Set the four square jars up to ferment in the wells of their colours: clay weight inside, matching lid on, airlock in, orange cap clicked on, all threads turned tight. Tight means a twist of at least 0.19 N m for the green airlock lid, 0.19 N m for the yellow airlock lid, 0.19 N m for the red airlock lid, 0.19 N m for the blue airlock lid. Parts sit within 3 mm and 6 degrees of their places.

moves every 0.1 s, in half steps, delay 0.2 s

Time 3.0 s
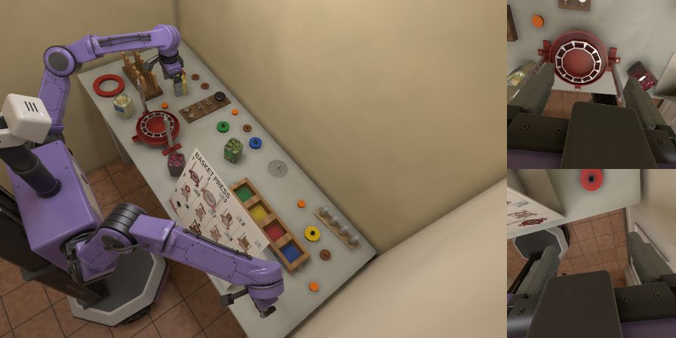C558 R524724287500600500553500415094e445669314 L447719479500600500553500415094e367678457

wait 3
Re501492502 Le497492503
L500502500
R500502500e501480504 Le495482507
Re502476506 Le494478508
Re502470506 Le494472511
Re504468507 Le494470511
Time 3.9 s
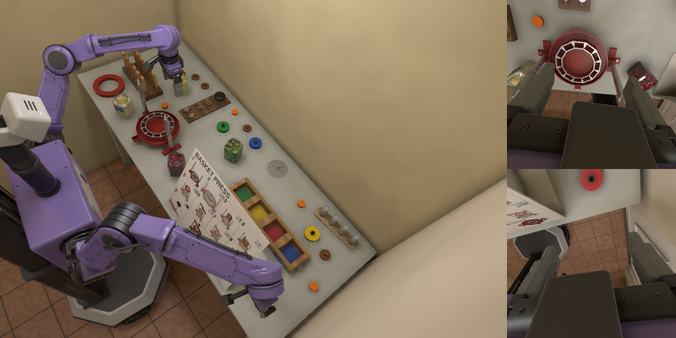C558 R524724287500600500553500415094e445666314 L447719479500600500553500415094e366676458

Re505464506 Le494468511
Re505462506 Le494464511
Re507458508 Le493462514
Re508456506 Le493460514
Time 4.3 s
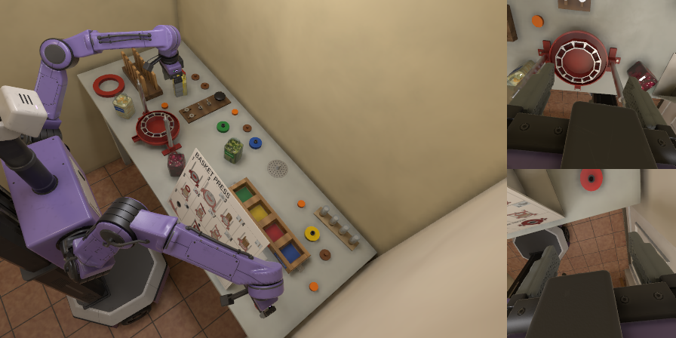C558 R525724287500600500553500415094e446661315 L447719479500600500553500415094e365671459

Re509454508 Le495458515
Re511452506 Le496456514
Re511452506 Le496456514
Re512452505 Le499456514
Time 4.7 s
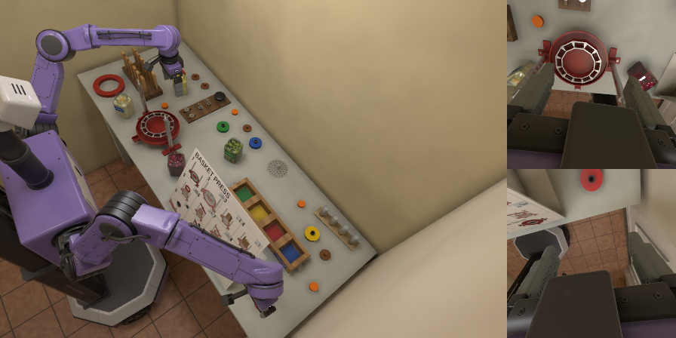C558 R524724287500600500553500415094e448654316 L447720479500600500553500415094e365664461

Re514452504 Le499456514
Re514452504 Le501456513
Re515454502 Le501456513
Re515454502 Le502456511
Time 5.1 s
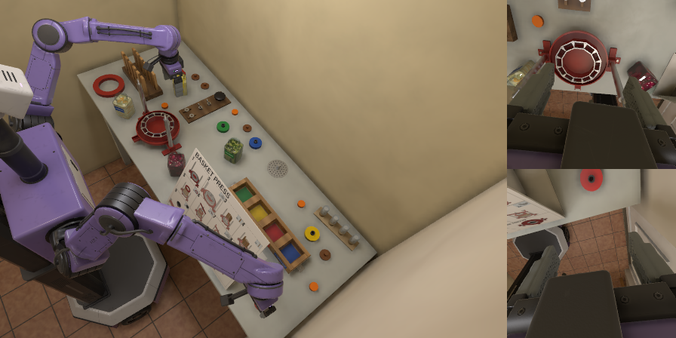C558 R525724287500600500553500415094e450646317 L447720479500600500553500415094e365657464

Re515456502 Le503458513
Re518456503 Le505458512
Re518456503 Le505458512
Re520456501 Le505458512
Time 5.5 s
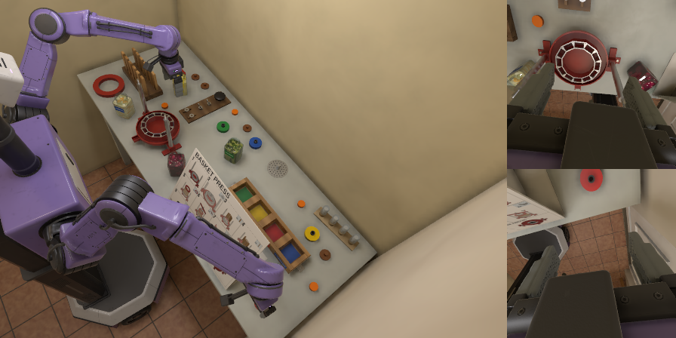C558 R525724287500600500553500415094e452639317 L447720479500600500553500415094e365651465

Re520458501 Le506458510
Re518458500 Le506460510
Re520460498 Le509460511
Re520460498 L500498500e509462511
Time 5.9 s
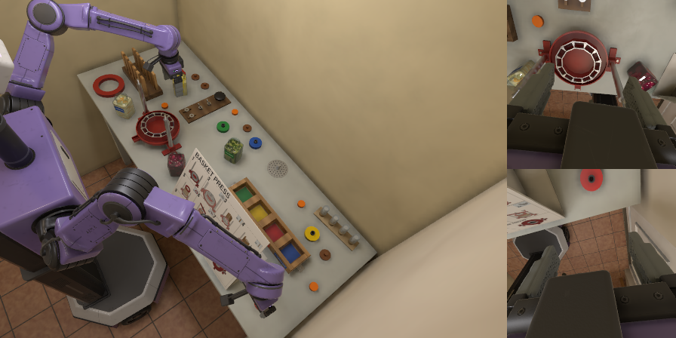C558 R525724287500600500553500415094e455633317 L447720479500600500553500415094e366644467

Re518466500 Le508466509
Re516472500 Le507470508
Re513476499 Le505476506
R500498500e510480499 L500498500e505480503
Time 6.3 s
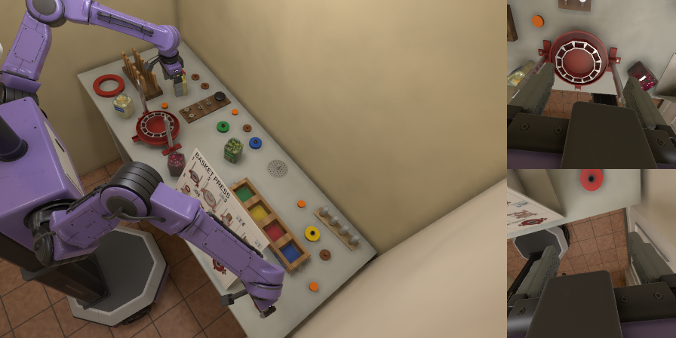C558 R525724287500600500553500415094e459627317 L447720479500600500553500415094e368638469

Re507484499 Le504484505
R500496500
hold
Re503494500 Le501494502
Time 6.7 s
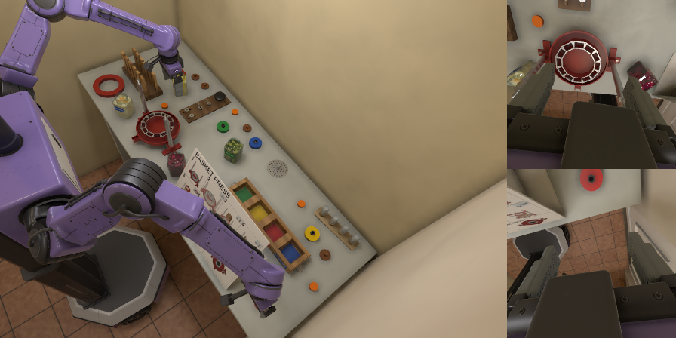C558 R525724287500600500553500415094e460625317 L447719479500600500553500415094e368636469

hold
hold
hold
hold
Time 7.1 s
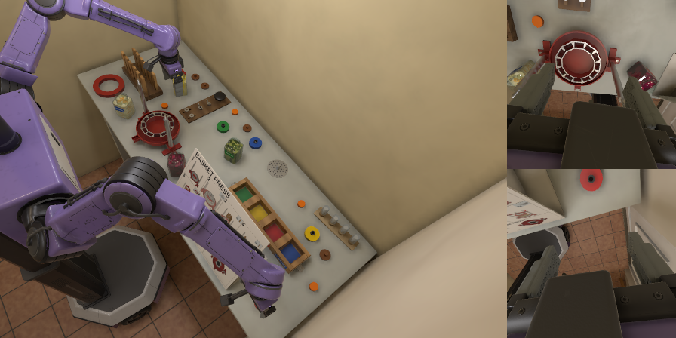C558 R525724287500600500553500415094e460624317 L447719479500600500553500415094e369635469

R487498519500502500500 L484498509500488500500
R473498542500506500500 L466498519500472500500
R453496576500510500500 L442496537500452500500
R433496602500512500500 L424496556500434500500
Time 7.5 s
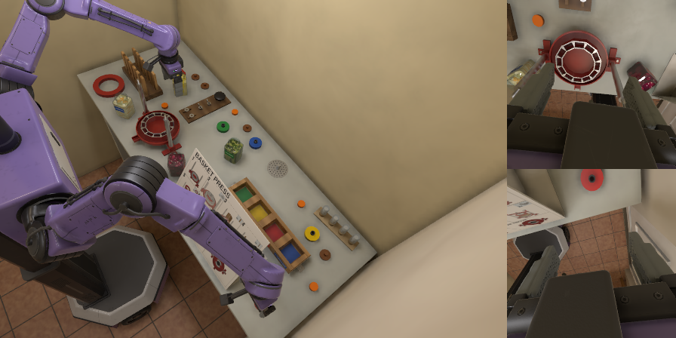C558 R523724289500600500552500415094e459623318 L445719479500600500557500418094e367634470

R411494626500514500500e425464584 L410496576500420500500e432482507
R396496639500518500500e409466593 L401496590500410500500e427486508
R384500644500520500500e395470595 L395496592500404500500
R379502644500520500500e387474583 L389496589500400500500
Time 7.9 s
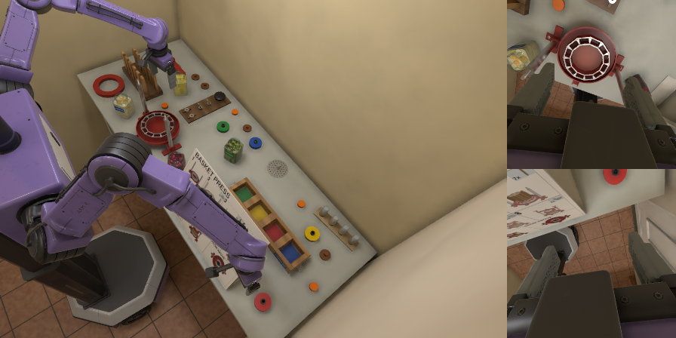C558 R512724307500600500546500411094e449618330 L433719490500600500584500446094e357631471

R375504642501520502500e387470554 L379494572500398500500
R375506639501520502500e392466520 L372494551500400500500
R375508639501520502500e404464494 L374494523498408501500
R376508641501518502500e416468480 L381496498498420501500
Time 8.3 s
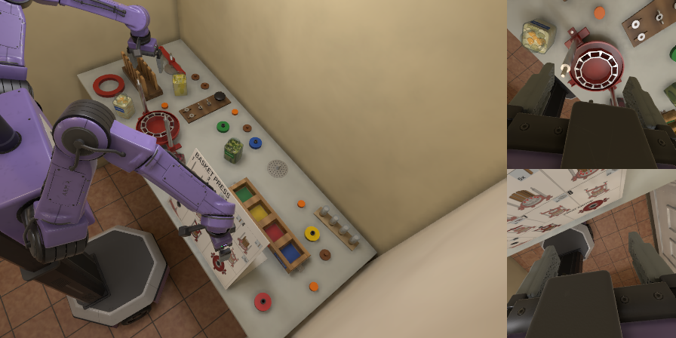C558 R493724330501600500535499407094e431613341 L415718502501600500600499498094e345628470

R380510645501518502500e435476477 L403496484500438503500
R385512651501518502500e452484481 L428498478500456503500e469460453
R391514657501518502500e472492490 L456498483500474503500e490468464
R398518662503520503500e491500505 Le500478476
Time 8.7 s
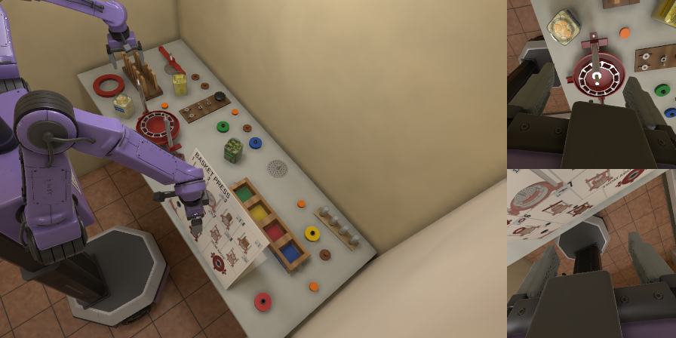C558 R474726352501600499526499403094e419609339 L398718501501600500593499536094e334623464

R407522667504520502500e510510520
R417526672504520502500e525522537 L497500500
R437524649504516502500e529526542
R460516599e524520530
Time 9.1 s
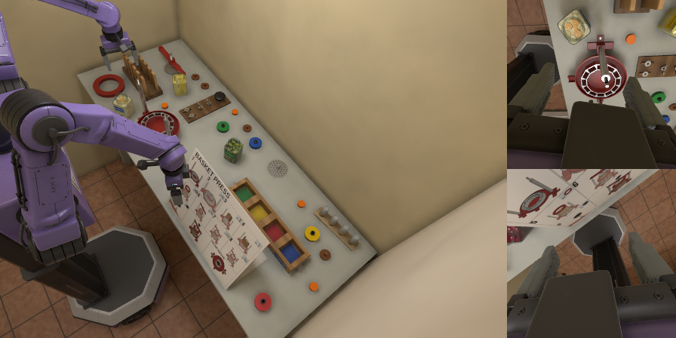C558 R459729377501600499515499401094e418610342 L395717500500600500591500541094e334620461

R480508553e515510514
R493502519e508504503
Re504502499
hold
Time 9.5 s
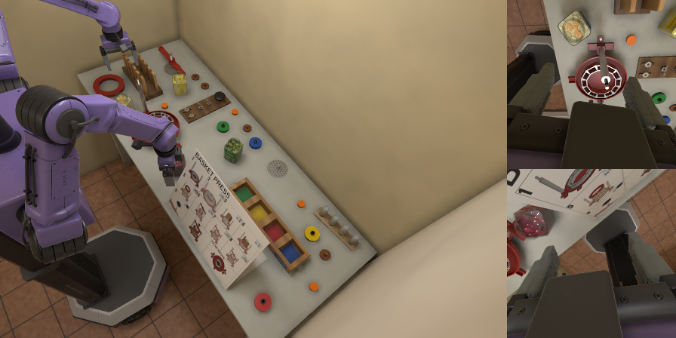C558 R454732389500600499511499401094e420613346 L395718501500600500591500541094e334620461

hold
hold
hold
hold
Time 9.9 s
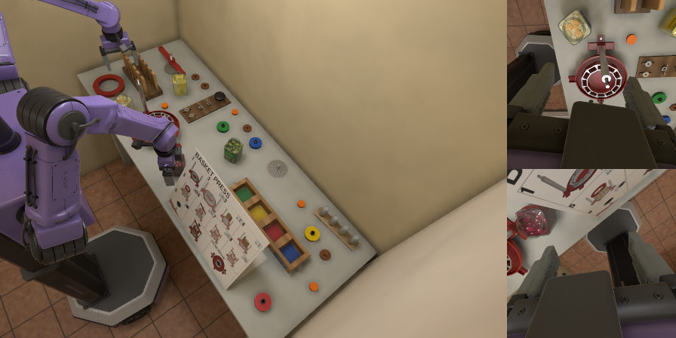C558 R454732389500600500511500401094e421613346 L395718500500600500591500541094e334620461

R490498504500484500500e516498491 L492492497500516500500e520476474
R479498513499464498500e532496482 L482486497500534500500e537456451
R466498522499434498500e556498472 L468488497502560499500e548446434
R458498531500410500500e558504475 L458500494502580499500e548452436
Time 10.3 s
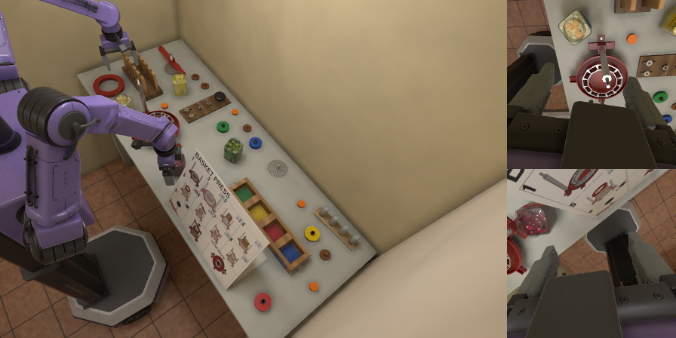C558 R453731390500600500518500402094e422613345 L394717500500600500594500535094e336618459

R454500538500388500500e556510485 L451536495502590499500e539476466
R452500545500374500500 L449576497500590500500e519504507
R456502552500364500500 L456616499501576502500e516530545
R461504556500360500500 L467636499500556500500
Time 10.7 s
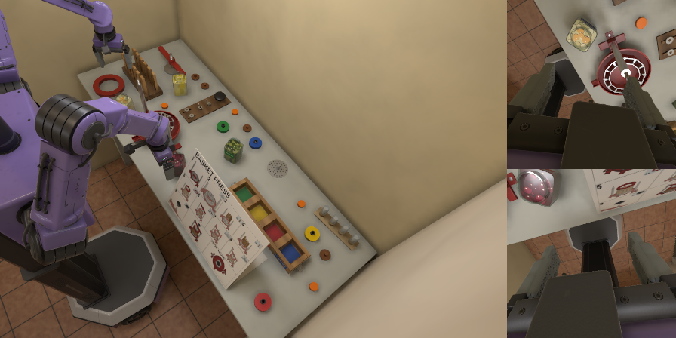C558 R446731395500600500566499425094e431614342 L387721499500600500600500491094e342613452

R472506556501358502500 L480638499500536500500
R484508554501358502500 L490626498500520500500
R497512554501358502500 L497602497
R505516554500358500500 L500576497
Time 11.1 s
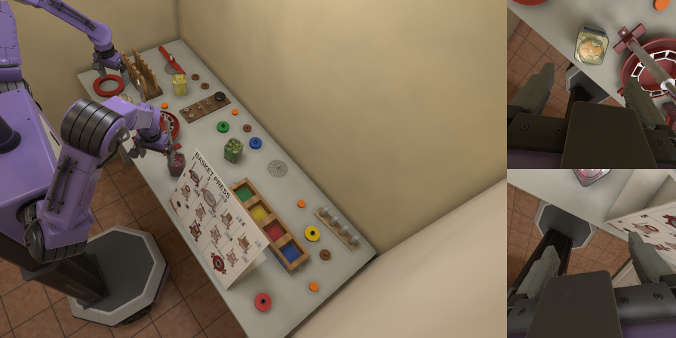C558 R440732404500600499600500493094e440619344 L383742499500600499594500466094e346621463

R515520556500358500500 L499548498502502499500
R523526557500360500500
R532536557500360500500
R540546555502362499500
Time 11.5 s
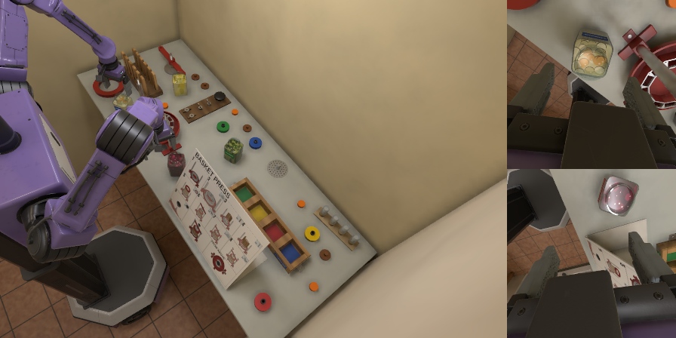C558 R442735413500600499576501565094e451629347 L383751499500600500593500464094e350626467

R545558551503376500500
R545568543503394500500
R535570531500424500500
R521564518500452500500
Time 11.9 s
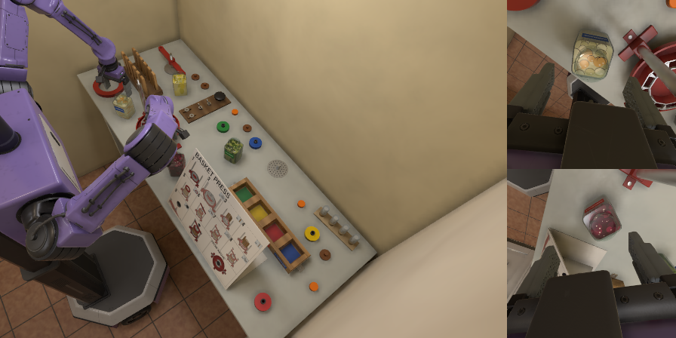C558 R448743421500600500516500599094e460644351 L383752499501600500593500464094e350626467

R509544508
R503524503
hold
hold
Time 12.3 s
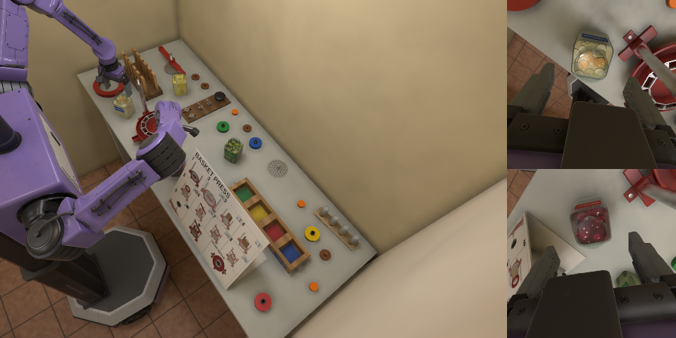C558 R451751424500600499495501600094e462652353 L383752499500600500593500464094e350626467

hold
R499520498502500499494 L502520499500500500494
R496540498 L502540499
R496570498e502544517 L502570499
R500588500 L501588502
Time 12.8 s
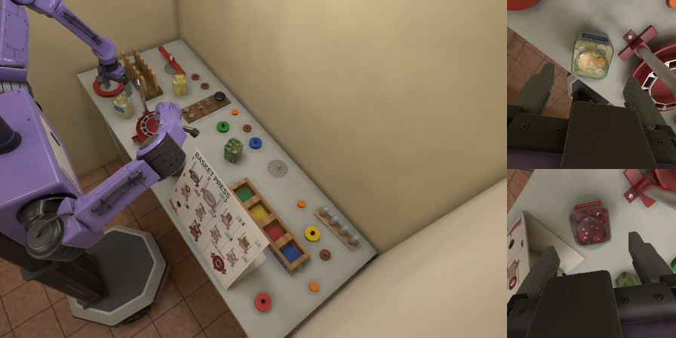C558 R451753423500600500495500600088e462653354 L383753499500600500593500464088e352627468

R500592500 L500590500
R500580500 L500578500
R500556500 L499556498
R499536498 L499536498
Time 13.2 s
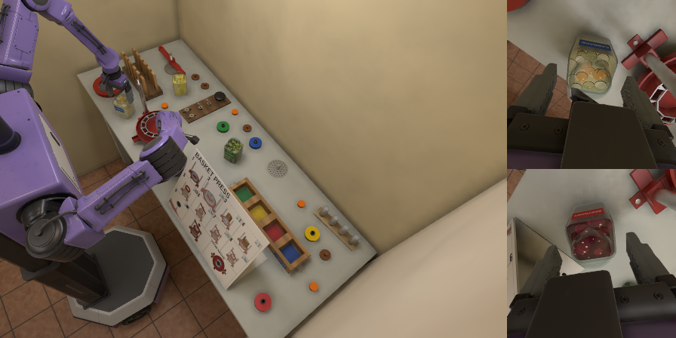C558 R451766424500600500495500600088e462662357 L383766499500600500593500464088e358636474

R499518498
L500508500
hold
hold
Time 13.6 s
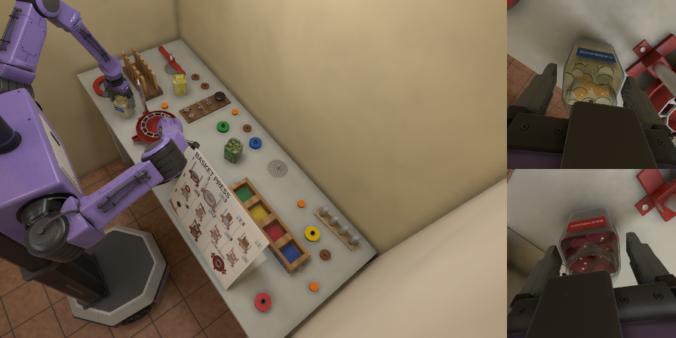C558 R451772423500600500495500600088e461665358 L383772499500600500593500464088e359640476

hold
R500500500500500500460 L500500500500500500460
R500500500500500500460 L500500500500500500460
R500500500500500500460 L500500500500500500460
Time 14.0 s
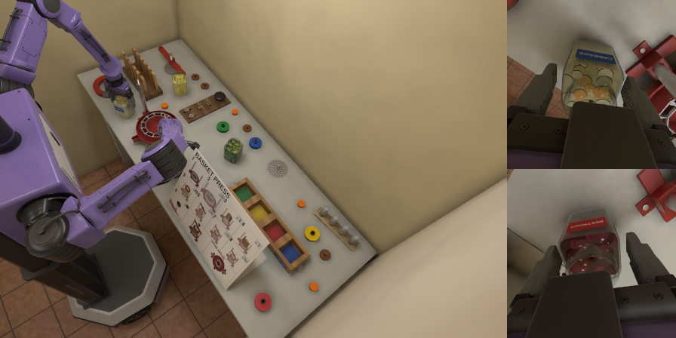C558 R451772423501600500495500600088e461665358 L383772499501600500593500464086e359640476

L500498500500500500490
L500498500500500500490
R500500500500500500460 L500498500500500500490
R500500500500500500490
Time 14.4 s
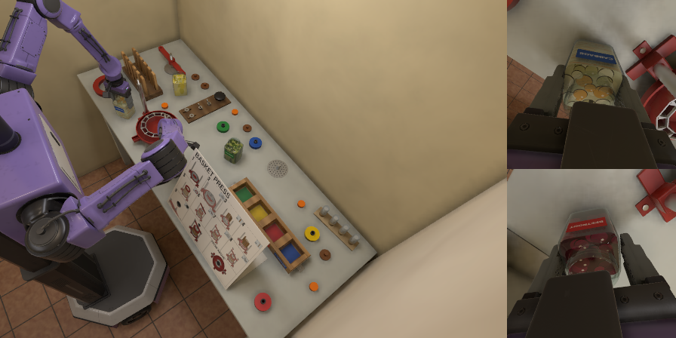C558 R451772423501600500495500600065e461665358 L383772499500600500593500464066e359640476

R500500500500500500490
R500498500500500500490
R500490500 L502488499
R500476500 L502474499e486482493
R499456498 L502450499e478464484
R500434497 L500428500e468450475
R500408497500494500500 L500398500501502502500e457436463
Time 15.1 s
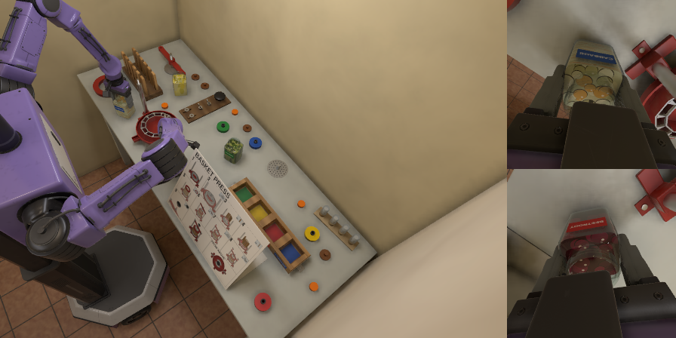C558 R451770424500600500495500600066e461663358 L383770500500600500593500464066e358638475

R508388503500484500500 L505378509501506502500e449432457
R522380513500458500500 L517364528500514500500
R538380522500430500500 L531362550500524500500
R551388530500406500500e522498470 L556374573500540500500
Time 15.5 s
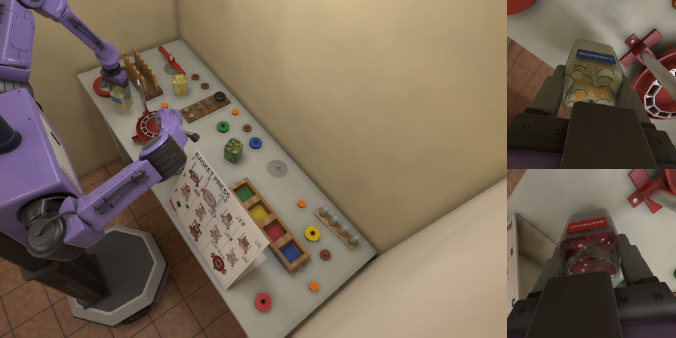C558 R452755424501600500487500599066e463655354 L384753501500600500592500462066e351627469

R559398536500392500500 L581392583500554500500
R559414534500394500500 L610418576500568500500
R556428531501402502500 L631440558502578499500
R545446524501420502500 L646462524502584499500
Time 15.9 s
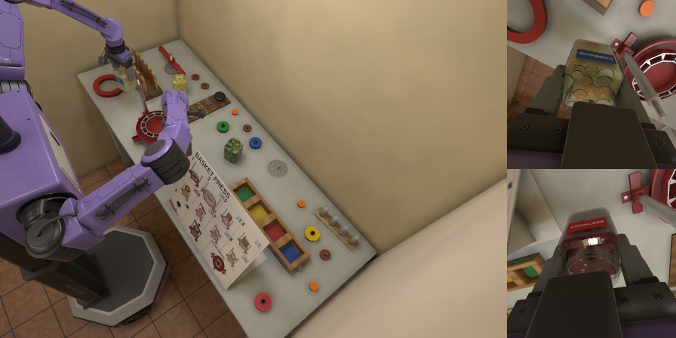C558 R460739429501600500438501579066e465655350 L395735513499600499580500439066e347627469

R534458518500438500500 L651474487502588499500
R521474508500462500500 L642484444502588499500
L629490410500586497500e563516496
R502492499502492499500 L604494379500580497500e546500486
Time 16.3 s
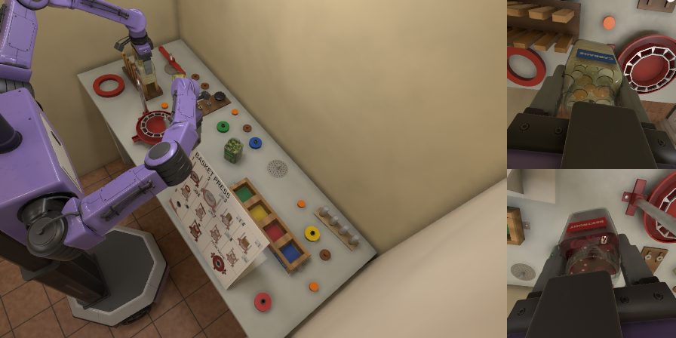C558 R467732433500600500413500550066e466658351 L418731514499600500544500410066e358634472

L581496359500572497500e535488480
L555496353500560500500e523478475
L534496360500550500500e517474474
L516496385500538500500
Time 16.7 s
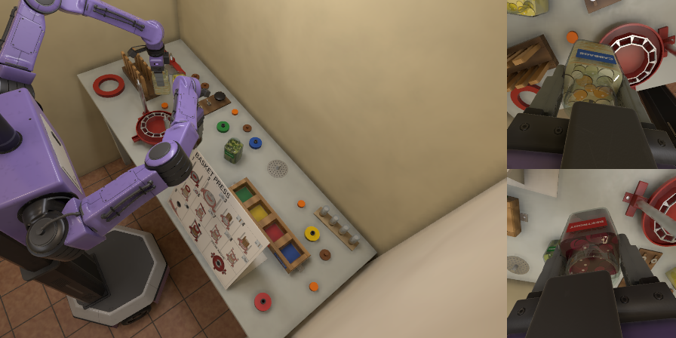C558 R467731433500600500412500547066e466658351 L432731495500600500504500400066e365633469

L506496412500526500500
L501498446
L499496472
L499496487499502498500
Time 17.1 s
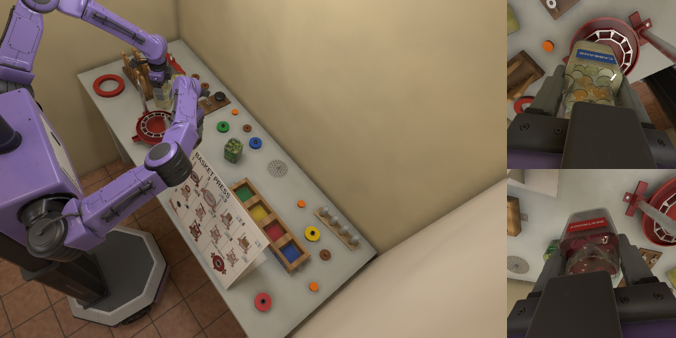C558 R467731433501600500412500547066e466658351 L435731479500600501487501401066e366629466

hold
hold
hold
hold
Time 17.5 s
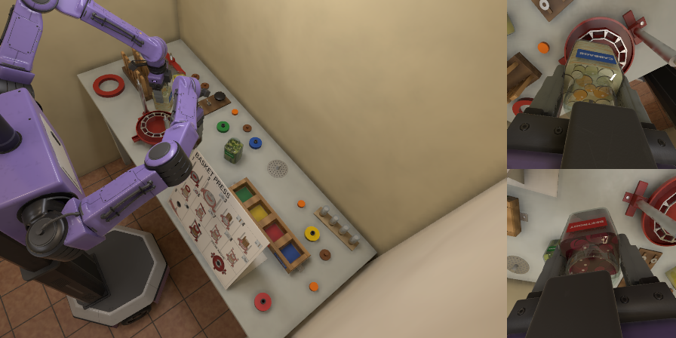C558 R467731433501600500412500547066e466658351 L435731478500600500486500401066e366629466

hold
R497494497 L497494497
hold
hold
R497494497
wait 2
B502500497
B507500489
B515500477
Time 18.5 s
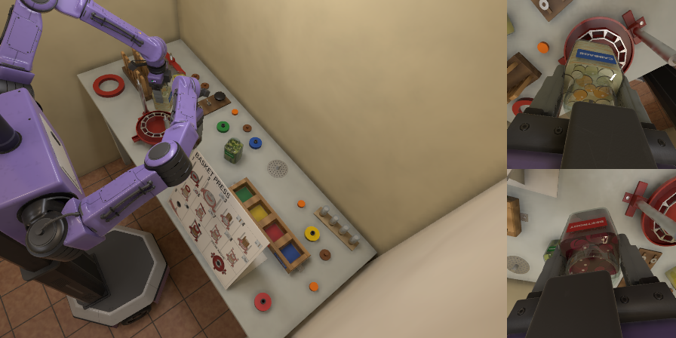C558 R467731433501600500412500547066e466657351 L435731478500600500486500401066e366629466

R505498496 B523499464
L509498498 B531499453
B538498444
R505498496 L506496495501502502500 B543498436
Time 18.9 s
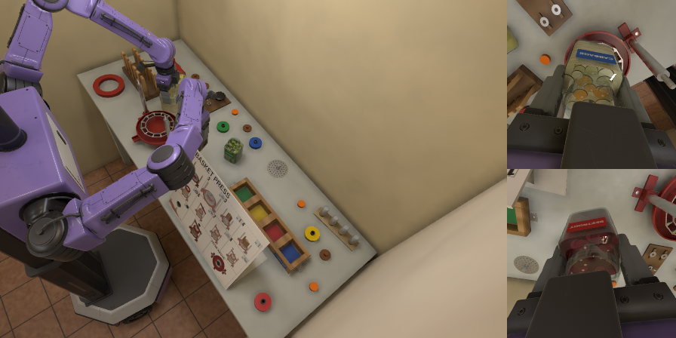C558 R478731428501600500416501554066e473657345 L450731475501600500478500402066e385629469

R502496496 B547497428
B550496424
B552496421
B553496422
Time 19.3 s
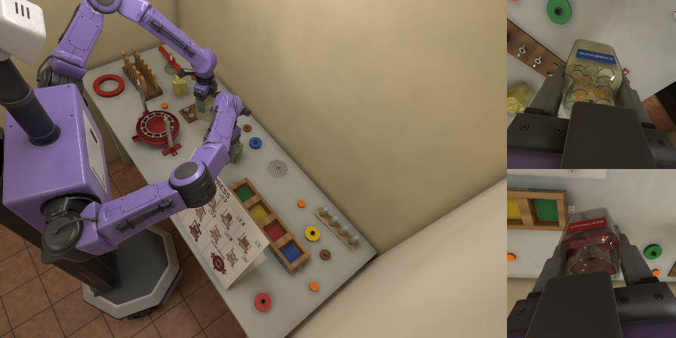C558 R508731412501600500428501569066e487657331 L489731464500600500459500409066e426629470

B552496423
B550496425
B546497430
B542497438
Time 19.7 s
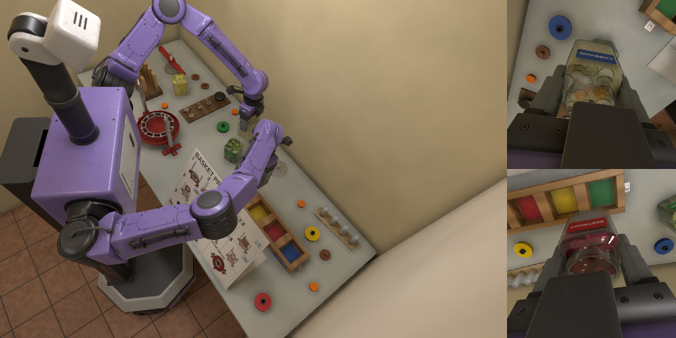C558 R538731386500600500446500584066e498657312 L532731440500600500439500421066e471629462

B536498447
B529498457
B522499468
R493492504 L493494504 B514499480
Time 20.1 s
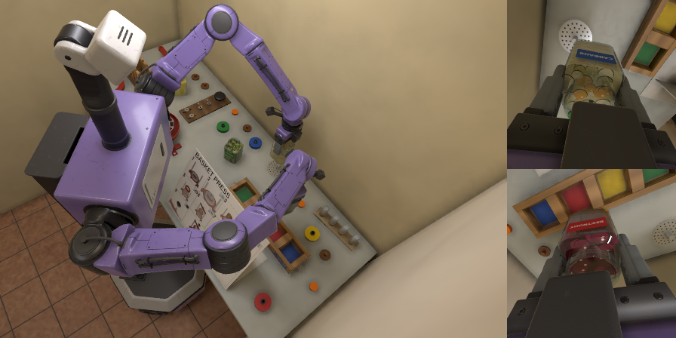C558 R557731361500600500461500592066e504657297 L560731416500600501426500433066e501629449

L491494505 B506499492
R492492507
L491492505
hold
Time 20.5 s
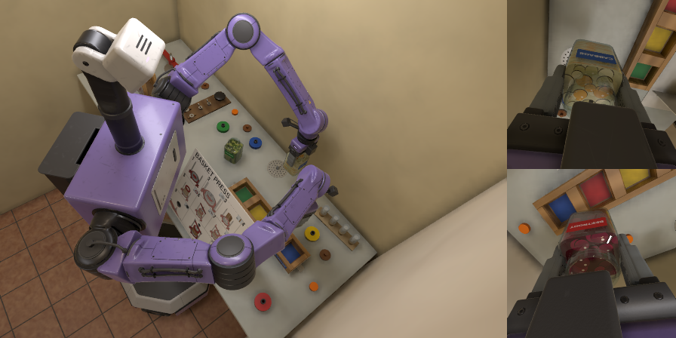C558 R561731354500600500466500594066e505657294 L567731409500600501423500436066e508629446

L499496498500498500500
hold
hold
L496494501500500500500
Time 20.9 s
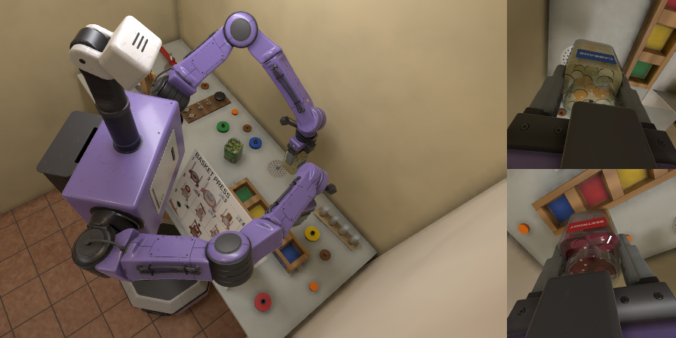C558 R560731355501600500466500594066e505657294 L566731409500600500423500436066e507629446

R496494501500500500500 L496494501
hold
hold
hold
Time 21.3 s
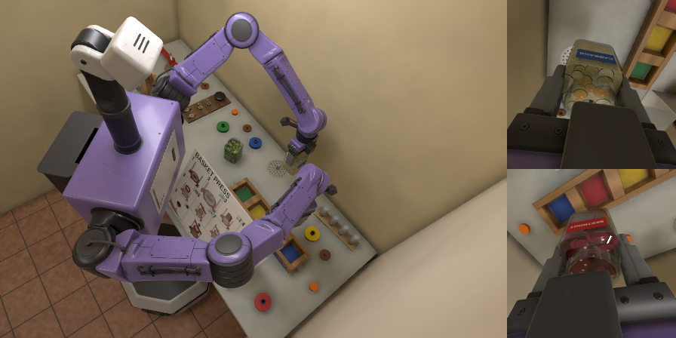C558 R560731355500600500466500594066e505657294 L566731409500600500423500436066e507629446

R492512499500494500500 L483500493500508500500
R484530500500488500500 L464504486500518500500
R473558503500478500500 L438512478500534500500
R466578503500472500500 L417518466500546500500
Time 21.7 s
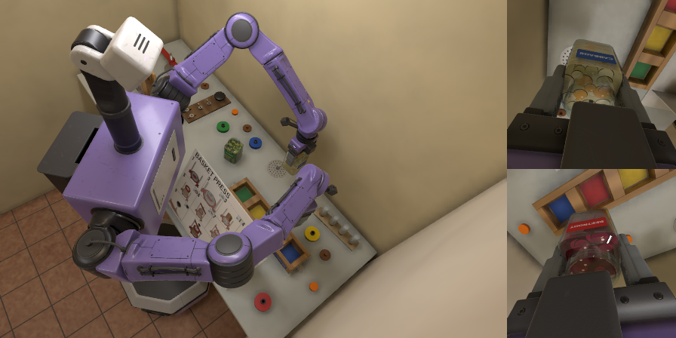C558 R560732354500600500465500594066e505658294 L566731409500600500422500437066e507628446

R463592503500466500500 L399524458500556500500
R463594503500466500500e505552488 L387528453500562500500
R466580503501470502500e504546489 L385528454500562500500
R473562503501476502500 L394524458498558501500
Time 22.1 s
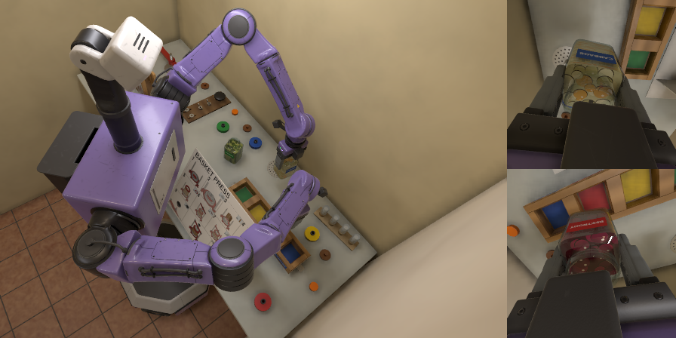C558 R556745355500600500451501587066e506664293 L553735404500600500409500458066e505626447

R483536502 L414518466500548503500e499498498
R490516501 L435514475500536503500e502500499
L460508485500522500500e502502499
L478502493
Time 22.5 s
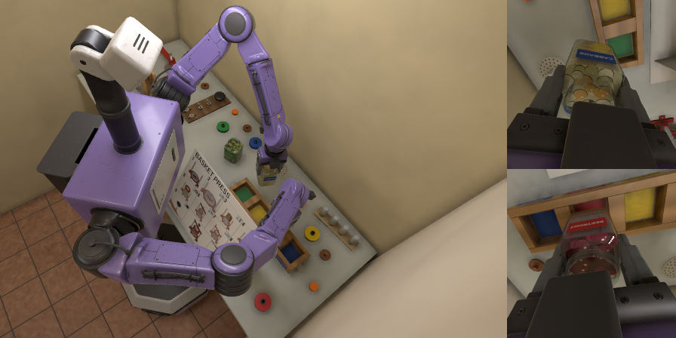C558 R552755355500600500440500580066e506669292 L538739397500600500401500487066e504625446

L490498498500504500500
hold
hold
hold
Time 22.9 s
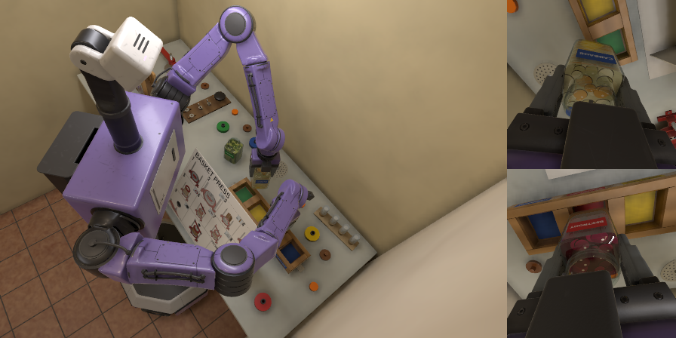C558 R552755356500600500440500580066e506669292 L534741396500600500400500494066e504625446

R499506498
R499516498
R499530498
R499538498
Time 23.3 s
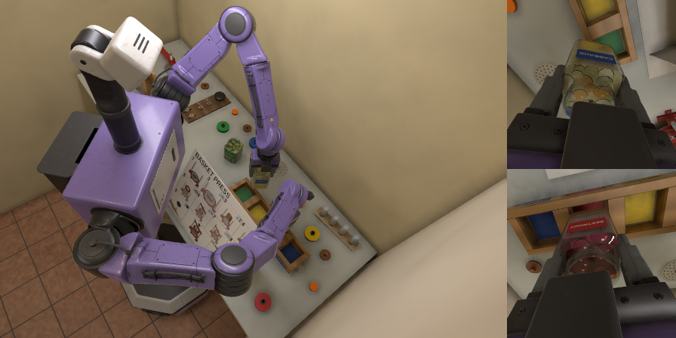C558 R552757355500600500440500580066e506670292 L534741396500600500400500494066e504625447

R497542500
R497542500
R497540500
R497536500499500498500
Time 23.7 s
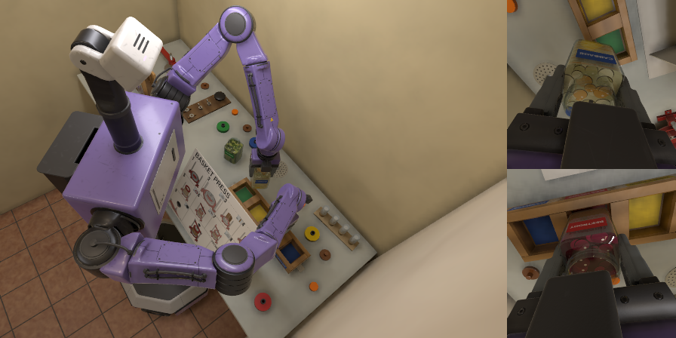C558 R552763355499600500440500580066e507674293 L534741396500600500400500494066e504625446

R497528500
R499520498
hold
hold
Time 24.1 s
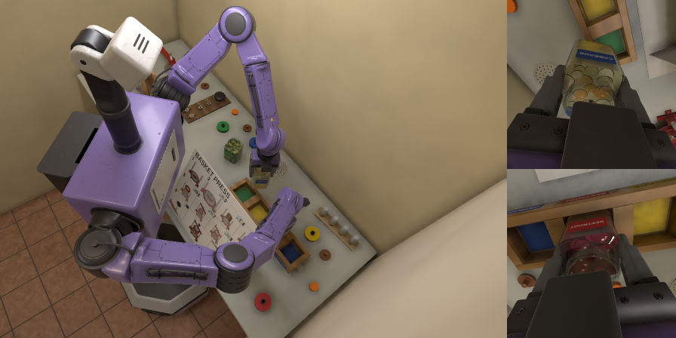C558 R552769355500600500440500580066e507677295 L534741396500600500400500494066e504625446

hold
R500500500500500500518
L499496498
hold
R497502500
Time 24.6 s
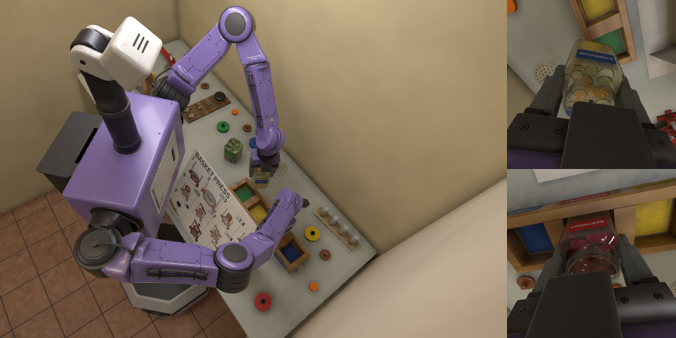C558 R552769355500600500440500580084e507677295 L534741396500600500400500494066e504625446

R497500500
R497488500
R499474498e499490490
R499450498e501478483
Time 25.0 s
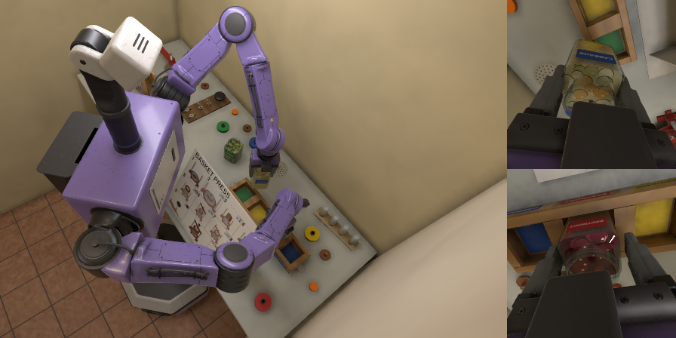C558 R552770355500600500440500580084e507677295 L534741396500600500400500494066e504625446

R499430498
R499402498
R497380497500502500500
R494358484
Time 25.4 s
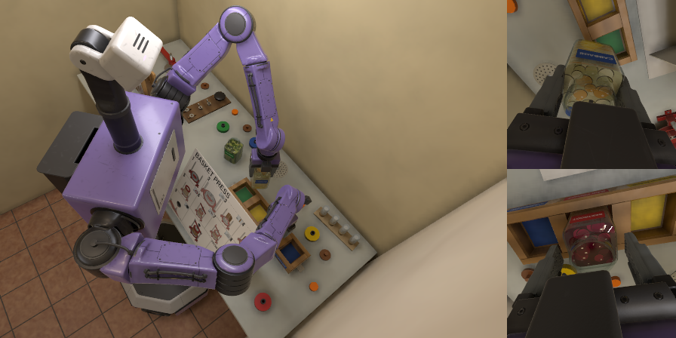C558 R552760355500600500440500580084e507672292 L534741396500600500400500494066e504625446

R489344467500504500500e476410449
R477342443500504500500e465408430
R461348428500508500500e453410416 L500494494500502497500
R434360422498510501500e438412405 L510488481500510497500
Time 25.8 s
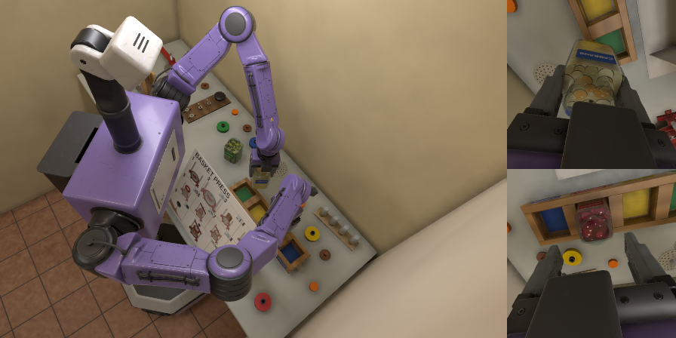C558 R551737351501600500442500581084e503658285 L534741396500600500400500494066e504625446

R407374425500514503500e427414407 L524482460500520500500
R376396441500514503500e419420414 L549472435500534500500
R357416458500516503500e417428424 L575466416500544500500
R352442471500516503500 L602462397499556498500
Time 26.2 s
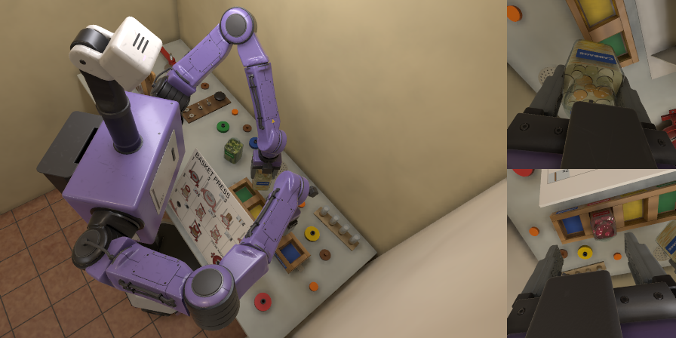C558 R539717340501600501447500585084e493645271 L537739391500600500400500503066e506627444

R360462477500516503500 L619460384499564498500
R385484478498514504500 L626464373499568498500
R415498479 L622468363499572498500
R447506485500506503500 L600480351499574498500
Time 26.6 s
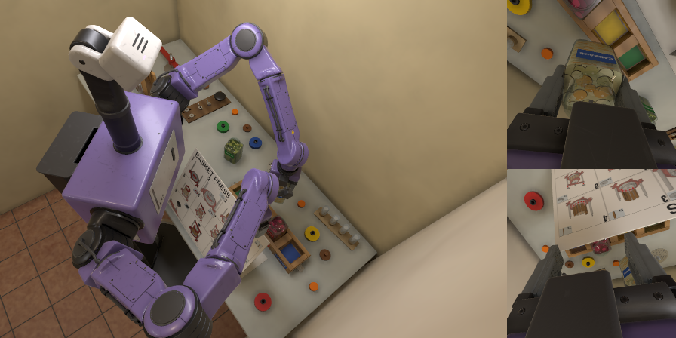C558 R517709336501600501454500589084e481636261 L555733375500600501406500535066e516634434

L573496337499574498500
L533524332499566498500e528594366
L500554340499558498500e514594371
L486588382499540498500
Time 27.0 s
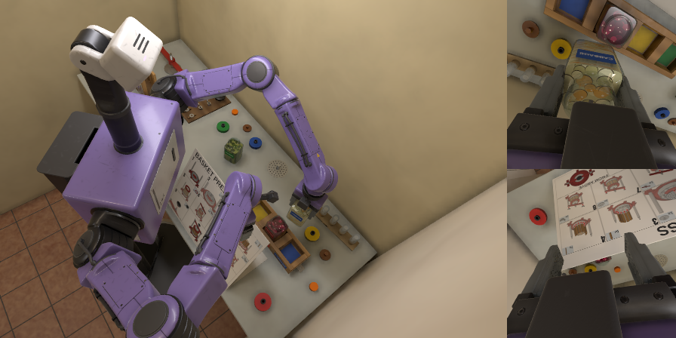C558 R511710334501600501456500590084e478635259 L568732350500600501427499568066e523647414

L485608428
L492606470499510498500
L495588491
L500554500
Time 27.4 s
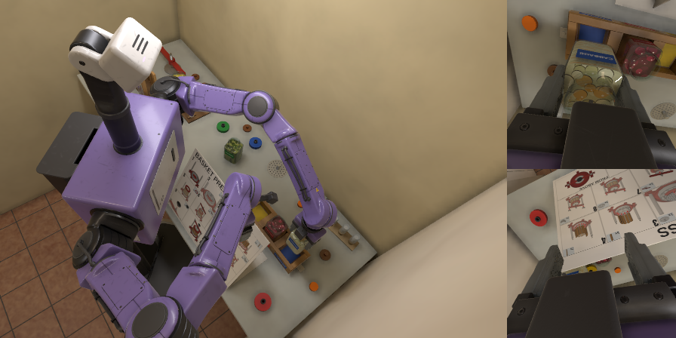C558 R511710334500600501456500590084e478635259 L566747335500600501440499580066e524661400

L498526501
hold
hold
hold
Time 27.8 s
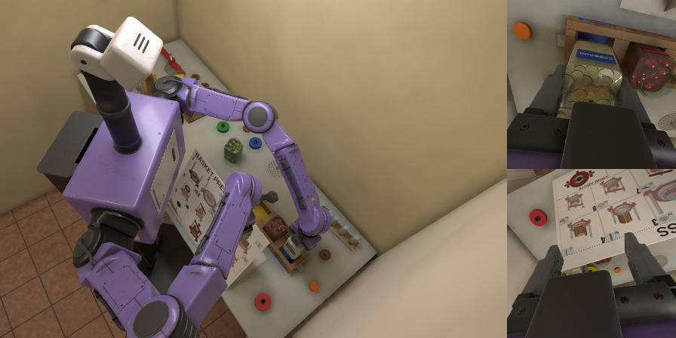C558 R511710334500600500456500590084e478635259 L567755335500600500440500580066e524665399

hold
hold
hold
hold
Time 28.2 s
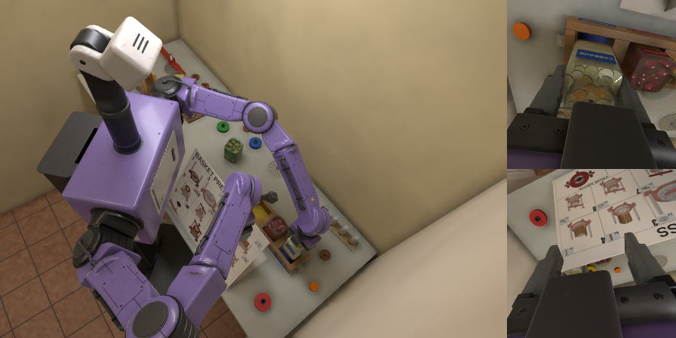C558 R511710334500600501456500590084e478635259 L566755335500600500440500580066e524665399

L500496500
R498500501
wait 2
L496506501500502500500
L493518501
L492530499
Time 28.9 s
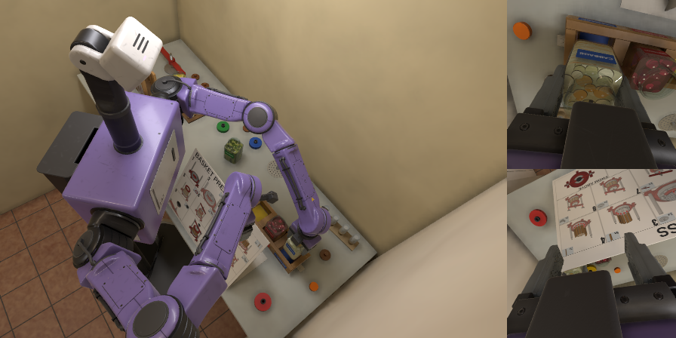C558 R511710334500600501456500590084e478635259 L567755335500600500440500580066e524666399

L494538500
L497544500
L498546501
L500544500
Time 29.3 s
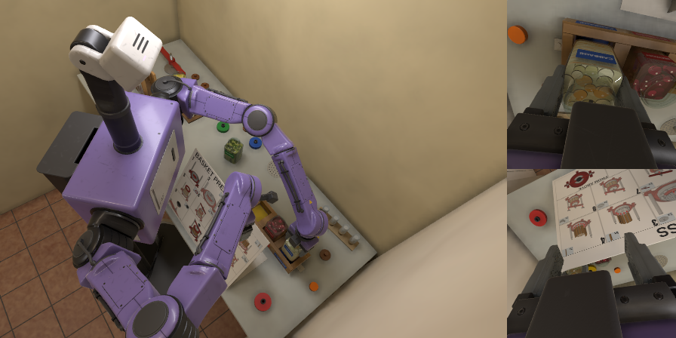C558 R511710334500600501456500590084e478635259 L566761335500600500441500581066e524669398

L498540501
L497530500
L497522500
hold
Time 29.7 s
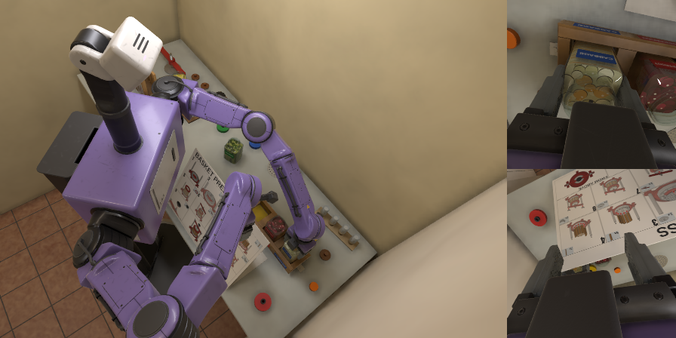C558 R511710334500600500456500590084e478635259 L566768335500600500441500581066e524674396

hold
hold
L497502500500502500518
hold
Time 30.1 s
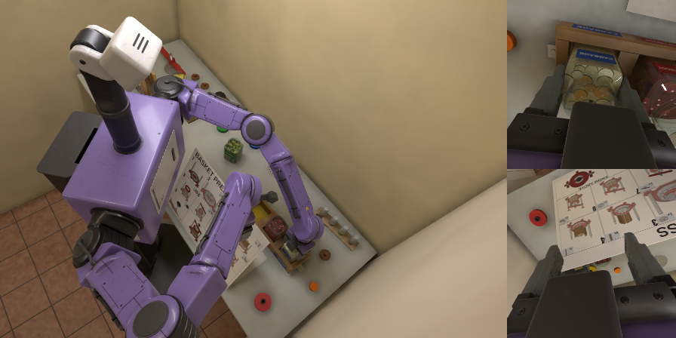C558 R511710334500600500456500590084e478635259 L566770335500600500441500581066e523675396

hold
hold
hold
L501488502
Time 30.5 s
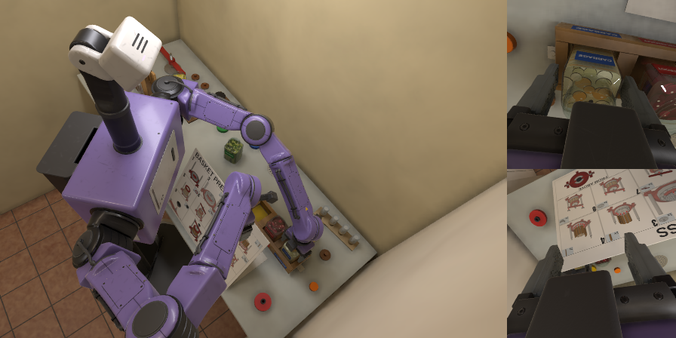C558 R510710334500600501456500590084e478635259 L566770335500600500442500581084e523675396

L500472500e503484513
L500446500
L498424501500498500500
L497396505500494500500
L494380521500486500500
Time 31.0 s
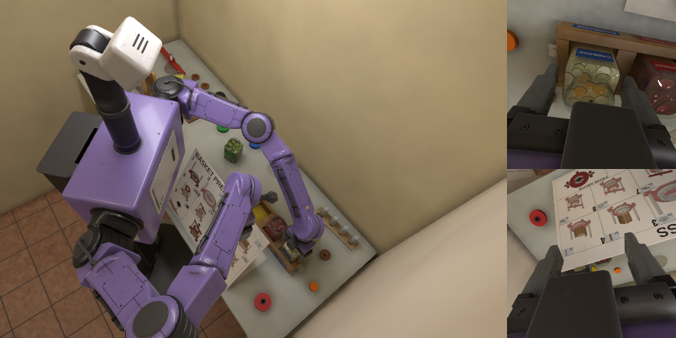C558 R511710334500600501456500590084e478635259 L566765335500600500442500581084e524671398

L483388560498460501500
L472410604498432501500e495384600
L460444642500406503500e485386617
L454474663500394503500e474396616
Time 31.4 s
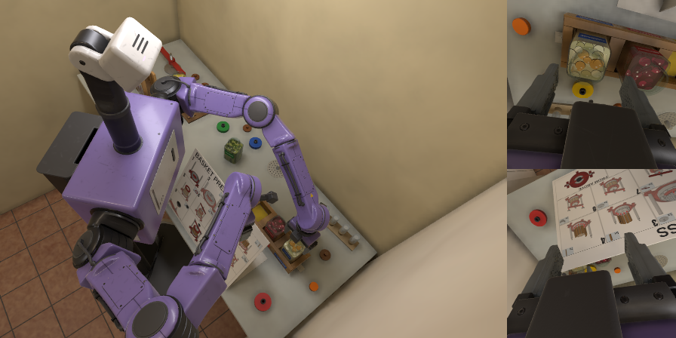C558 R511710334500600501456499590084e478635259 L565748340501600500433501574084e524655407

L451498671500388503500e466410607
L451512668500386503500e461422595
L455520657500392503500e461436580
L458524640500404503500e463450564
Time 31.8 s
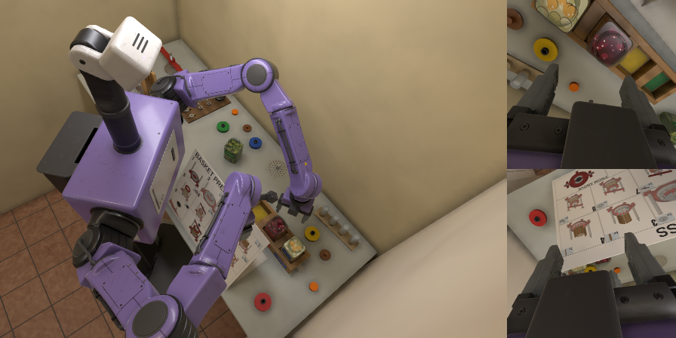C558 R510710334500600501456500590084e478635259 L558743364501600499404501527084e520639424

L466522615501422502500
L473518588501442502500
L484512554501464502500
hold
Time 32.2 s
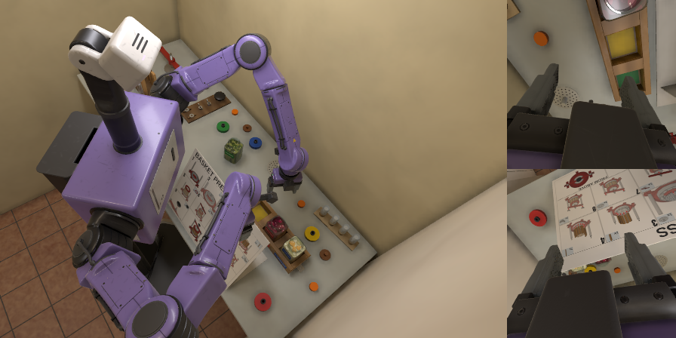C558 R510710334500600501456500590084e478635259 L552747385501600499403501477084e514632433

hold
hold
hold
hold
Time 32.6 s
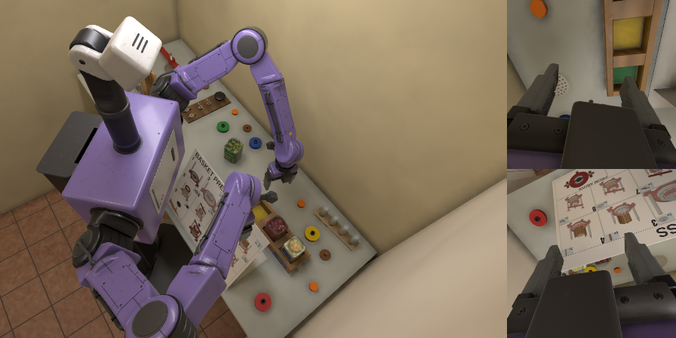C558 R510710334500600501456500590084e478635259 L551748390500600500406500466084e513631434

B500500503
B501500512
B502500527
L500500503 B503500542
R501500504 L500500506 B505500554
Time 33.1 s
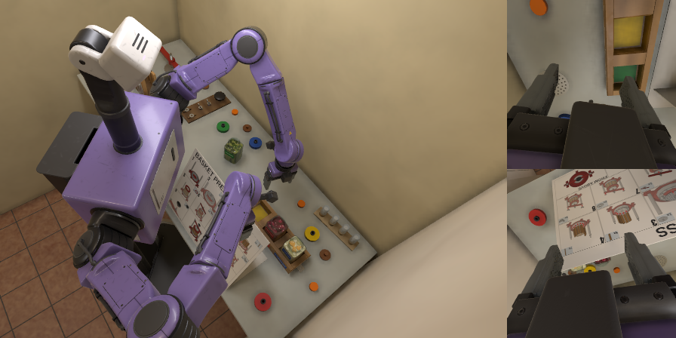C558 R511710335500600501455500589084e482635260 L550748392500600500407500464084e512631436

B506500564
R501500504 L500500503500498500500 B507500573
L500500503 B507501578
B508501580
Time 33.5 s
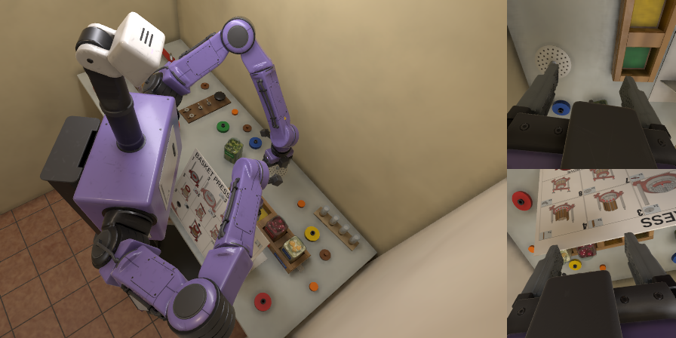C558 R517710349500600501441500581084e501635271 L546748412500600500413500450084e500631450

B508500579
B508500576
B507500570
B506500561
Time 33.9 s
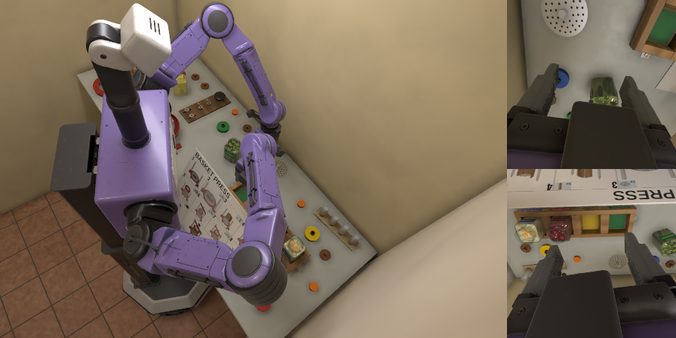C558 R521710369500600500425500566084e523635289 L536748437500600500427500432084e483631463

B505500550
B505500536
L500498497 B503500521
R502500496 L502500496
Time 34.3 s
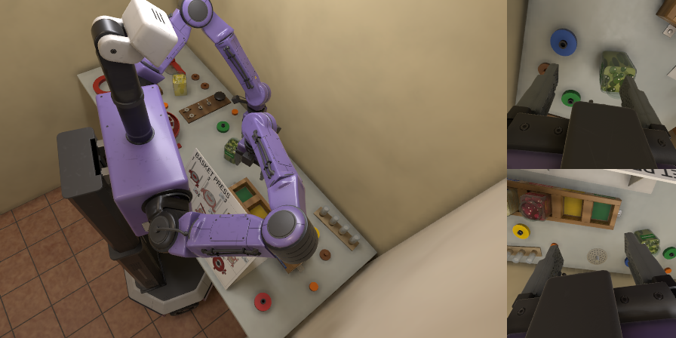C558 R521710384500600500415500553084e535635304 L525748453500600500439500421084e469631470

L503500495500502500500
hold
hold
hold
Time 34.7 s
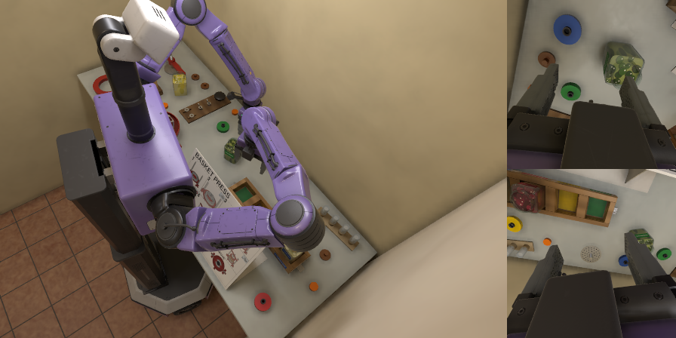C558 R521710386500600500414500551084e536635306 L523748455500600500441500419084e468631471

hold
hold
hold
R496512517 L483500515500488500500
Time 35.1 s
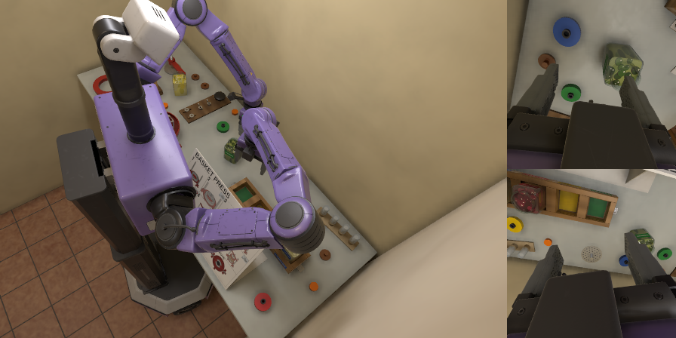C558 R521710386500600501414500551084e536635305 L524748455500600500440500420084e469631471

R492526536 L467500535500474500500
R487546567500502500500 L441502563500452500500
R483564592 L421504586500436500500
R476578615500504500500 L400506607500420500500
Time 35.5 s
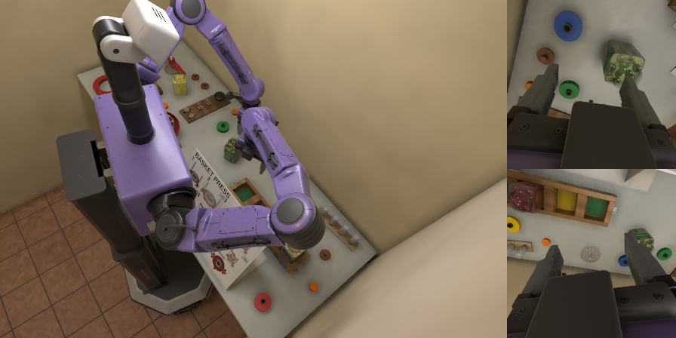C558 R521713390500600500414500551084e537636311 L520748459500600500450500414084e466629471

R473590630e505544651 L386506619500408500500
R471596637502504499500e494558660 L379504625500402500500
R470600641e484570655 L374504629500398500500
R468600643502504499500e472578650 L373504631498398501500
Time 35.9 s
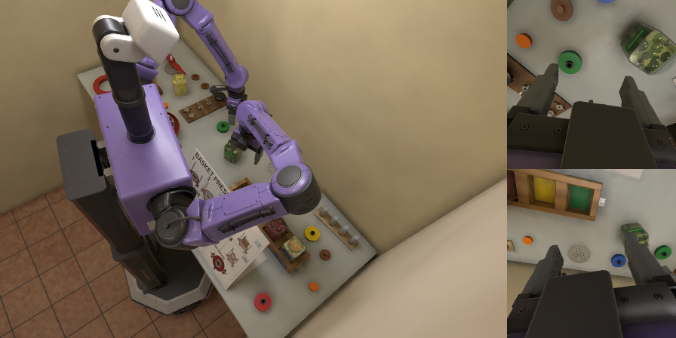C558 R517726409500600499415500553084e538641334 L503749477501600500494500400084e455625475

R470598641 L373506631500398503500
R472592631503504500500 L373506631500398503500e427500527
R474582619 L373506631501398502500e432506525
R480566595 L373506631501398502500e433512527
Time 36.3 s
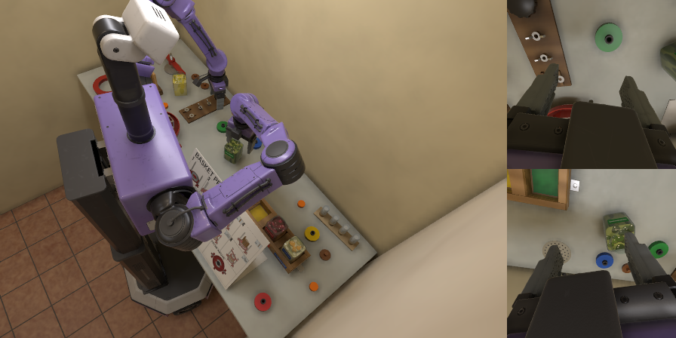C558 R513742431500600498416501554084e533654357 L484750497501600500547499412084e443623479

R484550573504502499500 L373504631501398502500
R491530545 L371504632501398502500
L374504629501400502500
L382504623501406502500
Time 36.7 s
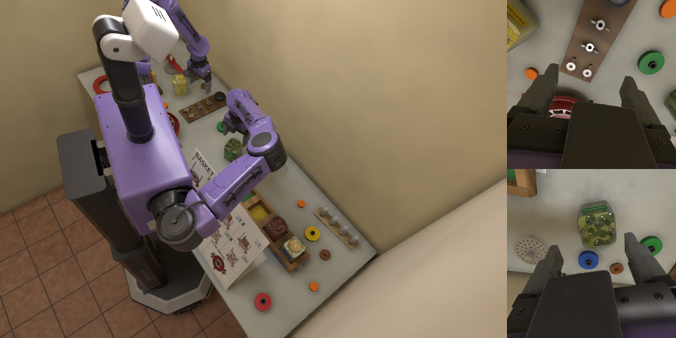C558 R510751444500600499417500555084e526664368 L464751518501600500587499450084e432626483

L394504609501416502500
L414502589501432502500e489526521
R500500500 L435502565501448502500e498522515
L461500540501468502500e501514510
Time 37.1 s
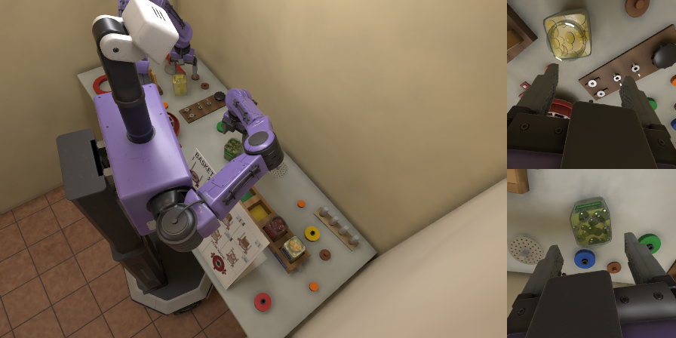C558 R510751445500600500417500555084e526664369 L447751536500600500600500496084e427630488

Le501506504
hold
hold
L497500500500500500500
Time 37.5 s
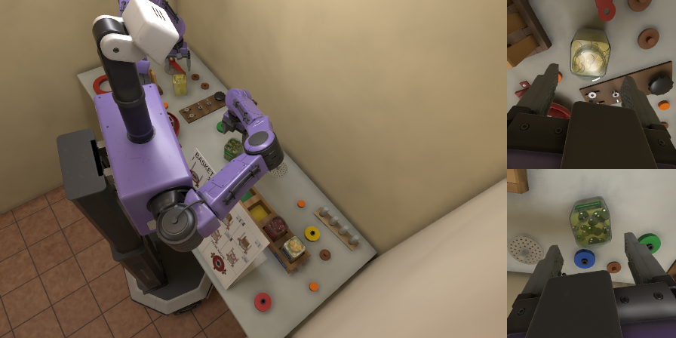C558 R510751445500600500417500555084e526664369 L442751541500600500599500510084e427632489

hold
L500500500
hold
hold
R502500499 L502500499
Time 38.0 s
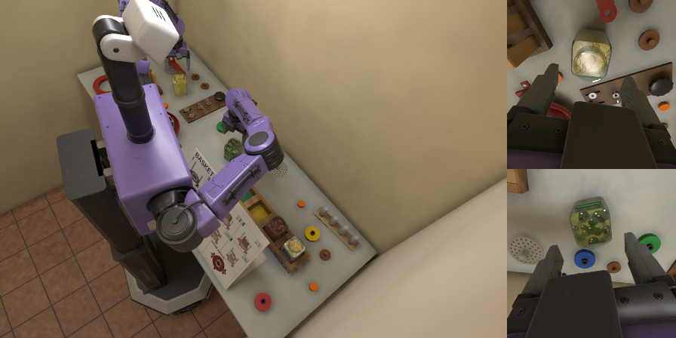C558 R510751445500600500417500555084e526664369 L442751541500600500599500510084e427632489

R503500500 L503500500
hold
L502500499
hold
hold
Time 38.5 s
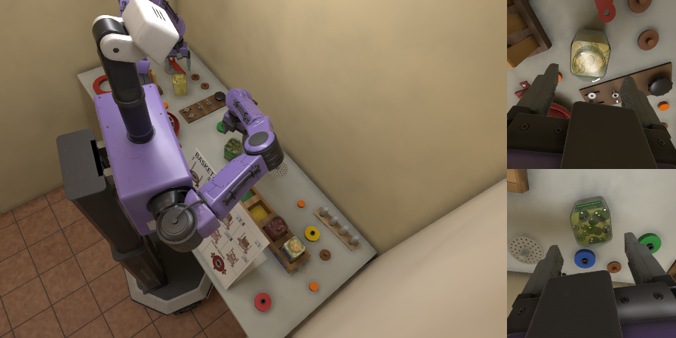C558 R510752445500600500417500555084e526664369 L442752541500600500599500510084e427632489

hold
R499518498500498500504 L497516500500506500504
R497540497500494500500 L496538501500512500500
R497570497 L494568502500512500500
R497590497e498566510 L497588503
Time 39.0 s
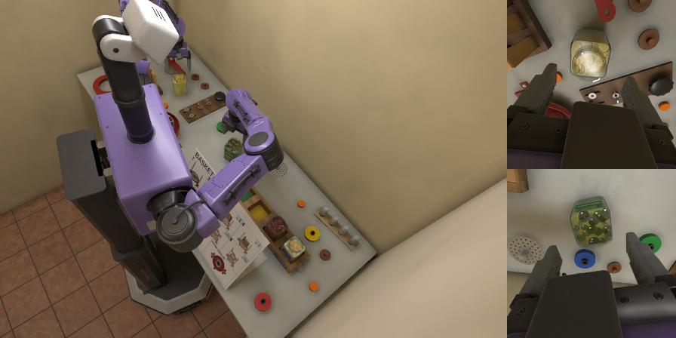C558 R510754445500600500416500555088e526666369 L442753541500600500600500508088e427633490

R499592498e497576505 L498592501e501546526
R500580500e497568503 L500580500
R502556499e495548504 L500556500
R500536497 L499536498
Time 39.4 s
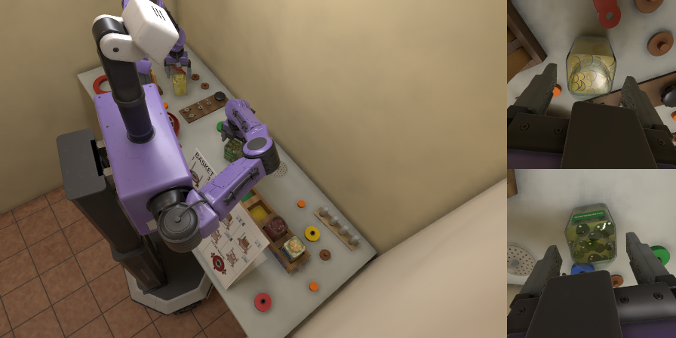C558 R510767445500600500415500553088e525676370 L441767541500600500600500504088e427643495

R499518498 L499518498
hold
hold
hold
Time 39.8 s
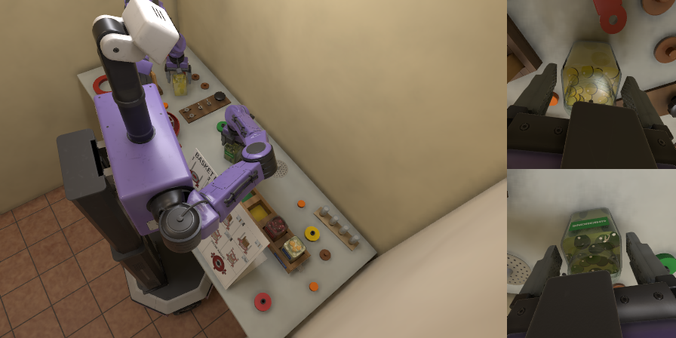C558 R510772445500600500415500553088e524679371 L441772541500600500600500505088e427646497

hold
R500500500500500500460 L500500500500500500460
R500500500500500500460 L500500500500500500460
R500500500500500500460 L500500500500500500460
L502500499500500500490
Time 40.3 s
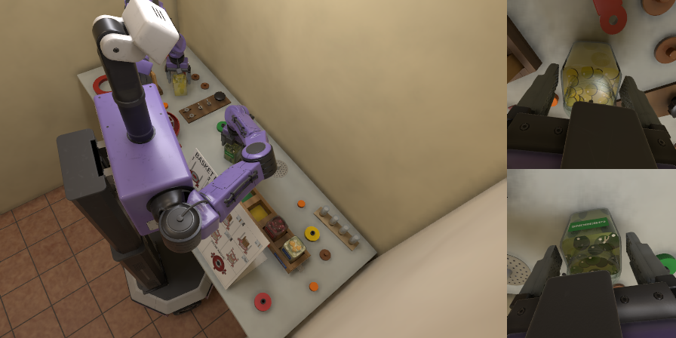C558 R510772445500600500415500553088e524679371 L441772541500600500600500505069e427646497

L502500499500500500490
L502500499500500500490
R502500499500500500460
R502500499500500500490
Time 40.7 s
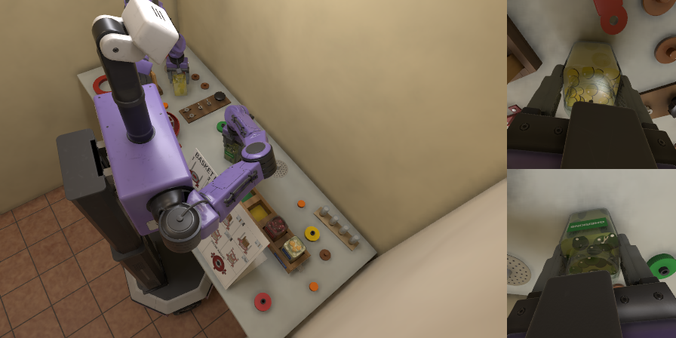C558 R509772445500600500415500553066e524679371 L441772541500600500600500505069e427647497

R502494499500500500490 L502492499
R502482499500500500490 L502480499
R502462499 L502458499
R500436497 L500432500
R503412492 L506408492500504500500
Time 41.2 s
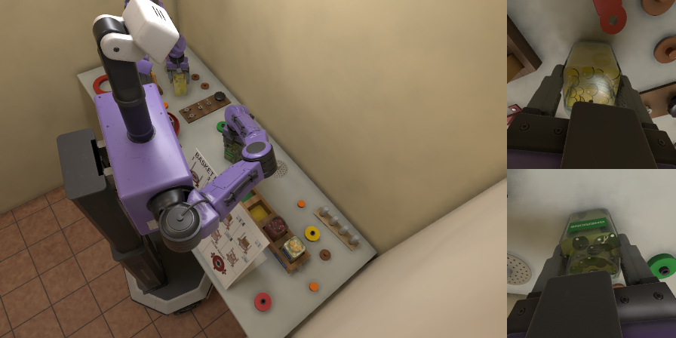C558 R510770445500600500415500553066e525678370 L442770541500600500600500505069e427645496

R511388482e526432472 L521384484500508500500
R534384460500502500500 L549380462500520500500
R564396428500506500500 L585392439500536500500
R590422397500508500500 L613414411500550500500
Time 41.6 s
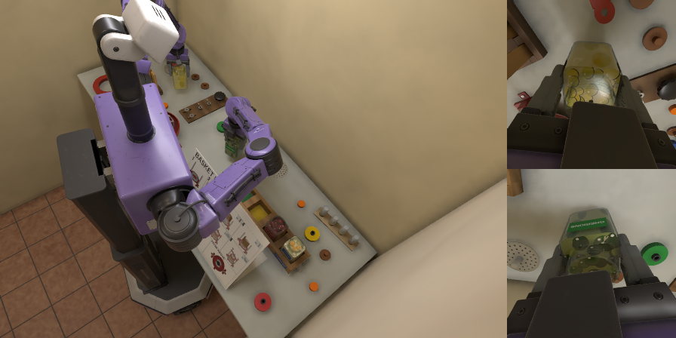C558 R511756443500600500415500553066e528668367 L444755540500600500600500501069e428634490

R607448376500510500500e572450376 L630438391500560500500
R615468367498510501500 L633456372500566500500
R616482363498512501500 L628470364500570500500e549460449
R616492363498512501500 L621480356500570500500e548468452
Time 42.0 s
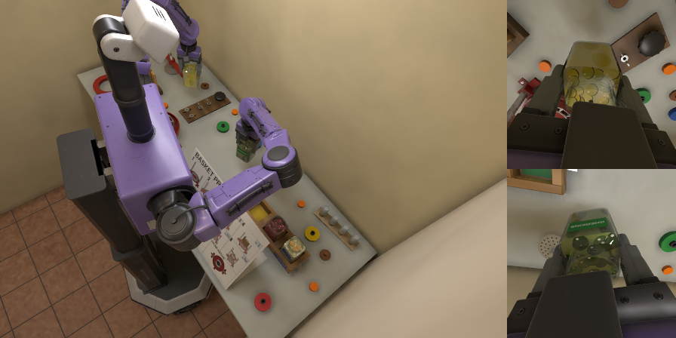C558 R526746426500600500418500557066e539659349 L463744525500600500596500472069e435623480

R616500363500512500500 L613488350500572500500
R616506363500510500500 L606492342500572500500
R617512360500510500500e517510368 L600496338499572498500
R618514362499510498500e509518374 L593500333499572498500
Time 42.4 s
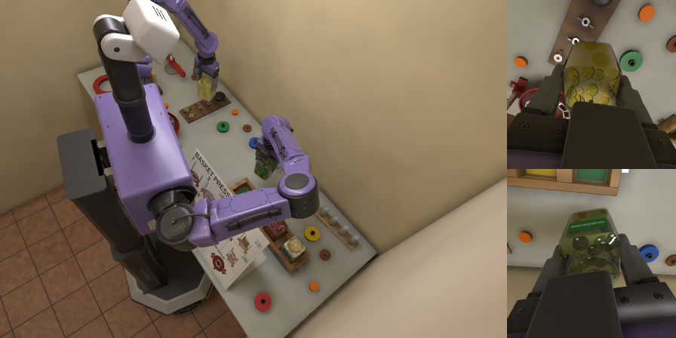C558 R545746405500600500422500562066e546657328 L481742502500600501578501438069e443618472

R618516362499512498500 L587504330499572498500
R616518363499512498500 L579506327498572501500
R614522363500512500500 L573508326498572501500
R609522370500510500500e487528410 L568510323498572501500
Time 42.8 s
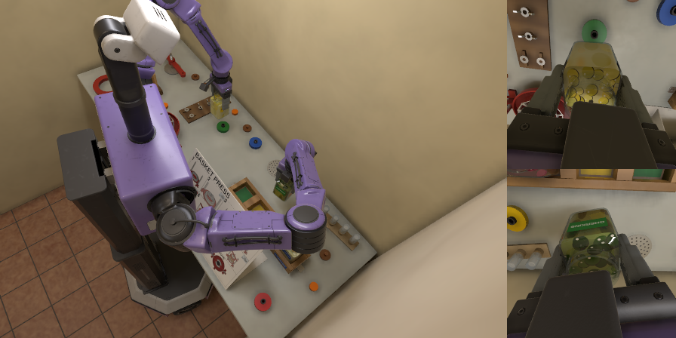C558 R564748384500600500426500567066e547660308 L496742477500600501549501413069e453616464

R601522379500508500500 L567512321499572498500
R586518398499508498500 L565514320499572498500e571518435
R568514419 L563516320499572498500e569524434
R543508446499504498500 L563516320497572500500e570532431
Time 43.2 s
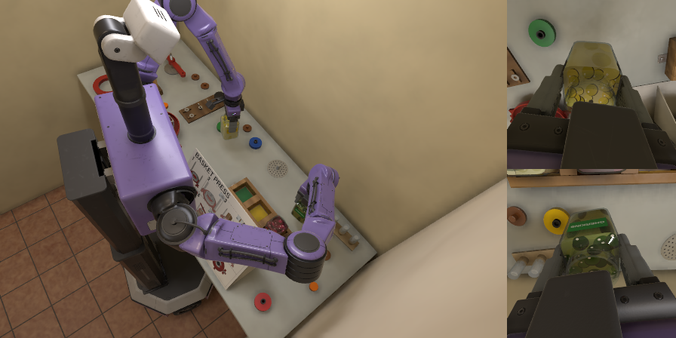C558 R580752365500600500429500570066e545664296 L507745450499600501512501401069e465617452

R525502470 L561518321497570500500e568538426
R509498486500502500500 L563518320497570500500e567546428
R502496496 L563518320497570500500
L565518320496572498500
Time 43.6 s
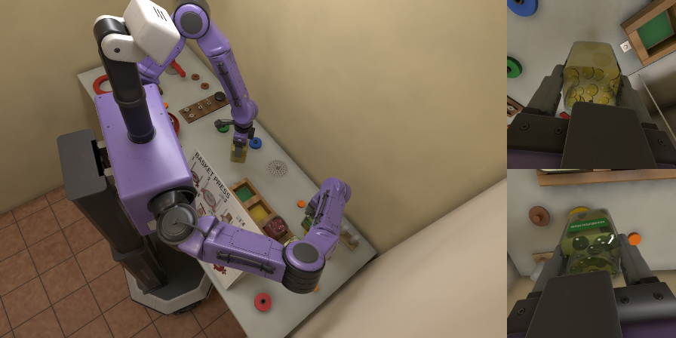C558 R586754358500600500430500572066e544666293 L517748422499600501474501404069e476622441

L570520322496572498500e569578445
L570520329496568498500e570596468
L568518344497562497500e569612485
L562514371497552497500e560612493
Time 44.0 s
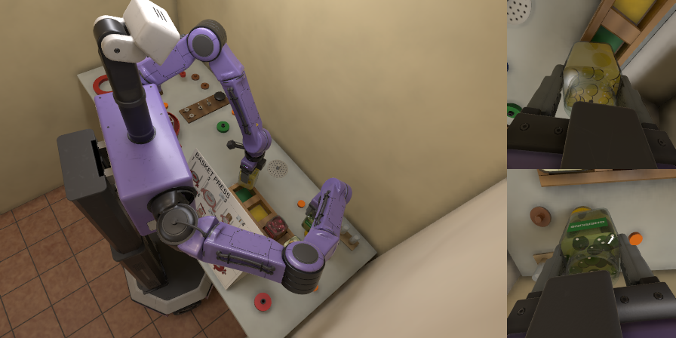C558 R586754358500600500431500572066e544666293 L527752395499600501439500421069e487633431

L552510401497540497500e546598497
L537506433499528498500e531574496
L521502463
hold
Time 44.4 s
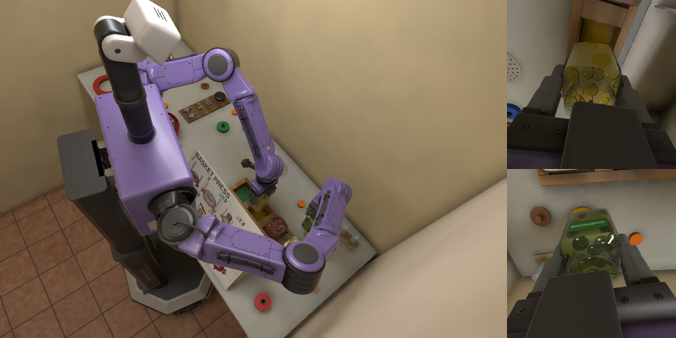C558 R586754358500600500431500572066e544666293 L536755377499600501421500439069e495649430

L503496495499502498500
hold
hold
hold
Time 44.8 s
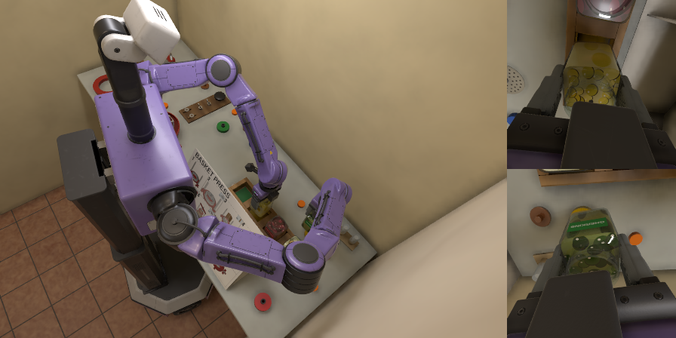C558 R586754358500600500431500572066e544666293 L537755375500600500419500441069e496652430

hold
hold
R496494501 L497494503
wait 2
L496496501
hold
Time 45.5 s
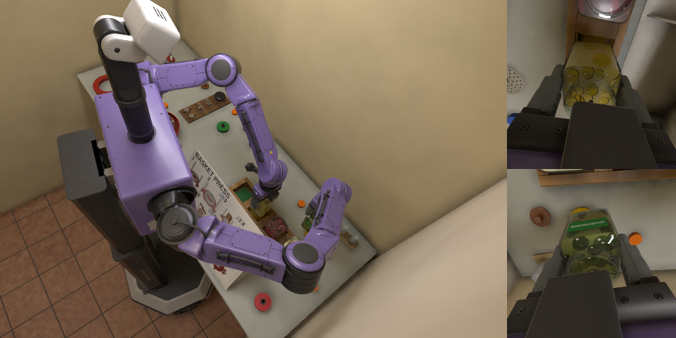C558 R586754358500600500431500572066e544666293 L537755375500600500419500441069e496652430

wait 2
L497504500500514500500e505516512
L496514501500526500500e510534518
L496528501500528500500e512542516
L497538500e509540511
L497542500e511544504
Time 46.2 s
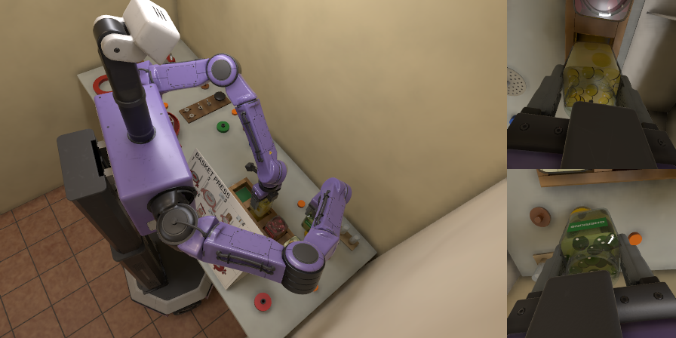C558 R586754358500600500431500572066e544666293 L537757375500600500415500448069e497655432

L497544500e511550506
L496542498
L497538500
L496530501
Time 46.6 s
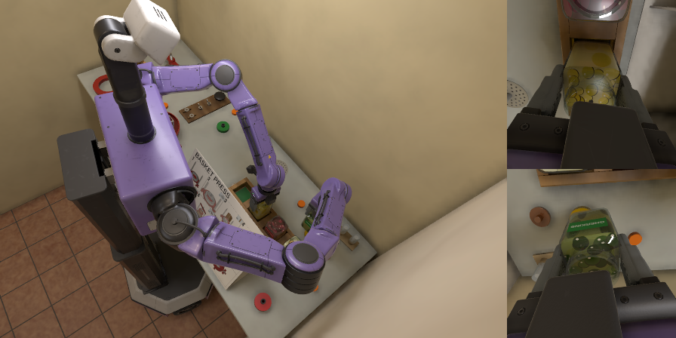C558 R586754358500600500431500572066e544666293 L537764375500600500412500453069e498662433

L496522501
hold
hold
hold
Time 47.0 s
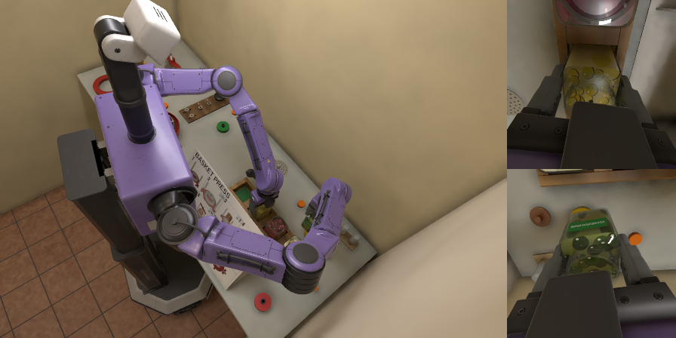C558 R586754358500600500431500572066e544666293 L537769375500600500412500452069e499666432

L496502501500502500516
hold
hold
hold
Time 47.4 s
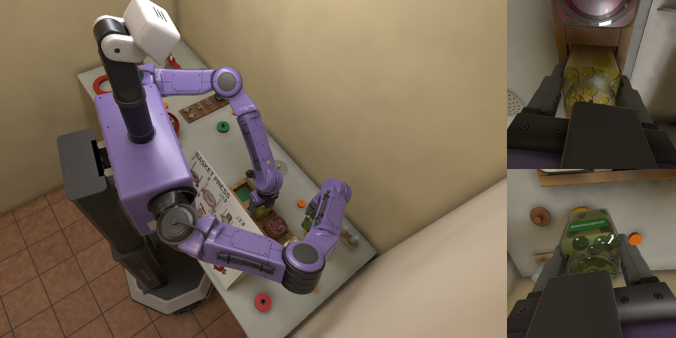C558 R586754358500600500431500572066e544666293 L537769375500600500412500453085e499666432

L500498500
L500486500
L498472501
L498448501
L497428500e492458518
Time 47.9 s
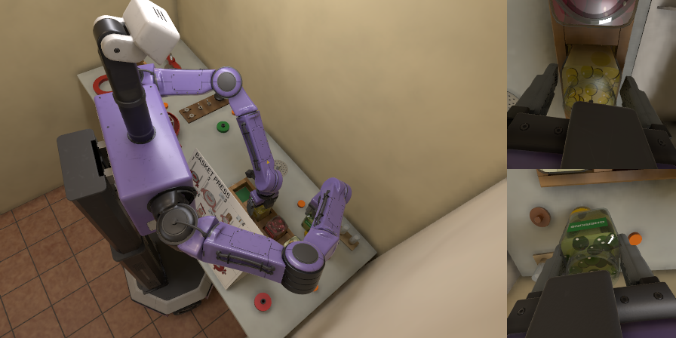C558 R586754358500600500431500572066e544666293 L537769375500600500412500453085e499665433

L495400504
L492384515500496500500
L480384553500492500500
R495494504 L463396594500486500500e453414592
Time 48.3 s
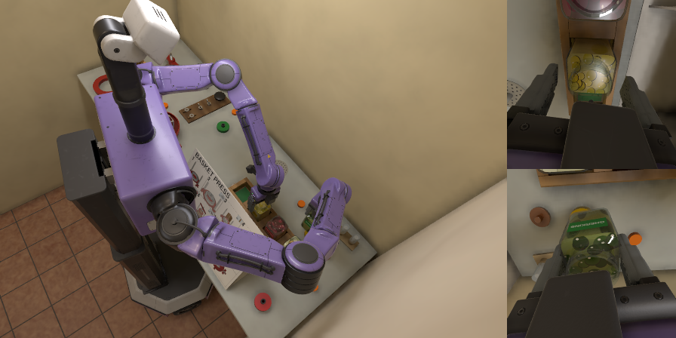C558 R586754358500600500431500572066e544666293 L537757375500600500412500453085e497656436

R480494517 L450424634501480502500e440424619
R462496536500502500500 L445450658500478503500e428440630
R442496567500504500500 L445474671500476503500e421456631
R430498599500506500500 L445490674500476503500e412470628
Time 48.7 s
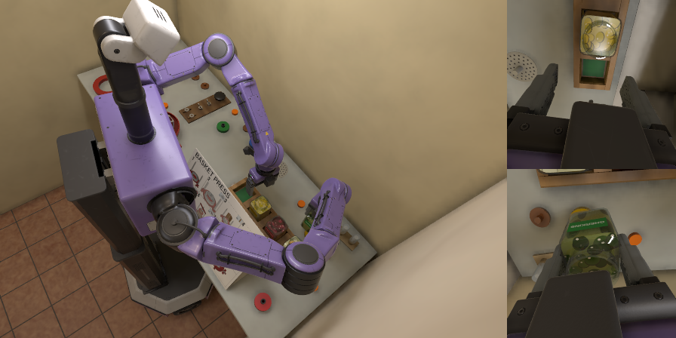C558 R585754359500600500431500572066e544666294 L532742390501600500416501446085e489643452

R424496631500506500500 L446500675501474502500e407482622
R422498654500508500500 L449508678501474502500e402492616
R419498665500508500500 L452512678501474502500e397502607
R411498666502508499500 L455516678501474502500e393512599
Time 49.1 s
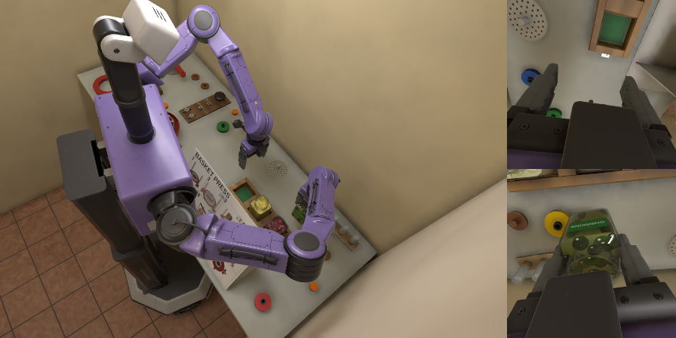C558 R574754374500600500433500574066e547664306 L524740416501600500423500436085e474639472

R391498649502508499500 L453520677501474502500e389522592
R367498622502508499500 L453522677501476502500
R345498569500508500500 L452526675501476502500
R332498518500508500500e486466536 L452526675501476502500e390540562
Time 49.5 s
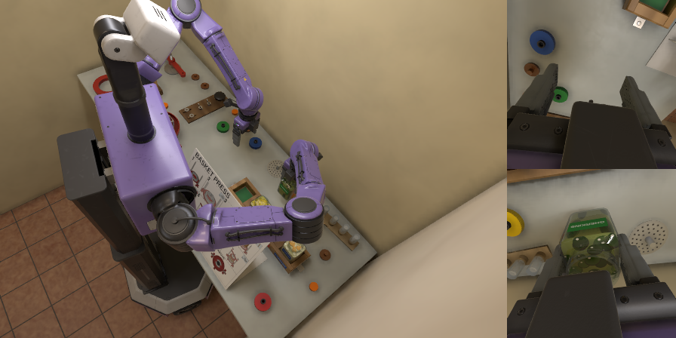C558 R560755399500600500436500577066e547663327 L517742444500600500433500426085e457642487

R337498473501508502500e491464505 L451528674501474502500e392546553
R356498445e495466488 L449530672501474502500e395552544
R388498442e495470486 L446532672501474502500e403552535
R417498448498502501500e497476487 L445534674501474502500e409552527
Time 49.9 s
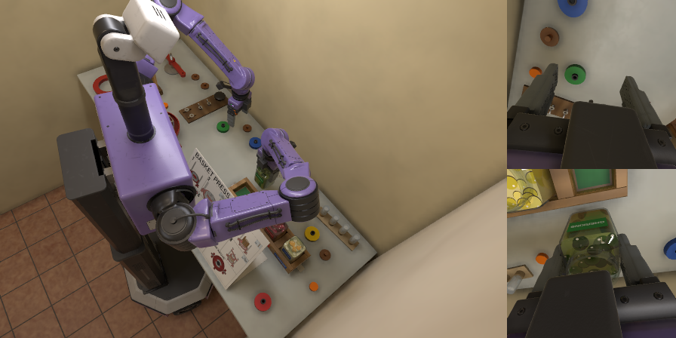C558 R535755404501600500440500580066e545657331 L510746472500600499444500417085e440649496

R451496466e498486491 L439536673501474502500e419552520
R474496480e499492496 L435538672501476502500e430554514
Re499496498 L428538670501476502500
L424540668501476502500
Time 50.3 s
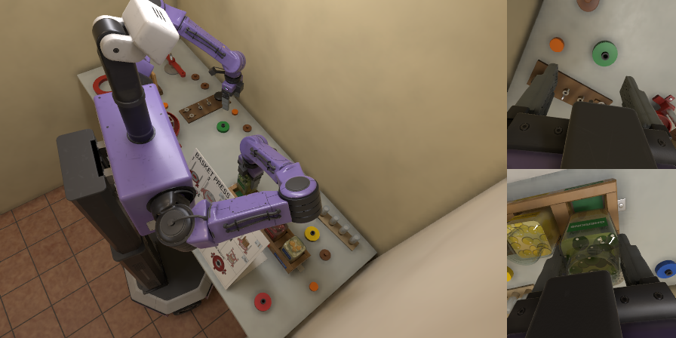C558 R522755396500600500441500581066e545655329 L502751498500600499455499410085e427657500

L417540663503474500500
L412540660503474500500
L405540655503474500500
L400540652501474502500
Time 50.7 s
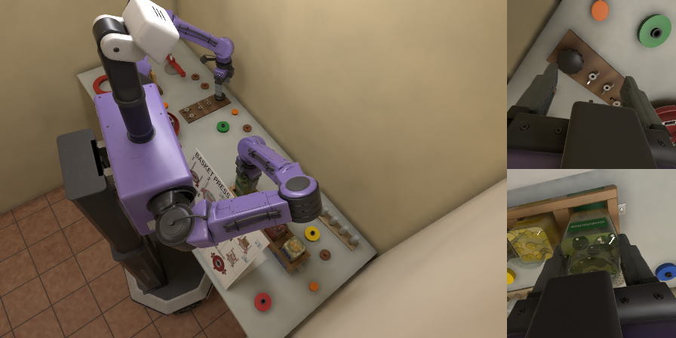C558 R522755396500600500441500581066e545654329 L491757524500600499468499405085e419664501

L391542649501476502500e500530503
L386540643501476502500e510532505
L387538629503478500500
L394532612503480500500
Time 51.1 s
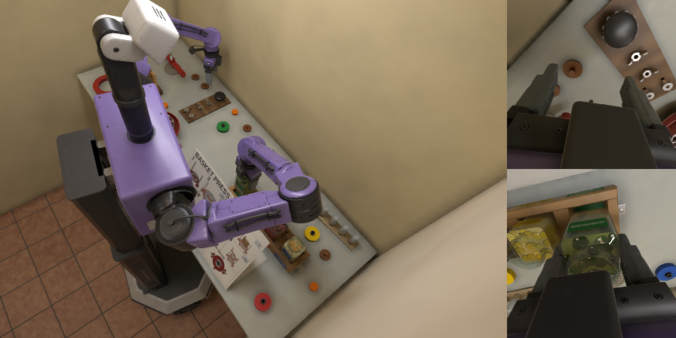C558 R522755396500600500441500581066e545654329 L476763547500600499481499402085e419668502

L412526588504484502500
L432518565504488502500
L459510541
hold
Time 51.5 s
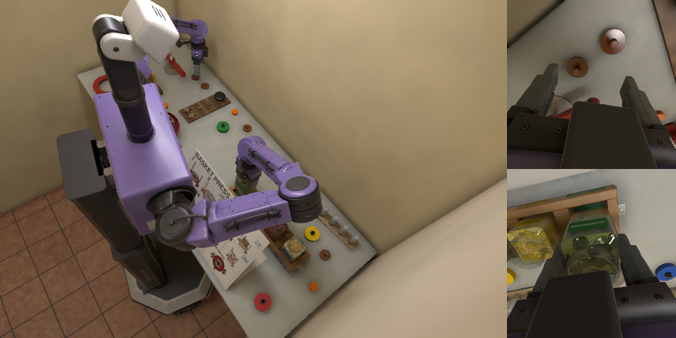C558 R522755396500600500441500581066e545654329 L460768564500600499491499400085e422673502

hold
hold
hold
hold
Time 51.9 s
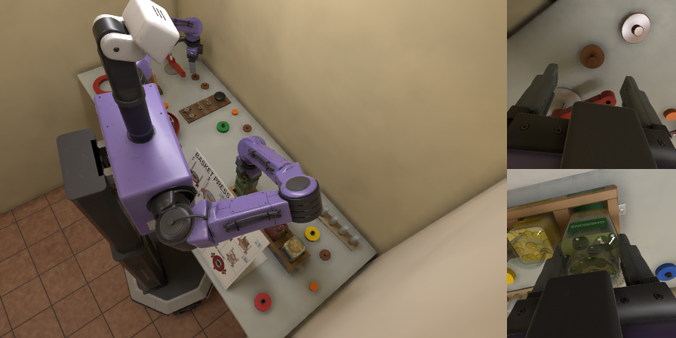C558 R522755396500600500441500581066e545654329 L457769568500600500493500400085e423674502

hold
hold
R500498500
hold
R502498499
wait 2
R499508498 L500514497499500498460
R499518498 L503530495499500498460
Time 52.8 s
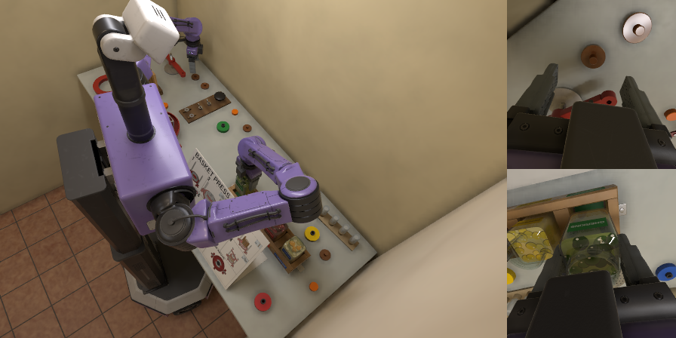C558 R522755396500600500441500581066e545654329 L457769568500600500493500400085e423674502

R499532498500502500500 L503554495500500500461
R500538500 L503568497
R500542500 L502570499
R500544500 L500562500
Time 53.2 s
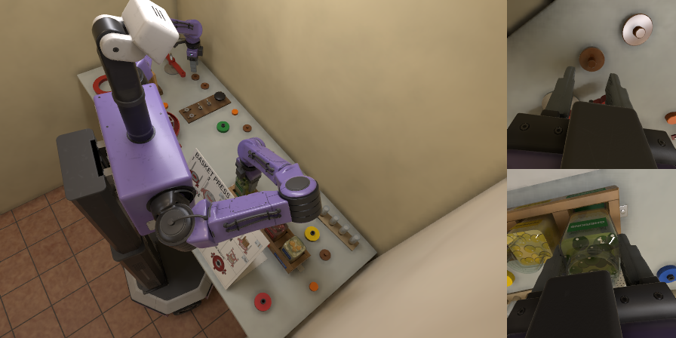C558 R522758395500600500441500581066e545657330 L457774568500600500493500400038e427677502

R499540498 L499544498
R499538498e504530507 L499528498
R499532498e504528505
R499522498e503522503 L500506500
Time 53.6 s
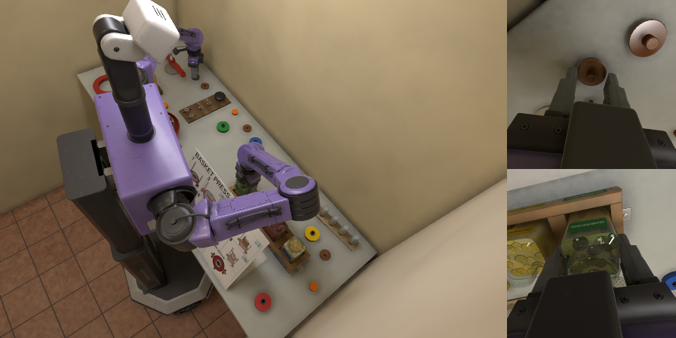C558 R522766396500600500441500581066e546661333 L457783568500600500493500400038e432683502

Re501510502
R499504498
hold
hold
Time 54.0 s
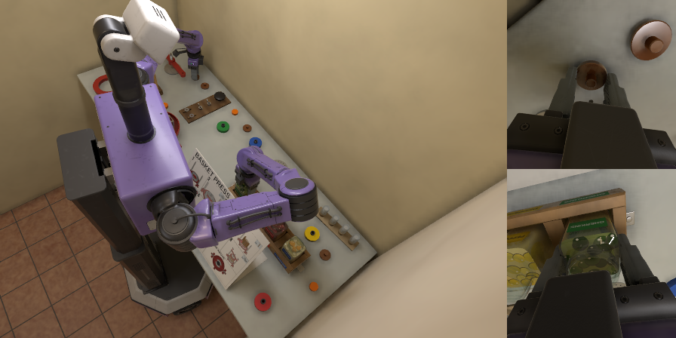C558 R522769396500600500441500581066e546664333 L457785567500600500493500400038e432684502

R499502498500500500514 L500500500500500500462
hold
hold
hold
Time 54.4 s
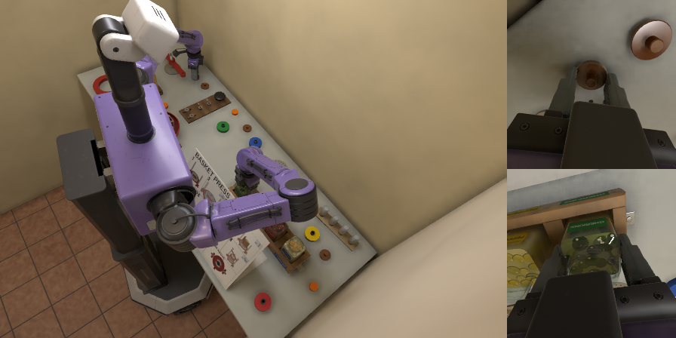C558 R522769395501600500441500581080e546664333 L457785568500600500493500400021e432684502

R500498500 L500496500
R500488500 L500486500
R500472500 L502472499
R500448500 L508450493500502500500
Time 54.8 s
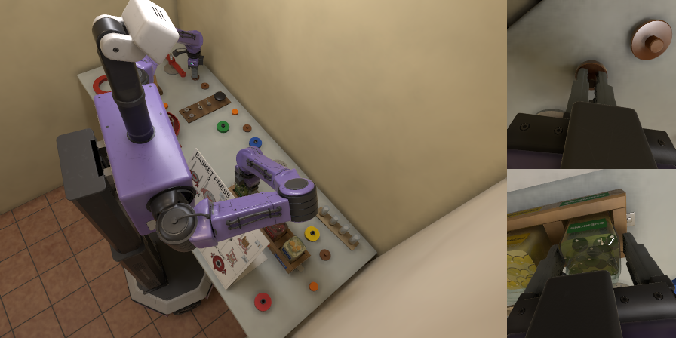C558 R522769395500600500441500581080e546663333 L457784568500600500493500400012e432683502

R502426499 L517432483500508500500
R506398495500506500500 L538418464499516498500
R518382487500516500500e488428447 L561414439499528498500e438442499
R552394468498544501500e489434424 L585418412500540500500e439452495
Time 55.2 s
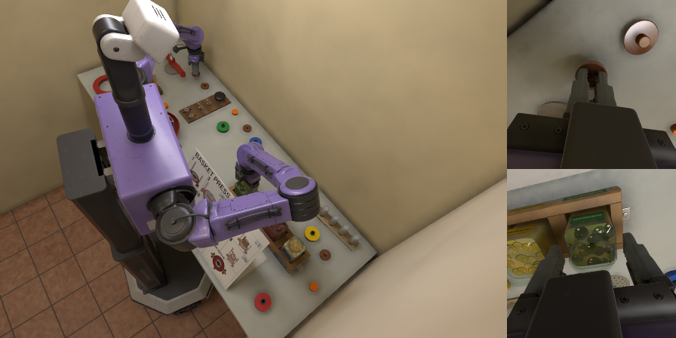C558 R522759395501600500442500581080e545656330 L460775566500600500490500401012e427675502

R590422448500576503500e489450409 L601424387500550500500e448464495
R625460436500602503500e491468412 L608434368500556500500e462474493
R646490433501616502500e495486425 L607442355500560500500e476480494
R656512438500620500500e498502446 L600450348498562501500e489482496
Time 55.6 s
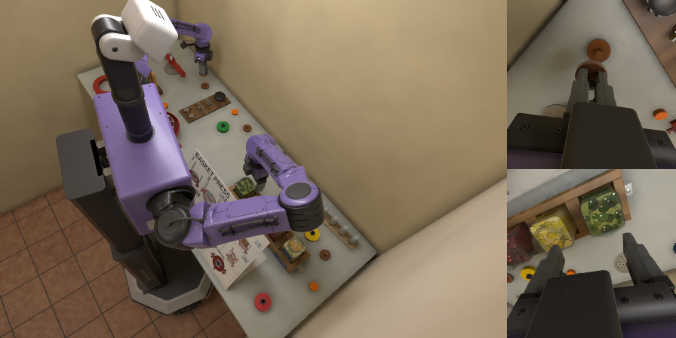C558 R533745389500600501471500596080e543647317 L473763551501600500467500406012e418668502

R657524442500620500500e502512463 L592458342498564501500
R658532444497618500500e506518479 L581464335498566501500
R655540441497618500500e508524491 L573468329500566500500
R654544433499620498500e510530496 L564472324500566500500
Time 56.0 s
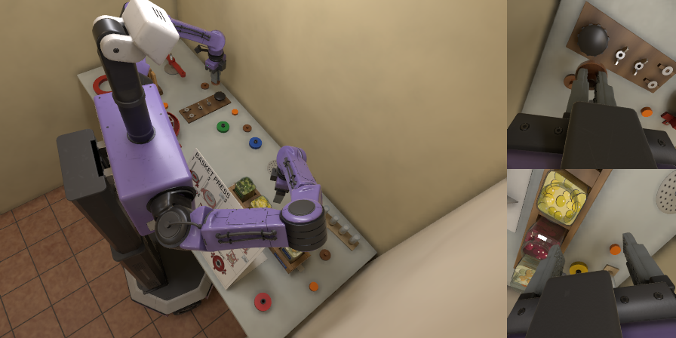C558 R557748380499600501535500594080e543648310 L489756526500600500437500422012e417665501

R648550426499620498500 L558476321497566500500
R640552414500620497500 L551478319497568500500
R628554401499618498500 L546482316498568501500e573456492
R614556384500618497500 L539484314498566501500e584458487
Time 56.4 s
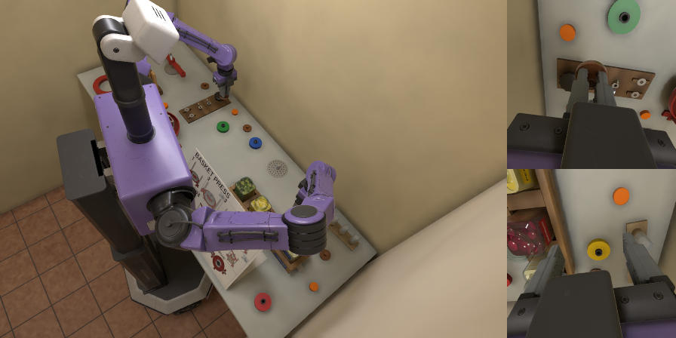C558 R581755369499600500585501553080e545653309 L499752499500600501414501449012e423659501

R596556370499614498500 L535486312498566501500e598458481
R575552367500604497500 L533488311497566500500e607458473
R555546372499588498500 L531490311497566500500e619462462
R534536393500568500500 L531492311497566500500e628468451
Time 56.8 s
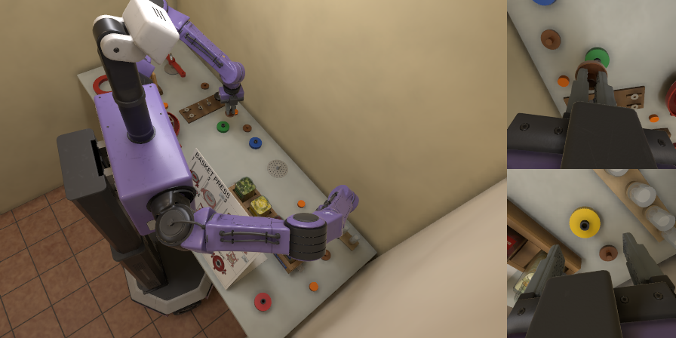C558 R597764351499600500600501493080e546659306 L505749471500600501402500482012e438652498

R520528416500550500500 L529492309497566500500e633476439
R509516447500530500500 L531494311498568501500e638484427
L532496309497568503500e637494414
R501502489499506498500 L535496310496568501500e632502402
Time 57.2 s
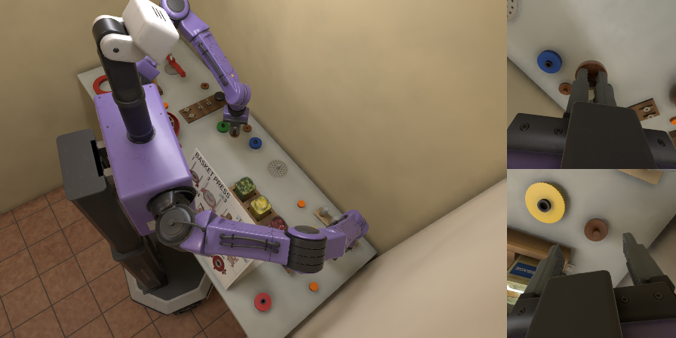C558 R602769336500600500592501461080e546662301 L510748442501600502402500518012e458647489

L539498311496566501500e624512393
R500500500 L538498322497562500500e609520394
L539498341497556500500e593526400
L532498370497546500500e569526418
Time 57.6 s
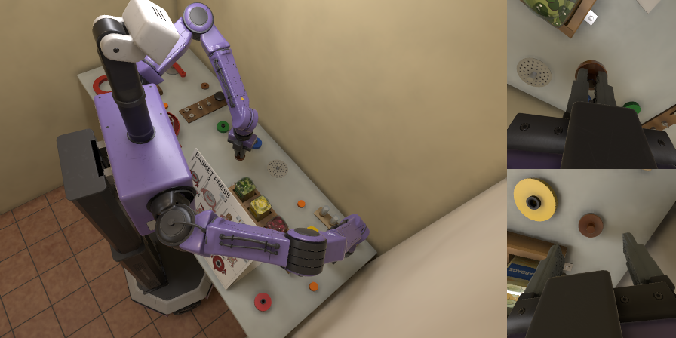C558 R602769334500600500591500459080e546662300 L517747414500600501414499551012e478648474

L525500401496534501500
L515502439
L508502466497510500500
hold
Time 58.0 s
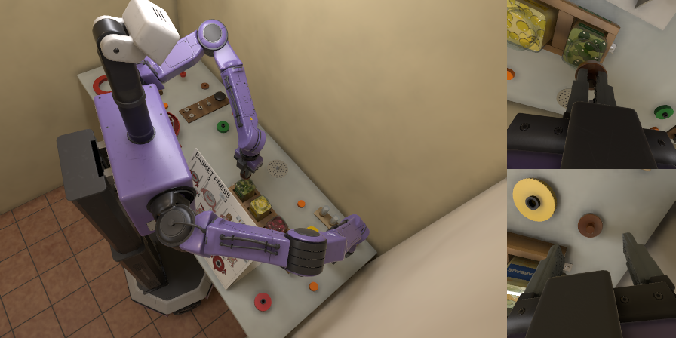C558 R602769334500600500591500459080e546662300 L521747397500600501427499568012e488651462

hold
hold
hold
hold
hold
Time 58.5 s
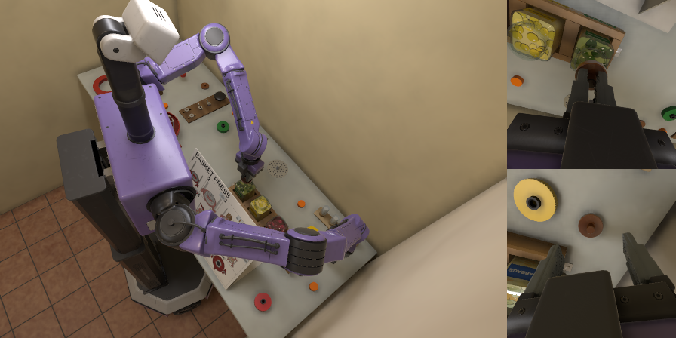C558 R602769334500600500591500459080e546662300 L522747395500600500428500569012e488651461

hold
hold
L500500500
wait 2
R500514503500500500460 L503508503
R500528506500500500460 L505518506
R500552506500500500469 L507530508
R500568503 L505538506
R501568502 L503542503
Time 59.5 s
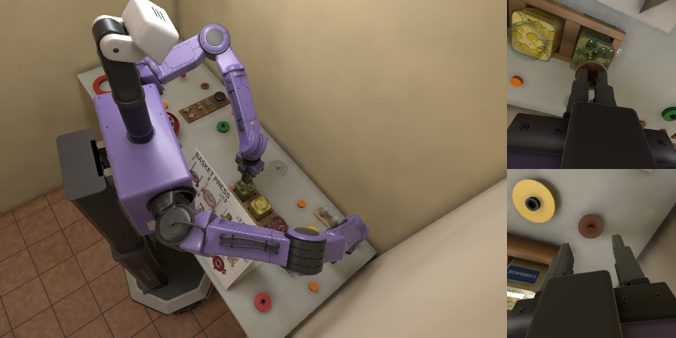C558 R602772335500600500591500459037e546664302 L522749396500600500428500569012e489653461

R500560500 L500544500
R498542501 L499544498
R498528501 L498542501e509528498
L500532503
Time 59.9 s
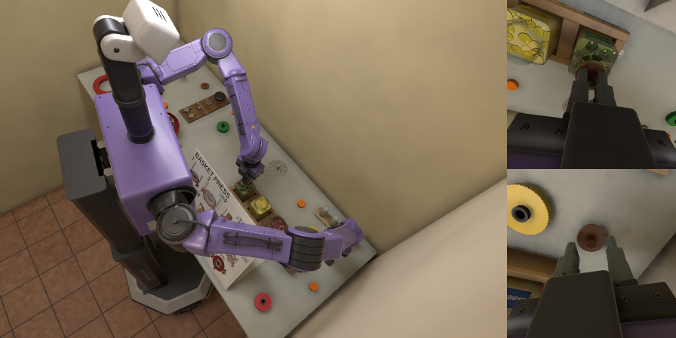C558 R602782335500600500591500459038e548671305 L523755396500600500428500569012e491656460

L500522503
L501512502
hold
hold
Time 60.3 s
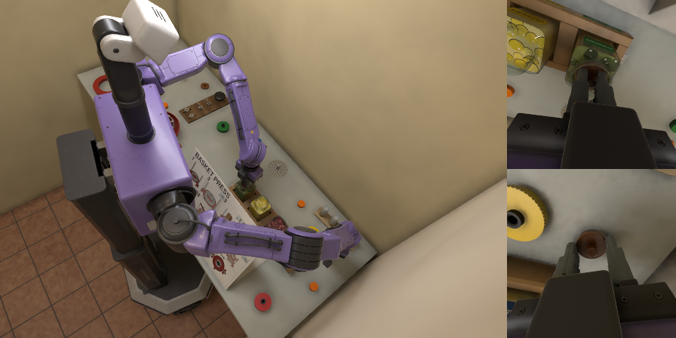C558 R602784335500600500591500459038e548672306 L523760396500600500428500569012e491660459

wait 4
R501500502
hold
hold
hold
R500500500500500500462 L501502502500500500510
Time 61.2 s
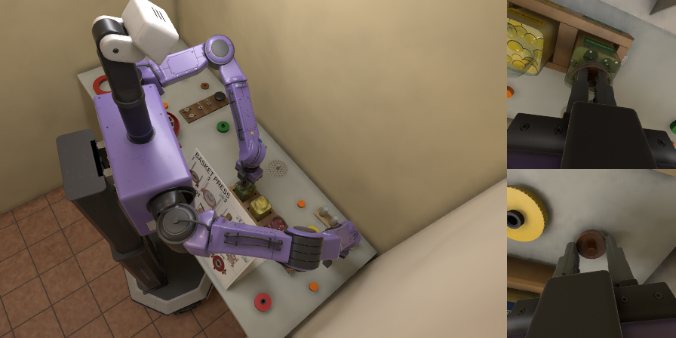C558 R602784335500600500591500459038e548672306 L522761396500600500428500569012e492660459

L501502502500500500503
hold
hold
R501498502 L500500503
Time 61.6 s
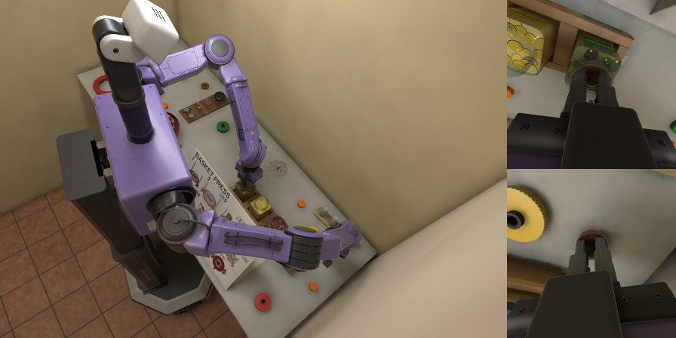C558 R602784335500600500591500459012e548672306 L523761396500600500428500569015e492660459

R501488502 L500490503
R500474503 L500474503
R498452501 L500450503
R496430501e491454471 L498428507
R492402499e485434465 L488414532502496499500
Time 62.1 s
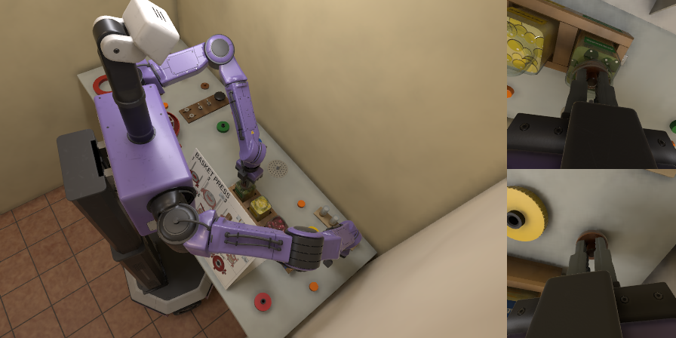C558 R602782335500600500591500459012e548670305 L523759396500600499428500569015e491658460

R482382500500502500500e477418459 L478412562500490500500e444444560
R460366500501504502500e465400451 L463430607501482502500e419452590
R435360501500508503500e453390443 L453450640501478502500e397466610
R401370502500512503500e439390439 L444474661501474502500e382482617
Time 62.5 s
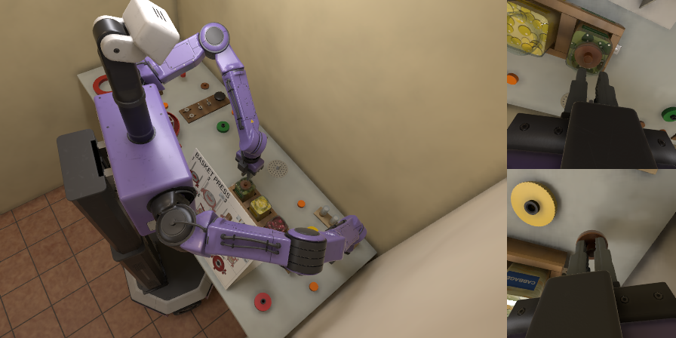C558 R601768335501600500591499459012e544658299 L521746402501600500426501567015e483649468

R375394501498516501500e432396440 L441490669500472500500e369498615
R361430500498518501500e434414449 L438506672500472500500e360512607
R364464500500518503500 L438514672501472502500e352524595
R387494498500516503500 L439522670501472502500e350540581
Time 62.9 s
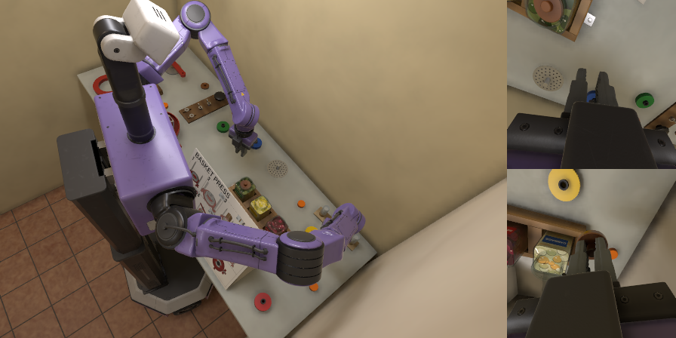C558 R586748336501600501588499453012e534641289 L513742426501600500417501556015e463647486

R415512500500512503500 L441526672501472502500
R449514500 L441530672501472502500
L441534672500472503500
L439536670501472502500e360576522
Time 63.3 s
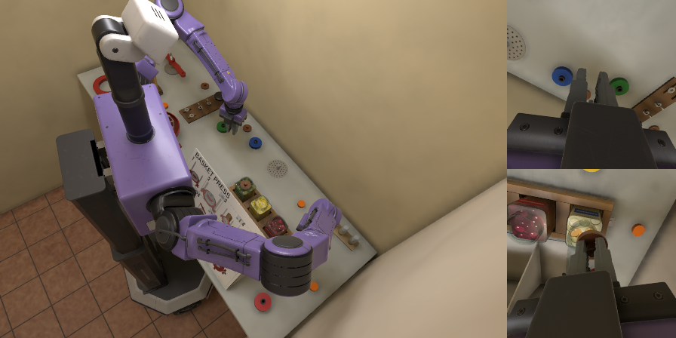C558 R569746336501600501584500446012e529635286 L504744453501600500410501543015e439654498

L441538669501472502500e366582511
L439542670501472502500
L439544670501472502500
L441544672501472502500
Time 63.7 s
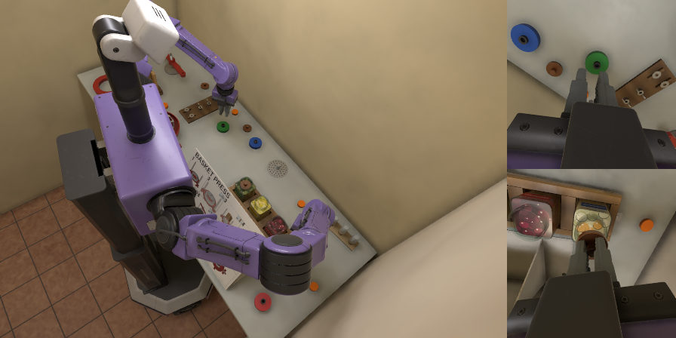C558 R567747335500600501584500445012e529635286 L496749480501600499404501529015e417666501

L441546672501472502500
L439546670503472503500
L439548670503472503500
L439548670501472502500
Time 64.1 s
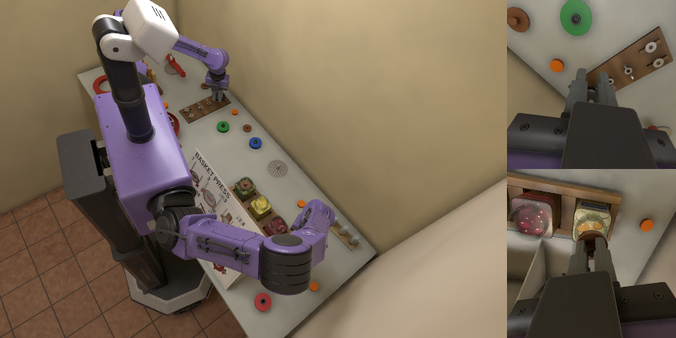C558 R567747335500600501584500445012e529635286 L487756506501600499401501515015e407674500

L439548670501472502500
L444544661503474500500
L451540644503478500500
L463530618504482499500
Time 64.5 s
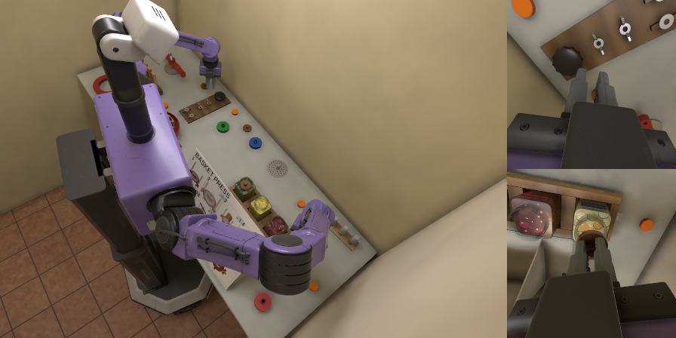C558 R567747335500600501584500445012e529635287 L478764532500600498400500500015e410673501

L472524589503486500500
L482514556
L491508529503496500500
hold
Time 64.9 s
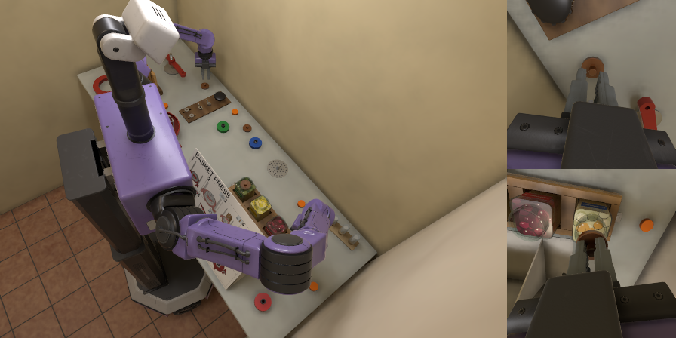C558 R567747336500600500584500445012e529635287 L472769550500600499401500490015e419671502

L500500506
hold
hold
R499510498 L497510500500500500522
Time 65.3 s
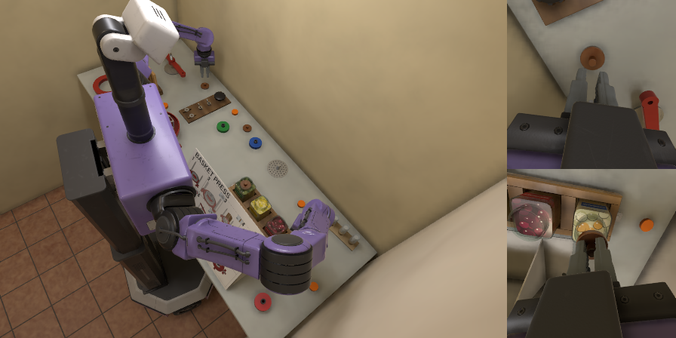C558 R567747335500600500584500445012e529635287 L471769553500600500401500489015e420671502

R497520500 L496522498
R499532498 L497544497
R500538500 L499560498
R500542500 L502568499
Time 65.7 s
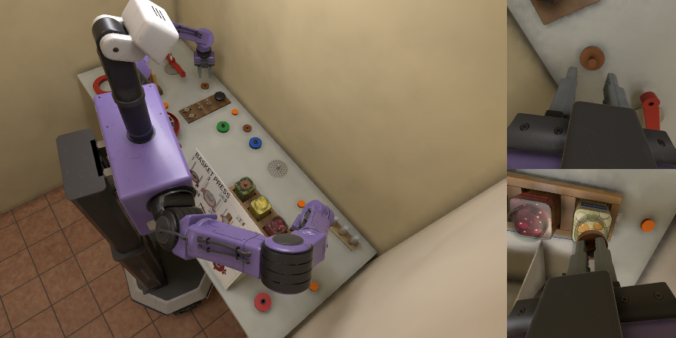C558 R567750335500600500584500445012e530636287 L471772552500600500401500489037e421672502

R500544500 L500566500
R500542500 L500550500
R500538500 L500534500
R499530498 L500518500
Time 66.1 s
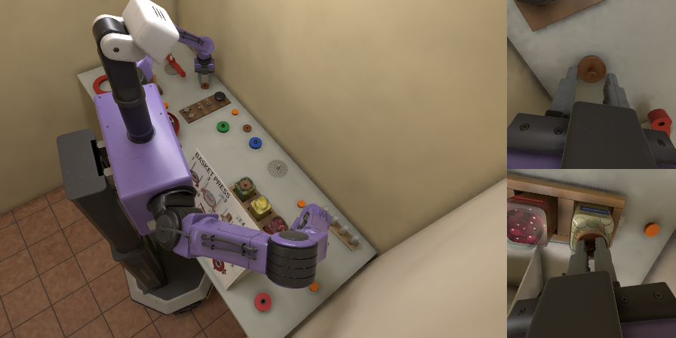C558 R567756335500600500584500445012e534639290 L471782552500600499401500489037e428675502

R499522498
hold
hold
R500502500
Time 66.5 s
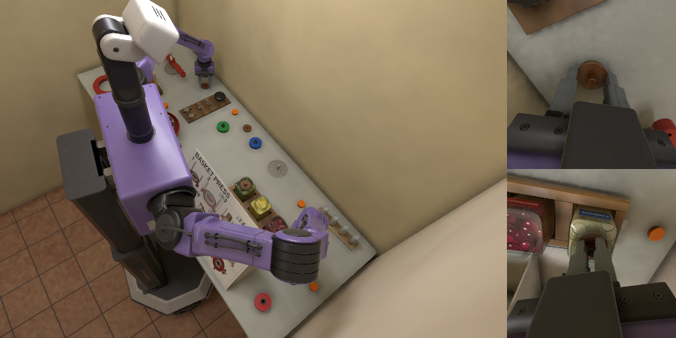C558 R567760335500600500584500445012e535641292 L471785552500600500401500489037e429676502

hold
hold
R500502500500500500510 L500500500501500502462
R500502500500500500503
hold
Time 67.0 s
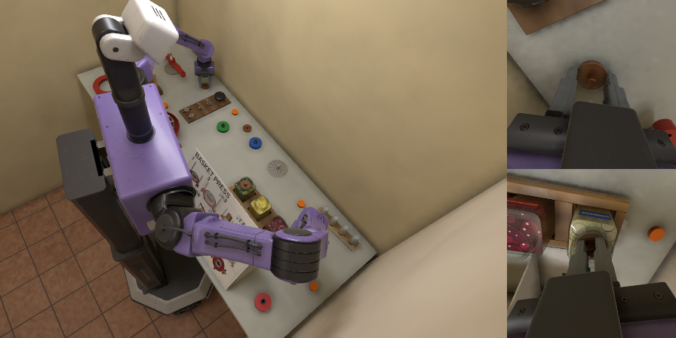C558 R567760335500600500584500445020e536641292 L471785552500600500401500489036e429676502

hold
hold
hold
R500494500 L500492500
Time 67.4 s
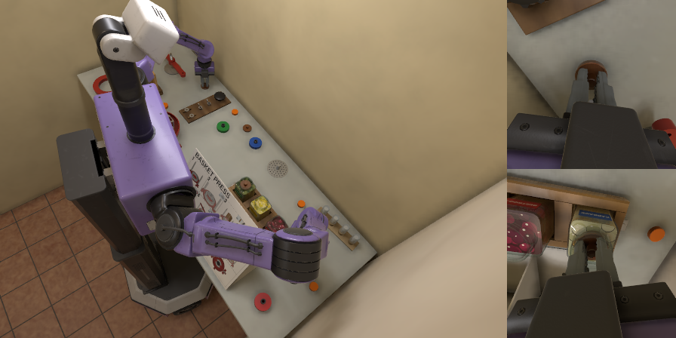C558 R567761335500600500584500445015e536641292 L471785552500600500401500489012e430676502

R500484500 L500480500
R500466500e484488482 L502460496e466484501
R500446500 L505440488
R511434509500488500500 L512424465499504498500
R530430525500470500500 L521414436500508500500
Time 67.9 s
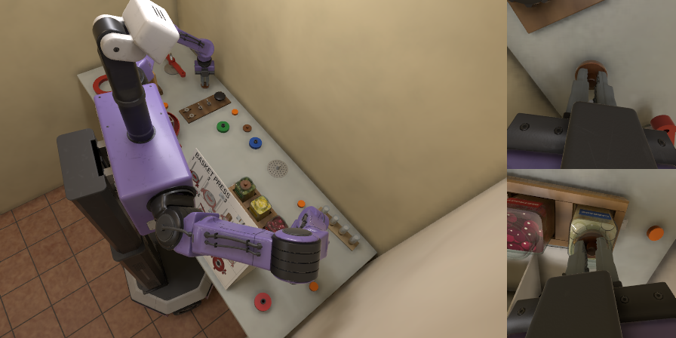C558 R567758335500600500584500445015e534639290 L471781552500600500401500489012e426674502

R552452544500444500500 L535414403500514500500
R577484563500420500500 L549420371498518501500
R590526575498408501500 L559432349498522501500
R593560578500404500500 L564440337498524501500
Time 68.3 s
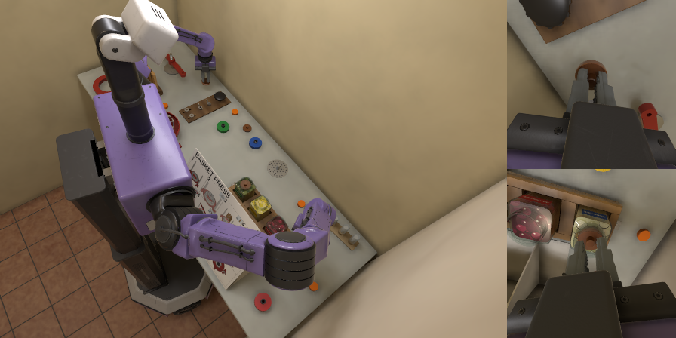C558 R572748340500600500592500461015e534639290 L474768542500600501400500493012e412672501

R585584572500412500500e562600571 L566450330500524500500
R567598558502428499500e551602564 L564456327500524500500
R547596541502448499500e538592552 L562462323498526501500
R530584525502468499500 L561468321497526500500e567448510
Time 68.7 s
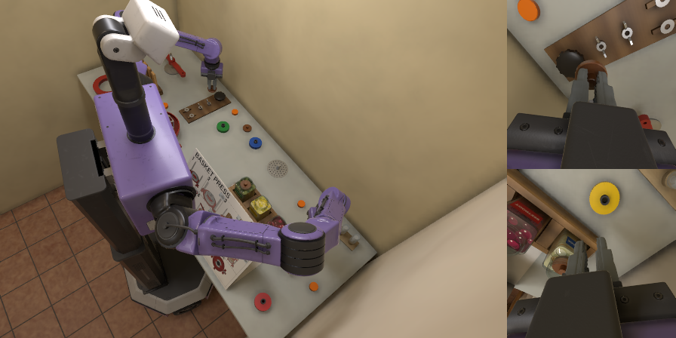C558 R586757351499600499599501510015e544653301 L485759517500600501400500506012e408673500

R516562512 L563472320497526500500
R507538505 L563478320497524500500
L563480320497526500500
L561482318497526500500e643434478
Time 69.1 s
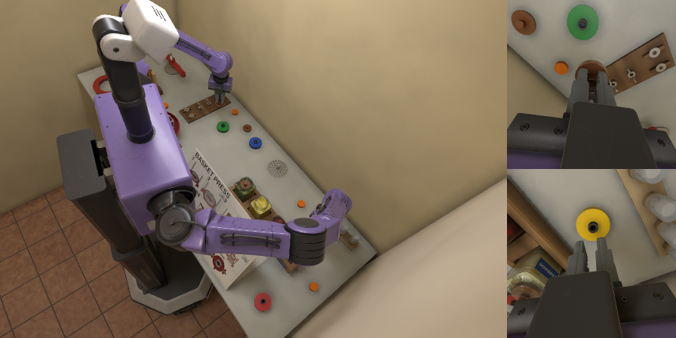C558 R591769355499600499596501528015e547663307 L495754490500600501402500519012e421663501

L563484317497526500500e654444463
L563486317498526501500e659456451
L564488316496526501500
L564490316496526501500
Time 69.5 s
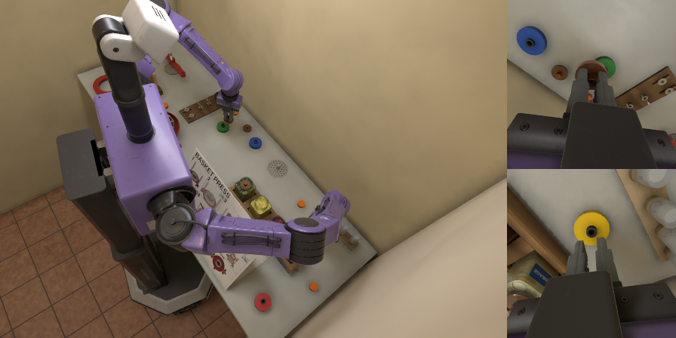C558 R591770355500600500596500528015e547663307 L505750463500600502405500532012e444653497

L564492316497524500500e650482408
L563492314497524500500e641492394
L563494314497526500500e631502385
L563494314497526500500e620512379
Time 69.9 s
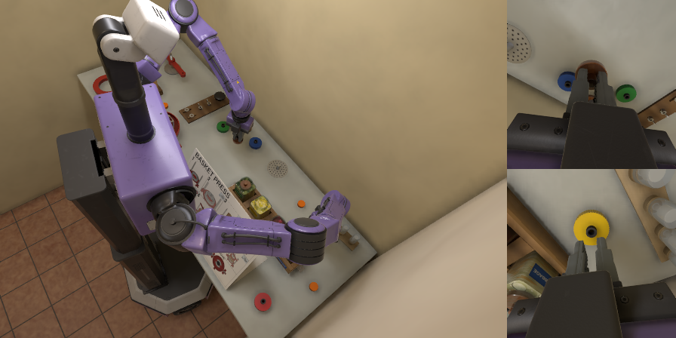C558 R591771355500600500596500528015e547663307 L515749435500600501411499545012e469649483

L563496314497526500500e609520370
L563496314497526500500e597528364
L561498321497524500500e581534365
L556498334497522500500e565538371
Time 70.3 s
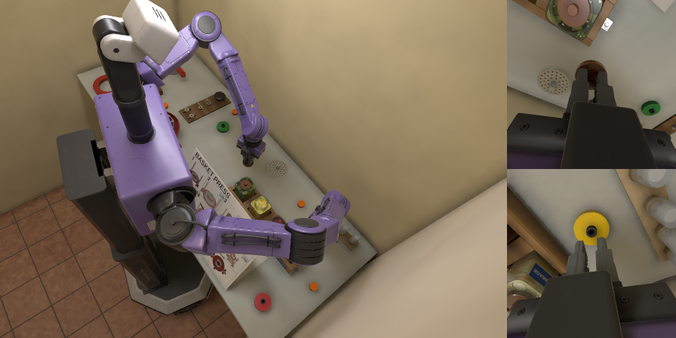C558 R591770355500600500596500528015e547663307 L526748408500600501418499557012e487651464

L546498358497520500500e548538388
L534500387497516500500
L522500422
L511500455
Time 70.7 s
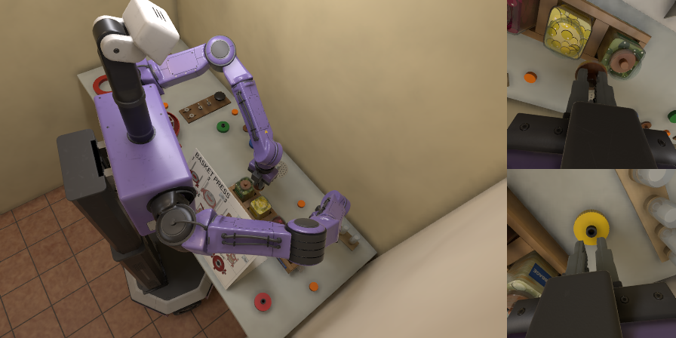C558 R591771355500600500596500528015e547663307 L535747383500600501425499566012e495656445

L504500478
hold
hold
hold
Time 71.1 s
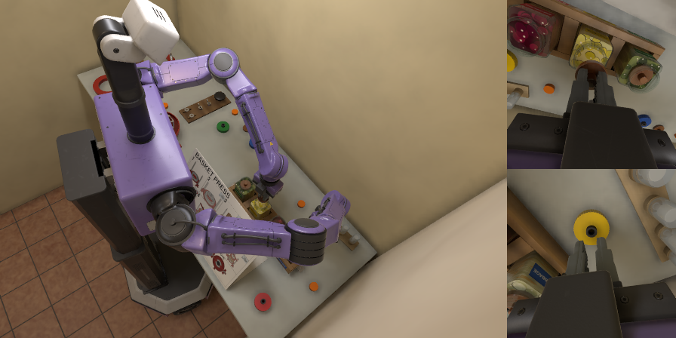C558 R591771355500600500596500528015e547663307 L537747376500600501427500568012e497658441

R498506501500500500540 L500510497
R500516503502500499540 L500520497
R500530503502500499540 L500532497
R500542503500498500532 L502538499
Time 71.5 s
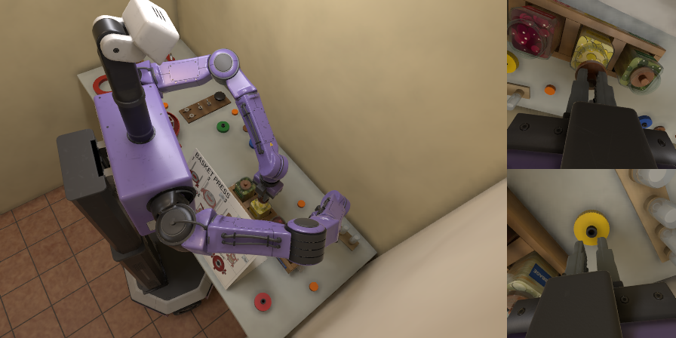C558 R591771356500600500596500528048e547664307 L537749375500600500427500568012e497658440

R500556500 L502542499
R500564500 L500544500
R499562498 L500542500
R498554501 L500538500
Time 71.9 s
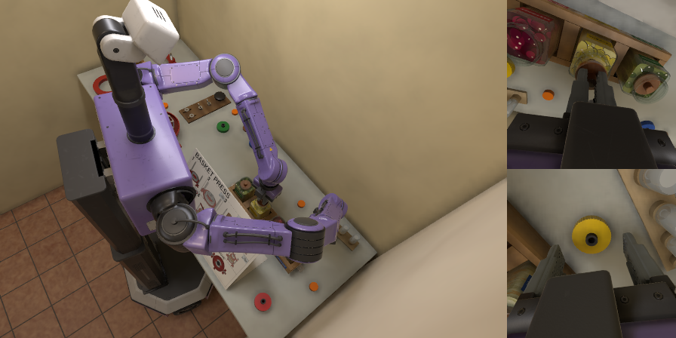C558 R591779356499600500596501529080e548668310 L537755375500600500427500568012e498662439

R500538500 L500530500e501520502
R500524500 L500520500e501516502
L500512500e500512506
hold
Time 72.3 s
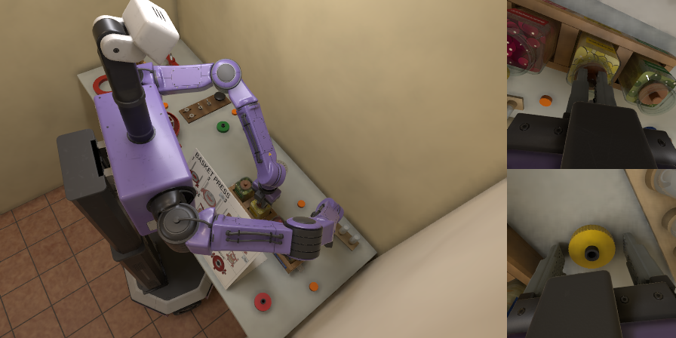C558 R591786356499600500596501529080e548673312 L537760375500600500427500568012e498665438

R500502500
hold
hold
hold
R500500500500502500460 L500502500500500500510
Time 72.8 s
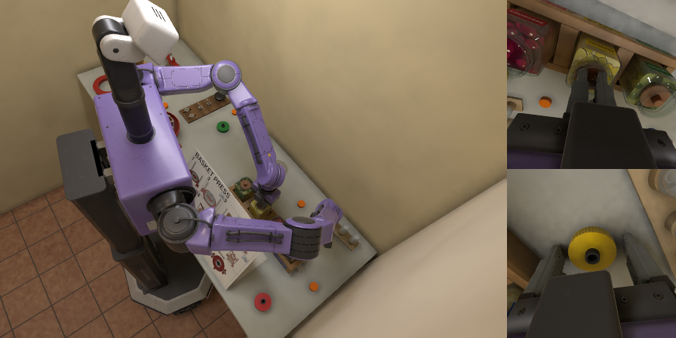C558 R591787356500600500596500529080e548674312 L537761375500600500427500568012e498666438

R500500500500502500460 L500502500500500500503
R500500500500500500460 L500502500
R500500500500500500490
R500498500500500500490 L500498500
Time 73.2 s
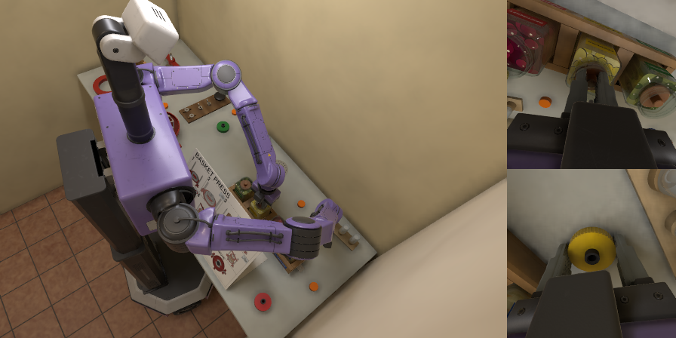C558 R591787356500600500596500528059e548674312 L537761375500600500427500568015e498666438

R500488500500500500490 L500488500
R500476500 L500474500
R497454503500498500500 L498454501
R493434504500494500500 L497436505
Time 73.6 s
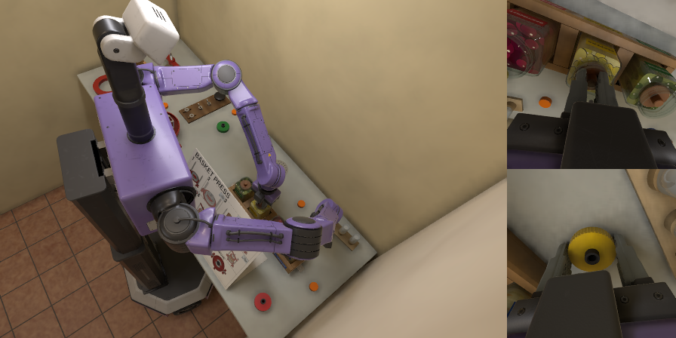C558 R591786356500600500596500528058e548673312 L537760375500600500427500568015e498665438

R483412507500484500500e491438468 L487424528500490500500
R471392512500474500500e486428459 L477422555500480500500
R459374520500464500500e479422455 L461440595500466500500e460432588
R449362526500456500500e473418454 L450464624500454500500e449438606
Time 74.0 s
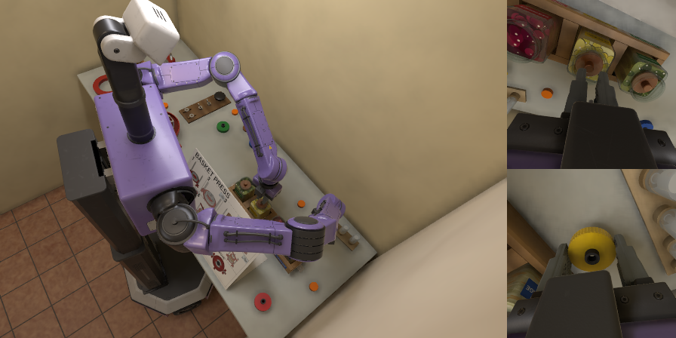C558 R589774357500600500594500535058e547664308 L536749378500600500424500566015e496657443

R441354530498448501500e469420455 L441492645500446500500e440450614
R437352531498442501500 L436510652498442501500e433460612
R434352531498440501500 L436524655500442503500e429470607
R431354531498438501500 L435532653500442503500e424480601
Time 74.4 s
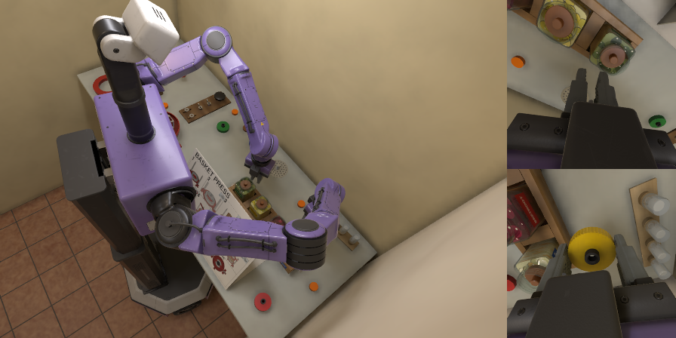C558 R581752361501600500582499557058e543651301 L528745399501600500410501544015e488648460

R430354532498438501500 L435538653501442502500e422488596
R430356532498438501500 L435542653501444502500e418496591
R433364533498440501500 L436546652501444502500e415502585
R439380530498446501500 L437548649501444502500e413510579
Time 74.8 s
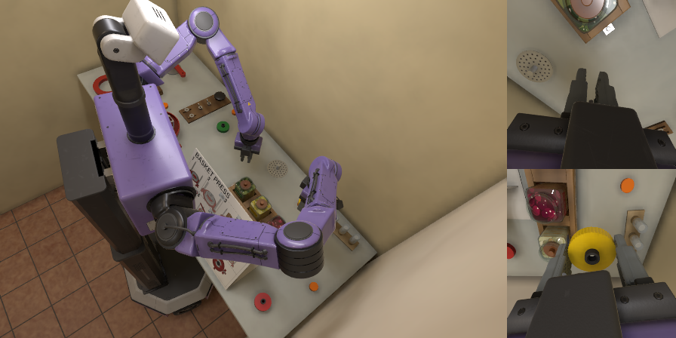C558 R570729366501600500559499581058e537641295 L518750423501600500401501514015e475646475

R450404522498456501500 L437552649501444502500
R462428517500466503500 L440554646501444502500
R477456510500478503500 L442552637500448500500
L448548623500454500500e420526549
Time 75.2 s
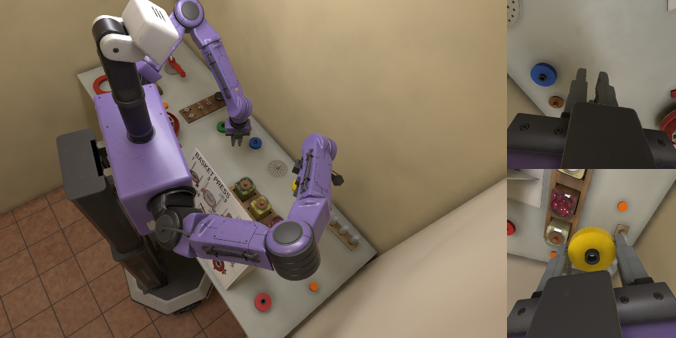C558 R562712370501600500536499593058e533636293 L509758446500600500401500484015e461647488

L458540598500464500500e435526538
L467532574501472502500e454524527
R500498500 L480520547501482502500
hold
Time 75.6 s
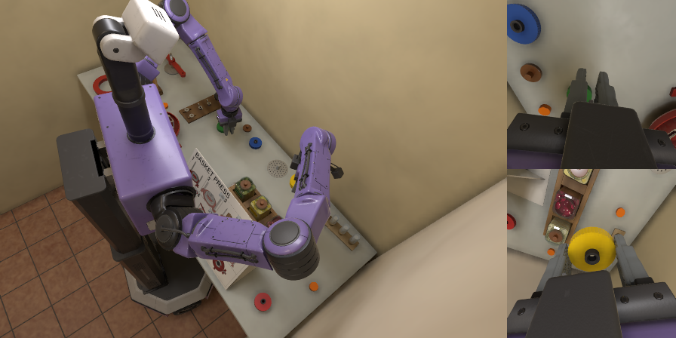C558 R560709371500600500531500595058e532635293 L502765463501600499407500463015e450651495

hold
hold
hold
hold
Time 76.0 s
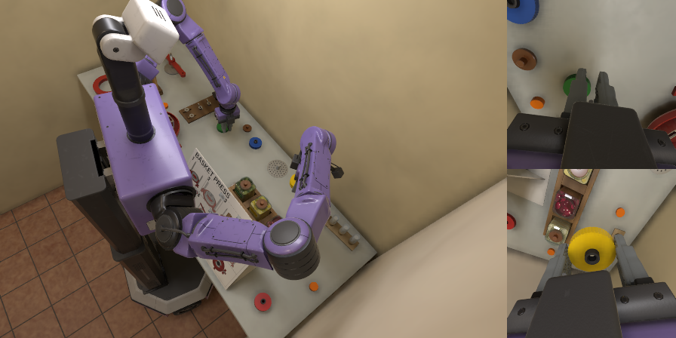C558 R560709370500600500531500595058e532635294 L501766466500600500409500459015e448652495

B500500492
B499500479
R500500497 B499500463
L502498496 B498500450
B498500438
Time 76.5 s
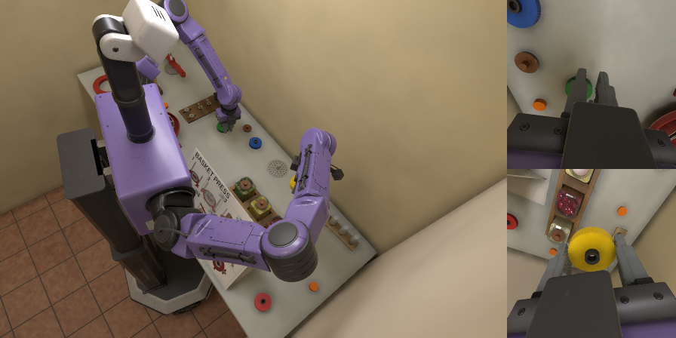C558 R560709366500600500535500594058e528635288 L504766464500600500407500462015e455652494

R500500494 L502498496 B497500430
B497500426
B497500425
B497500427
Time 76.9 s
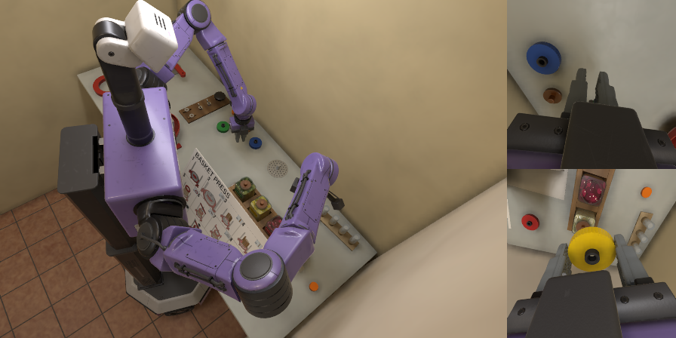C558 R557709342500600500551500586058e510635271 L520766449500600500402500480015e479652488

B497500433
L500500500 B498500442
B498500454
B499500468
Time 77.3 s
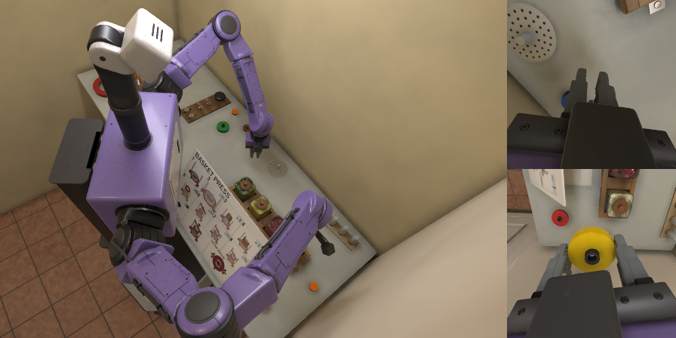C558 R548709317500600500568500574058e489635258 L534766429500600500400500500015e501652476

R501500504 L500500503 B499500484
R502500506 L498500504
R502500506
hold
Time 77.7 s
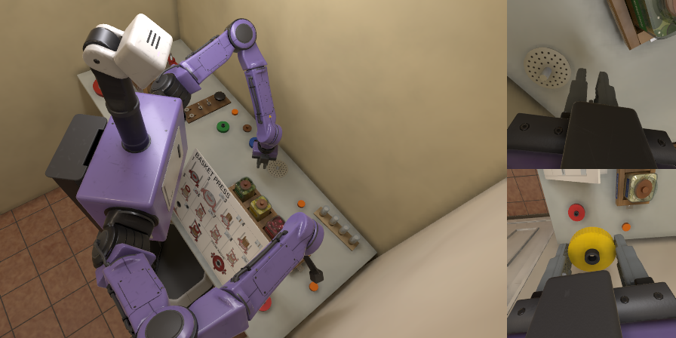C558 R544709308500600501573500568058e482635255 L539766421500600500400500508015e507652472

hold
hold
L498500501500498500522
L494500521500494500500
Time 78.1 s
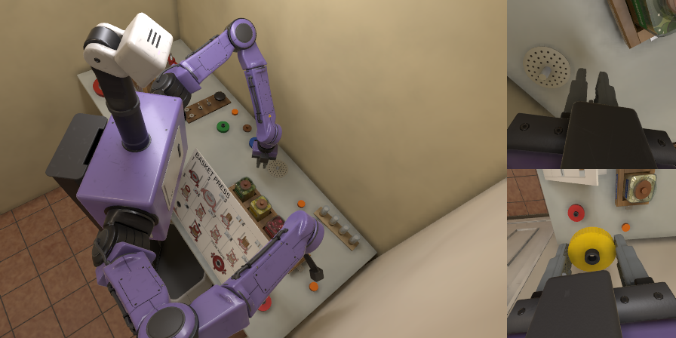C558 R544709309500600500573500568058e482635255 L538766421500600500400500508015e507652472

L486502544500486500500
L471502576500476500500
L455504601500468500500e413512577
L439504618500460500500e382522590
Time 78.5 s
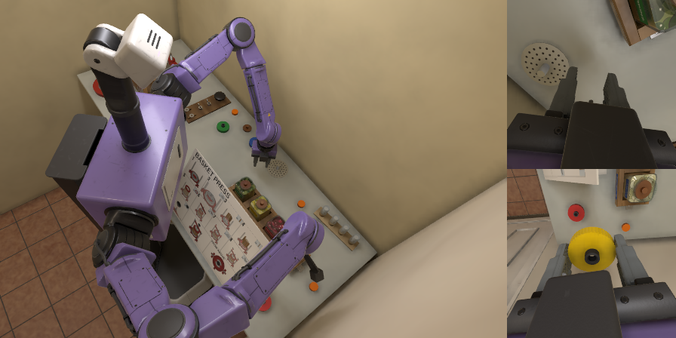C558 R544709309500600500573500568058e482635255 L537766425500600500400500504037e503652476

L425508624500458500500e373512580
L418510628500454500500e400464538
L420512637501452502500e445416489
L439508652501448502500e484394458
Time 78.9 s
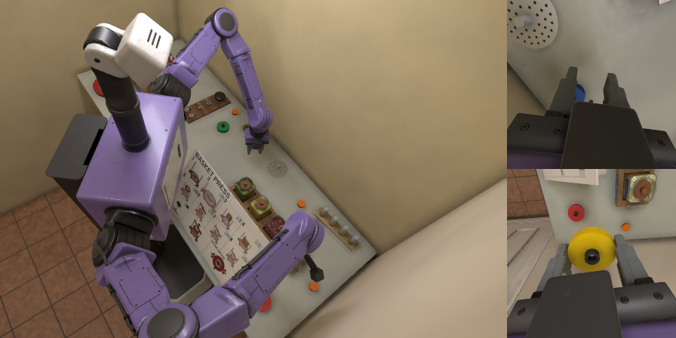C558 R544709309500600500573500568058e482635255 L528767444501600500401501483037e485653489

L464504665503446503500e504412454
L498502661503450500500e511448467
L526502648503458500500e509482486
L539502617502468499500e513504497
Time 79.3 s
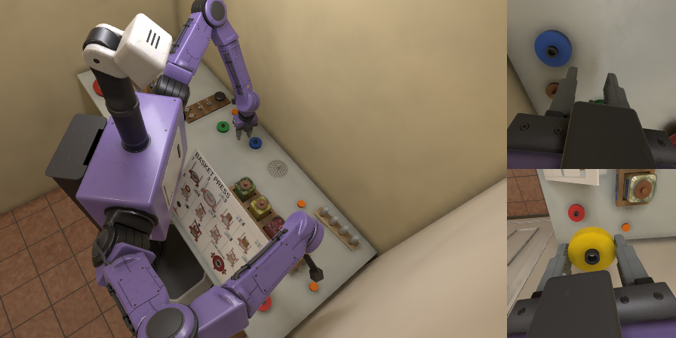C558 R544709309500600500573500568058e482635255 L519768466499600499410499457037e483639483

L540502588502476499500
L531500553
hold
hold
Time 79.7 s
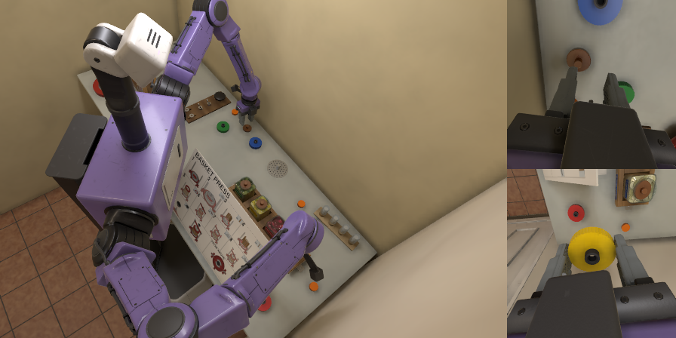C558 R544709309500600500573500568058e482635255 L524769485500600499419500442037e484641484

hold
hold
L501514502
L503532500
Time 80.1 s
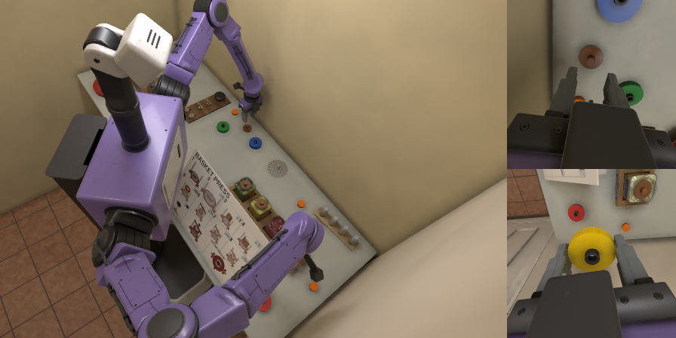C558 R544709309500600500573500568058e482635255 L526769487500600500420500440037e484641484

L503554500
L502568499
L498570501
L498560501
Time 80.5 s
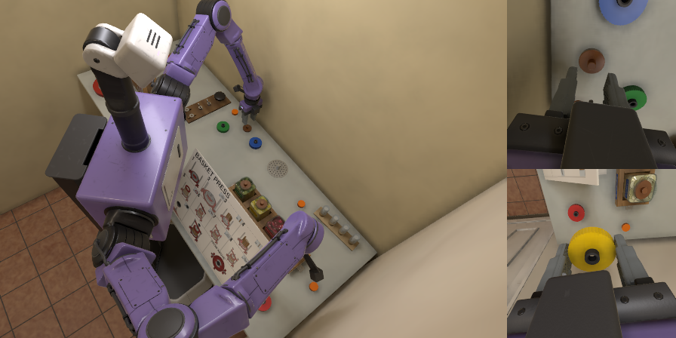C558 R544709309500600500573500568058e482635255 L526776487500600500420500440037e487646485

L500542500
L500526500
L499514498
hold
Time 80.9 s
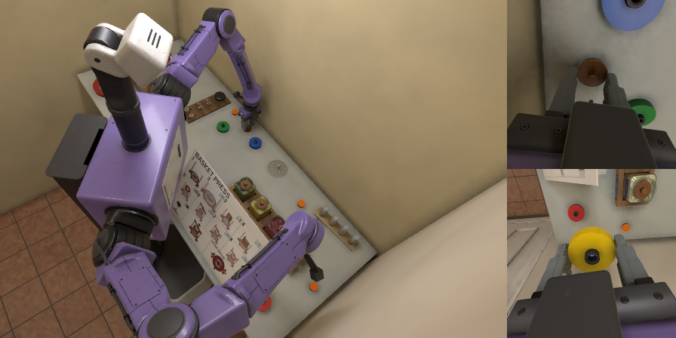C558 R544709309500600500573500568058e482635255 L526784487500600500420500440037e490653486

L500502500
hold
hold
L500500500500500500462
hold
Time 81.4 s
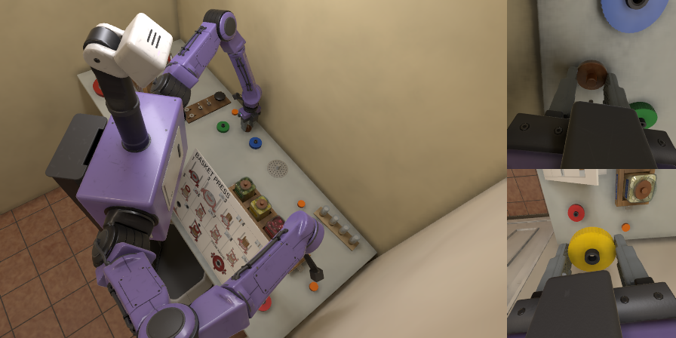C558 R544709309500600500573500568058e482635255 L526785487500600500420500440037e491653486

hold
hold
L500494500
L500482500
L502462496
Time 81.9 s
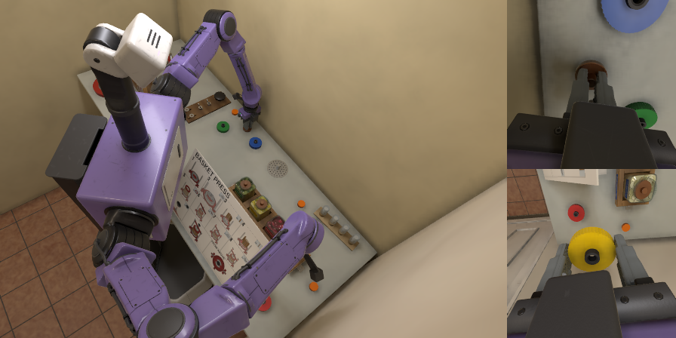C558 R544709309500600500573500568058e482635255 L526785487500600500420500440012e491653486

L502442490500502500500
L505426469500506500500e487440479
L511416443501514502500e491428468
L517414410501520502500
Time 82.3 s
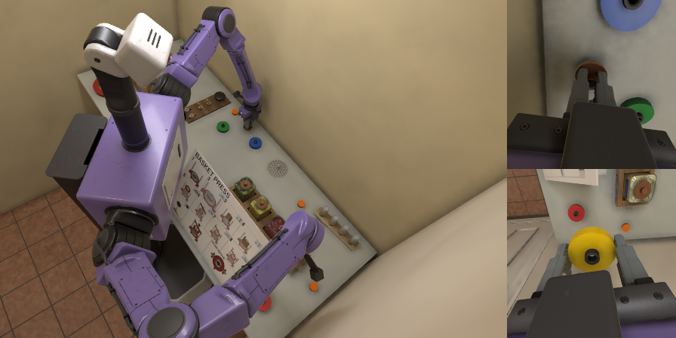C558 R544709309500600500573500568058e482635255 L526779486501600500420500441012e489647484

L522416380501528502500
L526424357500532500500
L530434343498536501500
L530444335498538501500e537458430
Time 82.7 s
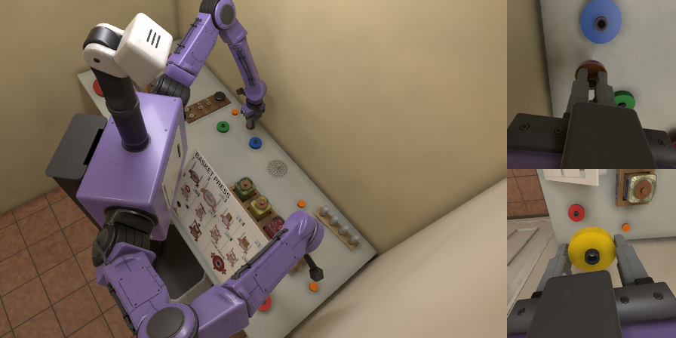C558 R544709309500600500573500568058e482635255 L529765472500600501413501450012e491634475

L532452331498538501500e541470429
L531458329498540501500e544478426
L532464328497540500500e547484424
L532468325497540500500e550492421
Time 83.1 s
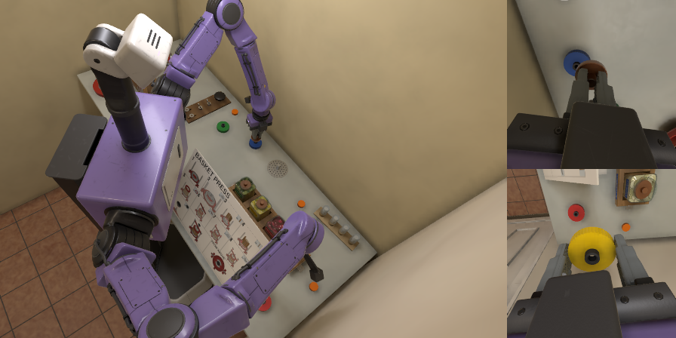C558 R544709309500600500573500568058e482635255 L534756447500600501405500468012e498628463

L532470325497540500500e551500418
L534474324497540500500e551506418
L534476324497540500500e551514415
L534478324497540500500e550522411
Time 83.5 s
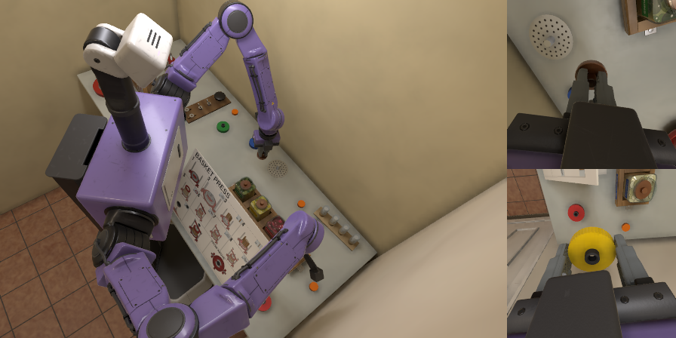C558 R544709309500600500573500568058e482635255 L539751420500600501401500489012e505627450

L533480322497540500500e548528410
L534484321497540500500e546536407
L534486321497540500500e545542402
L532490328497538500500e539548402
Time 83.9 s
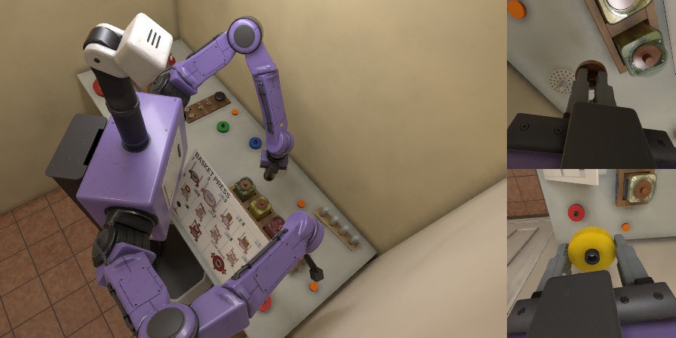C558 R544709309500600500573500568058e482635255 L545748393500600501401500511012e513630435

L530494340497534500500e533550407
L524500364497530500500
L521506394497522500500
L513506427497516500500
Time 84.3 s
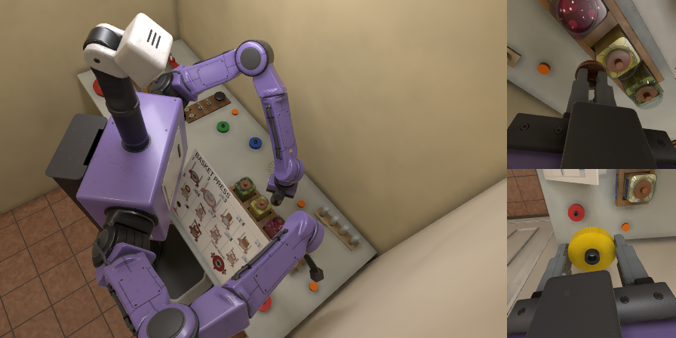C558 R544709309500600500573500568058e482635255 L550747367500600501405499531012e519638420

hold
L505502482
hold
hold
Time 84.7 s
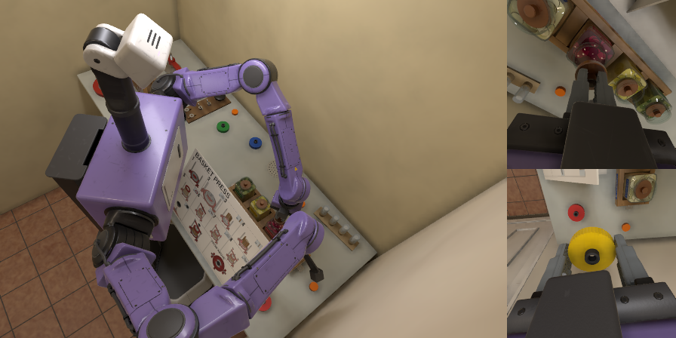C558 R544709309500600500573500568058e482635255 L552747356500600501408499539012e520642415

hold
L499508498
L499518498
L499530498
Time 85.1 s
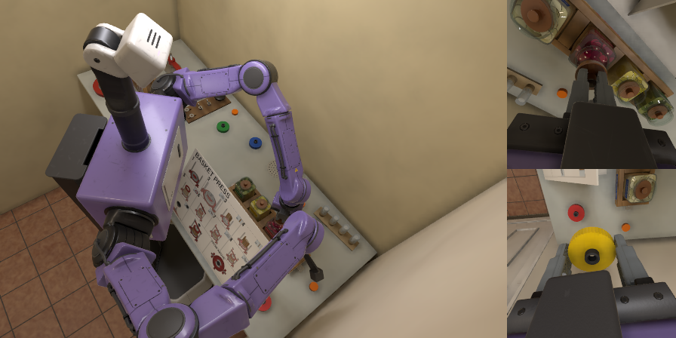C558 R544709309500600500573500568058e482635255 L552748356500600500408500539012e520642414

L499538498
L500542500
L500542500
L500540500
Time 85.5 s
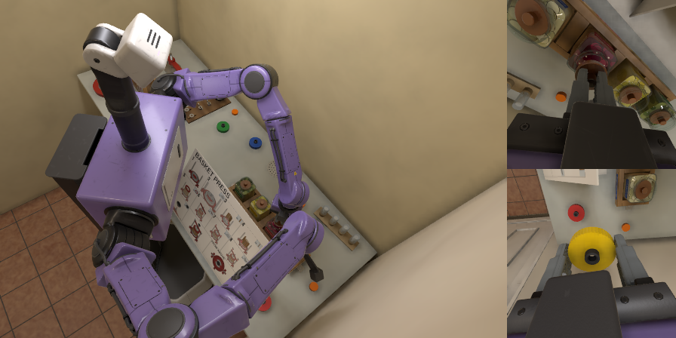C558 R544709309500600500573500568058e482635255 L552753355500600500408499539012e521645413

L500536500
L498530501
L500520500
L500512500
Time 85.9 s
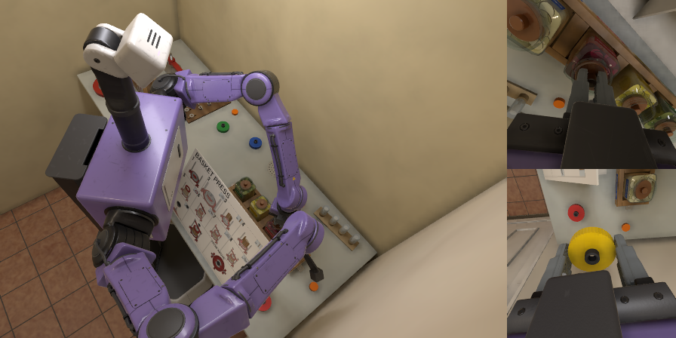C558 R544709309500600500573500568058e482635255 L552759355500600500408500539012e522649411

hold
hold
hold
L500500500500500500510
L500500500500500500504
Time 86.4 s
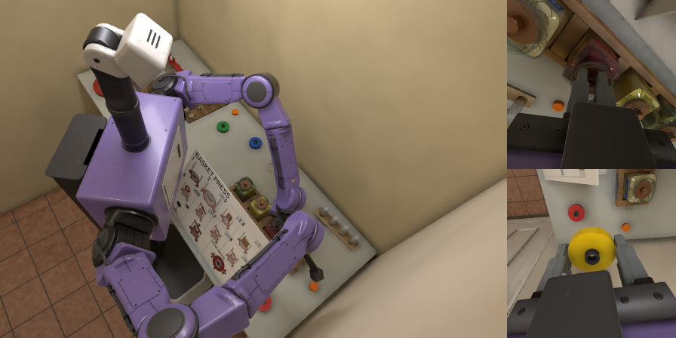C558 R544709309500600500573500568058e482635255 L552761355500600500408500539012e523649410

L500494500
L500482500
L498460501
L498438501e489464521
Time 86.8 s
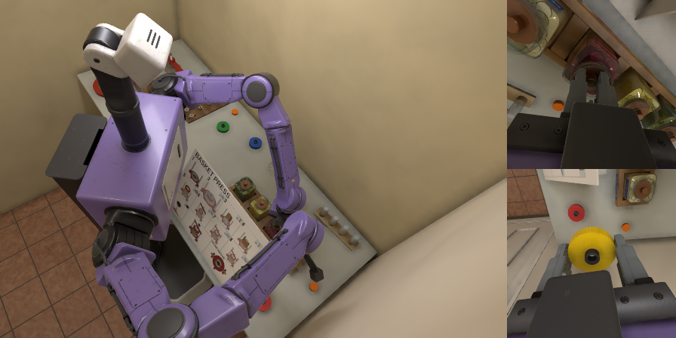C558 R544709309500600500573500568058e482635255 L552760355500600500408500539016e523649411

R505504509500496500500 L496424522500494500500e483448539
R517512522500488500500 L491420556500484500500e476434561
R532524546500474500500 L485434601500472500500e469428583
R546538571500460500500 L480460640500462500500e464430598
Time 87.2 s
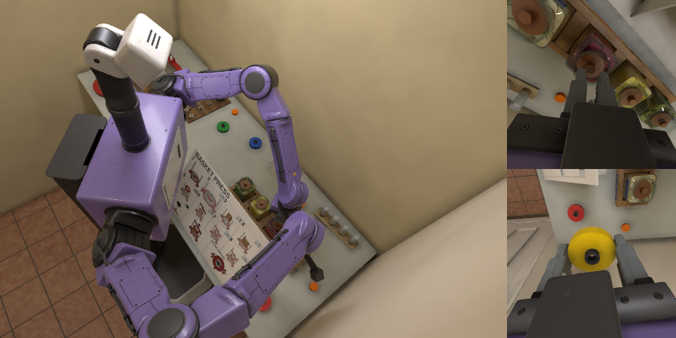C558 R545710310500600500572500569058e484635256 L551749358500600500407500537016e520642416

R549554598500444500500 L475490668501456502500e462442605
R539568620502430499500 L472512680501452502500e462456605
R518578633502420499500 L470528684501450502500e462468600
R495582637503414497500 L469536682501448502500
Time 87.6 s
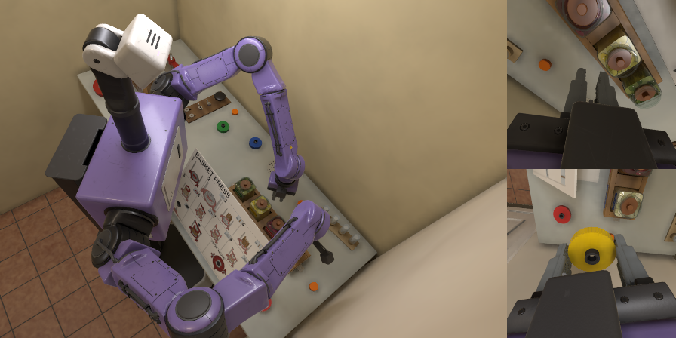C558 R552717323499600500551501586058e495639265 L548745381501600500401501516016e515632431

R473584639503412497500 L469542682501448502500
R454584636503410497500 L467548681501450502500
R443582635502412499500e552556577 L469552679500450500500
R438582635502412499500e547560581 L469556679500450500500
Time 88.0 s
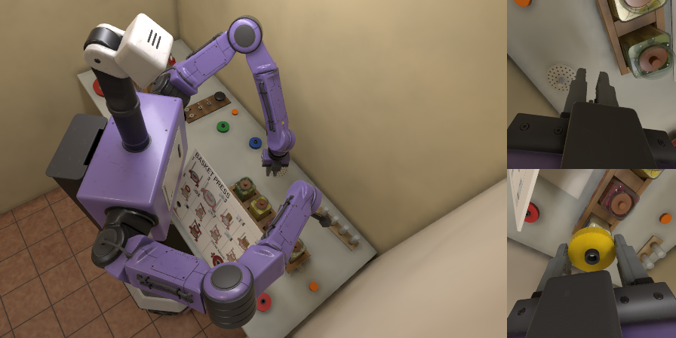C558 R550730344500600500507500600058e507647278 L544751410500600500401500488016e509629445

R439580628502416499500e543564588 L472558680500450500500
R446574620502422499500e534562587 L470560678501452502500
R458562604502434499500e525558577 L472560671501454502500
R471550582502446499500e517548565 L473556657503458500500
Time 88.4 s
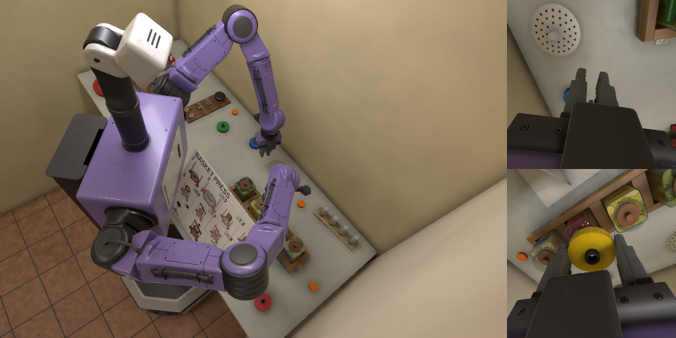C558 R541743364500600499462501593058e514656291 L540760437500600499407500462016e505631458

R484534557503462500500 L477550635503464500500
L481538605503472500500
R496508514 L488526572503480500500
L493514541
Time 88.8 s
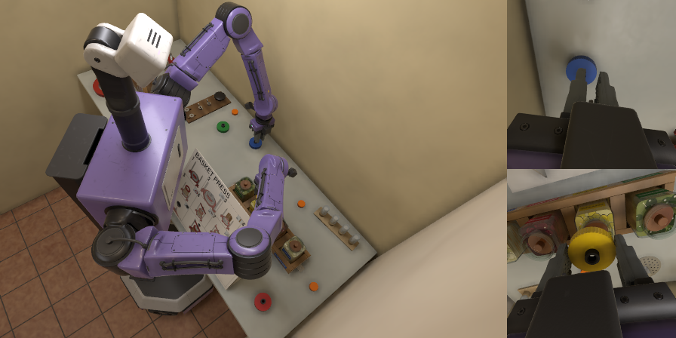C558 R537749375500600500441500581058e516662300 L536768460500600499417500444016e501638469

hold
L498502507500498500500
hold
hold
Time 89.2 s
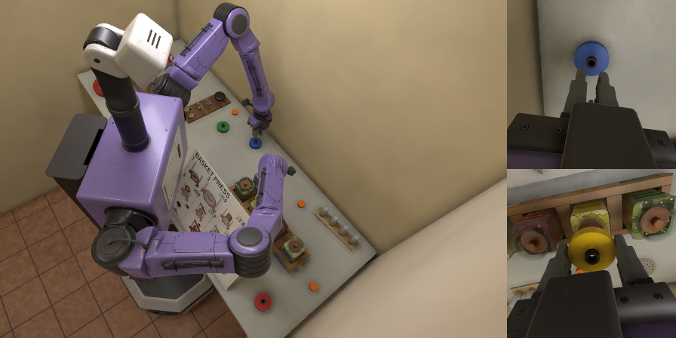C558 R537750375500600501440500580058e516663300 L535770465500600500420500440016e500639471

hold
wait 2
R500500497 L500498497
hold
hold
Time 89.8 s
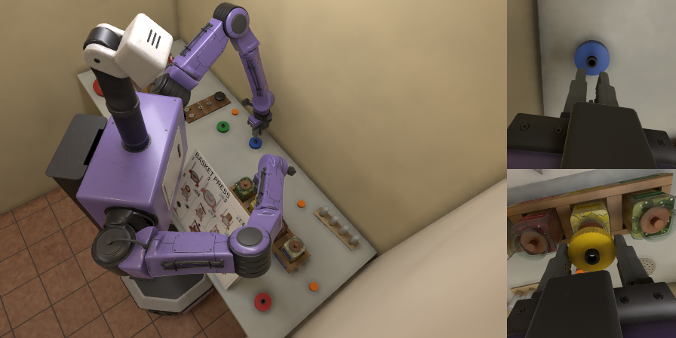C558 R537750375500600500440500580058e516663300 L535770465500600500420500440016e500639472

R499500498
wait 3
R500508500 L502508499500500500540
R501516502499500498500 L502516499500500500540
R501528502 L502530499500500500540
R501534502 L500544500500500500528
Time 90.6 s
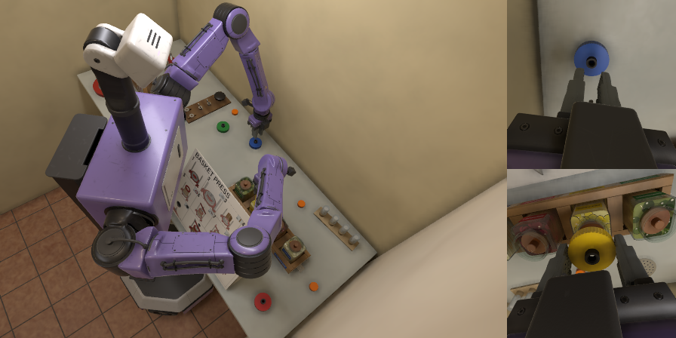C558 R537751375500600500440500580058e516663300 L536771465500600500420500440052e500640472

R500536500 L500558500
R502532499 L500566500
R502526499 L499564498
R500520500500504500500 L499554498
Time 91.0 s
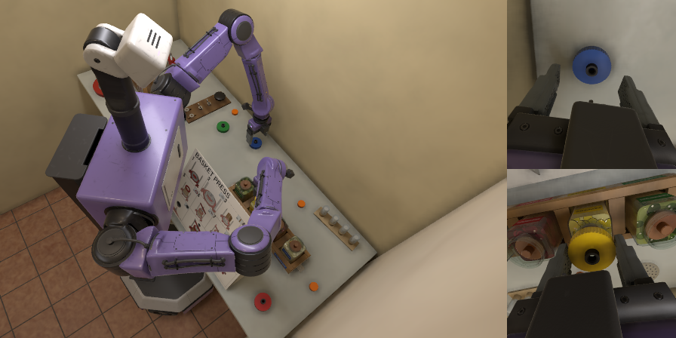C558 R537756375500600500440500580058e516666302 L536779465500600500420500440080e505646470

R499516498500526500500e501508504 L500540500
R500508500500554500500e500496506 L500526500
R502506499500590500500 Le504512502
R502506499500620500500
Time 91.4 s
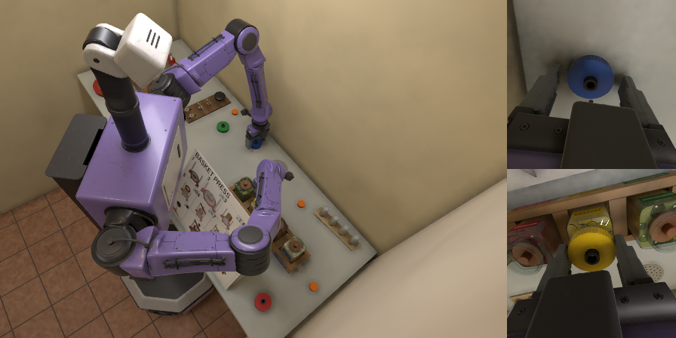C558 R537758375501600500449500586058e516667302 L535786465500600500420500440080e509652469

R502506499501640502500
R502506499501648502500e492460531
R502506499500652500500
R502506499500654500500
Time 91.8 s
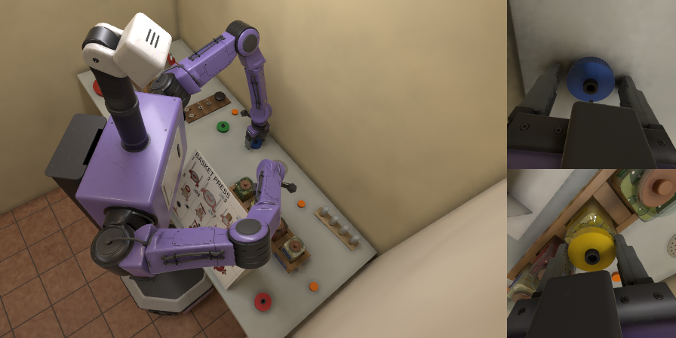C558 R537758375500600500514500599058e515661306 L535787465500600500420500440080e509652470

R502506499500654500500e486460539
R502506499500654500500
R502506499500654500500
R503506497500654500500
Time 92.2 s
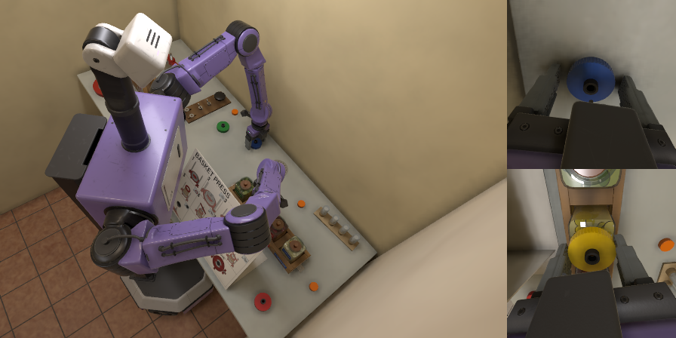C558 R537758376500600500582500557058e513654312 L535787465500600500420500440080e509652470

R503506497500654500500e479466545
R502506496500654500500e485478532
R502506496500654500500e492490518
R502506496500654500500e496496511
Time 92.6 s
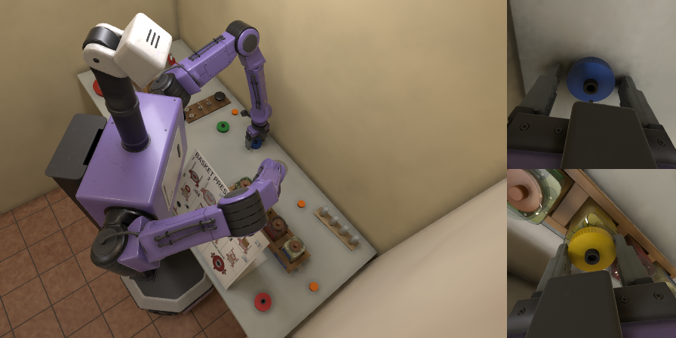C558 R537758376500600500597500478058e510648318 L535787465500600500420500440080e509652470

R500506497500654500500e500500506
R500506497500654500500e501504502
R500506497500654500500e503506500
R500506497500654500500e500502503
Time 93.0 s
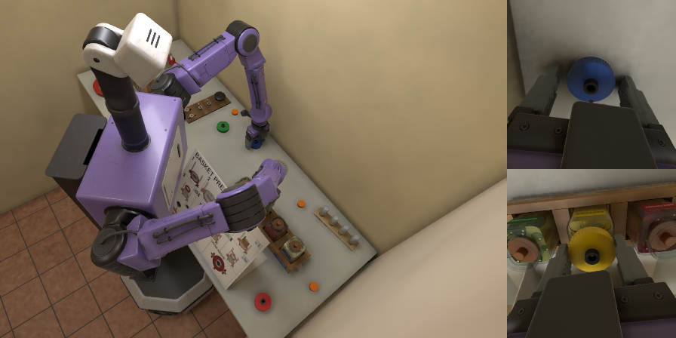C558 R537758375500600500549500413058e510647319 L535787465500600500420500440080e509652470

R500506497500654500500e500502503
R500506497500654500500e501502502
R499506498500654500500e503506500
R499506498500654500500e497498508
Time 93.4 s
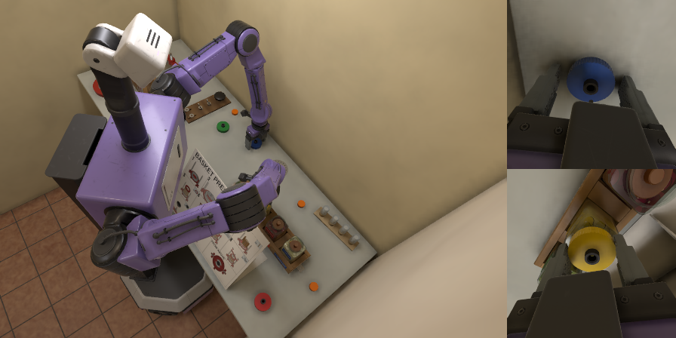C558 R537758375500600500469500405058e509647319 L535787465500600500420500440080e509652470

R499506498501654502500
R499506498501650502500
R499506498500628500500e479480540
R499506498500600500500
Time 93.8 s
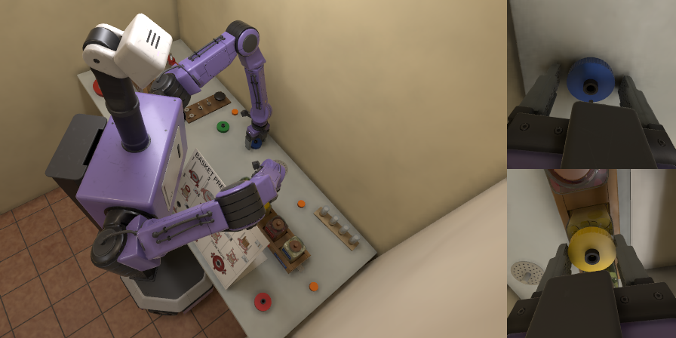C558 R537759375500600500409500458058e508645322 L535787464500600500420500440080e509652470

R500506500500564500500e495498515
hold
hold
hold
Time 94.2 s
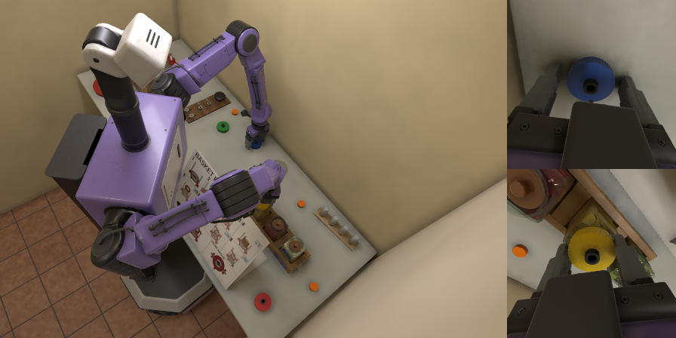C558 R537759375500600500400500501058e506644325 L535787464500600500420500440080e509652470

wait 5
L501502502
hold
hold
hold
R500506500500500500515
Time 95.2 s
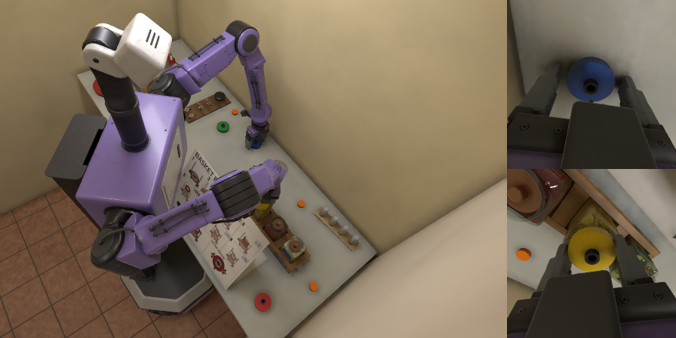C558 R537759375500600500400500503058e506644325 L535787465500600500420500440080e509652470

hold
hold
hold
R499498498500496500500
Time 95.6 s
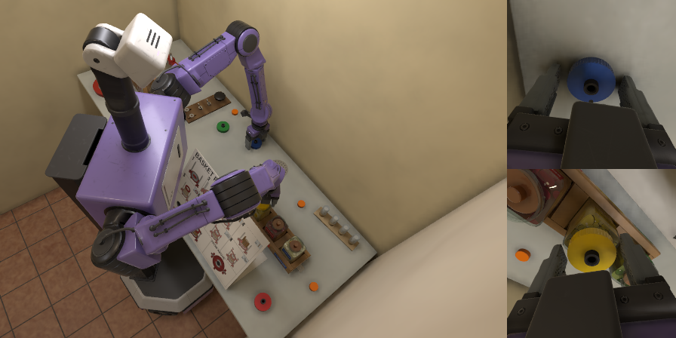C558 R537760375500600500400500503073e506644325 L536787465500600500420500440080e509652470

R499498498500474500500
R499500498500444500500
R500500500500406500500e520522469
R502500499500376500500
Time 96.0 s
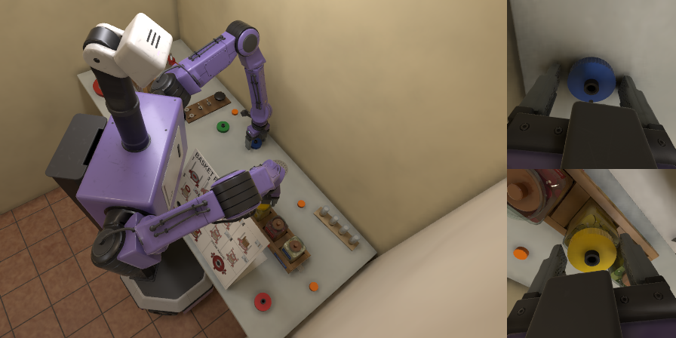C558 R537759375500600500400500491073e507644324 L535787465500600500420500440080e509652470

R500500500500356500500e529538448
R502500499500348500500
R500500500500344500500e528548446
R503500500500344500500
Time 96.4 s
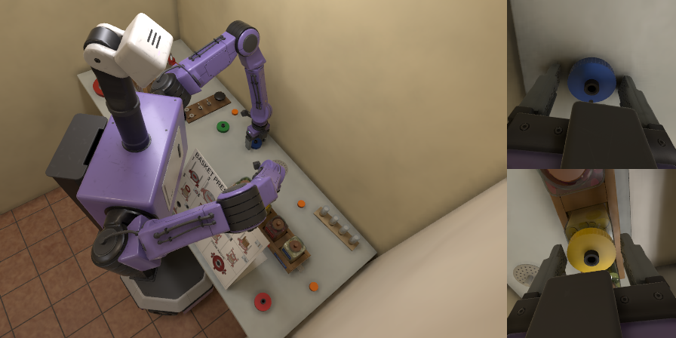C558 R537759375500600500431500428073e511649317 L536787465500600500420500440080e509652470

R503500500500342500500e521550455
R503500500500342500500
R500500500500342500500e515550463
R500500500500342500500
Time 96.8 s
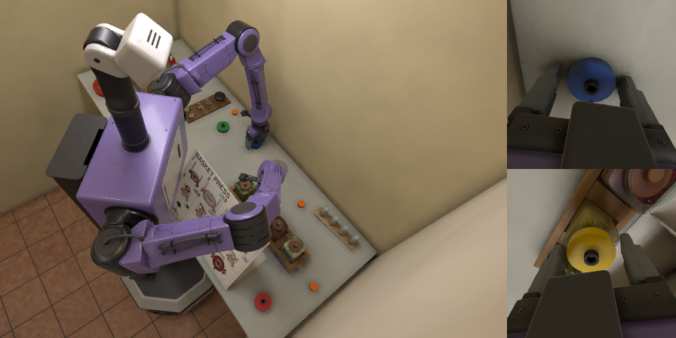C558 R537759375500600500509500400073e514657310 L535787465500600500420500440080e509652470

R500502500500342500500e511552467
R500500500500344500500
R500502500500344500500e506548471
R500500500502342499500
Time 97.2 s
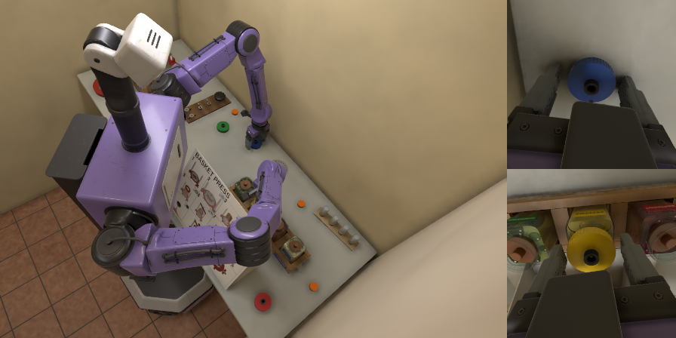C558 R537759375500600500581500442073e516664305 L535787465500600500420500440080e509652470

R499500498502342499500e504548478
R499500498500342500500
R499500498500342500500e503544482
R500500500500342500500
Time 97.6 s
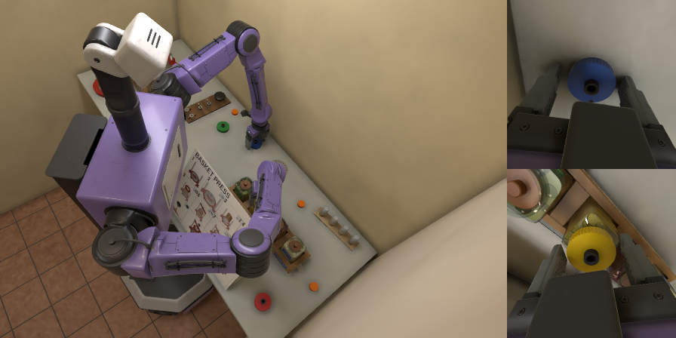C558 R537759375500600500597500524073e517671301 L535787465500600500420500440080e509653470

R498500501500342500500e498544483
R500500500502346499500
R499500498500368500500
R499500498500398500500e498524491
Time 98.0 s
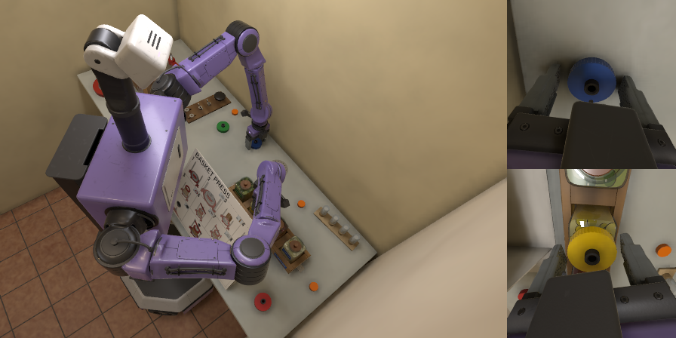C558 R537759375500600500546500589073e517678298 L536787465500600500420500440080e509653470

R500500500500436500500
hold
hold
hold
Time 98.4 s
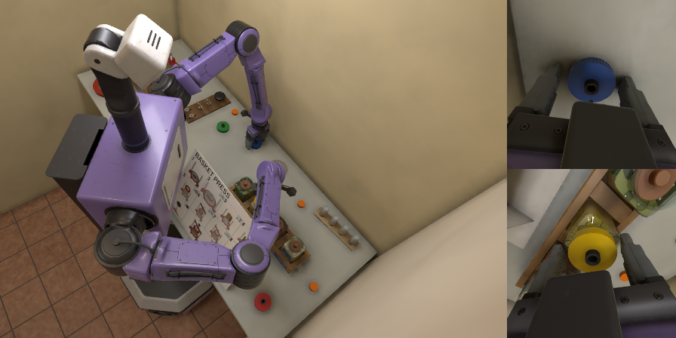C558 R537759375500600500502500600073e516681297 L535787465500600500420500440080e509653470

hold
hold
R499500498500500500460
R499500498500500500460
R500500500500500500460
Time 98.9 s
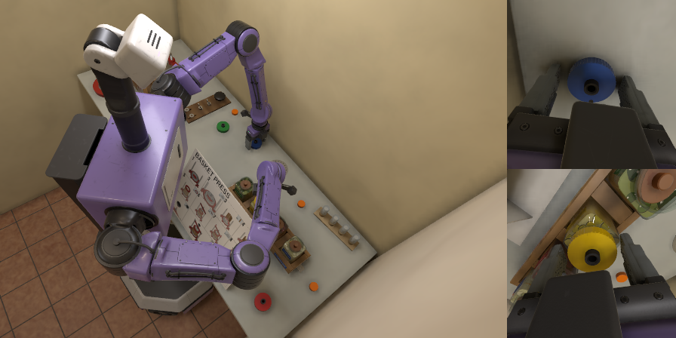C558 R537759375500600500501500600069e516681297 L535787465500600500420500440080e509653470

R502500499500500500490
R502500499500504500490
R502500499500524500490
R500500500500552500500e500490500
R500500500499590498500
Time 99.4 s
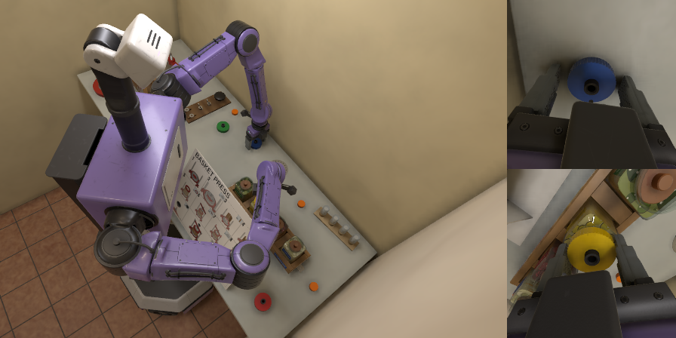C558 R537759375500600500501500600058e516681297 L535787465500600500420500440080e509653470

R500500500499618498500e502474511
R502500499500636500500
R502502499500644500500e504468510
R502502499500648500500
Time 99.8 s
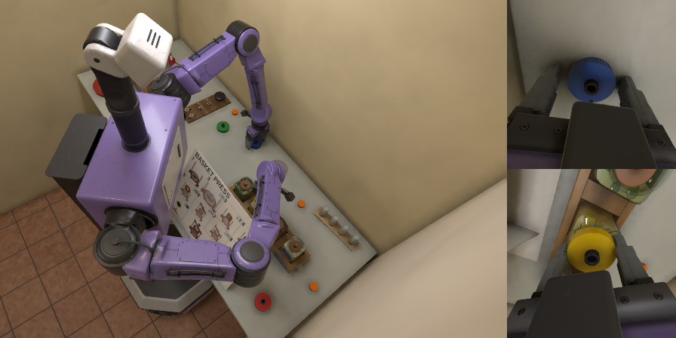C558 R537759375500600500547500588058e517677299 L535787465500600500420500440080e509652470

R502502499499650498500e500464518
R502502499499650498500
R502502499500650500500e498462515
R502502499500650500500
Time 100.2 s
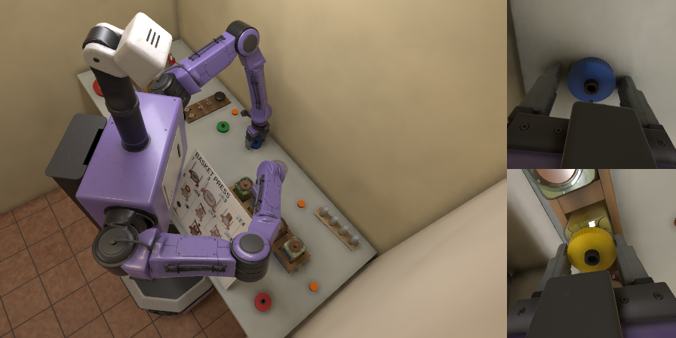C558 R537760375500600500596500528058e517671301 L535787465500600500420500440080e509653470

R502502499500650500500e496460522
R502502499500648500500
R502502499500650500500e493458528
R502502499500650500500e491458529
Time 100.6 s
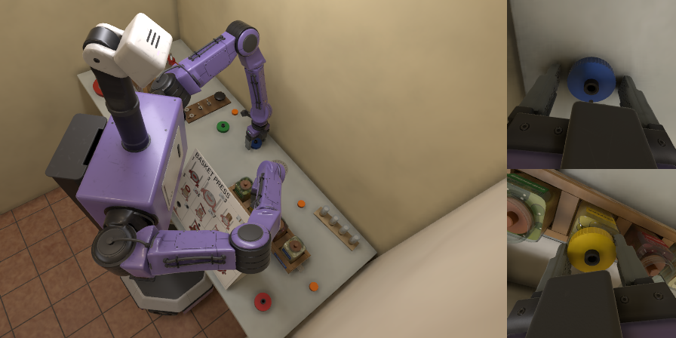C558 R537760375500600500586500449058e516664305 L535787465500600500420500440080e509652470

R502502499500650500500
R502502499500648500500e488460535
R500502497500648500500
R500502497500650500500e483458539
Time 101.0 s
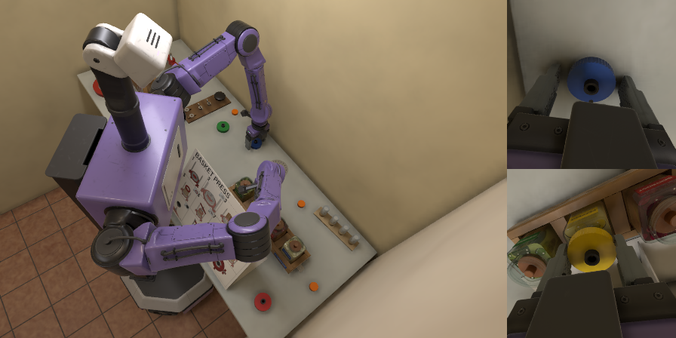C558 R537760375500600500522500402058e514657310 L535787465500600500420500440080e509653470

R500502497500646500500
R500502497500632500500e482466537
R500502497500612500500
R500502497500588500500
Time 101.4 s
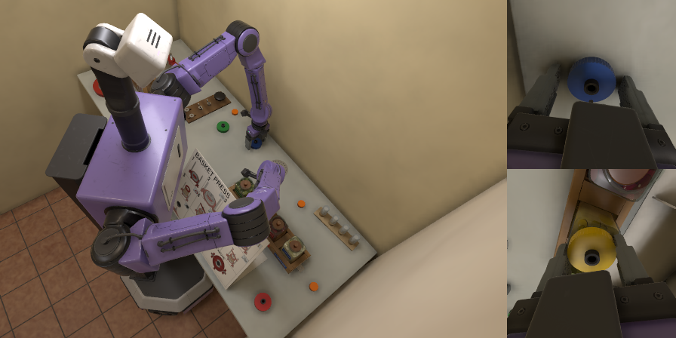C558 R537760375500600500445500416058e512651316 L535787465500600500420500440080e509652470

R500502497500566500500
R500502497500542500500
hold
hold
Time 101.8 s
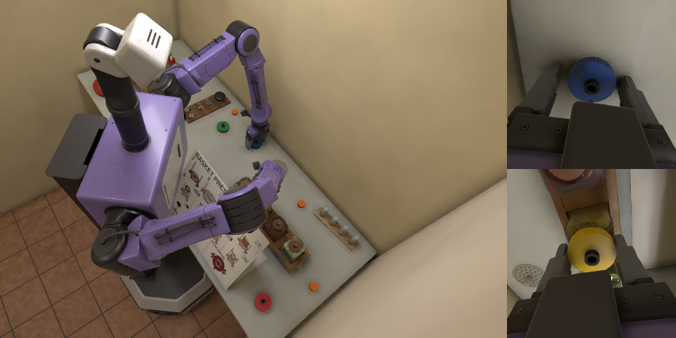C558 R537760375500600500414500449058e510648320 L535787465500600500420500440080e509653470

hold
hold
R500500500500506500522 L500500500500500500460
L502500499500500500460
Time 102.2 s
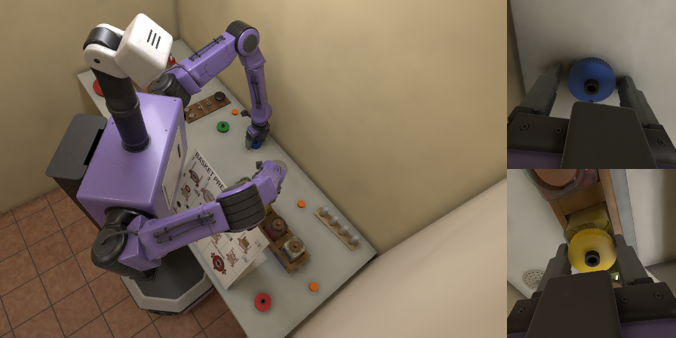C558 R537760375500600500411500453058e509648320 L535787465500600500420500440080e509653470

R500500500 L502500499500500500460
L500500500500500500490
R500498500 L500498500500500500490
R500488500 L500488500500500500490
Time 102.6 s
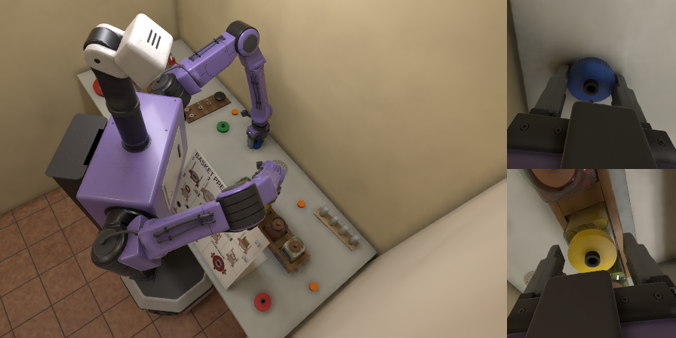C558 R537760375500600500410500456080e509648320 L536787465500600500420500440058e509653470

R499474498e498486489 L499472498
R499452498e493472483 L502452493500498500500
R500434497500498500500e490464477 L503432482500494500500
R514414485500492500500e488458462 L510418457500486500500
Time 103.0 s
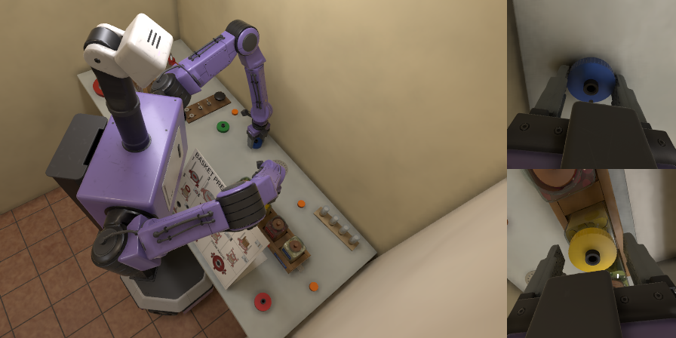C558 R537758375500600500410500456080e509646319 L536785465500600500420500440058e508650470

R533404468500482500500e491462444 L516408427500476500500
R560412442500464500500e499480421 L525408395501464502500
R583428413500446500500e509500404 L531412369501454502500
R595452387498432501500e513520393 L535420349501448502500
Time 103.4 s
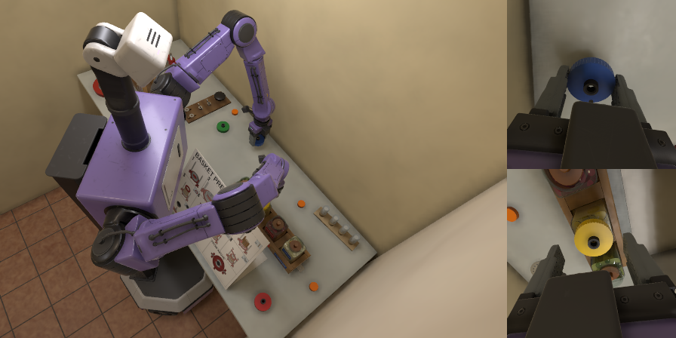C558 R540745373501600500413501451080e507640311 L537772458501600500425500433058e506638464

R595470369498422501500e513532387 L537430339500446500500
R583488358498414501500e507542384 L538440334498444501500
R565502350500410500500e498540382 L538446334497442500500
R541516347499408498500e487542379 L538452331497442500500
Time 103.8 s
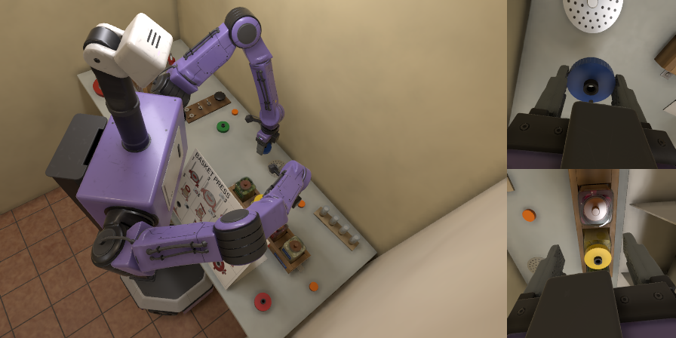C558 R554737356500600500436500423080e509643294 L543760435501600501447501415058e509628445

R519526342499406498500e475542375 L539456327497442500500
R493536344499406498500e463542373 L538462325498442501500
R472546347498408501500e451542375 L540466324498440501500
R450556355498414501500e441544379 L540470324499440498500
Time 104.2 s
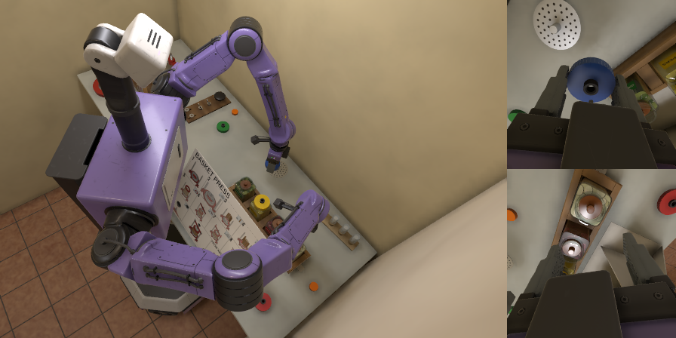C558 R561739332500600500481500402080e506650274 L550752409500600501476501403058e510626426

R434566364498418501500e432548384 L540472324499440498500
R422576375499424498500 L540476324499440498500
R417586387500432500500 L540482324497440500500e506550407
R422594409500444500500 L538488322497442500500e520568429
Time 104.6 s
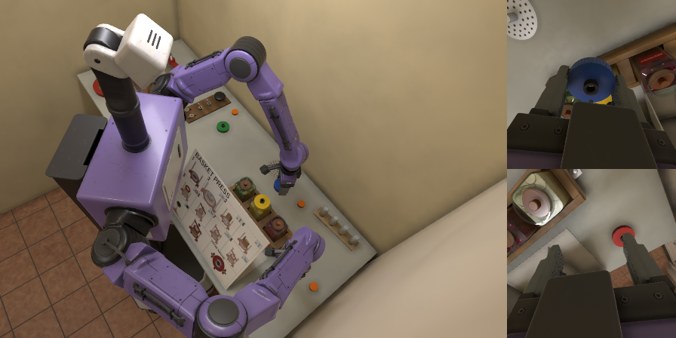C558 R554748309500600500528500404080e496657255 L556747381500600501509501400058e509629406

R432598429498458501500 L541494325497442500500e532584445
R455588455498472501500 L540502340499444498500e534598451
R472572474498484501500 L537512361499450498500e533606455
R487546488500492500500 L529524394497460497500e528598465
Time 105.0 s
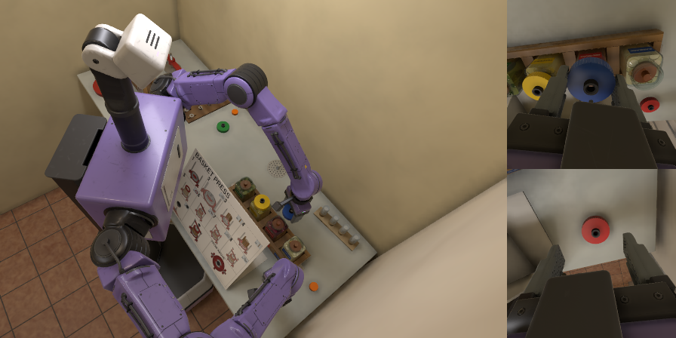C558 R542763294500600500556500417080e488665245 L562745353499600501539501408058e513641395

R493524495 L520530426497472497500e520582474
L512526460e512554487
Le506528495
hold
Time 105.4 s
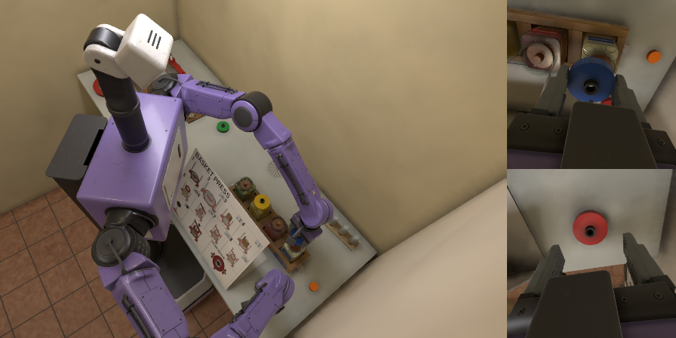C558 R539770292500600500560500420080e488668245 L566749336499600500558501419058e517655390

hold
hold
hold
R500516503 L500508503
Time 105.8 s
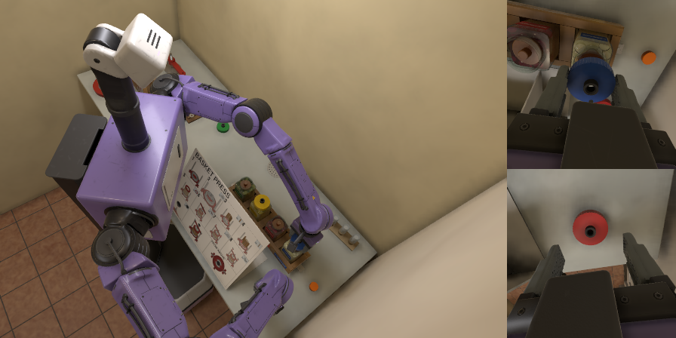C558 R539770292500600500560500420080e488668245 L567750335500600500559500420058e517656390

R500534506 L498516501e505512503
R498558504 L498526501e510522505
R500572503 L500532500e510526505
R501574502 L498536501e512530505
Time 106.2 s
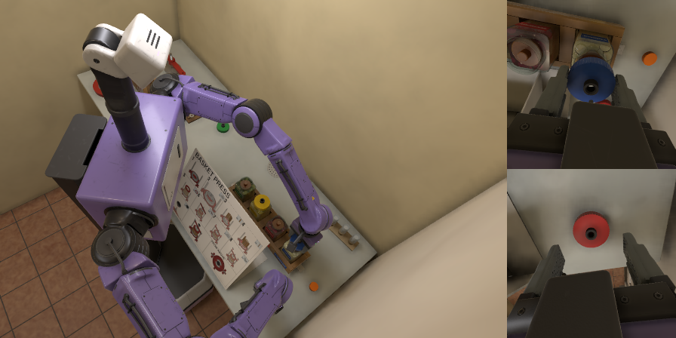C558 R539774292500600500560500420080e490670246 L567752335500600500559500419058e518657391

R500564500 L500534500e510530502
R500546500 L498526501e508524503
R500530500 L500518500500504500500e508522506
L500510500500524500500e513522518
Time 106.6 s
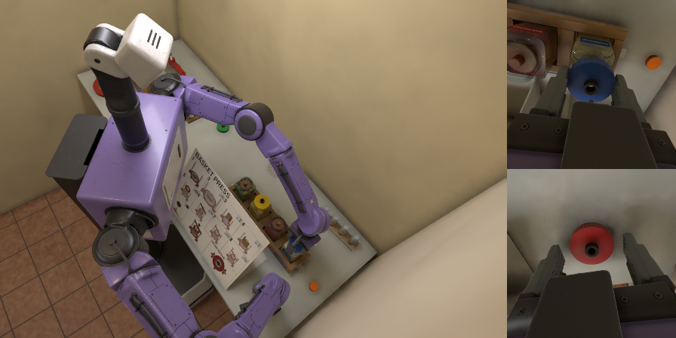C558 R539785292500600500560500420080e493675249 L567757335500600500559500419058e519662391

R500506500 L501506502500552500500e516522521
L501506502500590500500
L501506502500622500500
L501506502501642502500e513528521
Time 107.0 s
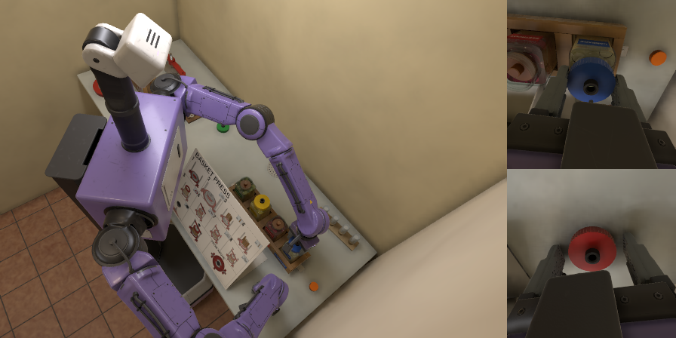C558 R539787292500600500560500420080e493676250 L567758335500600500540500408058e521665394

L501506502501652502500
L501506502501654502500
L501506502502656499500e511528522
L503506503502656499500
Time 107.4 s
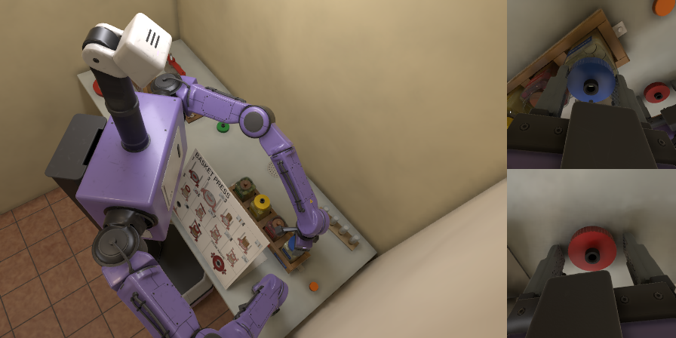C558 R539787292500600500560500420080e493676249 L567758335500600500464500407058e523668397

L503506503502656499500
L503506503502656499500
L503506503502656499500
Re498500501 L504506502502656499500e505530512
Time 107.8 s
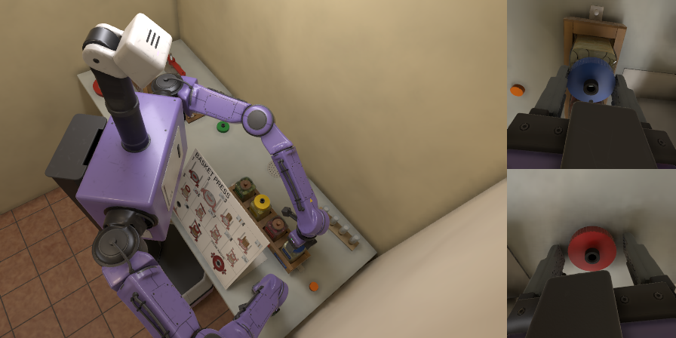C558 R539787292500600500560500420080e493676249 L567758335500600500407500464058e524672401

L504506502502656499500
L504506502502656499500
L504506502502656499500
L504506502502656499500
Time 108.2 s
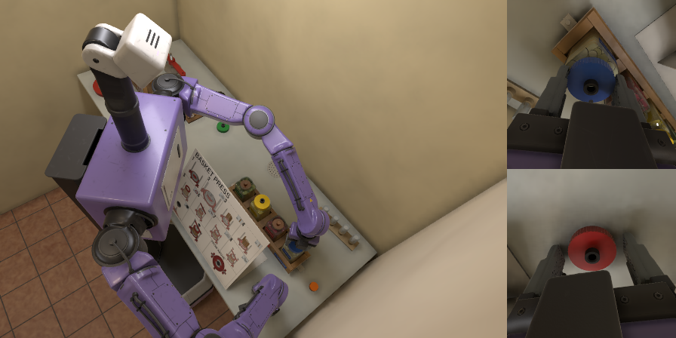C558 R539787292500600500560500420080e493676249 L567758335500600500411500546058e525676402

L503506500500656500500
L503506500500656500500e501526510
L503506500500656500500
L503506500500656500500
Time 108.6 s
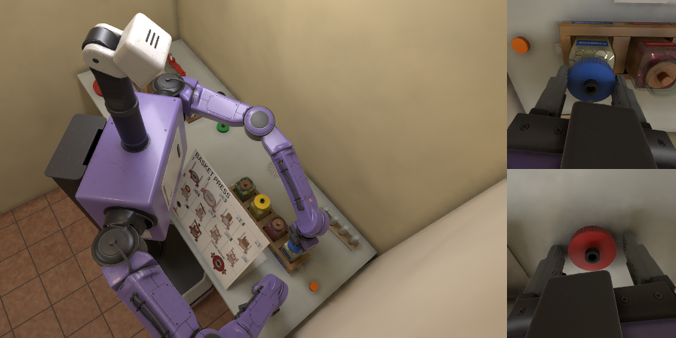C558 R539787292500600500560500420080e493676249 L567759335500600500475500597058e525678403

L503506500500656500500e499526508
L503506500500656500500
L502506499500652500500e498532507
L502506499500630500500
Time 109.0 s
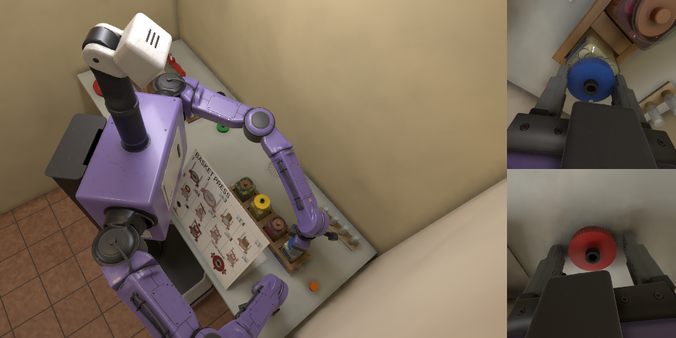C558 R539787292500600500560500420080e493676249 L567759335500600500555500583058e525682405

L502506499500602500500
L503506500500564500500
hold
hold
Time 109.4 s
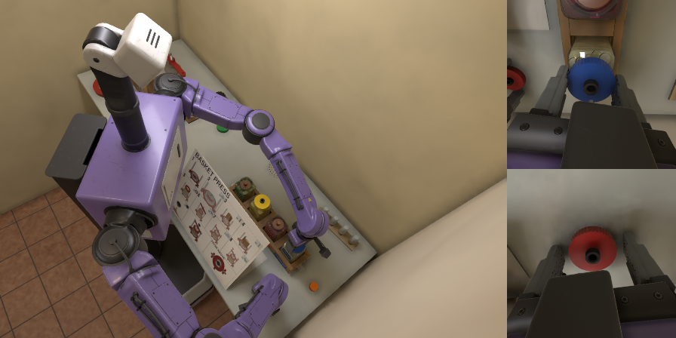C558 R539787292500600500560500420080e493676249 L567759335500600500593500537058e525685405

hold
hold
hold
hold
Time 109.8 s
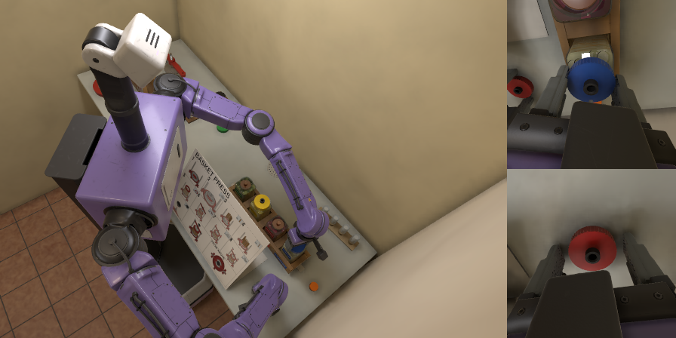C558 R539787292500600500560500420080e493676249 L567759335500600500595500532058e525685405

hold
R503502500
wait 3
L502506499500502500516
hold
hold
R500500500
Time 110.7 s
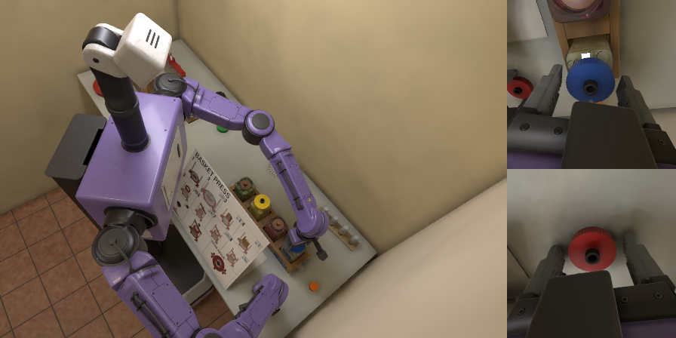C558 R539787292500600500560500420080e494676250 L567760335500600500595500531074e525685405

L498498501500496500500
L498498501500474500500e500502500
L501500502500446500500
L503500500500408500500
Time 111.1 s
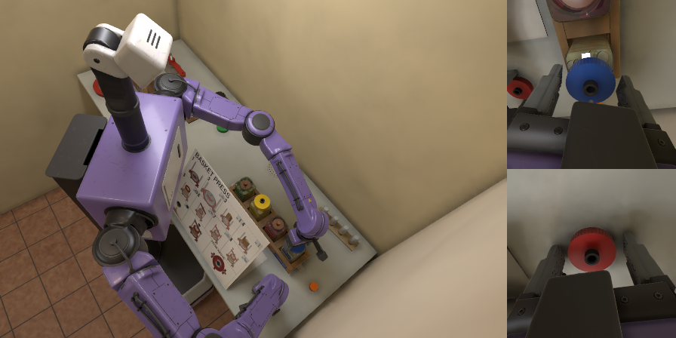C558 R539787292500600500560500420080e494676250 L567760335500600500594500534074e525685405

L501500502500380500500e502488496
L500498500502360499500
L498500501500352500500
L500500500500348500500e500484494
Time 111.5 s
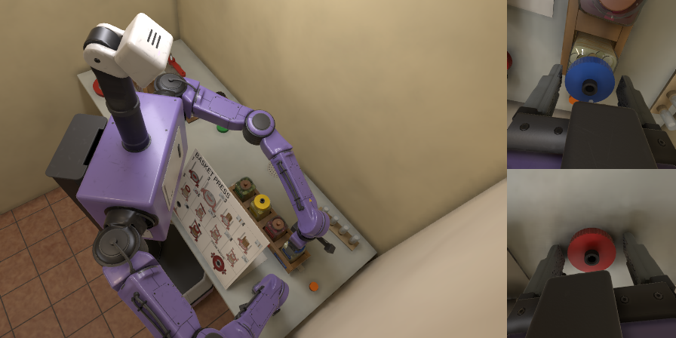C558 R539787292500600500560500420080e494676250 L567760335500600500561500579074e525684405

L501500502500346500500
L500500500500346500500
L500498503502346499500e499478496
L498498501500348500500
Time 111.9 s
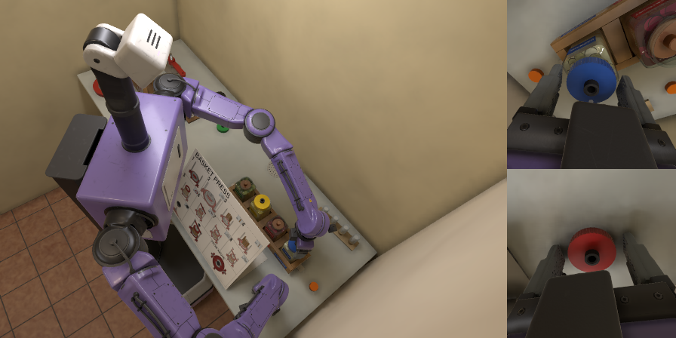C558 R539787292500600500560500420080e494676250 L567760335500600500483500599074e525681404

L498498501500348500500
L500500500500348500500e496480493
L500500500500346500500
L498500501500346500500
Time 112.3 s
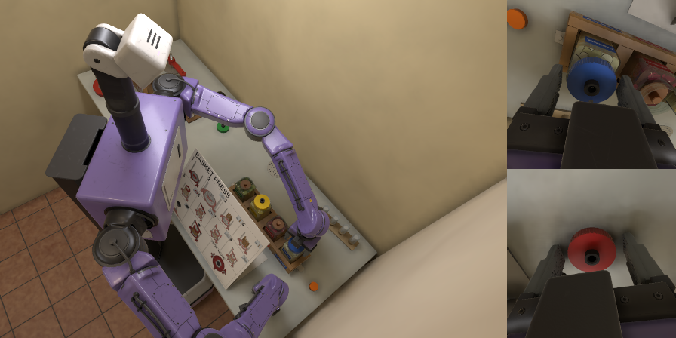C558 R539787292500600500560500420080e494676250 L567760335500600500416500554074e525677403

L498500501500346500500e496478490
L498500501500346500500
L498500501500346500500
L500498500500348500500e494478481
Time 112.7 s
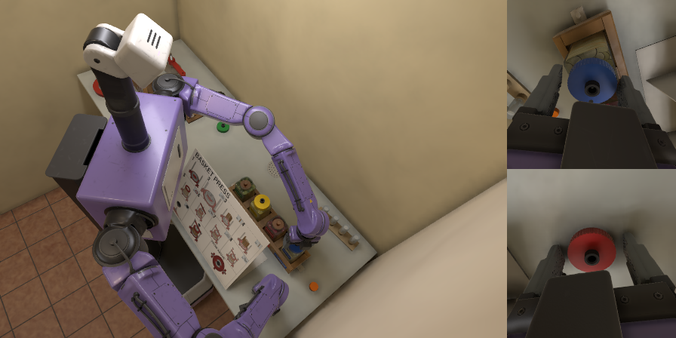C558 R539787292500600500560500420080e494676250 L567760335500600500404500473074e524673401

L500498500500348500500
L499498498500348500500
L500500500500346500500e490478482
L500500500500346500500
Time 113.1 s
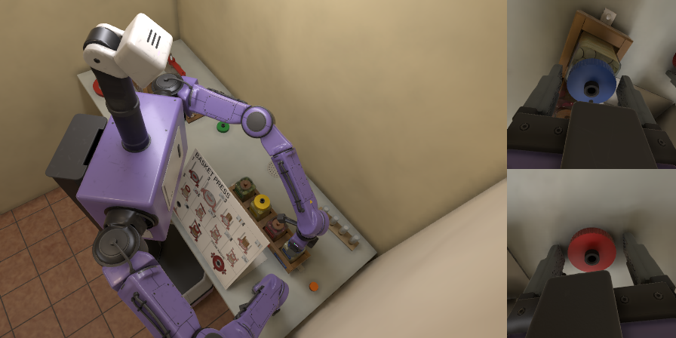C558 R539787292500600500560500420080e494676250 L567760335500600500455500411074e523670398

L500500500500350500500
L500500500500372500500e491486484
L500498500500400500500
L500498500500438500500
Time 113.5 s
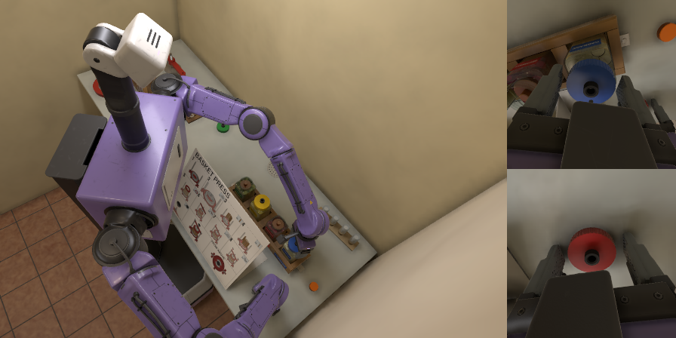C558 R539787292500600500560500420080e494676250 L567760335500600500533500406074e521666395

hold
hold
hold
hold
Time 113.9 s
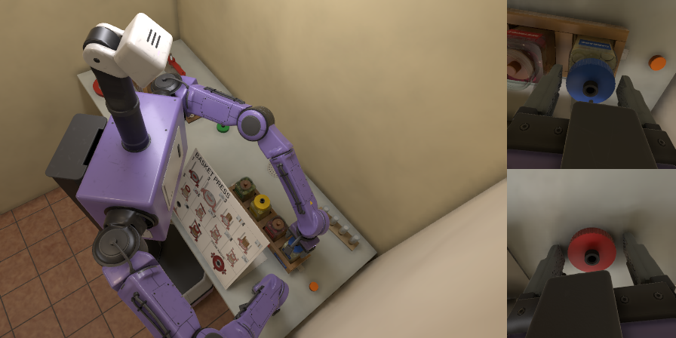C558 R539787292500600500560500420080e494676250 L567760335500600500557500418074e521666394

hold
hold
hold
L498500501
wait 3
L500498500500500500460
L500498500500500500460
L500500500502500499460
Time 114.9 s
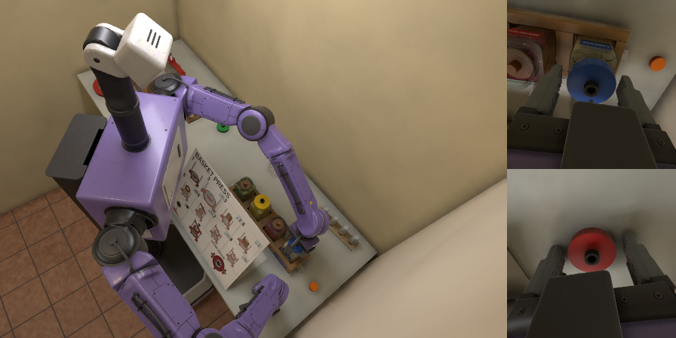C558 R539787292500600500560500420080e494676250 L567760335500600500557500418059e521665394

L500500500500500500490
L500500500499504498490
L500500500500524500490
L498500501500552500500
L498500501500588500500e509512516
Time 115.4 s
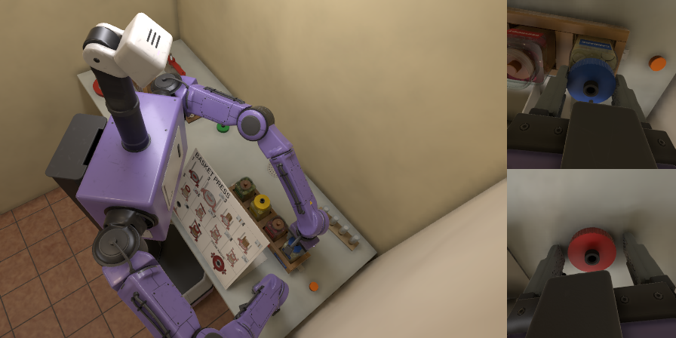C558 R539787292500600500560500420080e494676250 L567760335500600500555500416059e521666394

L498500501500616500500
L498500501500634500500
L498500501500642500500
L498500501500646500500e513526521
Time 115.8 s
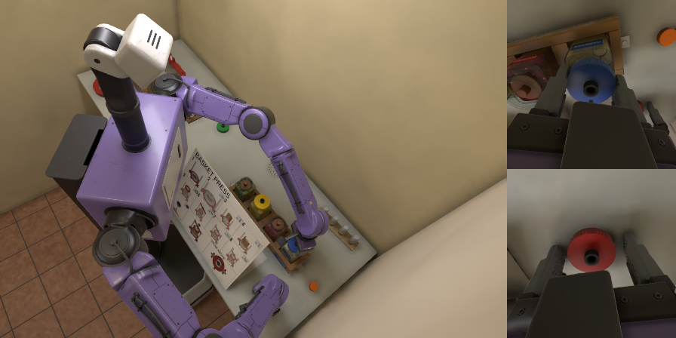C558 R540787292500600500560500420080e494676250 L567760335500600500504500400059e522667396

L500500503500648500500
L500500503501648502500
L500500503501648502500
L500500503501648502500e508526515
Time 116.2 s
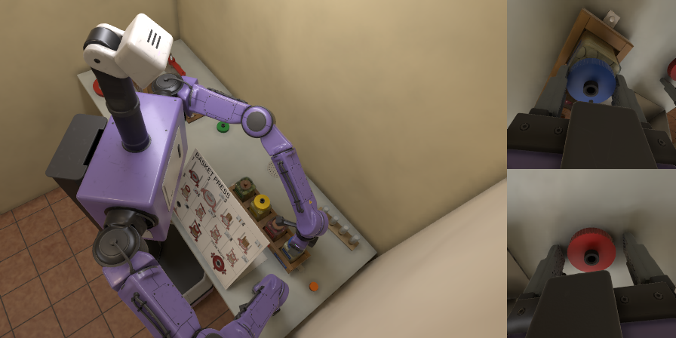C558 R540787292500600500560500420080e494676250 L567760335500600500431500428059e524671400

L500500503501646502500
L501500502501646502500
L501500502500648500500e505528512
L501500502500648500500
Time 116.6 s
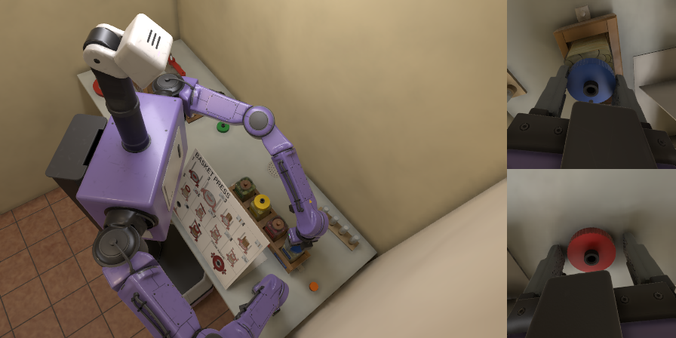C558 R539787292500600500560500420080e494676250 L567760335500600500400500499059e525675402

L501500502500648500500
L501500502501648502500
L501500502501648502500e500524506
L501500502503648500500
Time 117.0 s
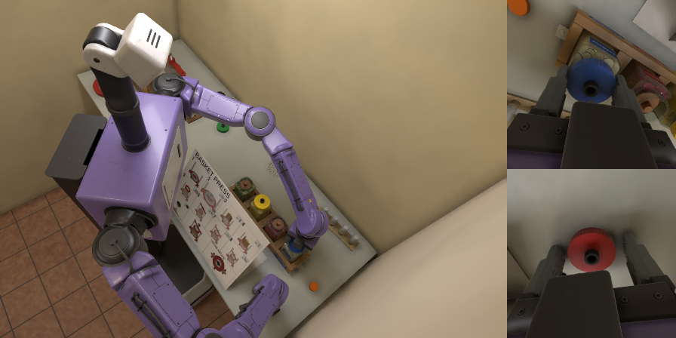C558 R539787292500600500560500420080e494676250 L567760335500600500430500572059e525678403

L500502500502648499500
L500502500500646500500e500524506
L500502500500644500500
L501502502500630500500
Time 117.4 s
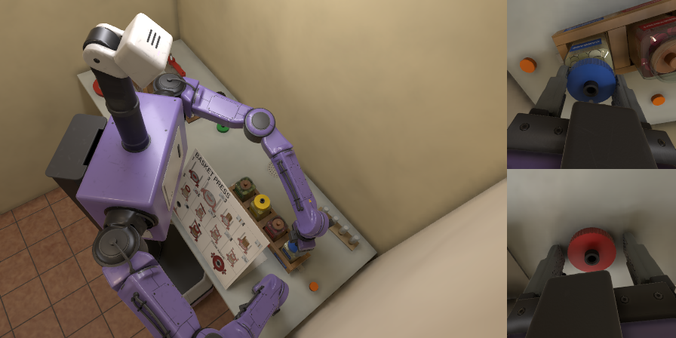C558 R539787292500600500560500420080e494676250 L567760335500600500503500600059e525681404

L501500502502610499500
L501500502502586499500e500514500
L500500500502566499500
L501500502502542499500
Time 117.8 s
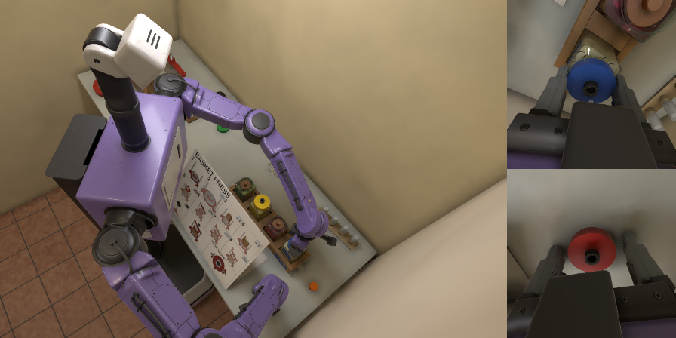C558 R539787292500600500560500420080e494676250 L567760335500600500561500579059e525684405

hold
hold
hold
hold
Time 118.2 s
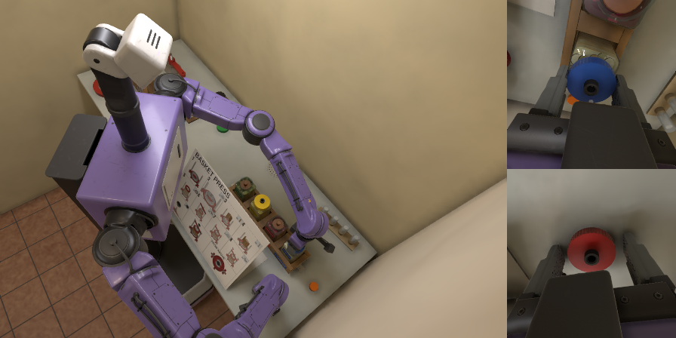C558 R539787292500600500560500420080e494676250 L567760335500600500574500568059e525685405

hold
L498500501500518500500
L498500501500528500500
L500500500500528500500
hold
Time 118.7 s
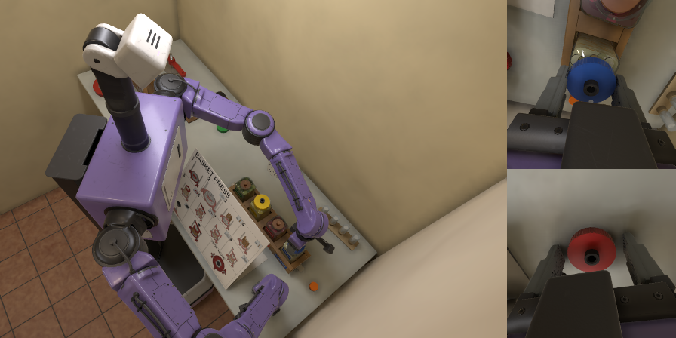C558 R539787292500600500560500420080e494676250 L567760335500600500577500563059e525685406

hold
hold
hold
R500500500500500500460 L500500500500506500521
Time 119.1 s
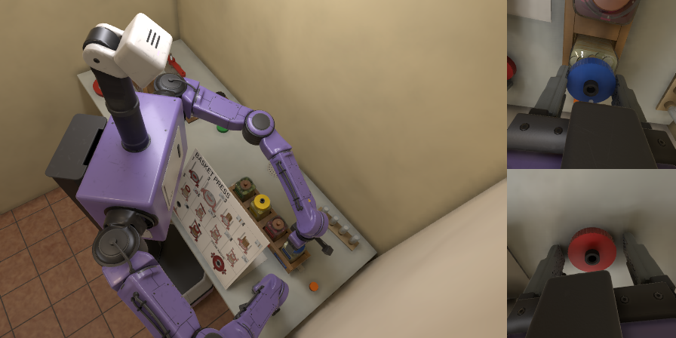C558 R539787292500600500560500420080e494676250 L567760335500600500581500559058e525685405

R500500500500500500460
R500500500500500500460
R500500500500500500490
R500498500500500500490 L498498501
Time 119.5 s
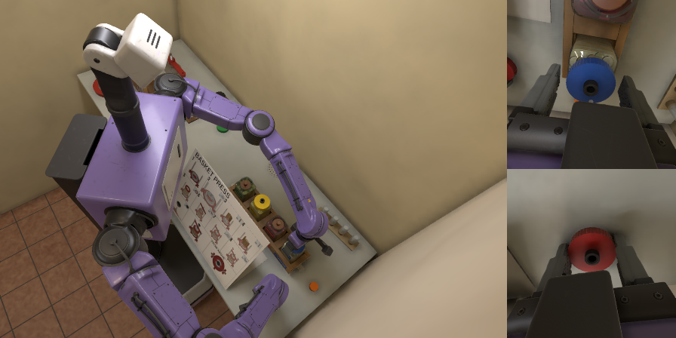C558 R539787292500600500560500420058e494676250 L567760335500600500582500558079e525685405

R500488500500500500490 L498488501
R500474500 L500474500
R501450502500498500500 L500452500
R505430503500494500500 L498432504500498500500e509468513
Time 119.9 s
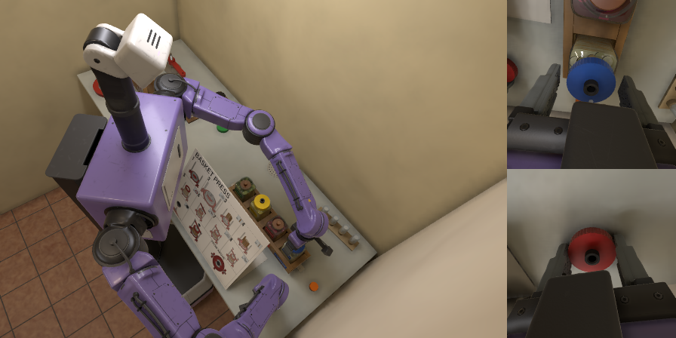C558 R540786292500600500560500420058e493675249 L567759335500600500582500557079e525684406

R516406512500484500500e485458489 L493414522500484500500e515452538
R533388522498470501500e492456497 L483410547500466500500e516442566
R556378539498446501500e509458513 L472428586500438500500e520436605
R574378554498424501500e528462532 L461454619501414502500e511438634
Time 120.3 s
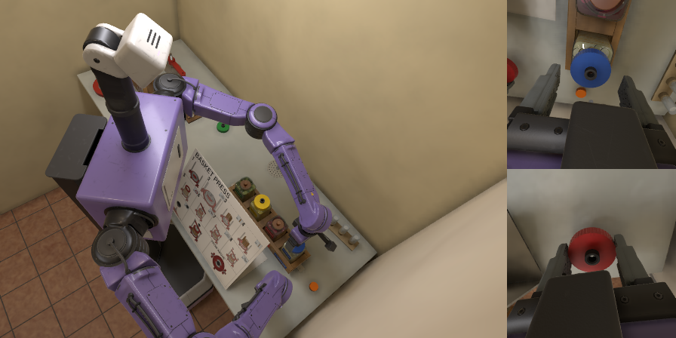C558 R542773293501600500565500424058e491669247 L566747337501600500578500562079e527678411

R586392571498402501500e545472548 L454484642501396502500e501448646
R590406584500388500500e556484560 L449506651500390503500
R580426594500376500500e559498568 L448522653500386503500
R570442601500368500500e558506572 L448532653500386503500
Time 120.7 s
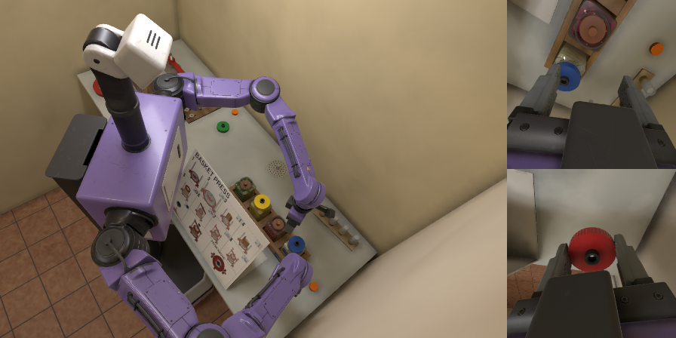C558 R554755303500600500592500462058e497664254 L560742357501600500539499592079e528669433

R553456608502364499500e554516570 L446540651500386503500
R537466614502360499500e549520571 L446544651500388503500
R516478621502360499500e542520569 L446550651501388502500
R496488623500360500500e538524568 L447554648501388502500
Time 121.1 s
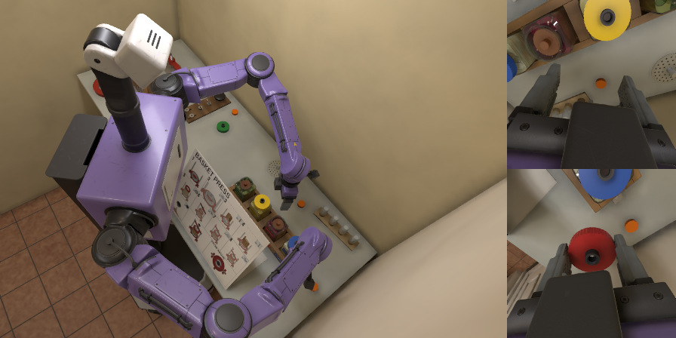C558 R564747319500600500594501533058e506666265 L552747380501600500479501598079e522665454

R475496626500362500500e533526564 L448560647501390502500
R460502624502366499500e529526560 L450564643500392503500
R447512616502376499500e523528554 L453566632500400503500
R444516603502392499500e518528545 L459562616500412500500
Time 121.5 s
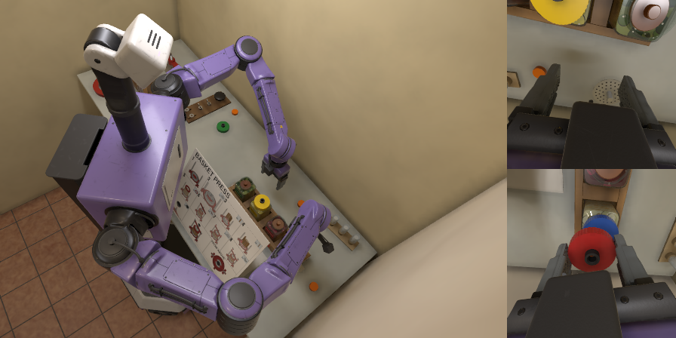C558 R562746339500600499546501589058e511670275 L545756404501600500428500569079e511666472

R448522583500416500500e515528538 L467556590500432500500
R459522560500440500500 L475548562501452502500
R475518535500464500500 L486534536501472502500
hold
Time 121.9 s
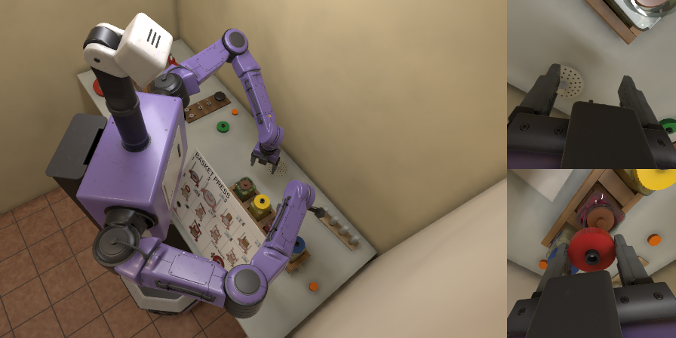C558 R554749353500600499496501600058e514674282 L539765420500600500406501534079e501670483

R494504505
L498502501
hold
hold
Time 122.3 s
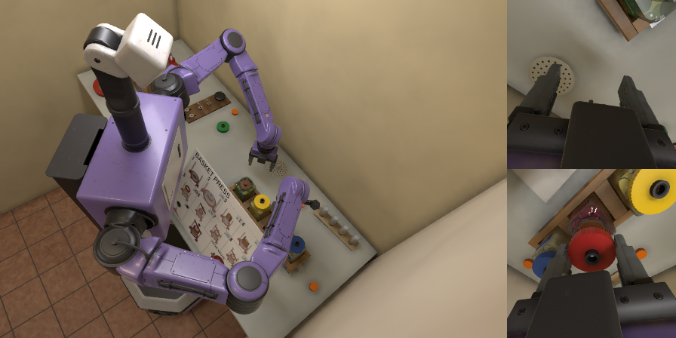C558 R552750355500600499488501599058e514675283 L538768422500600500404500528079e500671483

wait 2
R502508499
R502516499
R500528500
R500532500
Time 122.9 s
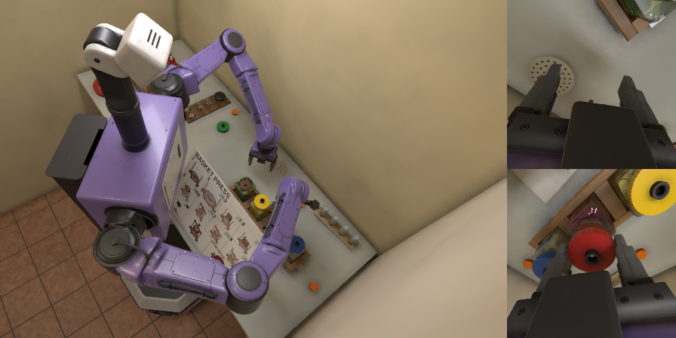C558 R552751355500600499488501599058e514675283 L538768422500600500404500528079e500671483

R498536501
R500532500
R500526500502500499500
R500518500503504500500
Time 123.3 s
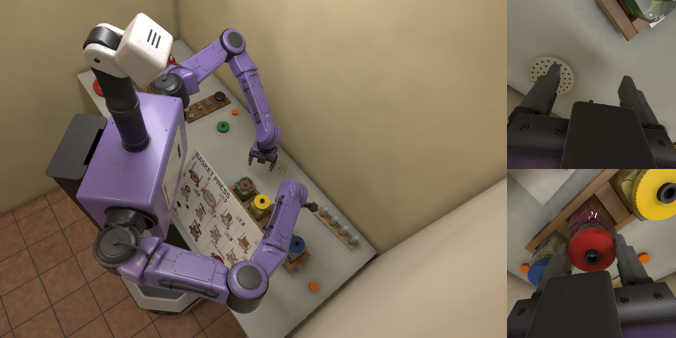C558 R552756355500600499488501599058e514678284 L538768422500600500404500528079e500671483

R499516498503526500500e500512500
R499514498501554502500e500504500
R500512500500592500500e501492504
R500512500498620501500e504484510
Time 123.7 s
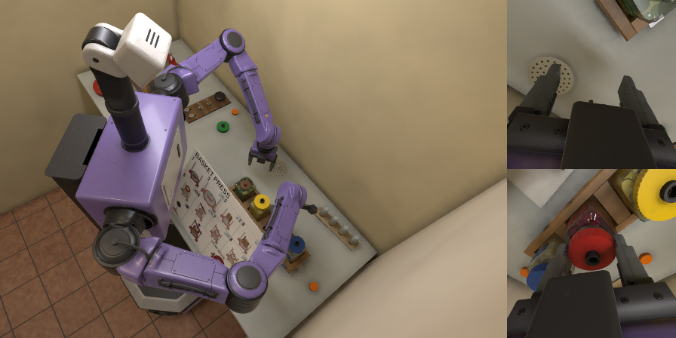C558 R552757355501600500499500600058e514678284 L538768422500600500404500528079e500671483

R500510500500640503500e505472512
R502508499501650502500e505472514
R503506500501654502500e503466516
R502506499500654500500
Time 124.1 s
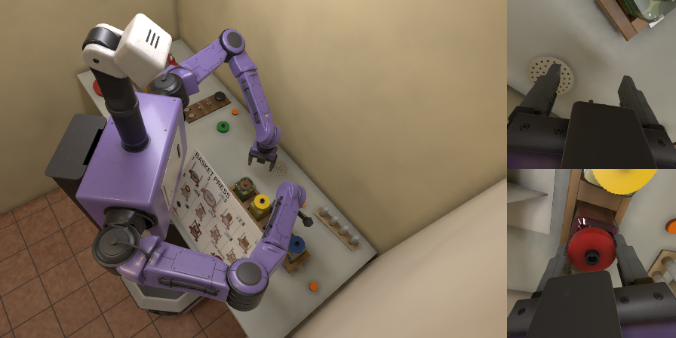C558 R552758356500600500562500578058e515675286 L538768422500600500404500528079e500671483

R502506499500654500500e502464517
R502506499502654499500
R503506497502656499500e500468516
R503506497502656499500
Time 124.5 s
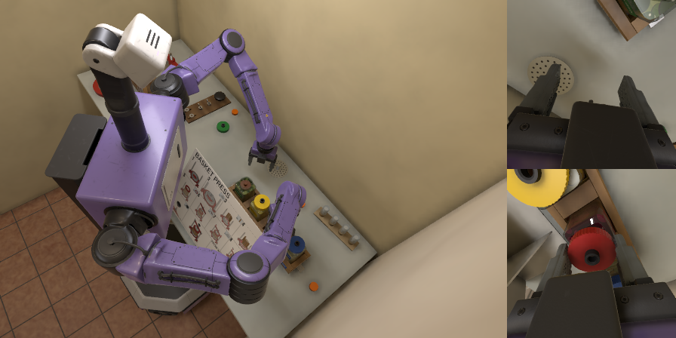C558 R552758356500600500600500507058e515669289 L538768422500600500404500528079e500671483

R502506499502656499500e499466520
R500506497500654500500
R500506497500654500500e497462527
R500506497500654500500
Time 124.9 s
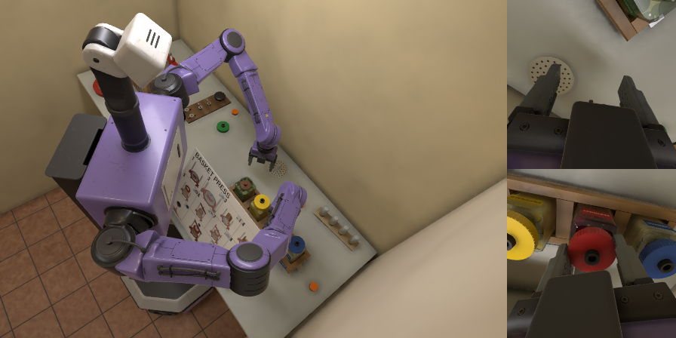C558 R552758356500600500572500431058e515663292 L538768422500600500404500528079e500671483

R500506497500654500500e496462535
R499506498500654500500
R499506498500654500500e493462541
R499506498500654500500
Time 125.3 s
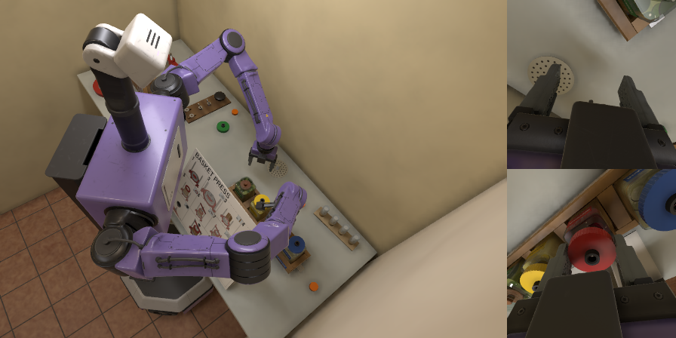C558 R552759355500600500498500400058e514656297 L538768422500600500404500528079e500671483

R499506498500656500500e490464546
R499506498500656500500
R500506500500656500500
R500506500500650500500e485470556
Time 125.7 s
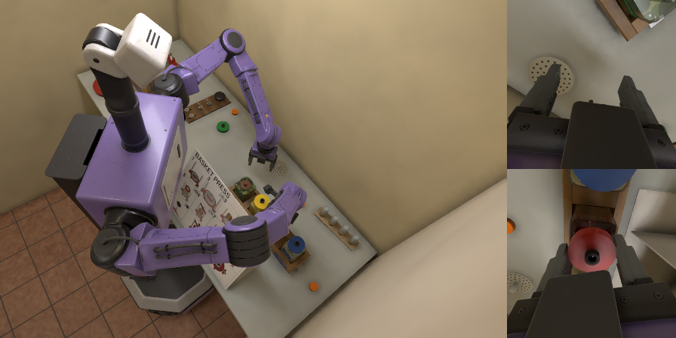C558 R552759355500600500424500435058e513650304 L538768422500600500404500528079e500671483

R500506500500630500500
R500506500500602500500
R501506502500564500500
hold
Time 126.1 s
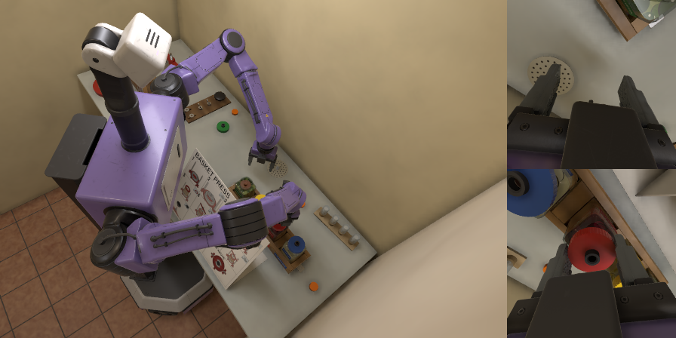C558 R552759355500600500400500501058e510645312 L538768422500600500404500528079e500671483

hold
hold
hold
hold
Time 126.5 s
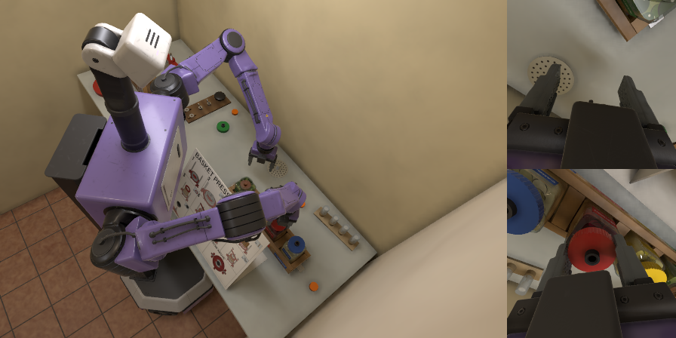C558 R552759355500600500401500515058e510644314 L538768422500600500404500528079e500671483

R501504502500502500516
hold
hold
hold
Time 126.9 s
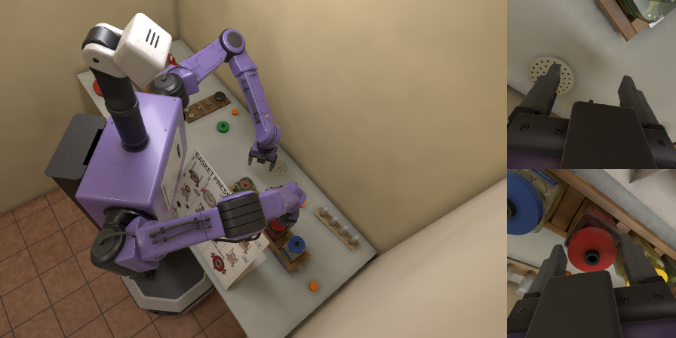C558 R552759355500600500401500516074e510645314 L538768422500600500404500528079e500671483

R499500498500486500500
R499500498500462500500e507510481
R500500500500426500500
R500500500500392500500
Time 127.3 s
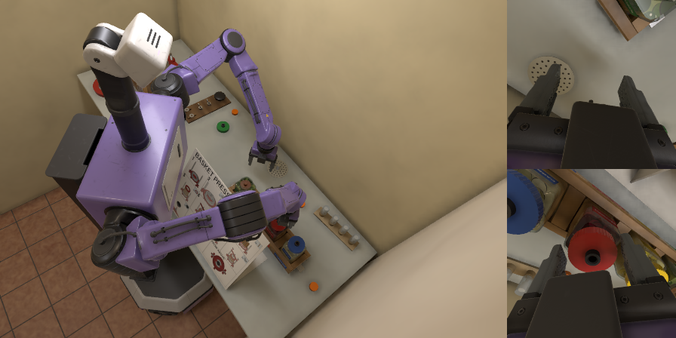C558 R552759355500600500400500510074e510645313 L538768422500600500404500528079e500671483

R500500500500366500500e517532450
R499500498500354500500
R500500497500348500500e516542443
R502500499500346500500
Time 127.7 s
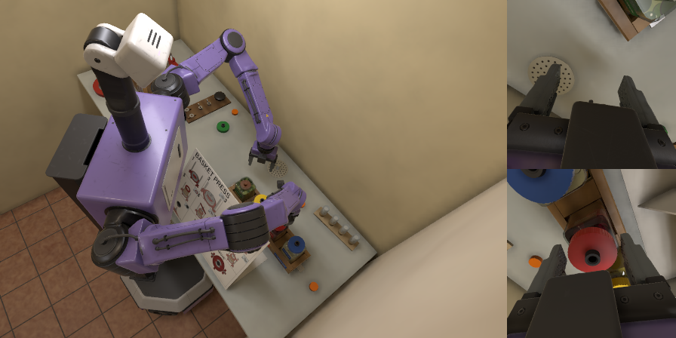C558 R552759355500600500415500448074e512649306 L538768422500600500404500528079e500671483

R503500500500346500500e513546451
R503500500500346500500
R500500500500346500500e508546458
R500500500500346500500
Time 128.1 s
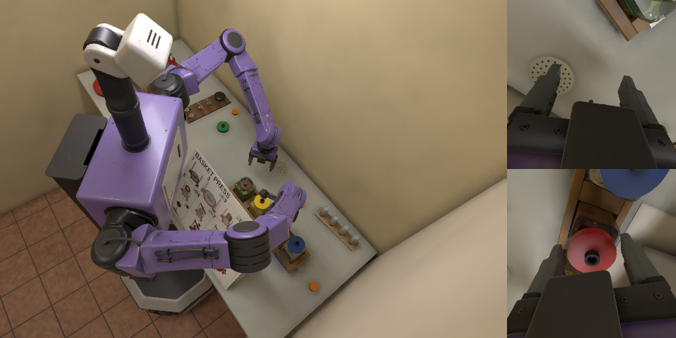C558 R552759355500600500482500402074e514656298 L538768422500600500404500528079e500671483

R499500498500346500500e505548463
R500500500500346500500
R500502500500346500500
R500500500500346500500e500542473
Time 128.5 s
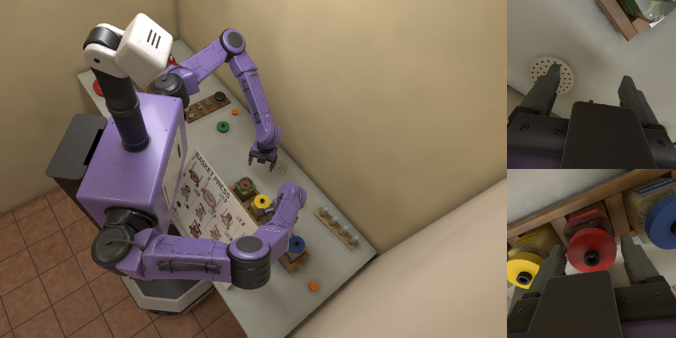C558 R552759355500600500561500421074e515663292 L538768422500600500404500528079e500671483

R500500500500346500500
R500500500500346500500
R500500500500346500500e498542480
R500500500500344500500
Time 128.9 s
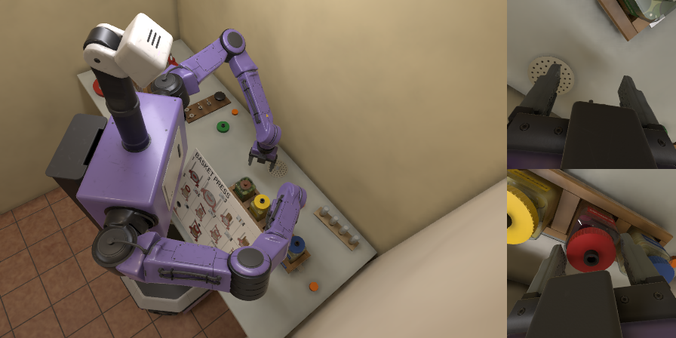C558 R552759355500600500600500493074e515669289 L538768422500600500404500528079e500671483

R500500500500344500500
R500500500502344499500e495534483
R499502498502346499500
R499500498502346499500e497538487
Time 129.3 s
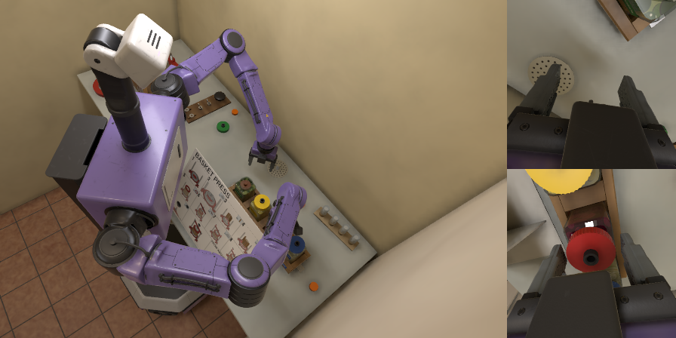C558 R552759355500600500572500570074e515674287 L538768422500600500404500528079e500671484

R499500498500360500500
R500500500500384500500
R500500500500418500500e496520493
hold
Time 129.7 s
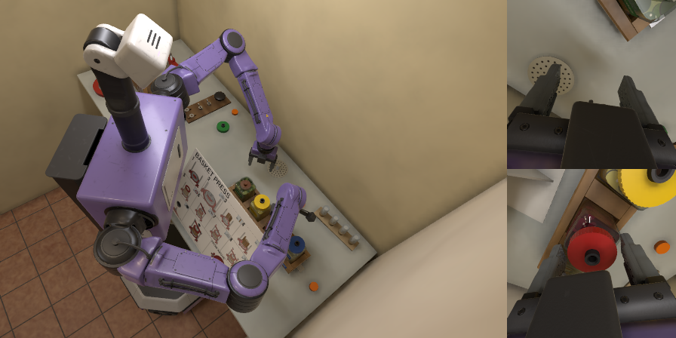C558 R552759355500600500502500600074e514679285 L538768422500600500404500528079e500671484

R500500500500478500500
hold
hold
hold
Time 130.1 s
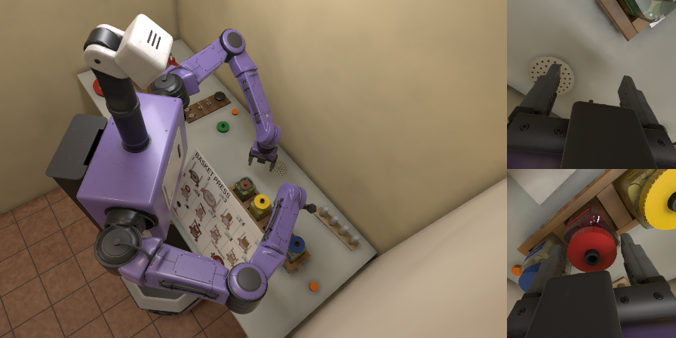C558 R552759355500600500481500598074e514681284 L538768422500600500404500528079e500671484

hold
hold
hold
R497500500
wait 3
R500498500500500500460
R500498500500500500460
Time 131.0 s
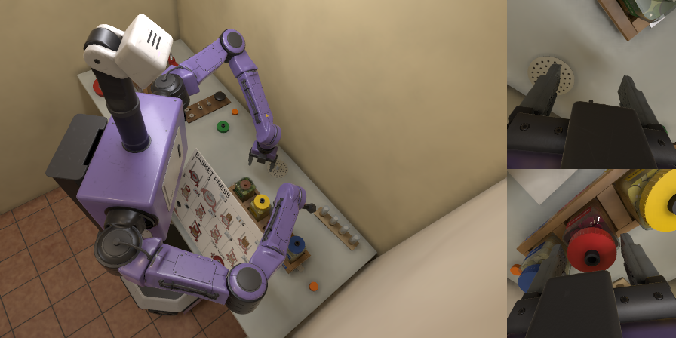C558 R552759355500600500481500598074e514681284 L538768422500600500404500528079e500671484

R500500500500500500460
R500500500500500500490
R500500500500504500490
R500500500500526500490
R500500500500554500500
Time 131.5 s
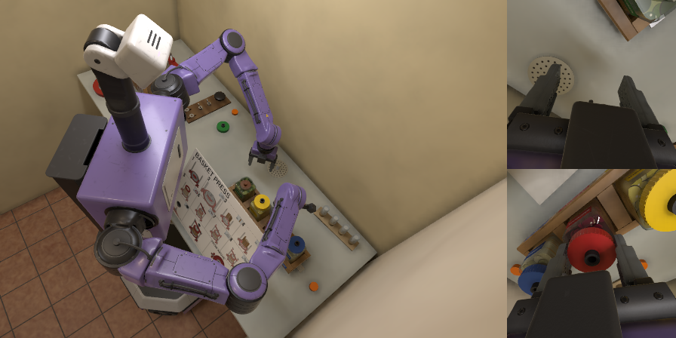C558 R552759355500600500481500598058e514681284 L538768422500600500404500528079e500671484

R500500500500590500500e502482506
R500500500500618500500
R500500500500638500500e502474506
R500500500500646500500
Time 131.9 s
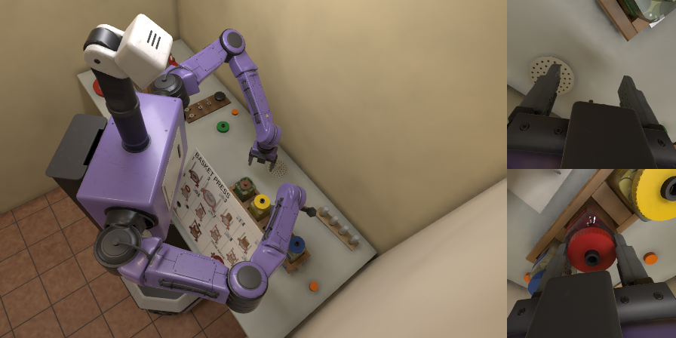C558 R552759355500600500512500599058e514678285 L538768422500600500404500528079e500671483

R500500500500650500500e502470509
R500500500500652500500
R500500500500652500500e502464514
R500500500500652500500
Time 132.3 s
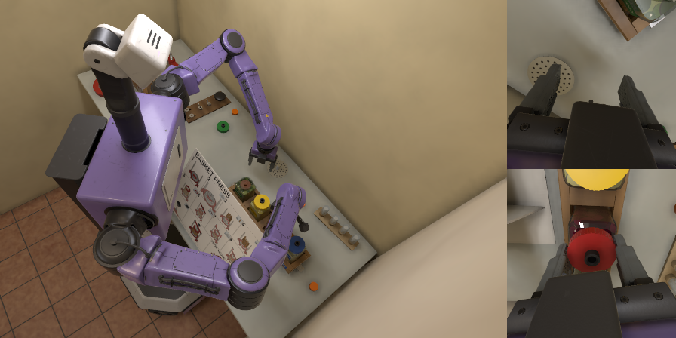C558 R552760355500600500579500561058e515673287 L538768422500600500404500528079e500671484

R500500500500650500500e502468517
R500500500500650500500
R500500500500650500500e501468523
R500500500500652500500
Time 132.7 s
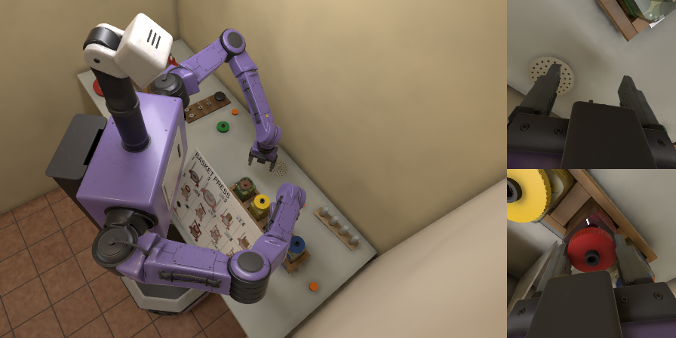C558 R552760355500600500599500484058e515668289 L538768422500600500404500528079e500671483

R499500498500652500500e498462525
R499500498500652500500
R499500498500652500500e497460532
R499500498500652500500
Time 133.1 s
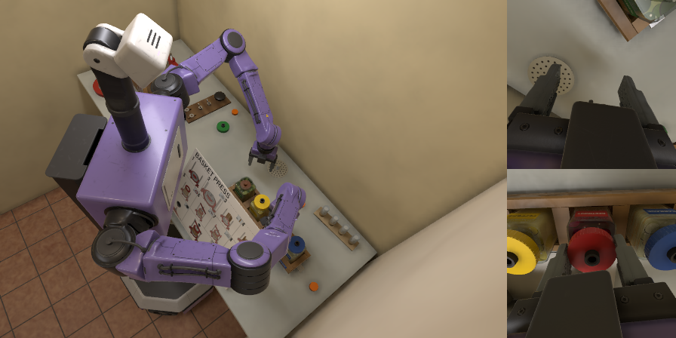C558 R552760355500600500555500417058e515661293 L538768422500600500404500528079e500671483

R499500498500652500500e495464537
R499500498501650502500
R500500500501650502500
R500500500500648500500e489462545
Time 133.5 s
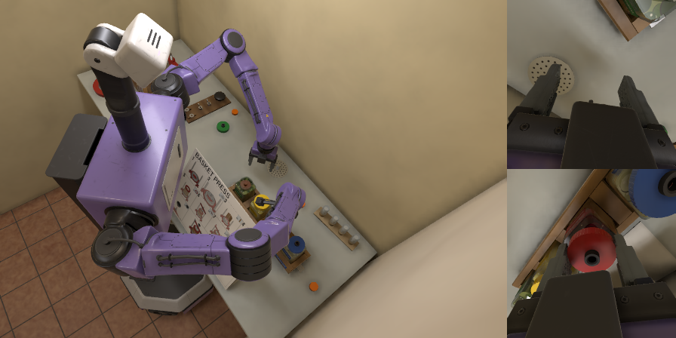C558 R552760355500600500476500403058e514655299 L538768422500600500404500528079e500671483

R500500500500634500500
R500500500500614500500
R500500500500588500500
R500500500500564500500
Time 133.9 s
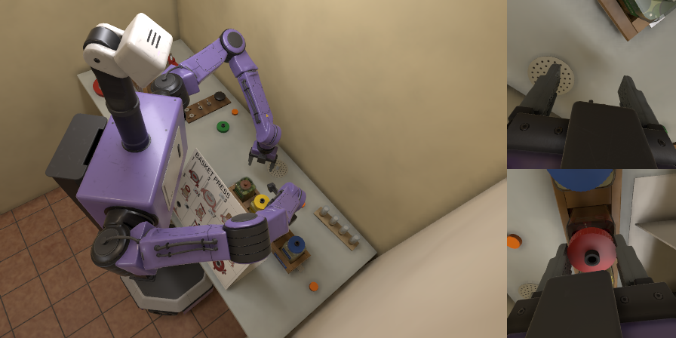C558 R552760355500600500415500447058e512650306 L538768422500600500404500528079e500671483

R500500500500540500500
hold
hold
hold
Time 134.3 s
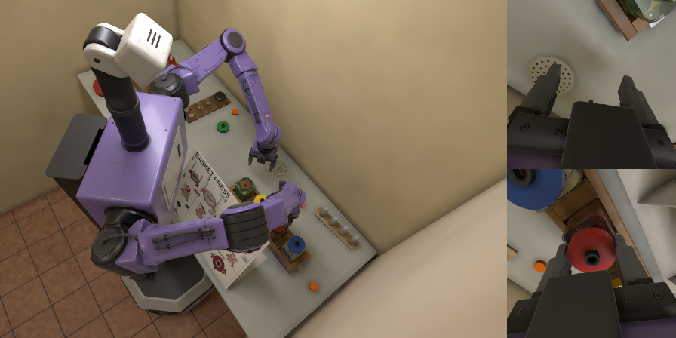C558 R552760355500600500402500479058e511648309 L538768422500600500404500528079e500671483

hold
R500500500500502500516
hold
hold
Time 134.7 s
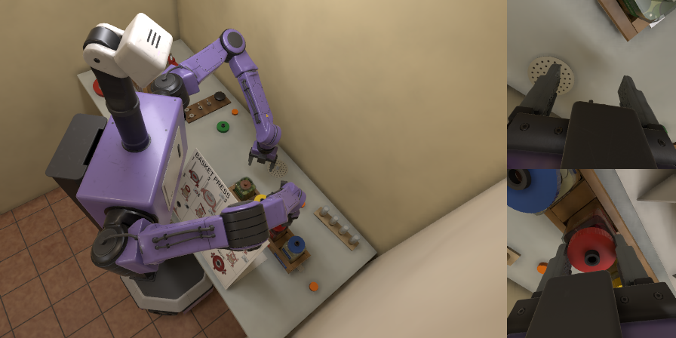C558 R552760355500600500402500481060e511648310 L538768422500600500404500528079e500671483

hold
R499500498500496500500
R499500498500478500500e504508486
R500500500500454500500
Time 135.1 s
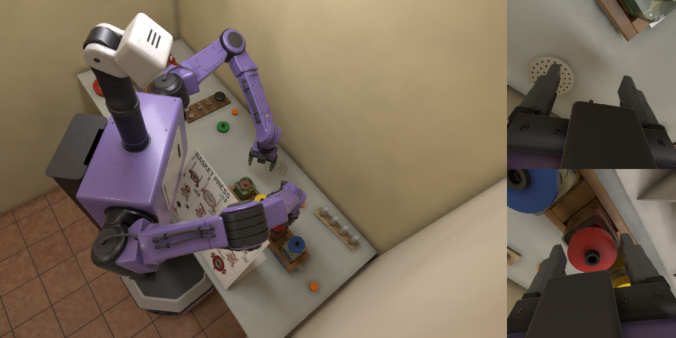C558 R552760355500600500402500481074e511647310 L538768422500600500404500528079e500671483

R500500500500422500500
R500500500500400500500e511526464
R500500500500402500500
R502500499500418500500
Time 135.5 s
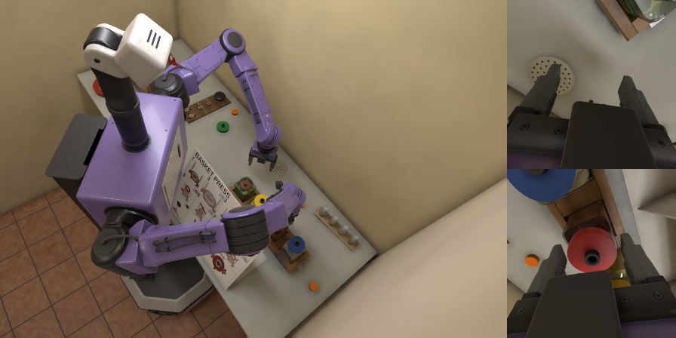C558 R552760355500600500414500449074e512650306 L538768422500600500404500528079e500671484

R502500499500448500500
R500500500500472500500
hold
hold
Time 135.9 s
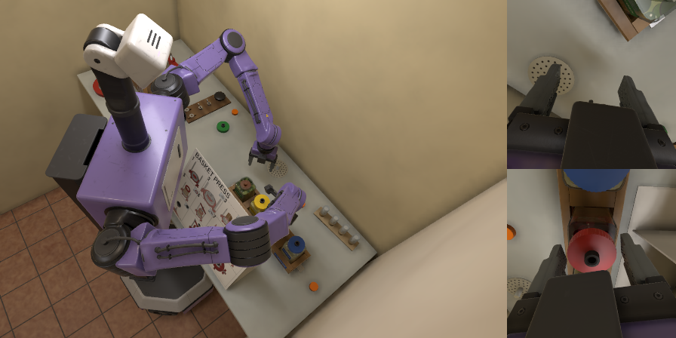C558 R552760355500600500437500422074e513653302 L538768422500600500404500528079e500671484

hold
hold
R499500498500500500460
R500500500500500500460
R500500500500500500460
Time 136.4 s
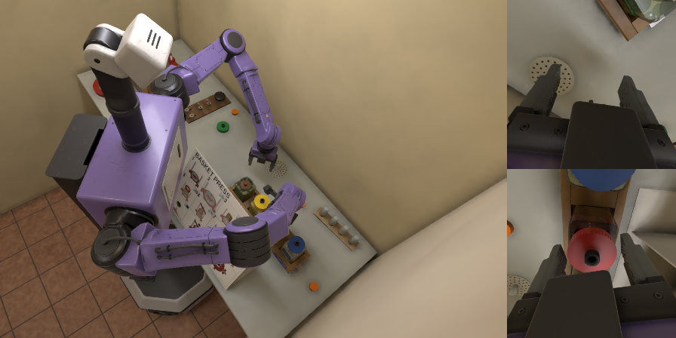C558 R552760355500600500439500421070e513653302 L538768422500600500404500528079e500671483

R502500499500500500490
R502500499500510500490
R500500500500526500490
R500500500500550500500e496488511
R500500500500574500500
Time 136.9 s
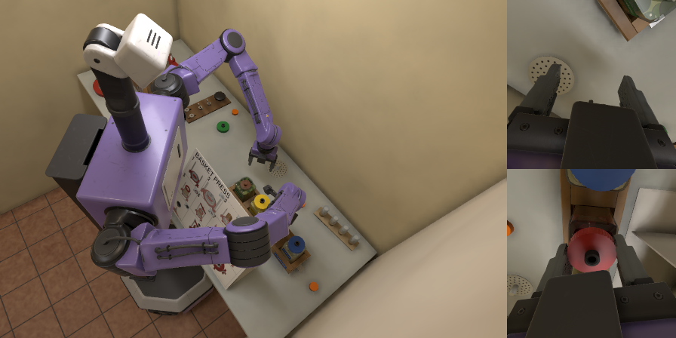C558 R552760355500600500437500422058e513652303 L538768422500600500404500528079e500671484

R500500500500586500500
R500500500500584500500
R500500500500574500500e493484522
R500500500500558500500
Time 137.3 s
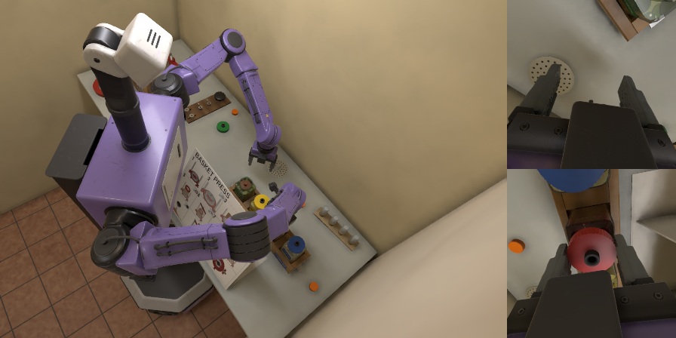C558 R552760355500600500414500448059e512650306 L538768422500600500404500528079e500671483

R500500500500540500500
R500500500500524500500
hold
hold
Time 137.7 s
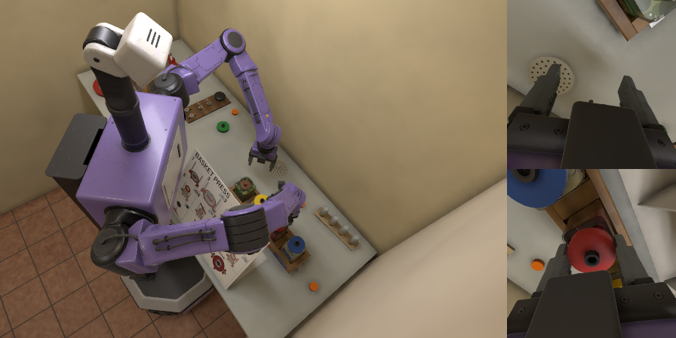C558 R552760355500600500403500474059e512648308 L538768422500600500404500528079e500671483

hold
hold
R500500497500506500516
hold
hold
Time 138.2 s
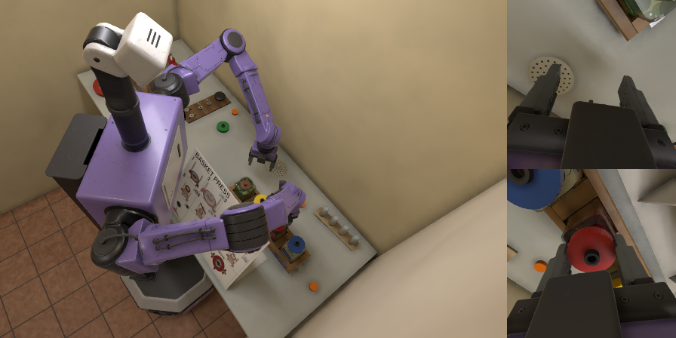C558 R552760356500600500403500476058e512648309 L538768422500600500404500528079e500671483

hold
R500492500
R500482500
R500464500
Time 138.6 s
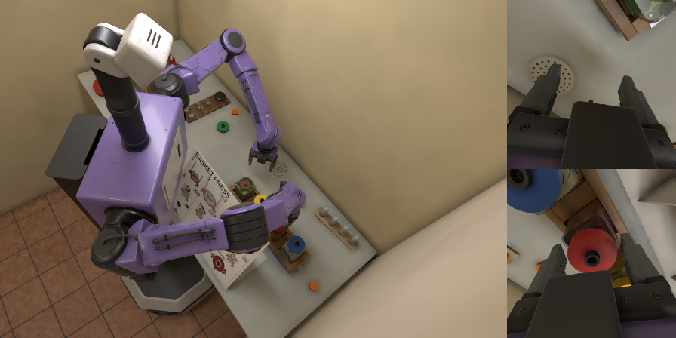C558 R552760355500600500402500479074e512648309 L538768422500600500404500528079e500671483

R500444500
R504424489500498500500e480456475
R510408472497492500500e476450460
R524412436494480500500e478458442
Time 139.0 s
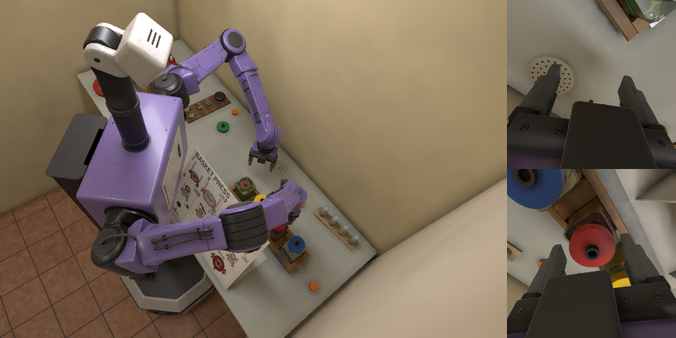C558 R552755355500600500402500479074e510643307 L538768422500600500404500528079e500671483

R541432398490468498500e483474427
R549462371487460498500e488490420
R553486366486460496500e494506423
R547502381489464496500
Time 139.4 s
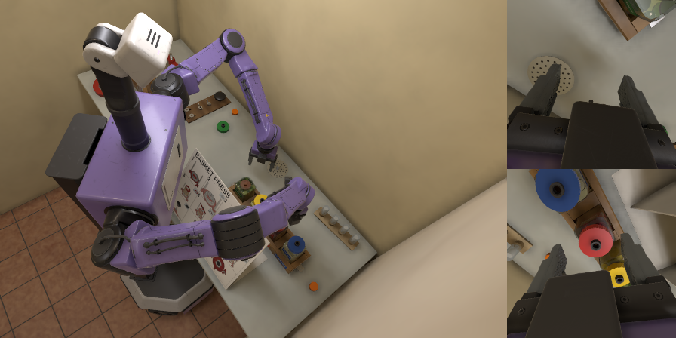C558 R556742345501600497405500468074e507638297 L538768422500600500404500528079e500671483

R537508406490472495500
R525508435495480497500
R514506464496488498500
R507502483
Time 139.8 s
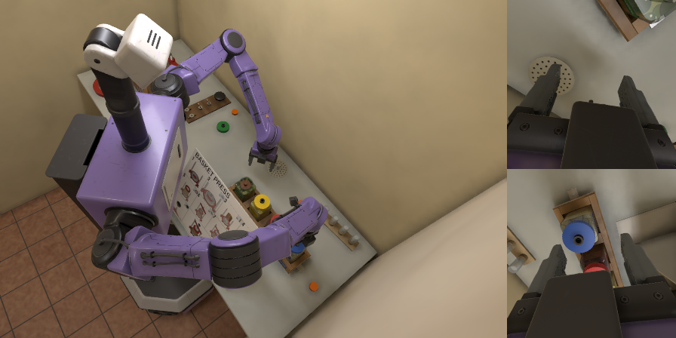C558 R563742327505600492413500451074e506640288 L538768422500600500404500528079e500671483

hold
hold
hold
hold
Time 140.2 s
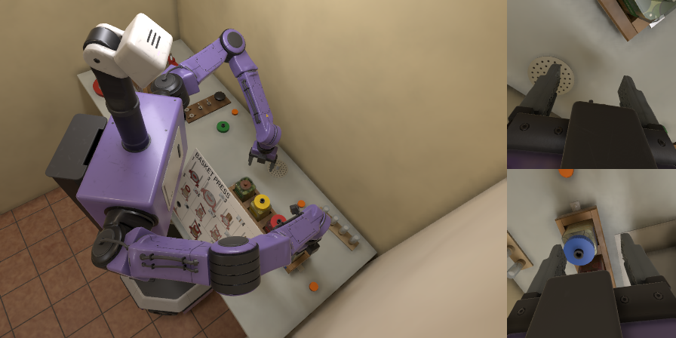C558 R564742324505599491415500448074e506640287 L538768422500600500404500528079e500671483

B500500503
B500500513
B501500528
R501500504 L500500503 B502500544
L498500504 B502500556
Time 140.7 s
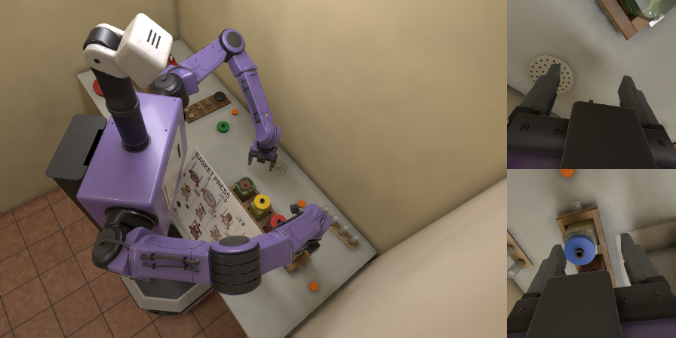C558 R565742326505599491416500446074e509640290 L537768424500600500403500526079e495671486

R501500507 B502500565
L497500503 B502500571
B503500575
B503500575
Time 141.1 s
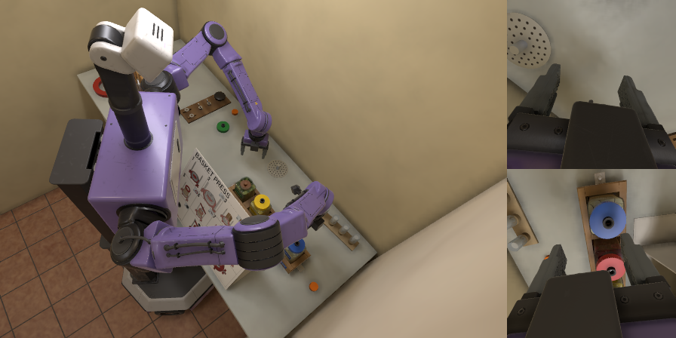C558 R571742350507599492426500432074e523640305 L526768441500600500400500509079e473671495

B503500572
B502500566
B502500556
B501500544
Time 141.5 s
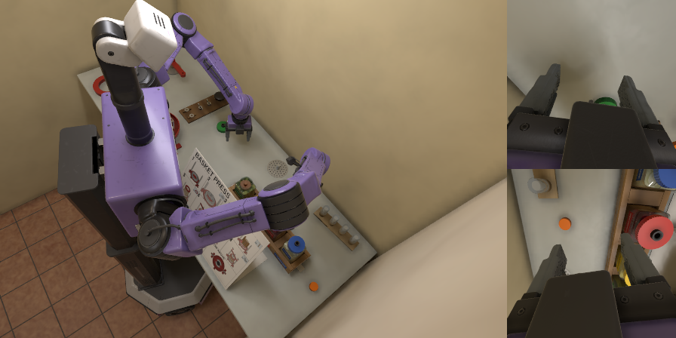C558 R572742380508599494442500418074e534640325 L509768460500600500401500488079e446671501

B501500530
R502500496 B501500515
R502500493 L503500497
hold
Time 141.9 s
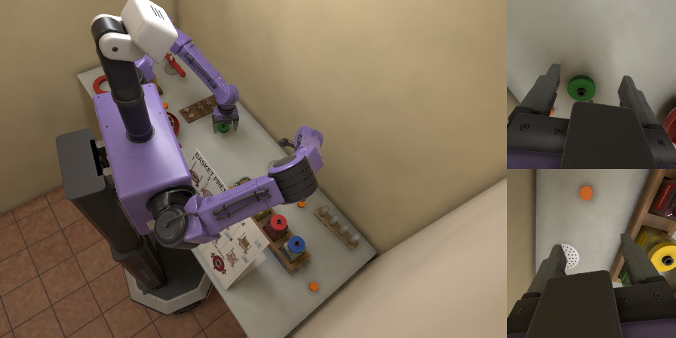C558 R570742397509599495453500412074e538640336 L498768468500600500403500476079e433671502

hold
hold
hold
hold
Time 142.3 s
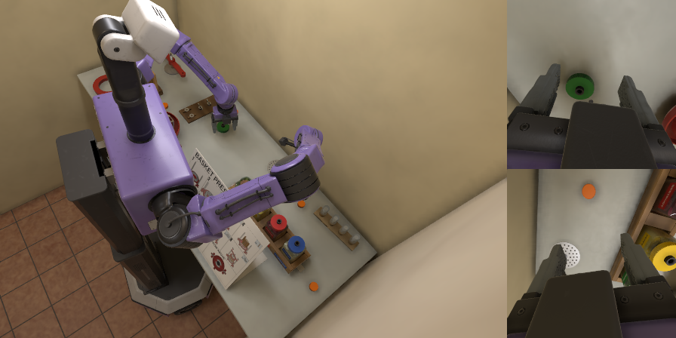C558 R570742396509599495453500412074e538640335 L498768468500600500403500476079e434671502

hold
R515504487499496498467 L499500508500486500500
R533510474500490497500 L499502517500468500500
R558518454499484496500 L498504531500442500500
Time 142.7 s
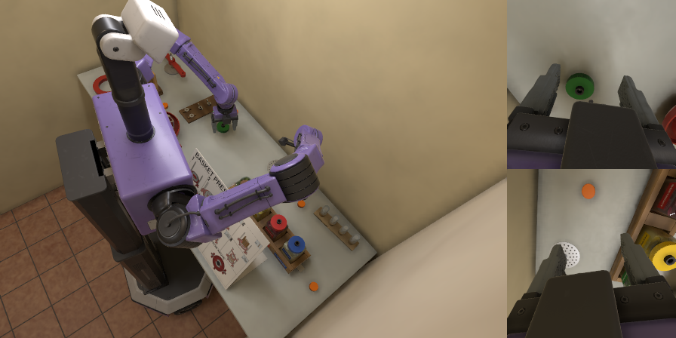C558 R570742396509599495453500412074e538640335 L498768468500600500403500476079e434671502

R579526438498478494500e524528458 L497506542500422500500
R601532424496472493500e527538449 L497508554500404500500
R615536412496468490500e529546442 L496508562500392500500
R622538406497466487500e528550441 L496508562500392500500
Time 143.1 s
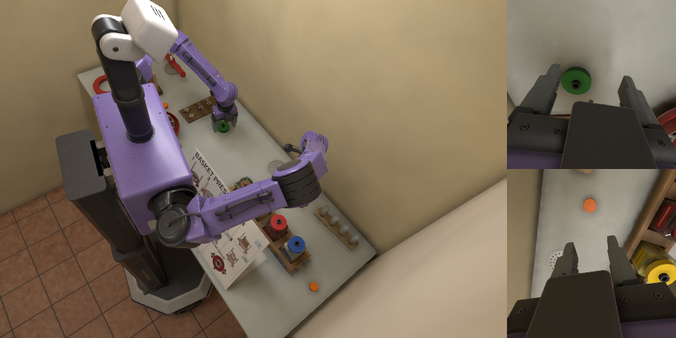C558 R579745389512599495461500408041e542644329 L498768473500600500415500448079e432671502

R624538404497466487500e525554441 L496506556500400500500
R625538403497466487500 L497506545500420500500
R625538403498464489500 L498504534500440500500
R627538402498464489500 L497504521500462500500
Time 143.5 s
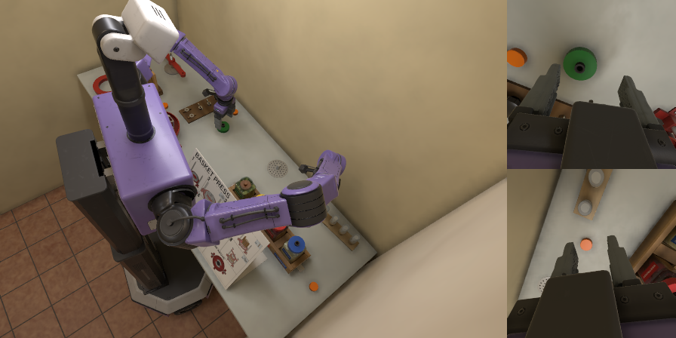C558 R598751375518598496478500402041e546652320 L497770482500600500457500410079e428671502

R625538403499464487500 L499502511
R616536411499468487500
R603532420501472489500e509572476
R585524436501476492500e504566483
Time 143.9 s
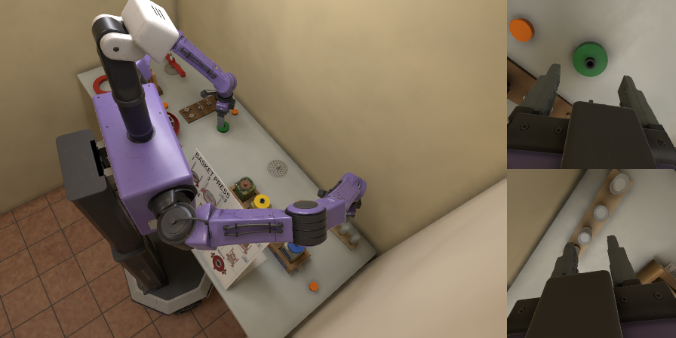C558 R618757360524597499497500400041e548663314 L497770485500600500477500403079e428671502

R564518452501482492500
R540510470
hold
hold
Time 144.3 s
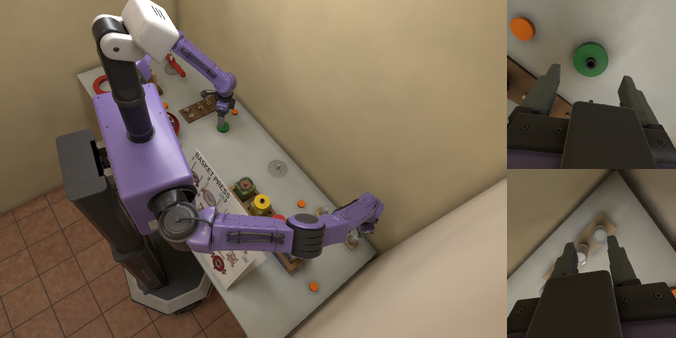C558 R631761350528596503510500401041e549672312 L497770485500600500477500403079e428671502

hold
R500500500500500500500
R500500500
hold
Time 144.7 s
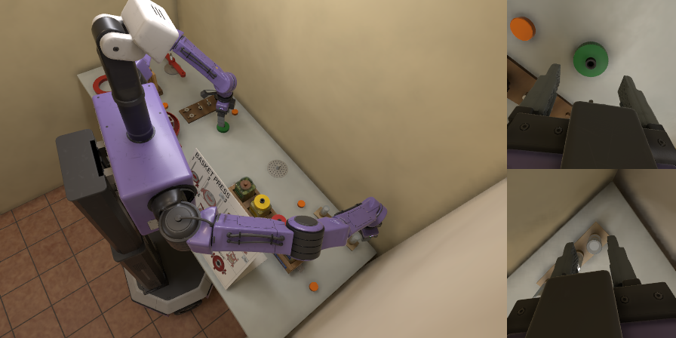C558 R632761349529596503511500401041e549672312 L497770485500600500477500403079e428671502

R500500500500502500500 L500502500
R502504499500520500500 L498514501e503510500
R503514497500536500500 L498532501e508514501
R502538499500538500500 L498556501
R502560499500528500500 L498574501
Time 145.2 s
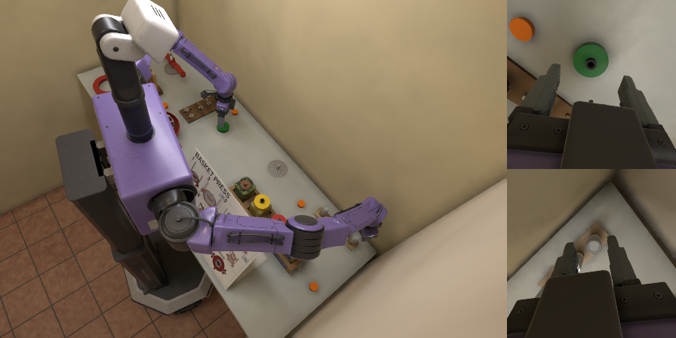C558 R633762349529596501504500400041e549673314 L497772485500600500477500403079e428672502

R500568500500516500500 L500574500
R502562499 L500564500
R500546500 L500544500
R499528498 L499530498502500499500
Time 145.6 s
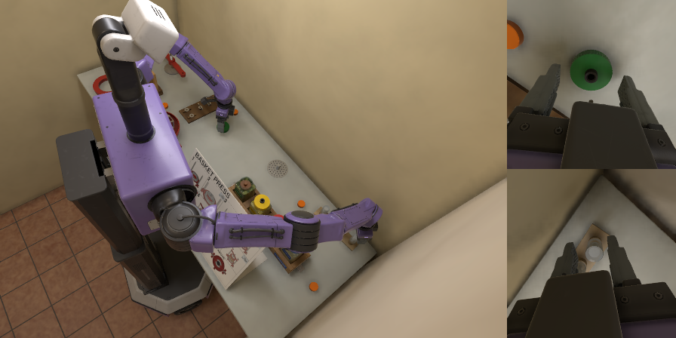C558 R633771349529596497491500400041e549680319 L497783486500600500477499403079e434675502

R498514501
hold
R500502500
hold
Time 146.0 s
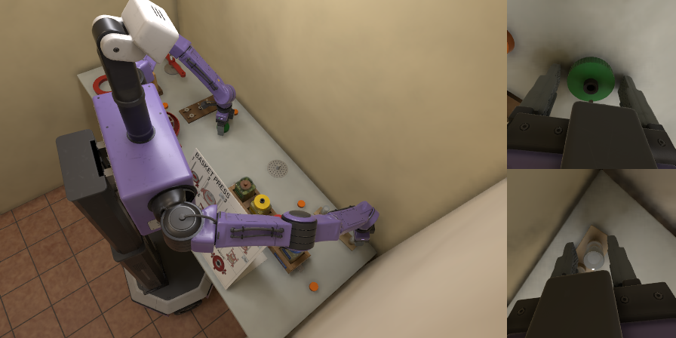C558 R633775349529596497491500400041e549683321 L497787486500600500477500403079e436676502

hold
R500500500500500500460 L500500500500500500460
R500500500500500500460 L498500501500500500460
R500500500500500500463 L498500501500500500460
L500500500500500500490
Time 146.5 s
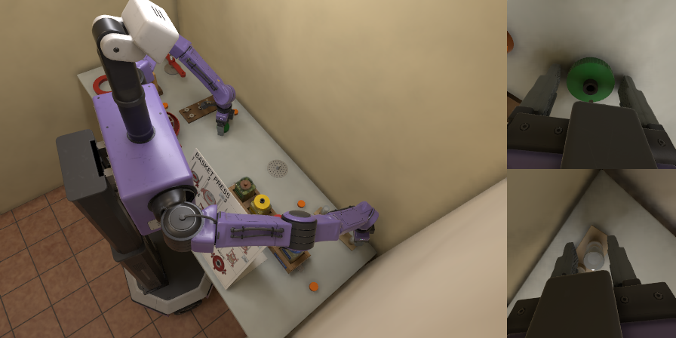C558 R633775348529596497491500400025e549683321 L497787486500600500477500403062e436676502

R500494500 L500494500500500500490
R500482500 L500482500500500500490
R500462500 L502462496
R499442498 L502440487500496500500e474484501
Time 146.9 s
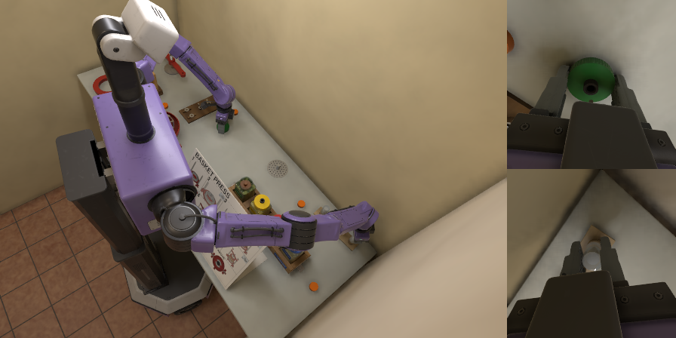C558 R633774349529596497491500400025e549682320 L497786486500600500477500403058e436676502

R491418502500492500500 L508424469500488500500e474478501
R481398506500480500500 L515412441500474500500e492472499
R459394514500454500500 L524408409500460500500e516466497
R432406528498420501500e481420402 L533410380500446500500e547458490
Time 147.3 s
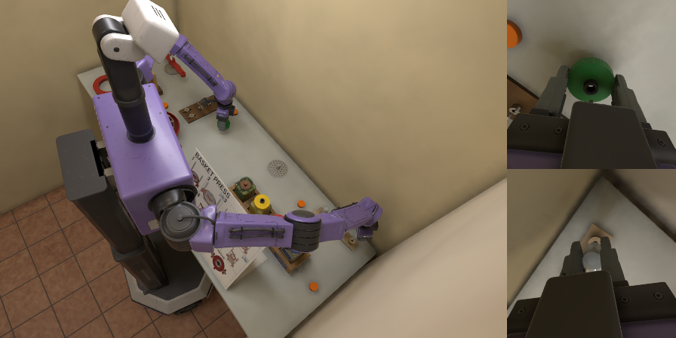C558 R632763349530595498494500400025e549672316 L498776482501600500483500402058e432672502

R405428541500392503500 L539418357498438501500e576454484
R389452547500374503500 L542428345498432501500e601450472
R385472548501372502500 L544436338498428501500e622448457
R391490545501378502500 L545446336500426500500e628446443
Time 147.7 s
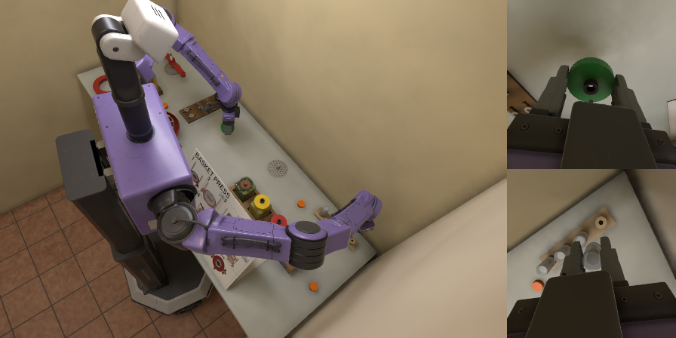C558 R620751354527596512542499409024e546662300 L504762462500600500513500401058e442666500

R405498538502396499500 L545452330500426500500e635448426
R426504528500416500500 L545458330499424498500e632454413
R448504519500442500500 L545462327497424500500e627458399
R470504511501466502500 L547468326497422500500e621460383
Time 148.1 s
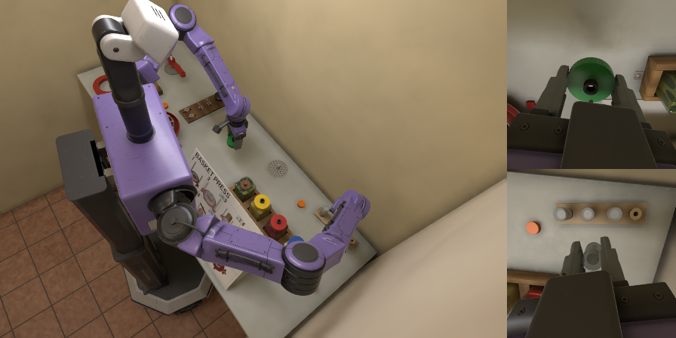C558 R604749360516596525585499448024e543663290 L511754436500600501551501414058e463657490

L546474331497426500500e609468375
L544480344499432498500e592474374
R500500500 L535490368499442498500e571486390
L528498396499454498500e551494413
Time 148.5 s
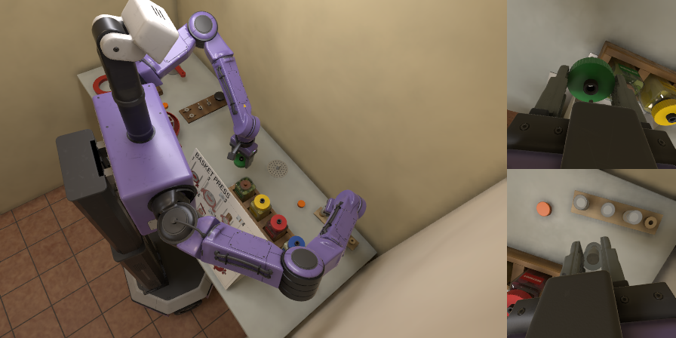C558 R601750361511596527592500461024e543664289 L518750410499600501581501441058e481651471

L519504430497468497500
L511504461
L507502483499492498500
hold
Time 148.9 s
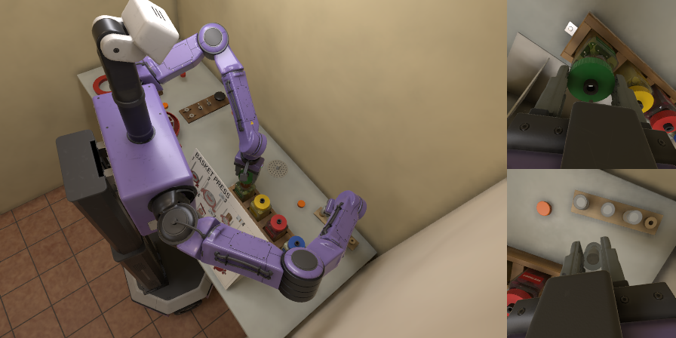C558 R601750361511596527592500461024e543664289 L522750396500600501591500459058e488651459

L502500499
hold
hold
hold
hold
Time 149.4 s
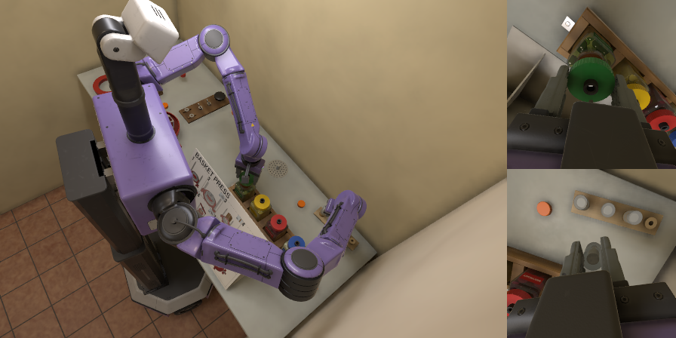C558 R601750361511596527592500461024e543664289 L522750396500600501592500460058e488651458

R500500503 L500500503
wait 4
L499508498
L499516498
L499528498
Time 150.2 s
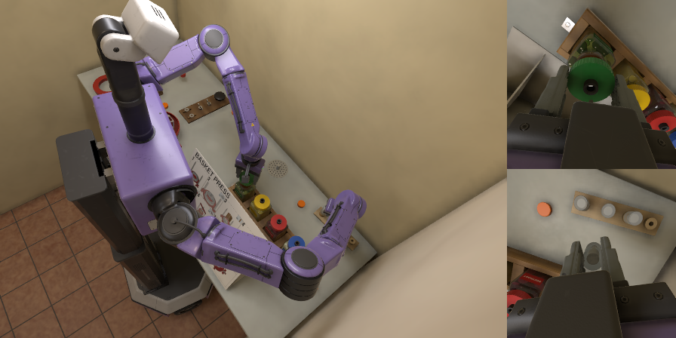C558 R601750362511596527592500461024e543664289 L522750396500600501592500460058e488651458

L499532498
L498534501
L498532501e507520499
L498526501
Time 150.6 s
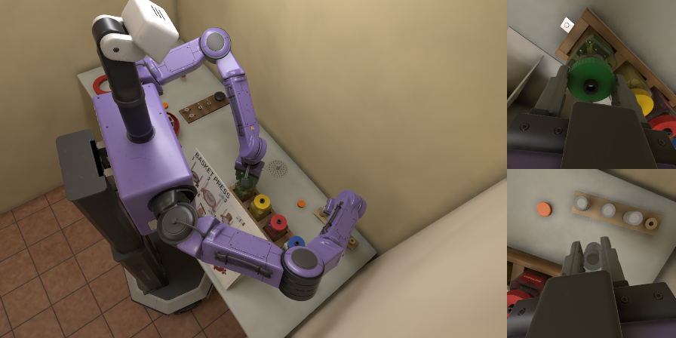C558 R601750362511596527592500461024e543664289 L522755396500600501592500460058e489653457

L500520500500504500500
L500512500500524500500
L500506500500552500500e501522513
R500500500 L500506500500590500500
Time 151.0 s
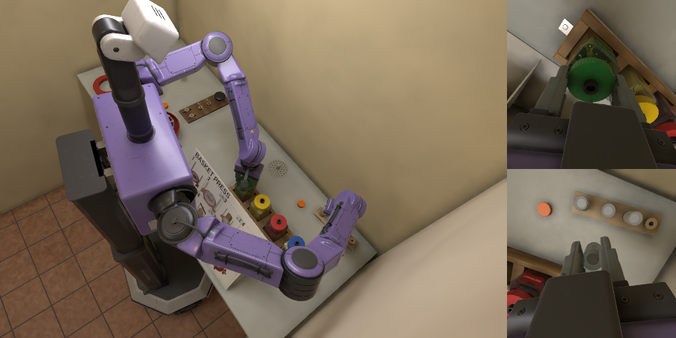C558 R601750362511596527592500461024e543664289 L522758396500600501591500458058e490655457

L500508500500618500500e500546524
L500508500500638500500e497548530
L500508500500646500500e497550527
L500508500498650501500e496548525
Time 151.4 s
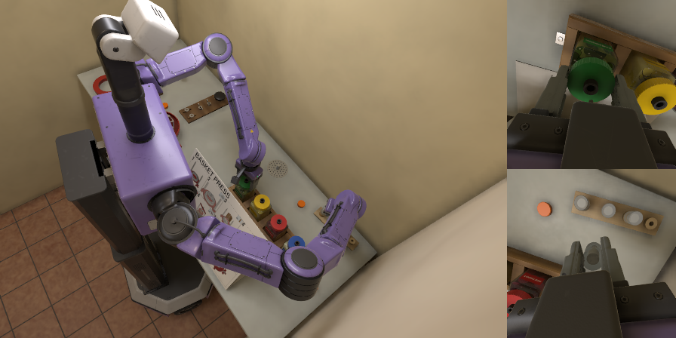C558 R601750362511596527592500461024e543664289 L522758396500600501555500417058e490660460

L500508500500650500500e494546524
L500508500500652500500e494546521
L500508500500652500500e495548518
L500508500500652500500e495548515
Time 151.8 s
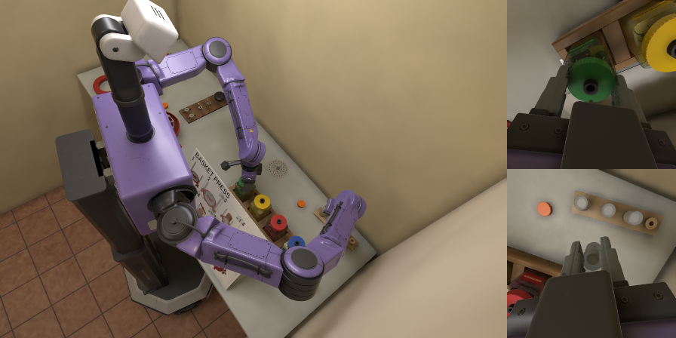C558 R601750362511596527592500461024e543664289 L522758395501600500478500402058e489667464

L500508500500650500500e493544514
R500500500 L500508500500650500500e495540510
L500508500501652502500e494538511
L498508501500652500500e494540508
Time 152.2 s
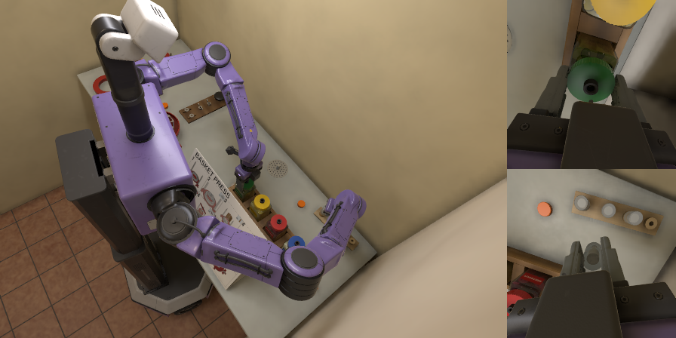C558 R601750362511596527592500461024e543664289 L522758395500600500414500449058e488673466

L498508501500652500500e492540509
L498508501500650500500e492542507
L498508501500652500500e491542508
L500508500500652500500e494536502
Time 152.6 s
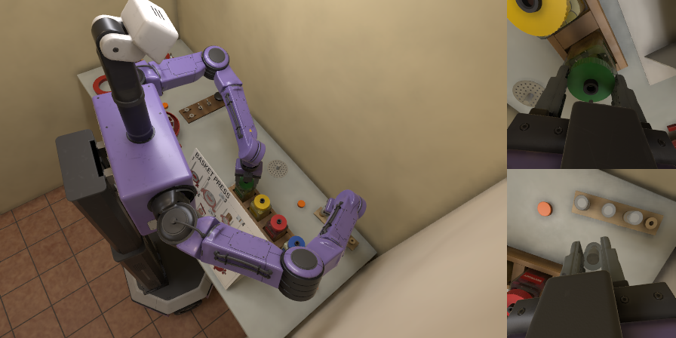C558 R601750362511596527592500461024e543664289 L522758395500600499404500528058e487679468

L500508500500652500500e493536504
L500508500500650500500e493534504
L500508500500650500500e493536501
L501508502500652500500e491536502
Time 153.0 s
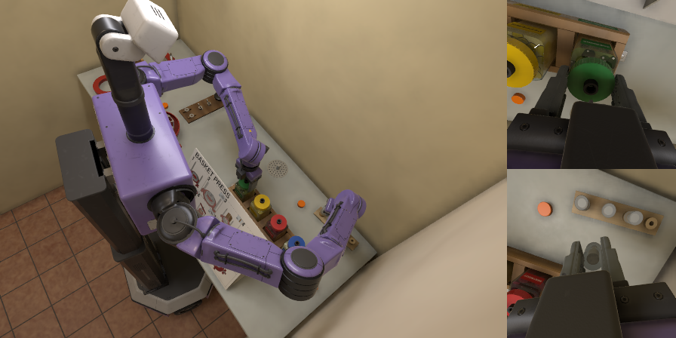C558 R600750362511596527592500461024e543664289 L522758395500600500454500589058e486684469

L501508502500652500500e491532502
L501508502500652500500e492536499
L500508500500652500500e492534499
L500508500500650500500e490534501
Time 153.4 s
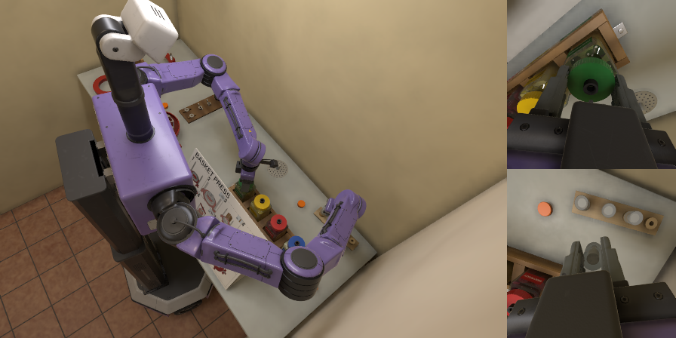C558 R600750362511596527592500461024e543664289 L522758396500600500534500594058e485689469

L500508500500646500500e492530499
L500508500500626500500e492526499
L500508500500600500500e493520501
L500508500500564500500e494516500
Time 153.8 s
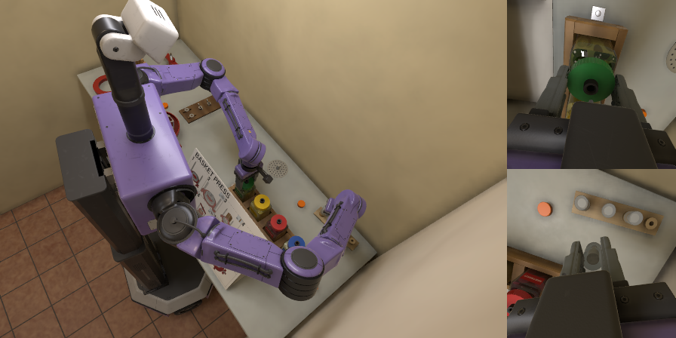C558 R601750362511596527592500461024e543664289 L522759396500600500590500543058e484693469

hold
hold
hold
hold
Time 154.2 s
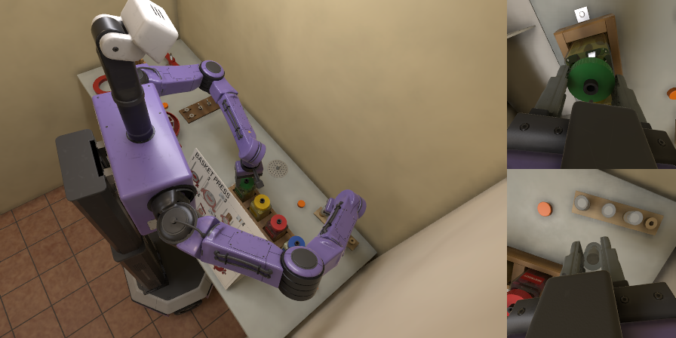C558 R601750362511596527592500461024e543664289 L522759396500600500598500517058e483694469

hold
L500508500500500500516
hold
hold
hold
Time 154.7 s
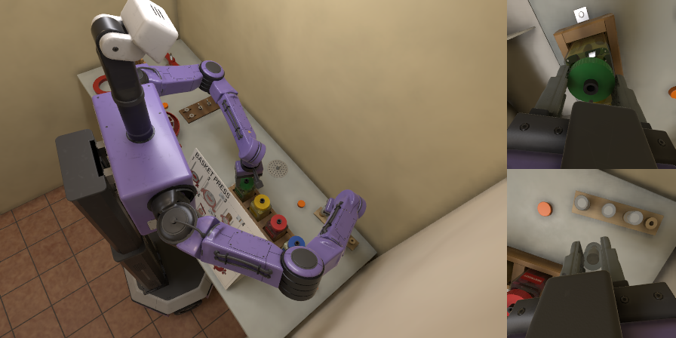C558 R601750362511596527592500461024e543664289 L522759396499600500599500517072e483695469

L500498500499486498500
L498498501500462500500
L498500501500426500500e504486502
L500500500500392500500e506482500
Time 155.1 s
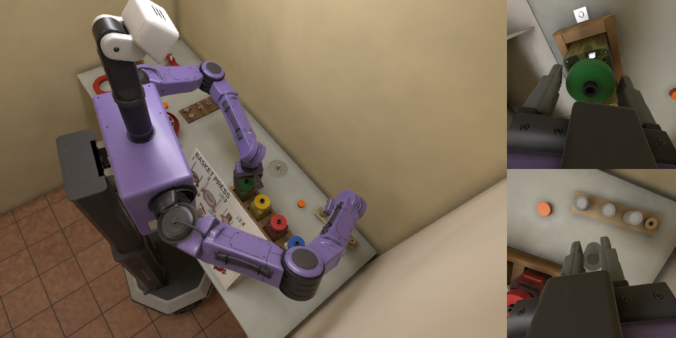C558 R601750362511596527592500461024e543664289 L522760396500600500598500520074e483694469

L499500498500366500500e507480499
L499498498500352500500
L499500498500348500500e510472496
L500498500500346500500e509472498
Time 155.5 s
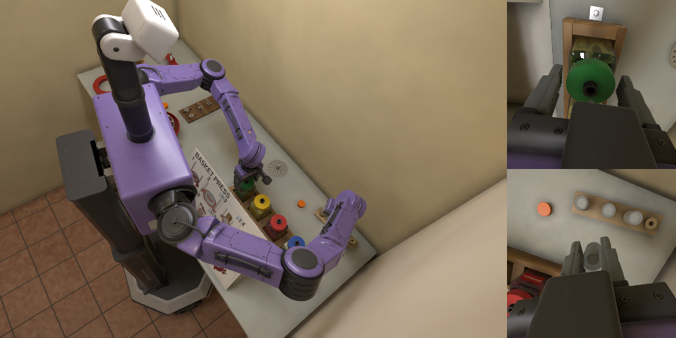C558 R601750362511596527592500461024e543664289 L522760396500600500571500570074e484691469

L500500500500344500500e509476495
L500500500500344500500
L500500500500344500500e509470495
L500500500500344500500e507472496
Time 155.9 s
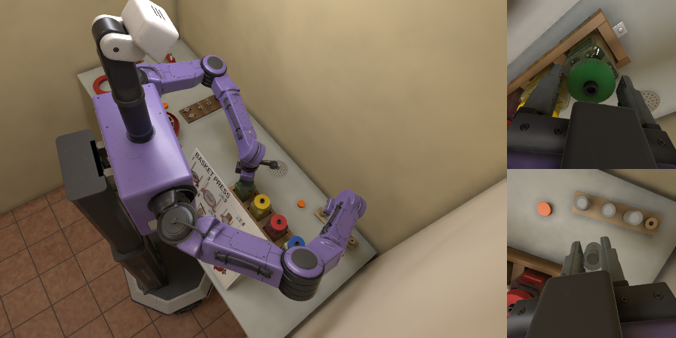C558 R601750362511596527592500461024e543664289 L522760396500600500495500600074e485686469

L500500500500344500500
L500500500500344500500e509468492
L500500500500344500500e508470493
L500500500500344500500
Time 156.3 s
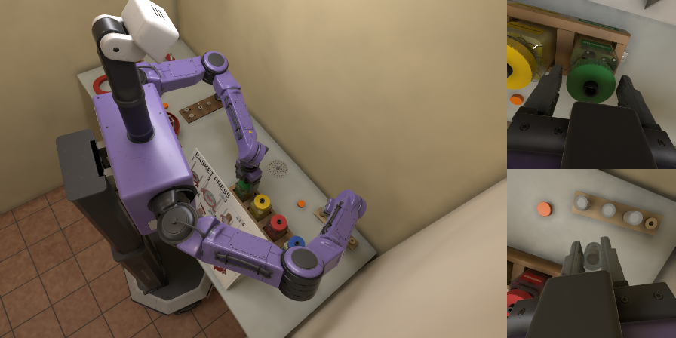C558 R601750362511596527592500461024e543664289 L522760395500600500422500563074e487681468

L500500500500344500500e508468491
L500498500500344500500
L500498500498344501500e506468489
L501500502500344500500
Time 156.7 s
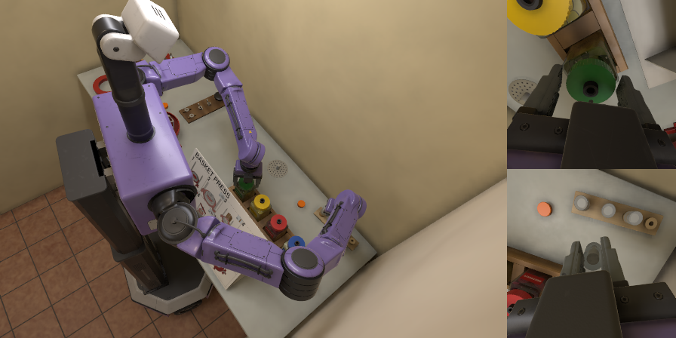C558 R601750362511596527592500461024e543664289 L522760395500600500401500483074e488676467

L501500502500346500500e507466486
L500500500500346500500
L500500500498358501500e505470488
L500498500500382500500
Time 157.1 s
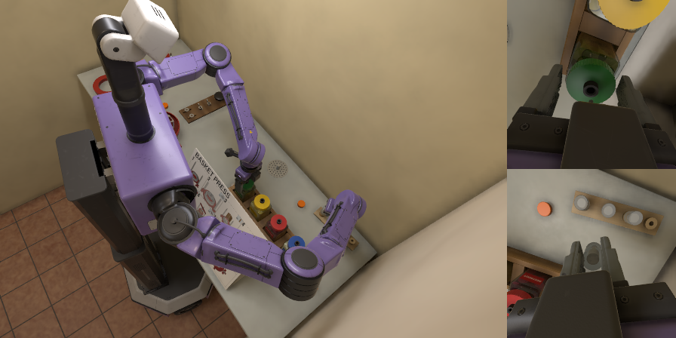C558 R601750362511596527592500461024e543664289 L522760395500600500447500415074e489670465

L500498503500418500500
L498500501500454500500
hold
L500500500
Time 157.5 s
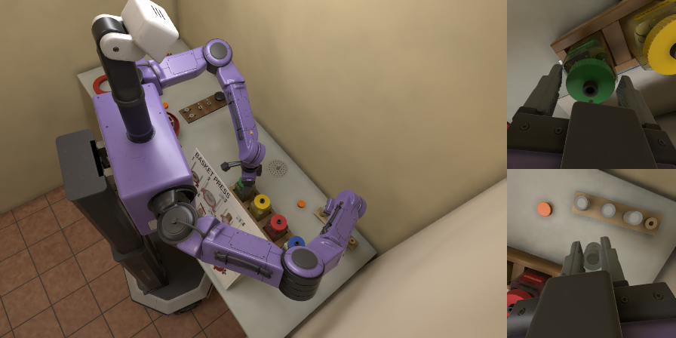C558 R601750362511596527592500461024e543664289 L522759396500600500506500400074e490666463

hold
hold
hold
L500500500500500500460
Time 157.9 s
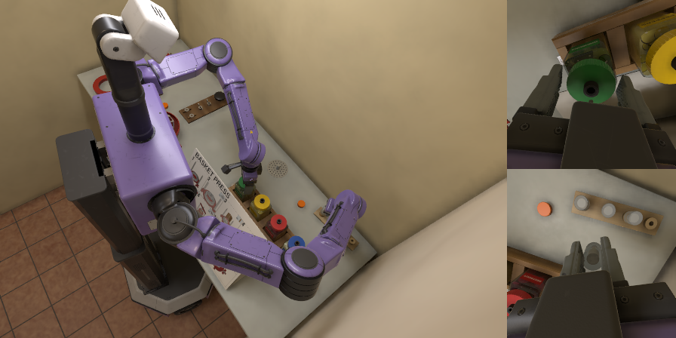C558 R601750362511596527592500461024e543664289 L522760396500600500512500401074e490666463

L500500500500500500460
L500500500500500500460
L498500501500500500490
L500500500500512500490
L500500500500536500490e498516507
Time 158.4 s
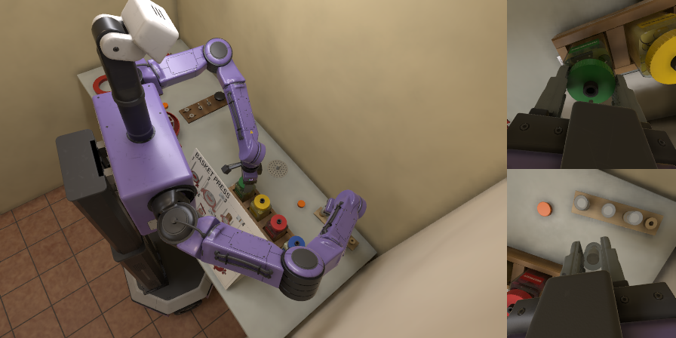C558 R601750362511596527592500461024e543664289 L522760396500600500512500401058e490666463

L500500500500570500500
L500500500500604500500e495532515
L497500500500628500500
L499500498500642500500e493540517
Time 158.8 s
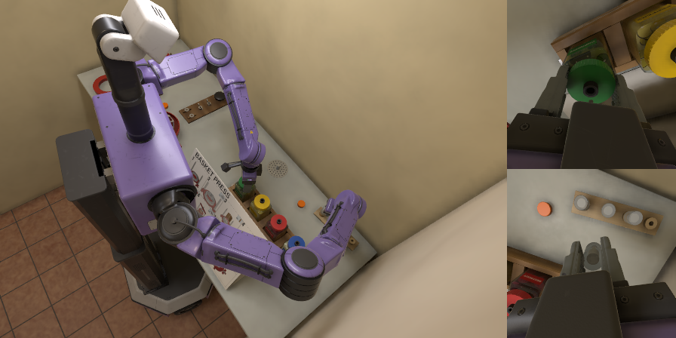C558 R601750362511596527592500461024e543664289 L522760396500600500490500401058e489668464

L497500500500646500500
L498500501500648500500e494540511
L498502501500648500500
L498502501500650500500e494536508
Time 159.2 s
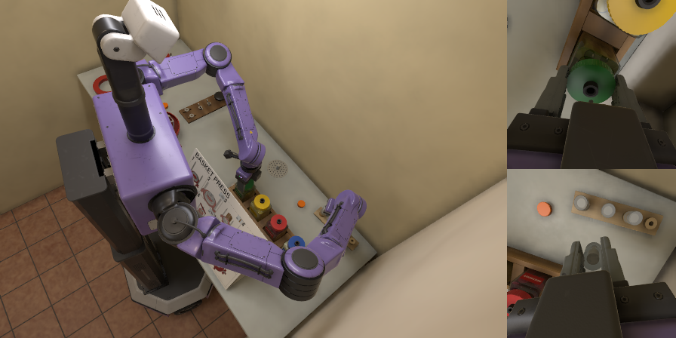C558 R601750362511596527592500461024e543664289 L522760395500600500424500435058e488674466

L498502501500650500500e492536509
L498502501500650500500e491538511
L498502501500650500500
L500502503500650500500e491534508
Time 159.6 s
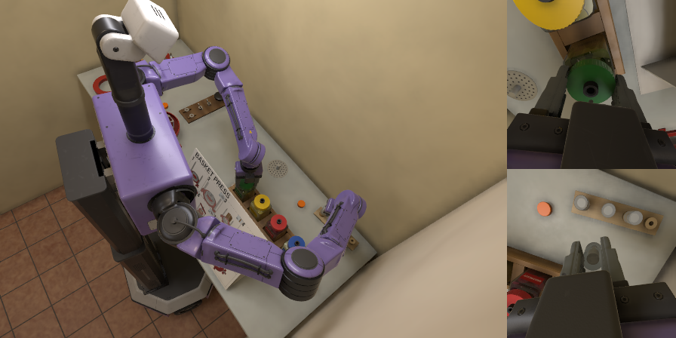C558 R601750362511596527592500461024e543664289 L522760395500600500401500510058e487680468

L500502503500650500500
L500502503500648500500e491534505
L501502502500648500500e491532505
L501502502500648500500e491534502
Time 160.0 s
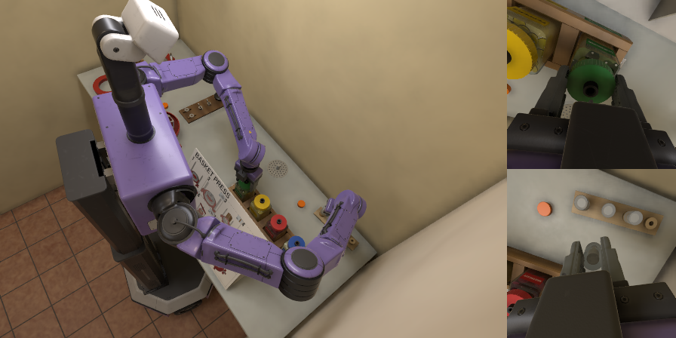C558 R601750362511596527592500461024e543664289 L522760395500600499439500579058e486684469

L501502502500650500500
L501502502500650500500e493528501
L501502502502640499500
L500502500502624499500e493526501
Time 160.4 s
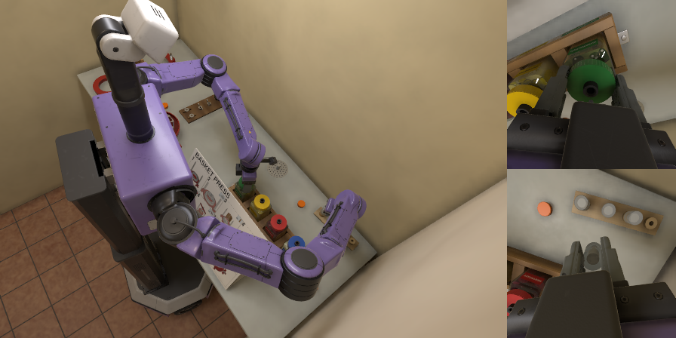C558 R601750362511596527592500461024e543664289 L522760396499600500515501599058e485689469

L500502500500600500500
L500502500500580500500
L498502501498558501500
hold
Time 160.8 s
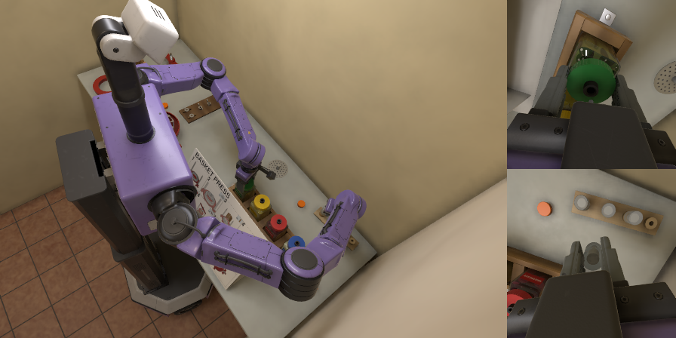C558 R601750362511596527592500461024e543664289 L522760395500600500570500571059e484692469

hold
hold
hold
hold
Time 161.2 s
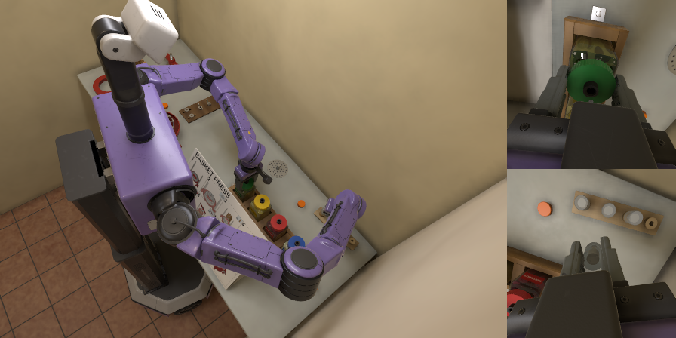C558 R601750362511596527592500461024e543664289 L522760396500600500581500559058e484692469

L500500500500508500516
hold
hold
hold
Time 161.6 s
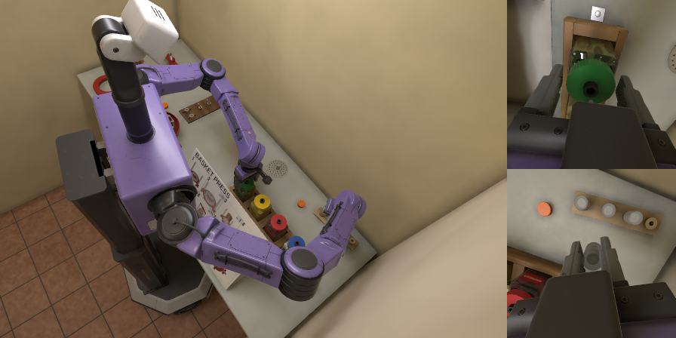C558 R601750362511596527592500461024e543664289 L522760396500600500582500557074e484692469

R496498501500498500500
R483486507500490500500 L500488500
R462476517500476500500 L500474500e501490502
R430466532500454500500 L500450500e502476506
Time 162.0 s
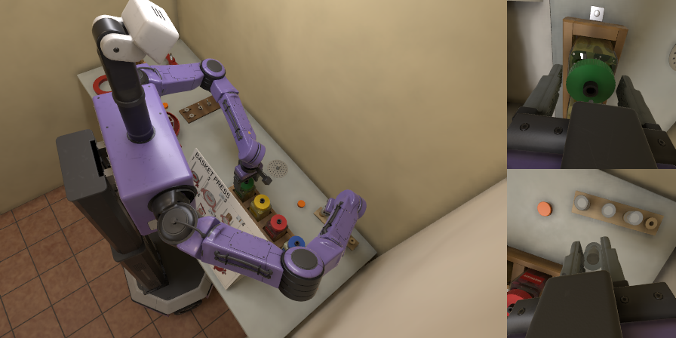C558 R600750362511596527593500462024e543664289 L522760396500600500583500556074e484692469

R399462546500432500500 L497432503e504464507
R369462557500414500500 L485414519500492500500e496444522
R350464566500400500500 L468406542501482502500e480434541
R337468569498392501500 L444420579503464503500e448434575
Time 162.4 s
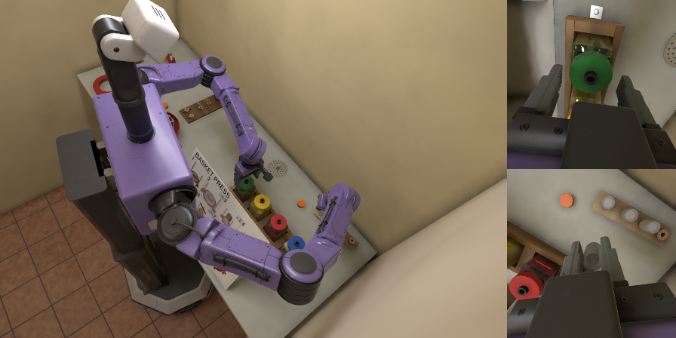C558 R587744368503596529600500492024e541663286 L522751396500600500583500556074e484687471

R331470571498388501500 L423444613504450505500e419446593
R330472570498386501500 L412472636504440505500e388462606
R330474570498386501500 L407494649504436505500e364474606
R330478570500384503500 L408510653504436507500e348488597
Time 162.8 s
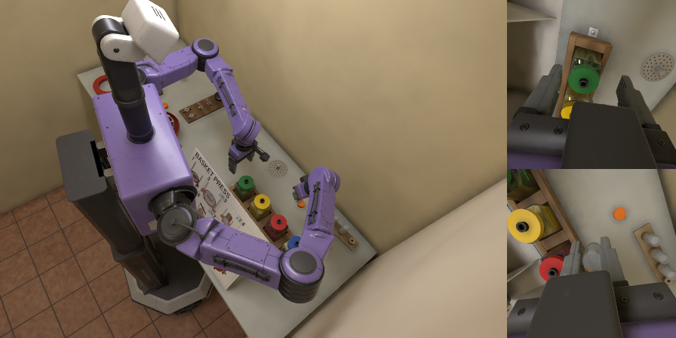C558 R562739379487596525587499548024e542661289 L512740411499600501568500573074e473678484

R334480566500386503500 L412520655504436507500e334492584
R345484559501394502500 L415526655504436507500e326498565
R361488553501406502500 L415530655504436507500e317502549
R388492542501424502500 L415534655502436509500e314504531
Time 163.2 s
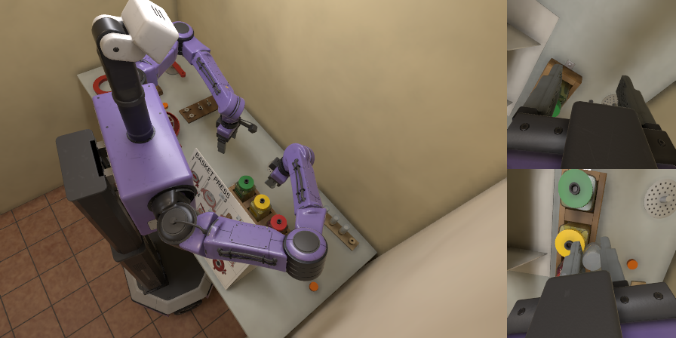C558 R536736389474596512543500590024e546660302 L498742435496600502539500592074e448677499

R416498531501442502500 L412538655501436507500e317504510
R448500519500464500500 L411542650501436507500
L408542647501436507500
R491498502500494500500 L406544644501434507500
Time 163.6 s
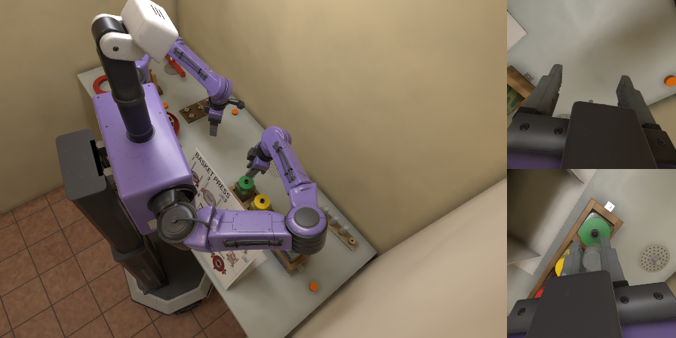C558 R521735395471596502509500600024e548659314 L485748459492600499506501600074e419677502

L397546641501434507500
L391550636501436507500
R500500500 L384550629501436507500e393490451
L377552621498438507500e405484450
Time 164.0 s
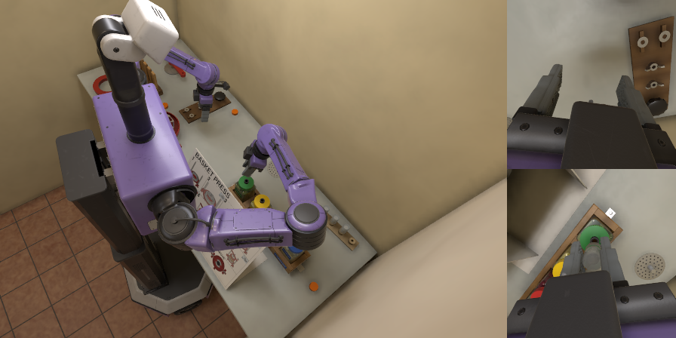C558 R519735396471596502506500600024e548659315 L471755481490599496471501596074e397677496

L372550612498438507500
L363550602498438504500
L358550590498440504500
L362546573498446504500
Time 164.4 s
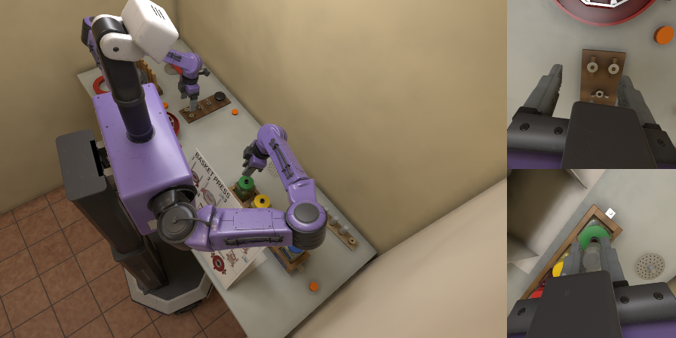C558 R519735396471596502506500600024e548659315 L451763499489599491440501580074e382674488

L373542558498452504500
L395532541498462504500
L419524529500472503500
L451514517
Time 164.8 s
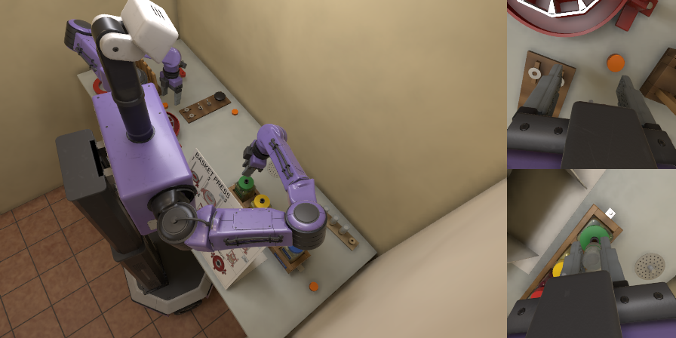C558 R519735396471596502506500600024e548659315 L431770510490599486421501561074e374673481

L474508507
hold
L496500501500498500500
hold
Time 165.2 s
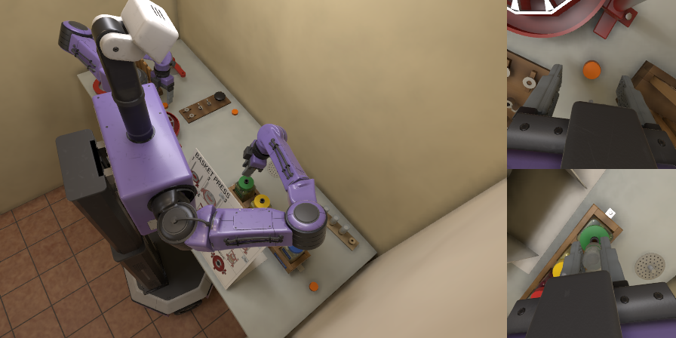C558 R519735396471596502506500600024e548659315 L424772512490598485417500555074e372673479

hold
R500512500 L502512506500500500477
R502524499 L505526512
R502538499 L505548512
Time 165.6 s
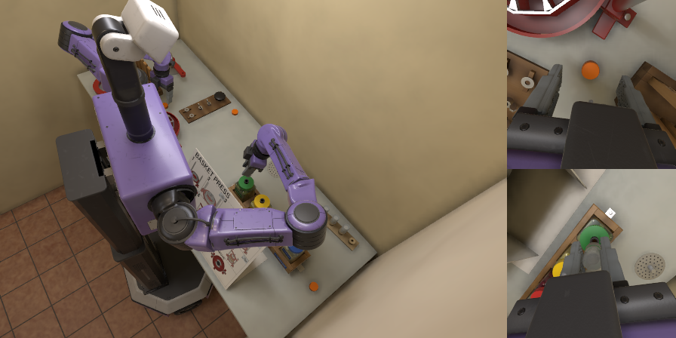C558 R519735396471596502506500600024e548659315 L424772512490598485416500555057e372673479

R503546500 L504564507
R500550500 L503566503
R500546500 L500558500
R499536498 L500542500
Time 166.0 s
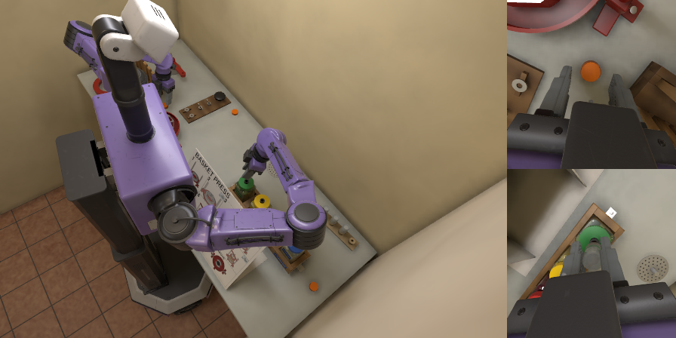C558 R520742396471596502506500600024e548662316 L425781513490598485416500555051e376675483

R499526498 L499528498
R502520499
hold
R503506500
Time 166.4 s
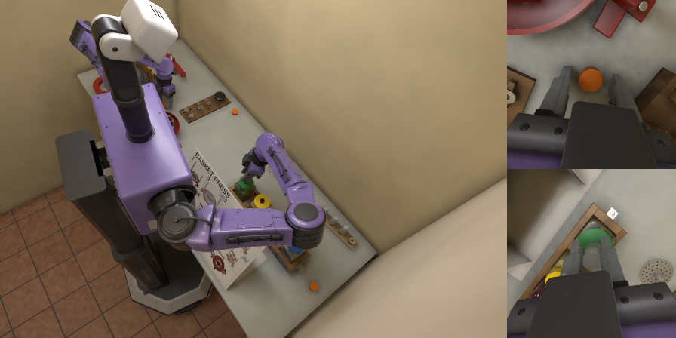C558 R519746396471596502506500600024e549664317 L425786513490598485416500555051e379676486

hold
hold
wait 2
L503500500
hold
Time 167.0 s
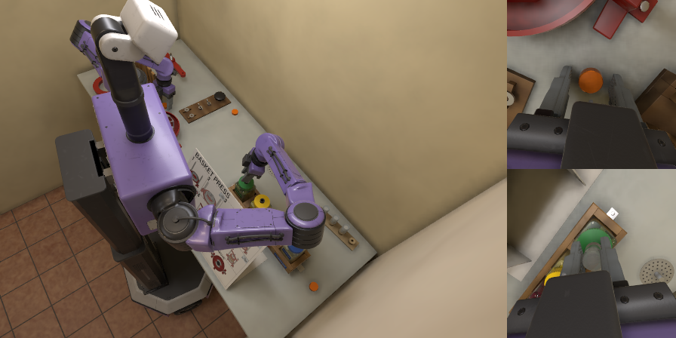C558 R519746396471596501506500600024e549664317 L425786513490598485416500555051e379676486

hold
R503506500500500500520 L503500500500500500460
L503500500500500500460
L502500499500500500460
L500498500
R499492498e500504494 L499492498
R499480498 L499480498
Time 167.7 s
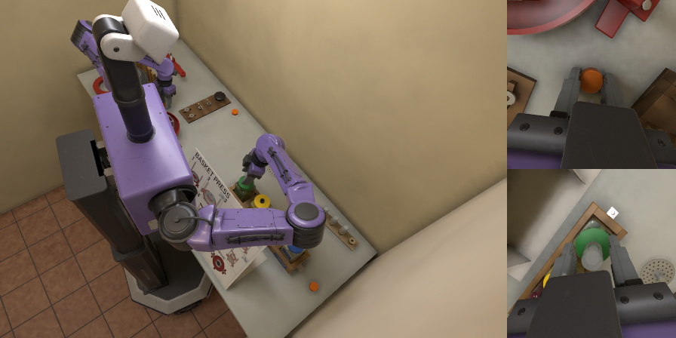C558 R520747396471596501506500600044e549665317 L425787513490598485416500555031e379676486

R500460500 L503462497
R500438500 L509442495
R513420497500510500500 L526424485
R535410488502530499500 L550414469
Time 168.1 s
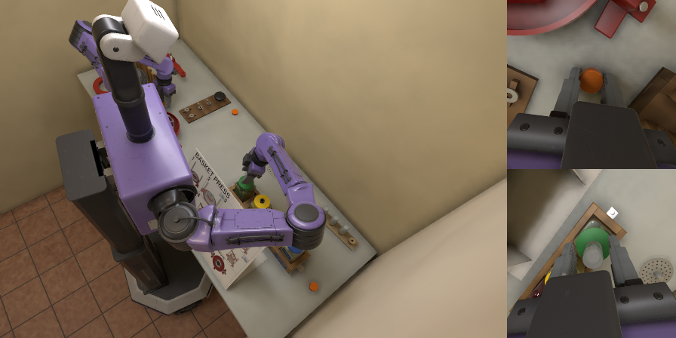C558 R520744396471596502506500600044e549663316 L425783513491598486416500555031e377675483

R571422478500560497500e483456427 L580410451
R610450465499590496500e482472412 L606412433
R637484456497610497500e480488411 L630420420
R652510452497622497500e480496417 L642430413
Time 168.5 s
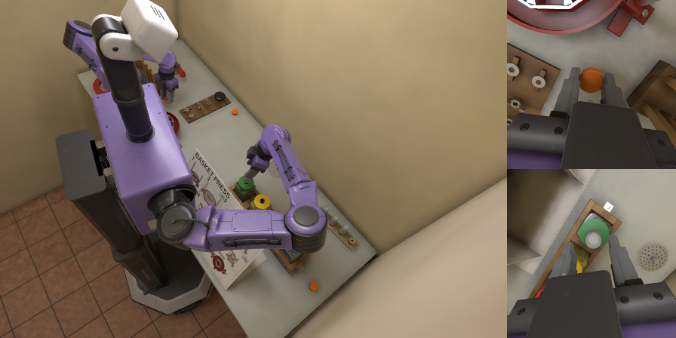C558 R526731394473596507525500597044e546656307 L433770508491599486416500555031e375673482

R658528449496626498500e482500434 L649440409
R656538448495626497500e485502449 L650446408
R658544446495626497500e489502467 L650452408
R657550445495626497500e495504483 L652456406
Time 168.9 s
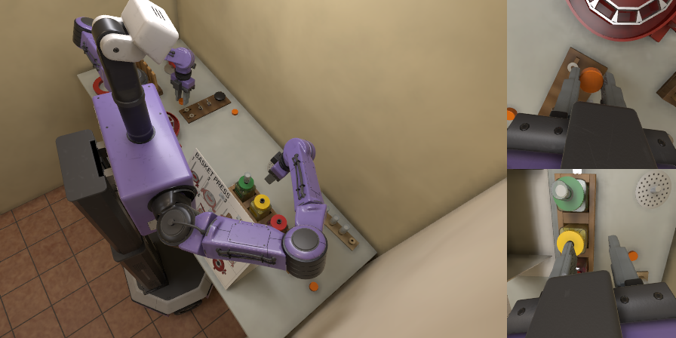C558 R549732387483596520579500562044e543656295 L455759495490598486416500555031e386674490

R658554444495626497500e501502502 L653462405
R657558442494626500500e507504517 L655464406
R655560441494626500500e512506532 L655468406
R654562442494624500500e517514544 L655470406
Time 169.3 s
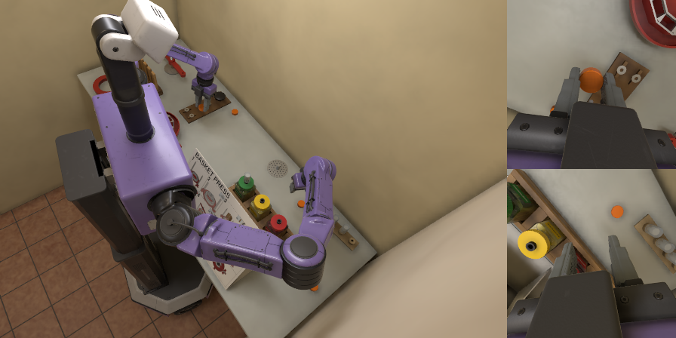C558 R574740378500597523600501498044e543656294 L479752481490598486416499555031e407677500

R653564440494624500500 L649472409
R650566440496624501500 L637476414
R644564443496618501500 L617480427
R631558446496608501500 L591486443
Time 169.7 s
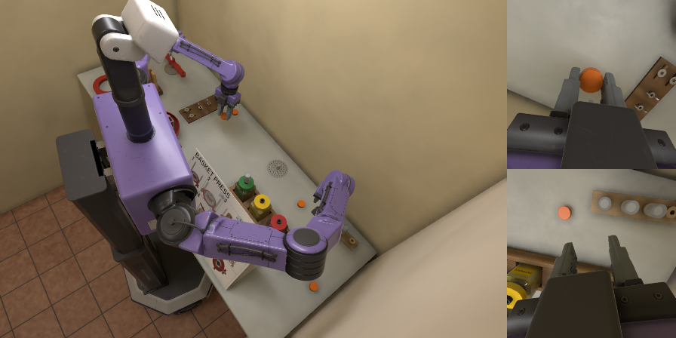C558 R598750369512598516576501435044e546659302 L503747466490598485416499555031e434678502

R609550457497592500500 L562492461
R584540469499572498500 L534496481
R555528481499550498500 L515498492
hold
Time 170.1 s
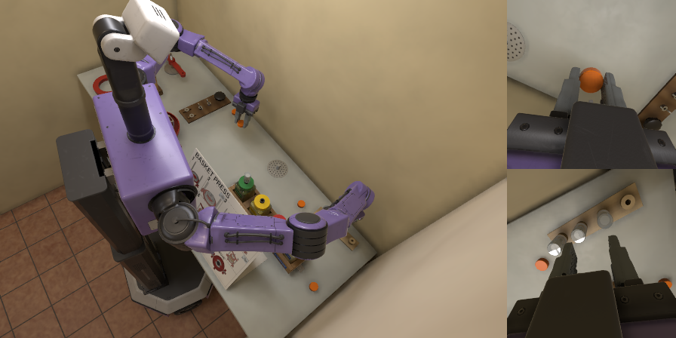C558 R618759360516599505528500404044e549667315 L517745457490598485416500555031e448677499

R511506498
hold
hold
hold
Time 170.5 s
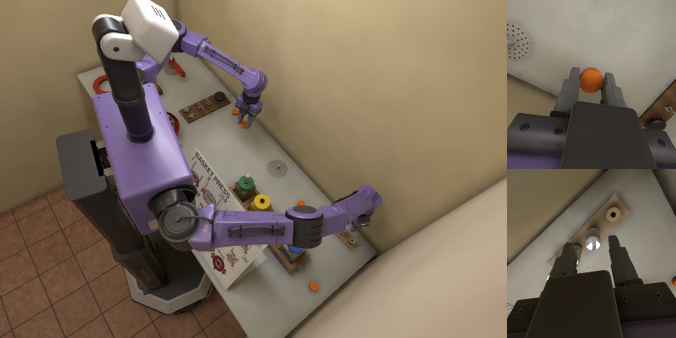C558 R623761358517599502512500401044e549670318 L519745457490598485416500555031e448677499

hold
hold
L497500500
hold
L497500500
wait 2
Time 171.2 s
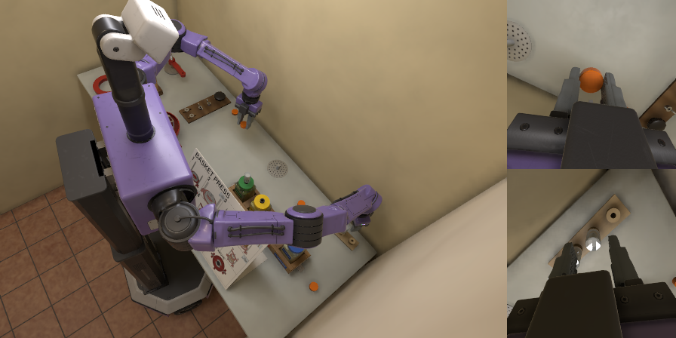C558 R624761358517598502512500401044e549670318 L518745457490598485416500555031e448677499

R500506497500520500495e501510502
R500514497500538500500
R499538496500540500500
R500560497500530500500
R499568498500516500500
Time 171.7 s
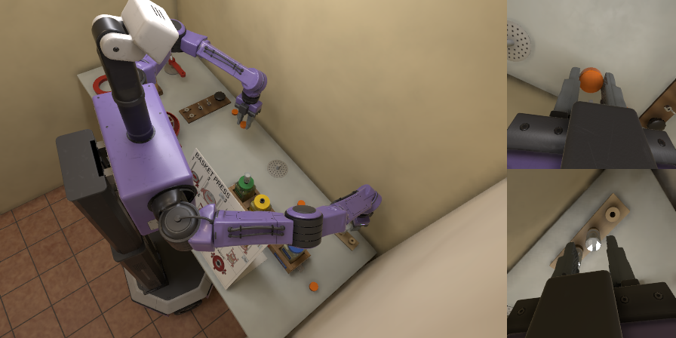C558 R624763358517598500501500400039e549672320 L518745457490598485416500555031e448677499

R500562500
R498546501
R500530500
R500514500
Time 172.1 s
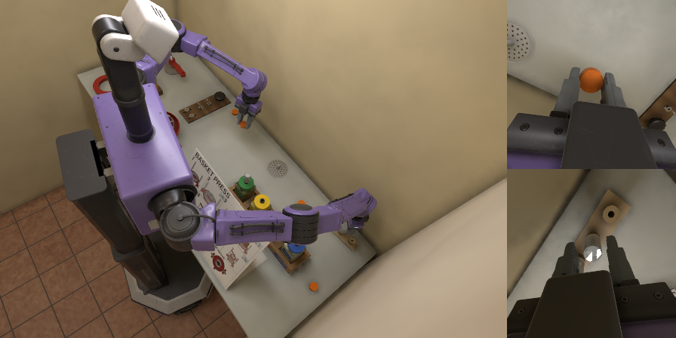C558 R624772358517599498491500400039e549679324 L518745457490598485416500555031e448677499

hold
hold
R500500500500500500460
hold
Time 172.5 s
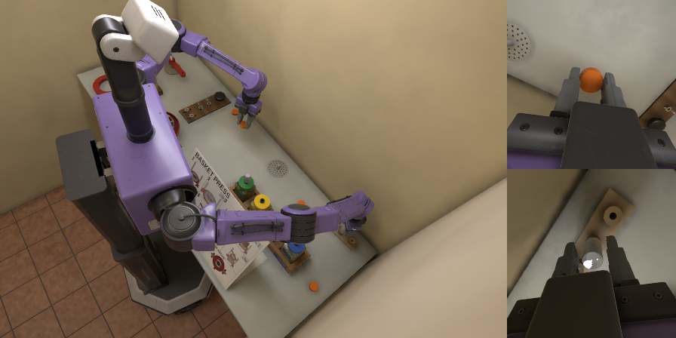C558 R624775358517598498491500400039e549681324 L518745457490598485416500555031e448677499

hold
hold
R500498500
R500488500
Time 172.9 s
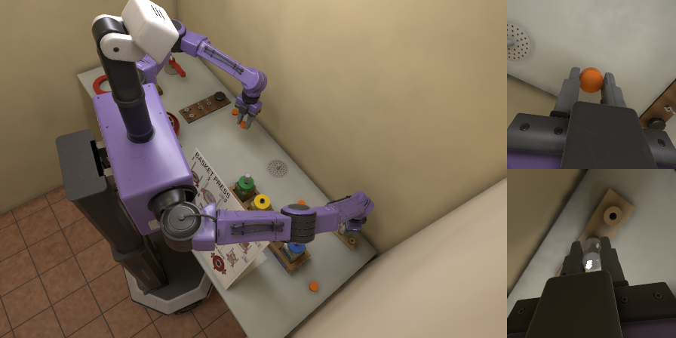C558 R624775358517599498491500400024e549681324 L518745457490598485416500555031e448677499

R499474498
R499450498
R493430498
R475410490500502500500
R449398478500504500500e490386429
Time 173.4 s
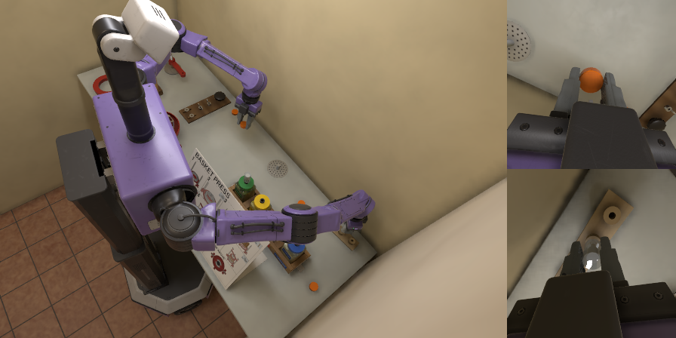C558 R624771358517598498491500400024e549675322 L518745457490598485416500555031e448677499

R416394465500508500500e478372405
R385398452500508503500
R363408444500510503500
R349420441500510503500e433390391
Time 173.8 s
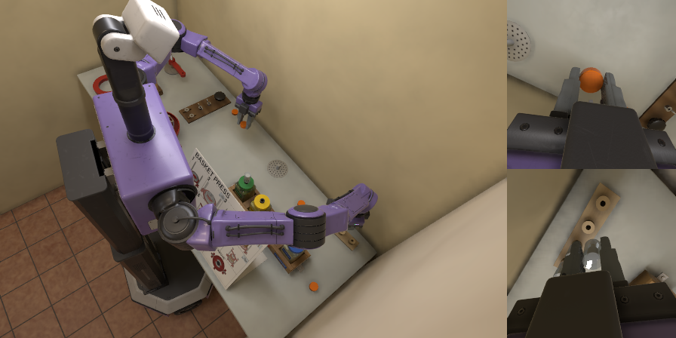C558 R616755355519598498489500401024e547656309 L518745457490598485416500555031e448677499

R344432438500512503500e425406393
R341440437500512503500e417422397
R349450441498512504500e418438407
R362460446498510504500e422452420
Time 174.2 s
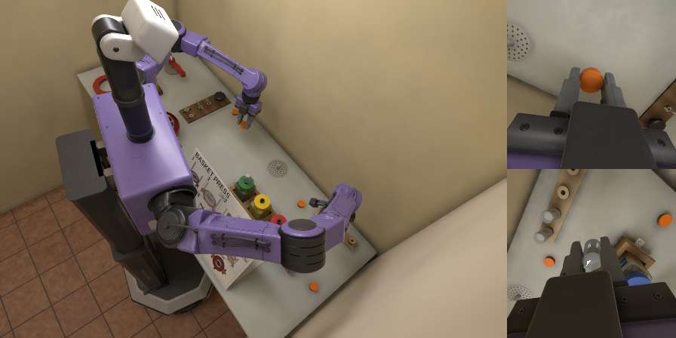C558 R593742345519598498483501401024e535640292 L518745457490598485416500555031e448677499

R388474455498508504500e435468438
R414486466e450478456
R447494480498504501500e469488474
hold
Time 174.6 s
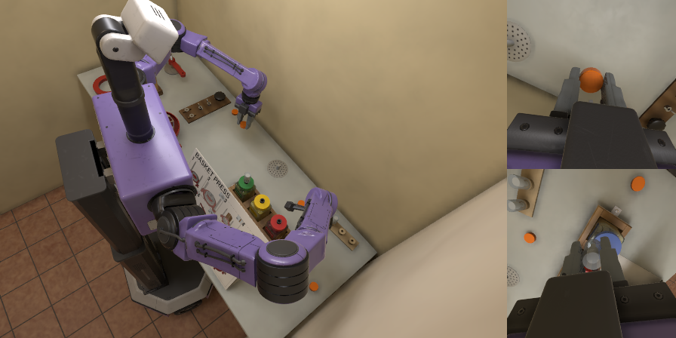C558 R573736337518598497478501402024e524634281 L518745457490598485416500555031e448677499

hold
hold
hold
R499512498
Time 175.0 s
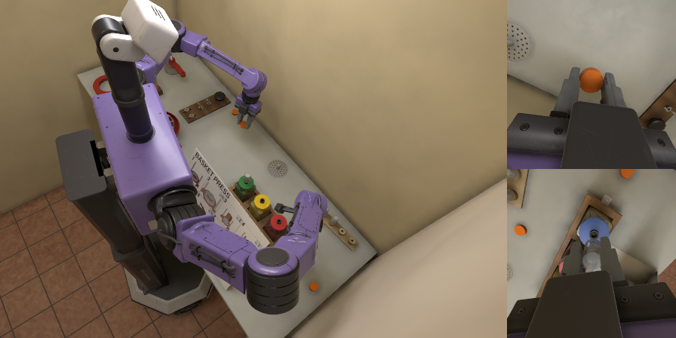C558 R568735335517598496477500403024e522633279 L518745457490598485416500555031e448677499

R500524497
R500538497
R502544499
R500548500
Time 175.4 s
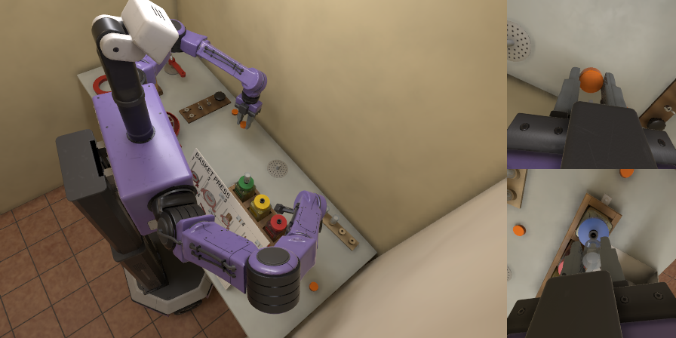C558 R568738335517598496477500403024e524634280 L518745457491598485416500555031e448677499

R500544500e523520511
R500536500
R499526498
R497518500
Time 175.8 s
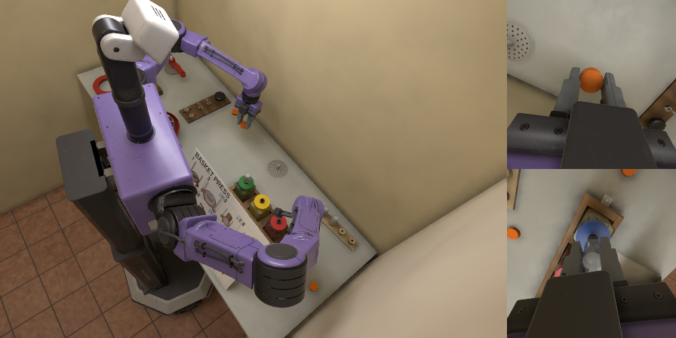C558 R568745335517598496477500403024e527636282 L518745457490598485416500555031e448677499

hold
hold
R497506500
hold
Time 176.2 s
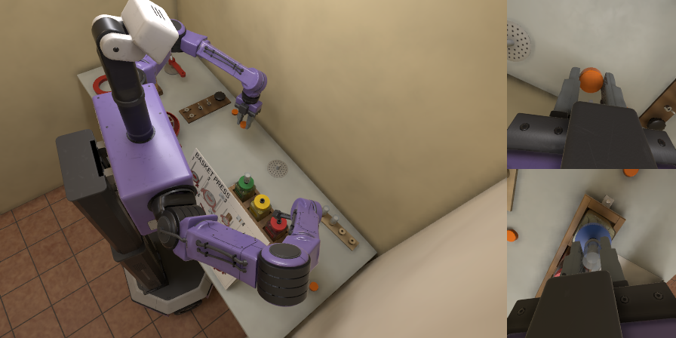C558 R568747335518598496477500403024e528637283 L518745457491598485416500555031e448677499

hold
R497506500501500502520
hold
hold
hold
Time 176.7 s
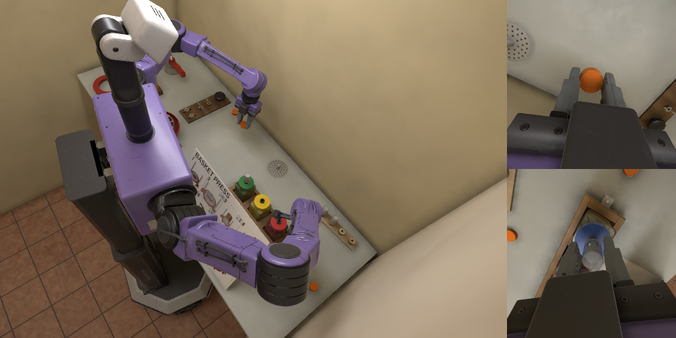C558 R568747335517598496477500403044e528637283 L518745457490598485416500555031e448677499

R500492500
R497480500
R500462500
R500442500e471480483
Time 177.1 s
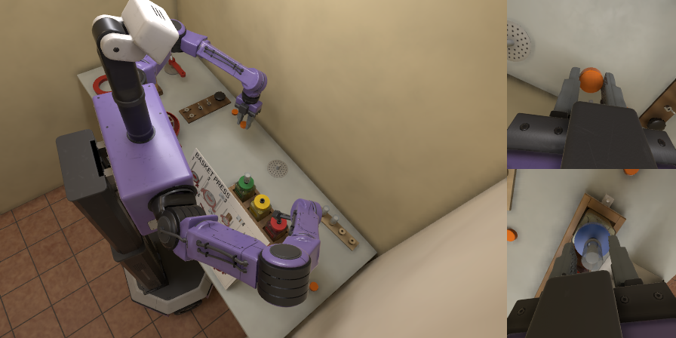C558 R568747335517598496477500403044e528637282 L518745457490598485416500555031e448677499

R512428508498498501500e475480487
R534424526500492503500e489486502
R565448547500486503500e522500531
R598492569501480504500e560522565
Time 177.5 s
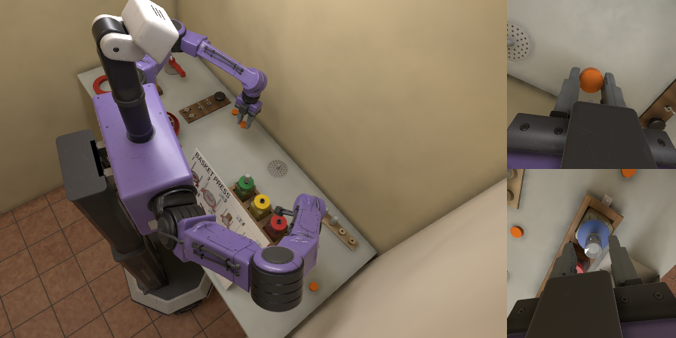C558 R570737336517598496478500402044e524634280 L518745457490598485416500555031e448677499

R616536584500476506500e586546592 L501500502500498500500
R627568590500474506500e594568607
R626586592501472504500e591590612
R623596591503472503500e581606613 L500500500
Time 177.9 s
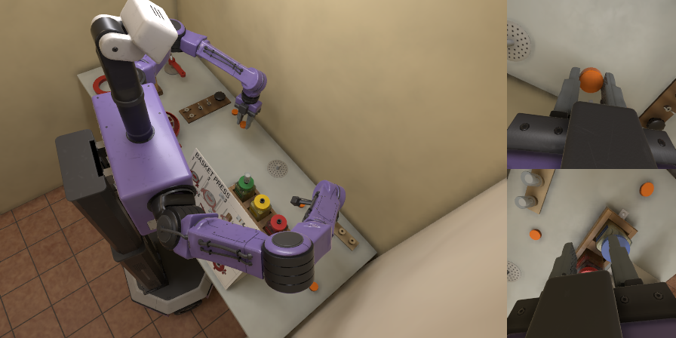C558 R586738347514599497489499401044e535638292 L518745457491598485416500554031e448677499

R615596585503474503500
R606592578503476503500
R589582565503480503500
R569566551503484500500
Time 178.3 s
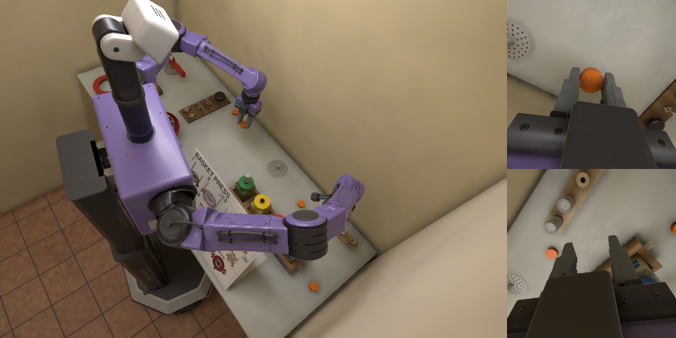C558 R605752361511599499504499400044e547655311 L518745457491598485416500554031e448677499

R546546534
R524526519502494499500
hold
hold
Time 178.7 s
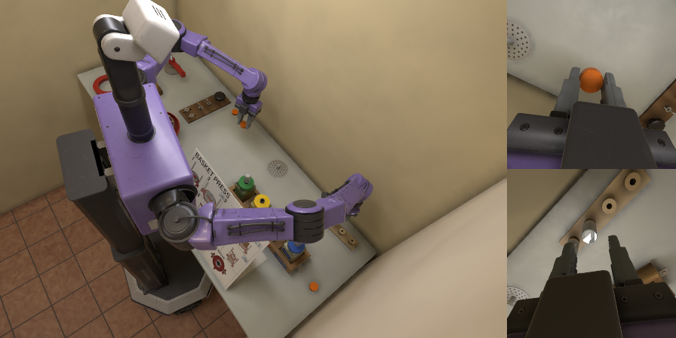C558 R614761367510600501511500401044e549668321 L518745457491598485416500554031e448677499

hold
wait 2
R500504500500522500495
R498512501500540500500
R500536503500546500500
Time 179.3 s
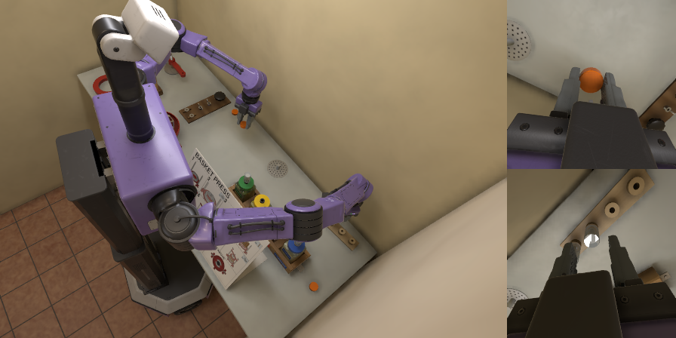C558 R614762368510599501511500401044e549668322 L518745457491598485416500554031e448677499

R498560501499538498500
R500570503499524498500e499550523 Le502500499
R500564500
R500548500
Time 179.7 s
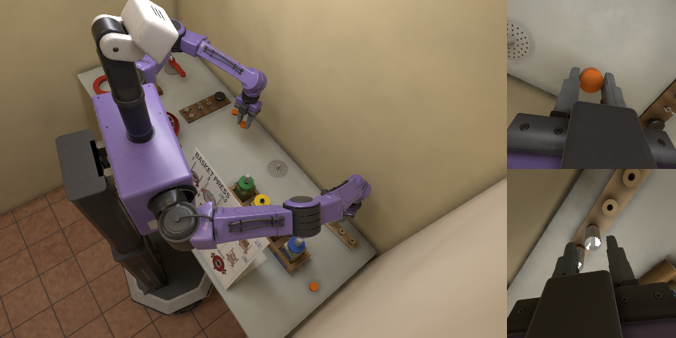C558 R614767368510599499489500401039e549673326 L518745457491598485416500554031e448677499

R500530497502502499500
R500516500
hold
hold
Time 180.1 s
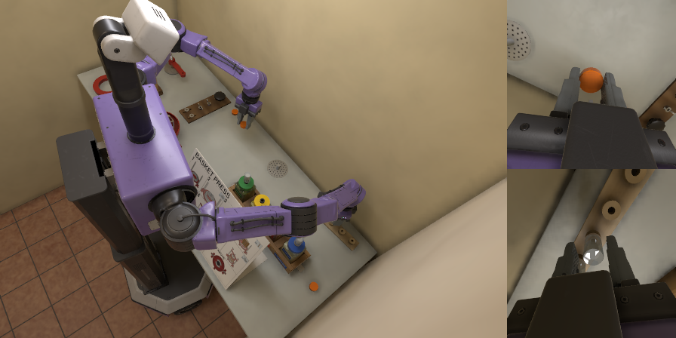C558 R614775368510599498485500401039e549678328 L518745457491598485416500554031e448677499

hold
hold
R499500498500500500460 L500500500
hold
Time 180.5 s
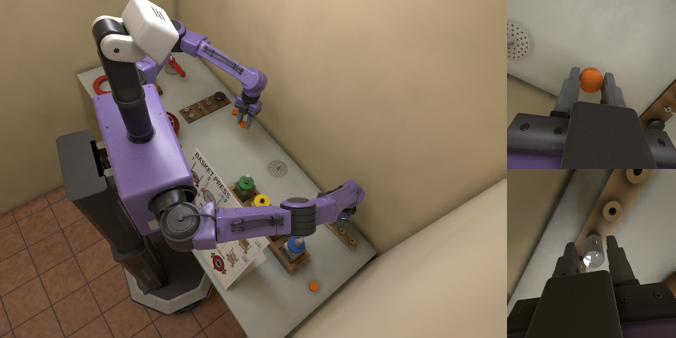C558 R614775368511599499485500401039e549678328 L518745457491598485416500554031e448677499

hold
hold
R500492500
R500480500
R500460500
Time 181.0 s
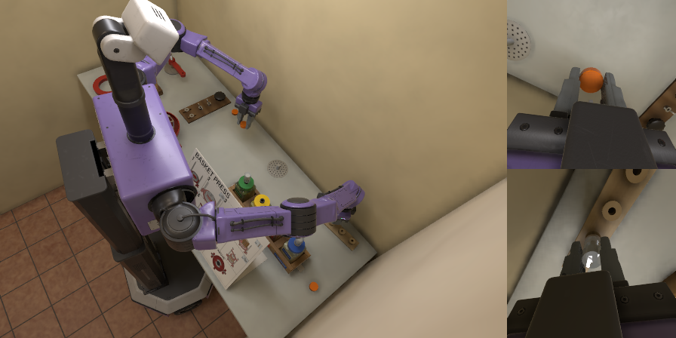C558 R614775368511599499485500401024e549678328 L518745457491598485416500554031e448677499

R500438500
R490412501
R474390501
R442380506498498501500e488388450
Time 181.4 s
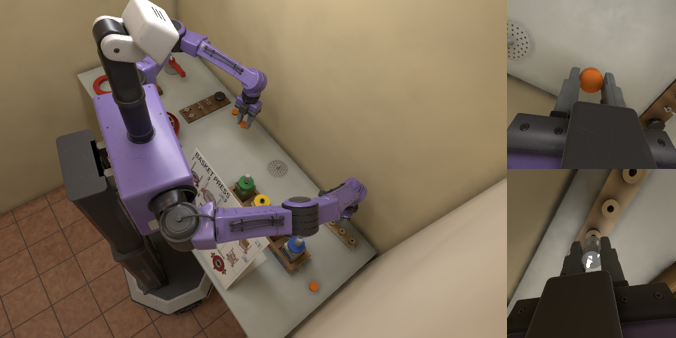C558 R614767368511599499485500401024e549671325 L518745457491598485416500554031e448677499

R402380509498496501500e477376440 Le500506500
R365394513e466374440
R340412515500494503500e455380446
R325432516500494503500e450392459
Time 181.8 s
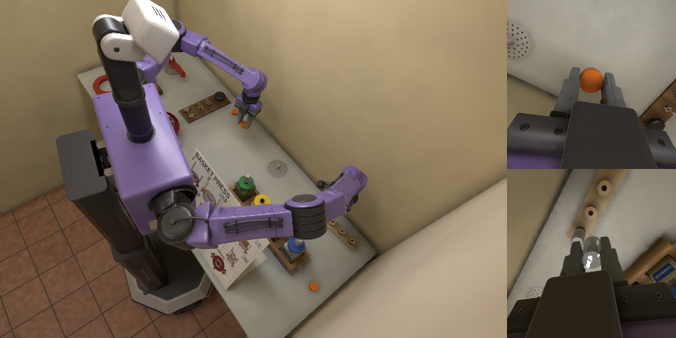C558 R602749369512599499487500401024e546652317 L518745457490598485416500554031e448677499

R318448517500494503500e448404471
R313460515500494503500e447412485
R309468516500494503500e448420498
R316476515498494504500e450430510
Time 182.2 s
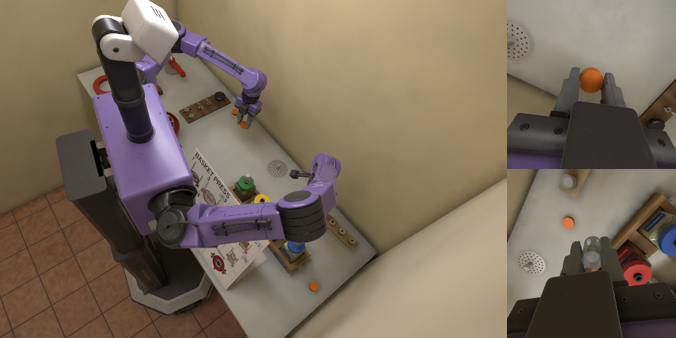C558 R575739372512599500490501401024e538636311 L518745457491598485416500554031e448678499

R329484515498494501500e453440520
R355490511e460454524
R386496507498496501500
R422498505
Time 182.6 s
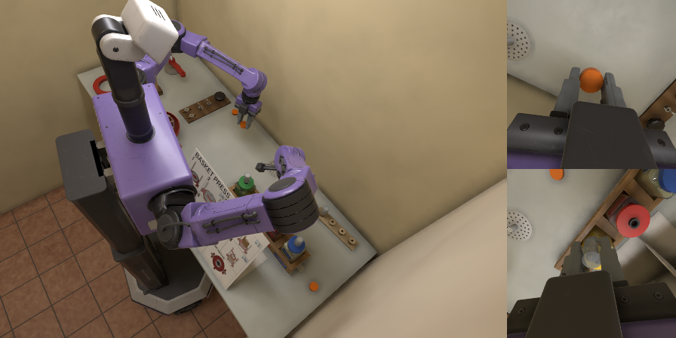C558 R548736375512599500493500400024e530625313 L518745457491598485416500554031e448677499

R454500503
R480500502
hold
hold
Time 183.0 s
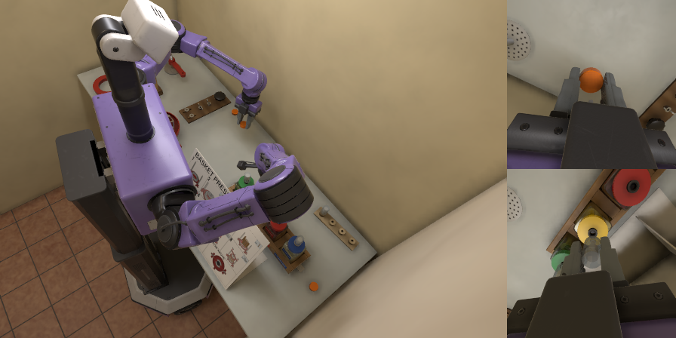C558 R538736375511599499494500400024e527622316 L518745457491598485416500554031e448677499

hold
R498512501
R498524501
R498538501
R500546500
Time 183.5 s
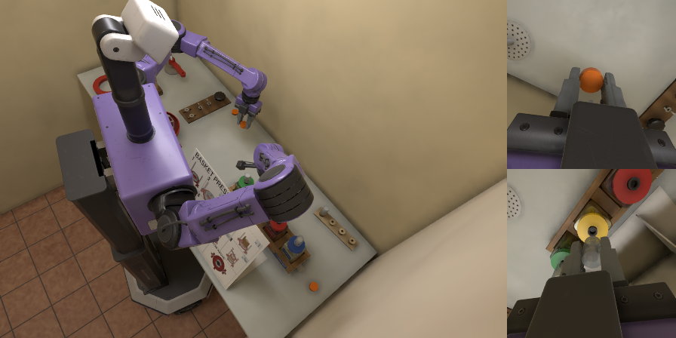C558 R538737375511599499494500400024e528623317 L518745457491598485416500554031e448677499

R500548500
R500544500e518520527
R499536498e514518519
R497526500e512514514
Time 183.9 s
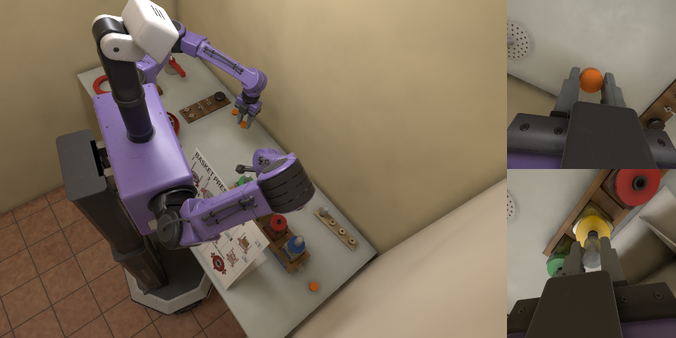C558 R538744376511599499494500400024e530625323 L518745457491598485416500554031e448677499

R497516500501500502500e507508508
hold
R497506500
hold
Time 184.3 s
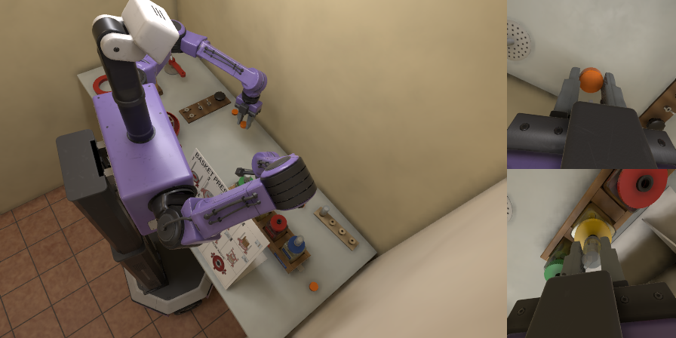C558 R538747376511599499494500400024e531626324 L518745457491598485416500554031e448677499

hold
R497506500500500503520
hold
hold
R500500500500500500500
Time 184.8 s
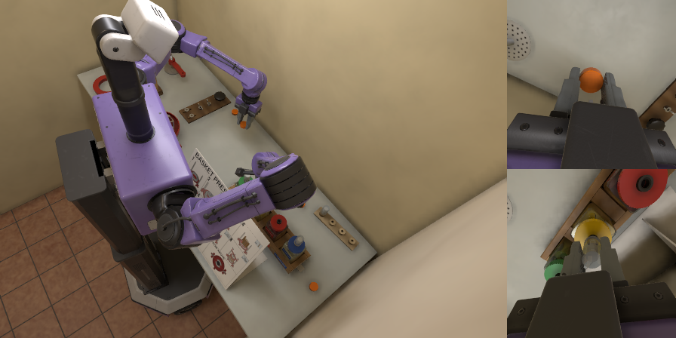C558 R538747376511599499494500400039e531627324 L518745457491598485416500554031e448677499

hold
R500488500
R500474500
R500452500
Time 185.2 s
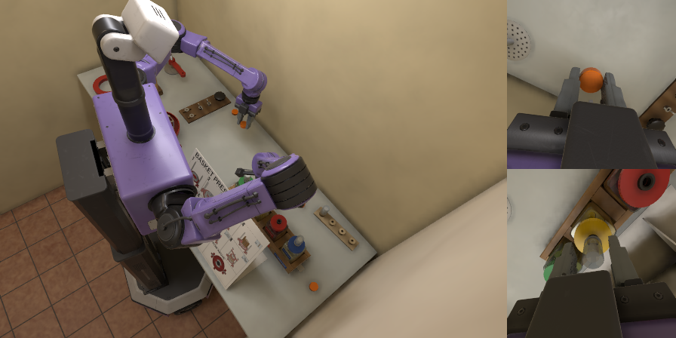C558 R537748376510599499494500400044e531627324 L518745457491598485416500554031e448677499

R503434500e480476451
R524422500500496500500e484484437
R551422500500492500500e494498433
R593452503500486503500e520524447
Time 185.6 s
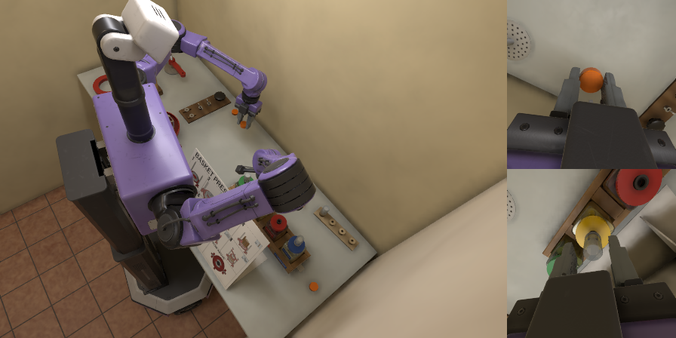C558 R538740376511599500494500400044e529623318 L518745457491598485416500554031e448677499

R626492504500482503500e543552467
R648532505498478504500e560574490
R657558506498478504500e565588504
R657572503500478503500e564598515
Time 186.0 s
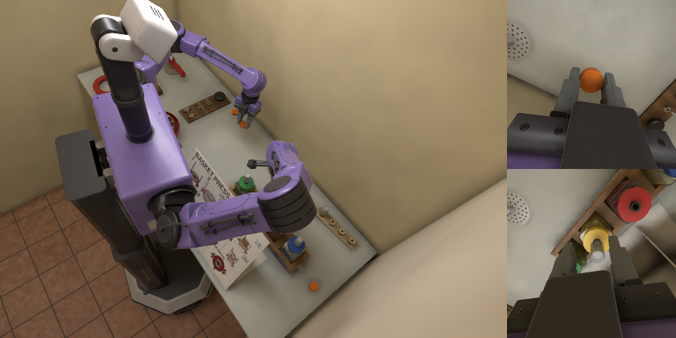C558 R552733376509600501501500400044e533629311 L518745457491599485416500554031e448677499

R654580503500478503500e558602524
R650584501501478502500e553610530
R647586504500478500500e547616541
R636584503500480500500
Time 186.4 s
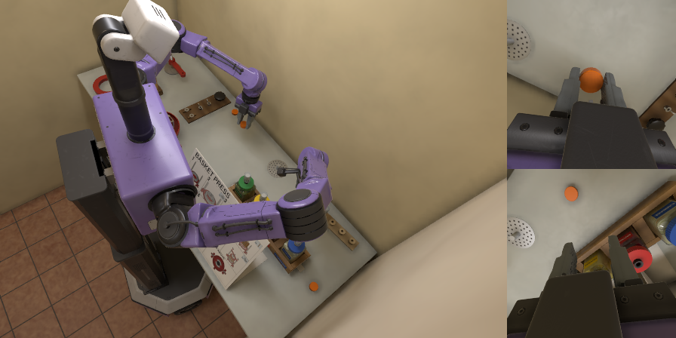C558 R576744377506600501514500401044e543645314 L518745457491598485416500554031e448677499

R622578502500482500500
R598564502500484500500
R572550503
R542530503500492497500
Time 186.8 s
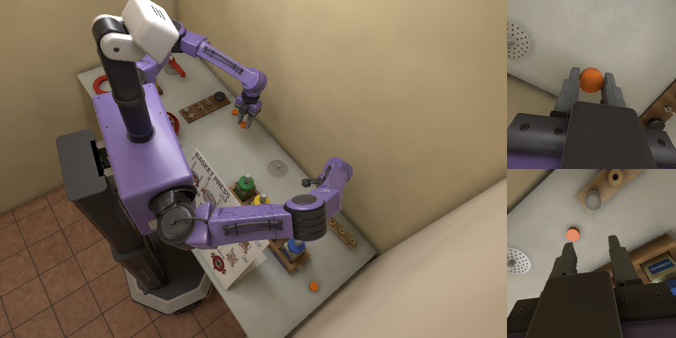C558 R597757378504600501524500403044e548662322 L518745457491598485416500554031e448677499

R521516503
hold
hold
hold
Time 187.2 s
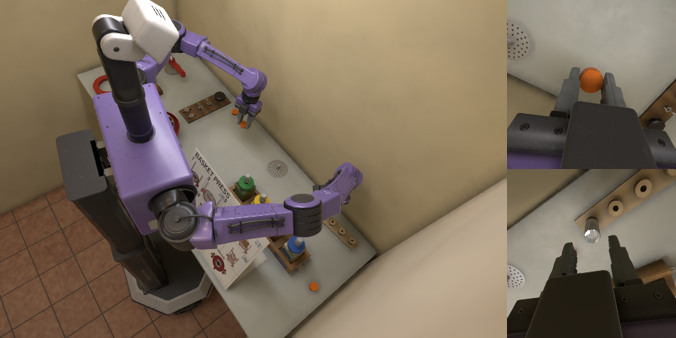C558 R604762378505600501528500404044e549668325 L518745457491598485416500554031e448677499

hold
R502512499500500500497
R504528499
R502548499
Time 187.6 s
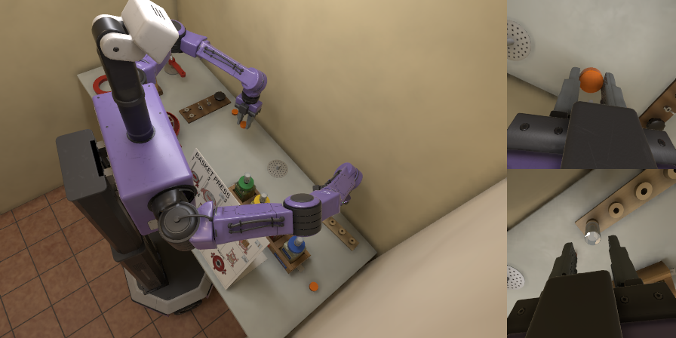C558 R605762378505600501529500404041e549668325 L518745457491598485416500554031e448677499

R500562500
R500560500
R500554500
R500538500
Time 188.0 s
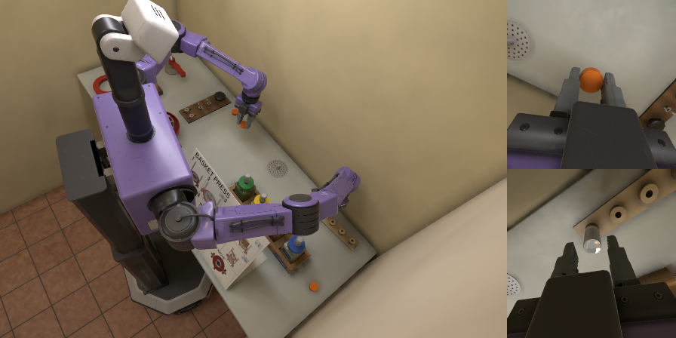C558 R605770378505600501529500404041e549674328 L518745457491598485416500554031e448677499

R500524500
R500512500
hold
hold
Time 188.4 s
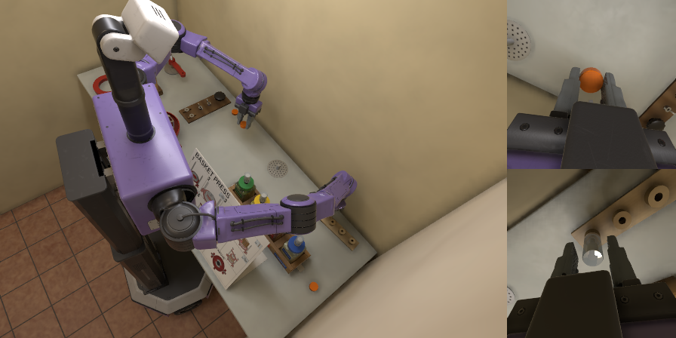C558 R605775378505600501529500404041e548677329 L518745457491598485416500554031e448677499

hold
R500500500500500500460
R500500500500500500460
R500500500500500500475
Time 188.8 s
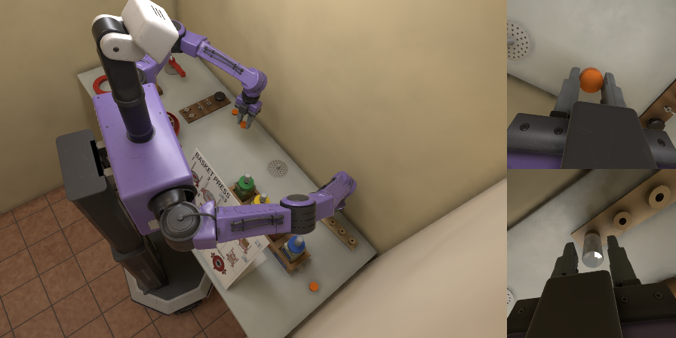C558 R605775378505600501529500404025e548677329 L518745457491598485416500554031e448677499

hold
R500498500
R500488500
R499474498
R499452498e504470480
R495432497
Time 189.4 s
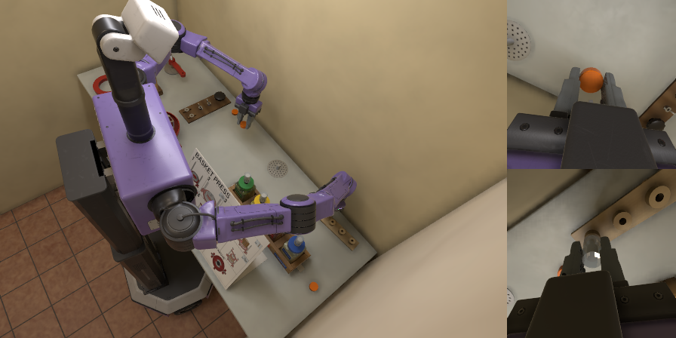C558 R605775378505600501529500404024e548676329 L518745457491598485416500554031e448677499

R476412491
R453398480
R420394467e486390414
R392396453
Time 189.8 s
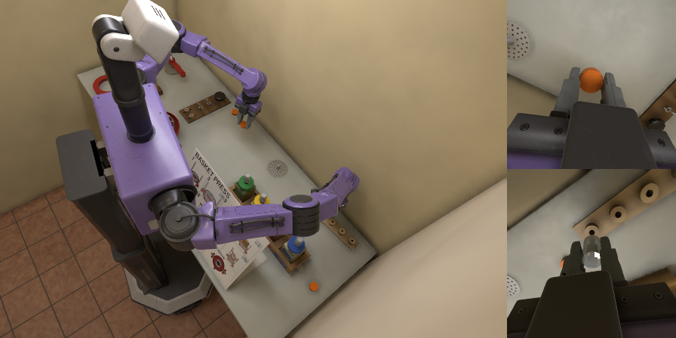C558 R604764377506600502529500404024e549666323 L518745457491598485416500554031e448677499

R372406445
R359416440e453404395
R352426438e446418396
R350436438e440432398
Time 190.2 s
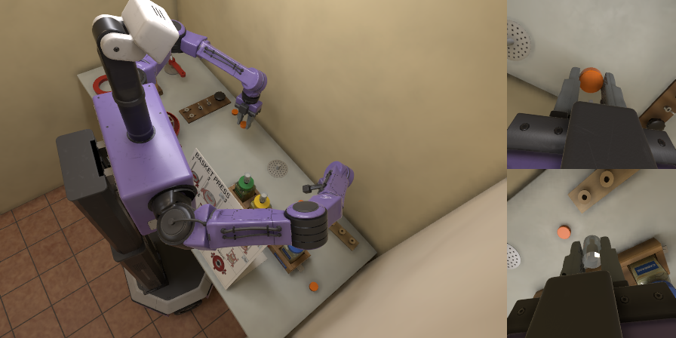C558 R588748370507600502529500404024e544648307 L518745457491598485416500554031e448677499

R355446441e441446408
R367460446
R392474456
R420486467
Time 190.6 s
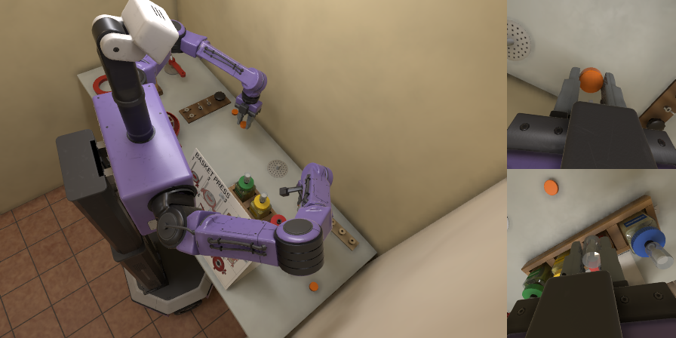C558 R565738361506600502529500404024e535639292 L518745457491598485416500554031e448677499

R450494480
hold
R490500495
hold
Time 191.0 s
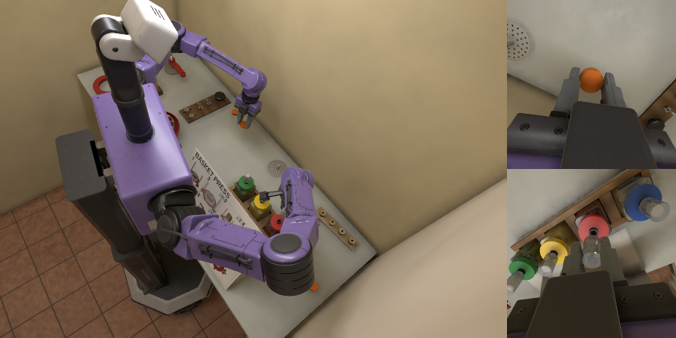C558 R553735356506600502529500404024e530636286 L518745457491598485416500554031e448677499

hold
hold
hold
hold
R500512500
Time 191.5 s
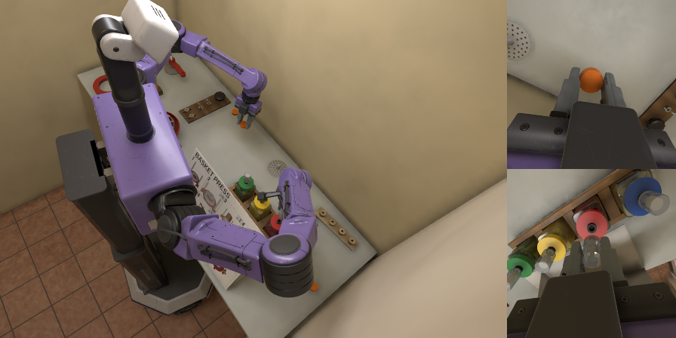C558 R552735355505600501529500404024e530636286 L518745457491598485416500554031e448677499

R500524500
R500538500e516518510
R501546502
R501548502
R500546500
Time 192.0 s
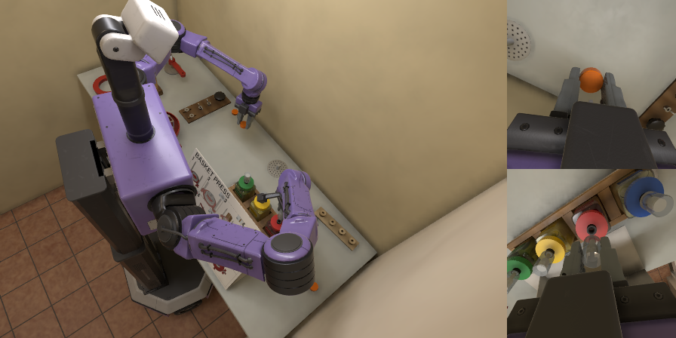C558 R552739356505600501529500404024e532638288 L518745457491598485416500554031e448677499

R498538501
R497528500
R497516500
hold
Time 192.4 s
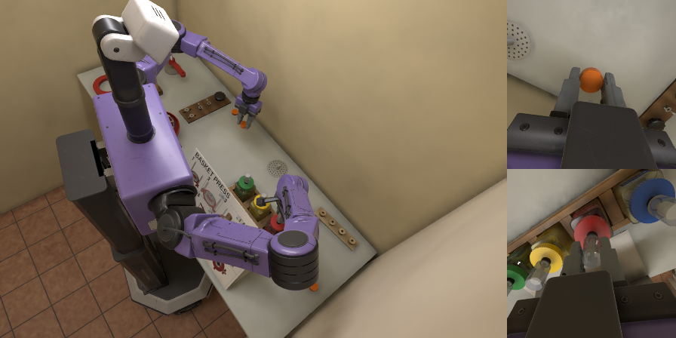C558 R553746356505600501529500404024e535640291 L518745457491598485416500554031e448677499

hold
hold
R499506498501500502527
hold
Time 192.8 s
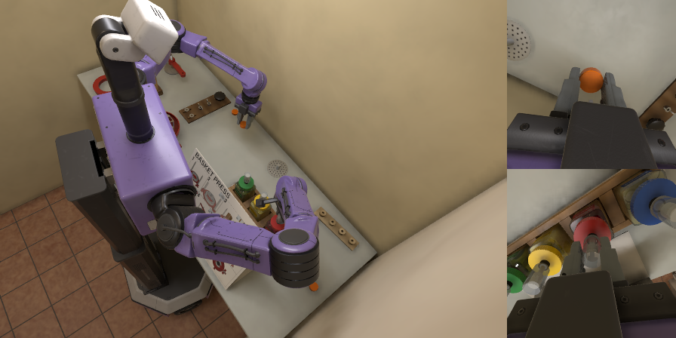C558 R552747356506600501529500404024e535640291 L518745457491598485416500554031e448677499

hold
R500500500
R498496501 L499498496
R498486501 L500494479
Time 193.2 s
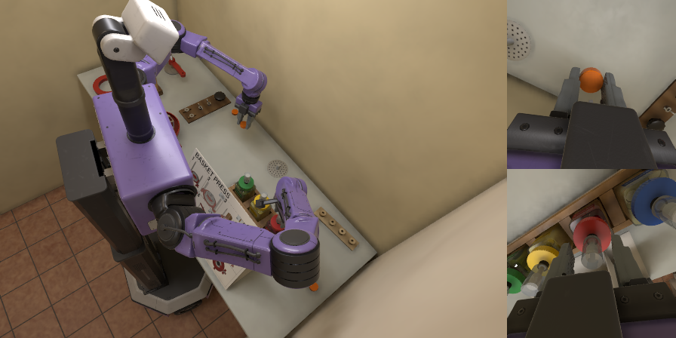C558 R552748356505600502529500404051e535640291 L518745457491598485416500554031e448678499

R500474500 L503488452
R500452500e482486479 L505480415
R504436502e477482477 L506472383
R517426517498498501500e483480493 L507466353500502500500e579484465
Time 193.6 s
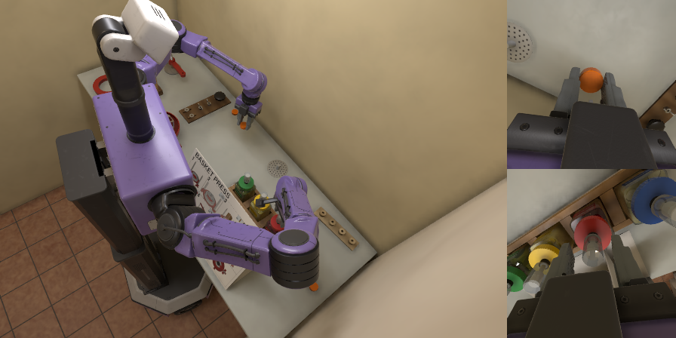C558 R552745356505600502529500404051e534639289 L518744453491598485416500554031e450677498

R536436538500494503500 L508460333e594482449
R564478566498490504500 L509460322e605476437
R584526589498486504500 L510462321e610474422
R593572599498486504500 L510468329e602476419
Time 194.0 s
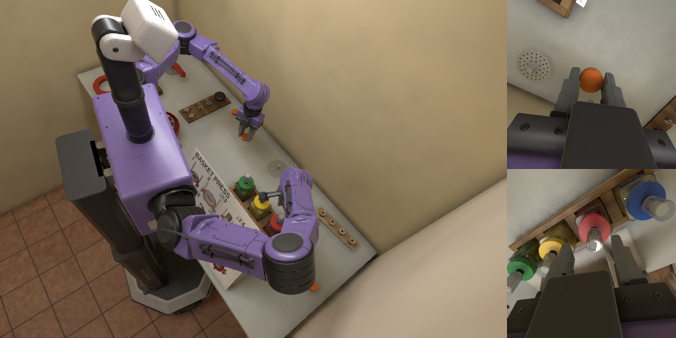C558 R555735359505600502530500405051e533637291 L520739430490599486416500555031e464673491

R593598602498486504500 L508476346e592480414
R587614599500486503500 L505486376e571490427
R582622593501486502500 L502496405e552496441
R570622582501488502500 L501500443e529504466
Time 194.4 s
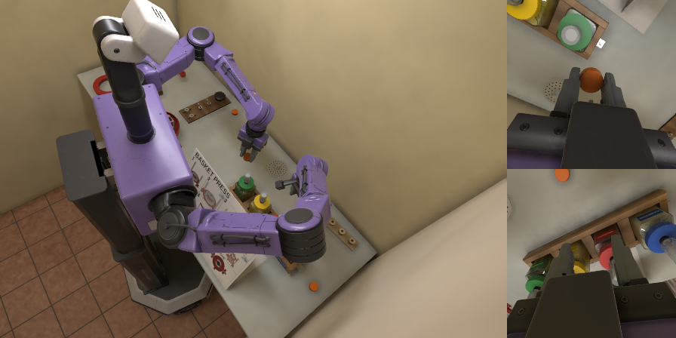C558 R570745374501600500537499407051e543647311 L521734404490599486416499555031e479670478

R558616566501490502500 Le515504481
R541600547
R526580530502494499500
R513552515 L499500498
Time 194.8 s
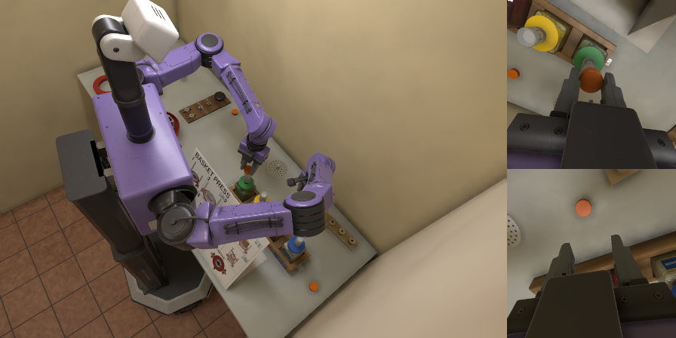C558 R581763386499600500543500410051e548663326 L521734395490599486416500555031e483670474

hold
hold
hold
R500502500
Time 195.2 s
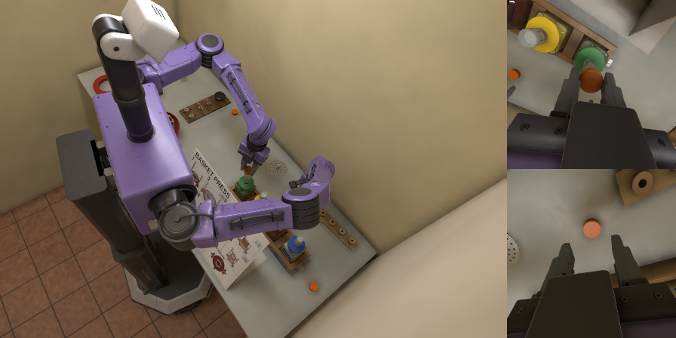C558 R583771389500600500545500411051e548668329 L521734395491598485416500555031e483670474

hold
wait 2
R499514498 L501510502
R499532498 L503522503
R499554498 L503536503
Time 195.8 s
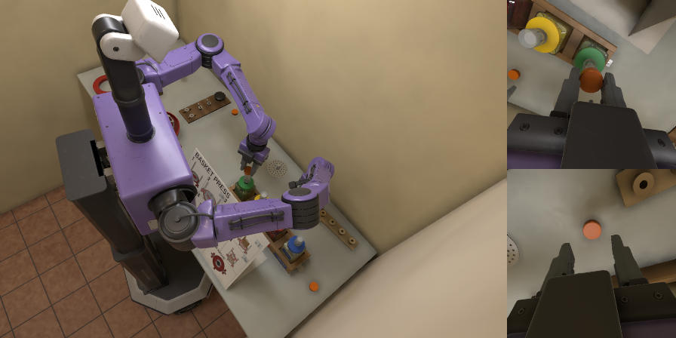C558 R583772389500600500545500411051e548669330 L521734395491598485416500555031e483670474

R502568499 L503546503
R500568500 L501548502
R500560500e496548511 L498546501
R500542500 L498536501
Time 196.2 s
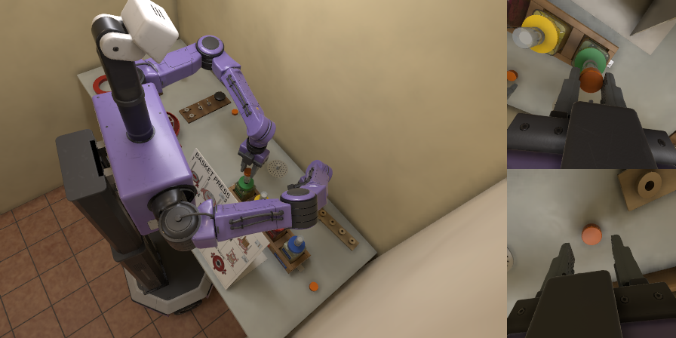C558 R583780389500600500545500411051e548675332 L522739395490598485416500555031e483673474

R500528500 L498526501
hold
L500522500
L500512500
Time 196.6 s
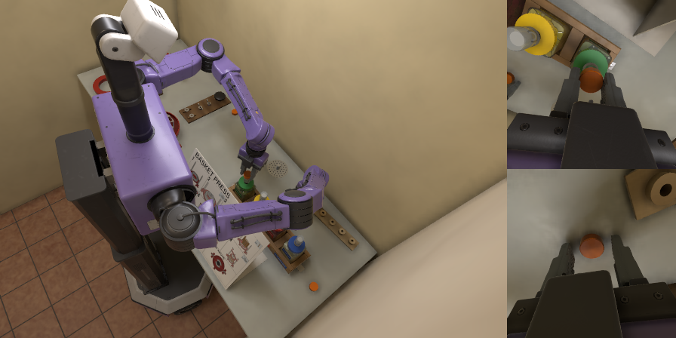C558 R583786389500600500545500411051e547680333 L522743395491598485416501555031e483675474

L498500501
L498490501e500498500
L498482501
L500480500
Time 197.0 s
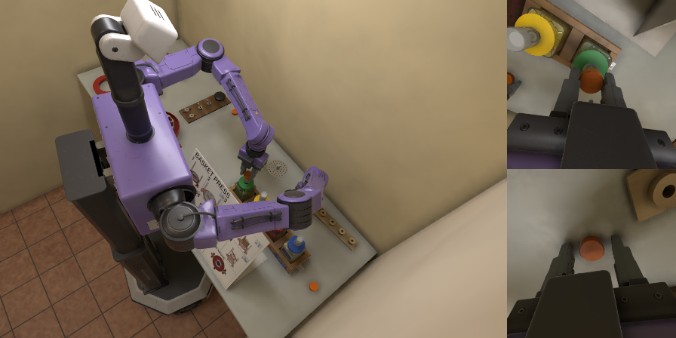C558 R583787389500600500545500411051e547680333 L522743395491598485416501555031e483675474

hold
hold
hold
L500498500
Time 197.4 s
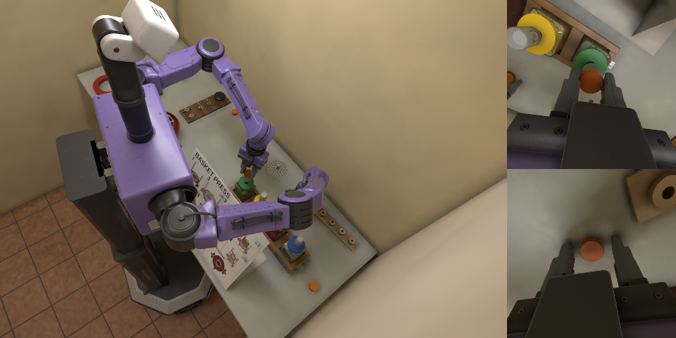C558 R583787389500600500545500411051e548680333 L522741395491598485416500555031e483674474

hold
hold
hold
L500508500
L500518500
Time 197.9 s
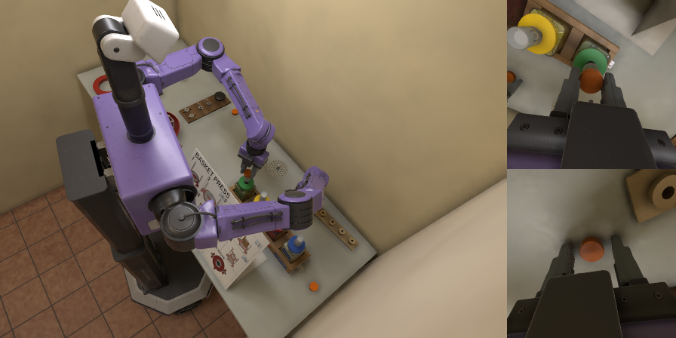C558 R583787389500600500545500411051e548680333 L522740395491598485416500555031e483674474

L500522500
L500520500
hold
hold
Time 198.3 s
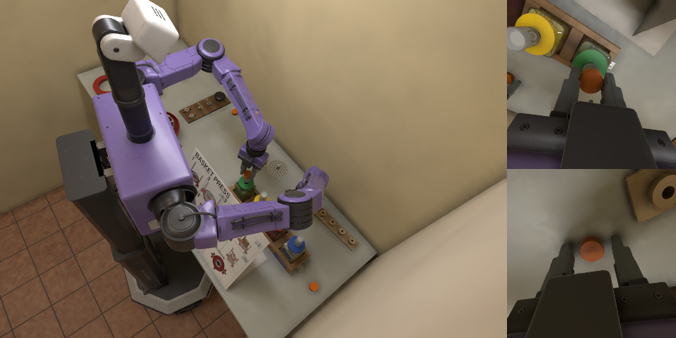C558 R583787389500600500545500411051e548680333 L522743395490598485416500555031e483675474

hold
hold
R501502502500500500460 L500508500501500502521
R500500500500500500460
R500500500500500500460
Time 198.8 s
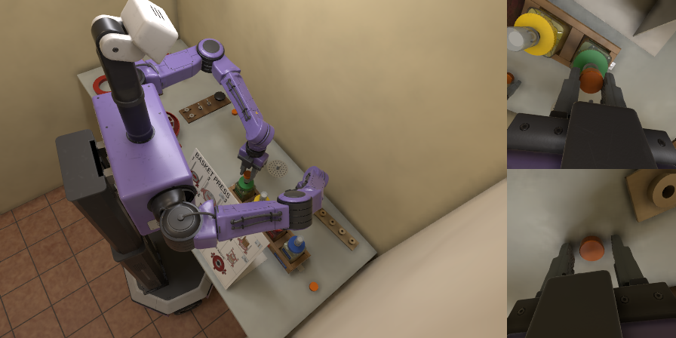C558 R583787389500600500545500411051e548680333 L522743395491598485416500555031e483675474

R500500500500500500490 L500500500
R500492500500500500490 L500492500
R500482500500500500490 L500478500
R500462500 L500460500e497480503
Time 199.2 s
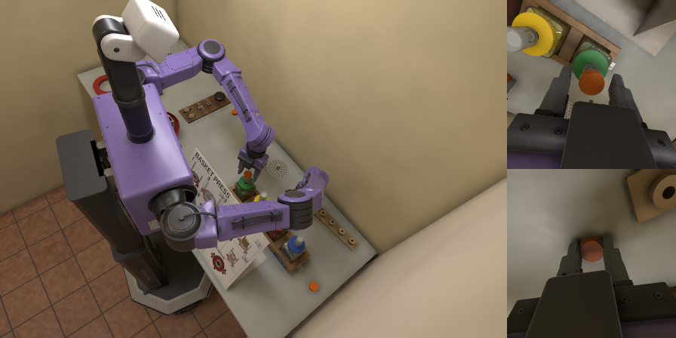C558 R583787389500600500545500411031e548680333 L522744395490598486416499555052e484675473

R499442498 L498436501e495470504
R495414494 L497426521500486500500
R488392486 L494428556500462500500
R476370476 L491448599502436499500
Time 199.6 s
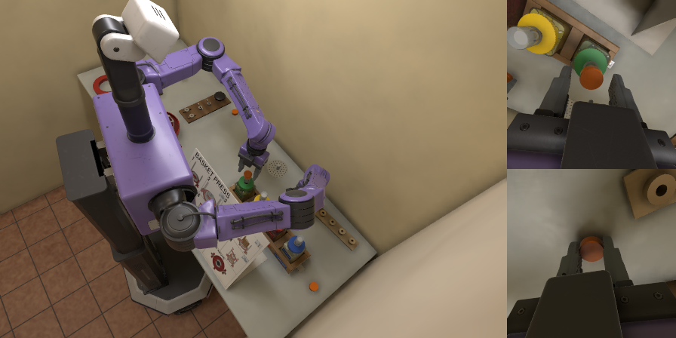C558 R583781389500600500545500411031e548674331 L522737395490599486416500555052e483671474

R461354462e489388424 L489478635502412499500e401470593
R444350445e481384405 L486510656503398500500e383490595
R431354428e469390389 L485532668503392500500e375504588
R418368413e457400381 L485548668504390502500e373512574
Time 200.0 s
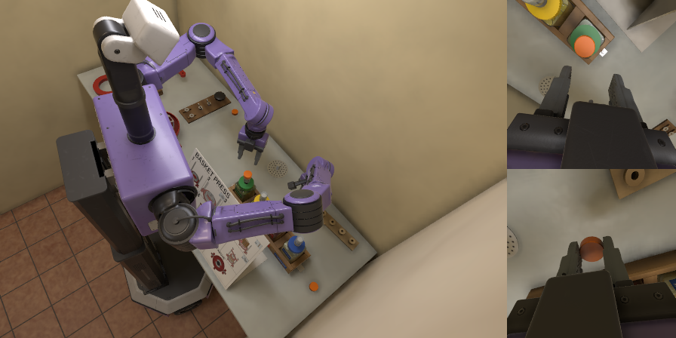C558 R580761385501600501545500411031e547656320 L521730410497599484403500523052e469665487

R406384399e445416370 L485556668504390502500e377518560
R400406396e439434370 L484562669504390502500e384522546
R399430397e436456375 L484566669504390502500e391524537
R411456411e444476394 L482570667503392503500
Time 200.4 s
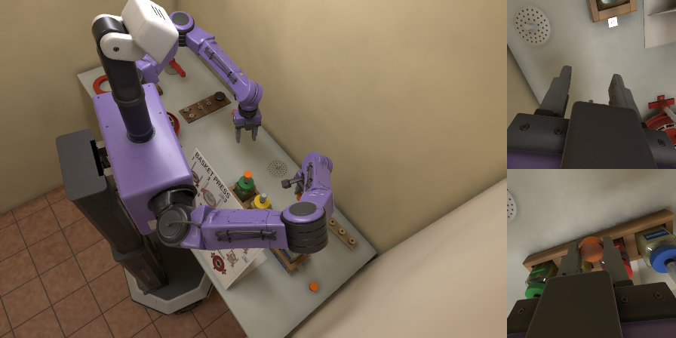C558 R567740371501600501545500411031e539642300 L519737437505599486407500464052e450668498

R429484429e458494419 L482574667503392503500
R452500452 L482576667503392503500
L484578669503394503500
L482578667503394503500
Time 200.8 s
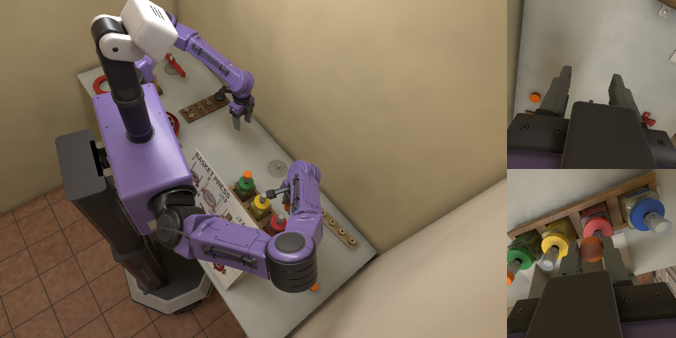C558 R554733358501600501545500411031e532639285 L516748463511599492443499418052e436672502

L482580667503394503500e474520504
L480578659503398503500e486522499
L482572646501406502500e497524500
L485562622501422502500
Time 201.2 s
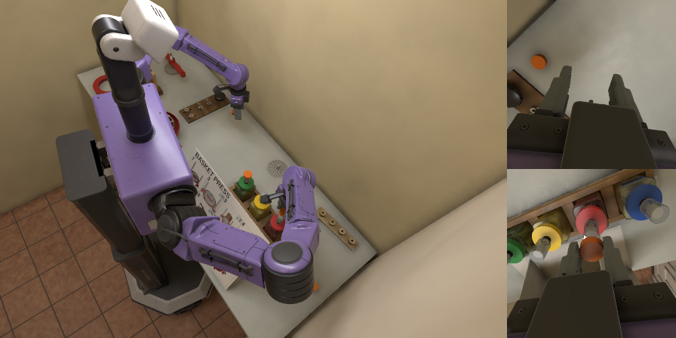C558 R552734355500600500545500411031e531640284 L514760489511599499497499400052e430675502

L490548597501438502500
L494532566501458502500
L498518537
L499508517502490499500
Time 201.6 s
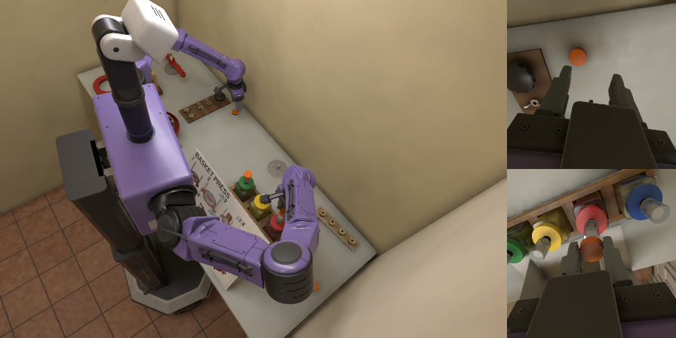C558 R552734356500600500545500411031e531639284 L511770508509599504539500408052e432677502

hold
hold
hold
R500512500 L497514497
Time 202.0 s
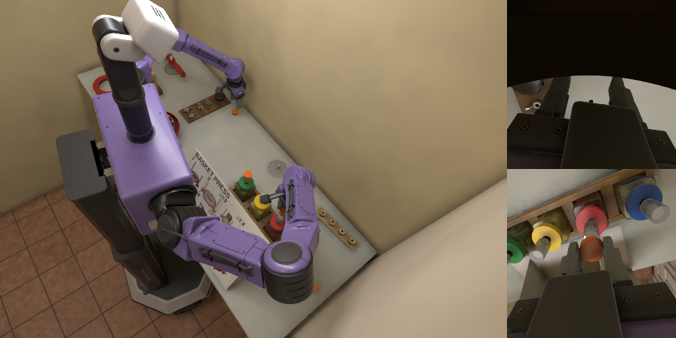C558 R552734355500600500545500411031e531640284 L511771511509599505545500411052e432677502

R499524498 L499530496
R499538498 L498554494
R500546500 L500568497
R500550500 L499568498
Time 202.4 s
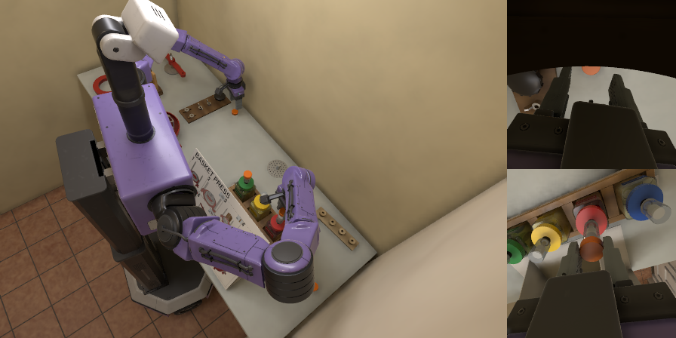C558 R552736355500600500545500411031e532640285 L511774511509599505545500411052e433678502

R500548500 L500560500
R500538500 L498542501
R499526498 L500528500
R499524498e510514502 L500514500
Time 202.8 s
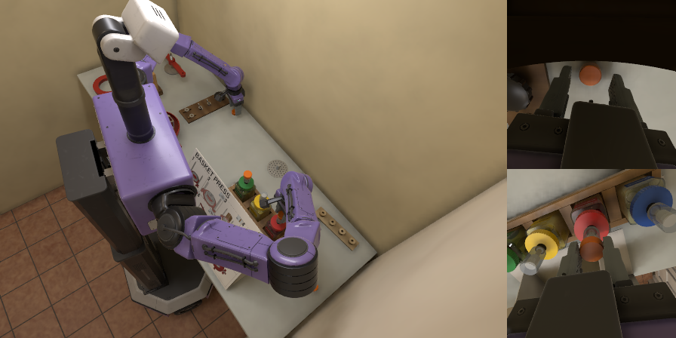C558 R552743356500600500545500411031e534642288 L511784511509599505545500411052e438681501

Le497510500
R502512499
R500500497
R499488498
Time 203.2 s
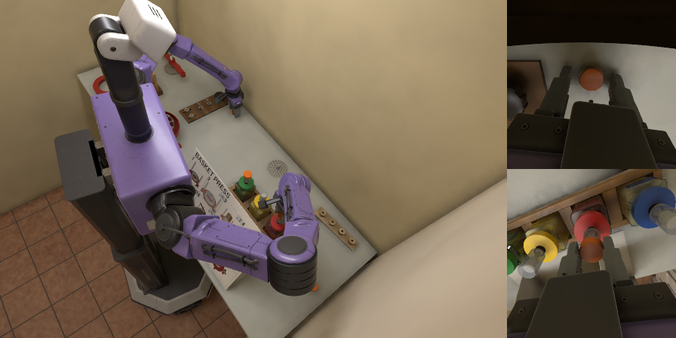C558 R552744356501600500545500411032e535643288 L510787511510599505545500411052e438683501

R499480498
R499478498
hold
hold
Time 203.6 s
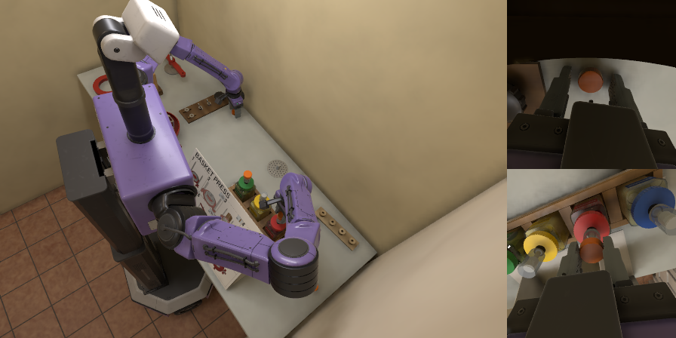C558 R552742355500600500545500411031e534642287 L511787511509599505545500411052e438683501

hold
hold
hold
hold
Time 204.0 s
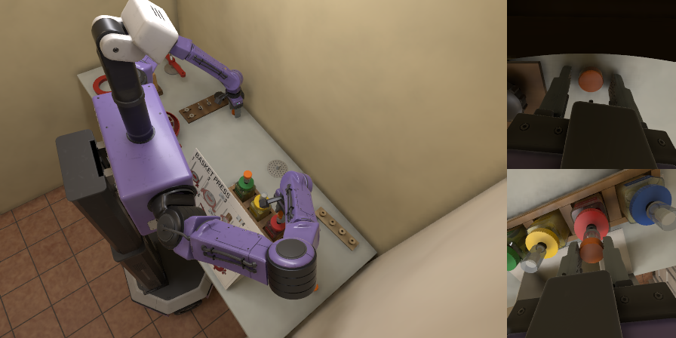C558 R552741355500600500545500411031e533641286 L511787511510599505545500411052e438683501

R500508500
R500516500
R500522500
R500520500
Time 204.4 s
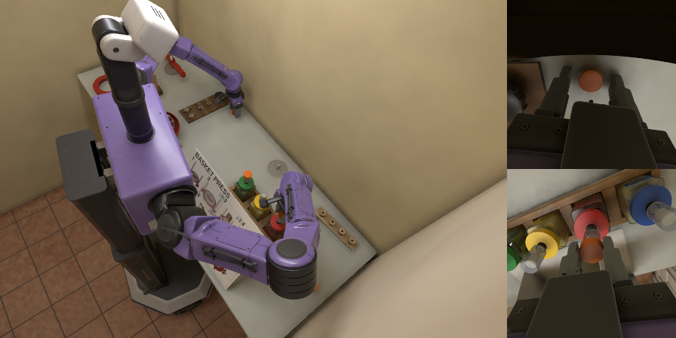C558 R552742355500600500545500411031e534642287 L511787511510599505545500411052e438683501

R500514500
hold
hold
hold
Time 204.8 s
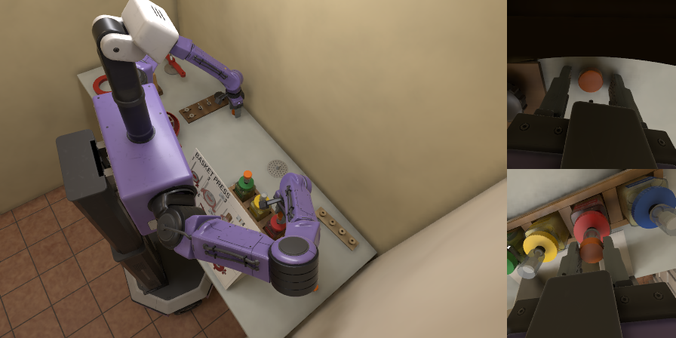C558 R552744355500600500545500411031e535642288 L511787511510599505545500411052e438683501

R500506500498500501521 L503500500500500500460
L502500499500500500460
L500500500500500500460
L500500500500500500490
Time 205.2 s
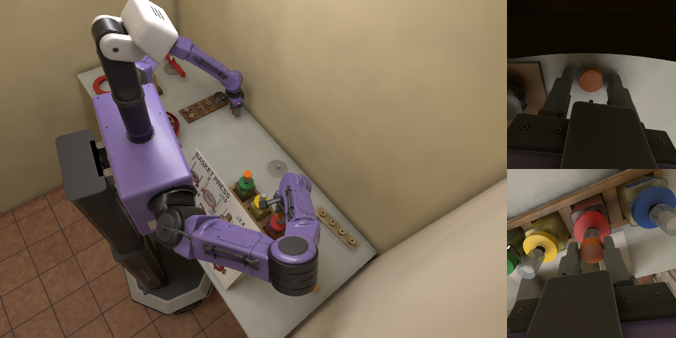C558 R552744355500600500545500411052e535642288 L511787511510599505545500411031e438683501

R499496498 L498498501500500500490
R499486498 L500488500500500500490
R500472500 L502472499
R502450499e483488478 L502450493
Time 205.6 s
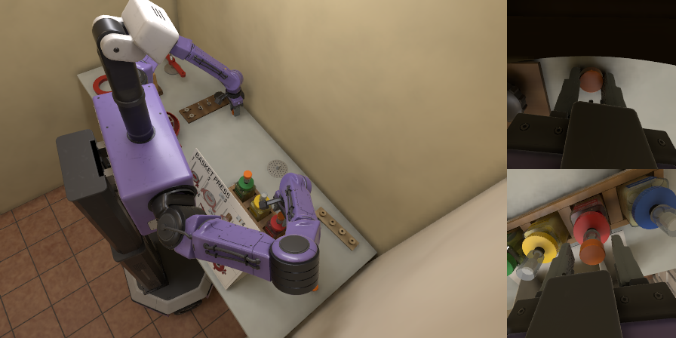C558 R552744355500600500545500411052e535642288 L511786511510599505545500411031e438683501

R509432498502506499500 L504430480
R537426494502526499500 L509412455
R573434486502552499500 L513402427e480468504
R609462476500580497500 L521398394e490468504
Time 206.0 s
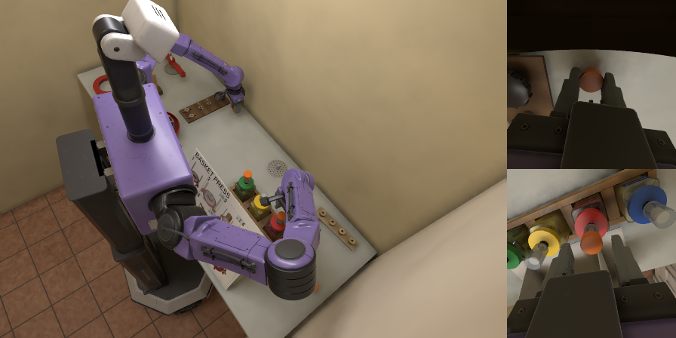C558 R553735355501600500542500409052e532639285 L511777508510599505545500411031e434679502

R633492463500602497500 L527402367e507470499
R635522445499618496500 L531408348e529468496
R628544427500626494500 L532414336e553466491
R609560409498630494500 L532422331e566464487
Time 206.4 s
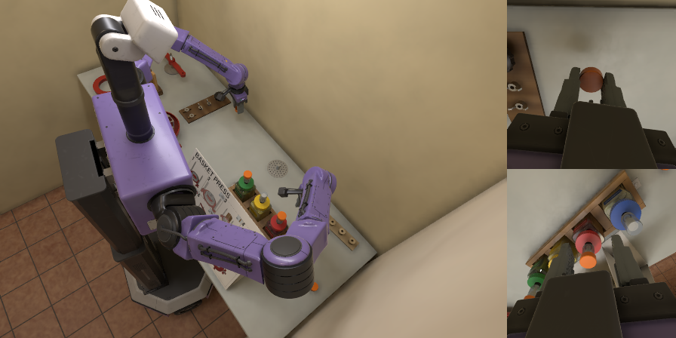C558 R571731351501600500494500400052e532637287 L515761490510599505545500411031e434674502

R588572394496632493500 L532428325e583462480
R563582381495628494500 L533434322e597458471
R542590372495624494500 L533438322e609454457
R520600365496618495500 L533444322e617456445
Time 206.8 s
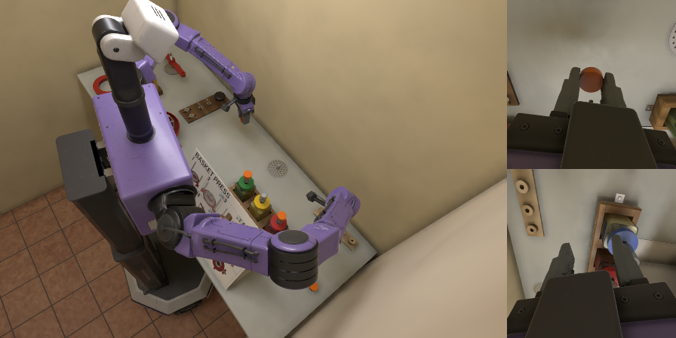C558 R587742336502600497430499428052e534639290 L521749463510599505545500411031e446668499

R503606364495610497500 L533446322e621456431
R490606373495594497500 L534450321e622458417
R483604393496576498500 L533454319e618460404
R485590423496552498500 L534458318e615464388
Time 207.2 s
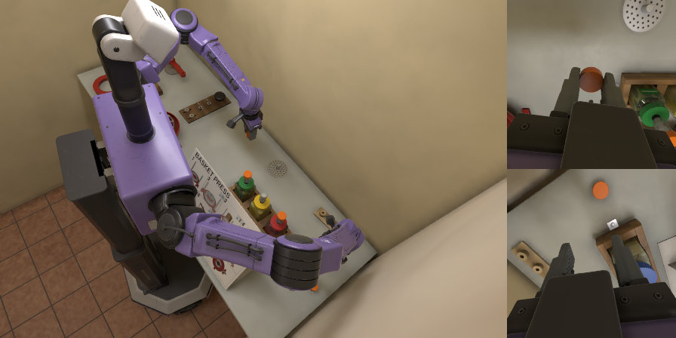C558 R589758315500600493402499481052e536644289 L526741436509599506545501411031e464660489

R489574451499532498500 L534462318e605470381
R493548474499516498500 L536466317e598478369
L534470318e587486360
L532478328e573494362
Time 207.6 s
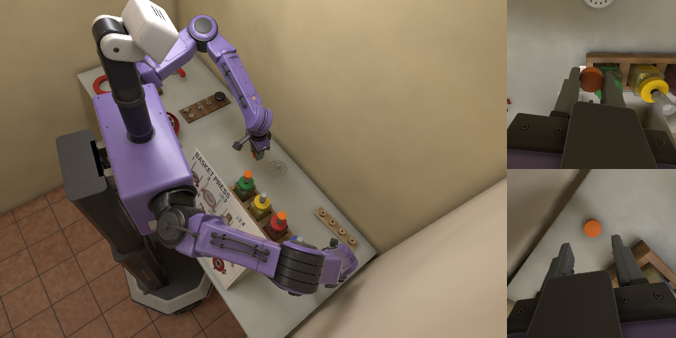C558 R587770305499600492400499505052e539650289 L532735407509599506545501411031e482655471

L528488345e558506372
L523502378
L517514413
L512516450
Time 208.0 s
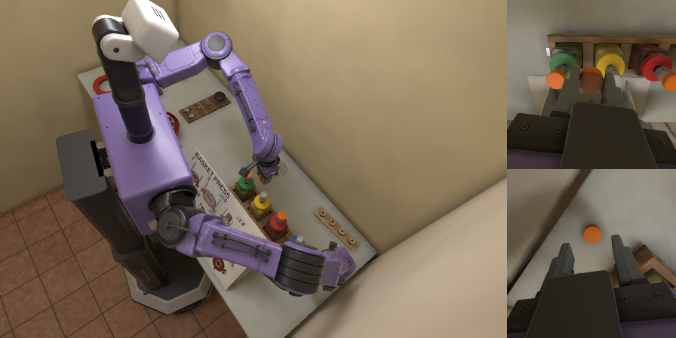C558 R587772304499600492400500506052e539651289 L536732382509599506545501411031e493655450

L506510476
hold
hold
hold
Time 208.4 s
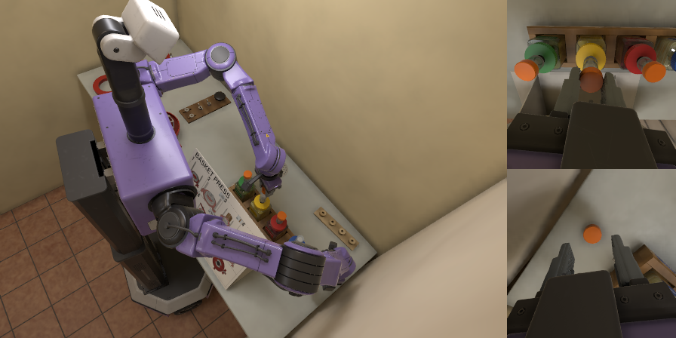C558 R587772304499600492400500506052e539651289 L538734376509599505545500411031e494656444

hold
R500514503 L497512500
R501530504 L497524500
R501554504 L496538498
R500568503 L499546498e507528496
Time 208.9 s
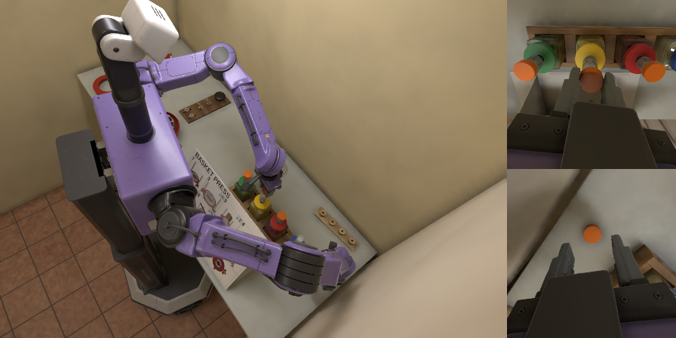C558 R587772305499600492400500506052e540652290 L537735376509599505545500411031e495657444

R500568500 L500548500
R500560500 L500546500
R500542500 L498536501
R498526501e507526502 L498526501
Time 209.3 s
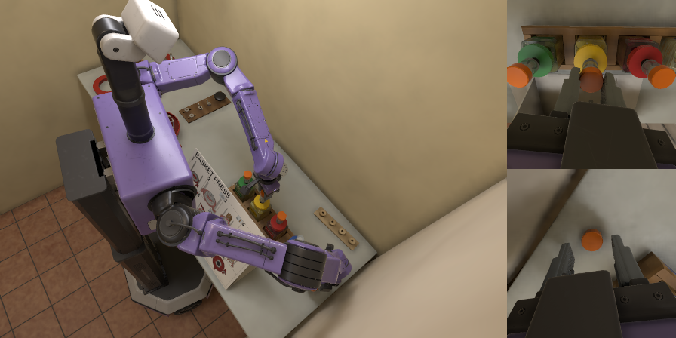C558 R587782305499600491400500506052e543659293 L537742375509599505545500411031e496661444

L498526501
R503508500 L500524500
L500514500
L501500502
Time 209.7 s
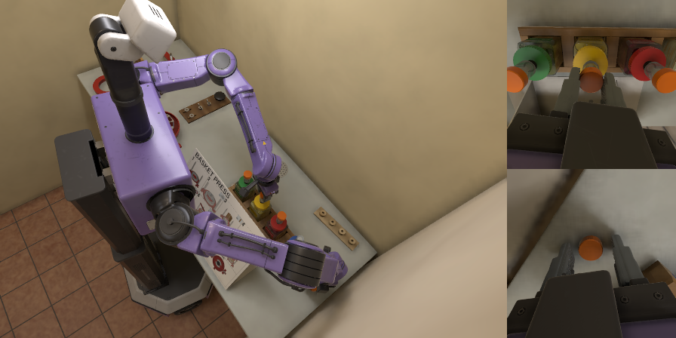C558 R586786305500600492400500506052e544662293 L537743375511599505545500411030e496661443

L501490502
L501482502
L500480500
hold
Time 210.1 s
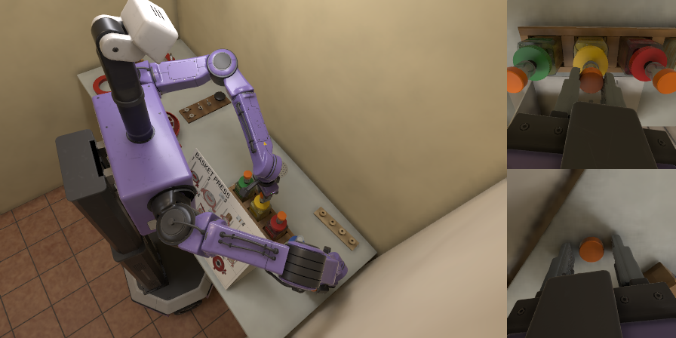C558 R587787305499600492400500506052e544662293 L537743375509599505545500411031e496660443

hold
hold
hold
L500508500e503512500
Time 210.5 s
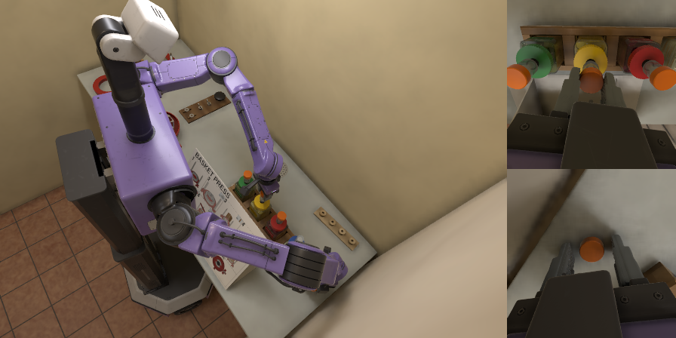C558 R587787305499600492400500506052e544662293 L537741375510599505545500411031e495659443

L500516500
L498520501
L500520503
L500514500
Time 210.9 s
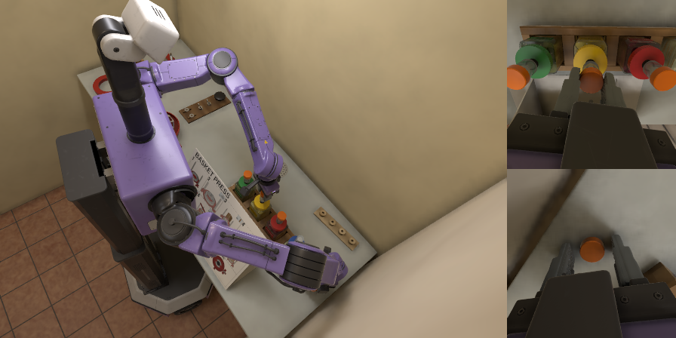C558 R587787305499600492400500506052e544662293 L537742375509599505545500411031e496661443

L500508500
hold
hold
R503502500500500500460 L500508500500500503519
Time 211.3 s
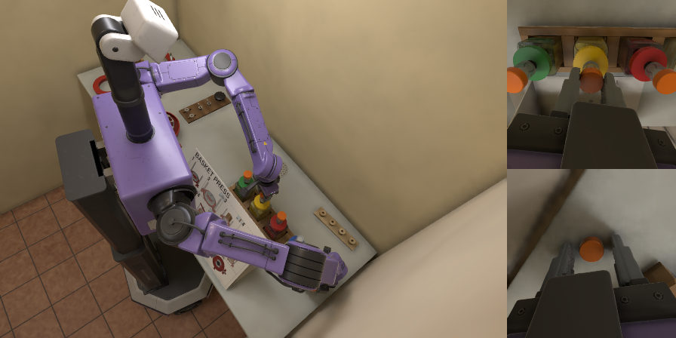C558 R587787305500600492400500506052e544662293 L537743375510599505545500411031e496661443

R501502502500500500460
R501500502500500500460
R500500500 L501502502500500500500
R500494500 L500494500
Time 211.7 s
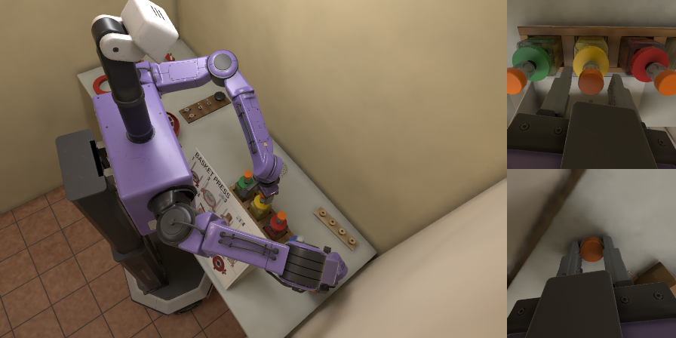C558 R587787305500600492400500506031e544662293 L537744375509599505545501411050e496662443

R500482500 L498484501
R500462500 L500470500
R498440501 L500454500e494478508
R497414505500494500500 L501436507e491472514
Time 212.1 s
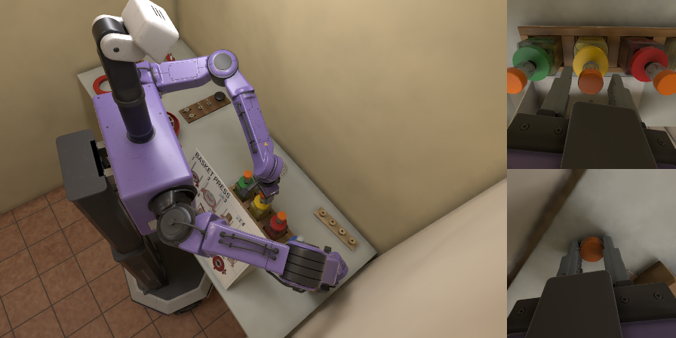C558 R587785305500600492400500506031e543660293 L537743375509599505545500411050e496660443

R494388508498486501500 L502420520e484460525
R488366516498470501500 L504416544e478456541
R481348527498450501500e436408458 L508422576e470462563
R472346541498424501500e428416451 L511436597e467472577
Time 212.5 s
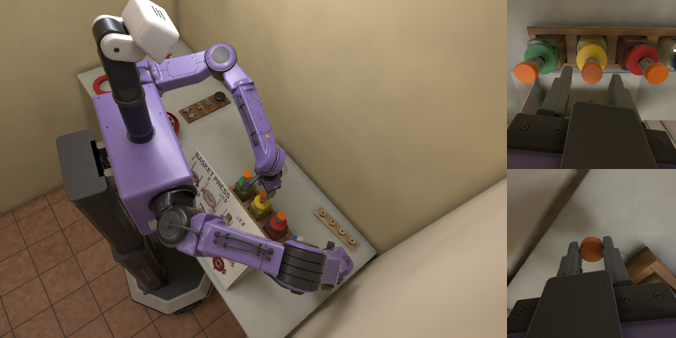C558 R586769306501600492400501500031e538649289 L538732378509599505545500411050e494655447

R465354554498400501500e425432448 L513454606e464484580
R458374564498380501500e431452449 L514470597500500500500
R453394571498366501500e441476448 L511482579
R450418576498358501500e455496449 L508490554
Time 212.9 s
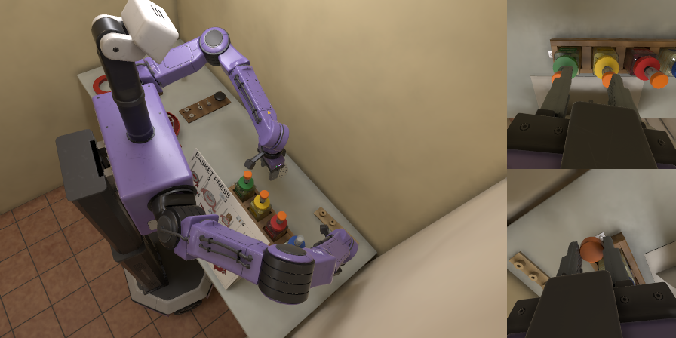C558 R582746313505600492411501454031e527636281 L540723393509599504545500411050e488652459

R450438579498354501500e469514453
R450458579498358501500e483526459
R453474574500368500500e494532468
R459488563500386500500e503530479
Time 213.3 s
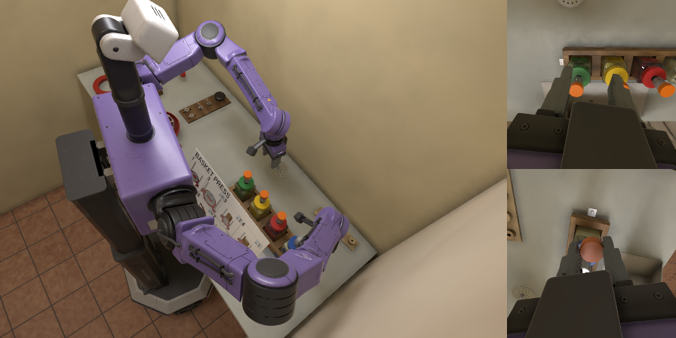C558 R574735326508600497468500405031e521637274 L540722400509599505545500411050e486652463

R469498549501412502500e508528485
R478504533500440500500
R486506518500466500500
R494504508
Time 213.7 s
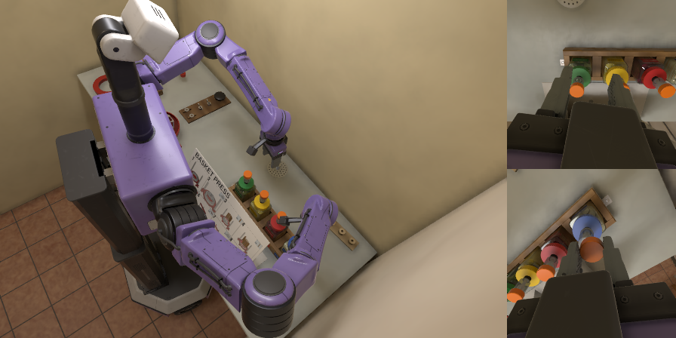C558 R568733334509600502522500402031e522641271 L541722400509599505545500411050e486651463

hold
hold
hold
R498510501
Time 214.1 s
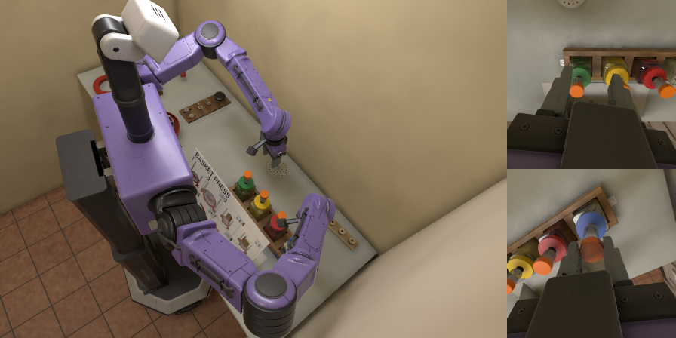C558 R567734335509600502528500404031e522642271 L541722400509599505545500411050e486651463

R497522503501500502500
R495536504
R497544503
R498548501e518516508
R499546498e517518507
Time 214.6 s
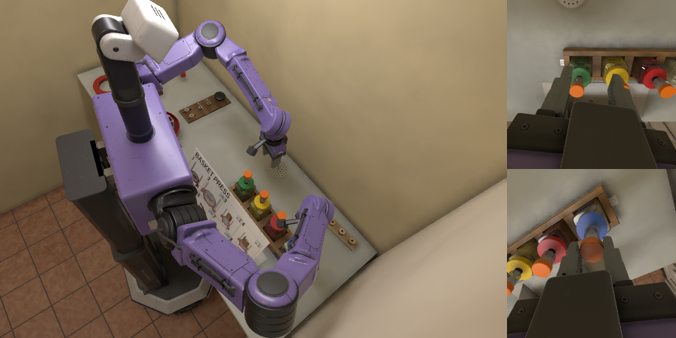C558 R567738335508600503528500404031e524643272 L541722400509599505545500411050e486651463

R500536500e514518504
R500526500e510510505
R500524500e508508503
R500522500
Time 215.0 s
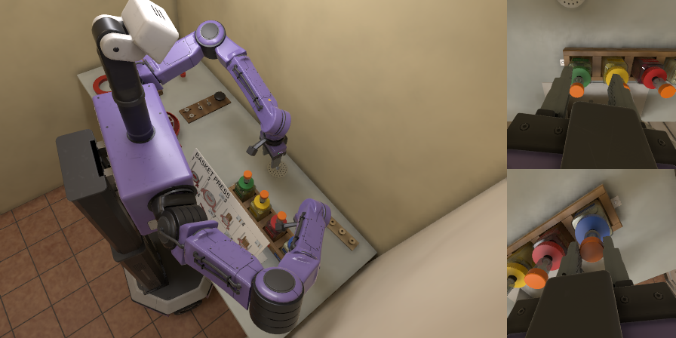C558 R567743335508600503528500404031e526645273 L540722400509599505545500411050e486651463

R502512499
R499500498
R499490498
R499482498
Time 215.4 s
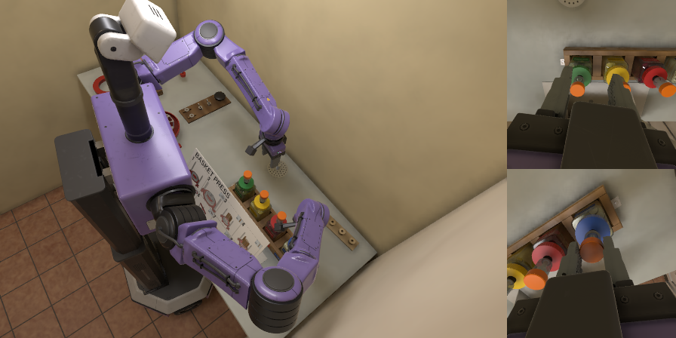C558 R567743336509600503529500404031e526645273 L540722400509599505545500411050e486651463

R500480500
hold
hold
hold
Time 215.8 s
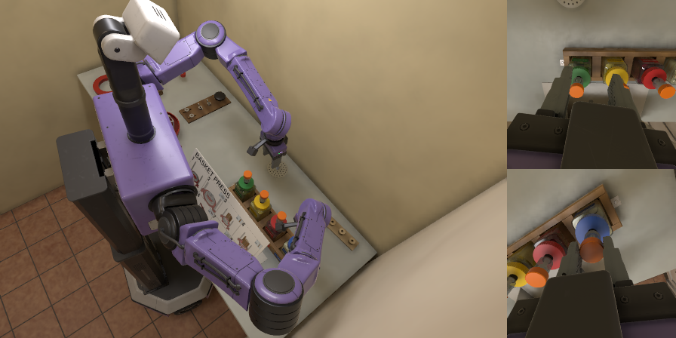C558 R567741336508600503528501404031e525644272 L541722400509599505545500411050e486651463

hold
hold
hold
R497498500
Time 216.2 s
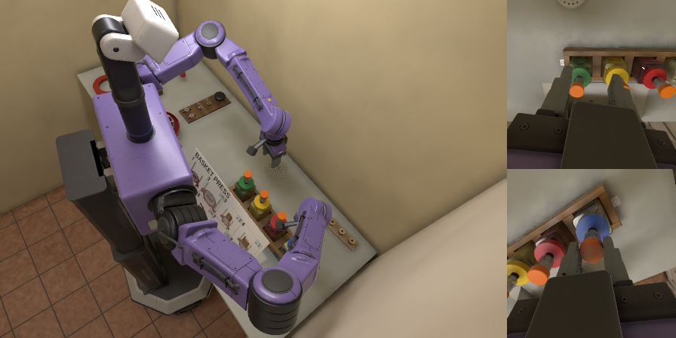C558 R567741336508600503528501404031e525643272 L541722400509599505545500411050e486651463

R497504500
R500512500
R500520500
R500520500
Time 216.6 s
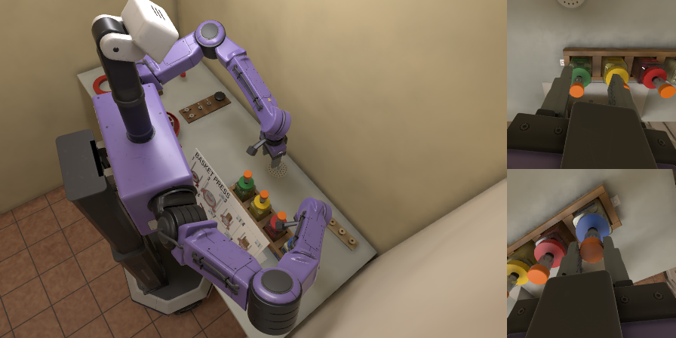C558 R567741336508600503528500404031e525644272 L541722400509599505545500411050e486651463

R500516500
Re504508499
hold
hold
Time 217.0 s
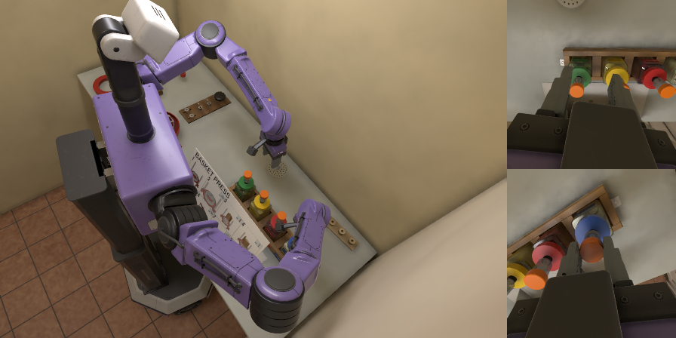C558 R567743336508600503528500404031e526644273 L541722400509599505545500411050e486651463

hold
hold
R500508500500500500519
hold
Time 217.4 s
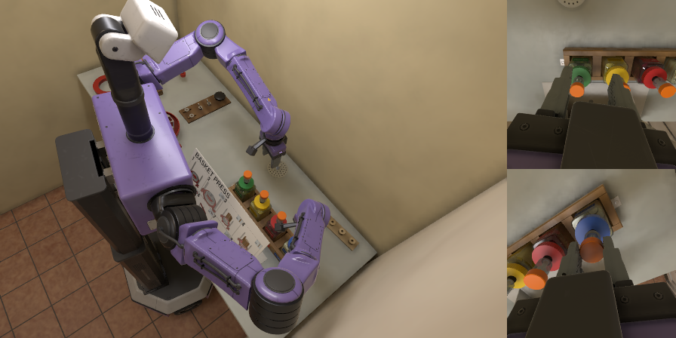C558 R567743336508600503528500404031e526645273 L540722400509599505545500411050e486651463

hold
R500500500
R500492500
R497484500
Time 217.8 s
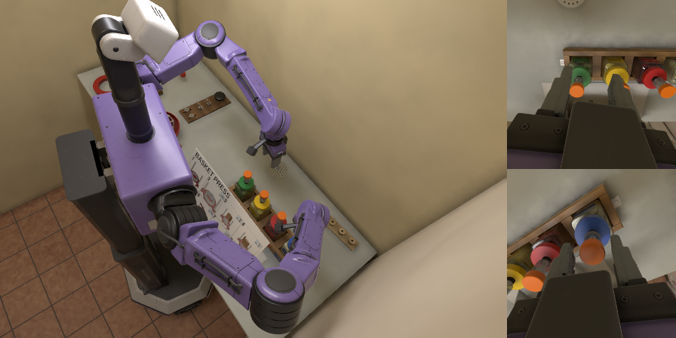C558 R567744336508600503528500404050e526645273 L541722400509599505545500411050e486651463

R498470501
R500456500
R498438501e477482489
R494420505498496501500e472478490
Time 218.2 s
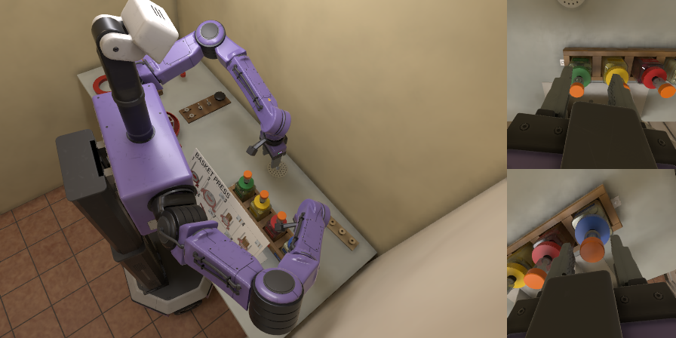C558 R567742336508600503528501404050e524644272 L541722400509599505545500411050e486651463

R485412519498490504500e476472497
R472416532497480508500e486468512
R466432540495474510500e497468521
R466452540495474510500
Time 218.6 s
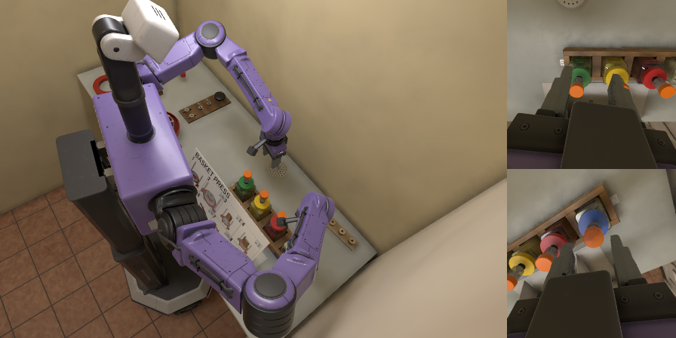C558 R566730337508600503531500405050e521640271 L541722400509599505545500411050e486651463

R474472531497480508500
R485486519
R492494509500494503500
R497498503
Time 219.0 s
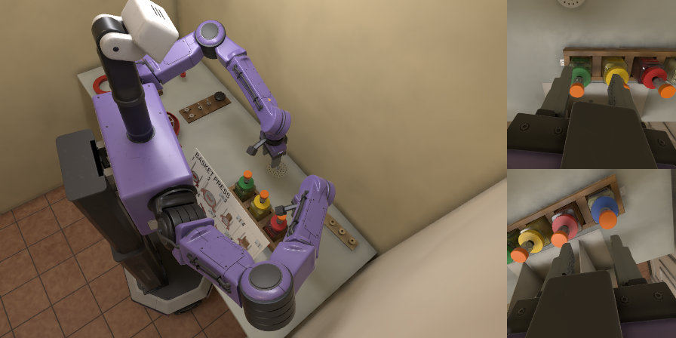C558 R561722343503600501543500410050e521636274 L541722400509599505545500411050e486651463

hold
hold
hold
hold
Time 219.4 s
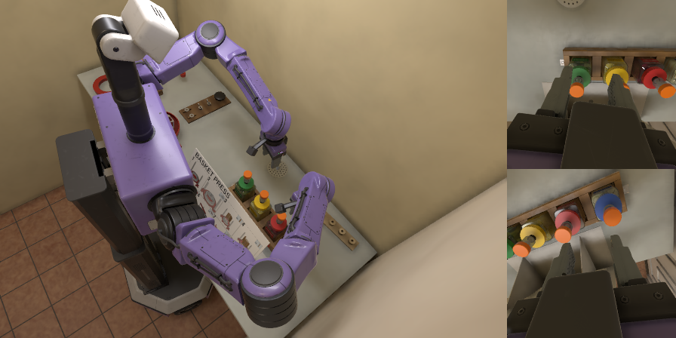C558 R560722343502600501544500410050e521636275 L541722400509599505545500411050e486651463

hold
hold
hold
hold
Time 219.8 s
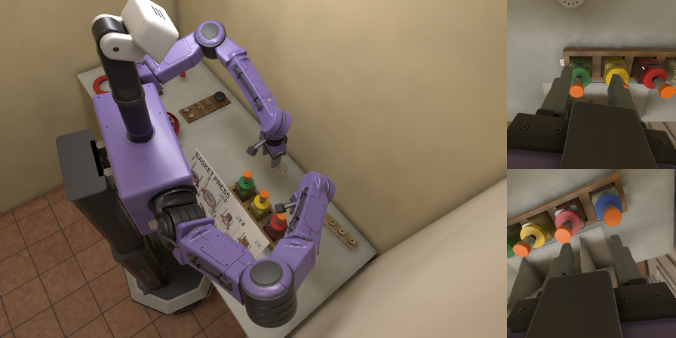C558 R560722343502600501544500410050e521636275 L541722400509599505545500411050e486651463

hold
hold
hold
hold
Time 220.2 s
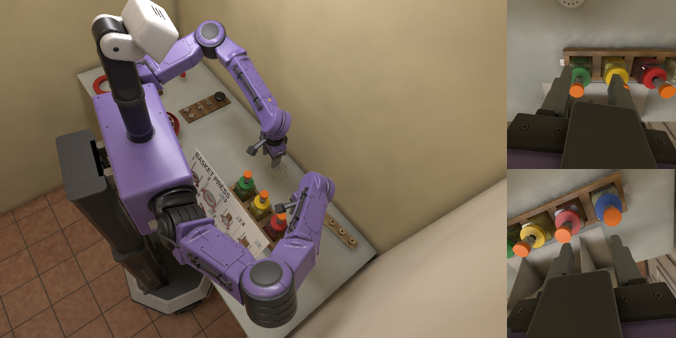C558 R560722343502600501544500410050e521636275 L541722400509599505545500411050e486651463

done
